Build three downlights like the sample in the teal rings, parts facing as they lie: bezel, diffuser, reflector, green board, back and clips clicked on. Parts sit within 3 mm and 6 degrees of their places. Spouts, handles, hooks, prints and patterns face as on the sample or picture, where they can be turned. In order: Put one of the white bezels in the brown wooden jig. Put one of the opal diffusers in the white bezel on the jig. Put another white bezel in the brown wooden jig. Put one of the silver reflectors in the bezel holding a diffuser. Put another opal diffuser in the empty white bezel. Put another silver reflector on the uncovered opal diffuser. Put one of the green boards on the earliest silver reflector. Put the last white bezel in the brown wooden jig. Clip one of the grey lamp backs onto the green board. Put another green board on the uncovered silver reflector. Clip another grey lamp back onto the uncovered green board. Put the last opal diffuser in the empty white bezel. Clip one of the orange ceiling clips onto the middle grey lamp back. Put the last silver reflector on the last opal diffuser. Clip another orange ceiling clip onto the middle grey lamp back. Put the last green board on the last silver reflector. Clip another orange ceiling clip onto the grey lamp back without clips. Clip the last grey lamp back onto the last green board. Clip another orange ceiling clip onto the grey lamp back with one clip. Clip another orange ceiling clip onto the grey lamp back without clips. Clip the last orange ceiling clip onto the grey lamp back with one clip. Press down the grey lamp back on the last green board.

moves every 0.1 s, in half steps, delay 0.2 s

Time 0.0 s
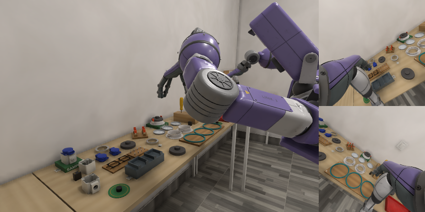C513 R606541529500600500420500560096t515488623i521606624m504606625r487607622e698502498 L515531432500600500580500439096t515512623i521394624m504394625r487393622e526518351

hold
R500494500 L500494500e497504508
R500482500e502494504 L502482499e494508516
R502466499e502486505 L502466499e493504523
R502452499e502474504 L500452500501500502500e493494529
R500450500501500502500e500464500 L500452500e496486526
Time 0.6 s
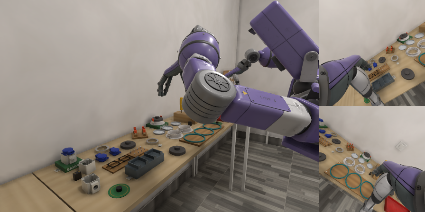C513 R606539529500600500420500560096t515488623i521606624m504606625r487607622e698502498 L515528432500600500580500439096t515512623i521394624m504394625r487393622e525519352

R500458500e500464500 L500458500e499480518
R500462500e500464500 L500462500e499478513
R500464500e500464500 L500464500e501478513
R500462500e500462500 L500462500e502478514
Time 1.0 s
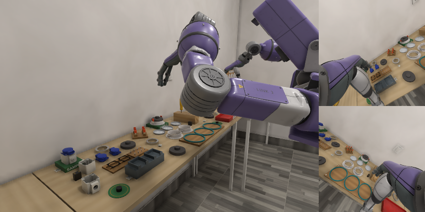C513 R606529529499600500420499560096t515488623i521606624m504606625r487607622e698495498 L515518432499600501580501439096t515512623i521394624m504394625r487393622e525516357

R500460500e500458500 L500460500e502476514
R500460500e498456501 L500462500e503478516
R498472501499500498500e498458501 L498472501e504484514
R498486501e497474503 L499486503499500498500e503498516
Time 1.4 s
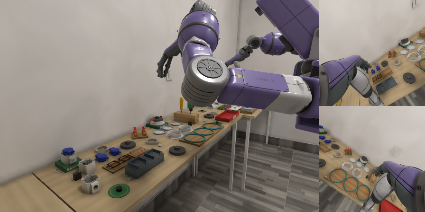C513 R606520529499600500420499560096t515488623i521606624m504606625r487607622e698487498 L516509432499600501580501439096t515512623i521394624m504394625r487393622e525511360

R498500501 L499500503e500508515
hold
hold
hold
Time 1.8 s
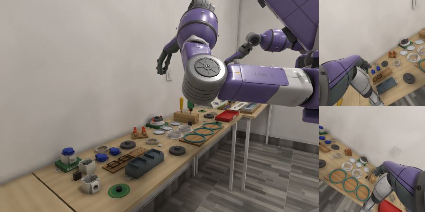C513 R606518529500600500420500560096t515488623i521606624m504606625r487607622e698481499 L515508432500600500580500439096t515512623i521394624m504394625r487393622e525510363

hold
L498502501
L490514502497506499500
L480534504493514499500e499506478
L467558504492522497500e500506461
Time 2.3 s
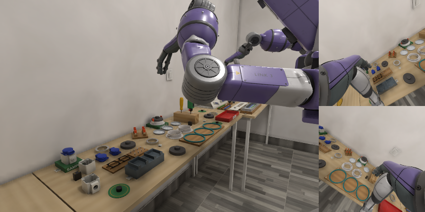C513 R606518529500600500420500560096t515488623i521606624m504606625r487607622e698481499 L515507432500600500580500439096t515512623i521394624m504394625r487393622e525510364

L454578500492528497500e502510445
L442600493494532496500e504518435
L433616481498532495500e507522431
L429622468502530495500e512520427
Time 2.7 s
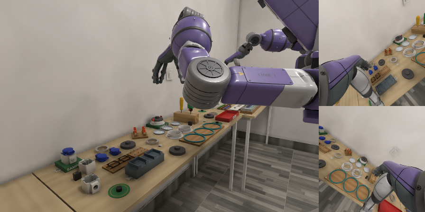C513 R606517529500600500420500560096t515488623i521606624m504606625r487607622e698481499 L509518433501600494570495428096t515512623i521394624m504394625r487393622e525512357

L427626453505524496500e518520422
L430624439508518499500e520516426
L436610434510512502500e522514431
L446594432509506505500e521512443
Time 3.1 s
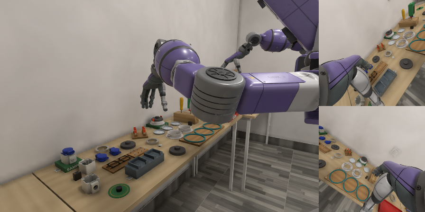C513 R606517529500600500420500560096t515488623i521606624m504606625r487607622e698481499 L494544427504600493552492415096t515512623i521394624m504394625r487393622e528516342

L457570440507502506500e519506454
L473548457504500505500e513504470
L487522480
hold
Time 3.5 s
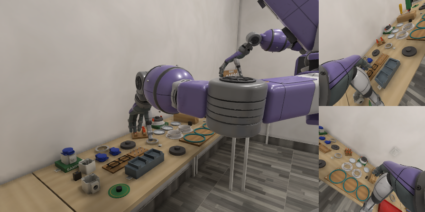C513 R606517529500600500420500560096t515488623i521606624m504606625r487607622e698481499 L483564413501600499547498412096t515512623i521394624m504394625r487393622e532519330

L500500500
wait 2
R501500502
R504506505
R510516509499500498500
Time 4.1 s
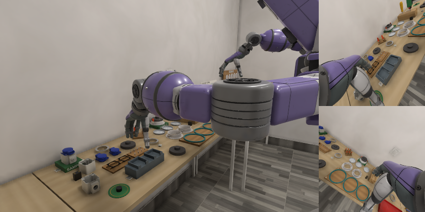C513 R606517529500600500420500560096t515488623i521606624m504606625r487607622e698481499 L481567410500600500548500412096t515512623i521394624m504394625r487393622e533519328

R518526512
R523538514497498499500
R526550515497496497500e519564518
R526564515496494495500e518578521
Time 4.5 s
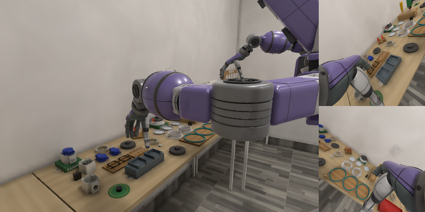C513 R608521531501600500420501560096t515488623i521606624m504606625r487607622e699485499 L481567411500600500548500412096t515512623i521394624m504394625r487393622e533519328

R523576512494492496500
R517584504494490496500
R508592494494488496500
R497596484494484496500e490616511
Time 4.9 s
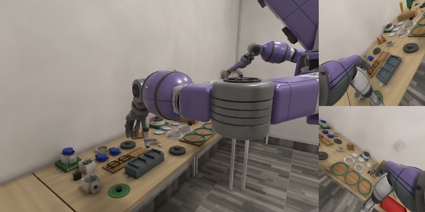C513 R613531534503600497418504558096t515488623i521606624m504606625r487607622e703500503 L481567411500600500548500412096t515512623i521394624m504394625r487393622e533519328

R484598474495480498500e479622507 Le501502497
R468594462497476499500e467618504
R456590449497474499500e452620499 L501502497500500500500
R444574442498474501500e443608494 L498494501
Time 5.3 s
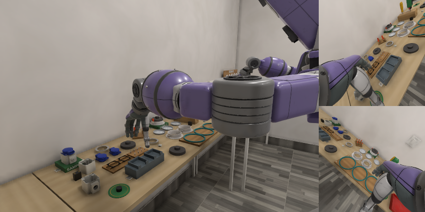C513 R613553531505600492412508547096t515488623i521606624m504606625r487607622e701524506 L481567411500600500548500412096t515512623i521394624m504394625r487393622e533518328

R437566436499472503500e433602488
R433552431502470504500e427594484
R431538427504472505500e424582481
R431528427504474505500e423570479
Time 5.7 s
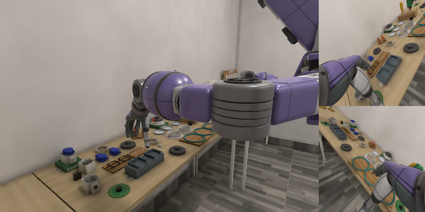C513 R602571519507599492404509528096t515488623i521606624m504606625r487607622e690549504 L481567411500600500548500412096t515512623i521394624m504394625r487393622e533519328

R435516430504474505500e427556477
R444508437505478507500e435544476
R451502443505480507500e444536476
R460498454504484505500e454528481
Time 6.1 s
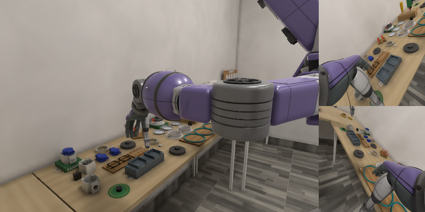C513 R589577505505600496401505511096t515488623i521606624m504606625r487607622e673564500 L481567411500600500548500412096t515512623i521394624m504394625r487393622e533519328

R470496467502490505500e465518485
R482498479502494504500e481512491
R493500490501496502500e491506495
R498500496
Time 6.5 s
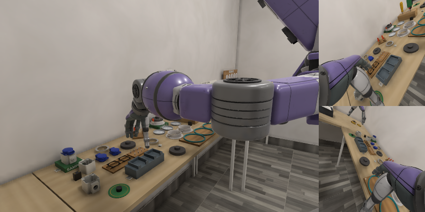C513 R578577493501600500400501497096t515488623i521606624m504606625r487607622e663570496 L481567411500600500548500412096t515512623i521394624m504394625r487393622e533519328

hold
hold
hold
B504501498
B513502494
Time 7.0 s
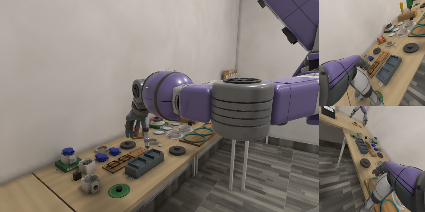C513 R577577492500600500400500495096t515488623i521606624m504606625r487607622e662571495 L481567411500600500548500412096t515512623i521394624m504394625r487393622e533519328

B526504488
B539506483
B550508479
B558508475
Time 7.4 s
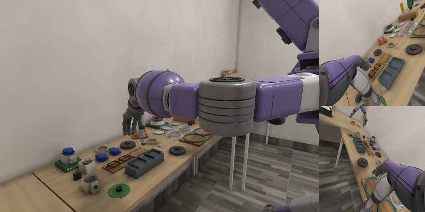C513 R574577497500600500400500497096t515488623i521606624m504606625r487607622e659571497 L475567418500600500545500411096t515512623i521394624m504394625r487393622e527519332

B561509473
B563509471
B562509472
B555508476
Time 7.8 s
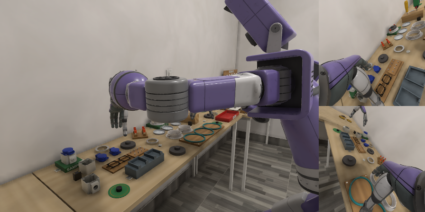C513 R560577515500600500400500505096t515488623i521606624m504606625r487607622e646571508 L456567443500600500539500408096t515512623i521394624m504394625r487393622e503519352

B549507479
B537505483
B526504488
B512502494
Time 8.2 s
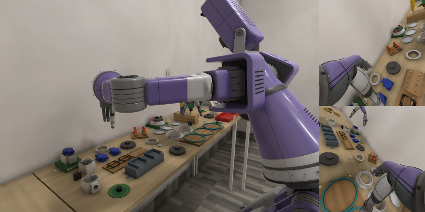C513 R548577532500600500401500512096t515488623i521606624m504606625r487607622e633571520 L439567469500600500532500405096t515512623i521394624m504394625r487393622e479519376

hold
hold
hold
hold
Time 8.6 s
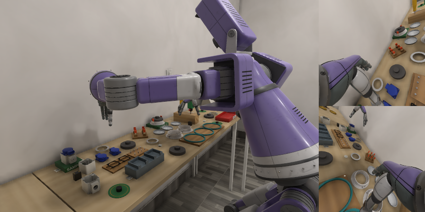C513 R546577536500600500401500514096t515488623i521606624m504606625r487607622e630571523 L437567474500600500530500405096t515512623i521394624m504394625r487393622e472519383

L498502501
hold
hold
hold
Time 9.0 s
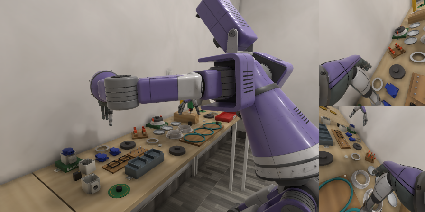C513 R546577536500600500401500514096t515488623i521606624m504606625r487607622e630571523 L437567474500600500530500405096t515512623i521394624m504394625r487393622e473519382

hold
hold
Li501500500r500513502
Li502500500m501500500r500540494
Lm502500500r502562468
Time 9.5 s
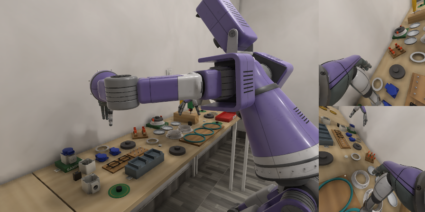C513 R546577536500600500401500514096t515488623i521606624m504606625r487607622e630571523 L437567474500600500530500405096t515512623i521394624m504394625r487393622e473519383

Li502500500r503552450
Lr503526453
hold
Lr500500491
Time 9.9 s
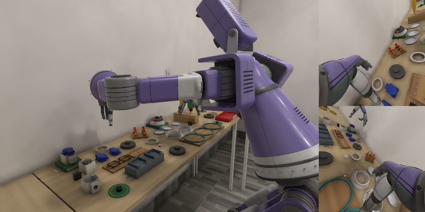C513 R546577536500600500401500514096t515488623i521606624m504606625r487607622e630571523 L437567474500600500530500405096t515512623i523394624m506394625r489455594e473519383

Lr500500496
hold
Ri501500500r500487501
Ri502500500m501500500r500460494
Rm502500500r502439468
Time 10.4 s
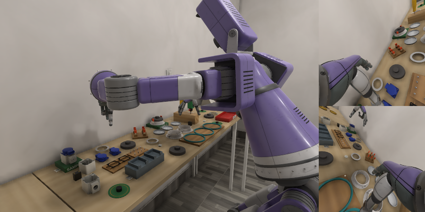C513 R546577536500600500401500514096t515488623i521606624m504606625r487607622e630571523 L437567474500600500530500405096t515512623i524395624m506394625r490460566e473519383

Ri502500500m502500500r503448451
Rr503474452
hold
Rr500501490
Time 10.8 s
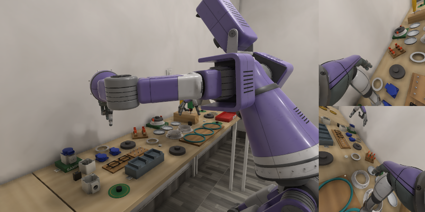C513 R546577536500600500401500514096t515488623i523605624m506606625r489546594e630571523 L437567474500600500530500405096t515512623i524395624m506394625r490460566e473519383

Rr500500497 Lt500499500i500503501m500501500
R493506499r500500499 L495510504t500495501i500506501m500505500
R482516499 L489524509500498500500
R464534498 L475550518t500495501m500505500
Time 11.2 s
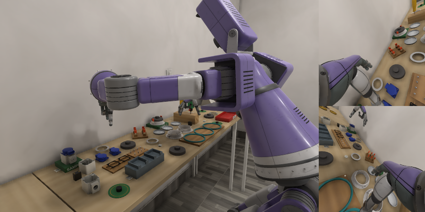C513 R546577536500600500401500514096t515488623i524605624m506606625r490540567e630571523 L437567474500600500530500405096t515512623i524395624m506394625r490460566e473519383

R449550498 L461572526500496500500t500498501i500499500
R437560497 L455590531500494500500i500499500
R430566495 L452598534500492500500
R437558495 L455590533i500501500
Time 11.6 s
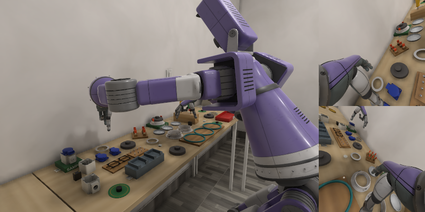C513 R541582536500600500401500514096t515488623i524605624m506606625r490540566e626573522 L433574476500600500531500405092t515507624i524401625m506399625r490460566e472523388

R447550495 L460580528501496502500
R462536497 L468560523501496502500e504526555
R475526498 L479544516501496502500
R485516500 L487526510
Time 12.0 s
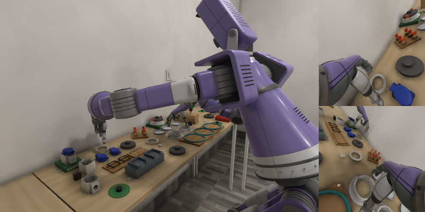C513 R528595535501600500401501513096t515488623i524605624m506606625r490540566e617577518 L423594483501600500535499406091t515506625i524400625m506400625r490460566e471532402

R491508500 L493514505
R496504500 L496504502
L498502501
hold
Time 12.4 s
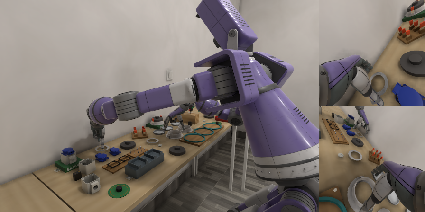C513 R522600534500600500401500514096t515488623i524605624m506606625r490540566e614578517 L419603486500600500537500407091t515506625i524400625m506400625r490460566e472535409

hold
hold
R500514500
R500530500
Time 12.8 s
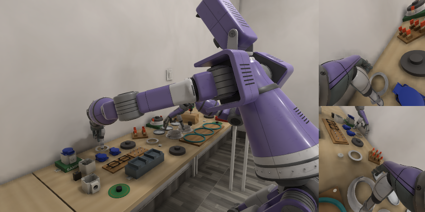C513 R522600534500600500401500514096t515488623i524605624m506606625r490540566e614578516 L419603486500600500537500407091t515506625i524400625m506400625r490460566e472535409

R499536498
R500530500
R500522500
R500514500
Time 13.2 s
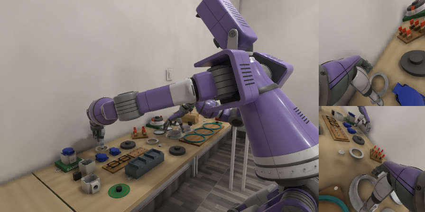C513 R522606534500600500401500514096t515488623i524605624m506606625r490540566e614579515 L419603486500600500537500407091t515506625i524400625m506400625r490460566e472535409

hold
hold
hold
R500500500t500505501i500492501m500495500
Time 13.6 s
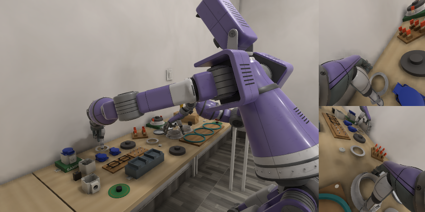C513 R522609534500600500401500514096t515488623i524605624m506606625r490540566e615580514 L419603486500600500537500407091t515506625i524400625m506400625r490460566e472535409

R500502500
Rt500504501i500493501m500495500
Rt500507500i500495500m500495500
Ri500495500m500495500
Rm500495500
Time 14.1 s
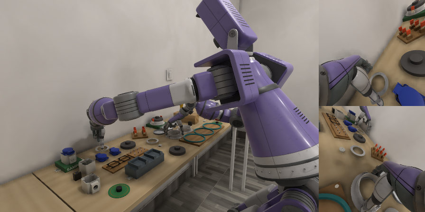C513 R522609534500600500401500514092t515493624i524597626m506601625r490540566e615580514 L419603486500600500537500407091t515506625i524400625m506400625r490460566e472535409

Rt500499500i500501500m500495500
Rm500495500
Rt500508501i500497500m500499500
Rt500515501i499494500m500499500r500500498
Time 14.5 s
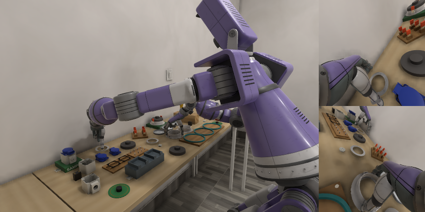C513 R522609534500600500401500514086t515495624i524596625m506596625r490540566e615580514 L419603486500600500537500407091t515506625i524400625m506400625r490460566e472535409

Rt500520501i499492501m500496500r500500497
R500498500t500516501i499492501m500493500
R500486500500498500500t500514501i499491501r500500497
R502468499500496500500r500500497
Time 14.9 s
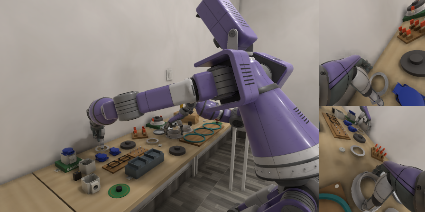C513 R522609534500600500401500514083t515499624i524596625m506597625r490540564e615580514 L419603486500600500537500407091t515506625i524400625m506400625r490460566e472535409

R504442498500492500500
R509424496500490500500r500500497
R520418487500488500500
R533430477499488498500r500501497
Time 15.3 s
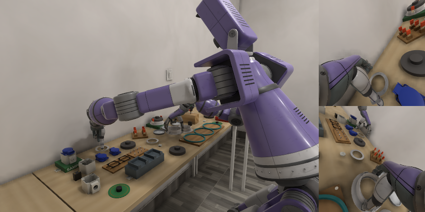C513 R523600534500600500400500509083t515498624i524595625m506597625r490540561e614578516 L419603486500600500537500407091t515506625i524400625m506400625r490460566e472535409

R551460467499488498500
R567490458500486500500
R576518449498486501500r500501498
R578534449497486499500
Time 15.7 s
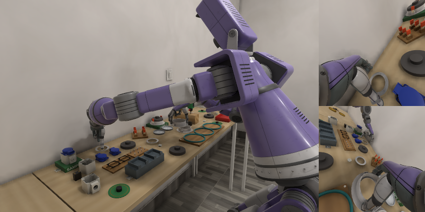C513 R531588528500600500400500500083t515498624i524595625m506597625r490541558e618574521 L419603486500600500537500407091t515506625i524400625m506400625r490460566e472535409

R570542454499488498500
R556542463499490498500r499501499e568506466
R539536474500492500500e549504472
R522528486500494500500e530502483
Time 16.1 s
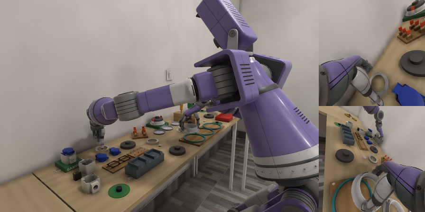C513 R547595518500600500400500491083t515498624i524595625m506597625r490542556e635576516 L419603486500600500537500407091t515506625i524400625m506400625r490460566e472535409

R508518494
R502510499
R500508500
R500506500
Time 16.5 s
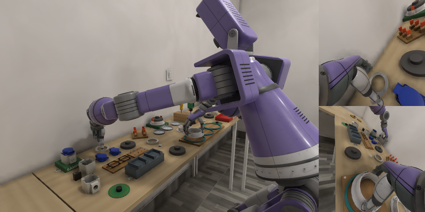C513 R551600515500600500401500488083t515498624i524595625m506597625r489543555e643577511 L419603486500600500537500407091t515506625i524400625m506400625r490460566e472535409

hold
hold
hold
R500506500500498500500
R501514497
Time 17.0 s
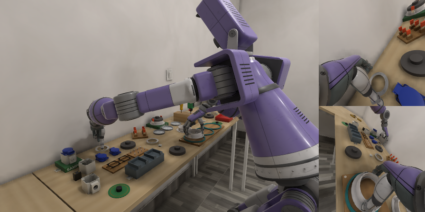C513 R551601515500600500401500488083t515498624i524595625m506597625r489543555e643577511 L419603486500600500537500407091t515506625i524400625m506400625r490460566e472535409

R501518497500498500500
R502518499
R500514500
R500510500
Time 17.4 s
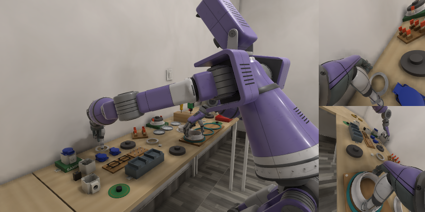C513 R551604515500600500401500486083t515498624i524595625m506597625r489543555e644578510 L419603486500600500537500407091t515506625i524400625m506400625r490460566e472535409

hold
hold
hold
R500500500t500507501i500496501m500496500
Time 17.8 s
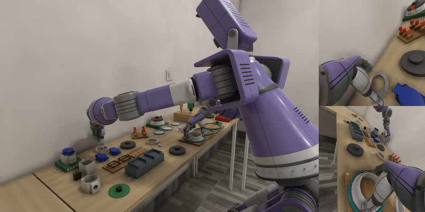C513 R551606515500600500401500486083t515498624i524595625m506597625r489543555e644578509 L419603486500600500537500407091t515506625i524400625m506400625r490460566e472535409

R500502500t500501500i500500501m500499500
Rt500499500i500501500m500501500
Rt500499500i500502500m500502500
Rt500498500i500502499m500503500
R500496500t500498500i500503500m500503500
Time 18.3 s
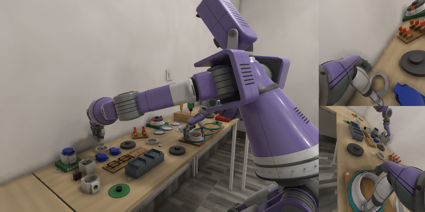C513 R551606515500600500401500486086t515496624i524597625m506598625r489543555e645578509 L419603486500600500537500407091t515506625i524400625m506400625r490460566e472535409

R498484501t500495500i500505500m500505500r500499504
R493470505500502500500m500503500r501499505
R473464518500504500500r501499505
R449462533500506500500r500499506
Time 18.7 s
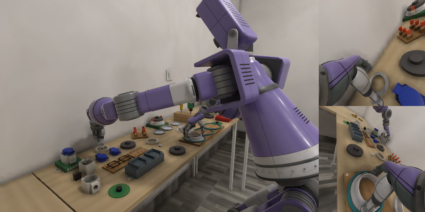C513 R551604515500600500401500486095t515492624i524602625m506602625r489542557e644578510 L419603486500600500537500407091t515506625i524400625m506400625r490460566e472535409

R426470545500506500500r500499505
R413478555500508500500i500499500r500499504
R407486558500508500500r500499502
R409490557500508500500
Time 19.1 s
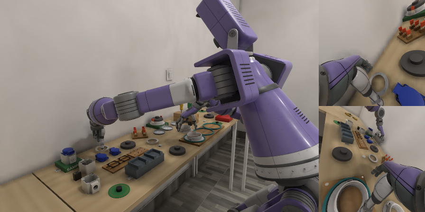C513 R538597523500600500400500491096t515491624i524603625m506603625r490541564e632577515 L419603486500600500537500407091t515506625i524400625m506400625r490460566e472535409

R408494560501508502500r500500501
R408498560501510502500
R407504558501510502500
R407510558503508501500
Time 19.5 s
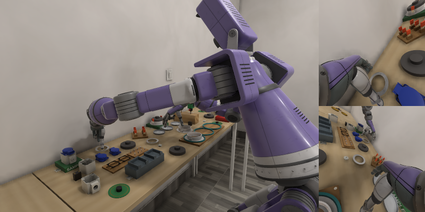C513 R519595536500600499400500497096t515491624i524602625m506603625r490540566e611574521 L419603486500600500537500407091t515506625i524400625m506400625r490460566e472535409

R425524548503508501500
R442534538
R465538524501504502500
R481534512501504502500
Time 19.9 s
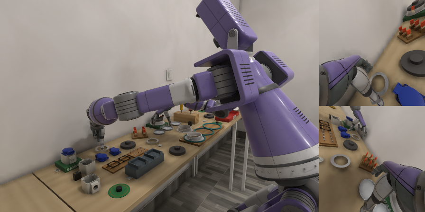C513 R501598547501600499400501503096t515491624i524602625m506603625r490540566e593567522 L419603486500600500537500407091t515506625i524400625m506400625r490460566e472535409

R495524504
R501514502
R500508500
hold
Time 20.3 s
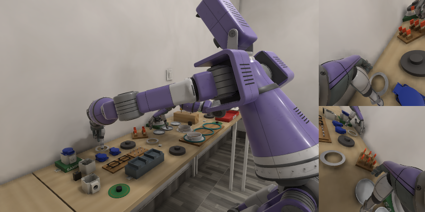C513 R497604549500600499400500505096t515491624i524602625m506603625r490540566e588565520 L419603486500600500537500407091t515506625i524400625m506400625r490460566e472535409

hold
hold
R503508501t500503500i500498500m500497500
R503516501t500506502i500497501
R503522501t500502500i500498500
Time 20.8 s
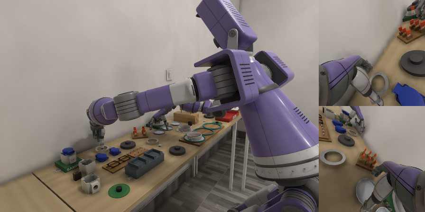C513 R497605549500600500400500505096t515491624i524602625m506603625r490540566e588566520 L419603486500600500537500407091t515506625i524400625m506400625r490460566e472535409

R500524500
R500524500
R499520498i500501500
R500514500
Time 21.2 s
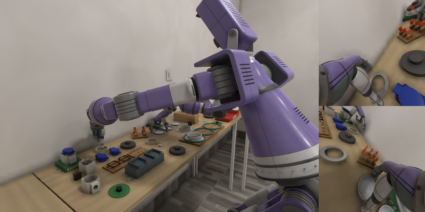C513 R498609549500600500400500505091t515494624i524599625m506600625r490540566e588567519 L419603486500600500537500407091t515506625i524400625m506400625r490460566e472535409

R500512500
R502512499
Rm501501501
Rm501502501
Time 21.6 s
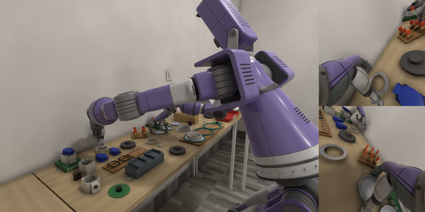C513 R497611549499600500400499505091t515493624i524600625m506599625r490540566e588567519 L419603486500600500537500407091t515506625i524400625m506400625r490460566e472535409

Rt500501501
R502510499t500505501i500497500m500497501 L498500501
R503502497t500506500i500495500m500494501
R503494497t500504500
Rt500503500i500496500m500495500
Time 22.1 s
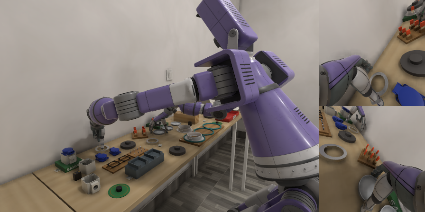C513 R497611549498600500400498505090t515494625i524599626m506599625r490540566e588567519 L419603486500600500537500407091t515506625i524400625m506400625r490460566e472535409

Rt500504500i500495500m500495500
R500498500m500495500
Ri500496500m500495500
Rt500499500i499500500m500500499
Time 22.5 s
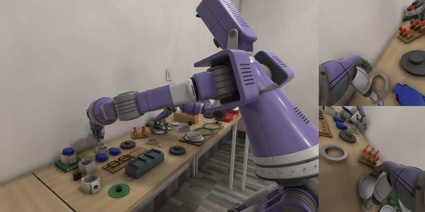C513 R498610549500600500400500505079t515499625i524593626m506593625r490540566e588567519 L419603486500600500537500407091t515506625i524400625m506400625r490460566e472535409

Rt500505500i500499500m500499499r500500499
Rt500511501i500497500m500497500r500500497
Rt500514501i500494500m500494500
Rr500500497
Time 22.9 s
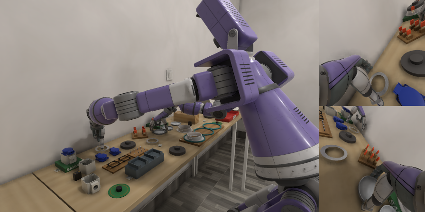C513 R498610549500600500400500505077t515499624i523591625m506592625r490540566e588567519 L419603486500600500537500407091t515506625i524400625m506400625r490460566e472535409

R500498500i499492501m500492500r500500497
R502486499
R505470498500498500500t501513500r500500497
R520454487500494500500i500494500r500501497
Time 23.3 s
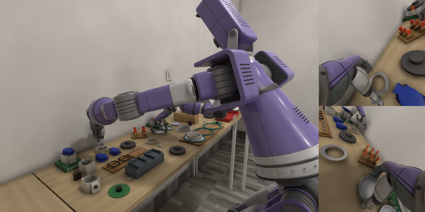C513 R498610549500600500400500505075t515501625i524591625m506591625r490540562e588567519 L419603486500600500537500407091t515506625i524400625m506400625r490460566e472535409

R539448474500490500500
R563454459500486500500r500501497
R579466450499484498500
R589478444499484498500
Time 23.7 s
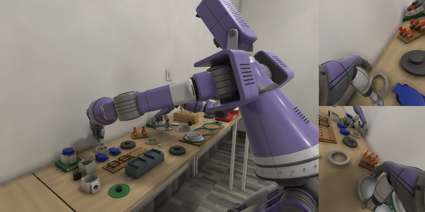C513 R502601546500600500400500501074t515501624i524590626m506591625r490541559e593568521 L419603486500600500537500407091t515506625i524400625m506400625r490460566e472535409

R591486443499484498500i499494500r500501499
R593492442497484499500
R591494443497484499500
R591496443497484499500
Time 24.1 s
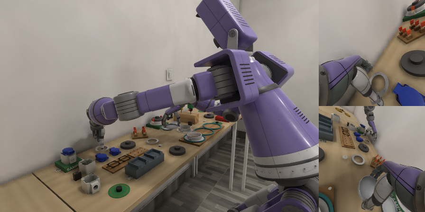C513 R520596535500600501401500489074t515501624i524590625m506591625r490542556e610573521 L419603486500600500537500407091t515506625i524400625m506400625r490460566e472535409

R589498444499484498500e582508482
R582502447499486498500
R571506454497488499500
R549510468497490499500
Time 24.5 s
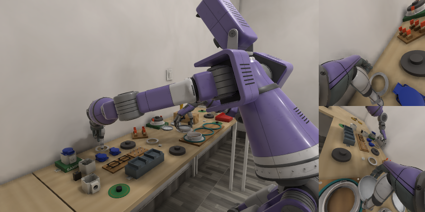C513 R539594523500600501402500478075t515501624i524590625m506591625r490543556e628576518 L419603486500600500537500407091t515506625i524400625m506400625r490460566e472535409

R531512480
R514512492499496498500
R504512498
R500508500
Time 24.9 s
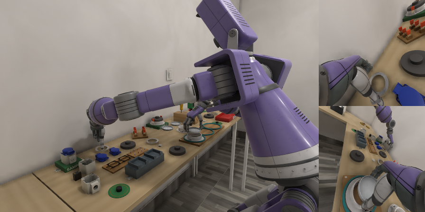C513 R550596515500600500404500471075t515501624i524590625m506591625r490543556e640575515 L419603486500600500537500407091t515506625i524400625m506400625r490460566e472535409

R500506500
hold
hold
hold
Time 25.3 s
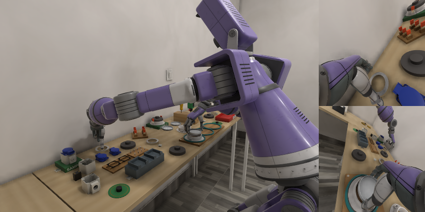C513 R551598515500600500404500470075t515501624i524590625m506591625r490543556e641575515 L419603486500600500537500407091t515506625i524400625m506400625r490460566e472535409

R500504500
R500508500
R499512498
R499512498
R500510500
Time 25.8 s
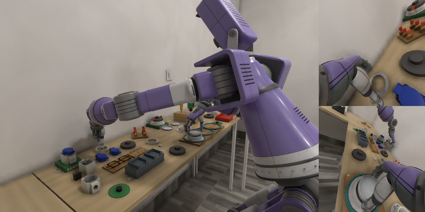C513 R551599515500600500404500470075t515501624i524590625m506591625r490543556e641576514 L419603486500600500537500407091t515506625i524400625m506400625r490460566e472535409

R500506500
R500504500
hold
hold
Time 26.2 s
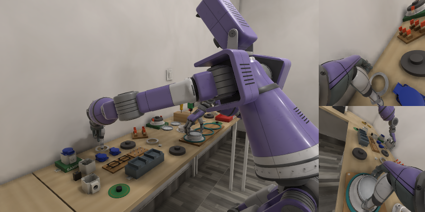C513 R551601515500600500405500470074t515501624i524590625m506591625r490543556e642576513 L419603486500600500537500407091t515506625i524400625m506400625r490460566e472535409

Rt500507501i500497500m500497500
R501504502500500500500t500501500i500500501m500500501
Rt500499500i500501500m500501500
Rt500499500i500502500m500502500
R500502500t500498500i500502499m500503500
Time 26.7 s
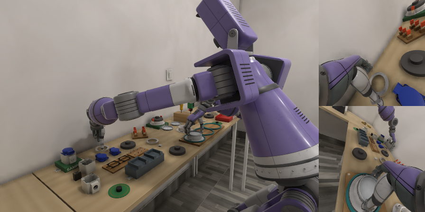C513 R551601515500600500405500470076t515500624i524590625m506591625r490543556e642576513 L419603486500600500537500407091t515506625i524400625m506400625r490460566e472535409

R500500500t500498500i500503500m500504500
R499488503500502500500t500493500i500509500m500509500r500499504
R499476512500504500500i500509500m500509500r500499505
R493476538500510500500i500507500r500499505
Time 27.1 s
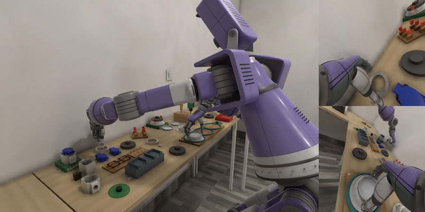C513 R551601515500600500404500470081t515497624i524593625m506594625r490543556e642576513 L419603486500600500537500407091t515506625i524400625m506400625r490460566e472535409

R488486567500514500500r500499505
R483494590500520500500r500499505
R480500605500522500500
R479502607500522500500
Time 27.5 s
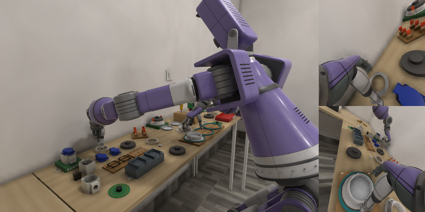C513 R550597523500600500403500477096t515491624i524603625m506602625r490541562e640574516 L419603486500600500537500407091t515506625i524400625m506400625r490460566e472535409

R481504606502524499500r500500501
R483506595502522499500
R484508579503518501500
R489510559503512501500
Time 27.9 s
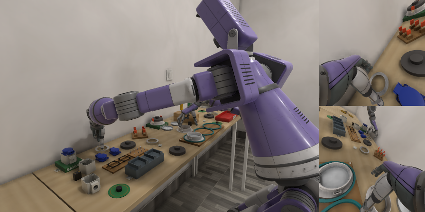C513 R545597545500600499400500493096t515491624i524603625m506602625r490540566e633571522 L419603486500600500537500407091t515506625i524400625m506400625r490460566e472535409

R493512540502510499500
R495510519
R497508508
hold
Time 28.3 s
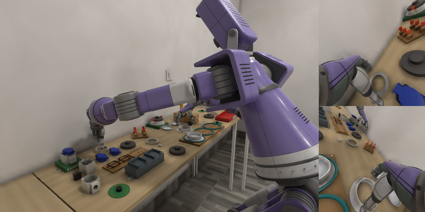C513 R543599558500600500400500503096t515491624i524603625m506602625r490540566e628570524 L419603486500600500537500407091t515506625i524400625m506400625r490460566e472535409

hold
hold
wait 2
R502514499
R502526499
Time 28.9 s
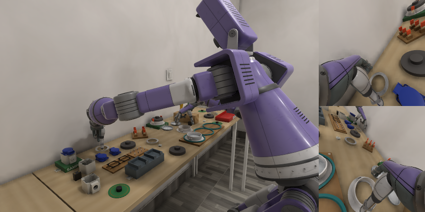C513 R542600560500600500400500504096t515491624i524603625m506602625r490540566e627570524 L419603486500600500537500407091t515506625i524400625m506400625r490460566e472535409

R500532500
R500528500
R500520500
R500512500
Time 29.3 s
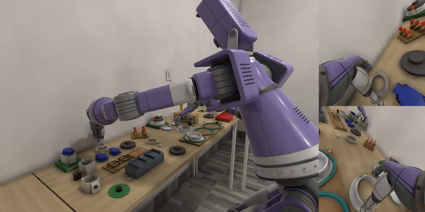C513 R543605560500600500400500504096t515491624i524603625m506602625r490540566e628571523 L419603486500600500537500407091t515506625i524400625m506400625r490460566e472535409

hold
hold
hold
R500502500t500505500i500497500m500495500
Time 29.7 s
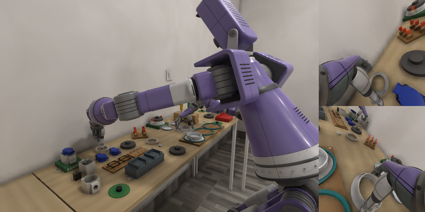C513 R543608560500600500400500504096t515491624i524603625m506602625r490540566e628572522 L419603486500600500537500407091t515506625i524400625m506400625r490460566e472535409

hold
R500502500t500505500i500497500m500495500
Rt500505500i500496500m500495500
Rt500505500i500496500m500495500
Rt500501500i500496500m500501500
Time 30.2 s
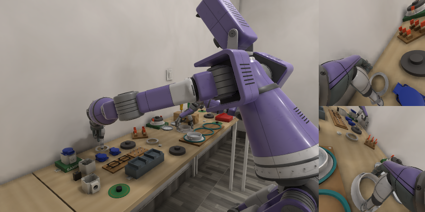C513 R543608560500600500400500504087t515496624i524599626m506598625r490540566e628572522 L419603486500600500537500407091t515506625i524400625m506400625r490460566e472535409

Rt500504501i500501500m500499500
Rt500509501i500499500m500496500r500500499
Rt500515501i499496501m500493500r500500497
R500498500500502500500t500514501i499494501
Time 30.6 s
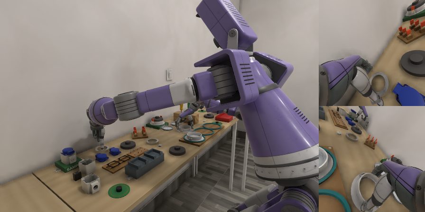C513 R543608560500600500400500504085t515497624i524597625m506598625r490540566e628572522 L419603486500600500537500407091t515506625i524400625m506400625r490460566e472535409

R500484500i499493501m500492500r500500497
R502466499m500491500r500500497
R508442494500502500500e508492508
R520428487500504500500t500513501i500494501m500492500r500500497
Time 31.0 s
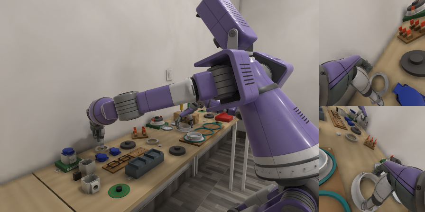C513 R543606560500600500400500505083t515499624i524597626m506597625r490540562e628572523 L419603486500600500537500407091t515506625i524400625m506400625r490460566e472535409

R542436475500506500500
R562460462500506500500r500501497
R579488450498506501500
R587508445498506501500
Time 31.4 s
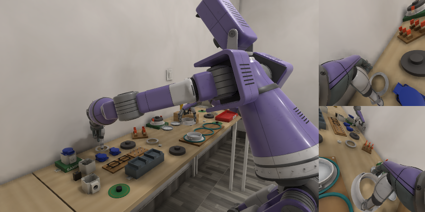C513 R549593556500600500400500509083t515499624i524596626m506597625r490541559e632570524 L419603486500600500537500407091t515506625i524400625m506400625r490460566e472535409

R582522449r500501498
R570528456499504498500e578498449
R548528470
R528524484499502498500
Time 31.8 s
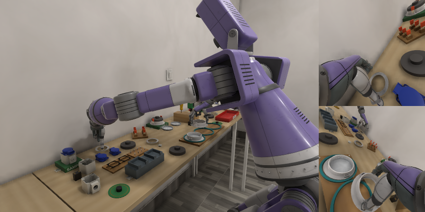C513 R567595545500600500401500512083t515499624i524596626m506597625r490542557e653569516 L419603486500600500537500407091t515506625i524400625m506400625r490460566e472535409

R510518493
R504512498
R500508500
hold
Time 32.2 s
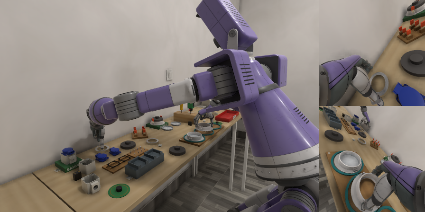C513 R572600541500600500401500514083t515499624i524596626m506597625r490542556e660569509 L419603486500600500537500407091t515506625i524400625m506400625r490460566e472535409

R500502500
R500502500
hold
hold
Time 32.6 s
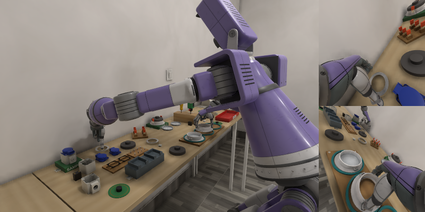C513 R572600541501600500401501514083t515499624i524596626m506597625r490542556e660569509 L419603486500600500537500407091t515506625i524400625m506400625r490460566e472535409

R500506500 L503514501t500499500i500503500m500503500
R500512500500498500500 L503526501t500497500i500505500m500505500
R500516500 L501530502m500505500
R500518500 L500526500t500497500i500504500m500505500
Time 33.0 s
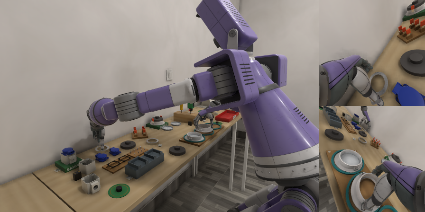C513 R572601541501600500401501514083t515499624i524596626m506597625r490542556e660569509 L419605487500600500537500407089t515506625i524402626m506401625r490460566e472536410

R500516500 L500516500t500497500i500505500m500505500
R499510498 L500508500m501505500
Lt500497499i500505500m501505500
Li500505500m500505500
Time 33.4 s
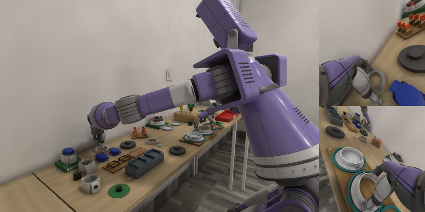C513 R572605542501600500401501513083t515499624i524596626m506597625r490542556e660570508 L419609487500600500537500407078t515501625i524408625m506408625r490460566e473539411

Lt500497500i500505500m500505500
Lt500495500i500505500m500505500
Lt500499500i500499500m500505500
Lt500497500i500501500m500501500
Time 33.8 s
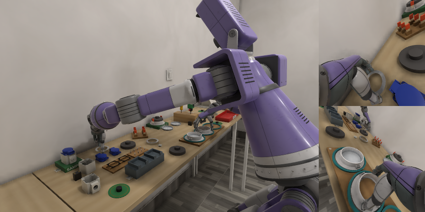C513 R572605541501600500401501513083t515499624i524596626m506597625r490542556e660570508 L419609487500600500537500407071t515499624i524413625m506414625r490460566e474539412

Lt500492501i500503500m500502500r500499499
Lt500486501i500506500m500504499r500500497
Lt500486501i499506500m500506499
Li499507500m500507499r500500497
Lr500500497
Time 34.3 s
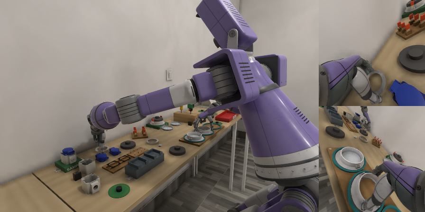C513 R572605541501600500401501513083t515499624i524596626m506597625r490542556e660570508 L419609487500600500537500407069t515498624i524413625m506414625r490460565e474539412

Lr500500497
Lt501487500r500500497
hold
Rt500510501i499495501m500494500r500501500 L502498499r500499497
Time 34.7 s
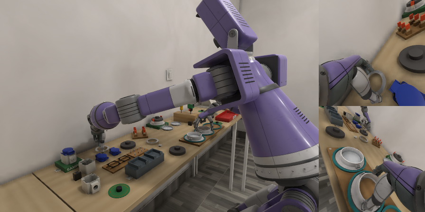C513 R572605541501600500401501513083t515499624i524596626m506597625r490542556e660570508 L419609487500600500537500407068t515498625i524414625m506415625r490460561e474539412

R500502500t500503500i500498500m500498500 L502486499
Rt500499500i500501500m500501500r500499500 L505468502500502500500
R500502500t500499500i500502500m500502500r500499500 L519448505500508500500r500499499
Rt500499500i500502500m500502500 L541438508500512500500
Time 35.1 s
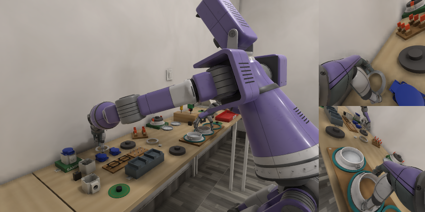C513 R572605541501600500401501513083t515498624i524597626m506597625r490543556e660570508 L419608487500600500537500407068t515498624i524414625m506415625r490459558e473538411

Rt500498500i500502500m500502500 L567442514500514500500
R500496500t500495500i500504500m500504500r500500502 L589456520499514498500r499499499e493468464
R500486500t500495500i500503500m500503500r500499505 L601472521499514498500e496474471
R501472502500504500500r500499506 L605484522499516498500e498484481
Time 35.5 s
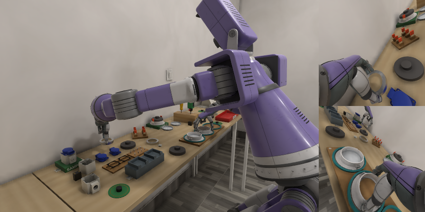C513 R572605541501600500401501513088t515496624i524599625m506599625r490542556e660570507 L428596489499600500530500405068t515498624i524414625m506415625r490458557e471532404

R500458500501512502500r500499506 L609490524500516500500
R500452500500518500500r500499505 L607492525500516500500
R500458500500518500500 L606494523499516498500
R500470500500514500500r500500502 L608498523499516498500
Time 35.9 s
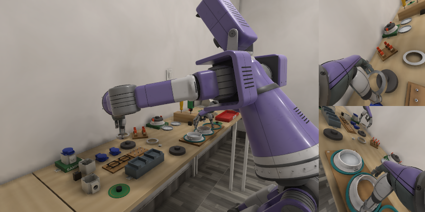C513 R572600541500600500401500517096t515491624i524602626m506602625r490541562e660569509 L450592493499600500519500402068t515498624i524414625m506415625r489457556e471528399

R500482500500508500500r500500501 L606500523501516497500
R501490502500504500500r500500501 L609500524502516499500e500502524
R501496502 L606500523500516500500
L606502523499516498500
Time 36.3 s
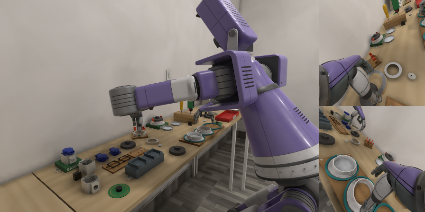C513 R572593541500600500404500527096t515491624i524602626m506602625r490540565e660569510 L473591499500600500508500400068t515498624i524414625m506415625r489457556e471529401

L606504523499516498500
L609502524500516500500
L608502523500516500500e510514557
L611504524499516498500e514514562
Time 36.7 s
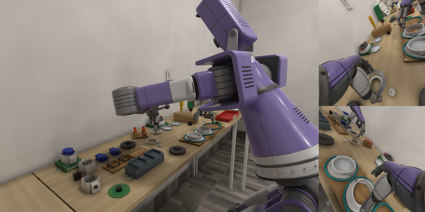C513 R572592542500600500404500528096t515491624i524602626m506602625r490540566e660568510 L496591504500600500496500400068t515498624i524414625m506415625r489457556e471531409

L606506523500514500500e520520566
L606506523500514500500e523520568
L610508522500516500500e529520572
L608506523502516499500e534520573
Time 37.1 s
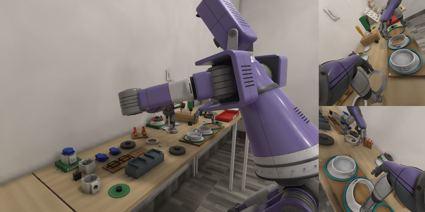C513 R572592542500600500404500528096t515491624i524602626m506602625r490540566e660568510 L519592509500600500485500401068t515498624i524414625m506415625r489457556e474535422

L595508522502514499500
L582510519500512500500
L560510513500510500500
L538512507
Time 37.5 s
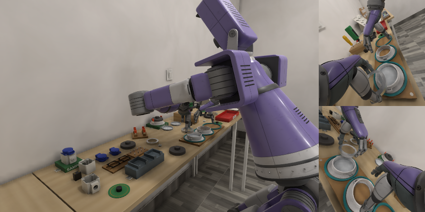C513 R572592542500600500404500527096t515491624i524602626m506602625r490540566e660569510 L542594514500600500474500403068t515498624i524414625m506415625r489457556e481539437

L514512503499502498500
L504510500
L500508500
L500506500
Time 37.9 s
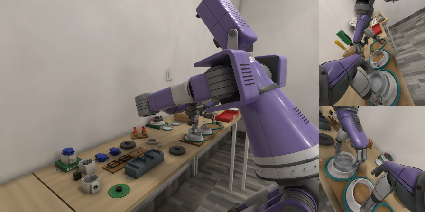C513 R572592542500600500404500527096t515491624i524602626m506602625r490540566e660569510 L551596515500600500470500405068t515498624i524414625m506415625r489457556e486542443

hold
hold
hold
L499506503
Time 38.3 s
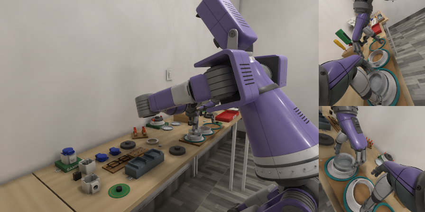C513 R572592542500600500404500527096t515491624i524602626m506602625r490540566e660569510 L551597515501600499469500405068t515498624i524414625m506415625r489457556e486543443

L498510505
L500514504
L499516503
L500512500
L500508500501500502500
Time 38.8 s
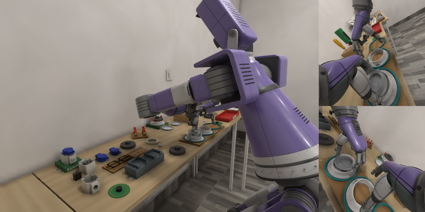C513 R572592542500600500404500527096t515491624i524602626m506602625r490540566e660569510 L551599516501600499469500405068t515498624i524414625m506415625r489457556e487544443

hold
hold
hold
R489502505500508500500 L498502501t500494500i500503500m500503500
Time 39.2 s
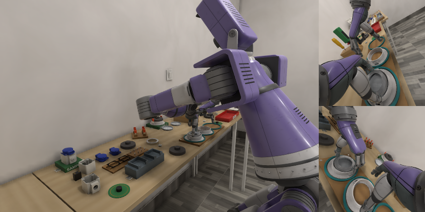C513 R572592542500600500404500527096t515491624i524602626m506602625r490540566e660569510 L551601516500600500469500405068t515498624i524414625m506415625r489457556e487545443

R478502510500516500500 Lt500501500i500501500m500501500
R469502514500522500500 Li500499500m500499500
R463502516500526500500 L499502498t500501500i500498500m500498500
R460502518500528500500 Lt500501500i500497500m500497500
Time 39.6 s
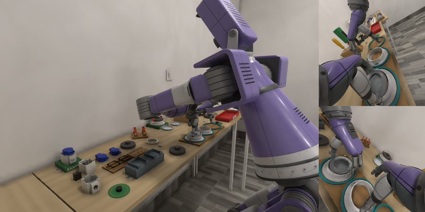C513 R569593543500600500406500535096t515491624i524602626m506602625r490540566e658570511 L551601516500600500469500405070t515499624i524414625m506415625r489457556e487545443

R458504518500528500500 L500498500t500502500i500497500m500496500
R459504520500528500500 L498486501t500506500i500491500m500487500r500501504
R460504519500528500500 L494474496500498500500t500504500r501502506
R458504518503530501500 L472470482500494500500t500501500m500493500r501503507e477476477
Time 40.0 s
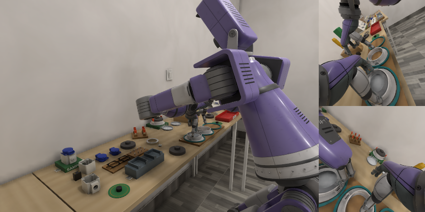C513 R560593547500600499416501553096t515491624i524602626m506602625r490540566e647575513 L550601516500600500469500405076t515501624i524410625m506411625r489457556e487545443

R456502519503530501500 L449472463500490500500m500499500r500501505e464474452
R458502518500530500500 L430480445499486498500r500500504e457482427
R460504518500530500500 L423486433499484498500m500501500e454482409
R458504518500528500500 L422490427500484500500r500500502
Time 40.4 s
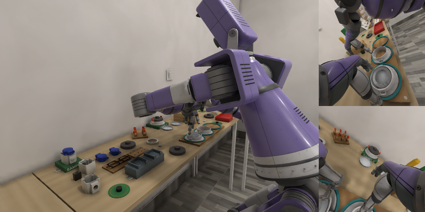C513 R551594551500600500429500571096t515491624i524602626m506602625r490540566e634578513 L543595511500600500475500403086t515504624i524403626m506402625r490460564e482541438

R458504518502528499500 L421492425500484500500
R458504518502530499500 L423496423498484501500
R458504518500530500500 L424496422498484501500
R458506518500530500500 L425496419500484500500e493468385
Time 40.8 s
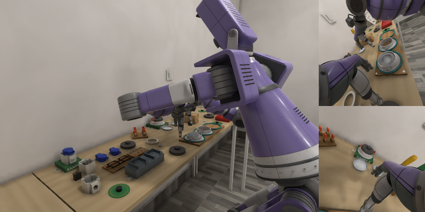C513 R542595555500600500446500584096t515491624i524602626m506602625r490540566e621580514 L526593495500600500487500401086t515503624i524403625m506403625r490460566e474537416

R460506519502530499500 L427498418500484500500
R459506520502530499500 L428498416498484501500
R460504518501528502500 L432500419498484501500
R458506518501528502500 L429500417500484500500
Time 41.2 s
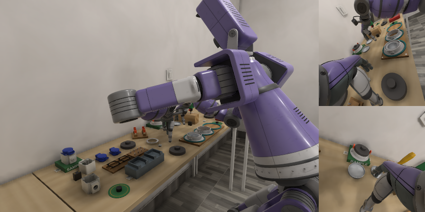C513 R533596559501600500467501594096t515491624i524602626m506602625r490540566e607579513 L510592477500600500499500400086t515503624i524403625m506403625r490460566e472532391

R458508518500530500500e445478504 L429500413499484498500
R460508518502530499500e450470511 L432500414498484501500
R459508520502530499500e447468508 L431500412498484501500
R460510519500528500500 L436502414500484500500
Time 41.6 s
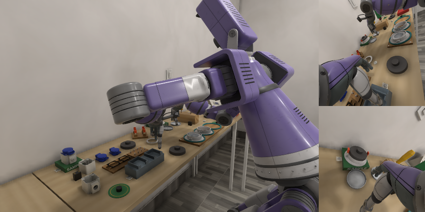C513 R524598563500600499488501599096t515491624i524602626m506602625r490540566e595576513 L495592459500600500511500401086t515503624i524403625m506403625r490460566e479524367

R462514517501528502500 L435504411500484500500
R469516514501526502500 L436504408500484500500
R478518510502520499500 L439504411500484500500e555468450
R484516507502516499500 L440506408498482501500e554474454
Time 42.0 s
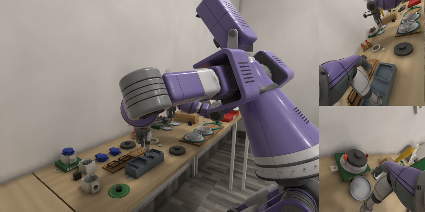C513 R516600567500600499510501600096t515491624i524602626m506602625r490540566e583569513 L481592440500600500522500403086t515503624i524403625m506403625r490460566e491516349

R489514505500512500500 L442508407498482501500
R495510502500508500500 L444514407499484498500
R497504503501504502500 L447518409500486500500
R498504501501502502500 L458524418500486500500e526494484
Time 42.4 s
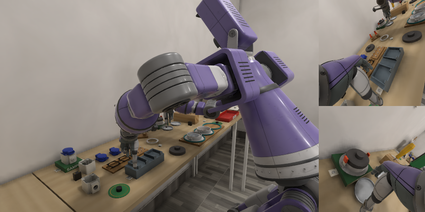C513 R513604568501600499521500598096t515491624i524602626m506602625r490540566e576564512 L469594421500600500535500406086t515504624i524403625m506403625r490460566e503510340

L469528435498488501500
L482528458498492501500
L492528477500494500500
L498522490
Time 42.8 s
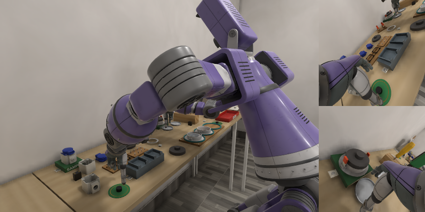C513 R512604569500600500522500597096t515491624i524602626m506602625r490540566e575564512 L460599405500600500544500410086t515504624i524403625m506403625r490460566e508508337

L499512498
hold
L500502500
hold
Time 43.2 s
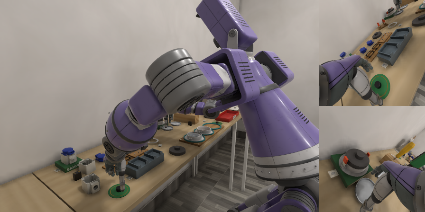C513 R512604569500600500522500598096t515491624i524602626m506602625r490540566e575564512 L460603403500600500545500411086t515503624i524403625m506403625r490460566e507509337

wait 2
R502512499t500506500i500496500m500495500 Lt500494500i500505500m500506500
R503524501 L500498500t500488500i500511500m500512500
R503528501i500496500m500495500 Lt500488500i500511500m500512500
R500522500t500505500i500496500m500495500 L500498500t500488500i500511500m500512500
R500514500t500506500i500496500m500495500 Lt500489500i500511500m500512500
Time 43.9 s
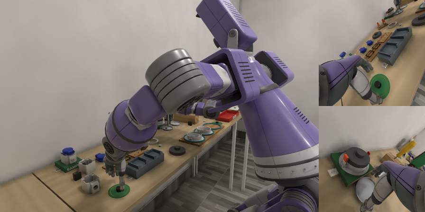C513 R513607569500600500522500598087t515496624i524598626m506599625r490540566e576565511 L460603403500600500545500411075t515498624i524408626m506408625r490460566e507509337

Rt500506500i500496500m500495500 Lt500489500i500511500m500511500
Rt500505500i500496500m500495500 Lt500497500i500501500m500501500
Rt500502500i500501500m500499500 Lt500501500i500502500m500501500
Rt500507501i500499500m500498500r500500499 Lt500498500i500502500m500502500
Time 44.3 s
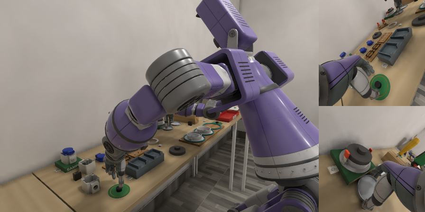C513 R513610569500600500522500597077t515501624i524594626m506593625r490540566e576565511 L460603403500600500545500411046t515484624i524422626m506423625r490460566e507509337

Rt500512501i500497501m500496500r500500497 Li500505500
Rt500514501i499494501m500494500 Lt500498500i500502500m500502500
Rm500493500r500500497 Lt500498500i500502500m500501500
Ri499493500r500500497 Lt500499500i500500499
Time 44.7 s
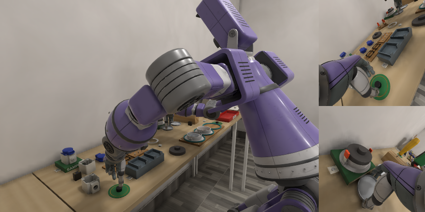C513 R513610569500600500522500598075t515503625i524594626m506593625r490540564e576565511 L460603403500600500545500411040t515481624i524426626m506426625r490460566e507509337

R500498500 Li500500499
R501486497500496500500r500500497 Li500499500
R507470497500488500500
R526462489500478500500i500495501r500501497
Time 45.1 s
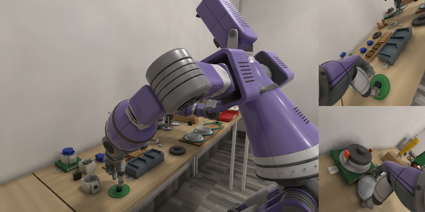C513 R513609569500600500522500598075t515503625i523593625m506592625r490540561e576565511 L460603403500600500545500411039t515480624i524427625m506427625r490460566e507509337

R546456480500468500500
R557458475499462498500
R560464474499462498500r500501498
R562468471499460498500e587524514
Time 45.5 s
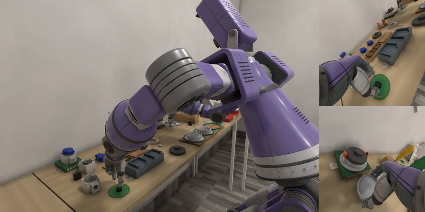C513 R520601566500600500503500600075t515503625i524593626m506592625r490541558e585571512 L460603403500600500545500411039t515480624i524426625m506427625r490460566e507509337

R563470470498460501500
R565470469497460499500r500501499
R565472469499462498500
R563474470500462500500
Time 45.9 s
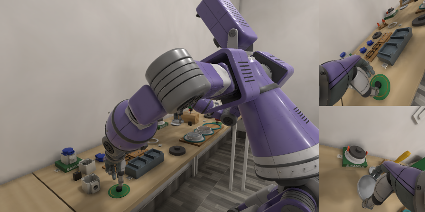C513 R533594559500600500474500597075t515503625i524593626m506592625r490542556e603577515 L460603403500600500545500411039t515480624i524426625m506427625r490460566e507509337

R564476472498462501500
R564478472497462499500
R566482471497462499500
R568486470497462499500 L500500500
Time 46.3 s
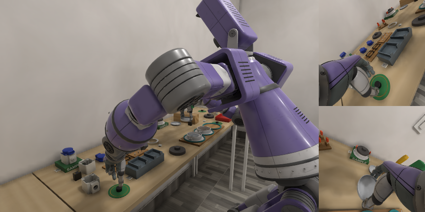C513 R547588553500600501448499585075t515503625i524593626m506592625r490543555e620578516 L460603403500600500545500411039t515480624i524426625m506427625r490460566e507509337

R568490470500462500500
R568500470500462500500
R566512471497462499500
R551532478497464499500
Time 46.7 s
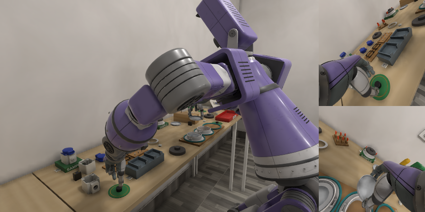C513 R561585546500600501426499567075t515503625i524593626m506592625r490543555e639576515 L460603403500600500545500411039t515480624i524426625m506427625r490460566e507509337

R537548484500464500500
R520550491500472500500
R507538497500480500500
R502524499
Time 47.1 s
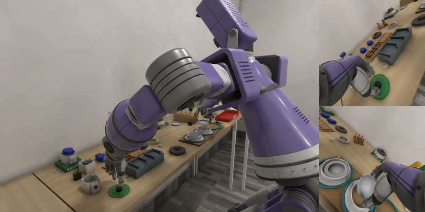C513 R571591542500600500412500547075t515503625i524593626m506592625r490543555e657572508 L460603403500600500545500411039t515480624i524426625m506427625r490460566e507509337

R500514500
R500508500
R500506500
hold
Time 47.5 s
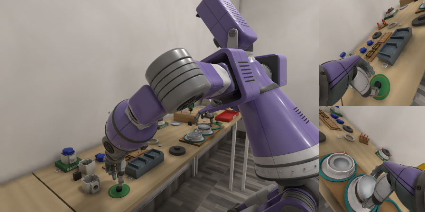C513 R572597542500600500408500539075t515503625i524593626m506592625r490543555e660571506 L460603403500600500545500411039t515480624i524426625m506427625r490460566e507509337

hold
hold
R501504502
R501508502
R501512502
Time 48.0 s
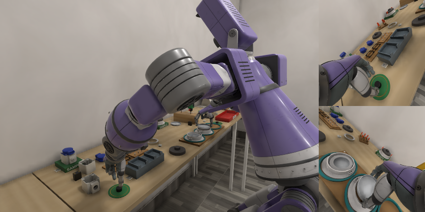C513 R572598542500600500408500539075t515503625i524593626m506592625r490543555e660572506 L460603403500600500545500411039t515480624i524426625m506427625r490460566e507509337

R500512500
R500510500
R500506500
hold
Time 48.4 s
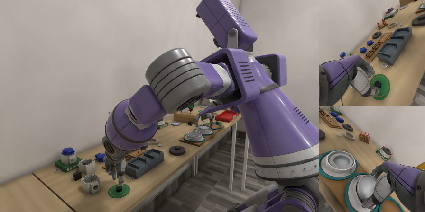C513 R572601542500600500408500539075t515503625i524593626m506592625r490543555e660572505 L460603403500600500545500411039t515480624i524426625m506427625r490460566e507509337

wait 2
R500502500t501506500i500497500m500497500
Rt500501500i500499500m500499500
Rt500499500i500501500m500501500
Rt500499500i500502500m500502500
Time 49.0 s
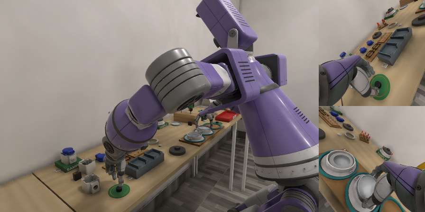C513 R572601542500600500408500539075t515503625i524593626m506593625r490543555e660572505 L460603403500600500545500411039t515480624i524426625m506427625r490460566e507509337

Rt500498500i500503500m500503500
R500496500t500498500i500503500m500503500
R500484500500498500500t500494500i500504500m500505500r500499504
R492472497500496500500t500494500i500502500r500497506
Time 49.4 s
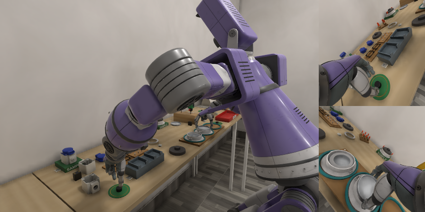C513 R572601542500600500408500539079t515501625i524596626m506595625r490543555e660572505 L460603403500600500545500411039t515480624i524426625m506427625r490460566e507509337

R468470488500494500500i500501500r500497507
R440474478500492500500r500499506
R417482469500488500500i500501500r500500504
R403490464500486500500r500501503
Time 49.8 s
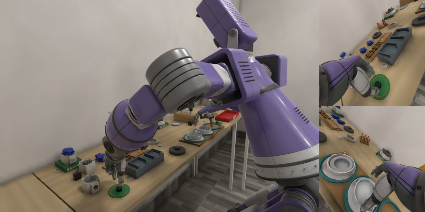C513 R569597541500600500407500537090t515494625i524599626m506599625r490540561e658572508 L460603403500600500545500411039t515480624i524426625m506427625r490460566e507509337

R397496460498486501500r500500502
R395498461498484501500
R397502460500484500500
R397504460501486502500
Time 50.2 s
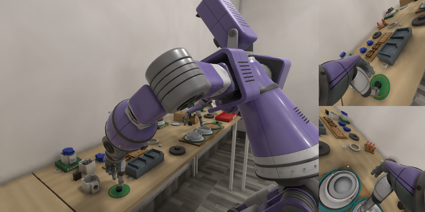C513 R550594533500600500404500528091t515494625i524600626m506599625r490540566e639576514 L460603403500600500545500411039t515480624i524426625m506427625r490460566e507508337

R397504460501486502500
R397504460501486502500
R397506460500486500500
R398510462500486500500
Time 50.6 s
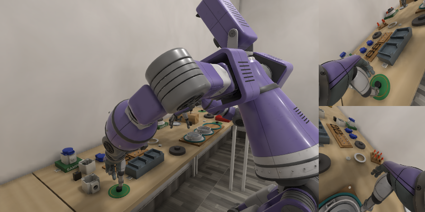C513 R527595525501600500401501517091t515494625i524600626m506599625r490540566e617579515 L460603403500600500545500411039t515480624i524426625m506427625r490460566e507508337

R398512462499484503500e415482491
R402514460499486503500e427466508
R413516466501488502500e438462512
R427518473501490502500e445474498
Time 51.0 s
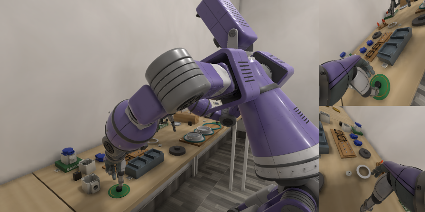C513 R505597516501600500400501506091t515494625i524600626m506599625r490540566e597576513 L460603403500600500545500411039t515480624i524426625m506427625r490460566e507509337

R451522482499492503500e462488488
R469522489499494503500
R487516495
R495512498
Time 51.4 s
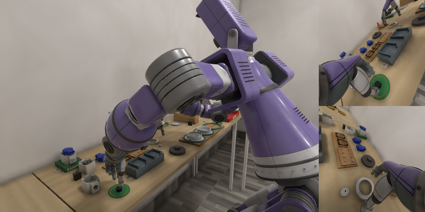C513 R489601510501600500400501498091t515494625i524600626m506599625r490540566e585570513 L460603403500600500545500411039t515480624i524426625m506427625r490460566e507509337

R500506500500500500500
R500502500
hold
hold
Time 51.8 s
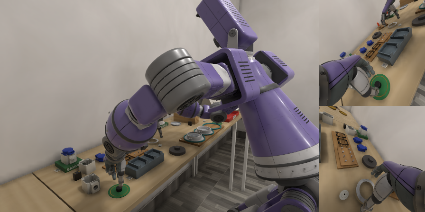C513 R487603509500600500400500497091t515494625i524600626m506599625r490540566e584570512 L460603403500600500545500411039t515480624i524426625m506427625r490460566e507508337

R500514500t500502500i500498500m500497500
R503526501t500504500i500496500m500495500
R503528501t500504500i500496500
R501522502t500504500i500496500m500495500
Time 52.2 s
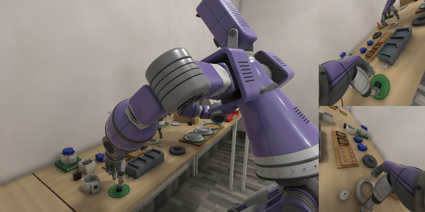C513 R487604509500600500400500496090t515495625i524600626m506599625r490540566e584570512 L460603403500600500545500411039t515480624i524426625m506427625r490460566e507508337

R500514500t500504500i500496500m500495500
R500506500i500496500m500495500
Rt500503500i500496500m500495500
Rt500503500i500496500m500495500
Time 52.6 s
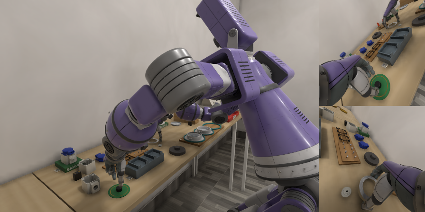C513 R488609509500600500400500497077t515501625i524593626m506592625r490540566e585572511 L460603403500600500545500411039t515480624i524426625m506427625r490460566e507509337

Rt500503500i500496500m500495500
Rt500498500i500496500m501500500
Ri500496500m500501500
Ri500496500
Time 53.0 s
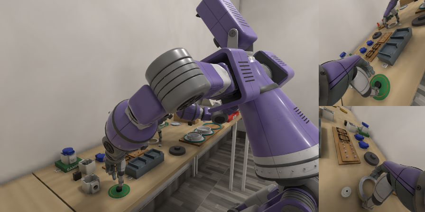C513 R488609509500600500400500497071t516502625i524589626m506588625r490540566e585572511 L460603403500600500545500411039t515480624i524426625m506427625r490460566e507508337

Rt500501500i500501500m500499500
Rt500507501i499500500m500496500r500500499
Rt500512501i499497500m500494500r500500497
R500498500t500513500i499494500m500494499
R500486500t500511500r500500497
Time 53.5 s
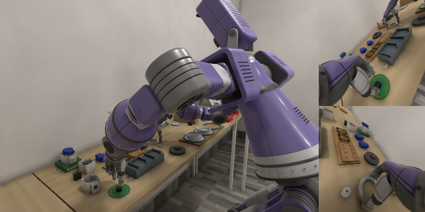C513 R488609509500600500400500497071t515502625i524587626m506587626r490540566e585572511 L460603403500600500545500411039t515480624i524426625m506427625r490460566e507508337

R505470502i500494500m500494499r500500497
R529456511500502500500
R555450522500504500500r500500497
R578458529500506500500
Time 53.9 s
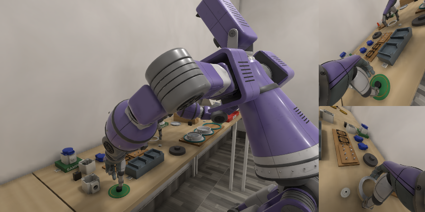C513 R489605510500600500400500497069t515503625i524587626m506587625r490540562e585571511 L460603403500600500545500411039t515480624i524426625m506427625r490460566e507508337

R594470535500506500500r500501497
R602480538499506498500
R602486538499506498500
R603490540499506498500r500501498
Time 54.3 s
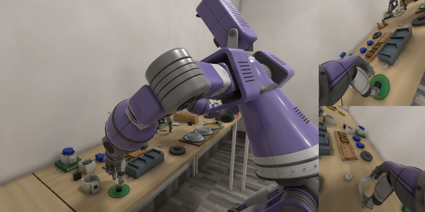C513 R506597516499600501400499501069t515503625i524587626m506586625r490541558e598573518 L460603403500600500545500411039t515480624i524426625m506427625r490460566e507509337

R605494541499506498500
R605496539499506498500
R602496538r500501499
R605496539500504500500
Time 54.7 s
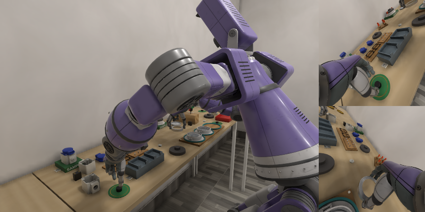C513 R528595525500600500400500505069t515503625i524587626m506586625r490542556e619573522 L460603403500600500545500411039t515480624i524426625m506427625r490460566e507509337

R605498539500506500500
R602500538497506499500
R600500539499506498500
R592504536499506498500
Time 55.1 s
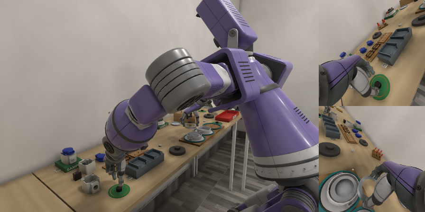C513 R550594533499600500400499509069t515503625i524587626m506586625r490543556e642567523 L460603403500600500545500411039t515480624i524426625m506427625r490460566e507509337

R582506532
R558508523500504500500
R534510513
R516512506
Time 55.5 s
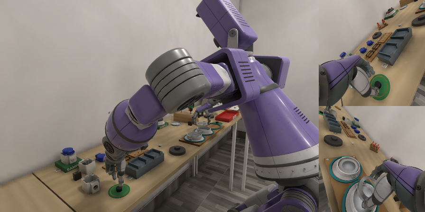C513 R569595541500600500401500513069t515503625i524587626m506586625r490543556e663555521 L460603403500600500545500411039t515480624i524426625m506427625r490460566e507509337

R505510502
R500508500
hold
R498502501
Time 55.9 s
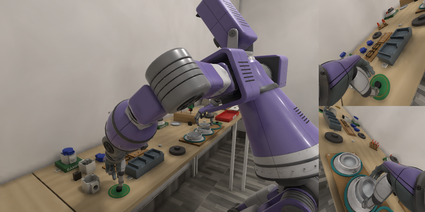C513 R572597542500600500401500514069t515503625i524587626m506586625r490543556e667551519 L460603403500600500545500411039t515480624i524426625m506427625r490460566e507509337

hold
hold
hold
R498506501 L499514498t500495500i500505500m500505500
R496512502 L498528496
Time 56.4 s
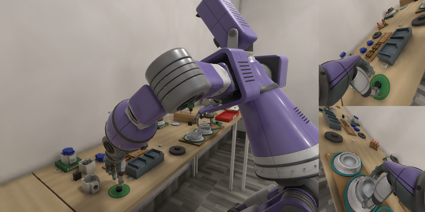C513 R572597542500600500401500514069t515503625i524587626m506586625r490543556e667552519 L460603403500600500545500411039t515480624i524426625m506427625r490460566e507508337

R498514501 L497532497t500495500i500505500m500505500
R500514500 L497528499t500495500i500505500m500505500
R500512500 L500518500t500496500i500505500m500505500
R500508500 Lt500496500i500505500m500505500
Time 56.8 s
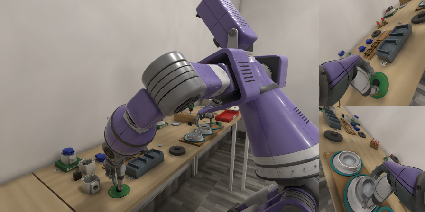C513 R571599542500600500401500514069t515503625i524587626m506586625r490543556e666553519 L460606402500600500545500411031t515476624i524430625m506431625r490460566e505510338

R500504500 Lt500495500i500505500m500505500
R500502500 L500500500i500505500m500505500
Lt500495500i500505500m500505500
Lt499500500i500501500m500505500
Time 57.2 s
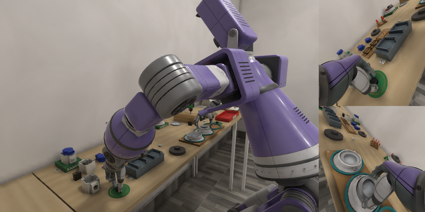C513 R571601542500600500401500514069t515503625i524587626m506586625r490543556e666554519 L459609402500600500545500411019t515471625i524436625m506437625r490460566e504511339

Lt500495498i499502499m500501499
Lt501490497i499504498m500503498r500500498
Lt501487496i499505498r500500497
Lt501491498
Lr500500497
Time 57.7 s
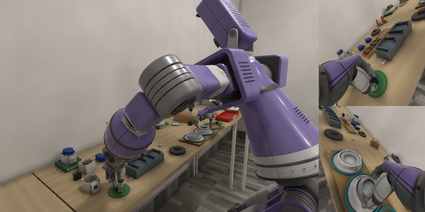C513 R571601542500600500401500514069t515503625i524587626m506586625r490543556e666554518 L459610402500600500545500411015t515469624i524438625m506440625r490460565e504511339

Lr500500497
Lt501491498
Lt501490497r500499497
Rt500508500i500496500m500496500 L500498500
R500502500t500503500i500499500m500499500 L503488501500502500500m500504498r500499497
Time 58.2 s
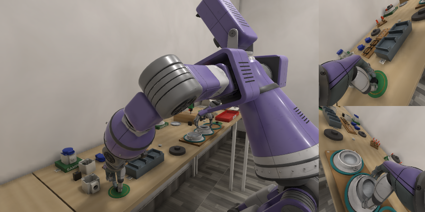C513 R571601542500600500401500514069t515503625i524587626m506586625r490543556e666554518 L459610402500600500545500411015t515469624i524439625m506440625r490460561e504511339

R498504501t500499500i500501500m500501500 L506474504500506500500r500499497
Rt500499500i500502500m500502500 L515454515500516500500
Rt500499500i500502500m500503500 L527444527500524500500t501490497r500499498
Rt500498500i500503500m500503500 L533446529500524500500t501489497i499506498m499505498r500499499
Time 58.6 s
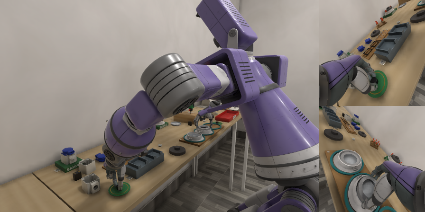C513 R571601542500600500401500514070t515501624i524587626m506586625r490543556e666554518 L460607402500600500543500410015t515469624i524438625m507440625r490458557e505510338

R502498499t500495500i500507500m500508500r500499502 L532454528500522500500
R502484499499504498500t500494500i500508500m500512501r500499505 L525466522500518500500t501488497
R500470500499508498500t500496500r500499505 L517478514500512500500
R498462501500512500500t500499500m500503500r500499505 L508488509499506498500
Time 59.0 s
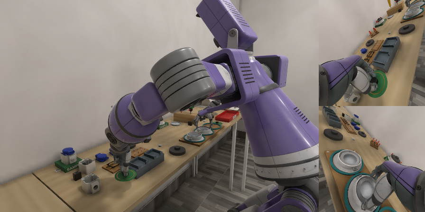C513 R571601542500600500401500514077t515499624i524591626m506590625r490543556e666554519 L466596408500600500528500404014t515469624i524438625m506440625r490457556e510508336

R500466500500514500500t500502500r500499505 L505492507
R500474500500510500500m500498500r500499505 L503496503502502499500
R500486500500506500500t500501500
L500500500500500500500
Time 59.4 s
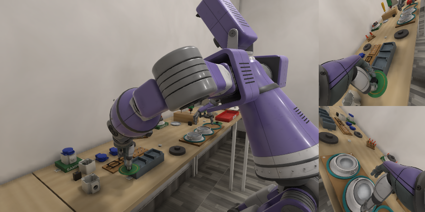C513 R571594542500600500402500522087t515495624i524597626m506598625r490541562e667552520 L469592411500600499522499402014t515468624i524438625m506440625r490457556e510508335

L498500501
Le500506500
hold
hold
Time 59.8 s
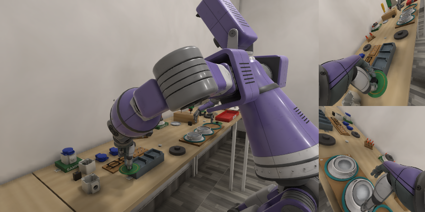C513 R571592542500600500403500524086t515496624i524597626m506597625r490540566e667551520 L469592411500600500522500402014t515468624i524438625m506440625r490457556e510508335

hold
B500498501
B499496502
R503500501 B499493503
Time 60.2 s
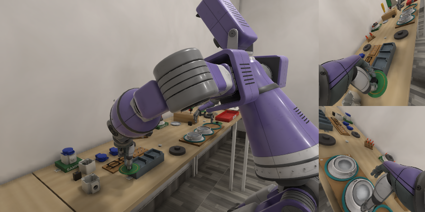C513 R571592542500600500403500524086t515496624i524597626m506597625r490540566e667551520 L469592411500600500521500402014t515468624i524438625m506440625r490457556e510508335

B499490504
B499486506
B499483507
B499481508
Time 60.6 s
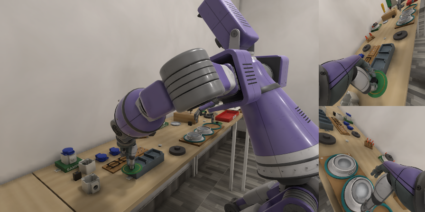C513 R573592544500600500403500523086t515496624i524597626m506597625r490540566e668551522 L472592411500600500523500403014t515468624i524438625m506440625r490457556e514508336

B499478509
B499476511
B498473512
B498471513
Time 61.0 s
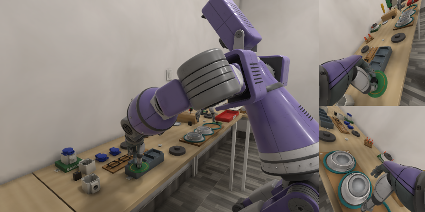C513 R576592549500600500402500521086t515496624i524597626m506597625r490540566e672551529 L479592414500600500525500403014t515468624i524438625m506440625r490457556e522508339

B498469514
B498468514
B498465515
B498464515
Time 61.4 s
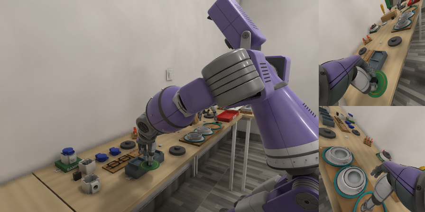C513 R581592555500600500402500517086t515496624i524597626m506597625r490540566e677551539 L488592416500600500528500404014t515468624i524438625m506440625r490457556e535508344

B498463516
B498462516
B498461517
B498461517
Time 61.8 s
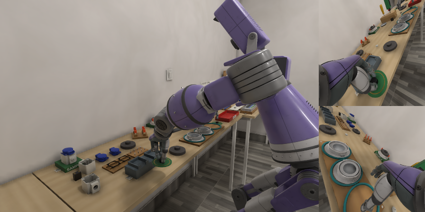C513 R587592565500600500401500512086t515496624i524597626m506597625r490540566e684551553 L502592422500600500533500406014t515468624i524438625m506440625r490457556e550508351

B498460518
B498460517
B498460517
B498460517
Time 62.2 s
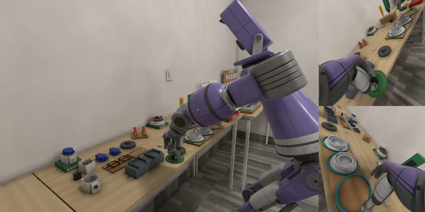C513 R593592575500600500400500507086t515496624i524597626m506597625r490540566e690551568 L515592428500600500538500408014t515468624i524438625m506440625r490457556e567508360

B497460518
B497461517
B498462516
B498464515
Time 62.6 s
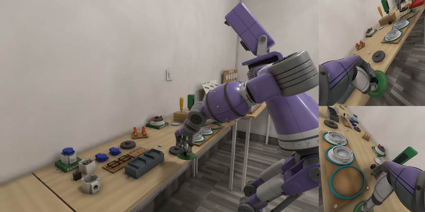C513 R598592586500600500400500502086t515496624i524597626m506597625r490540566e696551584 L528592435500600500543500410014t515468624i524438625m506440625r490457556e583508369

B498466515
B498468515
B498470514
B499472512
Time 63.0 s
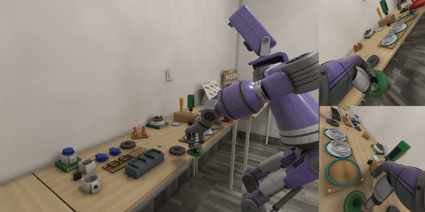C513 R603592596500600500400500497086t515496624i524597626m506597625r490540566e700551598 L539592441500600500547500412014t515468624i524438625m506440625r490457556e598508379

B499473511
Lt500489497 B499475510
B498478509
B498481508
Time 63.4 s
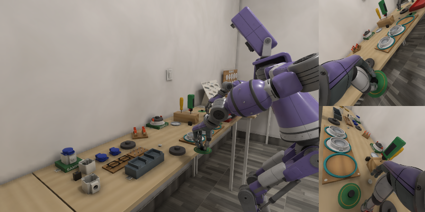C513 R606592604500600500400500494086t515496624i524597626m506597625r490540566e703551610 L548592447500600500550500414014t515468624i524438625m506440625r490457556e610508387

B499485507
B499487506
B499490505
B500493503
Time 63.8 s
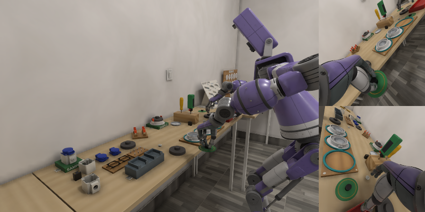C513 R608592608500600500400500491086t515496624i524597626m506597625r490540566e705551618 L554592451500600500552500415014t515468624i524438625m506440625r490457556e617508392

B500496502
hold
hold
hold
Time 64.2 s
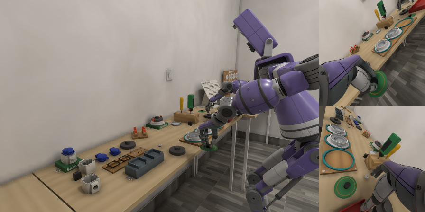C513 R608592610500600500400500490086t515496624i524597626m506597625r490540566e705551621 L555592452500600500553500415014t515468624i524438625m506440625r490457556e620508395

L498500516
L496500537500502500500
L496500565
L495502589500504500500
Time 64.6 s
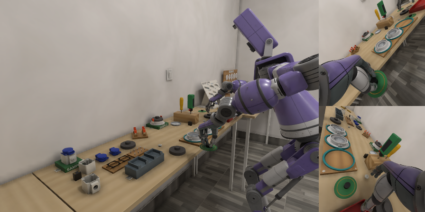C513 R608592610500600500400500490086t515496624i524597626m506597625r490540566e705551621 L555592454500600500553500415014t515468624i524438625m506440625r490457556e619508395

L494502605
L492500611500504500500
L493500614500504500500
L492502612501504502500
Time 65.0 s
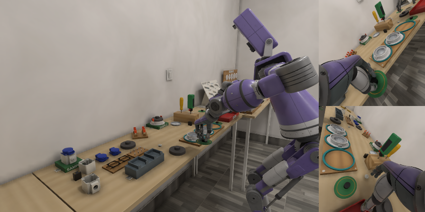C513 R608592610500600500400500490086t515496624i524597626m506597625r490540566e705551621 L554592473500600500550500414014t515468624i524438625m506440625r490457556e607511398

L492502611501504502500
L492504611502504499500
L492506602e424534566
L494508590500502500500
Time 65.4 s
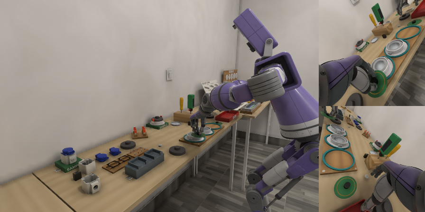C513 R608592610500600500400500490086t515496624i524597626m506597625r490540566e705551621 L552593497500600500547500412014t515468624i524438625m506440625r490457556e588520407

L496510561
L498512536501502502500
L498512516
L500510504
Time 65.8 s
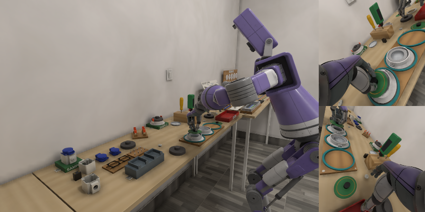C513 R608592610500600500400500490086t515496624i524597626m506597625r490540566e705551621 L551595514500600500546499411014t515468624i524438625m506440625r490457556e575527420

L500508500t502488497
hold
L500502500
hold
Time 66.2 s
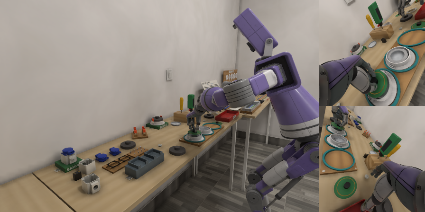C513 R608592610500600500400500490086t515496624i524597626m506597625r490540566e705551621 L551597515500600500546500411014t515468624i524438625m506440625r490457556e573528422

hold
hold
L500506500500496500500
L500512500500494500500
L502516499500496500500
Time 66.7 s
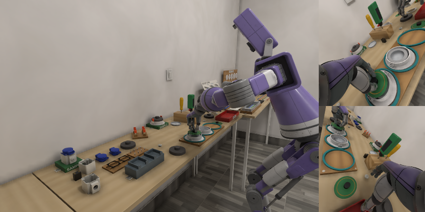C513 R608592610500600500400500490086t515496624i524597626m506597625r490540566e706551621 L551597516500600500546500411014t515468624i524438625m506440625r490457556e573528422

L502516499
L500514500500498500500
L500510500
hold
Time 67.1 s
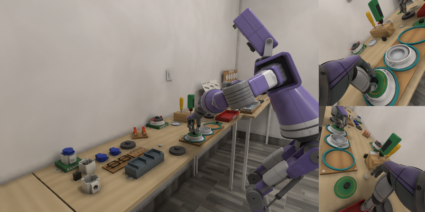C513 R608592610500600500400500490086t515496624i524597626m506597625r490540566e705551621 L551600515500600500548500412014t515468624i524438625m506440625r490457556e573530423

hold
hold
R496500515500508500500t500495500i500506500m500505500 L500500500t501494498i499503499m500503499
R490500533500516500500 L500502500t499500500i500501500m500501500
R482502549500526500500 Lt500501500i500499500m500499500
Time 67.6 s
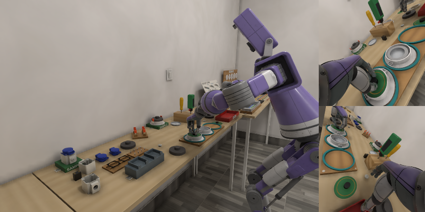C513 R608592610500600500400500490086t515496624i524597626m506597625r490540566e705551621 L551601515500600500549500413014t515468624i524438625m506440625r490457556e573531423

R472502560500534500500 Lt500501500i500498500m500498500
R464502564500536500500 Lt500502500i500497500m500497500
R459502561500538500500 L498498501t500503500i500497500m500497500
R456502559501538502500 L499486498t500508500i500492500m500491500r500501504
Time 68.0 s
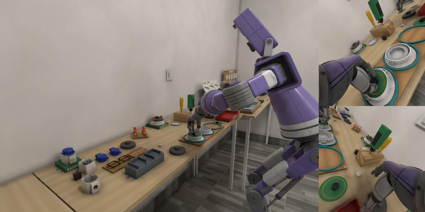C513 R604593620500600500400500509096t515491624i524602626m506602625r490540566e702554621 L551602515500600500549500413017t515470625i524437625m506439625r490457556e573531423

R452502556503538501500 L496472495t500512500i500487500m500486500r500501505
R447502554502538499500 L485466480500498500500t500511500m500487500r500501506
R445502550502536499500 L471470463500496500500r500501506
R442504547501536502500 L455480441500494500500r500501505
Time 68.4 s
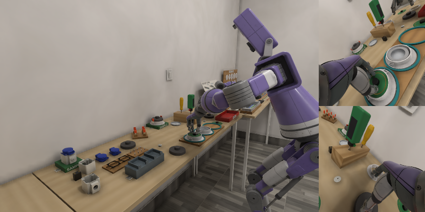C513 R595593633500600499407500536096t515491624i524602626m506602625r490540566e691560620 L551599515500600500549500413033t515477625i524429625m506430625r490458559e573529422

R440504543501538502500 L444490426499492498500r500501504
R436508539502538499500 L437498421500492500500
R434510533502538499500 L437504421500492500500
R433514527503536501500 L436508419500492500500
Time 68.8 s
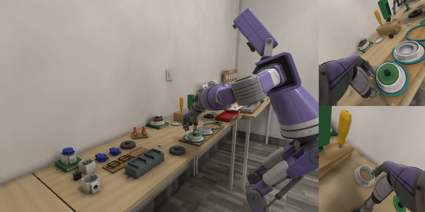C513 R583594643500600499420500560096t515491624i524602626m506602625r490540566e674564618 L542594503500600500553500415047t515484625i524422625m506422625r490459565e579524415

R442518521503532501500 L440510423500494500500
R454520514502528499500 L448510431500494500500
R470520507502520499500 L460510448500496500500
R486518502501512502500 L470512461500496500500
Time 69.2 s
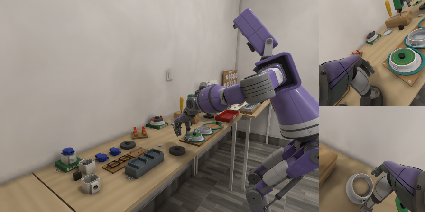C513 R569597649500600499439501579096t515491624i524602626m506602625r490540566e656565613 L528595486500600500557500418047t515484625i524422625m506422625r490460566e584522411

R496512502501506502500 L481512476
L491508489
R500502500 L496506495
hold
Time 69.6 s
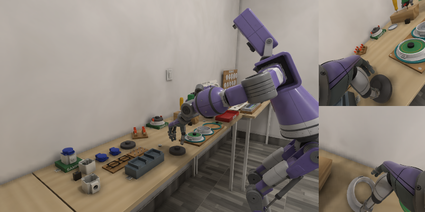C513 R565600650500600500447500585096t515491624i524602626m506602625r490540566e650565611 L522598478500600501559500420047t515484625i524422625m506422625r490460566e585522410

hold
hold
R499514498 L500502500
R499526498
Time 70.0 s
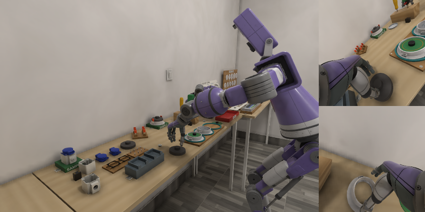C513 R565600650500600500448500585096t515491624i524602626m506602625r490540566e650565610 L521599477500600500559500420047t515484625i524422625m506422625r490460566e584522410

R499532498
R498528501
R500522500
R500512500
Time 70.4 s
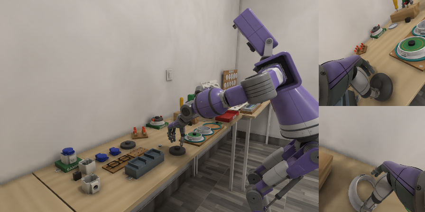C513 R565604650500600500447500585096t515491624i524602626m506602625r490540566e650566609 L521599477500600500559500420047t515484625i524422625m506422625r490460566e584522410

hold
hold
hold
R499502498t500506500i500497500m500495500
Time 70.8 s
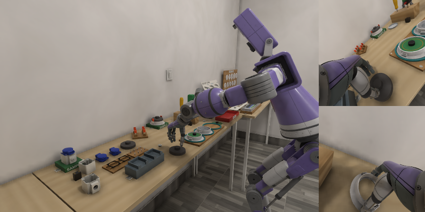C513 R565608650500600500447500585096t515491624i524602626m506602625r490540566e650567609 L521599477500600500559500420047t515484625i524422625m506422625r490460566e584522410

Ri500497500
R500502500t500505500i500498500
Rt500499500i500505498m500495500
Rm500495500
Rm500495500
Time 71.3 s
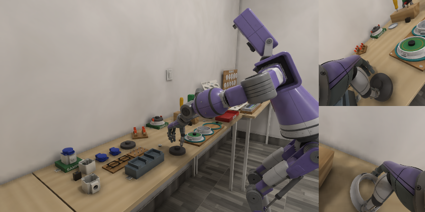C513 R564608650500600500447500585088t515495624i524598627m506598625r490540566e650567609 L521599477500600500559500420047t515484625i524422625m506422625r490460566e584522410

Rt500504501m500501500
Rt500510502i500502500m500499500r500500499
Rt500514502i500499500m500496500r500500497
R500498500t500514502i500498501m500493500
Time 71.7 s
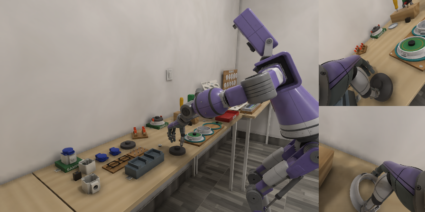C513 R565608650500600500447500585089t515494624i524599626m506595625r490540566e650567609 L521599477500600500559500420047t515484625i524422625m506422625r490460566e584522410

R500486500500498500500t500511501m500491500r500500497
R500466500500494500500i500498501m500490500r500500497
R505438498500486500500
R515416494500478500500t499510501r500500497
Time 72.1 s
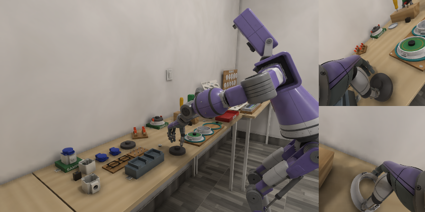C513 R565606650500600500447500585085t515498625i524599626m506597625r490540562e650567609 L521599477500600500559500420047t515484625i524422625m506422625r490460566e584522410

R529402485500472500500e534476538
R542408475500470500500r500501497e545476537
R557422460500470500500e557484532
R567440444497470499500
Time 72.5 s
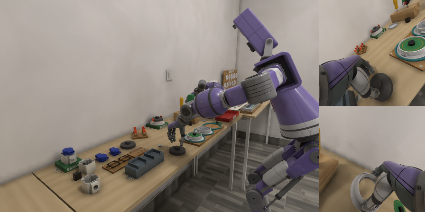C513 R569588648500600500433499574085t515497625i524599626m506596626r490540559e655563614 L521599477500600500559500420047t515484625i524422625m506422625r490460566e584522410

R571464432497470499500r500501498
R569482422499470498500
R564500411499470498500
R557510405497470499500
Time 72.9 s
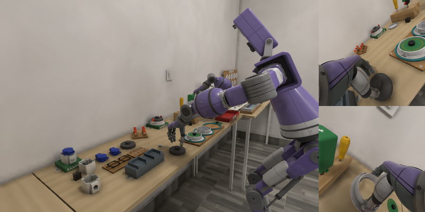C513 R583577635499600501418499558085t515497625i524599626m506596626r490542557e669562620 L521599477500600500559500420047t515484625i524422625m506422625r490460566e584522410

R548520400497468499500
R538524403499470498500
R530528398499470498500
R521532393497470499500
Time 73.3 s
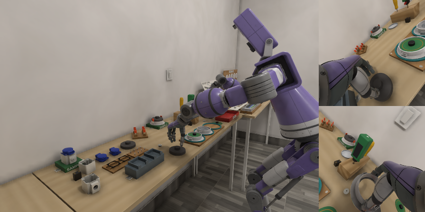C513 R594579615499600501408499538085t515497625i524599626m506596626r490542556e683564619 L521599477500600500559500420047t515484625i524422625m506422625r490460566e584522410

R512532397497470499500
R504534398499470498500
R492536397500470500500
R484538402498472501500
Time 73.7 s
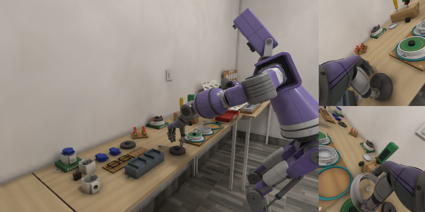C513 R598586593500600500401500517085t515497625i524599626m506596626r490542556e686568615 L521599477500600500559500420047t515484625i524422625m506422625r490460566e584522410

R479538411498474501500
R477538427500476500500
R481534452500482500500
R489528474498488501500
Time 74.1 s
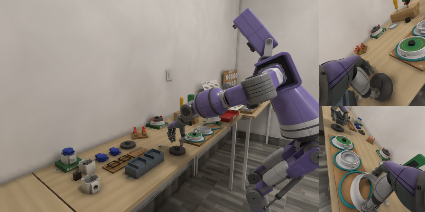C513 R595594573500600500400500496085t515497625i524599626m506596626r490542556e680575608 L521599477500600500559500420047t515484625i524422625m506422625r490460566e584522410

R496520491
R499512498
R500506500
R498504501
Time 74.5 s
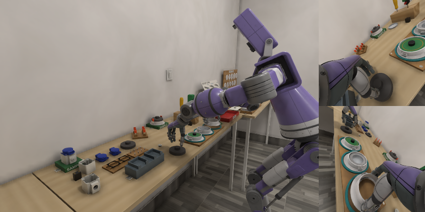C513 R593600568500600500401500489085t515497625i524599626m506596626r490542556e678578604 L521599477500600500559500420047t515484625i524422625m506422625r490460566e584522410

hold
hold
hold
R500506500500502500500 L500514500t500494500i500505500m500505500
R500512500500504500500 L500526500
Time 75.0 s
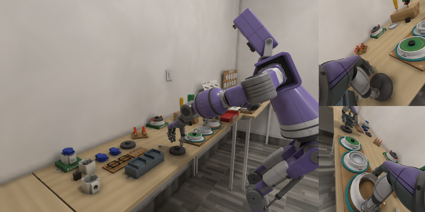C513 R592600568500600500401500489085t515497625i524599626m506596626r490542556e679578604 L521599477500600500559500420047t515484625i524422625m506422625r490460566e584522410

R500518500 L500530500i500505500m500505500
R500518500 L500526500t500495500i500505500m500505500
R501516502 L500518500t500495500i500505500m500505500
R500510500 Li500505500m500505500
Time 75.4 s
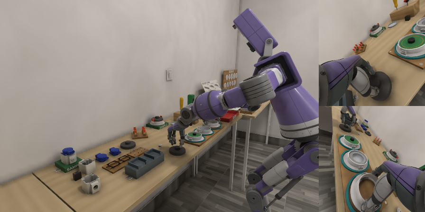C513 R592603568500600500400499491085t515497625i524599626m506596626r490542556e680579603 L521603477500600500559500420038t515479625i524427625m506427625r490460566e583524411

Lt500495500i500505500m500505500
Lt500495500i500505500m500505500
R500500500 Lt500494500i500505500m500505500
Lt500500499i499500500m500505500
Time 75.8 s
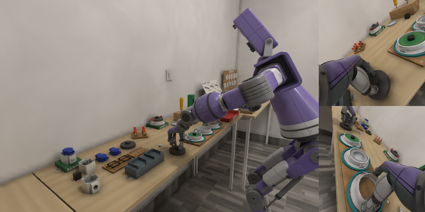C513 R592605568500600500400500491085t515497625i524599626m506596626r490542556e681579603 L521605477500600500559500420028t515475625i524432625m506432625r490460566e583524412

Rt500510501i499498501m501491500r500501500 Lt500495498i499503499m500501499
Lt501490497i499505498m500502498r500500498
Lt501486497i499506499m500503498r500500497
Lt501489498i499505499
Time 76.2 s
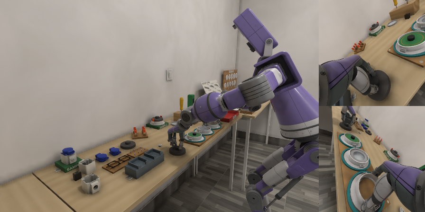C513 R592605568500600500400499491085t515497625i524599626m506596626r490542556e681579603 L521605477500600500559500420024t515475625i524434626m506436626r490460566e583524412

Lr500500497
Lr500500497
hold
Li499506498r500500497
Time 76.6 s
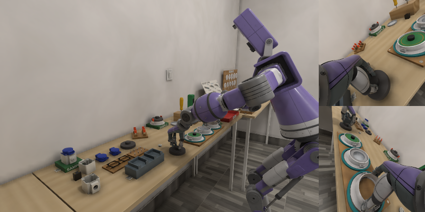C513 R592605568500600500400500491085t515497625i523598627m507596626r490543556e681579603 L521605477500600500559500420023t515472624i524434626m506435625r490460563e583524412

Rt500508501i499499500m500493500 L500498500t501489497
R500502500t500503500i500499500m500498500 L503488501r500499497
Rt500499500i500501500m500501500 L505474507m500505498
Rt500499500i500502500m500501500 L518460525500504500500i499507498r500499498
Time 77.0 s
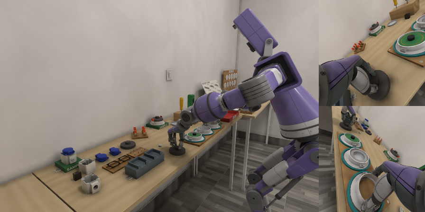C513 R592605568500600500400500491085t515497625i523598627m507596626r490543556e681579603 L521605477500600500559500420023t515472624i524434625m506435625r490459559e583524412

Rt500498500i500502499m500502500 L533452545500508500500r500499498
Rt500498500i500502499m500502500 L549454562500508500500t501488497
R501498502m500502500 L557462571500508500500r500499499
R501486502 L560468578500510500500t501487497e483494512
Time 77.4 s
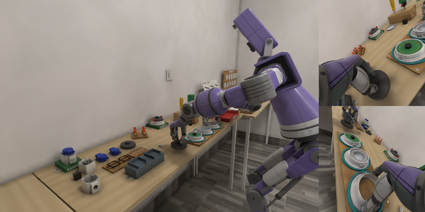C513 R592605568499600500400499491089t515495624i523600626m506597625r490543556e681579603 L525598482500600500557500418022t515472624i524434625m506436625r490458557e584522410

R501472508500502500500i500504499 L561472580500510500500r500499500
R502466534500506500500 L561474580500510500500
R506468563500510500500t500499500m500503500r500499502 L563482579499510498500
R509476590499512498500r500498506 L556492574501508497500
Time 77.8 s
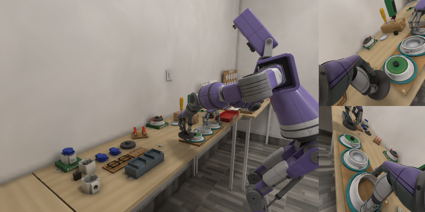C513 R592602568499600500400499491091t515493624i523599626m506599625r490543556e680579603 L537590498499600500552500414022t515472624i524434625m506436625r490457556e581522413

R511482604499514498500t500499500r500497507 L546502561502506499500
R511486611500514500500t500499500i500499500r500498506 L532514538500506500500
R510490609500514500500r500499505 L517520519
R509492612502516499500r500500503 L505518507
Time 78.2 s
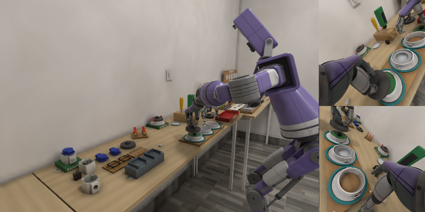C513 R594597586500600499400500500095t515492624i523603625m506602626r490541561e685572611 L549588513500600500547500412022t515472624i524434625m506436625r490457556e575524419

R511492611502516499500 L500512500
R510494609500514500500i500501500 L500508500
R511494611501514502500 L500506500
R510496607501514502500
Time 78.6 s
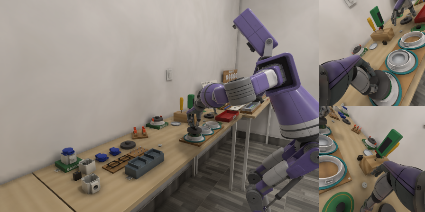C513 R596595609500600500401500511096t515491624i523602625m506602625r490540565e692563618 L551592515500600500545500411022t515472624i524434625m506436625r490457556e574526421

R509496612502516499500
R510496609502516499500
R511498611500514500500
R510500609500514500500
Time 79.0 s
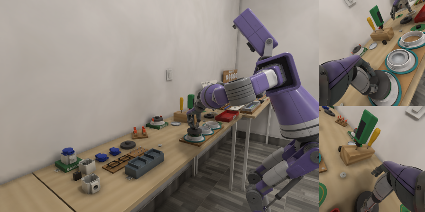C513 R598594633500600500402500521096t515491624i523603625m506602625r490540566e695557621 L551592515500600500545500411022t515472624i524434625m506436625r490457556e573527421

R511500611502514499500
R510502609502514499500
R510504607503514501500
R509508610503516501500
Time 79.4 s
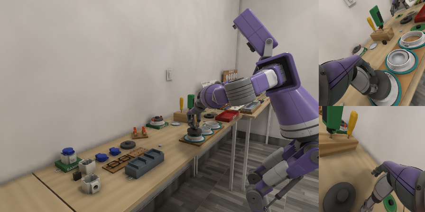C513 R601593657500600499405500531096t515491624i523602625m506602625r490540566e692554624 L551592515500600500545500411022t515472624i524434625m506436625r490457556e573527421

R508514603500514500500
R508522593500512500500
R506530569502510499500
R505532546502510499500
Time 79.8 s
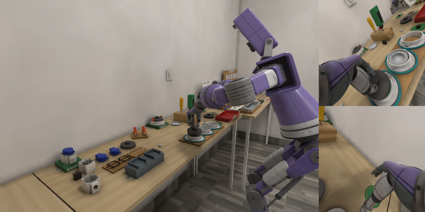C513 R603595680500600499409500541096t515491624i523602625m506602625r490540566e682553626 L551592515500600500545500411022t515472624i524434625m506436625r490457556e573527421

R501530523
R500522509502502499500
R499512503502502499500
hold
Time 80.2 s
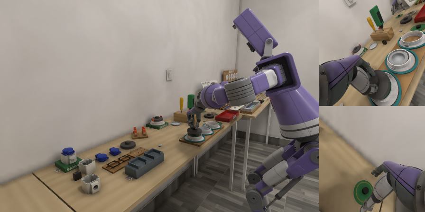C513 R604601691500600499412500547096t515491624i523602625m506602625r490540566e674552626 L551592515500600500545500411022t515472624i524434625m506436625r490457556e573527421

R499502498
hold
R500500500
hold
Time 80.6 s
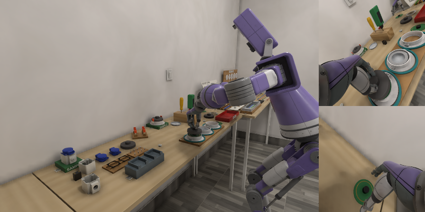C513 R604603691500600499412500547096t515491624i523602625m506602625r490540566e673552626 L551592515500600500545500411022t515472624i524434625m506436625r490457556e573527421

hold
R500504500t500506500i500496500m500495500 L500506500
R500510500t500511500i500491500m500489500 L501512502
R499512498t500512500i500490500m500488500 L501516502
R499512498t500511500i501490500m500488500 L501516502
R499512498t500512500i501489500m500488500 L500514500
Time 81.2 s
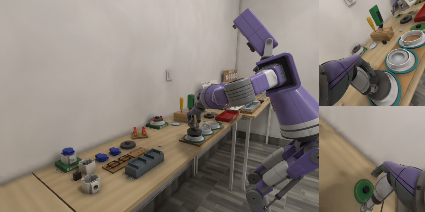C513 R604604691500600500412500548085t515497625i523597626m506597625r490540566e673553625 L551594515500600500545500411022t515472624i524434625m506436625r490457556e573527422

R500510500t500513500i500490500m500488500 L500510500
R500510500t500511500i500490500m500488500 L501510497
R500510500t500510500i500489500m500493500 L501514497
R500510500t500503500i500490500m500494500 L502520495
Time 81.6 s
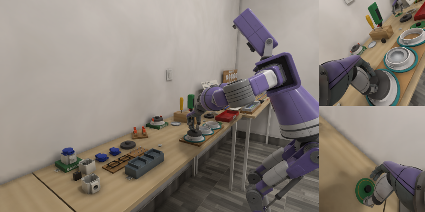C513 R604606691500600500412500547056t515512625i524584626m506582626r490540566e672554625 L551597516500600500545500411022t515472624i524434625m506436625r490457556e573528422

R498508501t500502500m500496500 L502526495
R498506501t500499500i500498500m500499500 L501532493
R498504501t500505499i500497499m500498499 L503536492
R498504501t500502500i500499500m500499500 L503536492
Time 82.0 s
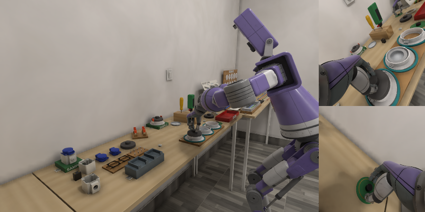C513 R604608691500600500412500547038t515519625i524572626m506573626r490540566e672554625 L551597516499600501545501411022t514472624i524434625m506436624r490457556e573529422

Rt500503500i500498500m500498500
R496502500t501506499i500497499m500496499r500500499 L502526495
Rt500501500i500501500m500501500r500500501 L500516496
Rt500499500m500501500 L501508497
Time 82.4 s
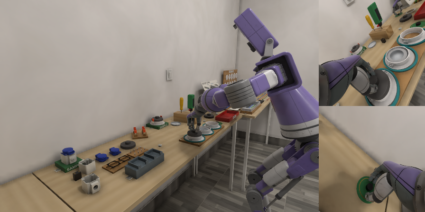C513 R604609691500600500412500547034t515522624i524571626m506571625r490540566e671554625 L551598516499600501545501411022t514472624i524434625m506435624r490457556e573529422

Rr500500501 L499502498
L500502500
hold
hold
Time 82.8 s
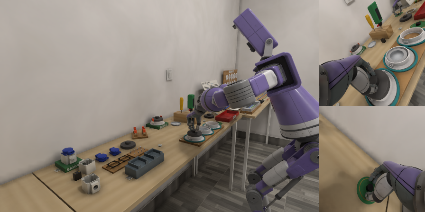C513 R603609691500600500412500547033t515523624i524571626m506571625r490540566e671554625 L551597515500600500545500411022t514472624i524434625m506435625r490457556e573529422

hold
R500502500t500505500i500494500m500495500 Lt501493498i500504499m500503499
R500504500 L499502498t500499500i500500501m500500501
Rt500505500i500494500m500495500 Lt500501500i500499500m500499500
Rt500504500i500494500m500495500 L502500499t500502500i500498500m500498500
Rt500504500i500494500m500495500 L502500499t500502500i500498500m500497500
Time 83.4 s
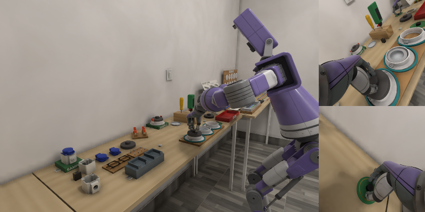C513 R603609691500600500412500547027t515526624i524567626m506568625r490540566e671554624 L551597516500600500545500411023t514473624i524434625m506435625r490457556e573529422

Rt500504500i500494500m500495500 L500498500t500503500i500497500m500497500
Rt500504500i500494500m500495500 L497486499t500507500i500492500m500492500r500502504
Rt500500499i500498500m500499500 L493476499500498500500i500494500r500503506
Rt500505499i499497499m500498499r500500499 L474476492500492500500t501505500r500503507
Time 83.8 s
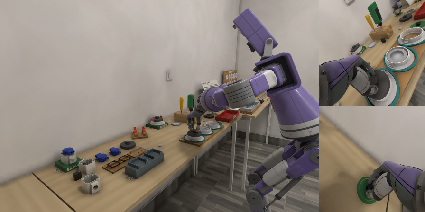C513 R603609691500600500412500547017t515529624i524561626m506562625r490540566e671554624 L551597515500600500545500411029t514475624i524431626m506432625r490457556e573529422

Rt501510497i499496498m500497498r500500497 L452482486500486500500r500501506
Rt501514497i499494498m500495498 L440490483500482500500r500500504e497486499
R500498500i499494498r500500497 L442498482500482500500r500500503
R502486499i499493498m499494498r500500497 L452500486500486500500
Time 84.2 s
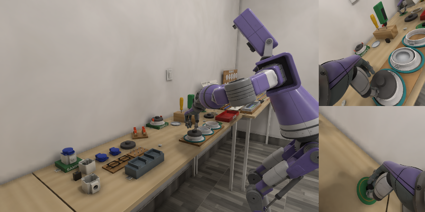C513 R603609691500600500412500547016t515530624i524559626m506561625r490540565e671554624 L546592514500600500550500413041t515481624i524425626m506425625r490460563e574527421

R503470497r500500497 L467500490500492500500
R503450481r500500497 L480500494501494502500
R502440460 L490500498
R501442432r500501497
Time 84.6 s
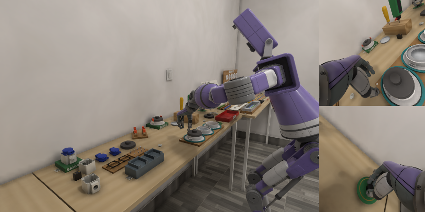C513 R604606691500600500412500547014t515531624i524559626m506561625r490540561e673554625 L536592511501600500559500419042t515482624i524425626m506425625r490460566e573526422

R500458410
R496472397
R492480392r500501498
R490488391
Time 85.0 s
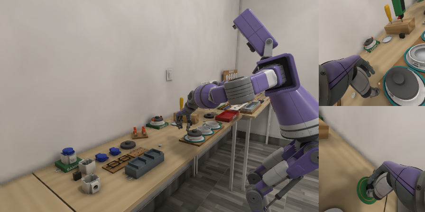C513 R604595678500600500412500548014t515531624i524559626m506560625r490541558e686553625 L534592510500600500560500420042t515482624i524425626m506425625r490460566e573526422

R489492394
R486494393r500501499
R483496392
R483498396500498500500
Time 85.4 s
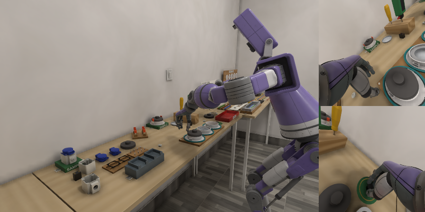C513 R602592655500600500412500548014t515531624i524559626m506560625r490542556e695554623 L534592510500600500560500420042t515482624i524425626m506425625r490460566e573526422

R481498397
R480500393
R478500394
R478502394
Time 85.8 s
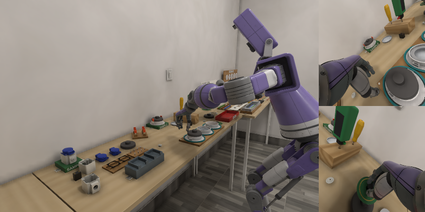C513 R599591632500600501412500547014t515531624i524559626m506560625r490543555e694559620 L534592510500600500560500420042t515482624i524425626m506425625r490460566e573526422

R478502394
R475502393
R475502397
R474502396e433536462
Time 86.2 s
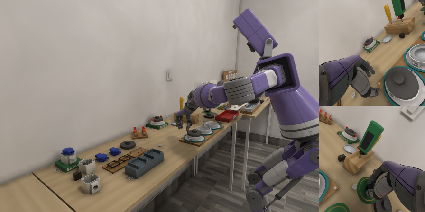C513 R594591609500600500412500547014t515531624i524559626m506560625r490543555e685568615 L534592510500600500560500420042t515482624i524425626m506425625r490460566e573526422

R473502398e431530458
R470504397498498501500
R469504398
R468506396
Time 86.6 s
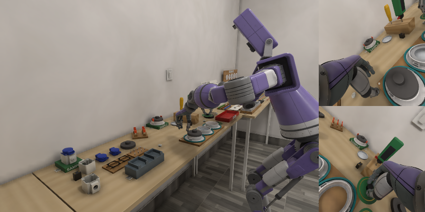C513 R589592587500600500412500547014t515531624i524559626m506560625r490543555e671576607 L534592510500600500560500420042t515482624i524425626m506425625r490460566e573526422

R466504397
R464506398e430512435
R461506401t502512496i498492497e433506436
R463508411e444502437
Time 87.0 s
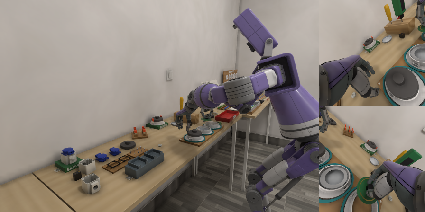C513 R582593565500600500411500546014t515531624i524559626m506560625r490543555e656582593 L534592510500600500560500420042t515482624i524425626m506425625r490460566e573526422

R468508427e456500445
R475510448
R483512470
R490512487
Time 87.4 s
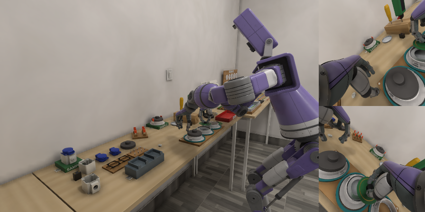C513 R574594546500600500411500546014t515531624i524559626m506560625r490543555e644582580 L534592510500600500560500420042t515482624i524425626m506425625r490460566e573526422

R498510495
R500506500
R501504502
hold
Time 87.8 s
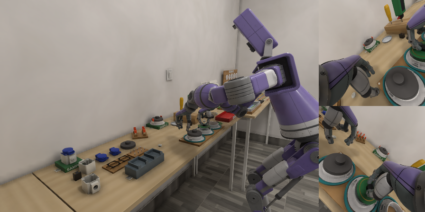C513 R572596541500600500411500546014t515530624i524559626m506560625r490543555e642583577 L534592510500600500560500420042t515482624i524425626m506425625r490460566e573526422

R500502500
hold
hold
hold
R498504501500504500500
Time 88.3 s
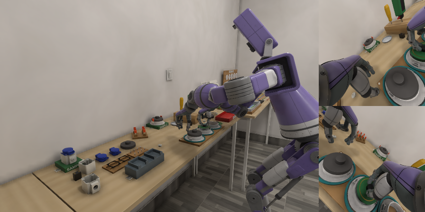C513 R572597542500600500411500546014t515530624i524559626m506560625r490543555e643583577 L534592510500600500560500420042t515482624i524425626m506425625r490460566e573526422

R498510501500506500500
R498516501500506500500
R500518500
R500514500
R500508500
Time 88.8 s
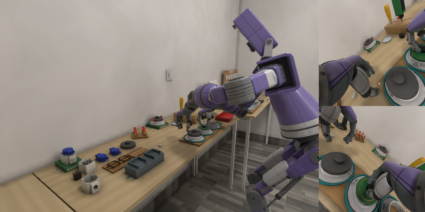C513 R571599542500600500413500549014t515530624i524559626m506560625r490543555e643584576 L534592510500600500560500420042t515482624i524425626m506425625r490460566e573526422

R500504500
hold
hold
hold
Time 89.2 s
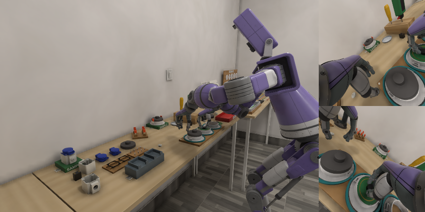C513 R571601542500600500413500549014t515530624i524559626m506560625r490543555e644584576 L534592510500600500560500420042t515482624i524425626m506425625r490460566e573526422

R498502501t501506499i499496499m500498499
Rt501500500i500499500m500499500
Rt500499500i500501500m500501500
Rt500499500i500502500m500502500
Rt500498500i500503500m500503500
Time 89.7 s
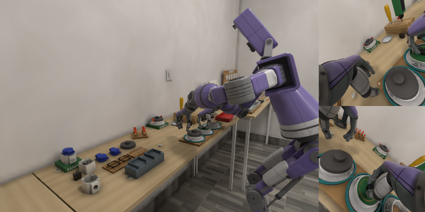C513 R571601542499600500413500550016t515529624i524559626m506560625r490543555e644584576 L534592510500600500560500420042t515482624i524425626m506425625r490460566e573526422

R503496501t500498500i500503500m500503500
R503484503t500492500i500510500m500509500r500499504
R506470508t500495500r500497506
R517462530t500497500r500497507
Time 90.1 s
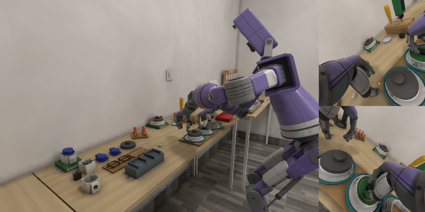C513 R571601542500600500413500550021t515527624i524563626m506564625r490543556e644584576 L534592510500600500560500420042t515482624i524425626m506425625r490460566e573526422

R533460555r500499506e515492544
R543464579m501500500r500500504e532492563
R544468592r500501503e545490568
R544472601501498497500r500500502
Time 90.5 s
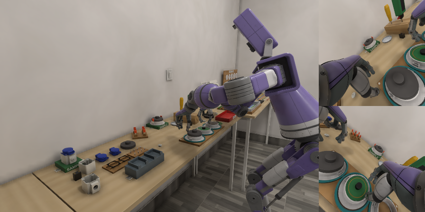C513 R576593550499600500413499549033t515523624i524571626m506571625r490540564e645583581 L534592510500600500560500420042t515482624i524425626m506425625r490460566e573526422

R540476602
R535478605
R530478603
R525478607500500500500e560468563
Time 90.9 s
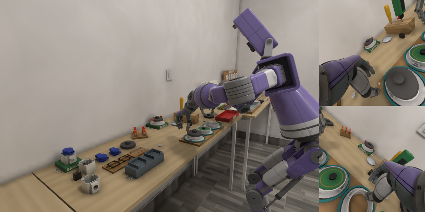C513 R585587572500600500413500549033t515523624i524571626m507571625r490540566e656580595 L534592510500600500560500420042t515482624i524425626m506425625r490460566e573526422

R522480606
R519480609
R514478612
R508480608
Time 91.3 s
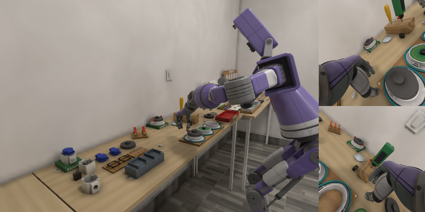C513 R591582595500600500412500548033t515523624i524571626m507571625r490540566e669574608 L534592510500600500560500420042t515482624i524425626m506425625r490460566e573526422

R504480609500498500500
R500484596
R498486580
R495490559
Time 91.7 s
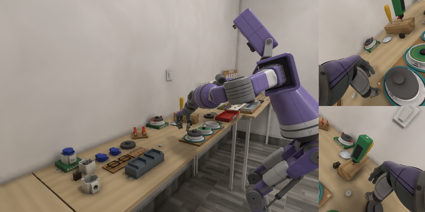C513 R592578618500600499412501547033t515523624i524571626m507571625r490540566e678566617 L534592510500600500560500420042t515482624i524425626m506425625r490460566e573526422

R494494542
R496496526
R497498512
hold
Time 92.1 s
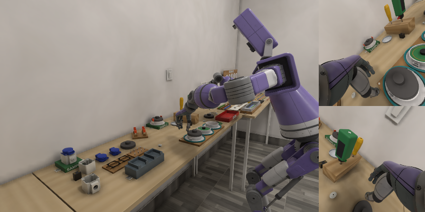C513 R591576630500600499412501547033t515523624i524571626m507571625r490540566e679562620 L534592510500600500560500420042t515482624i524425626m506425625r490460566e573526422

hold
hold
B500501499
B501504496
B503510491
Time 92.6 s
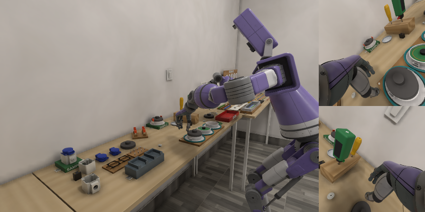C513 R591576631500600499412500548033t515523624i524571626m507571625r490540566e679562620 L534592510500600500560500420042t515482624i524425626m506425625r490460566e573526422

B505515486
L497502497 B507520482
B508524479
B509528475
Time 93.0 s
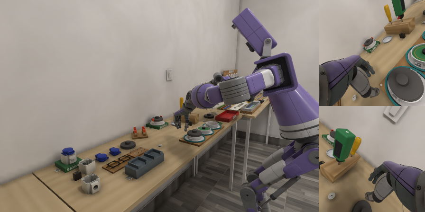C513 R591576630500600499414500550033t515523624i524571626m507571625r490540566e679562617 L531592511500600500557500418042t515482624i524425626m506425625r490460566e568526422

B511532471
B512534469
B512536468
B512536468
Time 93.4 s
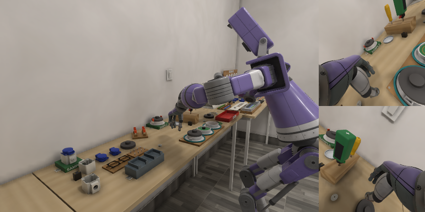C513 R591576627500600499418500557033t515523624i524571626m507571625r490540566e678562608 L522592513500600500551500414042t515482624i524425626m506425625r490460566e553526421

B513536466
B513536467
B512535468
B511533470
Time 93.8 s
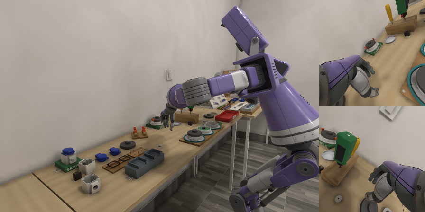C513 R591576623500600500424500565033t515523624i524571626m507571625r490540566e676562596 L511592517500600500542500409042t515482624i524425626m506425625r490460566e533526422

B511531471
B509528475
B508525478
B507520482
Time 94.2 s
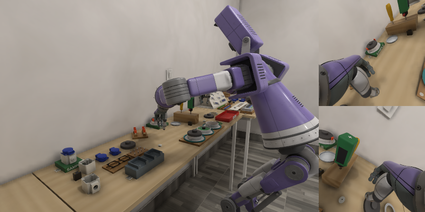C513 R591576620500600500430500571033t515523624i524571626m507571625r490540566e673562585 L502592521500600500534500406042t515482624i524425626m506425625r490460566e515526425

B505514486
B503509491
B501505496
hold
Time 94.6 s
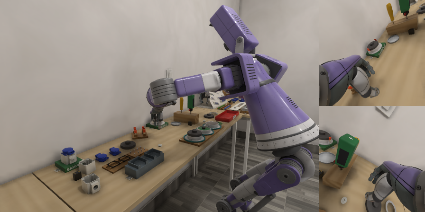C513 R590576618500600500433500575033t515523624i524571626m507571625r490540566e670562578 L496592524500600500529500404042t515482624i524425626m506425625r490460566e503526427

hold
hold
hold
R500500500
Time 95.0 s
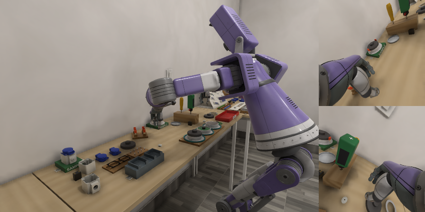C513 R591576618500600500434500575033t515523624i524571626m507571625r490540566e670562577 L496592524500600500528500404042t515482624i524425626m506425625r490460566e502526428

hold
hold
L488502492i500499500m501499500
L470502481t500503500i500497500m501497500
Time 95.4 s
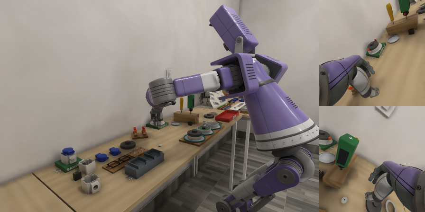C513 R591576618500600500434500575033t515523624i524571626m507571625r490540566e670562577 L496592524500600500528500404042t515482624i524425626m506425625r490460566e502526428

L444504466
L425506454t500502500m500498500
L413508446
L407510442
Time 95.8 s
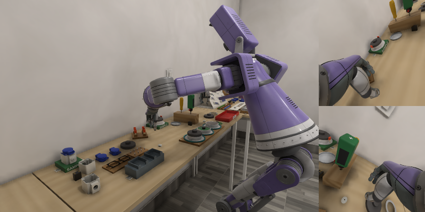C513 R591576618500600499434500575033t515523624i524571626m507571625r490540566e670562577 L490593520500600500528500404046t515483624i524423626m507423625r490460566e503525425

L406510440
L407510442
L417510449
L431512456
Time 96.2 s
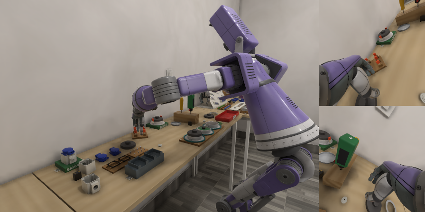C513 R591576618500600500434500575033t515523624i524571626m507571625r490540566e670562577 L468595507500600501529500404047t515484624i524422626m507422625r490460566e505524420

L450512470
L468514481498498501500
L483510492
L494508496500500500500
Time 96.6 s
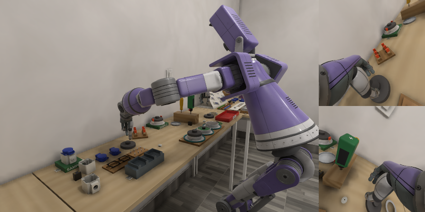C513 R591576618500600500434500575033t515523624i524571626m507571625r490540566e670562577 L455597498500600500529500404047t515484624i524422626m507422625r490460566e505525421

hold
L499502498
hold
hold
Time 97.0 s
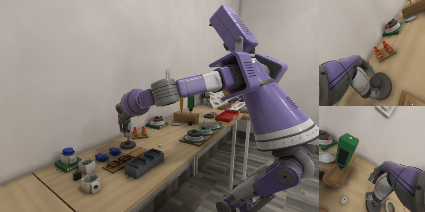C513 R591576618500600500434500575033t515523624i524571626m507571625r490540566e670562577 L453599497500600500529500404047t515484624i524422626m507422625r490460566e504526422

L499514503t500494500i500506500m500505500
L498528505e495504513
L500532504i500506500m500505500
L499524503t500496500i500506500m500505500
L500516500t500496500i500506500m500505500
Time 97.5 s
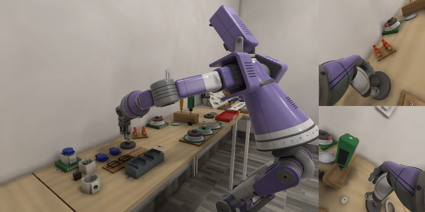C513 R591576618500600499434500575033t515523624i524571626m507571625r490540566e670562577 L453603498500600500529500404037t515479624i524427626m506426625r490460566e504527423

Lt500496500i500506500m500505500
L500502500t500496500i500506500m500505500
Lt500496500i500506500m500505500
Lt499500500i500501500m500505500
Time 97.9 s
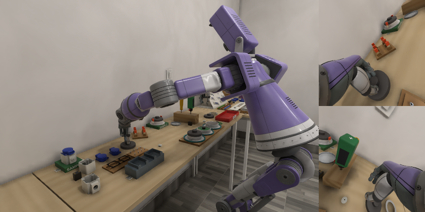C513 R591576618500600500434500575033t515523624i524571626m507571625r490540566e670562577 L453605498500600500529500404027t515475624i524434626m506432625r490460566e503528425

Lm500505500
Lt500495499i499505499m500501499
Lt501489498i499507499m500502499r500499498
Lm500501499r500500497
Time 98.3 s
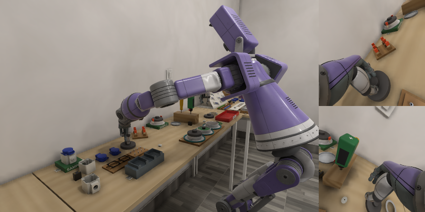C513 R591576618500600500434500575033t515523624i524571626m507571625r490540566e670562577 L453605498500600500529500404025t515476625i524436626m507437626r490460566e503528425

L500498500i499506498m500503499
L503484501500502500500t502489498r500500497
L508468503500504500500r500500497
L532454512500510500500
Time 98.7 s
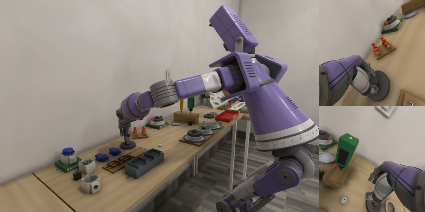C513 R591576618500600500434500575033t515523624i524571626m507571625r490540566e670562577 L453605498500600500529500404023t514475625i524437626m507436625r490460563e503528425

L558448523500516500500t502489497i499507498r500500497
L583454531500520500500m499504498
L596464535500520500500t502488497i498508498r500499497
L604472538500520500500t502487497m499505498
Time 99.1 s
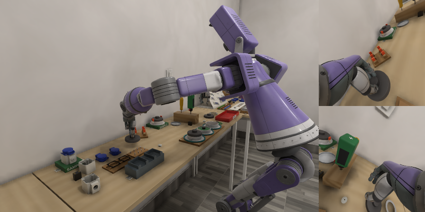C513 R591576618500600500434500575033t515523624i524571626m507571625r490540566e670562577 L461595501500600500521500402023t515474625i525437626m507436625r490460560e505525421

L606478539499522498500r500499498
L606480539499522498500r500499498
L605482539502520499500r500499499
L606486539502520499500e492496517
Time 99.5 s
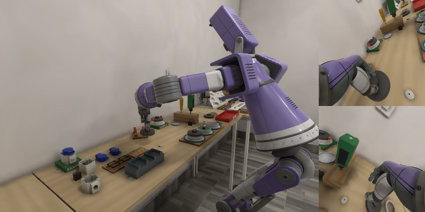C513 R591576618500600499434500575033t515523624i524571626m507571625r490540566e670562577 L484590509500600500505500400023t515474624i524436626m506436625r490459557e506523418

L606488539499522498500
L605486539499522498500
L607488541499522498500
L606490539500520500500
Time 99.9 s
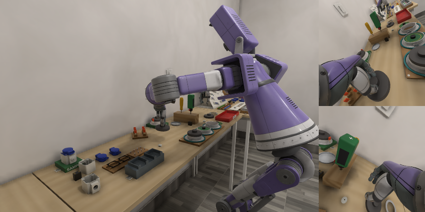C513 R591576618500600500434500575033t515523624i524571626m507571625r490540566e670562577 L506586518500600500490500401023t515474624i524436626m506436625r490458556e505522421

L606492537500520500500
L606492537501522497500
L605492539501522497500t500487497i499509497r500499499e483512577
L607494541500522500500
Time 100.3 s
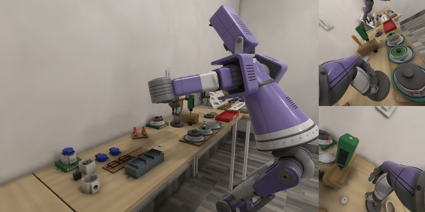C513 R591576618500600500434500575033t515523624i524571626m507571625r490540566e670562577 L529584526500600500475500403023t515474624i524436626m506436625r490458556e501525431

L607496541500520500500
L606500539500520500500
L604506538502520499500
L593518534502520499500
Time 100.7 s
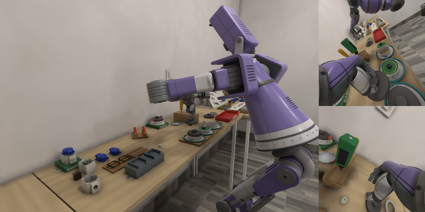C513 R591576618500600500434500575033t515523624i524571626m507571625r490540566e670562577 L552583535500600500460500408022t514474624i524437626m506436625r490457555e498529449

L577528527500518500500e519526579
L549534518500512500500
L524532509502508499500
L504524500t503487497m501504499
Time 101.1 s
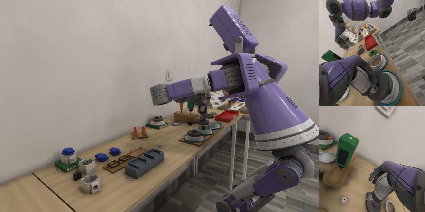C513 R591576618500600500434500575033t515523624i524571626m507571625r490540566e670562577 L571587541500600500447500415022t514474624i524437626m506436625r490457555e501535469

L500514500
L500506500
L500504500
hold
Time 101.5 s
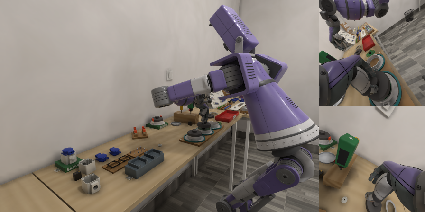C513 R591576618500600500434500575033t515523624i524571626m507571625r490540566e670562577 L572592542500600501446501416023t515474624i524437626m507436625r490457555e502539472

hold
hold
L500506500
L500512500498500501500
L500516500
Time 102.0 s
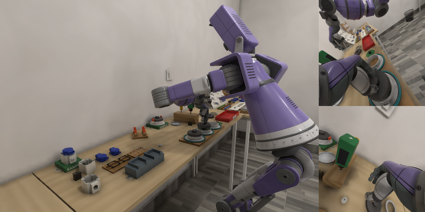C513 R591576618500600500434500575033t515523624i524571626m507571625r490540566e670562577 L572592542500600501446501416023t515474624i524437626m507436625r490457555e502539472

L501516502
L501514502
L500510500
L499510498
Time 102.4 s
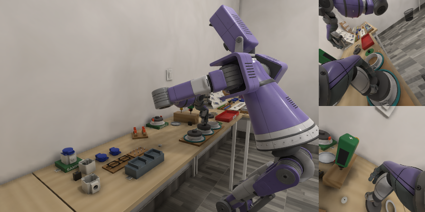C513 R591576618500600499434500575033t515523624i524571626m507571625r490540566e670562577 L572595542500600500446500416023t515474624i524437626m507436625r490457555e503541472

L499512498
L498518496
L498524496
L497528497
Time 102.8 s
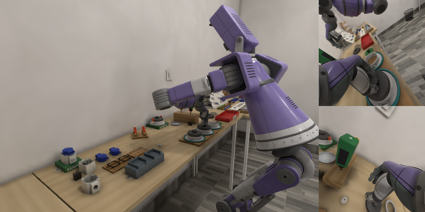C513 R591576618500600500434500575033t515523624i524571626m507571625r490540566e670562577 L572597542500600500445500416022t515474624i524437626m507436625r490457555e503542471

L496530495
L496532495
L496530495
L497522497
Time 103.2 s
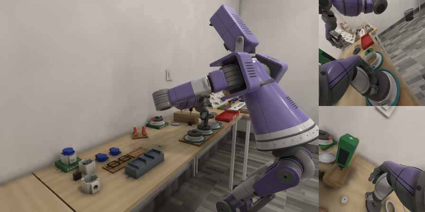C513 R591576617500600500434500575033t515523624i524571626m507571625r490540566e670562577 L572598542500600501445501416022t515475624i524438625m507437625r490457555e503542471

L497514497
L497506499
L499502498
L499502498t501486497m499505498
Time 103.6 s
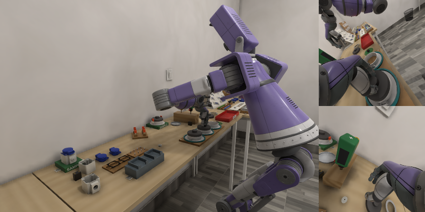C513 R591576618500600499434500575033t515523624i524571626m507571625r490540566e670562577 L572597542500600500445500416023t515475624i524437625m507436625r490457555e503542471

hold
hold
R498486501t500495500i499505500m500505500 L498502501t501493499i499504499m500503499
R494468501t500489500i499510500m500511500 Lt501500500i501500500m501500500
R483442501t500484500i500515500m500516500 L498500501t500501500i500499500m501499500
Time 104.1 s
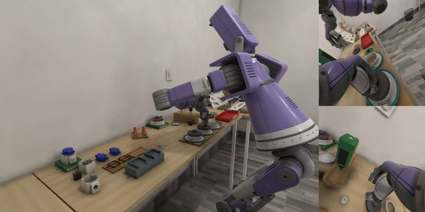C513 R591576618500600499434500575033t515523624i524571626m507571625r490540566e670562577 L572597542500600500446500416022t514474624i524437626m506436625r490457555e503542471

R470424500t500482500i500517500m500518500 Lt500501500i500498500m500498500
R455418496t500482500i500518500m500518500 L499500498t500502500i499498500m500498500
R441418489t500484500i500513500m500516500 L500498500t500503500i500497500m500497500
R428426479t500489499i500510499e419456533 L500490500t500508499i500488499m500491500r500502504
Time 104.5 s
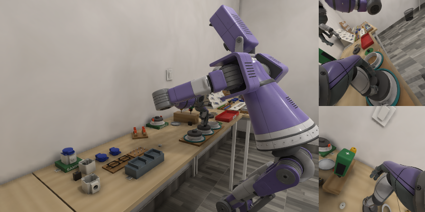C513 R586562618500600500434500575069t515505625i524589626m507589625r490540566e663558582 L572597542500600500446500416026t515476624i525435626m506434625r490457555e503542471

R420438472e431440532 L500480500t500505500i500490500r500503506e495482502
R415450465e435438526 L500468500i499493500r500502508
R413464461e433446516 L500464500
R409482457e427466503 L500472500m500499500r500500504
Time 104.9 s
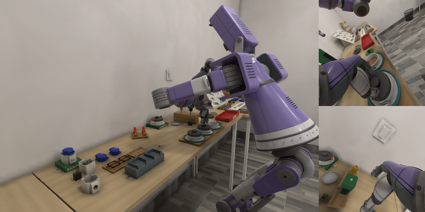C513 R570547613500600500434501575095t515492624i524601625m507602625r490540566e646548589 L572594542500600500446500416042t514482624i524425625m506426625r490459560e503540472

R406500456 L500482500r500500503
R411526456 L500492500
R416546458
R430566465
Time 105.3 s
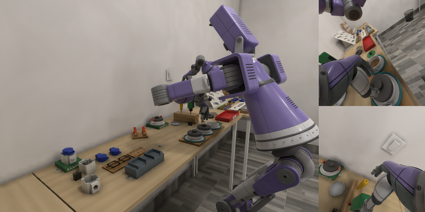C513 R551545604500600499434501575096t515491624i524602625m507602625r490540566e630540591 L572589542500600500446500416043t514482624i524424626m506425625r490460565e502537472

R442582473 L500500500
R456592480501498502500
R467598484
R475604487
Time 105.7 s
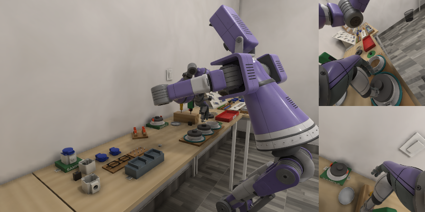C513 R536560597500600499434501575096t515491624i524602625m507602625r490540566e620545585 L572589542500600500446500416043t514482624i524424626m506425625r490460566e502536473

R481604491
R486604493
R489600496
R494590496
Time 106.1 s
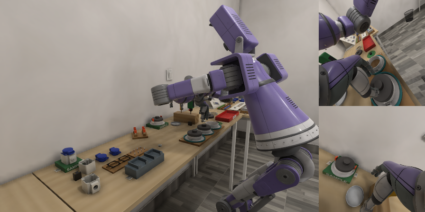C513 R531582594500600499433500574096t515491624i524602625m507602625r490540566e620556579 L572589542500600500446500416043t514482624i524424626m506425625r490460566e502536472

R497576499
R498552501
R500536500
R499522498
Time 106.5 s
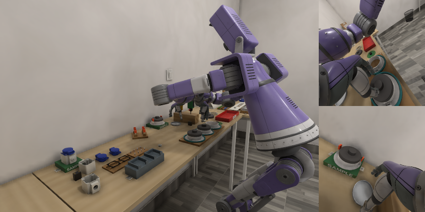C513 R530600594500600500433500574096t515491624i524602625m507602625r490540566e621563575 L572589542500600500446500416043t514482624i524424626m506425625r490460566e502536472

R500512500
R500504500
hold
hold
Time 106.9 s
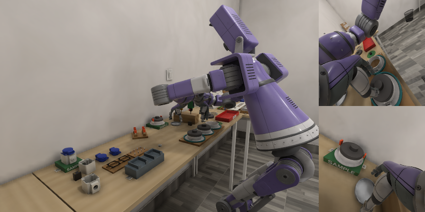C513 R530604594500600500433500574096t515491624i524602625m507602625r490540566e622565573 L572589542500600500446500416043t514482624i524424626m506425625r490460566e502536472

hold
Li500499500m500501500
Lt500507501i498491501m499509497
Lt500517501i495480501m498524480
Lt500525500i493475499m499530459
Lt501523498i494479497m501522458
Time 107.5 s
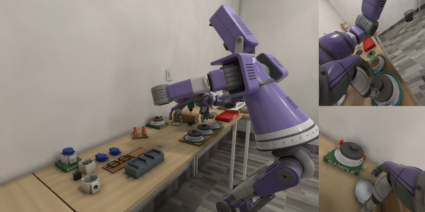C513 R530604593500600500433500574096t515491624i524602625m507602625r490540566e622565573 L572589542500600500446500416046t514486625i523419626m506430623r490460566e502536472

Lt501515497i496489497m501508474
Lm501502490
Lm500500495
Lm500499495
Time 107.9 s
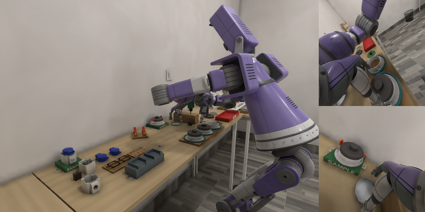C513 R530604593500600500433500574096t515491624i524602625m507602625r490540566e622565573 L572589542500600500446500416070t515511623i516395624m506457579r490460566e502536472

L491500500500498500500t500490502i500505502
L476500500500496500500t500484502i500511502
L450502500500490500500t500484501i500511501
L419504500500484500500t500488500i500512500
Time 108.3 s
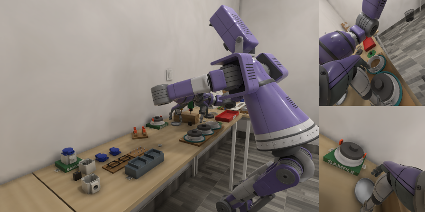C513 R530604594500600500433500574096t515491624i524602625m507602625r490540566e622565573 L571589542500600500446500416066t515508624i515397625m506456574r490460566e502536472

L398504501500480500500t500490500i500510500
L391504500500478500500t500487500i500512500
L386504499500478500500t500485500i500512500
L389504500500478500500i500511500e495480450
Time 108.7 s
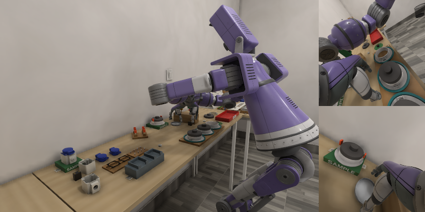C513 R530604593500600500433500574096t515491624i524602625m507602625r490540566e622565573 L553589542500600500457500410042t515491625i515413626m506456574r490460566e499534461

L384504500500478500500t500491500i500512500e497480458
L384506500500478500500t500492500i500512500e498486461
L386504499500478500500t500501500i500504500e501492471
L386504499501476502500t500495499i500506499m500500499r500500499e500492480
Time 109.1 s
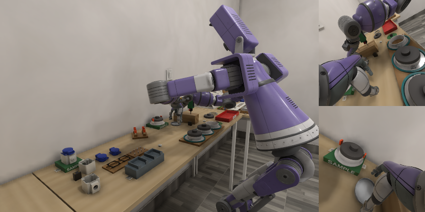C513 R530604593500600500433500574096t515491624i524602625m507602625r490540566e622565573 L528590542500600500472500404020t515477625i516427626m506456574r490460566e498530450

L389506500501478502500t500499500i500503500m500500501r500501500
L385504502500476500500t500496500i500505500
L389504500500478500500t500499500i500501500m500500501r500500501
L389506500500478500500t500495499i500505499m500500499r500499500
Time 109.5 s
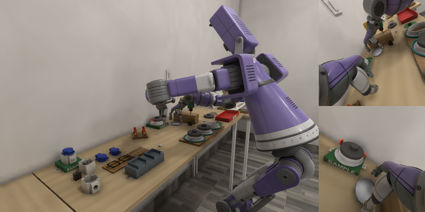C513 R530604593500600500433500574096t515491624i524602625m507602625r490540566e622566573 L504591542500600500489500401013t515473624i516433625m506456574r490460566e498528445

L389504500501478502500t499498500i499501500m501500500
L389504500499478503500t500497499i500503499m500500499
L393504501499478503500t500494498i500507498m500500498r500500498e498500531
L407504501500480500500t500500501i500499500m499500500r500501500e499498533
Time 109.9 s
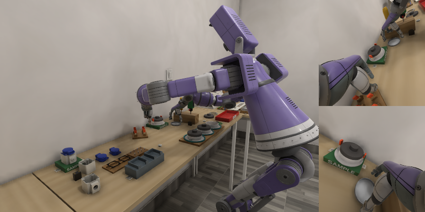C513 R530604594500600500433500574096t515491624i524602625m507602625r490540566e622565573 L480592542501600500505500400009t515470624i515437625m507456574r490459566e498529447

L424502501501484502500t500502501m500500501
R500502500 L447502499501490502500i499496501r500500501
L465502500501494502500
L483500501500496500500
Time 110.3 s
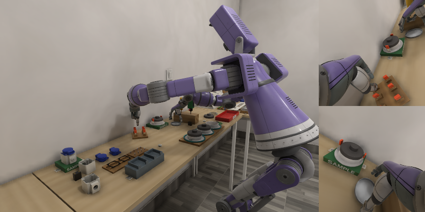C513 R530604594500600500433500574096t515491624i524602625m507602625r490540566e622565573 L461593542500600500518500402008t515469624i516437625m506456574r490460566e498530454

L491500500
hold
hold
hold
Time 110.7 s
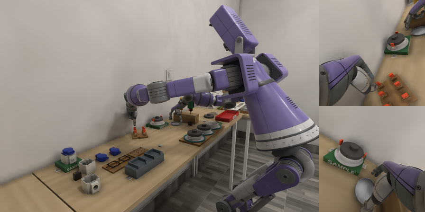C513 R530604594500600500433500574096t515491624i524602625m507602625r490540566e622565573 L457593542501600500521500402009t515470624i515437625m506456574r490460566e498530456

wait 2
R500512500t500507501i500494500m500495500
R500524500
R500528500t500506500i500495500
R500524500t500504500i500495500m500495500
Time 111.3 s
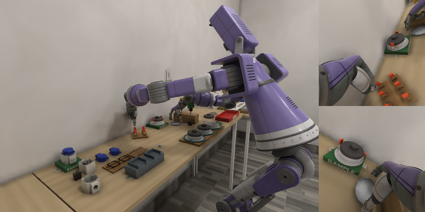C513 R530606594500600500433500574090t515494624i524598626m507600625r490540566e622566573 L457593542500600500521500402009t515470624i515437625m506456574r490460566e498530456

R500514500t500504500i500495500m500495500
R500506500t500505500i500495500m500495500
Rt500502500i500499500m500495500
Rt500499500m500495500
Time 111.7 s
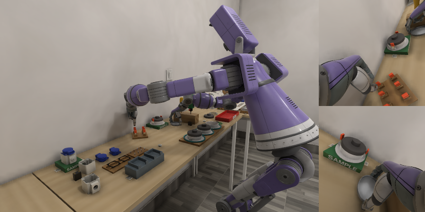C513 R530610594500600500433500574078t515500624i524592625m507594625r490540566e622567572 L457593542500600500521500402009t515470624i515437625m506456574r490460566e498530456

Rt500502500i500498500m500499500
R500500500t500509501i500496501m500498500r500500499
Rt500515501i500494501m500497500r500500497
Rt501515501i500493501m500495500
Rr500500497
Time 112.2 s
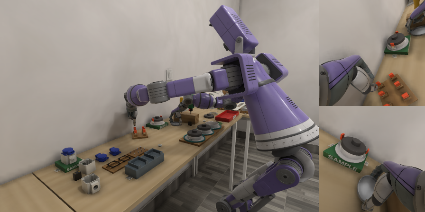C513 R530610594500600500433500574077t515500624i524591625m507592625r490540566e622567572 L457593542500600500521500402009t515470624i515437625m506456574r490460566e498530456

R500498500r500500497
R503488497500496500500i499493500
R509474490500492500500r500500497
R527462471500484500500e533492521 L500500500
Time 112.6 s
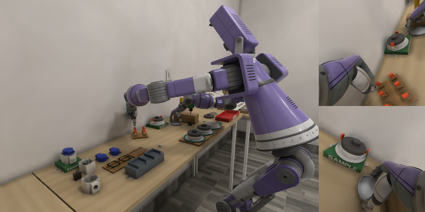C513 R530610593500600500433500574075t515502625i524592626m507592626r490540562e622567572 L457593542500600500521500402009t515470624i515437625m506456574r490460566e498530456

R545454454500474500500r500501497
R562448447500468500500
R572446445499464498500
R577448447499464498500r500501498
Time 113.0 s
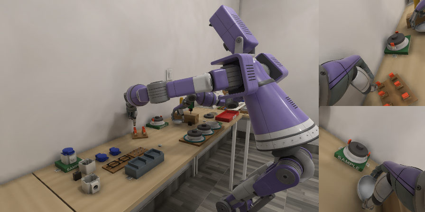C513 R535602588499600500425499566075t515502625i524591625m507592626r490540559e629566575 L457593542501600500521500402009t515470624i515437625m506456574r490460566e498530456

R580450452499464498500
R586450456499464498500e584466527
R590452461497464499500r500501499
R592456466497464499500
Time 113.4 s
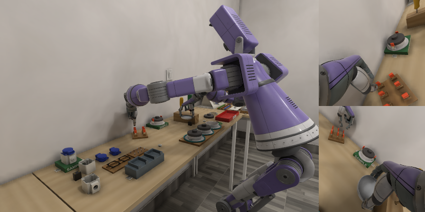C513 R551591577499600501410499545075t515502625i524591625m507592626r490542556e645563580 L457593542501600500521500402009t515470624i515437625m506456574r490460566e498530456

R595462472499464498500
R600474478499464498500
R598488485497464499500
R588514492497466499500
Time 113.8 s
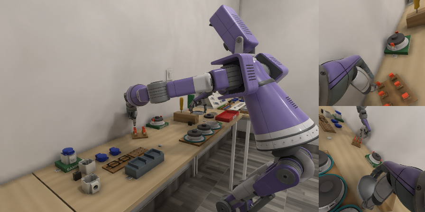C513 R571582570500600501402499520075t515502625i524591625m507592626r490543556e665554584 L457593542501600500521500402009t515470624i515437625m506456574r490460566e498530456

R571538497497470499500
R546560502499472498500
R526570504500474500500
R512560503500480500500
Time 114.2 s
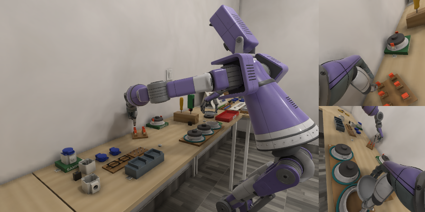C513 R589584567500600500400500495075t515502625i524591625m507592626r490543556e687541581 L457593542501600500521500402009t515470624i515437625m506456574r490460566e498530456

R505538502500488500500
R500524500500494500500
R500512500
R500508500
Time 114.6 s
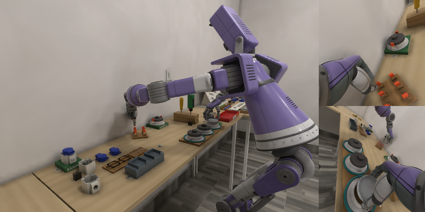C513 R593596568500600500402500480075t515502625i524591625m507592626r490543556e690541579 L457593542500600500521500402009t515470624i515437625m506456574r490460566e498530456

hold
R500502500
hold
hold
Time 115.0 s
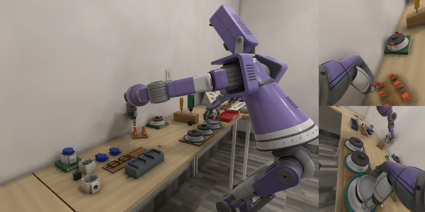C513 R593598568500600500402500479075t515502625i524591625m507592626r490543556e690542578 L457593542500600500521500402009t515470624i515437625m506456574r490460566e498530456

R500504500 L500514500t500495500i501503500
R499510503 L500526500
R499512503 L500530500t500495500i501504500
R500512500 L500524500t500496500i500503500
R500510500 L500512500t500496500i500503500
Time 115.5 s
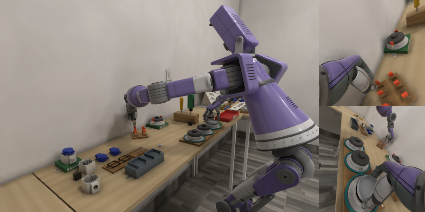C513 R593599568500600500402500479075t515502625i524591625m507592626r490543556e689542578 L457596542500600500521500402004t515467624i516439625m506456574r490460566e499532457

R500506500 L500506500t500496500i500503500
Lt500496500i500504500
L500502500500502500500t499496500
Lt500498499i500502499
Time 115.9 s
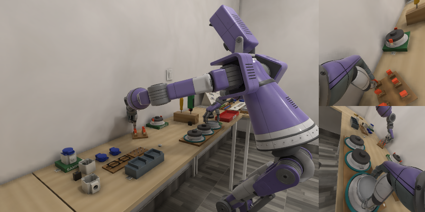C513 R593601568500600500402500479075t515502625i524591625m507592626r490543556e689543578 L457599542500600500521500402000t515463624i516442625m506456574r490460566e499533458

Lt501493497i501506497m500500498r500500499
Lt501489496i502510496m500500497r500500497
L500500500t501489496i502510496
Lm500500497r500500497
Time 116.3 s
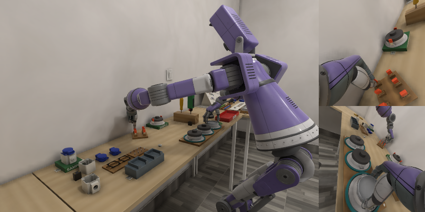C513 R593601568500600500402500479075t515502625i524591625m507592626r490543556e689543578 L457599542500600500520500402000t515461624i516443625m506456574r490460566e499533458

Lm500500497r500500497
Lm500500497
Lm500500497r500500497
R500502500t500509500i499495500m500496499 L500498500
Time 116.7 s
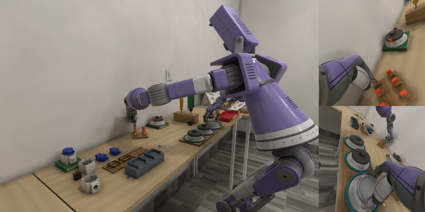C513 R593601568500600500402500479075t515502625i524591625m507592626r490543556e689543578 L457599542500600500520500402000t515460624i517444625m506456570r490460562e499533458

Rt500503500i500498500m500499500 L500490500m500500497r500499497
R498502501t500499500i500501500m500501500 L500482500
R498502501t500499500m500502500 L500472500m500500497r500499498
Rt500498500i500502500m500502500 L500464500
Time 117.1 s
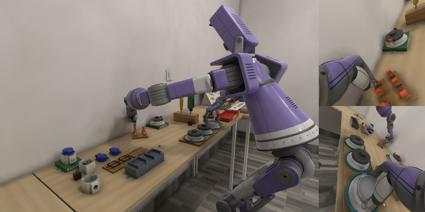C513 R593601568500600500402500479076t515501624i524592625m507592625r490543556e689543578 L457598542500600500520500402000t515460624i517444625m506456567r490459559e499533458

Rt500498500i500503500m500503500 L511450500500504500500m500499497r500499499
R500496500t500494500i500507500m500506500r500499502 L529442502500510500500
R501484502t500493500r500499505 L561450504500516500500
R503474507500504500500t500496500r500499505 L588466507500520500500e497476469
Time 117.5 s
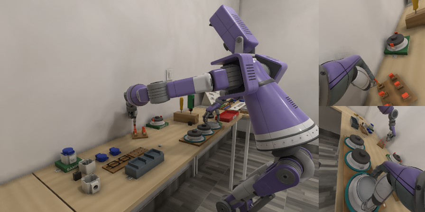C513 R592601568500600500402500479080t515499624i524594625m507594625r490543556e689544578 L458591542500600500519500402000t515460624i517444625m507456564r490458557e498530456

R510470528500512500500r500499505 L605478506500522500500
R518474551500520500500t500501500r500499505 L610488507499522498500
R525480578500528500500t500501500r500499505 L613494509499522498500
R532490593500534500500 L611498510499522498500
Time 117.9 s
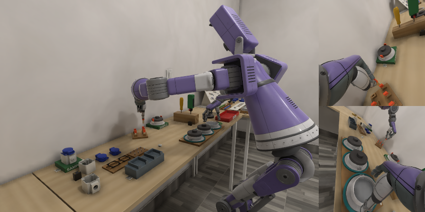C513 R593597571500600500401500483092t515493624i524600625m507599625r490541561e690541578 L475582543499600501506501400000t515460624i517444625m507455563r490458556e498525449

R534496599500534500500 L611500508499524498500
R532498599500534500500 L611500508500524500500e499494507
R533500601500534500500 L613500509500522500500
R534502599500534500500 L611500508499522498500
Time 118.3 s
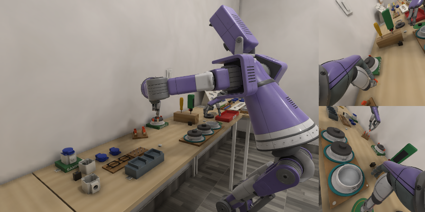C513 R599594589500600500400500506091t515494624i524600625m507599625r490540566e696532578 L499581545500600500489500401000t515460624i517444625m507455563r490458556e498525448

R533504601500536500500 L612504508499522498500
R533504601502536499500 L611504510500522500500
R532506599502534499500 L611504508500522500500
R532508599502534499500 L611504508499522498500
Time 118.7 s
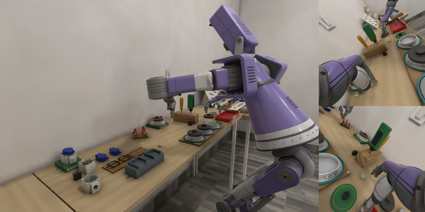C513 R607594611500600499405500532091t515494624i524600625m507599625r490540566e697529577 L523582547500600500473500404000t515460624i517444625m507455563r490458556e498526452

R532508599502534499500 L611504508499522498500e506508559
R532510599502534499500e477520512 L611504508500522500500e511508565
R533512601502536499500 L613506509500522500500e513510571
R531512596502534499500 L609508509499522498500
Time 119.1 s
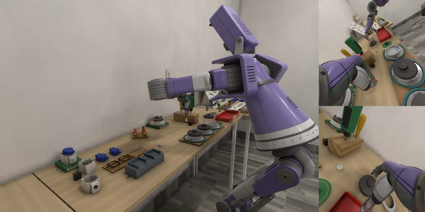C513 R613596632500600499416500554091t515494624i524600625m507599625r490540566e694533578 L547582549500600500457500410000t515460624i517444625m507455563r490458556e498528463

R527518582500530500500 L602510508499522498500
R523518567502524499500 L590510506502518499500
R515520544502516499500 L563510503502512499500
R508520527502512499500 L538512501500508500500
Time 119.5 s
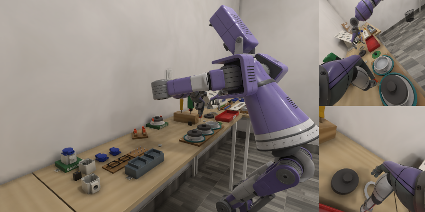C513 R620599652500600499432500573091t515494624i524600625m507599625r490540566e687539582 L570584551500600499443500418000t515460624i517444625m507455562r490458556e502531479

R503514512 L516512502500504500500
R502510504502504499500 L505510502
L500506500
L499504498t502490497r500499499
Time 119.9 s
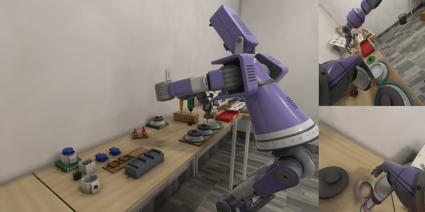C513 R622603659500600500439500579091t515494624i524600625m507599625r490540566e683542583 L579587551500600500438500422000t515460624i517444625m507455562r490458556e506534486

hold
L500502500
hold
hold
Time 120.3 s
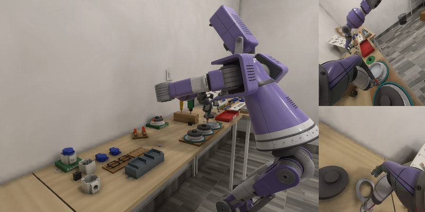C513 R623603659500600500440500580091t515494624i524600625m507599625r490540566e683542583 L579587551500600500438500422000t516460624i517444625m507455562r490457556e506535485

hold
R498514501t500505500i500495500m500495500 L497508499502500499500
R496526502 L497516499501498497500
R496530500i500495500m500495500 L497524499501498497500
R497522499t500504500i500495500m500495500 L498528501
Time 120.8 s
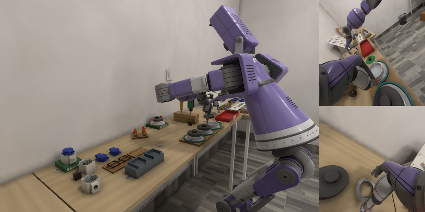C513 R622605659500600500440500580086t515497625i524597625m507597625r490540566e682543583 L579589551500600501438501422000t516460624i517444625m507455562r490457556e506535485

R500514500t500504500i500495500m500495500 L500530500
R501506502t500504500i500495500m500495500 L500526500
R500502500t500504500i500495500m500495500 L500520500
Rt500504500i500495500m500495500 L500514500
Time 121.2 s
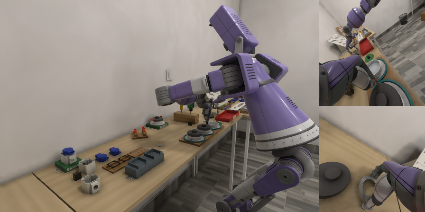C513 R622609660500600500440500580074t515502625i524591625m507591625r490540566e681545582 L579594551501600501439502421000t516460624i517444625m507455562r490457556e506539483

Rt500499500i500495500m499500500 L500508500
Rt500504500i500499500m500499500
Rt500509500i500498500m500497499r500500498
Rt501515500i499496500m500494499r500500497
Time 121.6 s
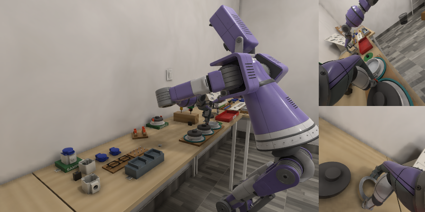C513 R622609659500600500440500580071t515502624i524587625m506588625r490540566e681545582 L579597551501600501439502421000t516460624i517444625m507455562r490457556e507541483

Rt501513500i499494500
Rt501513500i499492500m500492499r500500497
Rr500500497
Rt500513500
Rm500493500r500500497
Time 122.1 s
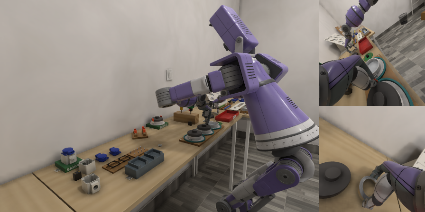C513 R622609659500600500440500580069t515504624i524588625m506588625r490540563e681545582 L579597551501600501439502421000t516460624i517444625m507455562r490457556e507541483

hold
Lt502492497i501507498
Rr500501498 L500502500t500497499i500502499
Lt500501500i500499500
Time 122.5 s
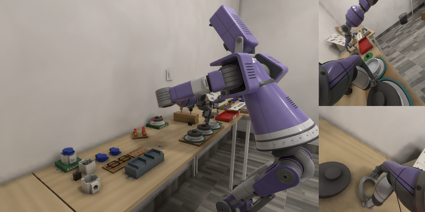C513 R622609659500600500440500580068t515504624i524587625m506588625r490540559e681545582 L579597551501600501439502421000t516460624i517444625m507455562r490457556e507541483

L500502500t500502500i500499500
Ri500493500r500501499 Lt500502500i500499500
Lt500503500i500498500
L500498500
Rr499501499 L500492500
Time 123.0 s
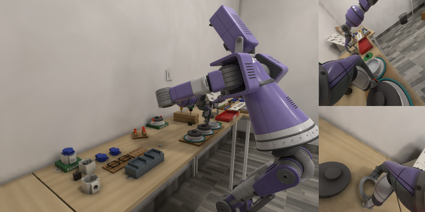C513 R622609659500600500440500580068t515504624i524587625m506588625r490542557e681545582 L579597551501600501439502421000t516462624i516442625m507455562r490457556e507542483

L500486500t500503500i499500500m500500502r500501502
L501486502499500503500t500503500m500501505r500502506
L502490504i499500500m500503506r500503506
L503494501498500501500m500500505r500502507
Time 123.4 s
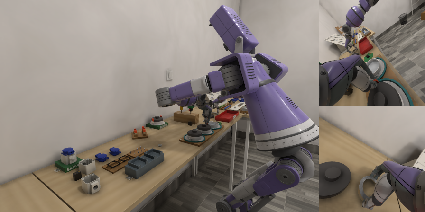C513 R622609659500600500440500580068t515504624i524587625m506588625r489543556e681545582 L579596551501600501438502421002t516464624i516440625m507455563r490457556e507541483

L500498500i500499500m500500503r500501505e500492504
Lm500500502e499492503
Lm500500502r500500502
Lt500498500i500501500m499500505
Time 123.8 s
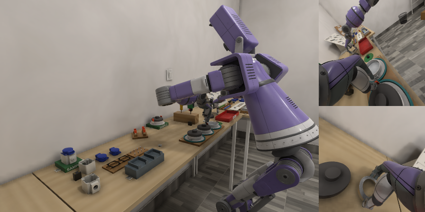C513 R622609659500600500440500580068t515504624i524587625m506588625r489543556e681545582 L579595551500600500438500421004t515467624i516440625m507456569r490460564e507539484

L500502500t499496500i500503500
hold
Lt499496500i500504500m500500501
Lt500496500i500504500
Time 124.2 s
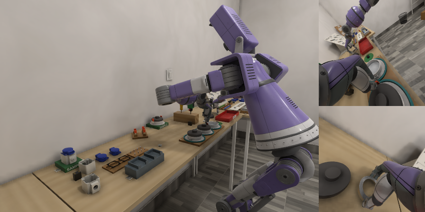C513 R622609659500600500440500580068t515504624i524587625m506588625r489543556e681545582 L579595551500600500439500421002t515465624i516440625m506457573r490460566e507539485

Lt500496500
L500502500t500496500i500504500
Lt500496500i500504500
L500506500i500504500
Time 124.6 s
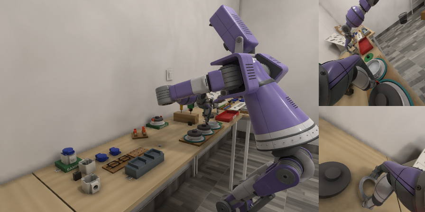C513 R622609659500600500440500580068t515504624i524587625m506588625r489543556e681545582 L579595551500600500438500421000t515460624i516444625m506457574r490460566e507539485

L500510500t501496499i501504499m500500499
L499514498t501494498i501505498m500500497r500500498
L499516498t501492497i501507497r500500497
L499522498t501492497i501508497m500500497
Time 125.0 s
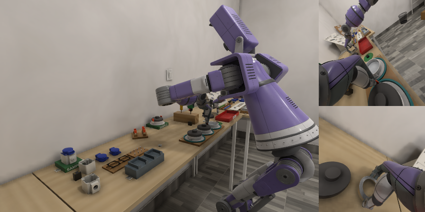C513 R622609659500600500440500580068t515504624i524587625m506588625r489543556e681545582 L579596551500600500439500421000t515459625i516446626m506457574r490460566e507540484

L498528496t501493498m500500497r500500497
L498530496m500500497
L498532496m500500497r500499498
hold
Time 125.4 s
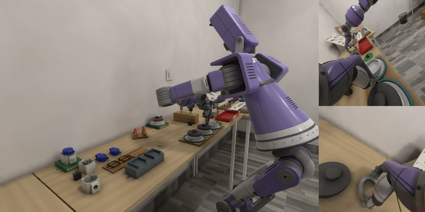C513 R622609659500600500440500580068t515504624i524587625m506588625r489543556e681545582 L580597552501600501438501421000t514457624i516446626m506456570r490460563e507541484

L497522497
L497512497
L497502499
L499494498
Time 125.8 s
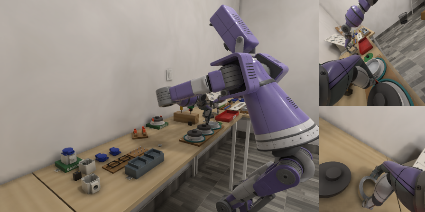C513 R622609659500600500440500580068t515504624i524587625m506588625r489543556e681545582 L580597551500600501438501421000t514456624i516446626m506456568r490459561e507541484

L500492500r500500499
hold
Lt502492497i502509497m500500499
Lt502491497i502511497m500499498r500499499
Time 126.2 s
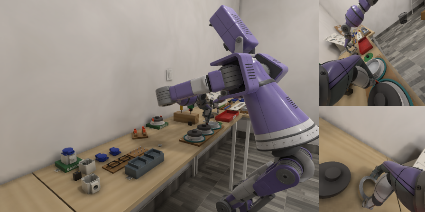C513 R622609659500600500440500580068t515504624i524587625m506588625r489543556e681545582 L579596551500600500439500421000t514457624i516446626m506456568r490459561e507540484

R500498500 L500498500i502511496r500499498
R499486498500496500500 L498488501500498500500t502496498i501506497m500500501r500500501
R499470494500492500500 L493474499500496500500t501506500i499496499m500501505r500501504
R493456475500484500500 L470470496500492500500t501512500i498490500m500501508r500501506
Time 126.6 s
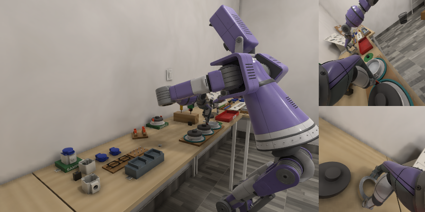C513 R622609659500600500440500580068t515504624i524587625m506588625r489543556e681545582 L579595551500600500438500421000t514457624i517447626m506456566r490458559e507540484

R483452451498476501500 L444474492500488500500t501512500i498490500m500502504r500501505
R476456425498468501500 L418484488500484500500m500500502e471472438
R470464411500464500500 L402492486500480500500t500504500m500499501r500501502e471472428
R468476403500464500500 L396496487500478500500m500499502r500500501
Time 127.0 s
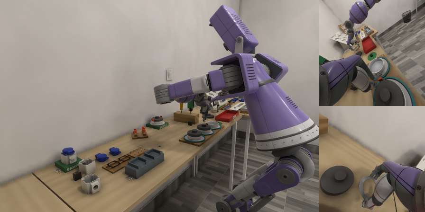C513 R620601654500600500431500573068t515504624i524587625m506588625r489543556e685541582 L573590551500600500443500418003t515466624i516440625m506457573r490459564e504536480

R467482399498464501500 L395500485500478500500
R467486399498464501500 L393502485500478500500
R467488399498462501500 L393504485500478500500
R466490397498462501500 L393504485498478501500
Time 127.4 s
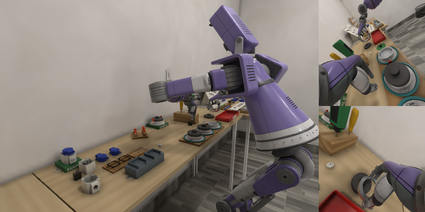C513 R614595634500600501415500552068t515504624i524587625m506588625r489543556e694533579 L551589547500600500457500410009t515470624i515436625m506456574r490460566e499531464

R467492399497464499500 L398504486498480501500e497484453
R467494399497464499500 L396504487500480500500e499484457
R468494401498464501500 L396504487501478502500e501490462
R467496399498464501500 L395506485501478502500e502494469
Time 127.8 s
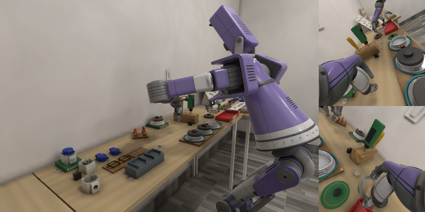C513 R607592612500600501404500527068t515504624i524587625m506588625r489543556e697529577 L529589544500600500471500404009t515470624i515436625m506456574r490460566e498529452

R466496397498462501500 L393506485500478500500e501494473
R467500399498464501500 L395506485500478500500
R468502403500464500500t501514500i499493500m500493499e478528510 L396504487500478500500
R471508412500468500500e474534509 L395506485500478500500
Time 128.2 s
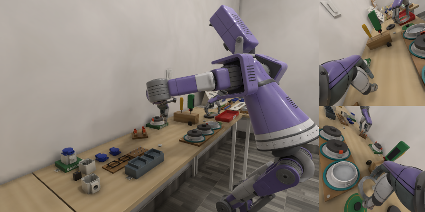C513 R600591590500600500400500500068t515504624i524587625m506588625r489543556e695531578 L506591541501600500487500401009t515470624i515436625m506456574r490460566e498527445

R473514424498472501500 L393506485501478502500
R484520448498480501500 L395506485499478503500
R492520473500486500500 L400506487498480501500
R498516490 L412504488500482500500
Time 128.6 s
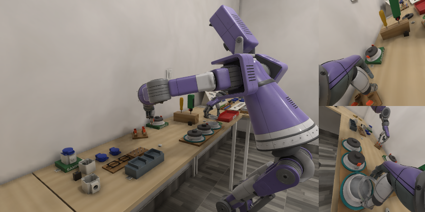C513 R594593572500600500403500477068t515504624i524587625m506587625r489543556e690539579 L483592538501600501503501400009t515470624i515436625m506456574r490460566e498527443

R499512498 L429504492501486502500
R500508500 L447504493501488502500
R500506500 L465502494500492500500
L480502498
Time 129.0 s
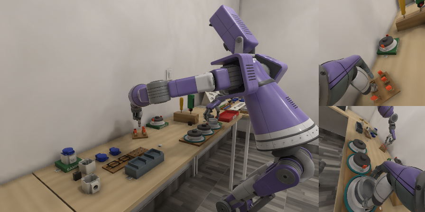C513 R593596568500600500404500471068t515504624i524587625m506587625r489543556e689542579 L466592535501600500515500401009t515470624i515436625m506456574r490460566e498529446

L489502500499498503500
L496500500
L497498499500498500500
hold
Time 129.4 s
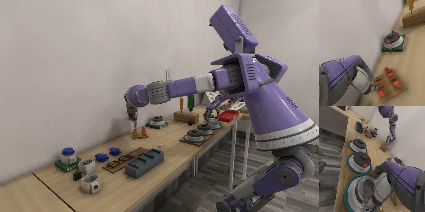C513 R593597568500600500404500471068t515504624i524587625m506587625r489543556e689542579 L459593535500600500520500402009t515470624i515436625m506456574r490460566e498530448

L500502500500500500500
hold
L500500500
hold
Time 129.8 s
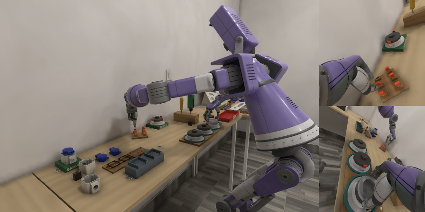C513 R593597568500600500404500471068t515504624i524587625m506587625r489543556e689542579 L459593534500600500521500402009t515470624i515436625m506456574r490460566e498530448

hold
R501506502 L500512500t500496500i501504500e499498503
R499512503 L499524498
R498516501 L500528500t500496500i500504500
R500516500 L500522500t500496500i500504500
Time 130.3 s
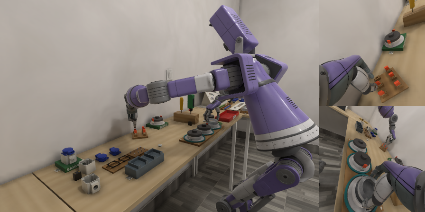C513 R593598568500600500404500471068t515504624i524587625m506587625r489543556e689542579 L459595534500600500521500402006t515468624i516438625m506456574r490460566e498529448

R500512500 L502516499500502500500i500504500
R500508500 Lt500497500i501505500
Lt500497500i501505500
Lt500496500i500499500
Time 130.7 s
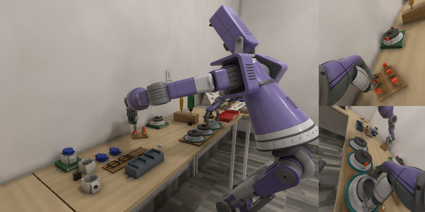C513 R592601568500600500404500471068t515504624i524587625m506587625r489543556e688544579 L459599534500600500520500402000t515464624i516442626m506456574r490460566e498531449

Lt499500500i500501500
Lt500496499i501506498m500500499r500500499
Lt501493497i502512496m500500497r500500497
Lt501489496i502513495
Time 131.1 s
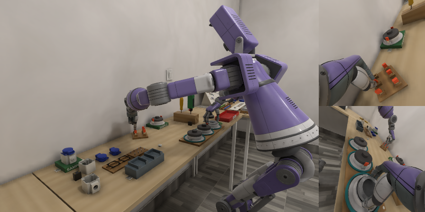C513 R592601568499600500404500471068t515504624i524587625m506587625r489543556e688544578 L459599534500600500520500402000t515462624i516443626m506456574r490460566e498531449

Lm500500497r500500497
Lt501489496m500500497r500500497
Lm500500497
Lm500500497r500500497
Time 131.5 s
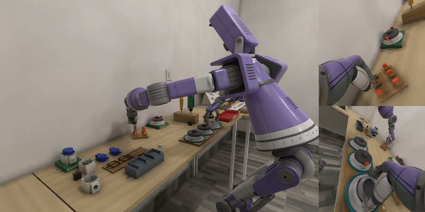C513 R592601568499600500404500471068t515504624i524587625m506587625r489543556e688544578 L459599534500600500520500402000t515462624i516446625m506456571r490460563e498531449

Li502512496m500500497r500499497
hold
Rt500510500i499495500m500495500 L501498502m500500497r500499497
R500502500t500503500i500499500m500499500 L500490500
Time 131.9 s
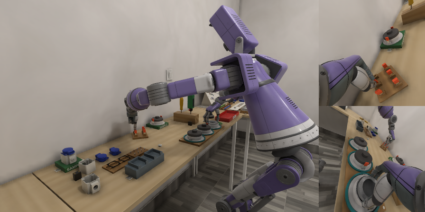C513 R593601568499600500404500471068t515504624i524587625m506587625r489543556e689544578 L459599534500600500520500402000t515462624i516446625m506456567r490459559e498531449

R500504500t500499500i500501500m500501500 L500482500m500500497r500499498
Rt500499500i500502500m500502500 L500472500
Rt500499500i500502500m500503500 L503466501
R500502500t500498500i500503500m500504500 L513460499500504500500m500499499r500499499
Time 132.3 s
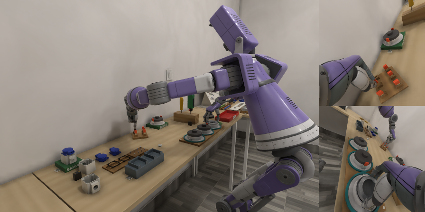C513 R593601568499600500404499471071t515502624i524588625m506588625r489543556e689544578 L459596534500600500520500402000t515462624i516446625m506456564r490458556e498531449

R500498500t500494500i500507500m500509501r500499502 L532456499500510500500
R501486502t500493500i500508500m500511501r500499505 L563464499500518500500
R507474510t500496500 L587472499500522500500e503480466
R522476534i500502500m500502500r501499505 L602480499499524498500
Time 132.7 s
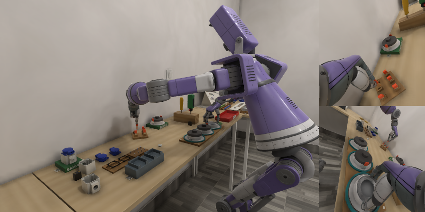C513 R593601568500600500404500471081t515498624i524594625m506594625r489542557e689544578 L464588534500600500515500401000t515462624i516446625m506455563r490457555e498527446

R539484559t500501500m500499500r501499505 L608486497499526498500
R554494579m500498500 L608492497499526498500
R558500588r500499503 L608492498500526500500
R552510580r500499502 L607492499500524500500
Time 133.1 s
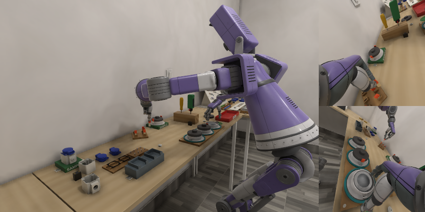C513 R599596577500600500404500471087t515496624i524597625m506598625r490541563e692537578 L486584534500600500497500400000t515462624i516446625m506455563r490457555e499524439

R543518564 L608494497499524498500
R528526540 L606496497499526498500e498496501
R516528521 L607496499501526497500e497498514
R506520508 L608496498501526497500e496500517
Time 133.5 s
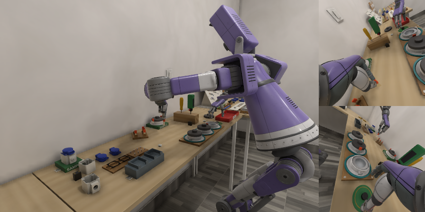C513 R609599593500600500404500471086t515496624i524597625m506597625r490540566e697530577 L509582533499600500479500402000t515462624i516446625m506455563r490457555e499524437

R502510504 L608498497499524498500t503489497
R500506500 L606498497500524500500
L606500497500526500500
L608502498499526498500
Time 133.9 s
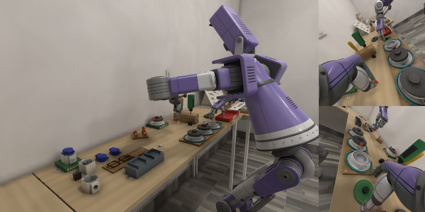C513 R610603595500600500404500471086t515496624i524597625m506597625r490540566e697531577 L532581533500600500461500408000t515462624i516446625m506455563r490457555e499524440

L604504498499524498500
L595510498500522500500
L580516498500520500500e502514556
L550520500499514498500
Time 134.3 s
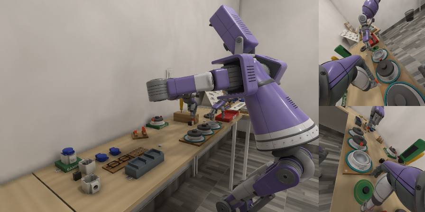C513 R610603595500600500404500471086t515496624i524597625m506597625r490540566e697531577 L554582532500600500445500417000t515462624i516446626m506455563r490457555e498527450

L526520500499508498500
L511518500500504500500
L502512499
L500508500
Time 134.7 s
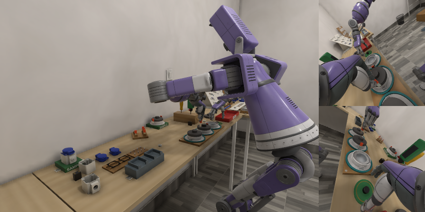C513 R610603595500600500404500471086t515496624i524597625m506597625r490540566e697531577 L564586532500600500437500422000t515462624i516446626m506455563r490457555e498531459

hold
L500502500
hold
hold
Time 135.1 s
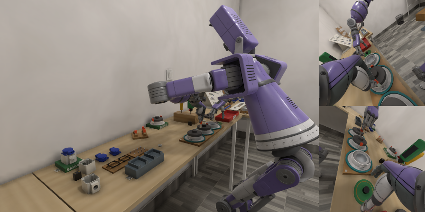C513 R610603595500600500404500471086t515496624i524597625m506597625r490540566e697531577 L564588532500600500437500422000t515462624i516446626m506455563r490457555e499532459

Rt500501500i500499500 L498502501502500499500
R500506500t500507500i500494500m500494500 L498508501507496495500
R500512500t500513500i500488500m500489500 L497514499509492492500
R501514497t500513500i500488500m500488500 L497522499508494492500
R502512499t500512500i500488500m500488500 L500528500505496496500
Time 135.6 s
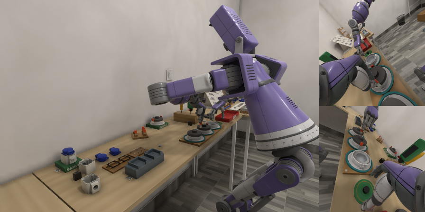C513 R610604595500600500404500471079t515500624i524594625m506594625r490540566e696532577 L564589532502600503439504421000t515462624i516446626m506455563r490457555e499533458

R500512500t500512500i500488500m500488500 L500530500502498499500
R500514500t500511500i500488500m500488500 L500528500
R500512500t500509500i500495500m500495500 L500520500
R500510500t500502500i500495500m500495500 L500512500
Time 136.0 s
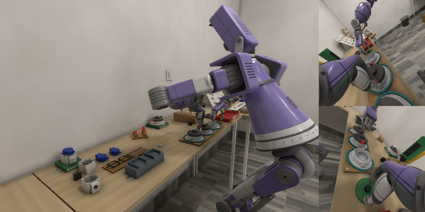C513 R610607594500600500404500471048t515515624i524578625m506579626r490540566e696533577 L564595532505600506441507420000t515462624i516446626m506455563r490457555e500537454

R500508500t500502500i500498500m500497500 L500508500
R500506500
R500504500t500507499i499496499m500496499r500501498
Rt500501500i500499500m500499500r500501500
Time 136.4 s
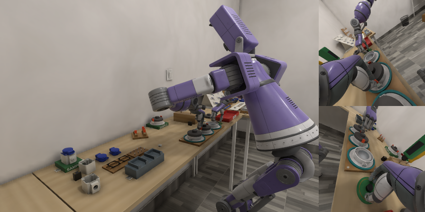C513 R610609594500600500404500471036t515521624i524572625m506572625r490540566e696534577 L564597532504600506441507420000t515462624i516446626m506455563r490457555e500538454

R500502500r500500501
Ri500502500
Ri500501500m500501500
hold
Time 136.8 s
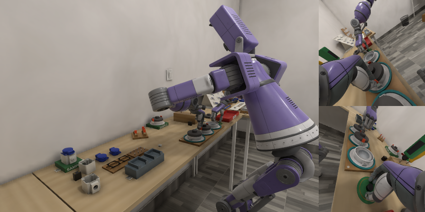C513 R610609594500600500404500471032t515523624i524570625m506571625r490541566e696535577 L564597532504600506441507420000t515462624i516446626m506455563r490457555e500539454

Rt500503500i500498500m500497500 Lt501491497i501508497
Rt500505500i500496500m500495500 L500502500t500497499i500503499
R498502501i500496500m500495500 Lt500501500i500499500
Rt500504500i500496500m500495500 L500502500t500502500i500499500
R500502500t500504500i500496500m500495500 Lt501502500i500498500
Rt500504500i500496500m500495500 Lt501502500i500498500
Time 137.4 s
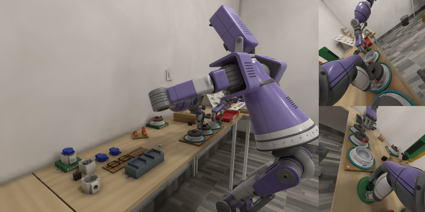C513 R610609594500600500404500471026t515526624i524568625m506567625r490540566e695535577 L564597532504600506441507420000t515463624i516445626m506455563r490457555e500539454

Rt499504500i500496500m500495500 L500498500t500504500i499496500
Rt499504500i500496500m500495500 L500492500497500503500t500503500i499496500m500500502r500501502
Rt500499500i500495500m500500499 L500486500493500505500t500501500m500502504r500502506
Ri500495500 L501486502492500506500i500498500m500503505r500503507
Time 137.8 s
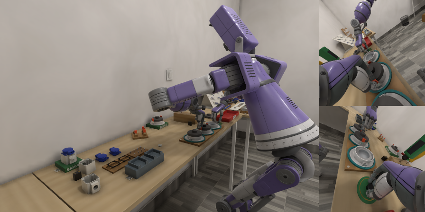C513 R610610595500600500404500471018t515530625i524563625m506562626r490540566e695535577 L564597532504600506441507420002t516466624i516443626m506455563r490457555e500539454

Rt500504499i500499500m500497499 L503490501493500505500m500500505r500502507
Rt500511498i500499499m500494499r500500498 L502494499495500504500m500500504r500501505
Rr500500497
Rt501511497i499498499 Lm500500502r500500502
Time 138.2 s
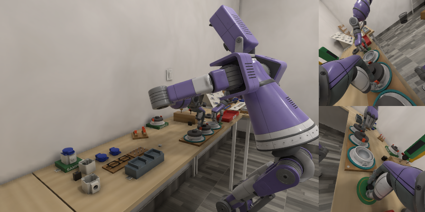C513 R610610594500600500404500471018t515528625i524560626m506562625r490540566e695535577 L564595532501600501441502420003t515467624i516440626m506457568r490459561e500537457

Ri499496499m500494498r500500497 Lm500500502
Rr500500497 Lm500500502
Lm500500502
R500500500r500500497 Lt499498500i500503500m500500502
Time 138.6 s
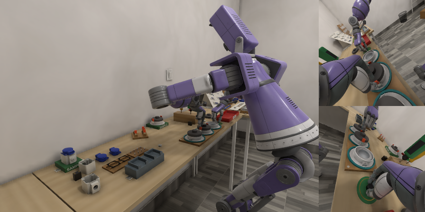C513 R610610594500600500404500471015t516531625i524561625m507561626r490540563e695535577 L564595532500600500441500420004t515467624i516439626m507457572r490460566e500537458

Lt499495500i500506500
Ri499497499r500501497 L501502502t500495500
Lt500495500i501506500
Lt500496500i501506499
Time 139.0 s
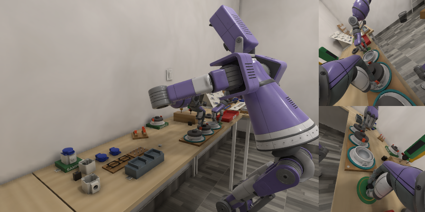C513 R610609594500600500404500471015t516531625i524561625m507561626r490540559e695535577 L564595532500600500441500420000t515464624i516443626m507457574r490460566e500537458

Rm499494497r500501498 Lt500496500
Lt500499499
L500502500t501494498i501507498m500500499r500500499
Rt500510498i500497499r500501499 L500506500t501496498i501506498m500500497r500500497
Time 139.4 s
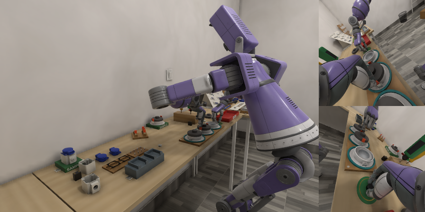C513 R610609594500600500404500471015t516531625i523561625m506560626r490542557e695535577 L564595532500600500441500420000t515460625i517448626m507457574r490460566e500537458

L499510498
L499512498m500500497r500500497
L497516499t501493498i501506498m500500498r500499498
L497522499t501492498i501507498m500500498r500499498
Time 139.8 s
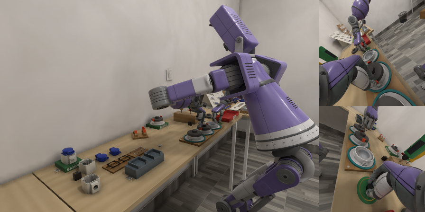C513 R610610595500600500404500471015t516531625i524561625m506560625r490543556e695535577 L564596532500600500441500420000t515461624i517450625m507457571r490460563e500538458

L497526497m500499498
L498530495r500499499
L496532495t501492498
Lm500500499r500500499
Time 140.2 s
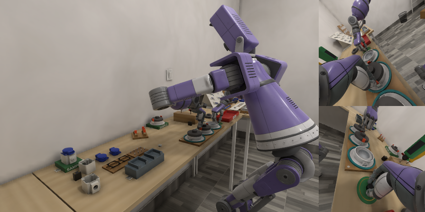C513 R610609594500600500404500471015t516531625i524561625m506561625r490543556e695535577 L564597533500600501440501420000t515461624i517452625m507456569r490459561e500538458

L496522495
L496512495
L497502497e498492501
L497494499t501489497i501507497
L500492500
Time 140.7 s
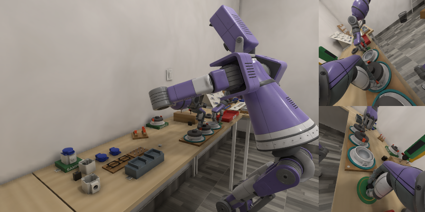C513 R610610594500600500404500471015t516531625i524561625m506561625r490543556e695535577 L564597532500600501440500420000t514462625i517451625m507456568r490459560e500538458

Li501506498m500500501r500500501
Lt502488497i502509497m500500499r500500499
Lt502488496i502510496m500500498r500499498
R500498500 L500498500t502488496i502511496
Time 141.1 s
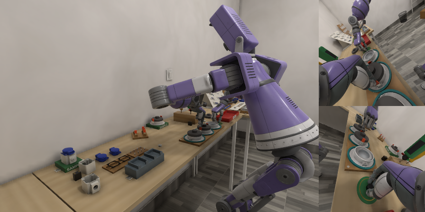C513 R610609595500600500404500471015t516531625i524561625m506561625r490543556e695535577 L564595532500600500441500420000t514459624i517449625m507456568r490459560e500537458

R500488500 L498486501500498500500t502493497i500505498m500500501r500500501
R499474498t499509497m500493497 L491474500500496500500t502504499i499495500m500501505r500501505
R493456490 L466470502500490500500t501511500i498487500m500501507r500502507
R486444478 L438474503500482500500m500500506r500501505
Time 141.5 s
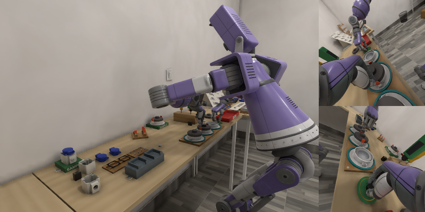C513 R610608594500600500404500471015t516531625i524561625m506561625r490543556e696534577 L564593532500600500441500419000t514459624i517449626m507456567r490458559e500536458

R471448458500502500500 L412484503499476498500r500501503
R458458440 L396494506500472500500
R450472426t500510497 L389500507500472500500r500500501
R449484424498502501500t500511497i499497499 L391502506500472500500t500501500
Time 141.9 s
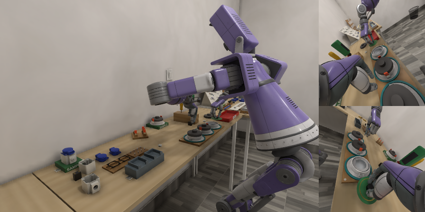C513 R606597588500600500404500472015t515531625i524561625m506560625r490543556e697530577 L549589533500600500453500411008t515469624i516437626m507456574r490460565e499531451

R452492429t500512497 L389504507500472500500e501484467
R460500443t500513497i499496499m500492497 L393506505500472500500e501486478
R473508459 L391506506501470502500
R483512477 L389506507501470502500
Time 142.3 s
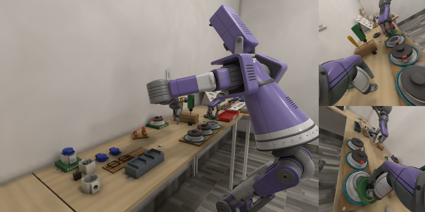C513 R596594573500600500404500473015t515531624i523561625m506560625r490543556e693537578 L526590534501600500473500404009t515470624i516436626m507456574r490460566e499528442

R493512490t500513496m499491496 L391508506500472500500
R498510496 L391508506500472500500
R500508500 L391508506501472502500
R500506500 L393508505501472502500
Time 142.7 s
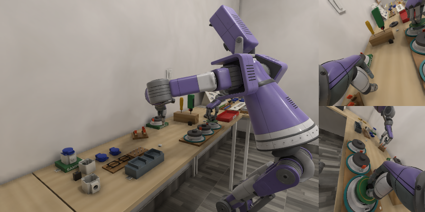C513 R593596568500600500404500473015t515531625i523561625m506561626r490543556e689542579 L502591536501600500494500400009t515470624i516436626m507456574r490460566e499527439

Re499494503 L405506507501474502500
R500502500 L424506505500480500500
L441504504500484500500
L460504502499490503500
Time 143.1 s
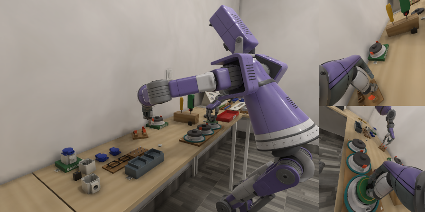C513 R593597568500600500404500473015t515531625i523561625m506561625r490543556e689542579 L481592537501600500513500401009t515470624i516436626m507456574r490460566e499528441

L477502501499494503500e498494510
L489500500501496502500
L496500500
L497500499
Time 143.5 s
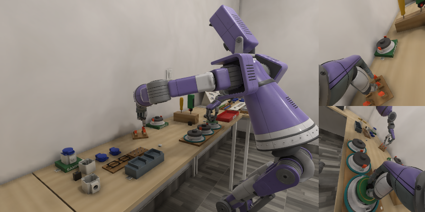C513 R593597568500600500404499473015t515531625i523561625m506561625r490543556e689542579 L473593537500600500520500402009t515470624i516436626m507456574r490460566e498528444

hold
hold
hold
R500506500502504499500 L502514499t500495500i500505500
R499512498502508499500 L501526497
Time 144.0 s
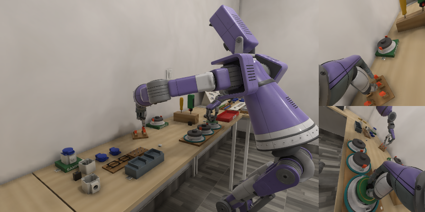C513 R593597568500600500404499473015t515531625i523561625m506561625r490543556e689542579 L472593537500600500521500402009t515470624i516436626m507456574r490460566e498528444

R499516498 L501528497t500495500i500506500
R499516498 L500524500t500495500i501506500
R502512499 L500516500t500496500i501506500
R500508500 L500506500t500496500i501506500
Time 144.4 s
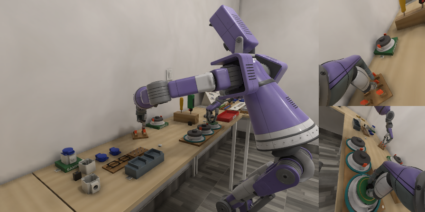C513 R592600568500600500403500476015t515531625i523561625m506561625r490543556e689543578 L473598537500600500521500402001t515465624i516442626m507456574r490460566e499529445

R501504502 Lt500499499i500502499
Lt501495498i501506497r500500499
Lt501490496i502511495m500500497r500500497
Lt501487496i502512495
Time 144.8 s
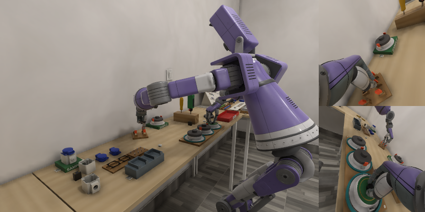C513 R593601568500600500403500476015t515531625i523561625m506561625r490543556e689544578 L473599537500600500521500402000t515464625i516446626m507456574r490460566e499530445

Lm500500497r500500497
Lm500500497r500500497
Li502512495m500500497
Lm500500497r500500497
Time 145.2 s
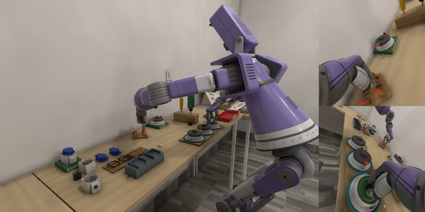C513 R593601568500600500403500476015t515531625i523561625m506561625r490543556e689544578 L473599537500600500521500402000t515462624i516446626m507456571r490460563e499530445

Rt500509498i500497499m500492497
R500502500t500503499i500499500m500497499 L500492500m500500497r500499497
Rt500499500i500501500m500501500 L500482500
Rt500499500i500502500m500502500 L500470500
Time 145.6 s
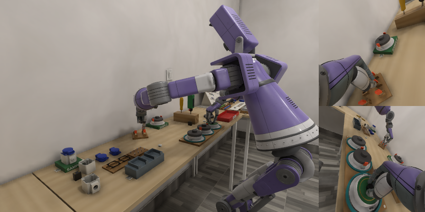C513 R593601568500600500403500476015t515531625i524561625m506561625r490543556e689544578 L473599537500600500521500402000t515462624i516446625m507456568r490460559e499530445

Rt500499500i500502500m500502500 L502464499499502498500m500500497r500499498
Rt500498500i500503500m500502500 L514460498499508498500
R500498500t500495500i500506500m500506500r500499502 L533458496500512500500
R501484502500502500500t500490500i500511500m500511500r500499505 L562464492500520500500t502489496m500499499r500499499
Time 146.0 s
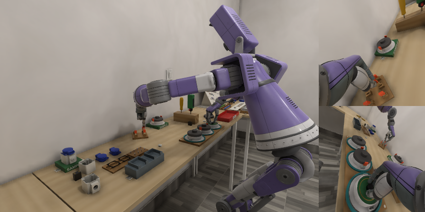C513 R593602568500600500403500476019t515529625i524563625m506563626r490543556e689544578 L473592537500600500520500402000t515462624i516446625m507456564r490458557e499528444

R501470508500504500500t500488500i500513500m500514500r500499505 L590476487500526500500
R506468534500506500500r500499505 L602486484500530500500e503486472
R513472564497510499500r500499505 L609490485499530498500
R518482590500514500500r500499505 L610492487499530498500
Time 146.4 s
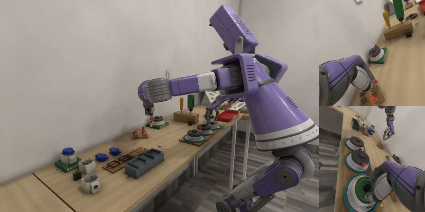C513 R593597569500600500402500478041t515519625i524575625m506575626r490542560e689542578 L488586535500600500504501400000t515462624i516446625m507455563r490457556e499526439

R520490607500516500500 L611496484499532498500
R522498610500518500500 L611498484500532500500
R523502612500518500500 L609498485499530498500
R522504615500518500500 L610498487499530498500
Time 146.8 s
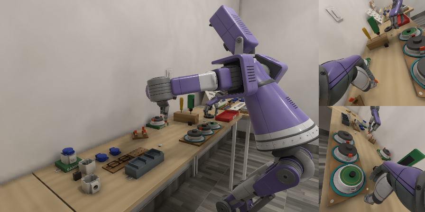C513 R597594589500600500401500488048t515516625i524578625m506578626r490540566e692537579 L511584531500600500481500402000t515462624i516446625m507455563r490457556e500525435

R522504610500516500500 L608500488499530498500e495502519
R522506610502516499500 L609502485499532498500
R521508609502516499500 L607502486500530500500
R519510599502516499500 L601504486500528500500
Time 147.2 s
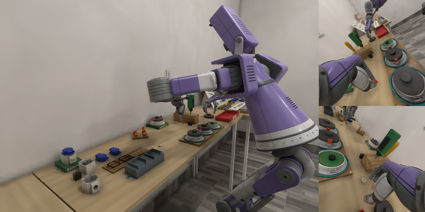C513 R601595613500600499400500501048t515515625i524578625m506578626r490540566e690537580 L535584528500600500459500409000t515462624i516446625m507455563r490457556e499526437

R516510582502514499500 L585506489499524498500
R512510562502510499500 L563510490499518498500
R507512541502506499500 L539512494499512498500
R503510523502504499500 L516512497
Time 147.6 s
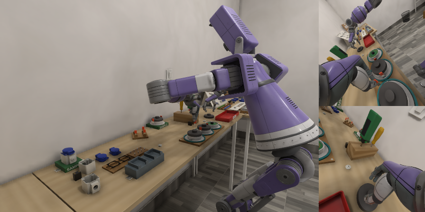C513 R605597633500600499401500511048t515515625i524578625m506578626r490540566e683542583 L555585526500600500442500418000t515462624i516446625m507455563r490457556e498528445

R502506510 L504510500
R501504502 L500508500
hold
R500502500 L498502501
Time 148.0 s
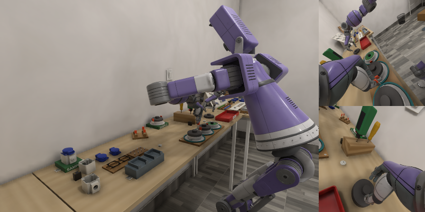C513 R606599637500600500401500514048t515515625i524578625m506578626r490540566e680544584 L559587525500600500439500420000t515462624i516446625m507455563r490457556e498531448

hold
hold
hold
R498512501t500506500i500495500m500494500 L501508502503498501500
R498526501 L500516504503498503500
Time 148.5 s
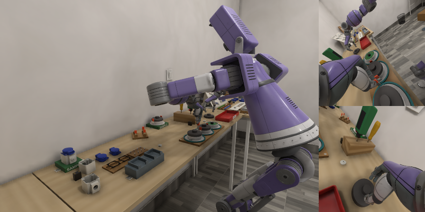C513 R606599637500600500401500514048t515515625i524578625m506578626r490540566e680544583 L558588525500600500439500420000t515462624i516446625m507455563r490457556e499531448

R497532499t500506500i500495500m500494500e494504501 L499524503503498501500
R499526498t500506500i500495500m500494500e496504500 L499528503
R500514500t500505500i500495500m500494500 L500530500
R500506500t500505500i500495500m500494500 L502526499
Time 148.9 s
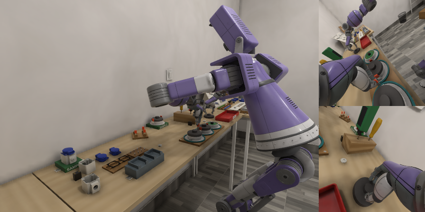C513 R606603637500600500401500514037t515521625i524573625m506573626r490540566e679545583 L558591526500600501440501420000t515462624i516446625m507455563r490457556e499533447

Rt500506500i500495500m500494500 L500520500501500502500
Rt500506500i500495500m500494500 L500514500
Rt500501499i500495500m500499499
R500502500t500505498i500499499m500497498 L500502500
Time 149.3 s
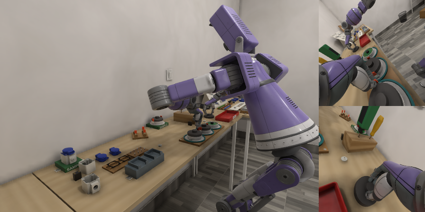C513 R606605637500600500401500514026t515526625i524567625m506566626r490540566e678546583 L558596526499600502441501420000t515462624i516446625m507455563r490457556e500536447

Rt501510497i499498499m500495498r500500499 L500502500
Rt501515497i499497499m500494498r500500497
Rt501511497
Rt500510498r500500497
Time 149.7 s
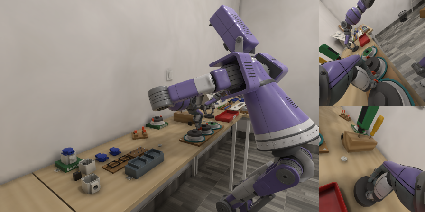C513 R606605638500600500401500514024t515526624i524565625m506565625r490540566e678546583 L558597526499600502441501420000t515462624i516446625m507455563r490457556e500536447

Rr500500497
hold
Rr500500497
hold
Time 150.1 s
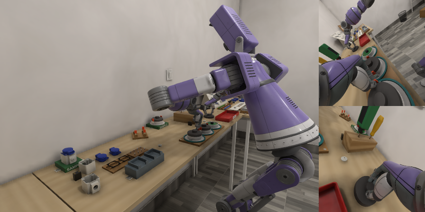C513 R606605637500600500401500514023t515527624i524566625m506565626r490540562e678546583 L558597526499600502441501420000t515462624i516446625m507455563r490457556e500536447

Rr500501497 Lt502492498i502509497
Lt500497499i500503499
L500502500t500501500i500499500
Rt501510498r500501498 Lt500501500
Lt500502500i500498500
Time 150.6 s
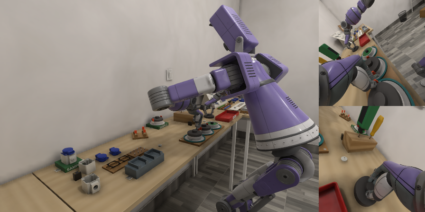C513 R606605637500600500401500514023t515527625i524565625m506565626r490541558e678546583 L558597526499600502441501420000t515462624i517445626m507455563r490457556e500536447

Lt500503500i500498500
L500498500t500504500i499497500
L500492500499500498500t500504500
L500486500t500502500i499497500m500500502r500501502
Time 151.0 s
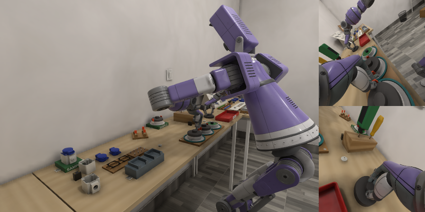C513 R606605637500600500401500514023t515527625i524565625m506565626r490542556e678546583 L558597526499600502441501420000t515464624i516443626m507455563r490457556e500536447

L498486501497500499500m500499504r500501505
L497490499m500501504r500501505
Li500499500m499502507r500501505
L500498500m499501506r500501505
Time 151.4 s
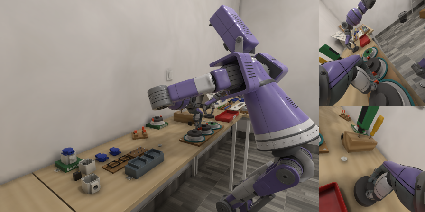C513 R606605637500600500401500514023t515527625i524565626m506565626r490542556e678546583 L558595526500600501441501419005t515467624i516440626m507455565r490458558e500535447

Lr500501505
Lm500500502
Lm500500502
Lt500497501i500505500m500500502
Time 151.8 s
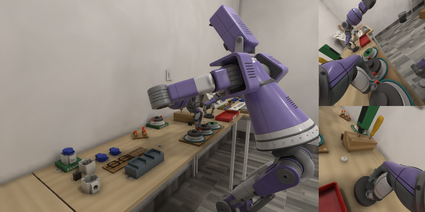C513 R606605637500600500401500514023t515527625i524565626m506565626r490542556e678546583 L558594526500600500441500419005t515467624i516439626m506456572r490459564e499535448

L500502500i500506500m500500502e499496503
Lt500496500i501506500e499494503
L500502500t500494500i501507500
Lt500494500
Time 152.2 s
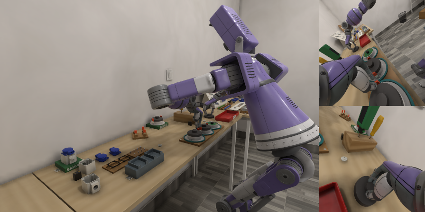C513 R606605637500600500401500514023t515527625i524565626m506565626r490542556e678546583 L558595526500600500441500420001t515466625i516442626m506456574r490460566e499534448

Lt500495500
Lt500497499i500503499
L500502500t501493498i501508498m500500499r500500499
L500506500t501490496i502511496m500500497r500500497
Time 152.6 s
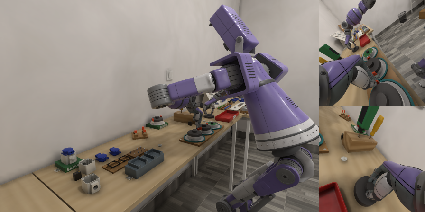C513 R606605637500600500401500514023t515527625i524566626m506565626r490542556e678546583 L558595526500600500441500420000t515461625i517448626m506456574r490460566e499534448

L500510500t501495498i501505498
L499514498m500500497r500500497
L499518498t501492498i501507498m500500497r500499497
L498524496m500500497
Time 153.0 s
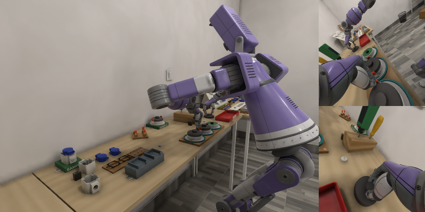C513 R606605637500600500401500514023t515527625i524566626m506565626r490542556e678546583 L558596526500600501441501420000t515460624i517450625m506456572r490460563e499535448

L498528495m500500497
L496530495t501491497i501506498
L495532493
L495530493
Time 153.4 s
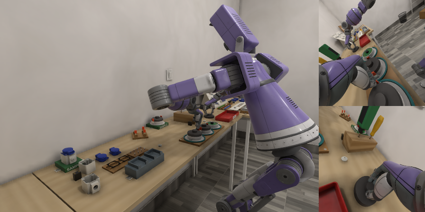C513 R606605637500600500401500514023t515527625i524566626m506565626r490542556e678546583 L559597526500600502440502420000t515462625i517452625m506456568r490459561e500535448

L496520495
L496510495
L497500497t501488497i501506498
Rt500511497i500495498r499501500 L499494498
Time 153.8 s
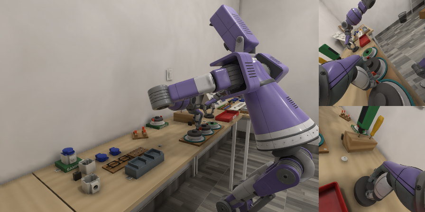C513 R606605637500600500401500514023t515527625i524566626m506565626r490542556e678546583 L559597526500600502441501420000t515462625i517452625m506456568r490459560e500535448

R500500500t500512497 L500494500t501493498i501502499
Lt501495499i500501500m500500502r500501501
Rt500510497i499496499 Li500501500m500500504r500501503
Rt500510498 Lt500496499i499499500m500500505r500501504
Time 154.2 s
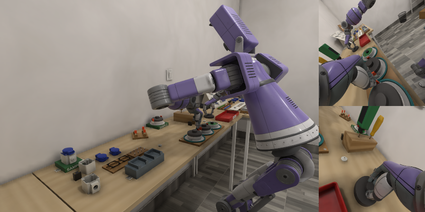C513 R606605637500600500401500514023t515527625i524565625m507565626r489543556e678546583 L558596526500600500441500419000t514461625i517450625m506456568r490459561e499535448

Lt501489497i501507498m500500503
Rm499495498 Lt502484495i503514495m500500498r500499498
R500498500 L500498500t502485495r500500497
R500488500 L498488501t502491497i501509497m500500498r500500498
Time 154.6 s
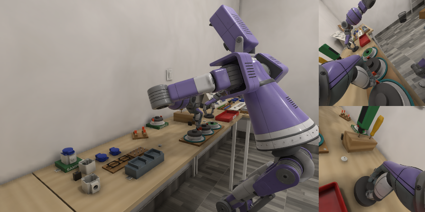C513 R606605637500600500401500514023t515527625i524565625m507565626r489543556e678546583 L558595526500600500441500419000t514459625i517448626m506456572r490460564e499535448

R498474496500498500500 L494476501500496500500t501503499i498497500m500500502r500501502
R496458480500492500500 L473470499500490500500t500512499i496487500m500500505r500500504
R493448459500486500500 L447474499500486500500t500512499i498485500r500500504
R488452433500482500500 L419482500500480500500t500509500i498488500
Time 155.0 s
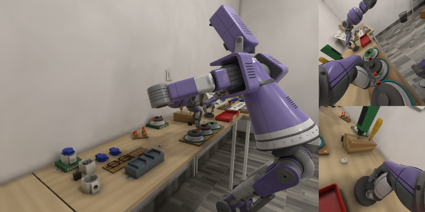C513 R605602637500600500401500513023t515527625i524565625m506565626r489543556e679545583 L557592526500600500442500418000t515461625i518449626m506456571r490460563e499533447

R482464414500480500500 L402490501500476500500i499494500
R480476404498480501500t501512497i499495499m500494498 L396498502500474500500
R481484401498480501500t501513497i499494499m500493498 L394502503500474500500
R481488397498480501500 L392504503500474500500e504482474
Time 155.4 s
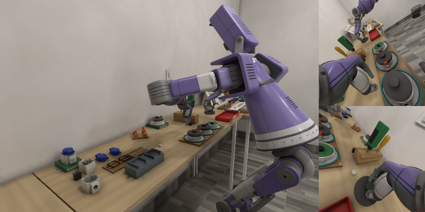C513 R603592622500600501400500499023t515527625i524565625m506565626r489543556e685539582 L540589526500600500455500411010t515471624i516436626m506456574r490460566e500529438

R481490401498480501500 L396504502500476500500
R479494398498480501500t501513496 L393504501500474500500
R479496398500480500500 L393506501498474501500t500499500
R481496401500480500500 L396506502498474501500
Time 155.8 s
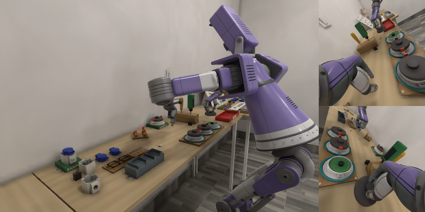C513 R599590600500600500401500484023t515527625i524565625m506565626r489543556e690536580 L517589526501600500473501404010t515471624i516436626m506456574r490460566e501525432

R481498401498480501500e493506503 L394506503501474502500
R483502411497482499500 L396508502501474502500
R485502421498484501500t501511498m500494498 L396506502501474502500
R489506444498488501500t501509498i499496498m500495498 L394506503501474502500
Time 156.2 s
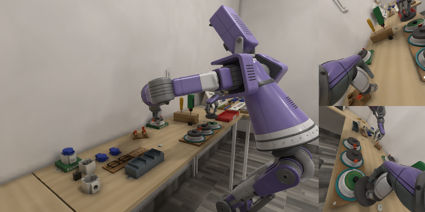C513 R595589579500600501404500470023t515528624i524565625m506565626r489543556e690537580 L494591526501600500492500400009t515470624i516436626m506456574r490460566e501525431

R494510466498492501500 L399508503500476500500e494500527
R498512486t501510498 L413508501500478500500
R500512496i500496499 L425504502501482502500
R500510500 L445504500499486503500
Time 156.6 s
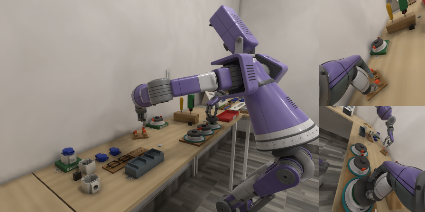C513 R593591568500600500407500463023t515527625i523565625m506565626r489543556e688540580 L472592527501600500511500401009t515470624i516436626m506456574r490460566e500526435

L463502501499490503500
L478502501
R500500500 L490500502500498500500
L496500500500498500500
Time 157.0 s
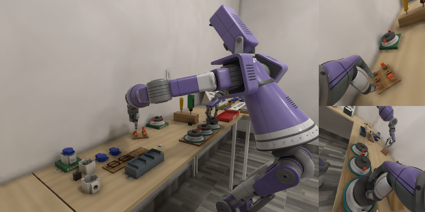C513 R593592568500600500407499463023t515527625i524565625m506565626r489543556e688541580 L461593527500600500520500402009t515470624i516436626m506456574r490460566e499527440

hold
hold
L500500500
hold
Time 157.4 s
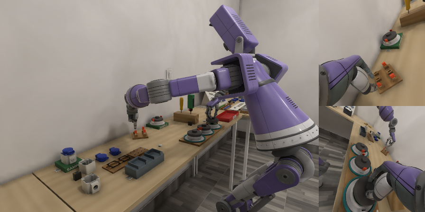C513 R593592568500600500407499463023t515527625i524565625m506565626r489543556e688541580 L460593527500600500521500402009t515470624i516436626m506456574r490460566e499527441

hold
R499506503 L501512497t500498500i500503500
R497512503 L502526495t500495500i500506500
R496516502 L502530495
R498518501 L501524497500502500500t500495500i500506500
R500514500 L499514498t500496500i501506500
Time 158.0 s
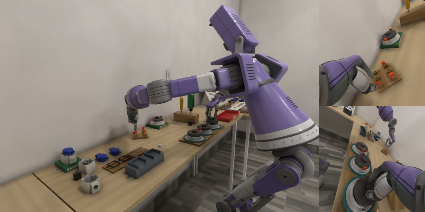C513 R592594568500600500407499463023t515527625i524565625m506565626r489543556e688542580 L461596526500600500521500402006t515469624i516438626m506456574r490460566e499528441

R502510499 Lt500496500i501506500
R503510501 Lt500496500
R503514501 Lt500499500i500503499
R503518501t500511497i499495499m500494498 Lt500495498i501508497m500500499r500500499
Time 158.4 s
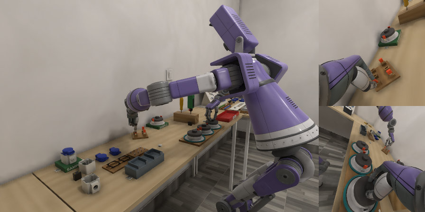C513 R592596568499600499407499463023t515527625i524565625m506565626r489543556e687543579 L461599526500600500520500402000t515463624i516444627m506456574r490460566e499530441

R504524500501500497500t500512497i499494499 L501502502t501491496i502512495m500500497r500500497
R505528502t501513497 Lt501485495i502512495
R507530501t501514497m500493498 Li502510496m500500497r500500497
R507532501 Lt501485495i501508496m500500497r500500497
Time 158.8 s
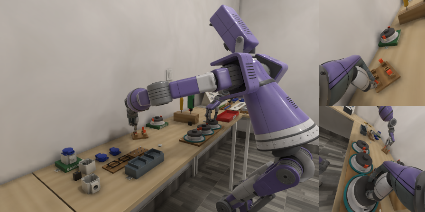C513 R592597568499600500407499463023t515527624i524565625m506565625r489543556e688543579 L461599526500600500520500402000t515465625i517449625m506456573r490460565e499530441

Lm500500497
R504524500 Lm500500497r500500497
R503516501
R501508502 Lm500500497r500499497
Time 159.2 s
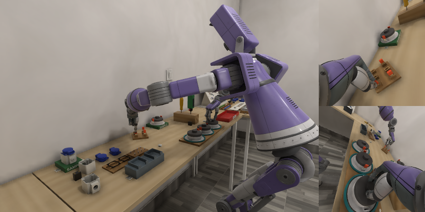C513 R592597568499600501407500463023t515528624i524566625m506565625r489543556e688543579 L461599526500600500520500402000t515465625i517449625m506456569r490460561e499530441

R501502502
hold
Lt502485495m500500497r500499498
hold
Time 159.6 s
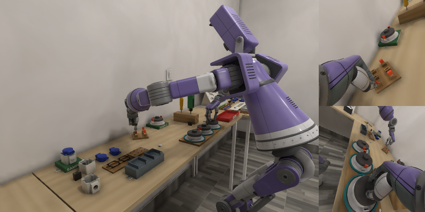C513 R592597568500600500407500463023t515528624i524566625m506565625r489543556e687543579 L461599526500600500520500402000t515465625i517450625m506456567r490459558e499530441

hold
R501504502t500507498i499497499m500496499 L500492500i501508497m500499499r500499499
R501502502t499500500i500499500m500499500 L500482500
Rt500499500i500501500m500501500 L498472501
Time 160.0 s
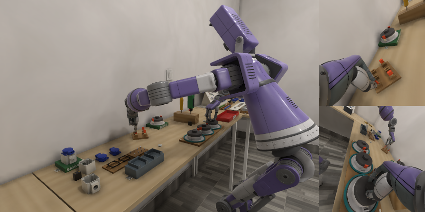C513 R592597568500600500407500463023t515528624i524566625m506565625r489543556e687543579 L461599526500600500520500402000t515465625i517449625m506456563r490458556e499530441

Rt500498500i500502500m500502500 L502466499
R501500502t500498500i500503500m500502500 L514460496500506500500
R500496500t500497500i500503500m500503500 L530456493500512500500
R500484500t500492500i500508500m500508500r500498504 L561464484500520500500
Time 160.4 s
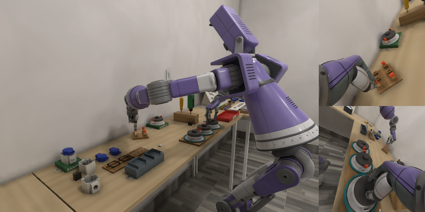C513 R592597568500600500407500463026t515526625i524567625m506566626r489543556e687543579 L461595526500600500520500402000t515465625i517449625m506455563r490457555e499528440

R503472503500504500500t500493500i500506500r500499505 L587474479500526500500e510478452
R521460517500514500500t500495500r501499505 L600484474499530498500
R539454533500524500500i499501500r501499505 L604492474499530498500
R557456551500532500500r500499505 L609496474499532498500
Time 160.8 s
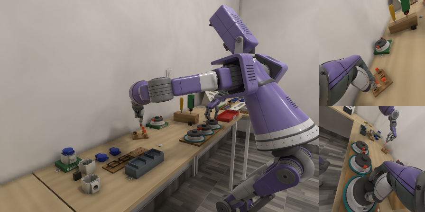C513 R593594569500600500407500464039t515520625i524574625m506574626r489542559e688542580 L473586523499600500506500400000t515465625i517449625m506455563r490457555e501524432

R569464559498534501500r500499504 L606496473499532498500
R575468566498536501500 L608498472499530498500
R575472568500536500500 L606500473499530498500
R575474568500536500500 L609500474499532498500
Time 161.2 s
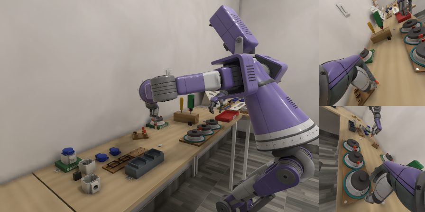C513 R604585579500600500401500485042t515518625i523575625m506576626r490541565e700522576 L495584517499600500484500401000t515465625i517449625m506455563r490457555e504522423

R574476564500534500500e522422455 L607500475499532498500
R564480557502530499500 L606502473499530498500t503484495i501507497
R550484546500524500500 L603504475499530498500
R539490533499516498500 L594504476501528497500
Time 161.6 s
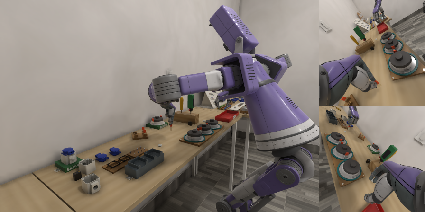C513 R620579593500600500401500511043t515518625i523575625m506576626r490540566e706500567 L518584512499600500461500408000t515465625i517449625m506455563r490457555e506522418

R527494523499512498500 L583506479499524498500
R515496513 L559510485500518500500
R508498508500504500500 L538512492500512500500
R503500503 L518512496
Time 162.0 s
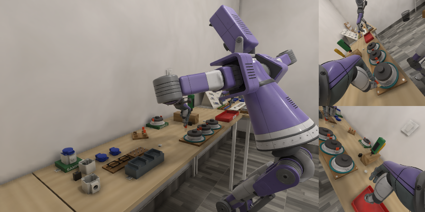C513 R629576601500600500403500525043t515518625i523575625m506576626r490540566e708494562 L539585507500600500444500417000t515465625i517449625m506455563r490457555e506523417

L506510499499502498500
L500508500
hold
L500502500
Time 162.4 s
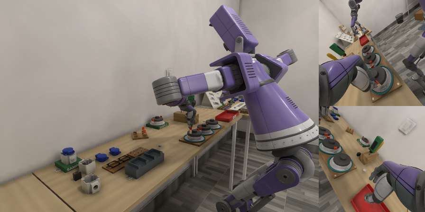C513 R630576602500600500404500527043t515518625i523575625m506576626r490540566e708494561 L544587506500600500439500420000t515465625i517449625m506455563r490457555e506524419

L500502500
hold
hold
hold
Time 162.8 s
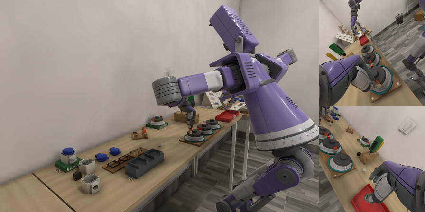C513 R630576602500600500404500527043t515518625i523575625m506576626r490540566e708494561 L544588506500600500439500420000t515465625i517449625m506455563r490457555e506524419

L502502504503492501500
L502506505504486500500
L502508504503486501500
L499510503503492501500e501498502
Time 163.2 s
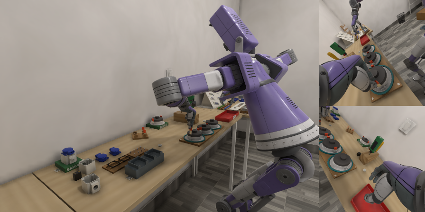C513 R630576602500600500404500527043t515518625i523575625m506576626r490540566e708494561 L544588506500600501442501418000t515465625i517449625m506455563r490457555e506524419

L501520502500496500500e497500508
L501526502
L500528500500500500500
L499526498
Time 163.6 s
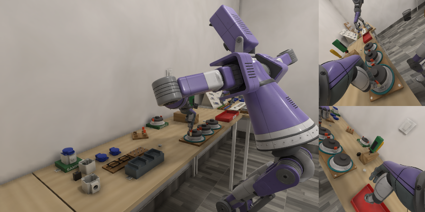C513 R630576602500600500404500527043t515518625i523575625m506576626r490540566e708494561 L544591507500600502447501415000t515465625i517449625m506455563r490457555e506524419

L499520498
L500514500
L501508502
L500504500
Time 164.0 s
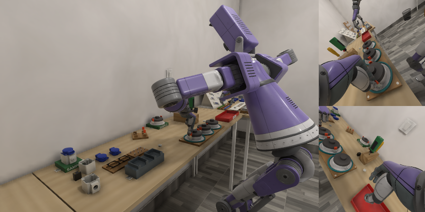C513 R630576602500600500404500527043t515518625i523575625m506576626r490540566e708494561 L544596507500600502447502415000t515465625i517449625m506455563r490457555e505526420

hold
hold
hold
Lt502492498i501503499
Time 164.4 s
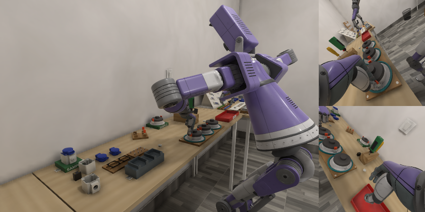C513 R630576602500600500404500527043t515518625i523575625m506576626r490540566e708494561 L544597507500600502447502415000t515465625i517449625m506455563r490457555e505527420

L500502500t500501500i500499500
hold
Lt500501500i499498501
Lt500501500i499497501
L500498500t500501499i499495501
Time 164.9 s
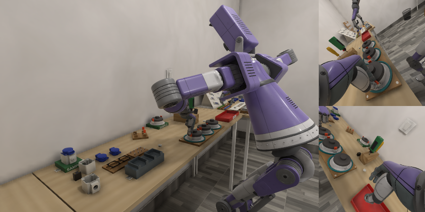C513 R630576602500600500404500527043t515518625i523575625m506576626r490540566e708494561 L544597507500600502447502415000t515467625i517450625m506455563r490457555e505527420

L500492500t500506499i498487500m500501504r500502504
L500486500497500499500i499490500m500502507r500501505
L497486499t500502500i499493499m500502508r500501506
L497490497497500499500t501498500m500500504r500501506
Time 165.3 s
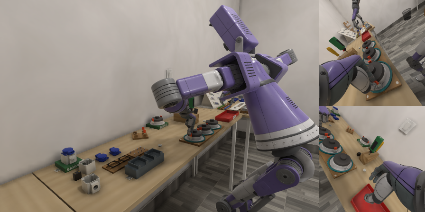C513 R630576602500600500404500527043t515518625i523575625m506576626r490540566e708494561 L544597507500600502447502415004t515469624i516445626m506455564r490457556e505527420

Lt501495500m500500502r500501505
L499498498t500495500m500500502r500501504
Lt500497500i500501500m500500502
Lm500500502
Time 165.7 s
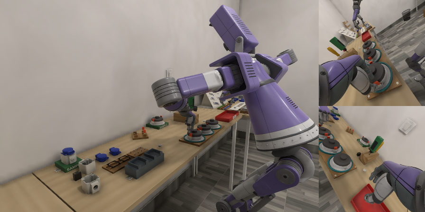C513 R630576602500600500404500527043t515518625i523575625m506576626r490540566e708494561 L544594506500600500447500415008t515470624i515439625m506457571r490459564e505526420

Lm500499502
Lt500497500i501504500
L500502500t500496500i501505500
Lt500496500i501505500
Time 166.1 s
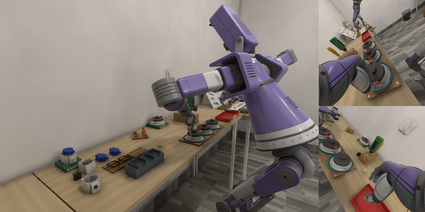C513 R630576602500600500404500527043t515518625i523575625m506576626r490540566e708494561 L544594506500600500447500415004t515468624i515439626m506457573r490460566e506526419

L500502500t500496500i500505500
Lt500496500i500505500
Lt500496500i501505500
Lt500496500i501504499
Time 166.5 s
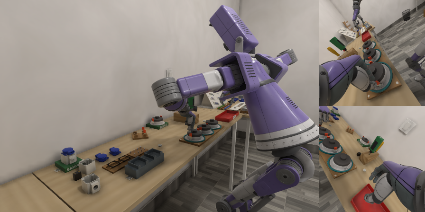C513 R630576602500600500404500527043t515518625i523575625m506576626r490540566e708494561 L544595506500600500447500415000t515463624i516445626m506456574r490460566e506526419

L500502500t500498500
L500506500t500495498i500505498m500500499r500500499
L499510498t500496499i500501500
L501514497
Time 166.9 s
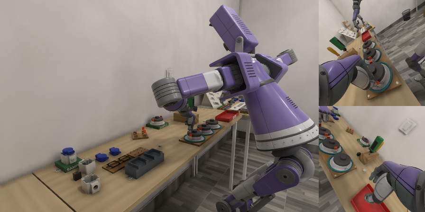C513 R630576602500600500404500527043t515518625i523575625m506576626r490540566e708494561 L544595506500600500447500415000t515461625i517450625m506456574r490460566e506526420

L501516497t500494499
L500522496t500493498i500502499
L498526495498500501500t501489497i502509497m500500498r500500498
L498528495i501508497m500500497r500500497
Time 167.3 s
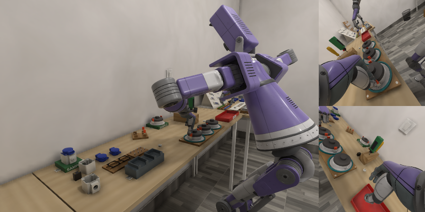C513 R630576602500600500404500527043t515518625i523575625m506576626r490540566e708494561 L544596506501600501447501415000t515462625i517451625m506456573r490460565e506526420

L497528493m500500497
L497526493t501487496m500500497r500499498
L498518495m500500497r500499498
L498508495
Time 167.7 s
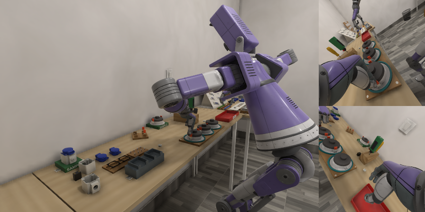C513 R630576602500600500404500527043t515518625i523575625m506576626r490540566e708494562 L544597506500600502447502415000t515463626i518454624m506456571r490460563e506527420

R498498501 L498498496
L499492498r500500499
L500492500t501494499i500499500
Li500501500m500500502r500500502
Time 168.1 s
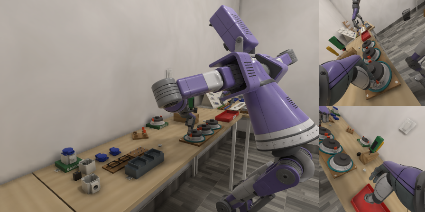C513 R630576602500600499404500527043t515518625i523575625m506576626r490540566e708494561 L544596506500600500447500415000t514461625i517451625m506456568r490459561e506526419

Lt502487496i502509497
Lt502486495i502512495m500500499r500500499
L498496501t502488496i502512496
L498484501500498500500t501495498i500504498m500501500r500501500
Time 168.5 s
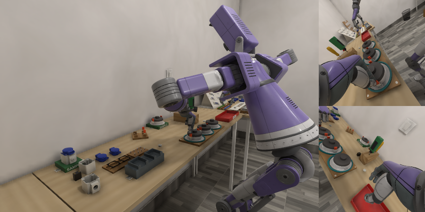C513 R630576602500600500404500527043t515518625i523575625m506576626r490540566e708494561 L544595506500600500447500415000t515459625i517448626m506456569r490459562e506526419

L491474504500494500500t501506499i499494500m500500505r500501504
L470472511500488500500t501512500i499487500m500500506r500501506
L445476520500482500500i499488500m500500505
L422484527500474500500t500508500m500500502
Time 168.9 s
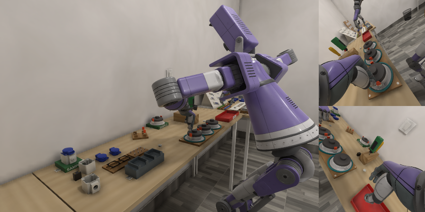C513 R630576602500600500404500527043t515518625i523575625m506576626r490540566e708494561 L543592506500600500449500414000t514460624i517448625m506457569r490460561e506525419

L409494531500470500500i499497500m500500501
L401502534500470500500
L401504534500470500500
L401506534501470502500e489498524
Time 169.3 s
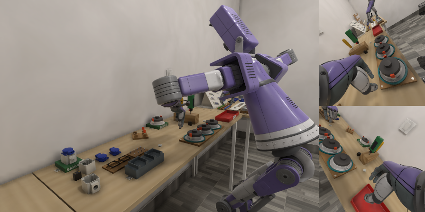C513 R630576602500600500404500527043t515518625i523575625m506576626r490540566e708494561 L527589511500600500464500407009t515470624i516436625m507457574r490460566e506523418

L401508534501470502500
L401508534501470502500
L401510534500468500500
L403510533500468500500
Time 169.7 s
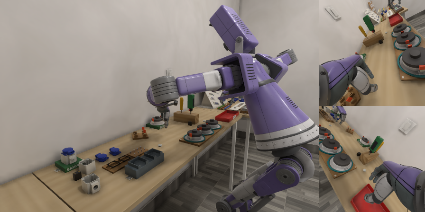C513 R630576602500600500404500527043t515518625i523575625m506576626r490540566e708494561 L506590519500600500485500401009t515471624i515436625m507456574r490460566e504524423

L411508530501472502500
L422506527501476502500
L437506521501480502500
L456504515499486503500
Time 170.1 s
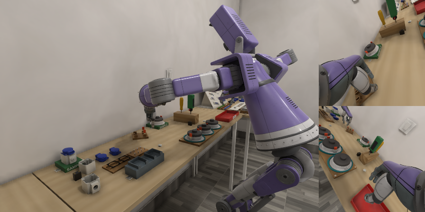C513 R630576602500600500404500527043t515518625i523575625m506576626r490540566e708494561 L486592526501600500508500400009t515471624i515436625m507456574r490460566e501526431

L472504510499490503500
L484502507
L490502502500498500500
hold
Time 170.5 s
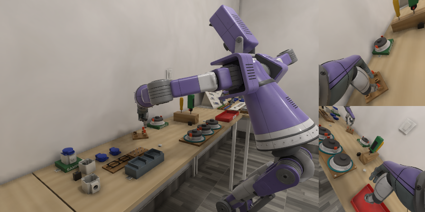C513 R630576602500600500404500527043t515518625i523575625m506576626r490540566e708494561 L475593529500600500520500402009t515471624i515436625m507456574r490460566e500528437

hold
L500500500
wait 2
L501508493
L505516487e500494491
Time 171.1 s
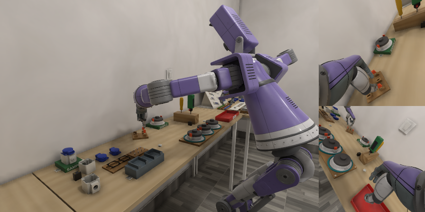C513 R630576602500600500404500527043t515518625i523575625m506576626r490540566e708494561 L474593530500600500520500402009t515471624i515436625m507456574r490460566e500528437

L503524488
L500522496
L500518500
L500512500
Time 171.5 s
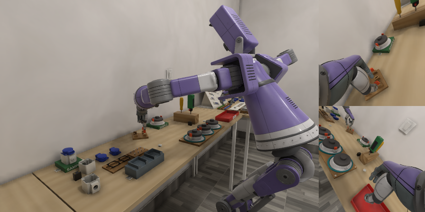C513 R630576602500600499404500527043t515518625i523575625m506576626r490540566e708494561 L475596528500600500520500402009t515471624i515436625m507456574r490460566e500527436

hold
hold
hold
Lt500496500i500504500
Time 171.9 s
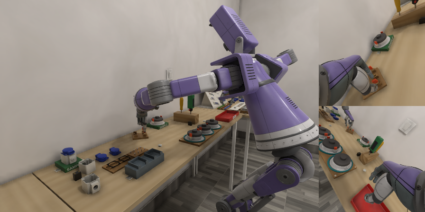C513 R630576602500600500404500527043t515518625i523575625m506576626r490540566e708494561 L475599528500600500520500402009t515471624i515436625m507456574r490460566e500528437

L500502500
Lt500496500i501505500
Lt500497500i501505500
Lt500497500
Lt500497500i501505500
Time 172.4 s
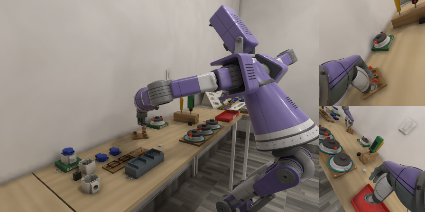C513 R630576602500600500404500527043t515518625i523575625m506576626r490540566e708494561 L475599528500600500520500402003t515467624i516441625m507456574r490460566e500528437

Lt500497500i501505500
Lt500497501i501506500
Lt500498500i500501499
Lt500496499i500505498
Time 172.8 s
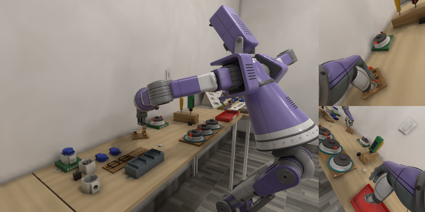C513 R630576602500600500404500527043t515518625i523575625m506576626r490540566e708494561 L475599528500600500520500402000t515464624i517445626m506456574r490460566e500528437

Lt501492496i501510496m500500497r500500498
L500500500t501489496i502514495r500500497
L500492500i502513495m500500497
L500482500t501488496m500500497r500500497
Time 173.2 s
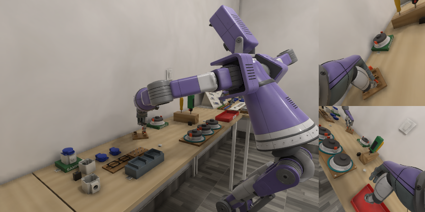C513 R630576602500600500404500527043t515518625i523575625m506576626r490540566e708494561 L475599528500600500520500402000t515463624i516446625m507456573r490460565e500528437

L500470500m500500497r500500497
L503464501i502511496m500500497
L516458506500504500500m500500497r500500497
L532458514500510500500
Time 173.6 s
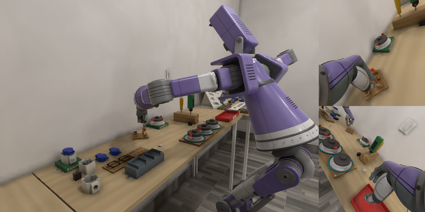C513 R630576602500600500404500527043t515518625i523575625m506576626r490540566e708494561 L475594528500600500520500402000t515463624i516447625m507456569r490460561e500527436

L561464526500516500500m500500497r500499497
L586476532500518500500
L600482539500520500500m500500497r500499498
L603488540500522500500e494498531
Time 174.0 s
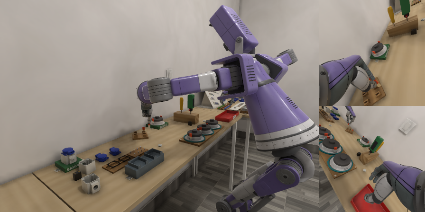C513 R630576602500600500404500527043t515518625i523575625m506576626r490540566e708494561 L484587532500600500512500401000t515463624i517447626m507456566r490459558e500525435

L603490542500522500500e493498538
L605492541499522498500m500499499r500498499e493502544
L605494539499522498500e495504553
L605492541502522499500
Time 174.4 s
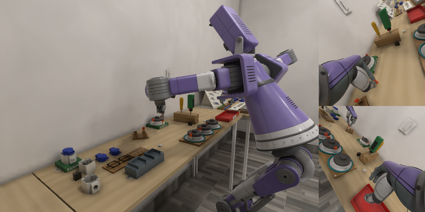C513 R630576602500600499404500527043t515518625i523575625m506576626r490540566e708494561 L506584540500600500497500400000t515463624i517447626m507456563r490459556e498525441

L603496540500520500500
L603496540500520500500
L605496541500522500500
L607496541501522497500e511506580
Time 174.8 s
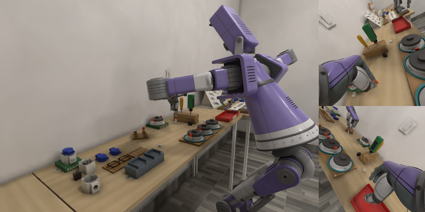C513 R630576602500600500404500527043t515518625i523575625m506576626r490540566e708494561 L529583549500600500481500402000t515463624i517447626m507455563r490457556e498527454

L605496541501522497500
L605496541500522500500
L603498540500520500500
L603498540500520500500
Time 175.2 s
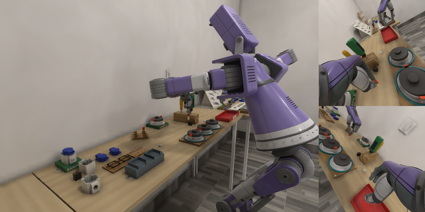C513 R630576602500600500404500527043t515518625i523575625m506576626r490540566e708494561 L551582558500600500465500406000t515463624i517447626m507455563r490457556e500528471

L603498540500522500500e540504587
L607500541502522499500e547500588
L605502541502522499500
L602504538502520499500
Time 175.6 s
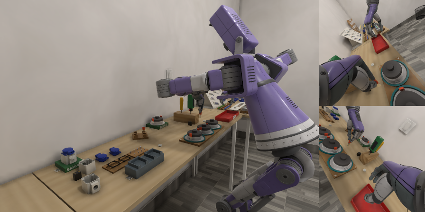C513 R630576602500600500404500527043t515518625i523575625m506576626r490540566e708494562 L574581567500600500451500413000t515463624i517447626m507455563r490457556e507530490

L594508535500518500500
L579514531500516500500
L553518521500512500500
L531522511502508499500
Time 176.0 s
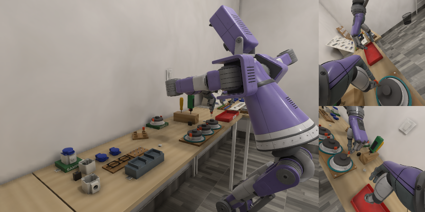C513 R630576602500600500404500527043t515518625i523575625m506576626r490540566e708494561 L595583575500600500439500421000t515463624i517447626m507455563r490457556e520532507

L511518504502504499500
L501512502
L500506500
L500504500
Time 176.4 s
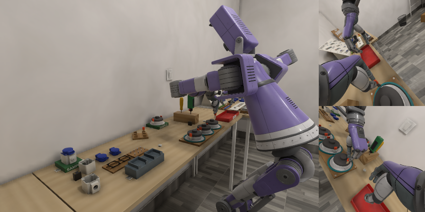C513 R630576602500600500404500527043t515518625i523575625m506576626r490540566e708494561 L601586577500600500435500424000t515463624i517447626m507455563r490457556e526535512

hold
hold
L500500500
hold
Lt503489496
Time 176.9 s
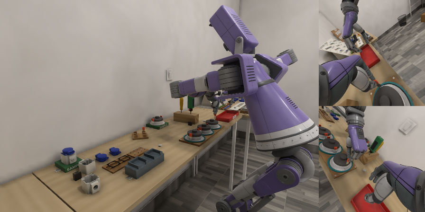C513 R630576602500600500404500527043t515518625i523575625m506576626r490540566e708494561 L601587577500600500435500424000t515463624i517447626m507455563r490457556e526535512

hold
hold
L499504503503492497500
L498506505504484494500
L500508504504486494500e497510493
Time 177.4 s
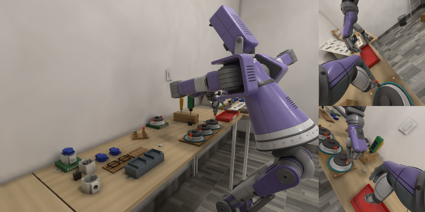C513 R630576602500600500404500527043t515518625i523575625m506576626r490540566e708494561 L601588577500600500435500424000t515463624i517447626m507455563r490457556e526535512

L499512503503490497500
L498520501
L500528500
L500530500
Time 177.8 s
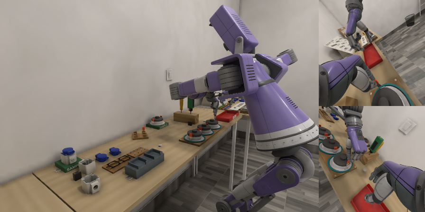C513 R630576602500600500404500527043t515518625i523575625m506576626r490540566e708494561 L601589578504600503442505419000t515463624i517447626m507455563r490457556e526538511

L500528500
L500518500
L500514500
L500508500
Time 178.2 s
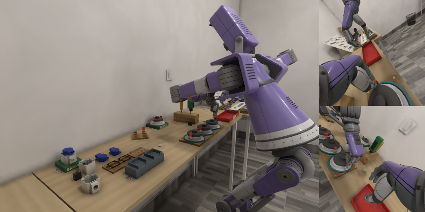C513 R630576602500600499404500527043t515518625i523575625m506576626r490540566e708494561 L601595578504600503443505418000t515463624i517447626m507455563r490457556e527541510

L500504500
hold
hold
hold
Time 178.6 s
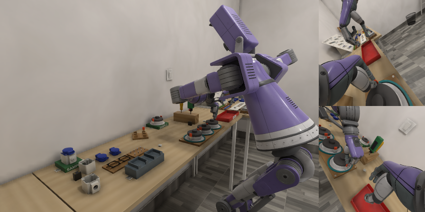C513 R630576602500600500404500527043t515518625i523575625m506576626r490540566e708494561 L601597578504600503443505418000t515463624i517447626m507455563r490457556e527543510

L500502500t501494498i501506498
Lt501500500i500501500
Lt500501500i500499500
Lt500502500i500499500
Lt500502500i500498500
L500498500t500503500i499497500
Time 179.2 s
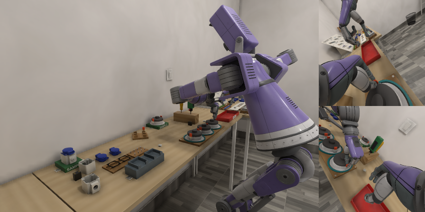C513 R630576602500600500404500527043t515518625i523575625m506576626r490540566e708494561 L601597578504600503443505418000t515464624i516445626m507455563r490457556e527543510

L500492500498500501500t500504500
L500488500497500503500t500502500i499495499m500500502r500501502
L500486500496500506500m500501505r500501505
L501488497495500504500t500499501i500497500m500503506r500501505
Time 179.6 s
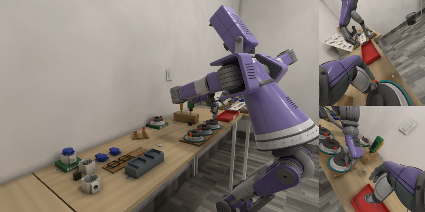C513 R630576602500600500404500527043t515518625i523575625m506576626r490540566e708494561 L601597578503600503443504418003t515467624i516443626m507455563r490457556e527542510

Lm500501506r500501505
Lr500501505
Lm500499504r500501504
Lr500501503
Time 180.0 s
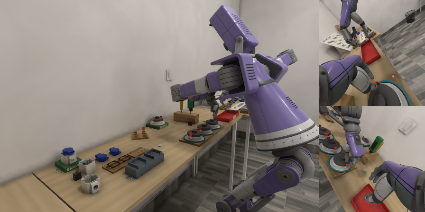C513 R630576602500600500404500527043t515518625i523575625m506576626r490540566e708494561 L601595578500600500442500418004t515467624i516439626m507458569r490458561e528540511

Lr500501502
Lt500495500i500504500m499500502
L500502500t500494500i500505500
Lt500494500i501506500
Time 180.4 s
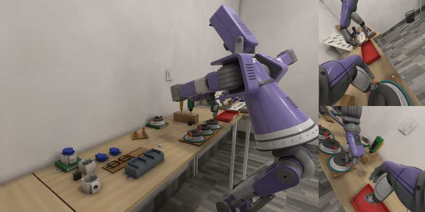C513 R630576602500600500404500527043t515518625i523575625m506576626r490540566e708494561 L601595578501600500442500418004t515467625i516439626m507457573r490460565e528540511

Lt500494500i501506500
Lt500495500i501506500
Lt500494498i500505498
Lt500490496i501510496m500500497r500499498
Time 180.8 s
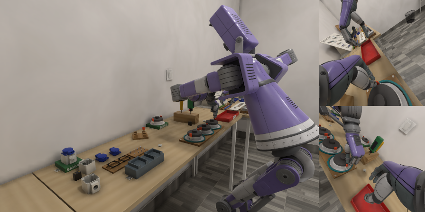C513 R630576602500600500404500527043t515518625i523575625m506576626r490540566e708494561 L601595578501600500442500418000t515460625i516445626m506457574r490460566e528540511

L500502500t500494498i500504498r500500497
L500506500t500497499i500501500r500500497
L500512500m501500500r500500499
L500516500i500499500m500500501r500500501
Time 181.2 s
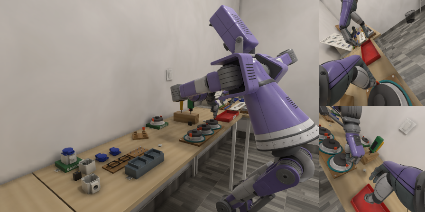C513 R630576602500600500404500527043t515518625i523575625m506576626r490540566e708494561 L601595578501600500442500418000t515460625i517450625m506457573r490459565e528540511

L499518498t501488497i502508497r500500501
L498524496t501487497i501509497m500500498r500500499
L497530497499500503500r500499498
L496534495m500500497r500500497
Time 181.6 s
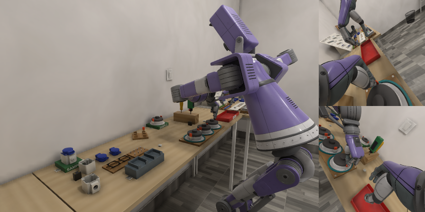C513 R630576602500600500404500527043t515518625i523575625m506576626r490540566e708494561 L601596578501600501442501418000t514460625i517450625m506457572r490460564e528541511

L494536496m500500497r500499498
L494532496
L494522496e500500500
L494512496
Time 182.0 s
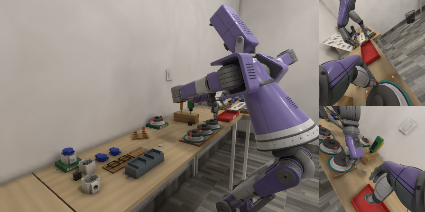C513 R630576601500600500404500527043t515518625i523575625m506576626r490540566e708494561 L601597578501600502442502418000t514460626i517450625m506457569r490459561e528542511

L495502498
L497494497r500500499
hold
L500498500
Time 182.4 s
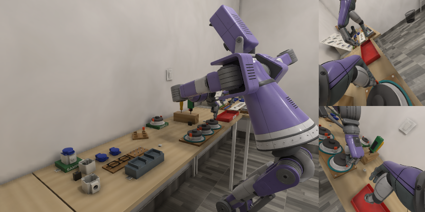C513 R630576602500600499404500527043t515518625i523575625m506576626r490540566e708494561 L601596578500600501442501418000t514459626i517449625m506457568r490458561e528540511

Lt501495498i500503499m500500502r500501502
Li501504499m500500503r500501503
L498502501t502494498i501505499m500500503r500501503
L498506501t502491497i501507498
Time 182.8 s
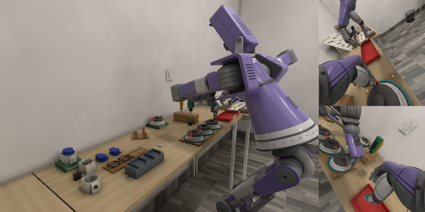C513 R630576602500600500404500527043t515518625i523575625m506576626r490540566e708494561 L601595578500600500442500418000t514459625i517449626m506457568r490459560e528540511

L499512498t502489496i502510496m500500499r500499499
L499514498t502488496m500500497r500500497
L499514498t501488497i501509497
Lr500499498
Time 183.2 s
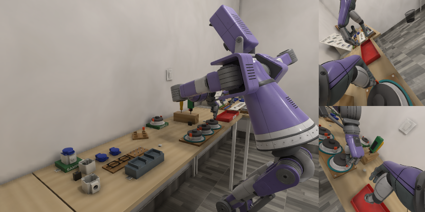C513 R630576602500600500404500527043t515518625i523575625m506576626r490540566e708494561 L601596578500600501442500418000t514459625i517448626m506457571r490460563e528540511

L497514497m500499499
L497514497
hold
L499510498t502489497i501508497
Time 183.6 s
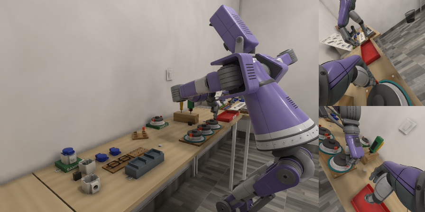C513 R630576602500600500404500527043t515518625i523575625m506576626r490540566e708494561 L601596578500600501442501418000t514458625i517449626m506456568r490458560e528541511

L499498498t502495498i501503498m500501502r500501502
L497488499t502504499i500495500m500501505r500501505
L501490502t502508499i499490500m500500506r500501505
Lt501507499m500500505r500501504
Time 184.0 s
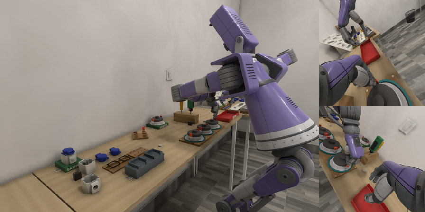C513 R630576602500600500404500527043t515518625i523575625m506576626r490540566e708494561 L601596578500600501442501418000t514459626i517449625m506456568r490458560e528540511

L503498503
hold
Lr500500501
hold
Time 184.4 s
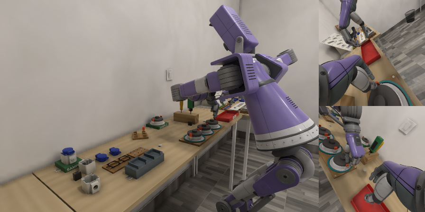C513 R630576602500600500404500527043t515518625i523575625m506576626r490540566e708494561 L601595578500600500442500418003t515466625i516441625m506456574r490460565e528540512

hold
L500502500t500495500i500503500
L500504500i500504500
Lt500495500i500504500
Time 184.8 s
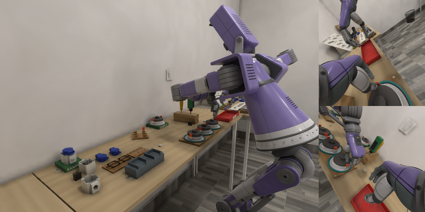C513 R630576602500600500404500527043t515518625i523575625m506576626r490540566e708494561 L601594578500600500442500418004t515467624i516440625m506457574r490460566e528540512

Lt500495500i501504500
Lt500495500i501504500
Lt500495500i501504500
L500502500t500498500i500504500
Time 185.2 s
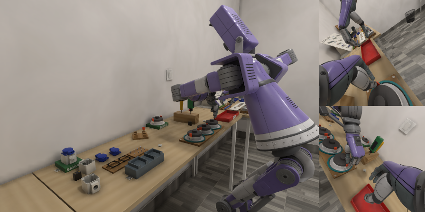C513 R630576602500600500404500527043t515518625i523575625m506576626r490540566e708494561 L601595578500600500442500418000t515462625i516444625m506457574r490460566e528540512

L500504500t500495498i500505498m500500499r500500499
L499510498t500489496i501510496m500500497r500500497
L499516498t501490497
L499520498t501494499i501504499m500500497r500500497
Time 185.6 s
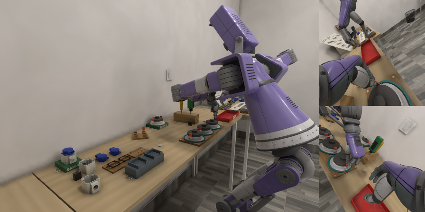C513 R630576602500600500404500527043t515518625i523575625m506576626r490540566e708494561 L601595578500600500442500418000t515459625i516447626m506457574r490460566e528540512

L497526499t501492497i501508497m500500497r500500497
L497534497t502489496i502513495m500500497r500500497
L497538497m500500497r500500497
L497540497t502496499i502510497m500500497r500500497
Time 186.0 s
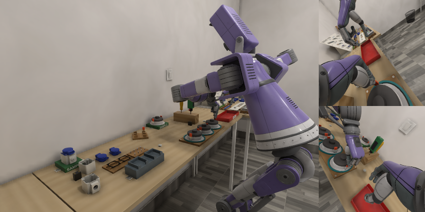C513 R630576601500600500404500527043t515518625i523575625m506576626r490540566e708494561 L601596578500600501442501418000t514455624i516445626m506456570r490460562e528541511

L496538495i502511497r500499498
L494528496e500504500
L494516496r500499501
L496504495m500500501
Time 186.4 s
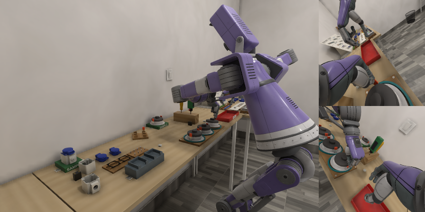C513 R630576601500600500404500527043t515518625i523575625m506576626r490540566e708494562 L602597579501600502442502419000t513451622i516442627m506456567r490460559e529542511

L497496497
L498496501
L500498500
Lt502493498i501511496m500500499
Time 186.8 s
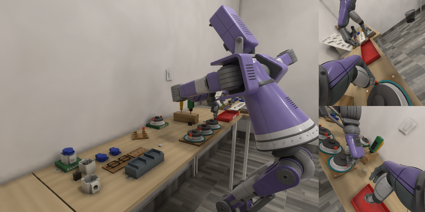C513 R630576602500600499404500527043t515518625i523575625m506576626r490540566e708494561 L601596578500600501442500418000t513455623i516445626m506456567r490459560e528540512

Lt503492497i502512495m500499498r500499499
L500500500t503491497
L500496500t502496498i501507497m500500501r500500501
L500494500t502505500i500499499m500501505r500502504
L498496501t502511501i499494500m500499505r500502507
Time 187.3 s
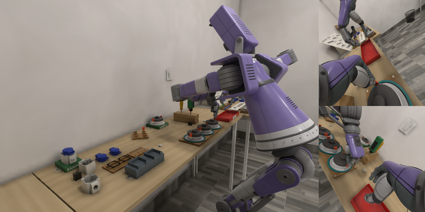C513 R630576602500600500404500527043t515518625i523575625m506576626r490540566e708494561 L601595578500600500442500418000t514455624i517446626m506456566r490458559e528540512

L499498503t501511501i499494500m500499504
Lm500500502
L500500500m500500502
Lt500501500
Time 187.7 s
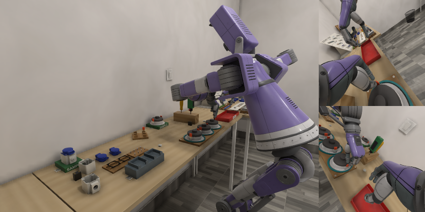C513 R630576602500600500404500527043t515518625i523575625m506576626r490540566e708494561 L601595578500600500442500418001t515464624i516442625m506455571r490460565e528539512

Li500499500m500500502
Lt500496500i500503500m500501502
L500502500t500494500i501505500
hold
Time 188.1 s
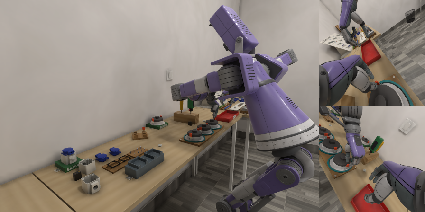C513 R630576602500600500404500527043t515518625i523575625m506576626r490540566e708494561 L601595578500600500442500418005t515467625i516440625m506455573r490460566e528539512

L500502500t500494500i501505500
Lt500495500i500505500
Li500504500
Lt501494498i501506498m500500499r500500499
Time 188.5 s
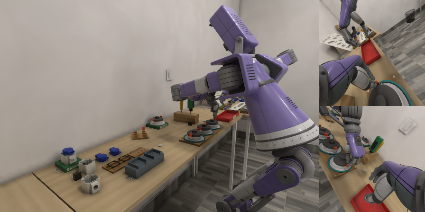C513 R630576602500600500404500527043t515518625i523575625m506576626r490540566e708494561 L601595578500600500442500418000t515460625i517445626m506456574r490460566e528540512

L500502500t501489496i502511496m500500497r500500497
L500504500t501490497i502510497
L500508500t500495498i500505498m500500497r500500497
L500512500m500500497r500500497
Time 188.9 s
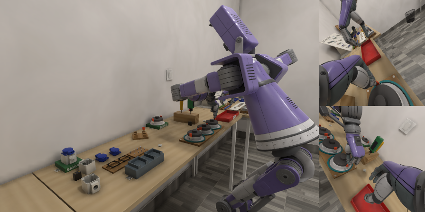C513 R630576602500600500404500527043t515518625i523575625m506576626r490540566e708494561 L601595578500600500442500418000t515458624i517448626m506456573r490460564e528540512

L499512498t501493498i501506498m500500497r500499498
L497512499t500496500i500501500m500500499r500499500
L497512499m500500502r500500502
Lt502484495i502513495
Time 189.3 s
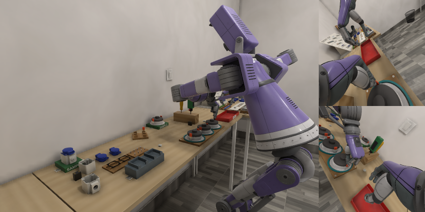C513 R630576602500600500404500527043t515518625i523575625m506576626r490540566e708494561 L601596578500600501442501418000t515460625i517450625m506456569r490459561e528541512

Lt502489497i502510497m500500499r500500499
Lt501494498i501507498
Lt501494498m500500499r500500499
L498514495i501508498r500500501
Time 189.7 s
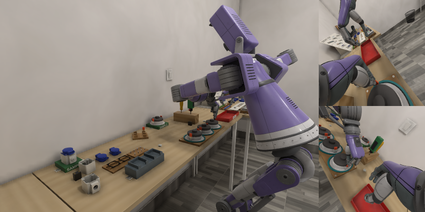C513 R630576602500600500404500527043t515518625i523575625m506576626r490540566e708494561 L601596578500600501442501418000t514457625i517447626m506456570r490459562e528541512

L497514493t502492497i502509497r500500501
L497518493t502491497i502510497m500500499r500500499
L495522493t502489496i502513496m500500498r500499498
L495526493t502487495i502515494m500500497r500500497
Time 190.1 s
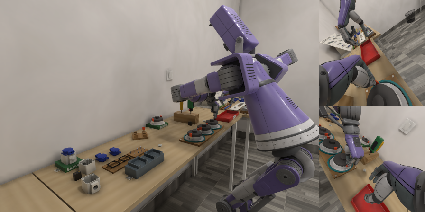C513 R630576601500600500404500527043t515518625i523575625m506576626r490540566e708494561 L601596578500600501442501418000t514457625i517447626m506456570r490459562e528541511

L494530496t501492498i501509497m500500497r500499498
L494530496t502490497i502509497
hold
Li501508497m500500501
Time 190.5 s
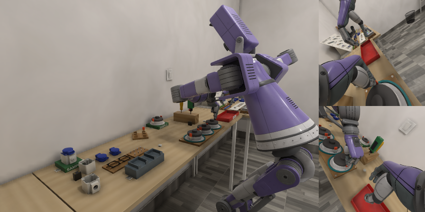C513 R630576601500600500404500527043t515518625i523575625m506576626r490540566e708494561 L601597577501600502442502418000t514459625i517450625m506456566r490458559e528542511

hold
hold
L497520497
L497510499
L498500501
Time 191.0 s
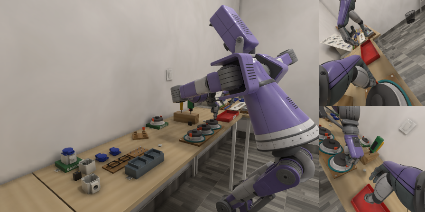C513 R630576601500600500404500527043t515518625i523575625m506576626r490540566e708494561 L601597577501600502442502418000t514459625i517450625m506456567r490458559e528542511

L500494500t502488497r500501501
L503494501t502487497
Lt501496499i500499500m500500501
Lm500500504r500500503
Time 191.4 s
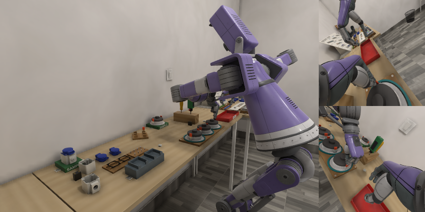C513 R630576602500600499404500527043t515518625i523575625m506576626r490540566e708494561 L601596577500600500442500418000t514460626i517451625m506456567r490458559e528541511

Lm500500505r500501504
Lm500500505r500501505
Lt501496499
Lm500500502
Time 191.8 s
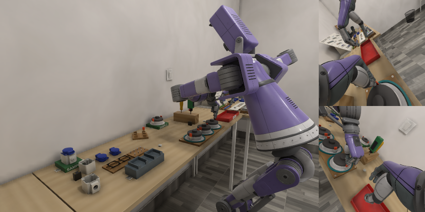C513 R630576602500600500404500527043t515518625i523575625m506576626r490540566e708494561 L601595577500600500442500418000t514461626i517450625m506456571r490459563e528541511

Lr500500501
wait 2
Li500499501
Lt501497499
Lt501495498i500501499
Lt501494498i501505498m500500499r500500499
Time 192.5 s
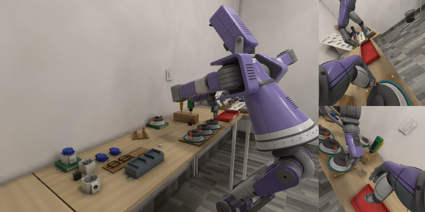C513 R630576602500600500404500527043t515518625i523575625m506576626r490540566e708494561 L601595577500600500442500418000t514460625i517448626m506456574r490460566e528541511

Lt501493498i501506498m500500497r500500498
L497494499t501495499i501505499
L497480499500498500500t501502499i500498500m500500499e495482502
L485472496500496500500t501510500i499491500m500500502r500500502
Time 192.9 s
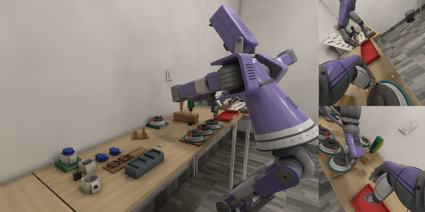C513 R630576602500600500404500527043t515518625i523575625m506576626r490540566e708494561 L601595577500600500442500418000t514458625i517448626m506456572r490460564e528541511

L460474489500492500500t501512499i498486500m500500503
L434478483500486500500i498489499
L413486477500484500500t500505500
L398494472499482498500
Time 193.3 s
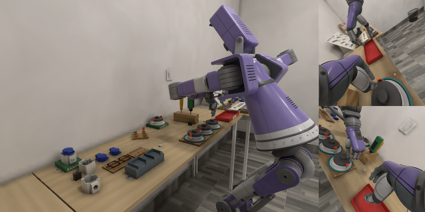C513 R630576602500600499404500527043t515518625i523575625m506576626r490540566e708494561 L595590576500600501446500416005t515467624i516439626m506456573r490460566e524537510

L394498472499482498500e443488429
L398500472498482501500e451486432
L398502472498482501500e457488431
L397504473500482500500e462492429
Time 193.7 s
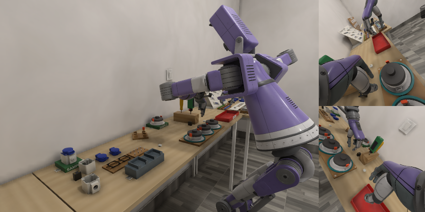C513 R630576602500600500404500527043t515518625i523575625m506576626r490540566e708494561 L574589570501600501458501409010t515471624i515436625m506456574r490460566e512535496

L397502473500482500500e467490429
L398504472500480500500e472490431
L397504473498480501500
L397504473498482501500
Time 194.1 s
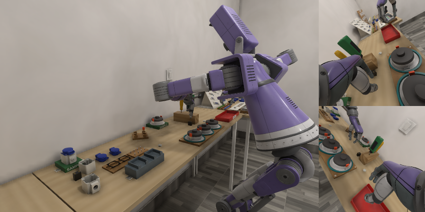C513 R630576602500600499404500527043t515518625i523575625m506576626r490540566e708494561 L552589564501600500471501404010t515471624i515436625m506456574r490460566e504533481

L397504473500482500500
L398506472500482500500
L396506471500480500500e491484449
L397506473500480500500e493486455
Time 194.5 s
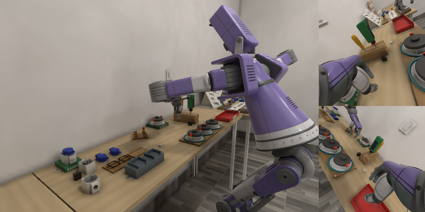C513 R630576602500600499404500527043t515518625i523575625m506576626r490540566e708494561 L530590558501600500484500401010t515471624i515436625m506456574r490460566e499531467

L395504474501482502500
L396506471498482501500
L396504471500482500500
L399504474500482500500
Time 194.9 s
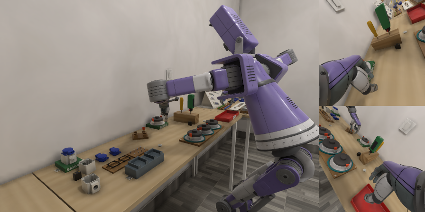C513 R630576602500600499404500527043t515518625i523575625m506576626r490540566e708494561 L507591552500600500498500400010t515471624i515436625m506456574r490460566e498529456

L398506472501480502500
L406506475501482502500e500494489
L421506478500486500500
L436502484500488500500
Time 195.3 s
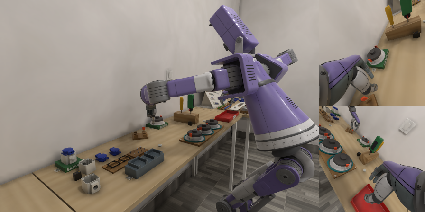C513 R630576602500600500404500527043t515518625i523575625m506576626r490540566e708494561 L486592546500600501512501401010t515471624i515436625m506456574r490460566e498529450

L456502489498492501500
L470500491498494501500
L483502496
L492502497
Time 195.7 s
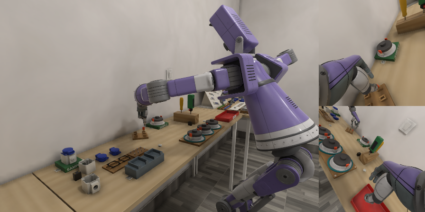C513 R630576602500600500404500527043t515518625i523575625m506576626r490540566e708494561 L473593543500600500520500402010t515471624i515436625m506456574r490460566e498529450

L497500499
hold
hold
hold
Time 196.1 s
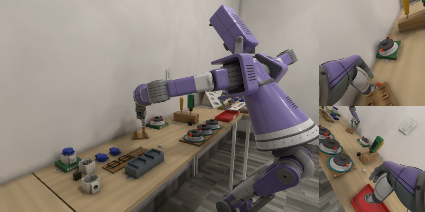C513 R630576602500600500404500527043t515518625i523575625m506576626r490540566e708494561 L471593542500600500521500402010t515471624i515436625m506456574r490460566e498529450

hold
L501514497t500495500i500504500
L502526495
L502528495t500495500i500504500
L501522497t500495500i500504500
L500516500t500496500i501504500
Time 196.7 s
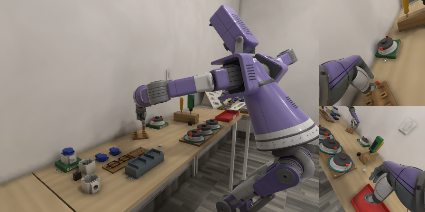C513 R630576602500600500404500527043t515518625i523575625m506576626r490540566e708494561 L472596542500600500521500402005t515468624i515438625m506456574r490460566e498530450

Lt500495500i501504500
Lt500495500i501505500
Lt500495500i500505500
Lt500497499i500504499
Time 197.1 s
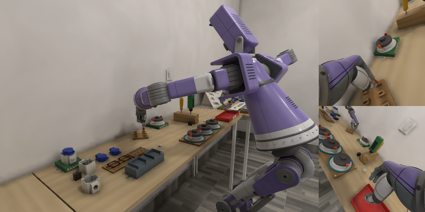C513 R630576602500600500404500527043t515518625i523575625m506576626r490540566e708494561 L472599542500600500520500402000t515463624i516442626m506456574r490460566e499531450

Lt501493497i501508497m500500498r500500498
Lt501488495i502512495m500500497r500500497
Li502511495m500500497
L500492500t501487495i502512495m500500497r500500497
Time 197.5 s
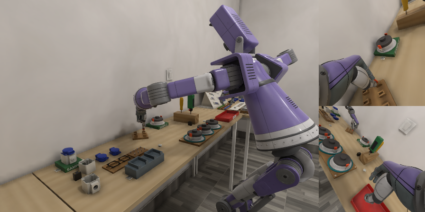C513 R630576602500600500404500527043t515518625i523575625m506576626r490540566e708494561 L472599542500600500520500402000t515462625i516444626m506456574r490460566e499531450

L500482500m500500497r500500497
L500470500m500500497
L503464501501502502500m500500497r500500497
L516458502500506500500
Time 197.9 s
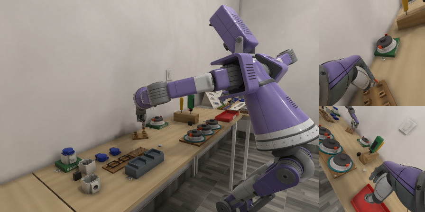C513 R630576602500600500404500527043t515518625i523575625m506576626r490540566e708494561 L472597542500600500521500402000t515460624i516445625m506456570r490460562e498531450

L537458504500510500500t502488496m500500497r500499497
L568464510500518500500e498480490
L593478514500524500500e498486496
L608486516499526498500m500500497r500499499e499494503
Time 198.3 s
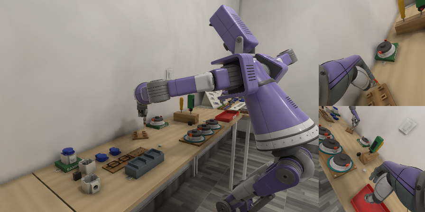C513 R630576602500600500404500527043t515518625i523575625m506576626r490540566e708494561 L476589542500600500517500401000t515460624i516445625m507456567r490460558e498528448

L612492517499526498500e499496507
L613494518500526500500
L613494518500526500500m500499499r499499499
L615496518499526498500
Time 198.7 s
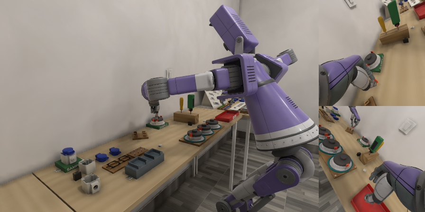C513 R630576602500600499404500527043t515518625i523575625m506576626r490540566e708494561 L497585545500600500499500400000t515460624i516445625m507456563r490458557e498526448

L612498517499526498500
L615498518501528497500
L612498517500528500500e502504549
L608498516500526500500e505502557
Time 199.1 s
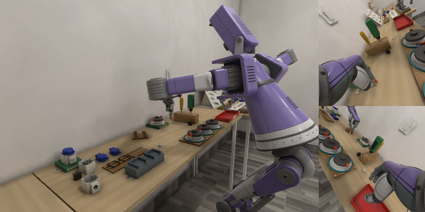C513 R630576602500600500404500527043t515518625i523575625m506576626r490540566e708494561 L521584549500600500479500402000t515460624i516445625m507455563r489457556e498527454

L612498517500526500500e510508563
L610500517499526498500e514510568
L612502517499526498500e519512574
L613502518502526499500e523512577
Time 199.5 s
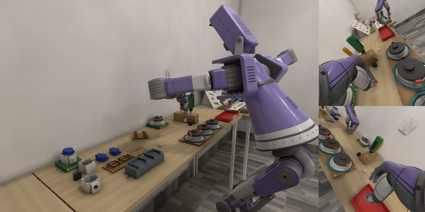C513 R630576602500600500404500527043t515518625i523575625m506576626r490540566e708494561 L545584553499600500460500408000t515460624i516445625m507455563r489457556e499528466

L610502517502526499500e530512579
L600502513500524500500e532510573
L588506512500520500500e532508564
L566510511500514500500e528512549
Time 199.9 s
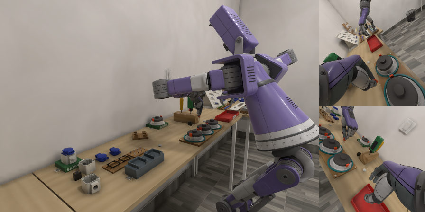C513 R630576602500600499404500527043t515518625i523575625m506576626r490540566e708494561 L569584557500600500443500418000t515460624i516445625m507455563r489457556e504531483

L538510507499510498500
L518510501
L504508500
L500508500
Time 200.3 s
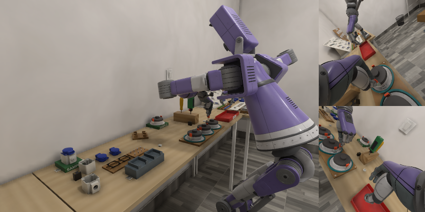C513 R630576602500600499404500527043t515518625i523575625m506576626r490540566e708494561 L584586559500600500434500425000t515460624i516445625m507455563r489457556e510533494

L500506500
hold
hold
hold
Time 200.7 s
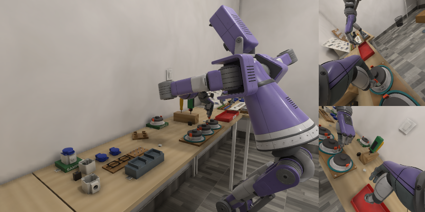C513 R630576602500600500404500527043t515518625i523575625m506576626r490540566e708494561 L585587559500600500433500425000t515460624i516445625m507455563r489457556e510534494

L498508501504492498500
L496516502505486498500
L497524499504490498500
L499528498502496499500
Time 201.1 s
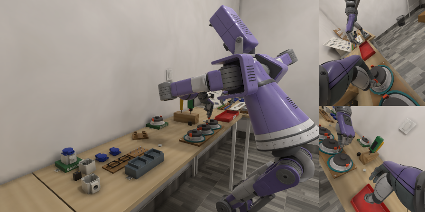C513 R630576602500600500404500527043t515518625i523575625m506576626r490540566e708494561 L584589559501600501436502423000t515460624i516445625m507455563r489457556e510535493

L498530501500498500500
L500528500
L500520500
L500514500
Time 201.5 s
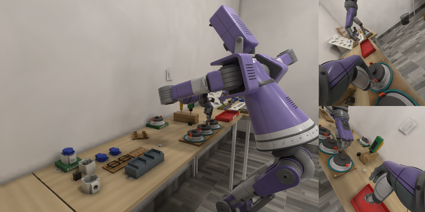C513 R630576602500600500404500527043t515518625i523575625m506576626r490540566e708494561 L584595559502600502439503421000t515460624i516445625m507455563r489457556e511540491

L500508500
L500504500
hold
hold
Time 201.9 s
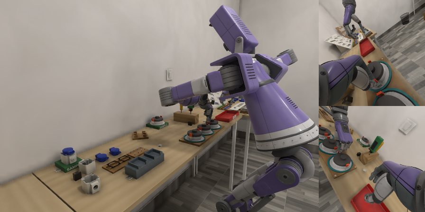C513 R630576602500600500404500527043t515518625i523575625m506576626r490540566e708494561 L584597559502600502439503421000t515460624i516445625m507455563r489457556e511542491

hold
Lt501494498i501506498
L500502500t499500500i500501500
Lt500501500i500499500
Lt500502500i500498500
Li500497500
L500498500t500502500i499497500
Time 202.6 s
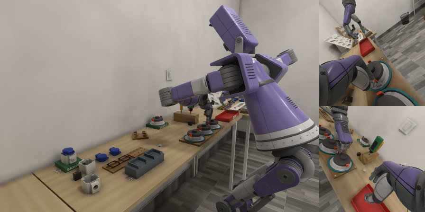C513 R630576602500600500404500527043t515518625i523575625m506576626r490540566e708494561 L584597559502600502439503421000t514462624i516444625m507455563r489457556e511542491

L500492500t500503500i499496500
L501486502498500501500m500500502r500501502
L501486502496500502500i500499500m500502504r500501505
L501490502496500502500t501502500m500502508r501503506
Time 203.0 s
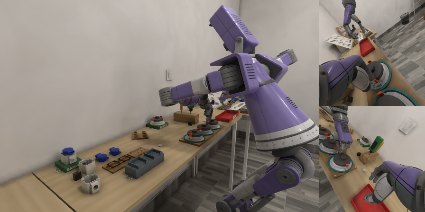C513 R630576602500600500404500527043t515518625i523575625m506576626r490540566e708494561 L584597559502600502439503421002t514464624i516441625m507455563r489457556e511542491

Lm500501504r501502506
L500498500m500500502r500501505
Lm500500502r500500504
hold
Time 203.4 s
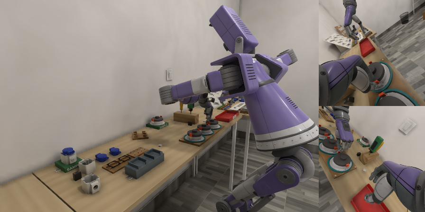C513 R630576602500600500404500527043t515518625i523575625m506576626r490540566e708494561 L584595559501600500439500421004t515467624i516439625m507457569r490460562e511540492

Lt500497500i500502500m499500505
Lt500495500i501504500
L500502500i501504500
Lt499495500i500505500
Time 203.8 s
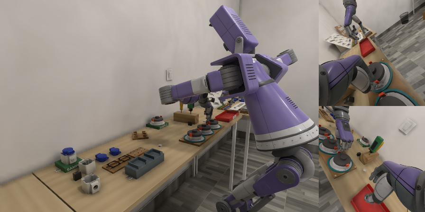C513 R630576602500600500404500527043t515518625i523575625m506576626r490540566e708494561 L584595559501600500439500421004t515467624i516440625m507457571r490460566e511540492

Lt500496500i500504500
Lt500496500i500505500
Lt500497500
L500502500t500495498i501505498
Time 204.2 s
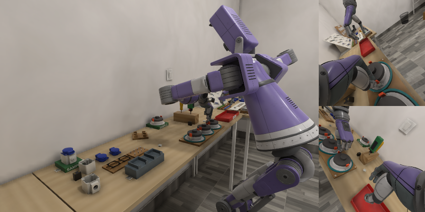C513 R630576602500600500404500527043t515518625i523575625m506576626r490540566e708494561 L584595559501600500439500421000t515461624i516445626m506457574r490460566e511540492

L500506500t501490496i502510496m501500497r500500497
L500510500t501491497i502509497
L500514500t500495499i500505499m500500497r500500497
L499518498i500505499m500500497r500500497e502502499
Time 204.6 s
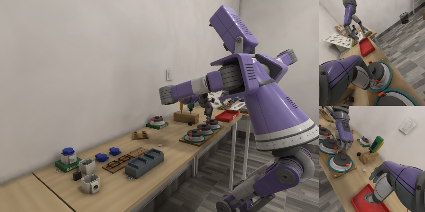C513 R630576602500600500404500527043t515518625i523575625m506576626r490540566e708494561 L584595559501600500439500421000t515459624i517448625m506457573r490460565e511540492

L498526496t501493498i501506498m500500497r500499498
L497530497t501491497i501506497r500499498
L496534495t501489497i501506498r500499499
L496534495t501489497
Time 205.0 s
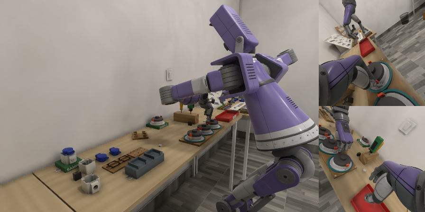C513 R630576602500600500404500527043t515518625i523575625m506576626r490540566e708494561 L585596559501600501439502421000t515461625i517450625m506457569r490460561e512540492

hold
L493524494
L494514496
L497502497t501487497i501506498
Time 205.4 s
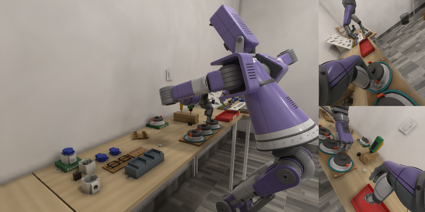C513 R630576601500600500404500527043t515518625i523575625m506576626r490540566e708494562 L585597560501600502439502421000t515462625i517452625m507457568r490459560e512541492

L499494498
L500494500
L500496500t501495499i500501500m500500501r500500501
Lm500500503r500501503
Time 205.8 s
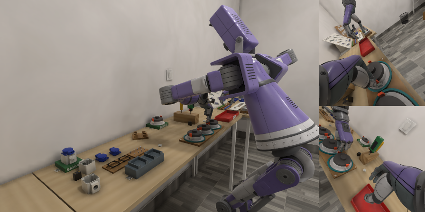C513 R630576602500600499404500527043t515518625i523575625m506576626r490540566e708494561 L584596559501600500439500421000t514460625i517450625m507457568r490459560e511540492

Lt501494498i500503499m500500504
Lt501492497i501505498
Li501506498m500500501
Lt501493498i501504499
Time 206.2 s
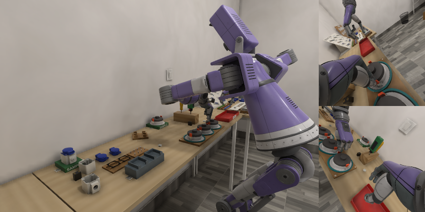C513 R630576602500600500404500527043t515518625i523575625m506576626r490540566e708494561 L584595559501600500439500421000t514460626i517449626m507457571r490460563e511540492

Lt501497499i500499500r500500501
Lm500500501r500500502
Lt501495498i500502499
Lt501497499i500499500
Lm500500501
Lm500500501r500500501
Lt500497499
Lm500500501
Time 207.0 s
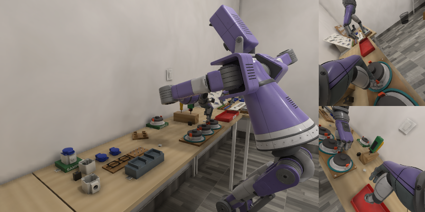C513 R630576602500600500404500527043t515518625i523575625m506576626r490540566e708494561 L584595559501600500439500421000t515461625i517450625m506457573r490460566e511540492

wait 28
Li500498501
hold
Lt501496499i500499500
Lt501493498i501504499m500500499r500500499
Lm500500497r500500497
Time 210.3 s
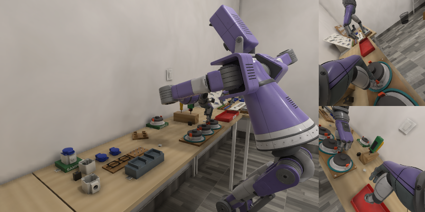C513 R630576602500600500404500527043t515518625i523575625m506576626r490540566e708494561 L584595559501600500439500421000t514461625i517449625m506457574r490460566e511540492

Lt501496499i500500499
Lt501494498i500502499
hold
L500492500500502500500t500500499i499496501
L500482500500506500500t500513500i498483502m500500502r500500502
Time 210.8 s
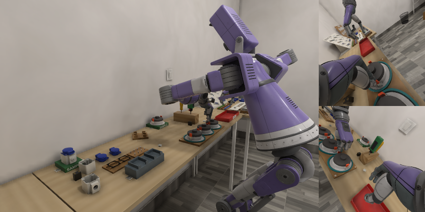C513 R630576602500600500404500527043t515518625i523575625m506576626r490540566e708494561 L584595559501600500439500421000t514461625i518450625m507457571r490460563e511540492

L502476504501518502500t500523499i498473501m500500503r500500503
L505480507500532500500t500523500i498470501
L508484509500538500500i499483498
L511488510500538500500
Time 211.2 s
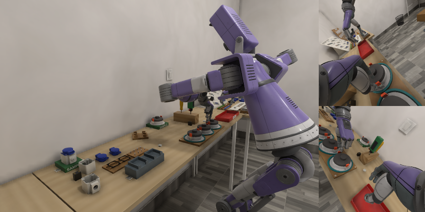C513 R630576602500600500404500527043t515518625i523575625m506576626r490540566e708494561 L584592559500600501432500427016t514475625i516433628m507457573r490460565e511537493

L512490512500540500500t501501500
L513492514500540500500
L514492516500540500500i500501500
L515492513500540500500
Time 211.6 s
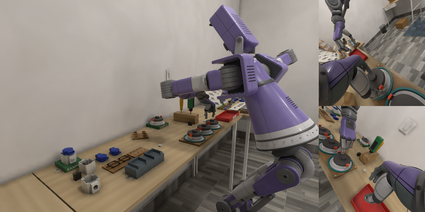C513 R630576602500600500404500527043t515518625i523575625m506576626r490540566e708494561 L587589562500600500414500450031t515485624i515421626m507457574r490460566e513533498

L515494513500538500500i500501499
L515496513500538500500
L515498513500540500500
L513498514500540500500e536498537
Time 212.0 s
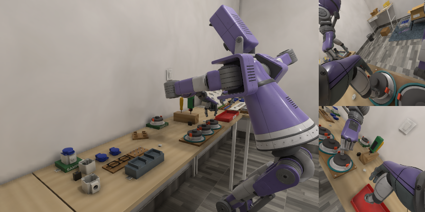C513 R630576602500600500404500527043t515518625i523575625m506576626r490540566e708494561 L590588565500600500403500476030t515485624i515422626m507457574r490460566e518534504

L512504512500538500500
L508510509501534502500
L504512505501522502500
L501508502
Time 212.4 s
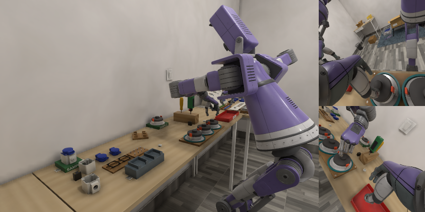C513 R630576602500600499404500527043t515518625i523575625m506576626r490540566e708494561 L592588567501600500400501505030t515485624i515422625m507457574r490460566e526535511

L498506501
L500504500500500500500
hold
hold
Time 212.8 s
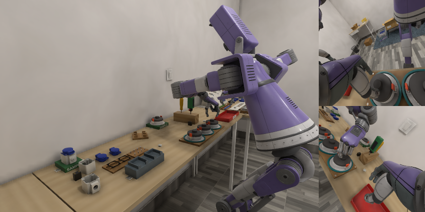C513 R630576602500600500404500527043t515518625i523575625m506576626r490540566e708494561 L593590568500600500401500512030t515485624i515422625m507457574r490460566e529536514

hold
L500506500
L499514498
L501524497
L500530500
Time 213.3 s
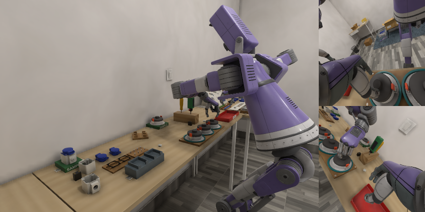C513 R630576602500600500404500527043t515518625i523575625m506576626r490540566e708494561 L593591568500600500401500512030t515485624i515422625m507457574r490460566e529536514

L501526502
L500518500
L500510500
hold
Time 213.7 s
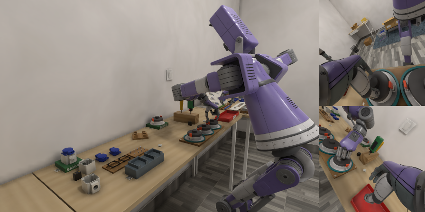C513 R630576602500600500404500527043t515518625i523575625m506576626r490540566e708494561 L593596568500600500401500512030t515485624i515422625m507457574r490460566e530540513

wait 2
L500500500t500495500i500505500
L500502500
Lt500495500
Lt500496500i500504500
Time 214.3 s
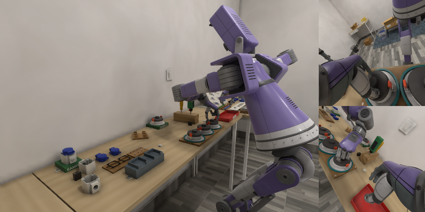C513 R630576602500600500404500527043t515518625i523575625m506576626r490540566e708494561 L593597568500600500401500512029t515484624i515423625m507457574r490460566e530540513

Lt500496500i500504500
Lt500496500i500504500
Lt500496500i500504500
Lt500495500i500504500
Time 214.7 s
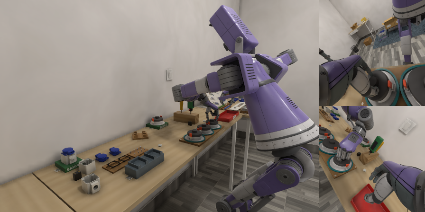C513 R630576602500600500404500527043t515518625i523575625m506576626r490540566e708494561 L593597568500600500401500512021t515478625i515429625m507457574r490460566e530540513

Lt500495500i500504500
Lt499500500i500504500
Lt500497499i500503499
Lt501492498i501507498m500500498r500500498
Lt501486496i501511497m500500497r500500497
L500500500500498500500t501487497m500500497
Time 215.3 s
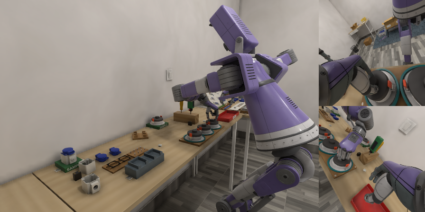C513 R630576602500600500404500527043t515518625i523575625m506576626r490540566e708494561 L593597568500600500401500512015t515475625i515433625m507457574r490460566e530540513

L500500500500490500500m500500497r500500497
L500500500500484500500i502511497m500500497r500500497
L500500500500488500500m500500497
Lm500500497r500500497
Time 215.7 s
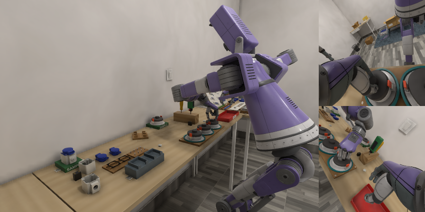C513 R630576602500600499404500527043t515518625i523575625m506576626r490540566e708494561 L593597568500600500400500507013t515473624i515433625m507457570r490460562e529541512

hold
Lm500500497r500499497
hold
Lm500500497r500499498
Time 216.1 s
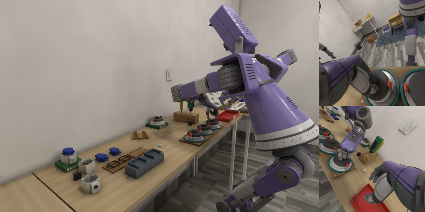C513 R630576602500600500404500527043t515518625i523575625m506576626r490540566e708494561 L593597568500600500400500503013t515473624i515433625m507457567r490460559e528541512

Lt501491498i501508498
Lt500497499i500503499m500500501r500500501
L500502500t500501500i500499500
Lt500501500i500499500
Lt500502500i500498500
Lt500503500i500498500
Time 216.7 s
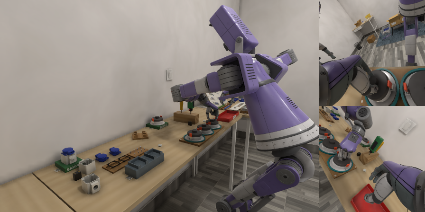C513 R630576602500600500404500527043t515518625i523575625m506576626r490540566e708494561 L593597568500600500400500503015t515474624i515432625m507457565r490459558e528541512

L500498500t500507500i500494500m500500501r500501501
L497484499500498500500t500508500i500492500m500500505r500501504e494484501
L492468497500494500500t500506500i500494500m500500506r500501506
L468456492500484500500t500502500i500498500m500500506
L441454484500474500500r500500504
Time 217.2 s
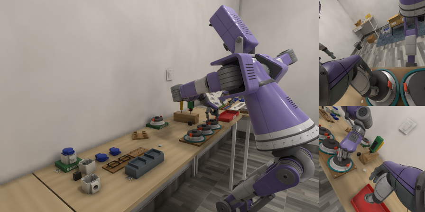C513 R630576602500600500404500527043t515518625i523575625m506576626r490540566e708494561 L593596568500600500400500503024t515480624i515427625m507457567r490460559e528540512

L416458478500466500500t500499500m499500502
L403464473500462500500e427470423
L397468473499462498500m500500501e434472418
L394470472499462498500e443476416
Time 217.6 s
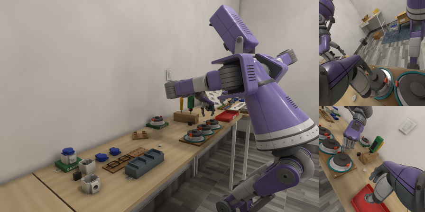C513 R630576602500600499404500527043t515518625i523575625m506576626r490540566e708494561 L581587565500600500401500485027t515482624i515424625m507457573r490460565e517534503

L396474471500462500500e452478416
L397476473498464501500
L409480476498468501500
L421482480500472500500
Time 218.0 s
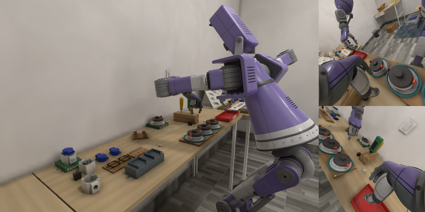C513 R630576602500600499404500527043t515518625i523575625m506576626r490540566e708494561 L559580559500600501409501458026t515482624i515424625m506457574r490460566e504528485

L443486485500480500500
L460492489498486501500
L478496494498492501500
L488498497500496500500
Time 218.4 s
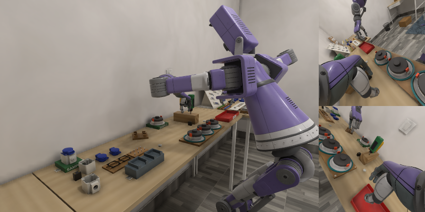C513 R630576602500600500404500527043t515518625i523575625m506576626r490540566e708494561 L542577554500600501420501440026t515482624i515424625m507457574r490460566e500526472

L495498498500498500500
hold
hold
hold
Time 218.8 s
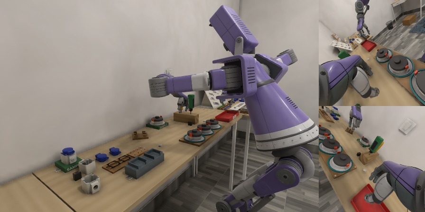C513 R630576602500600500404500527043t515518625i523575625m506576626r490540566e708494561 L539576553500600500423500437026t515482624i515424625m507457574r490460566e499526469

hold
hold
hold
hold
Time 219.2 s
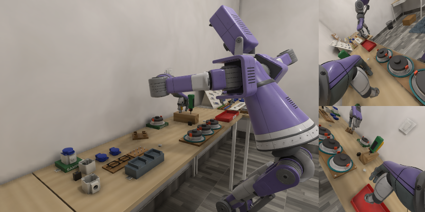C513 R630576602500600500404500527043t515518625i523575625m506576626r490540566e708494561 L539576553500600500423500437026t515482624i515424625m507457574r490460566e499526469

hold
hold
hold
hold
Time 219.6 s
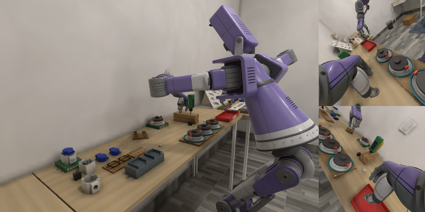C513 R630576602500600500404500527043t515518625i523575625m506576626r490540566e708494561 L539576553500600500423500437026t515482624i515424625m507457574r490460566e499526469

done
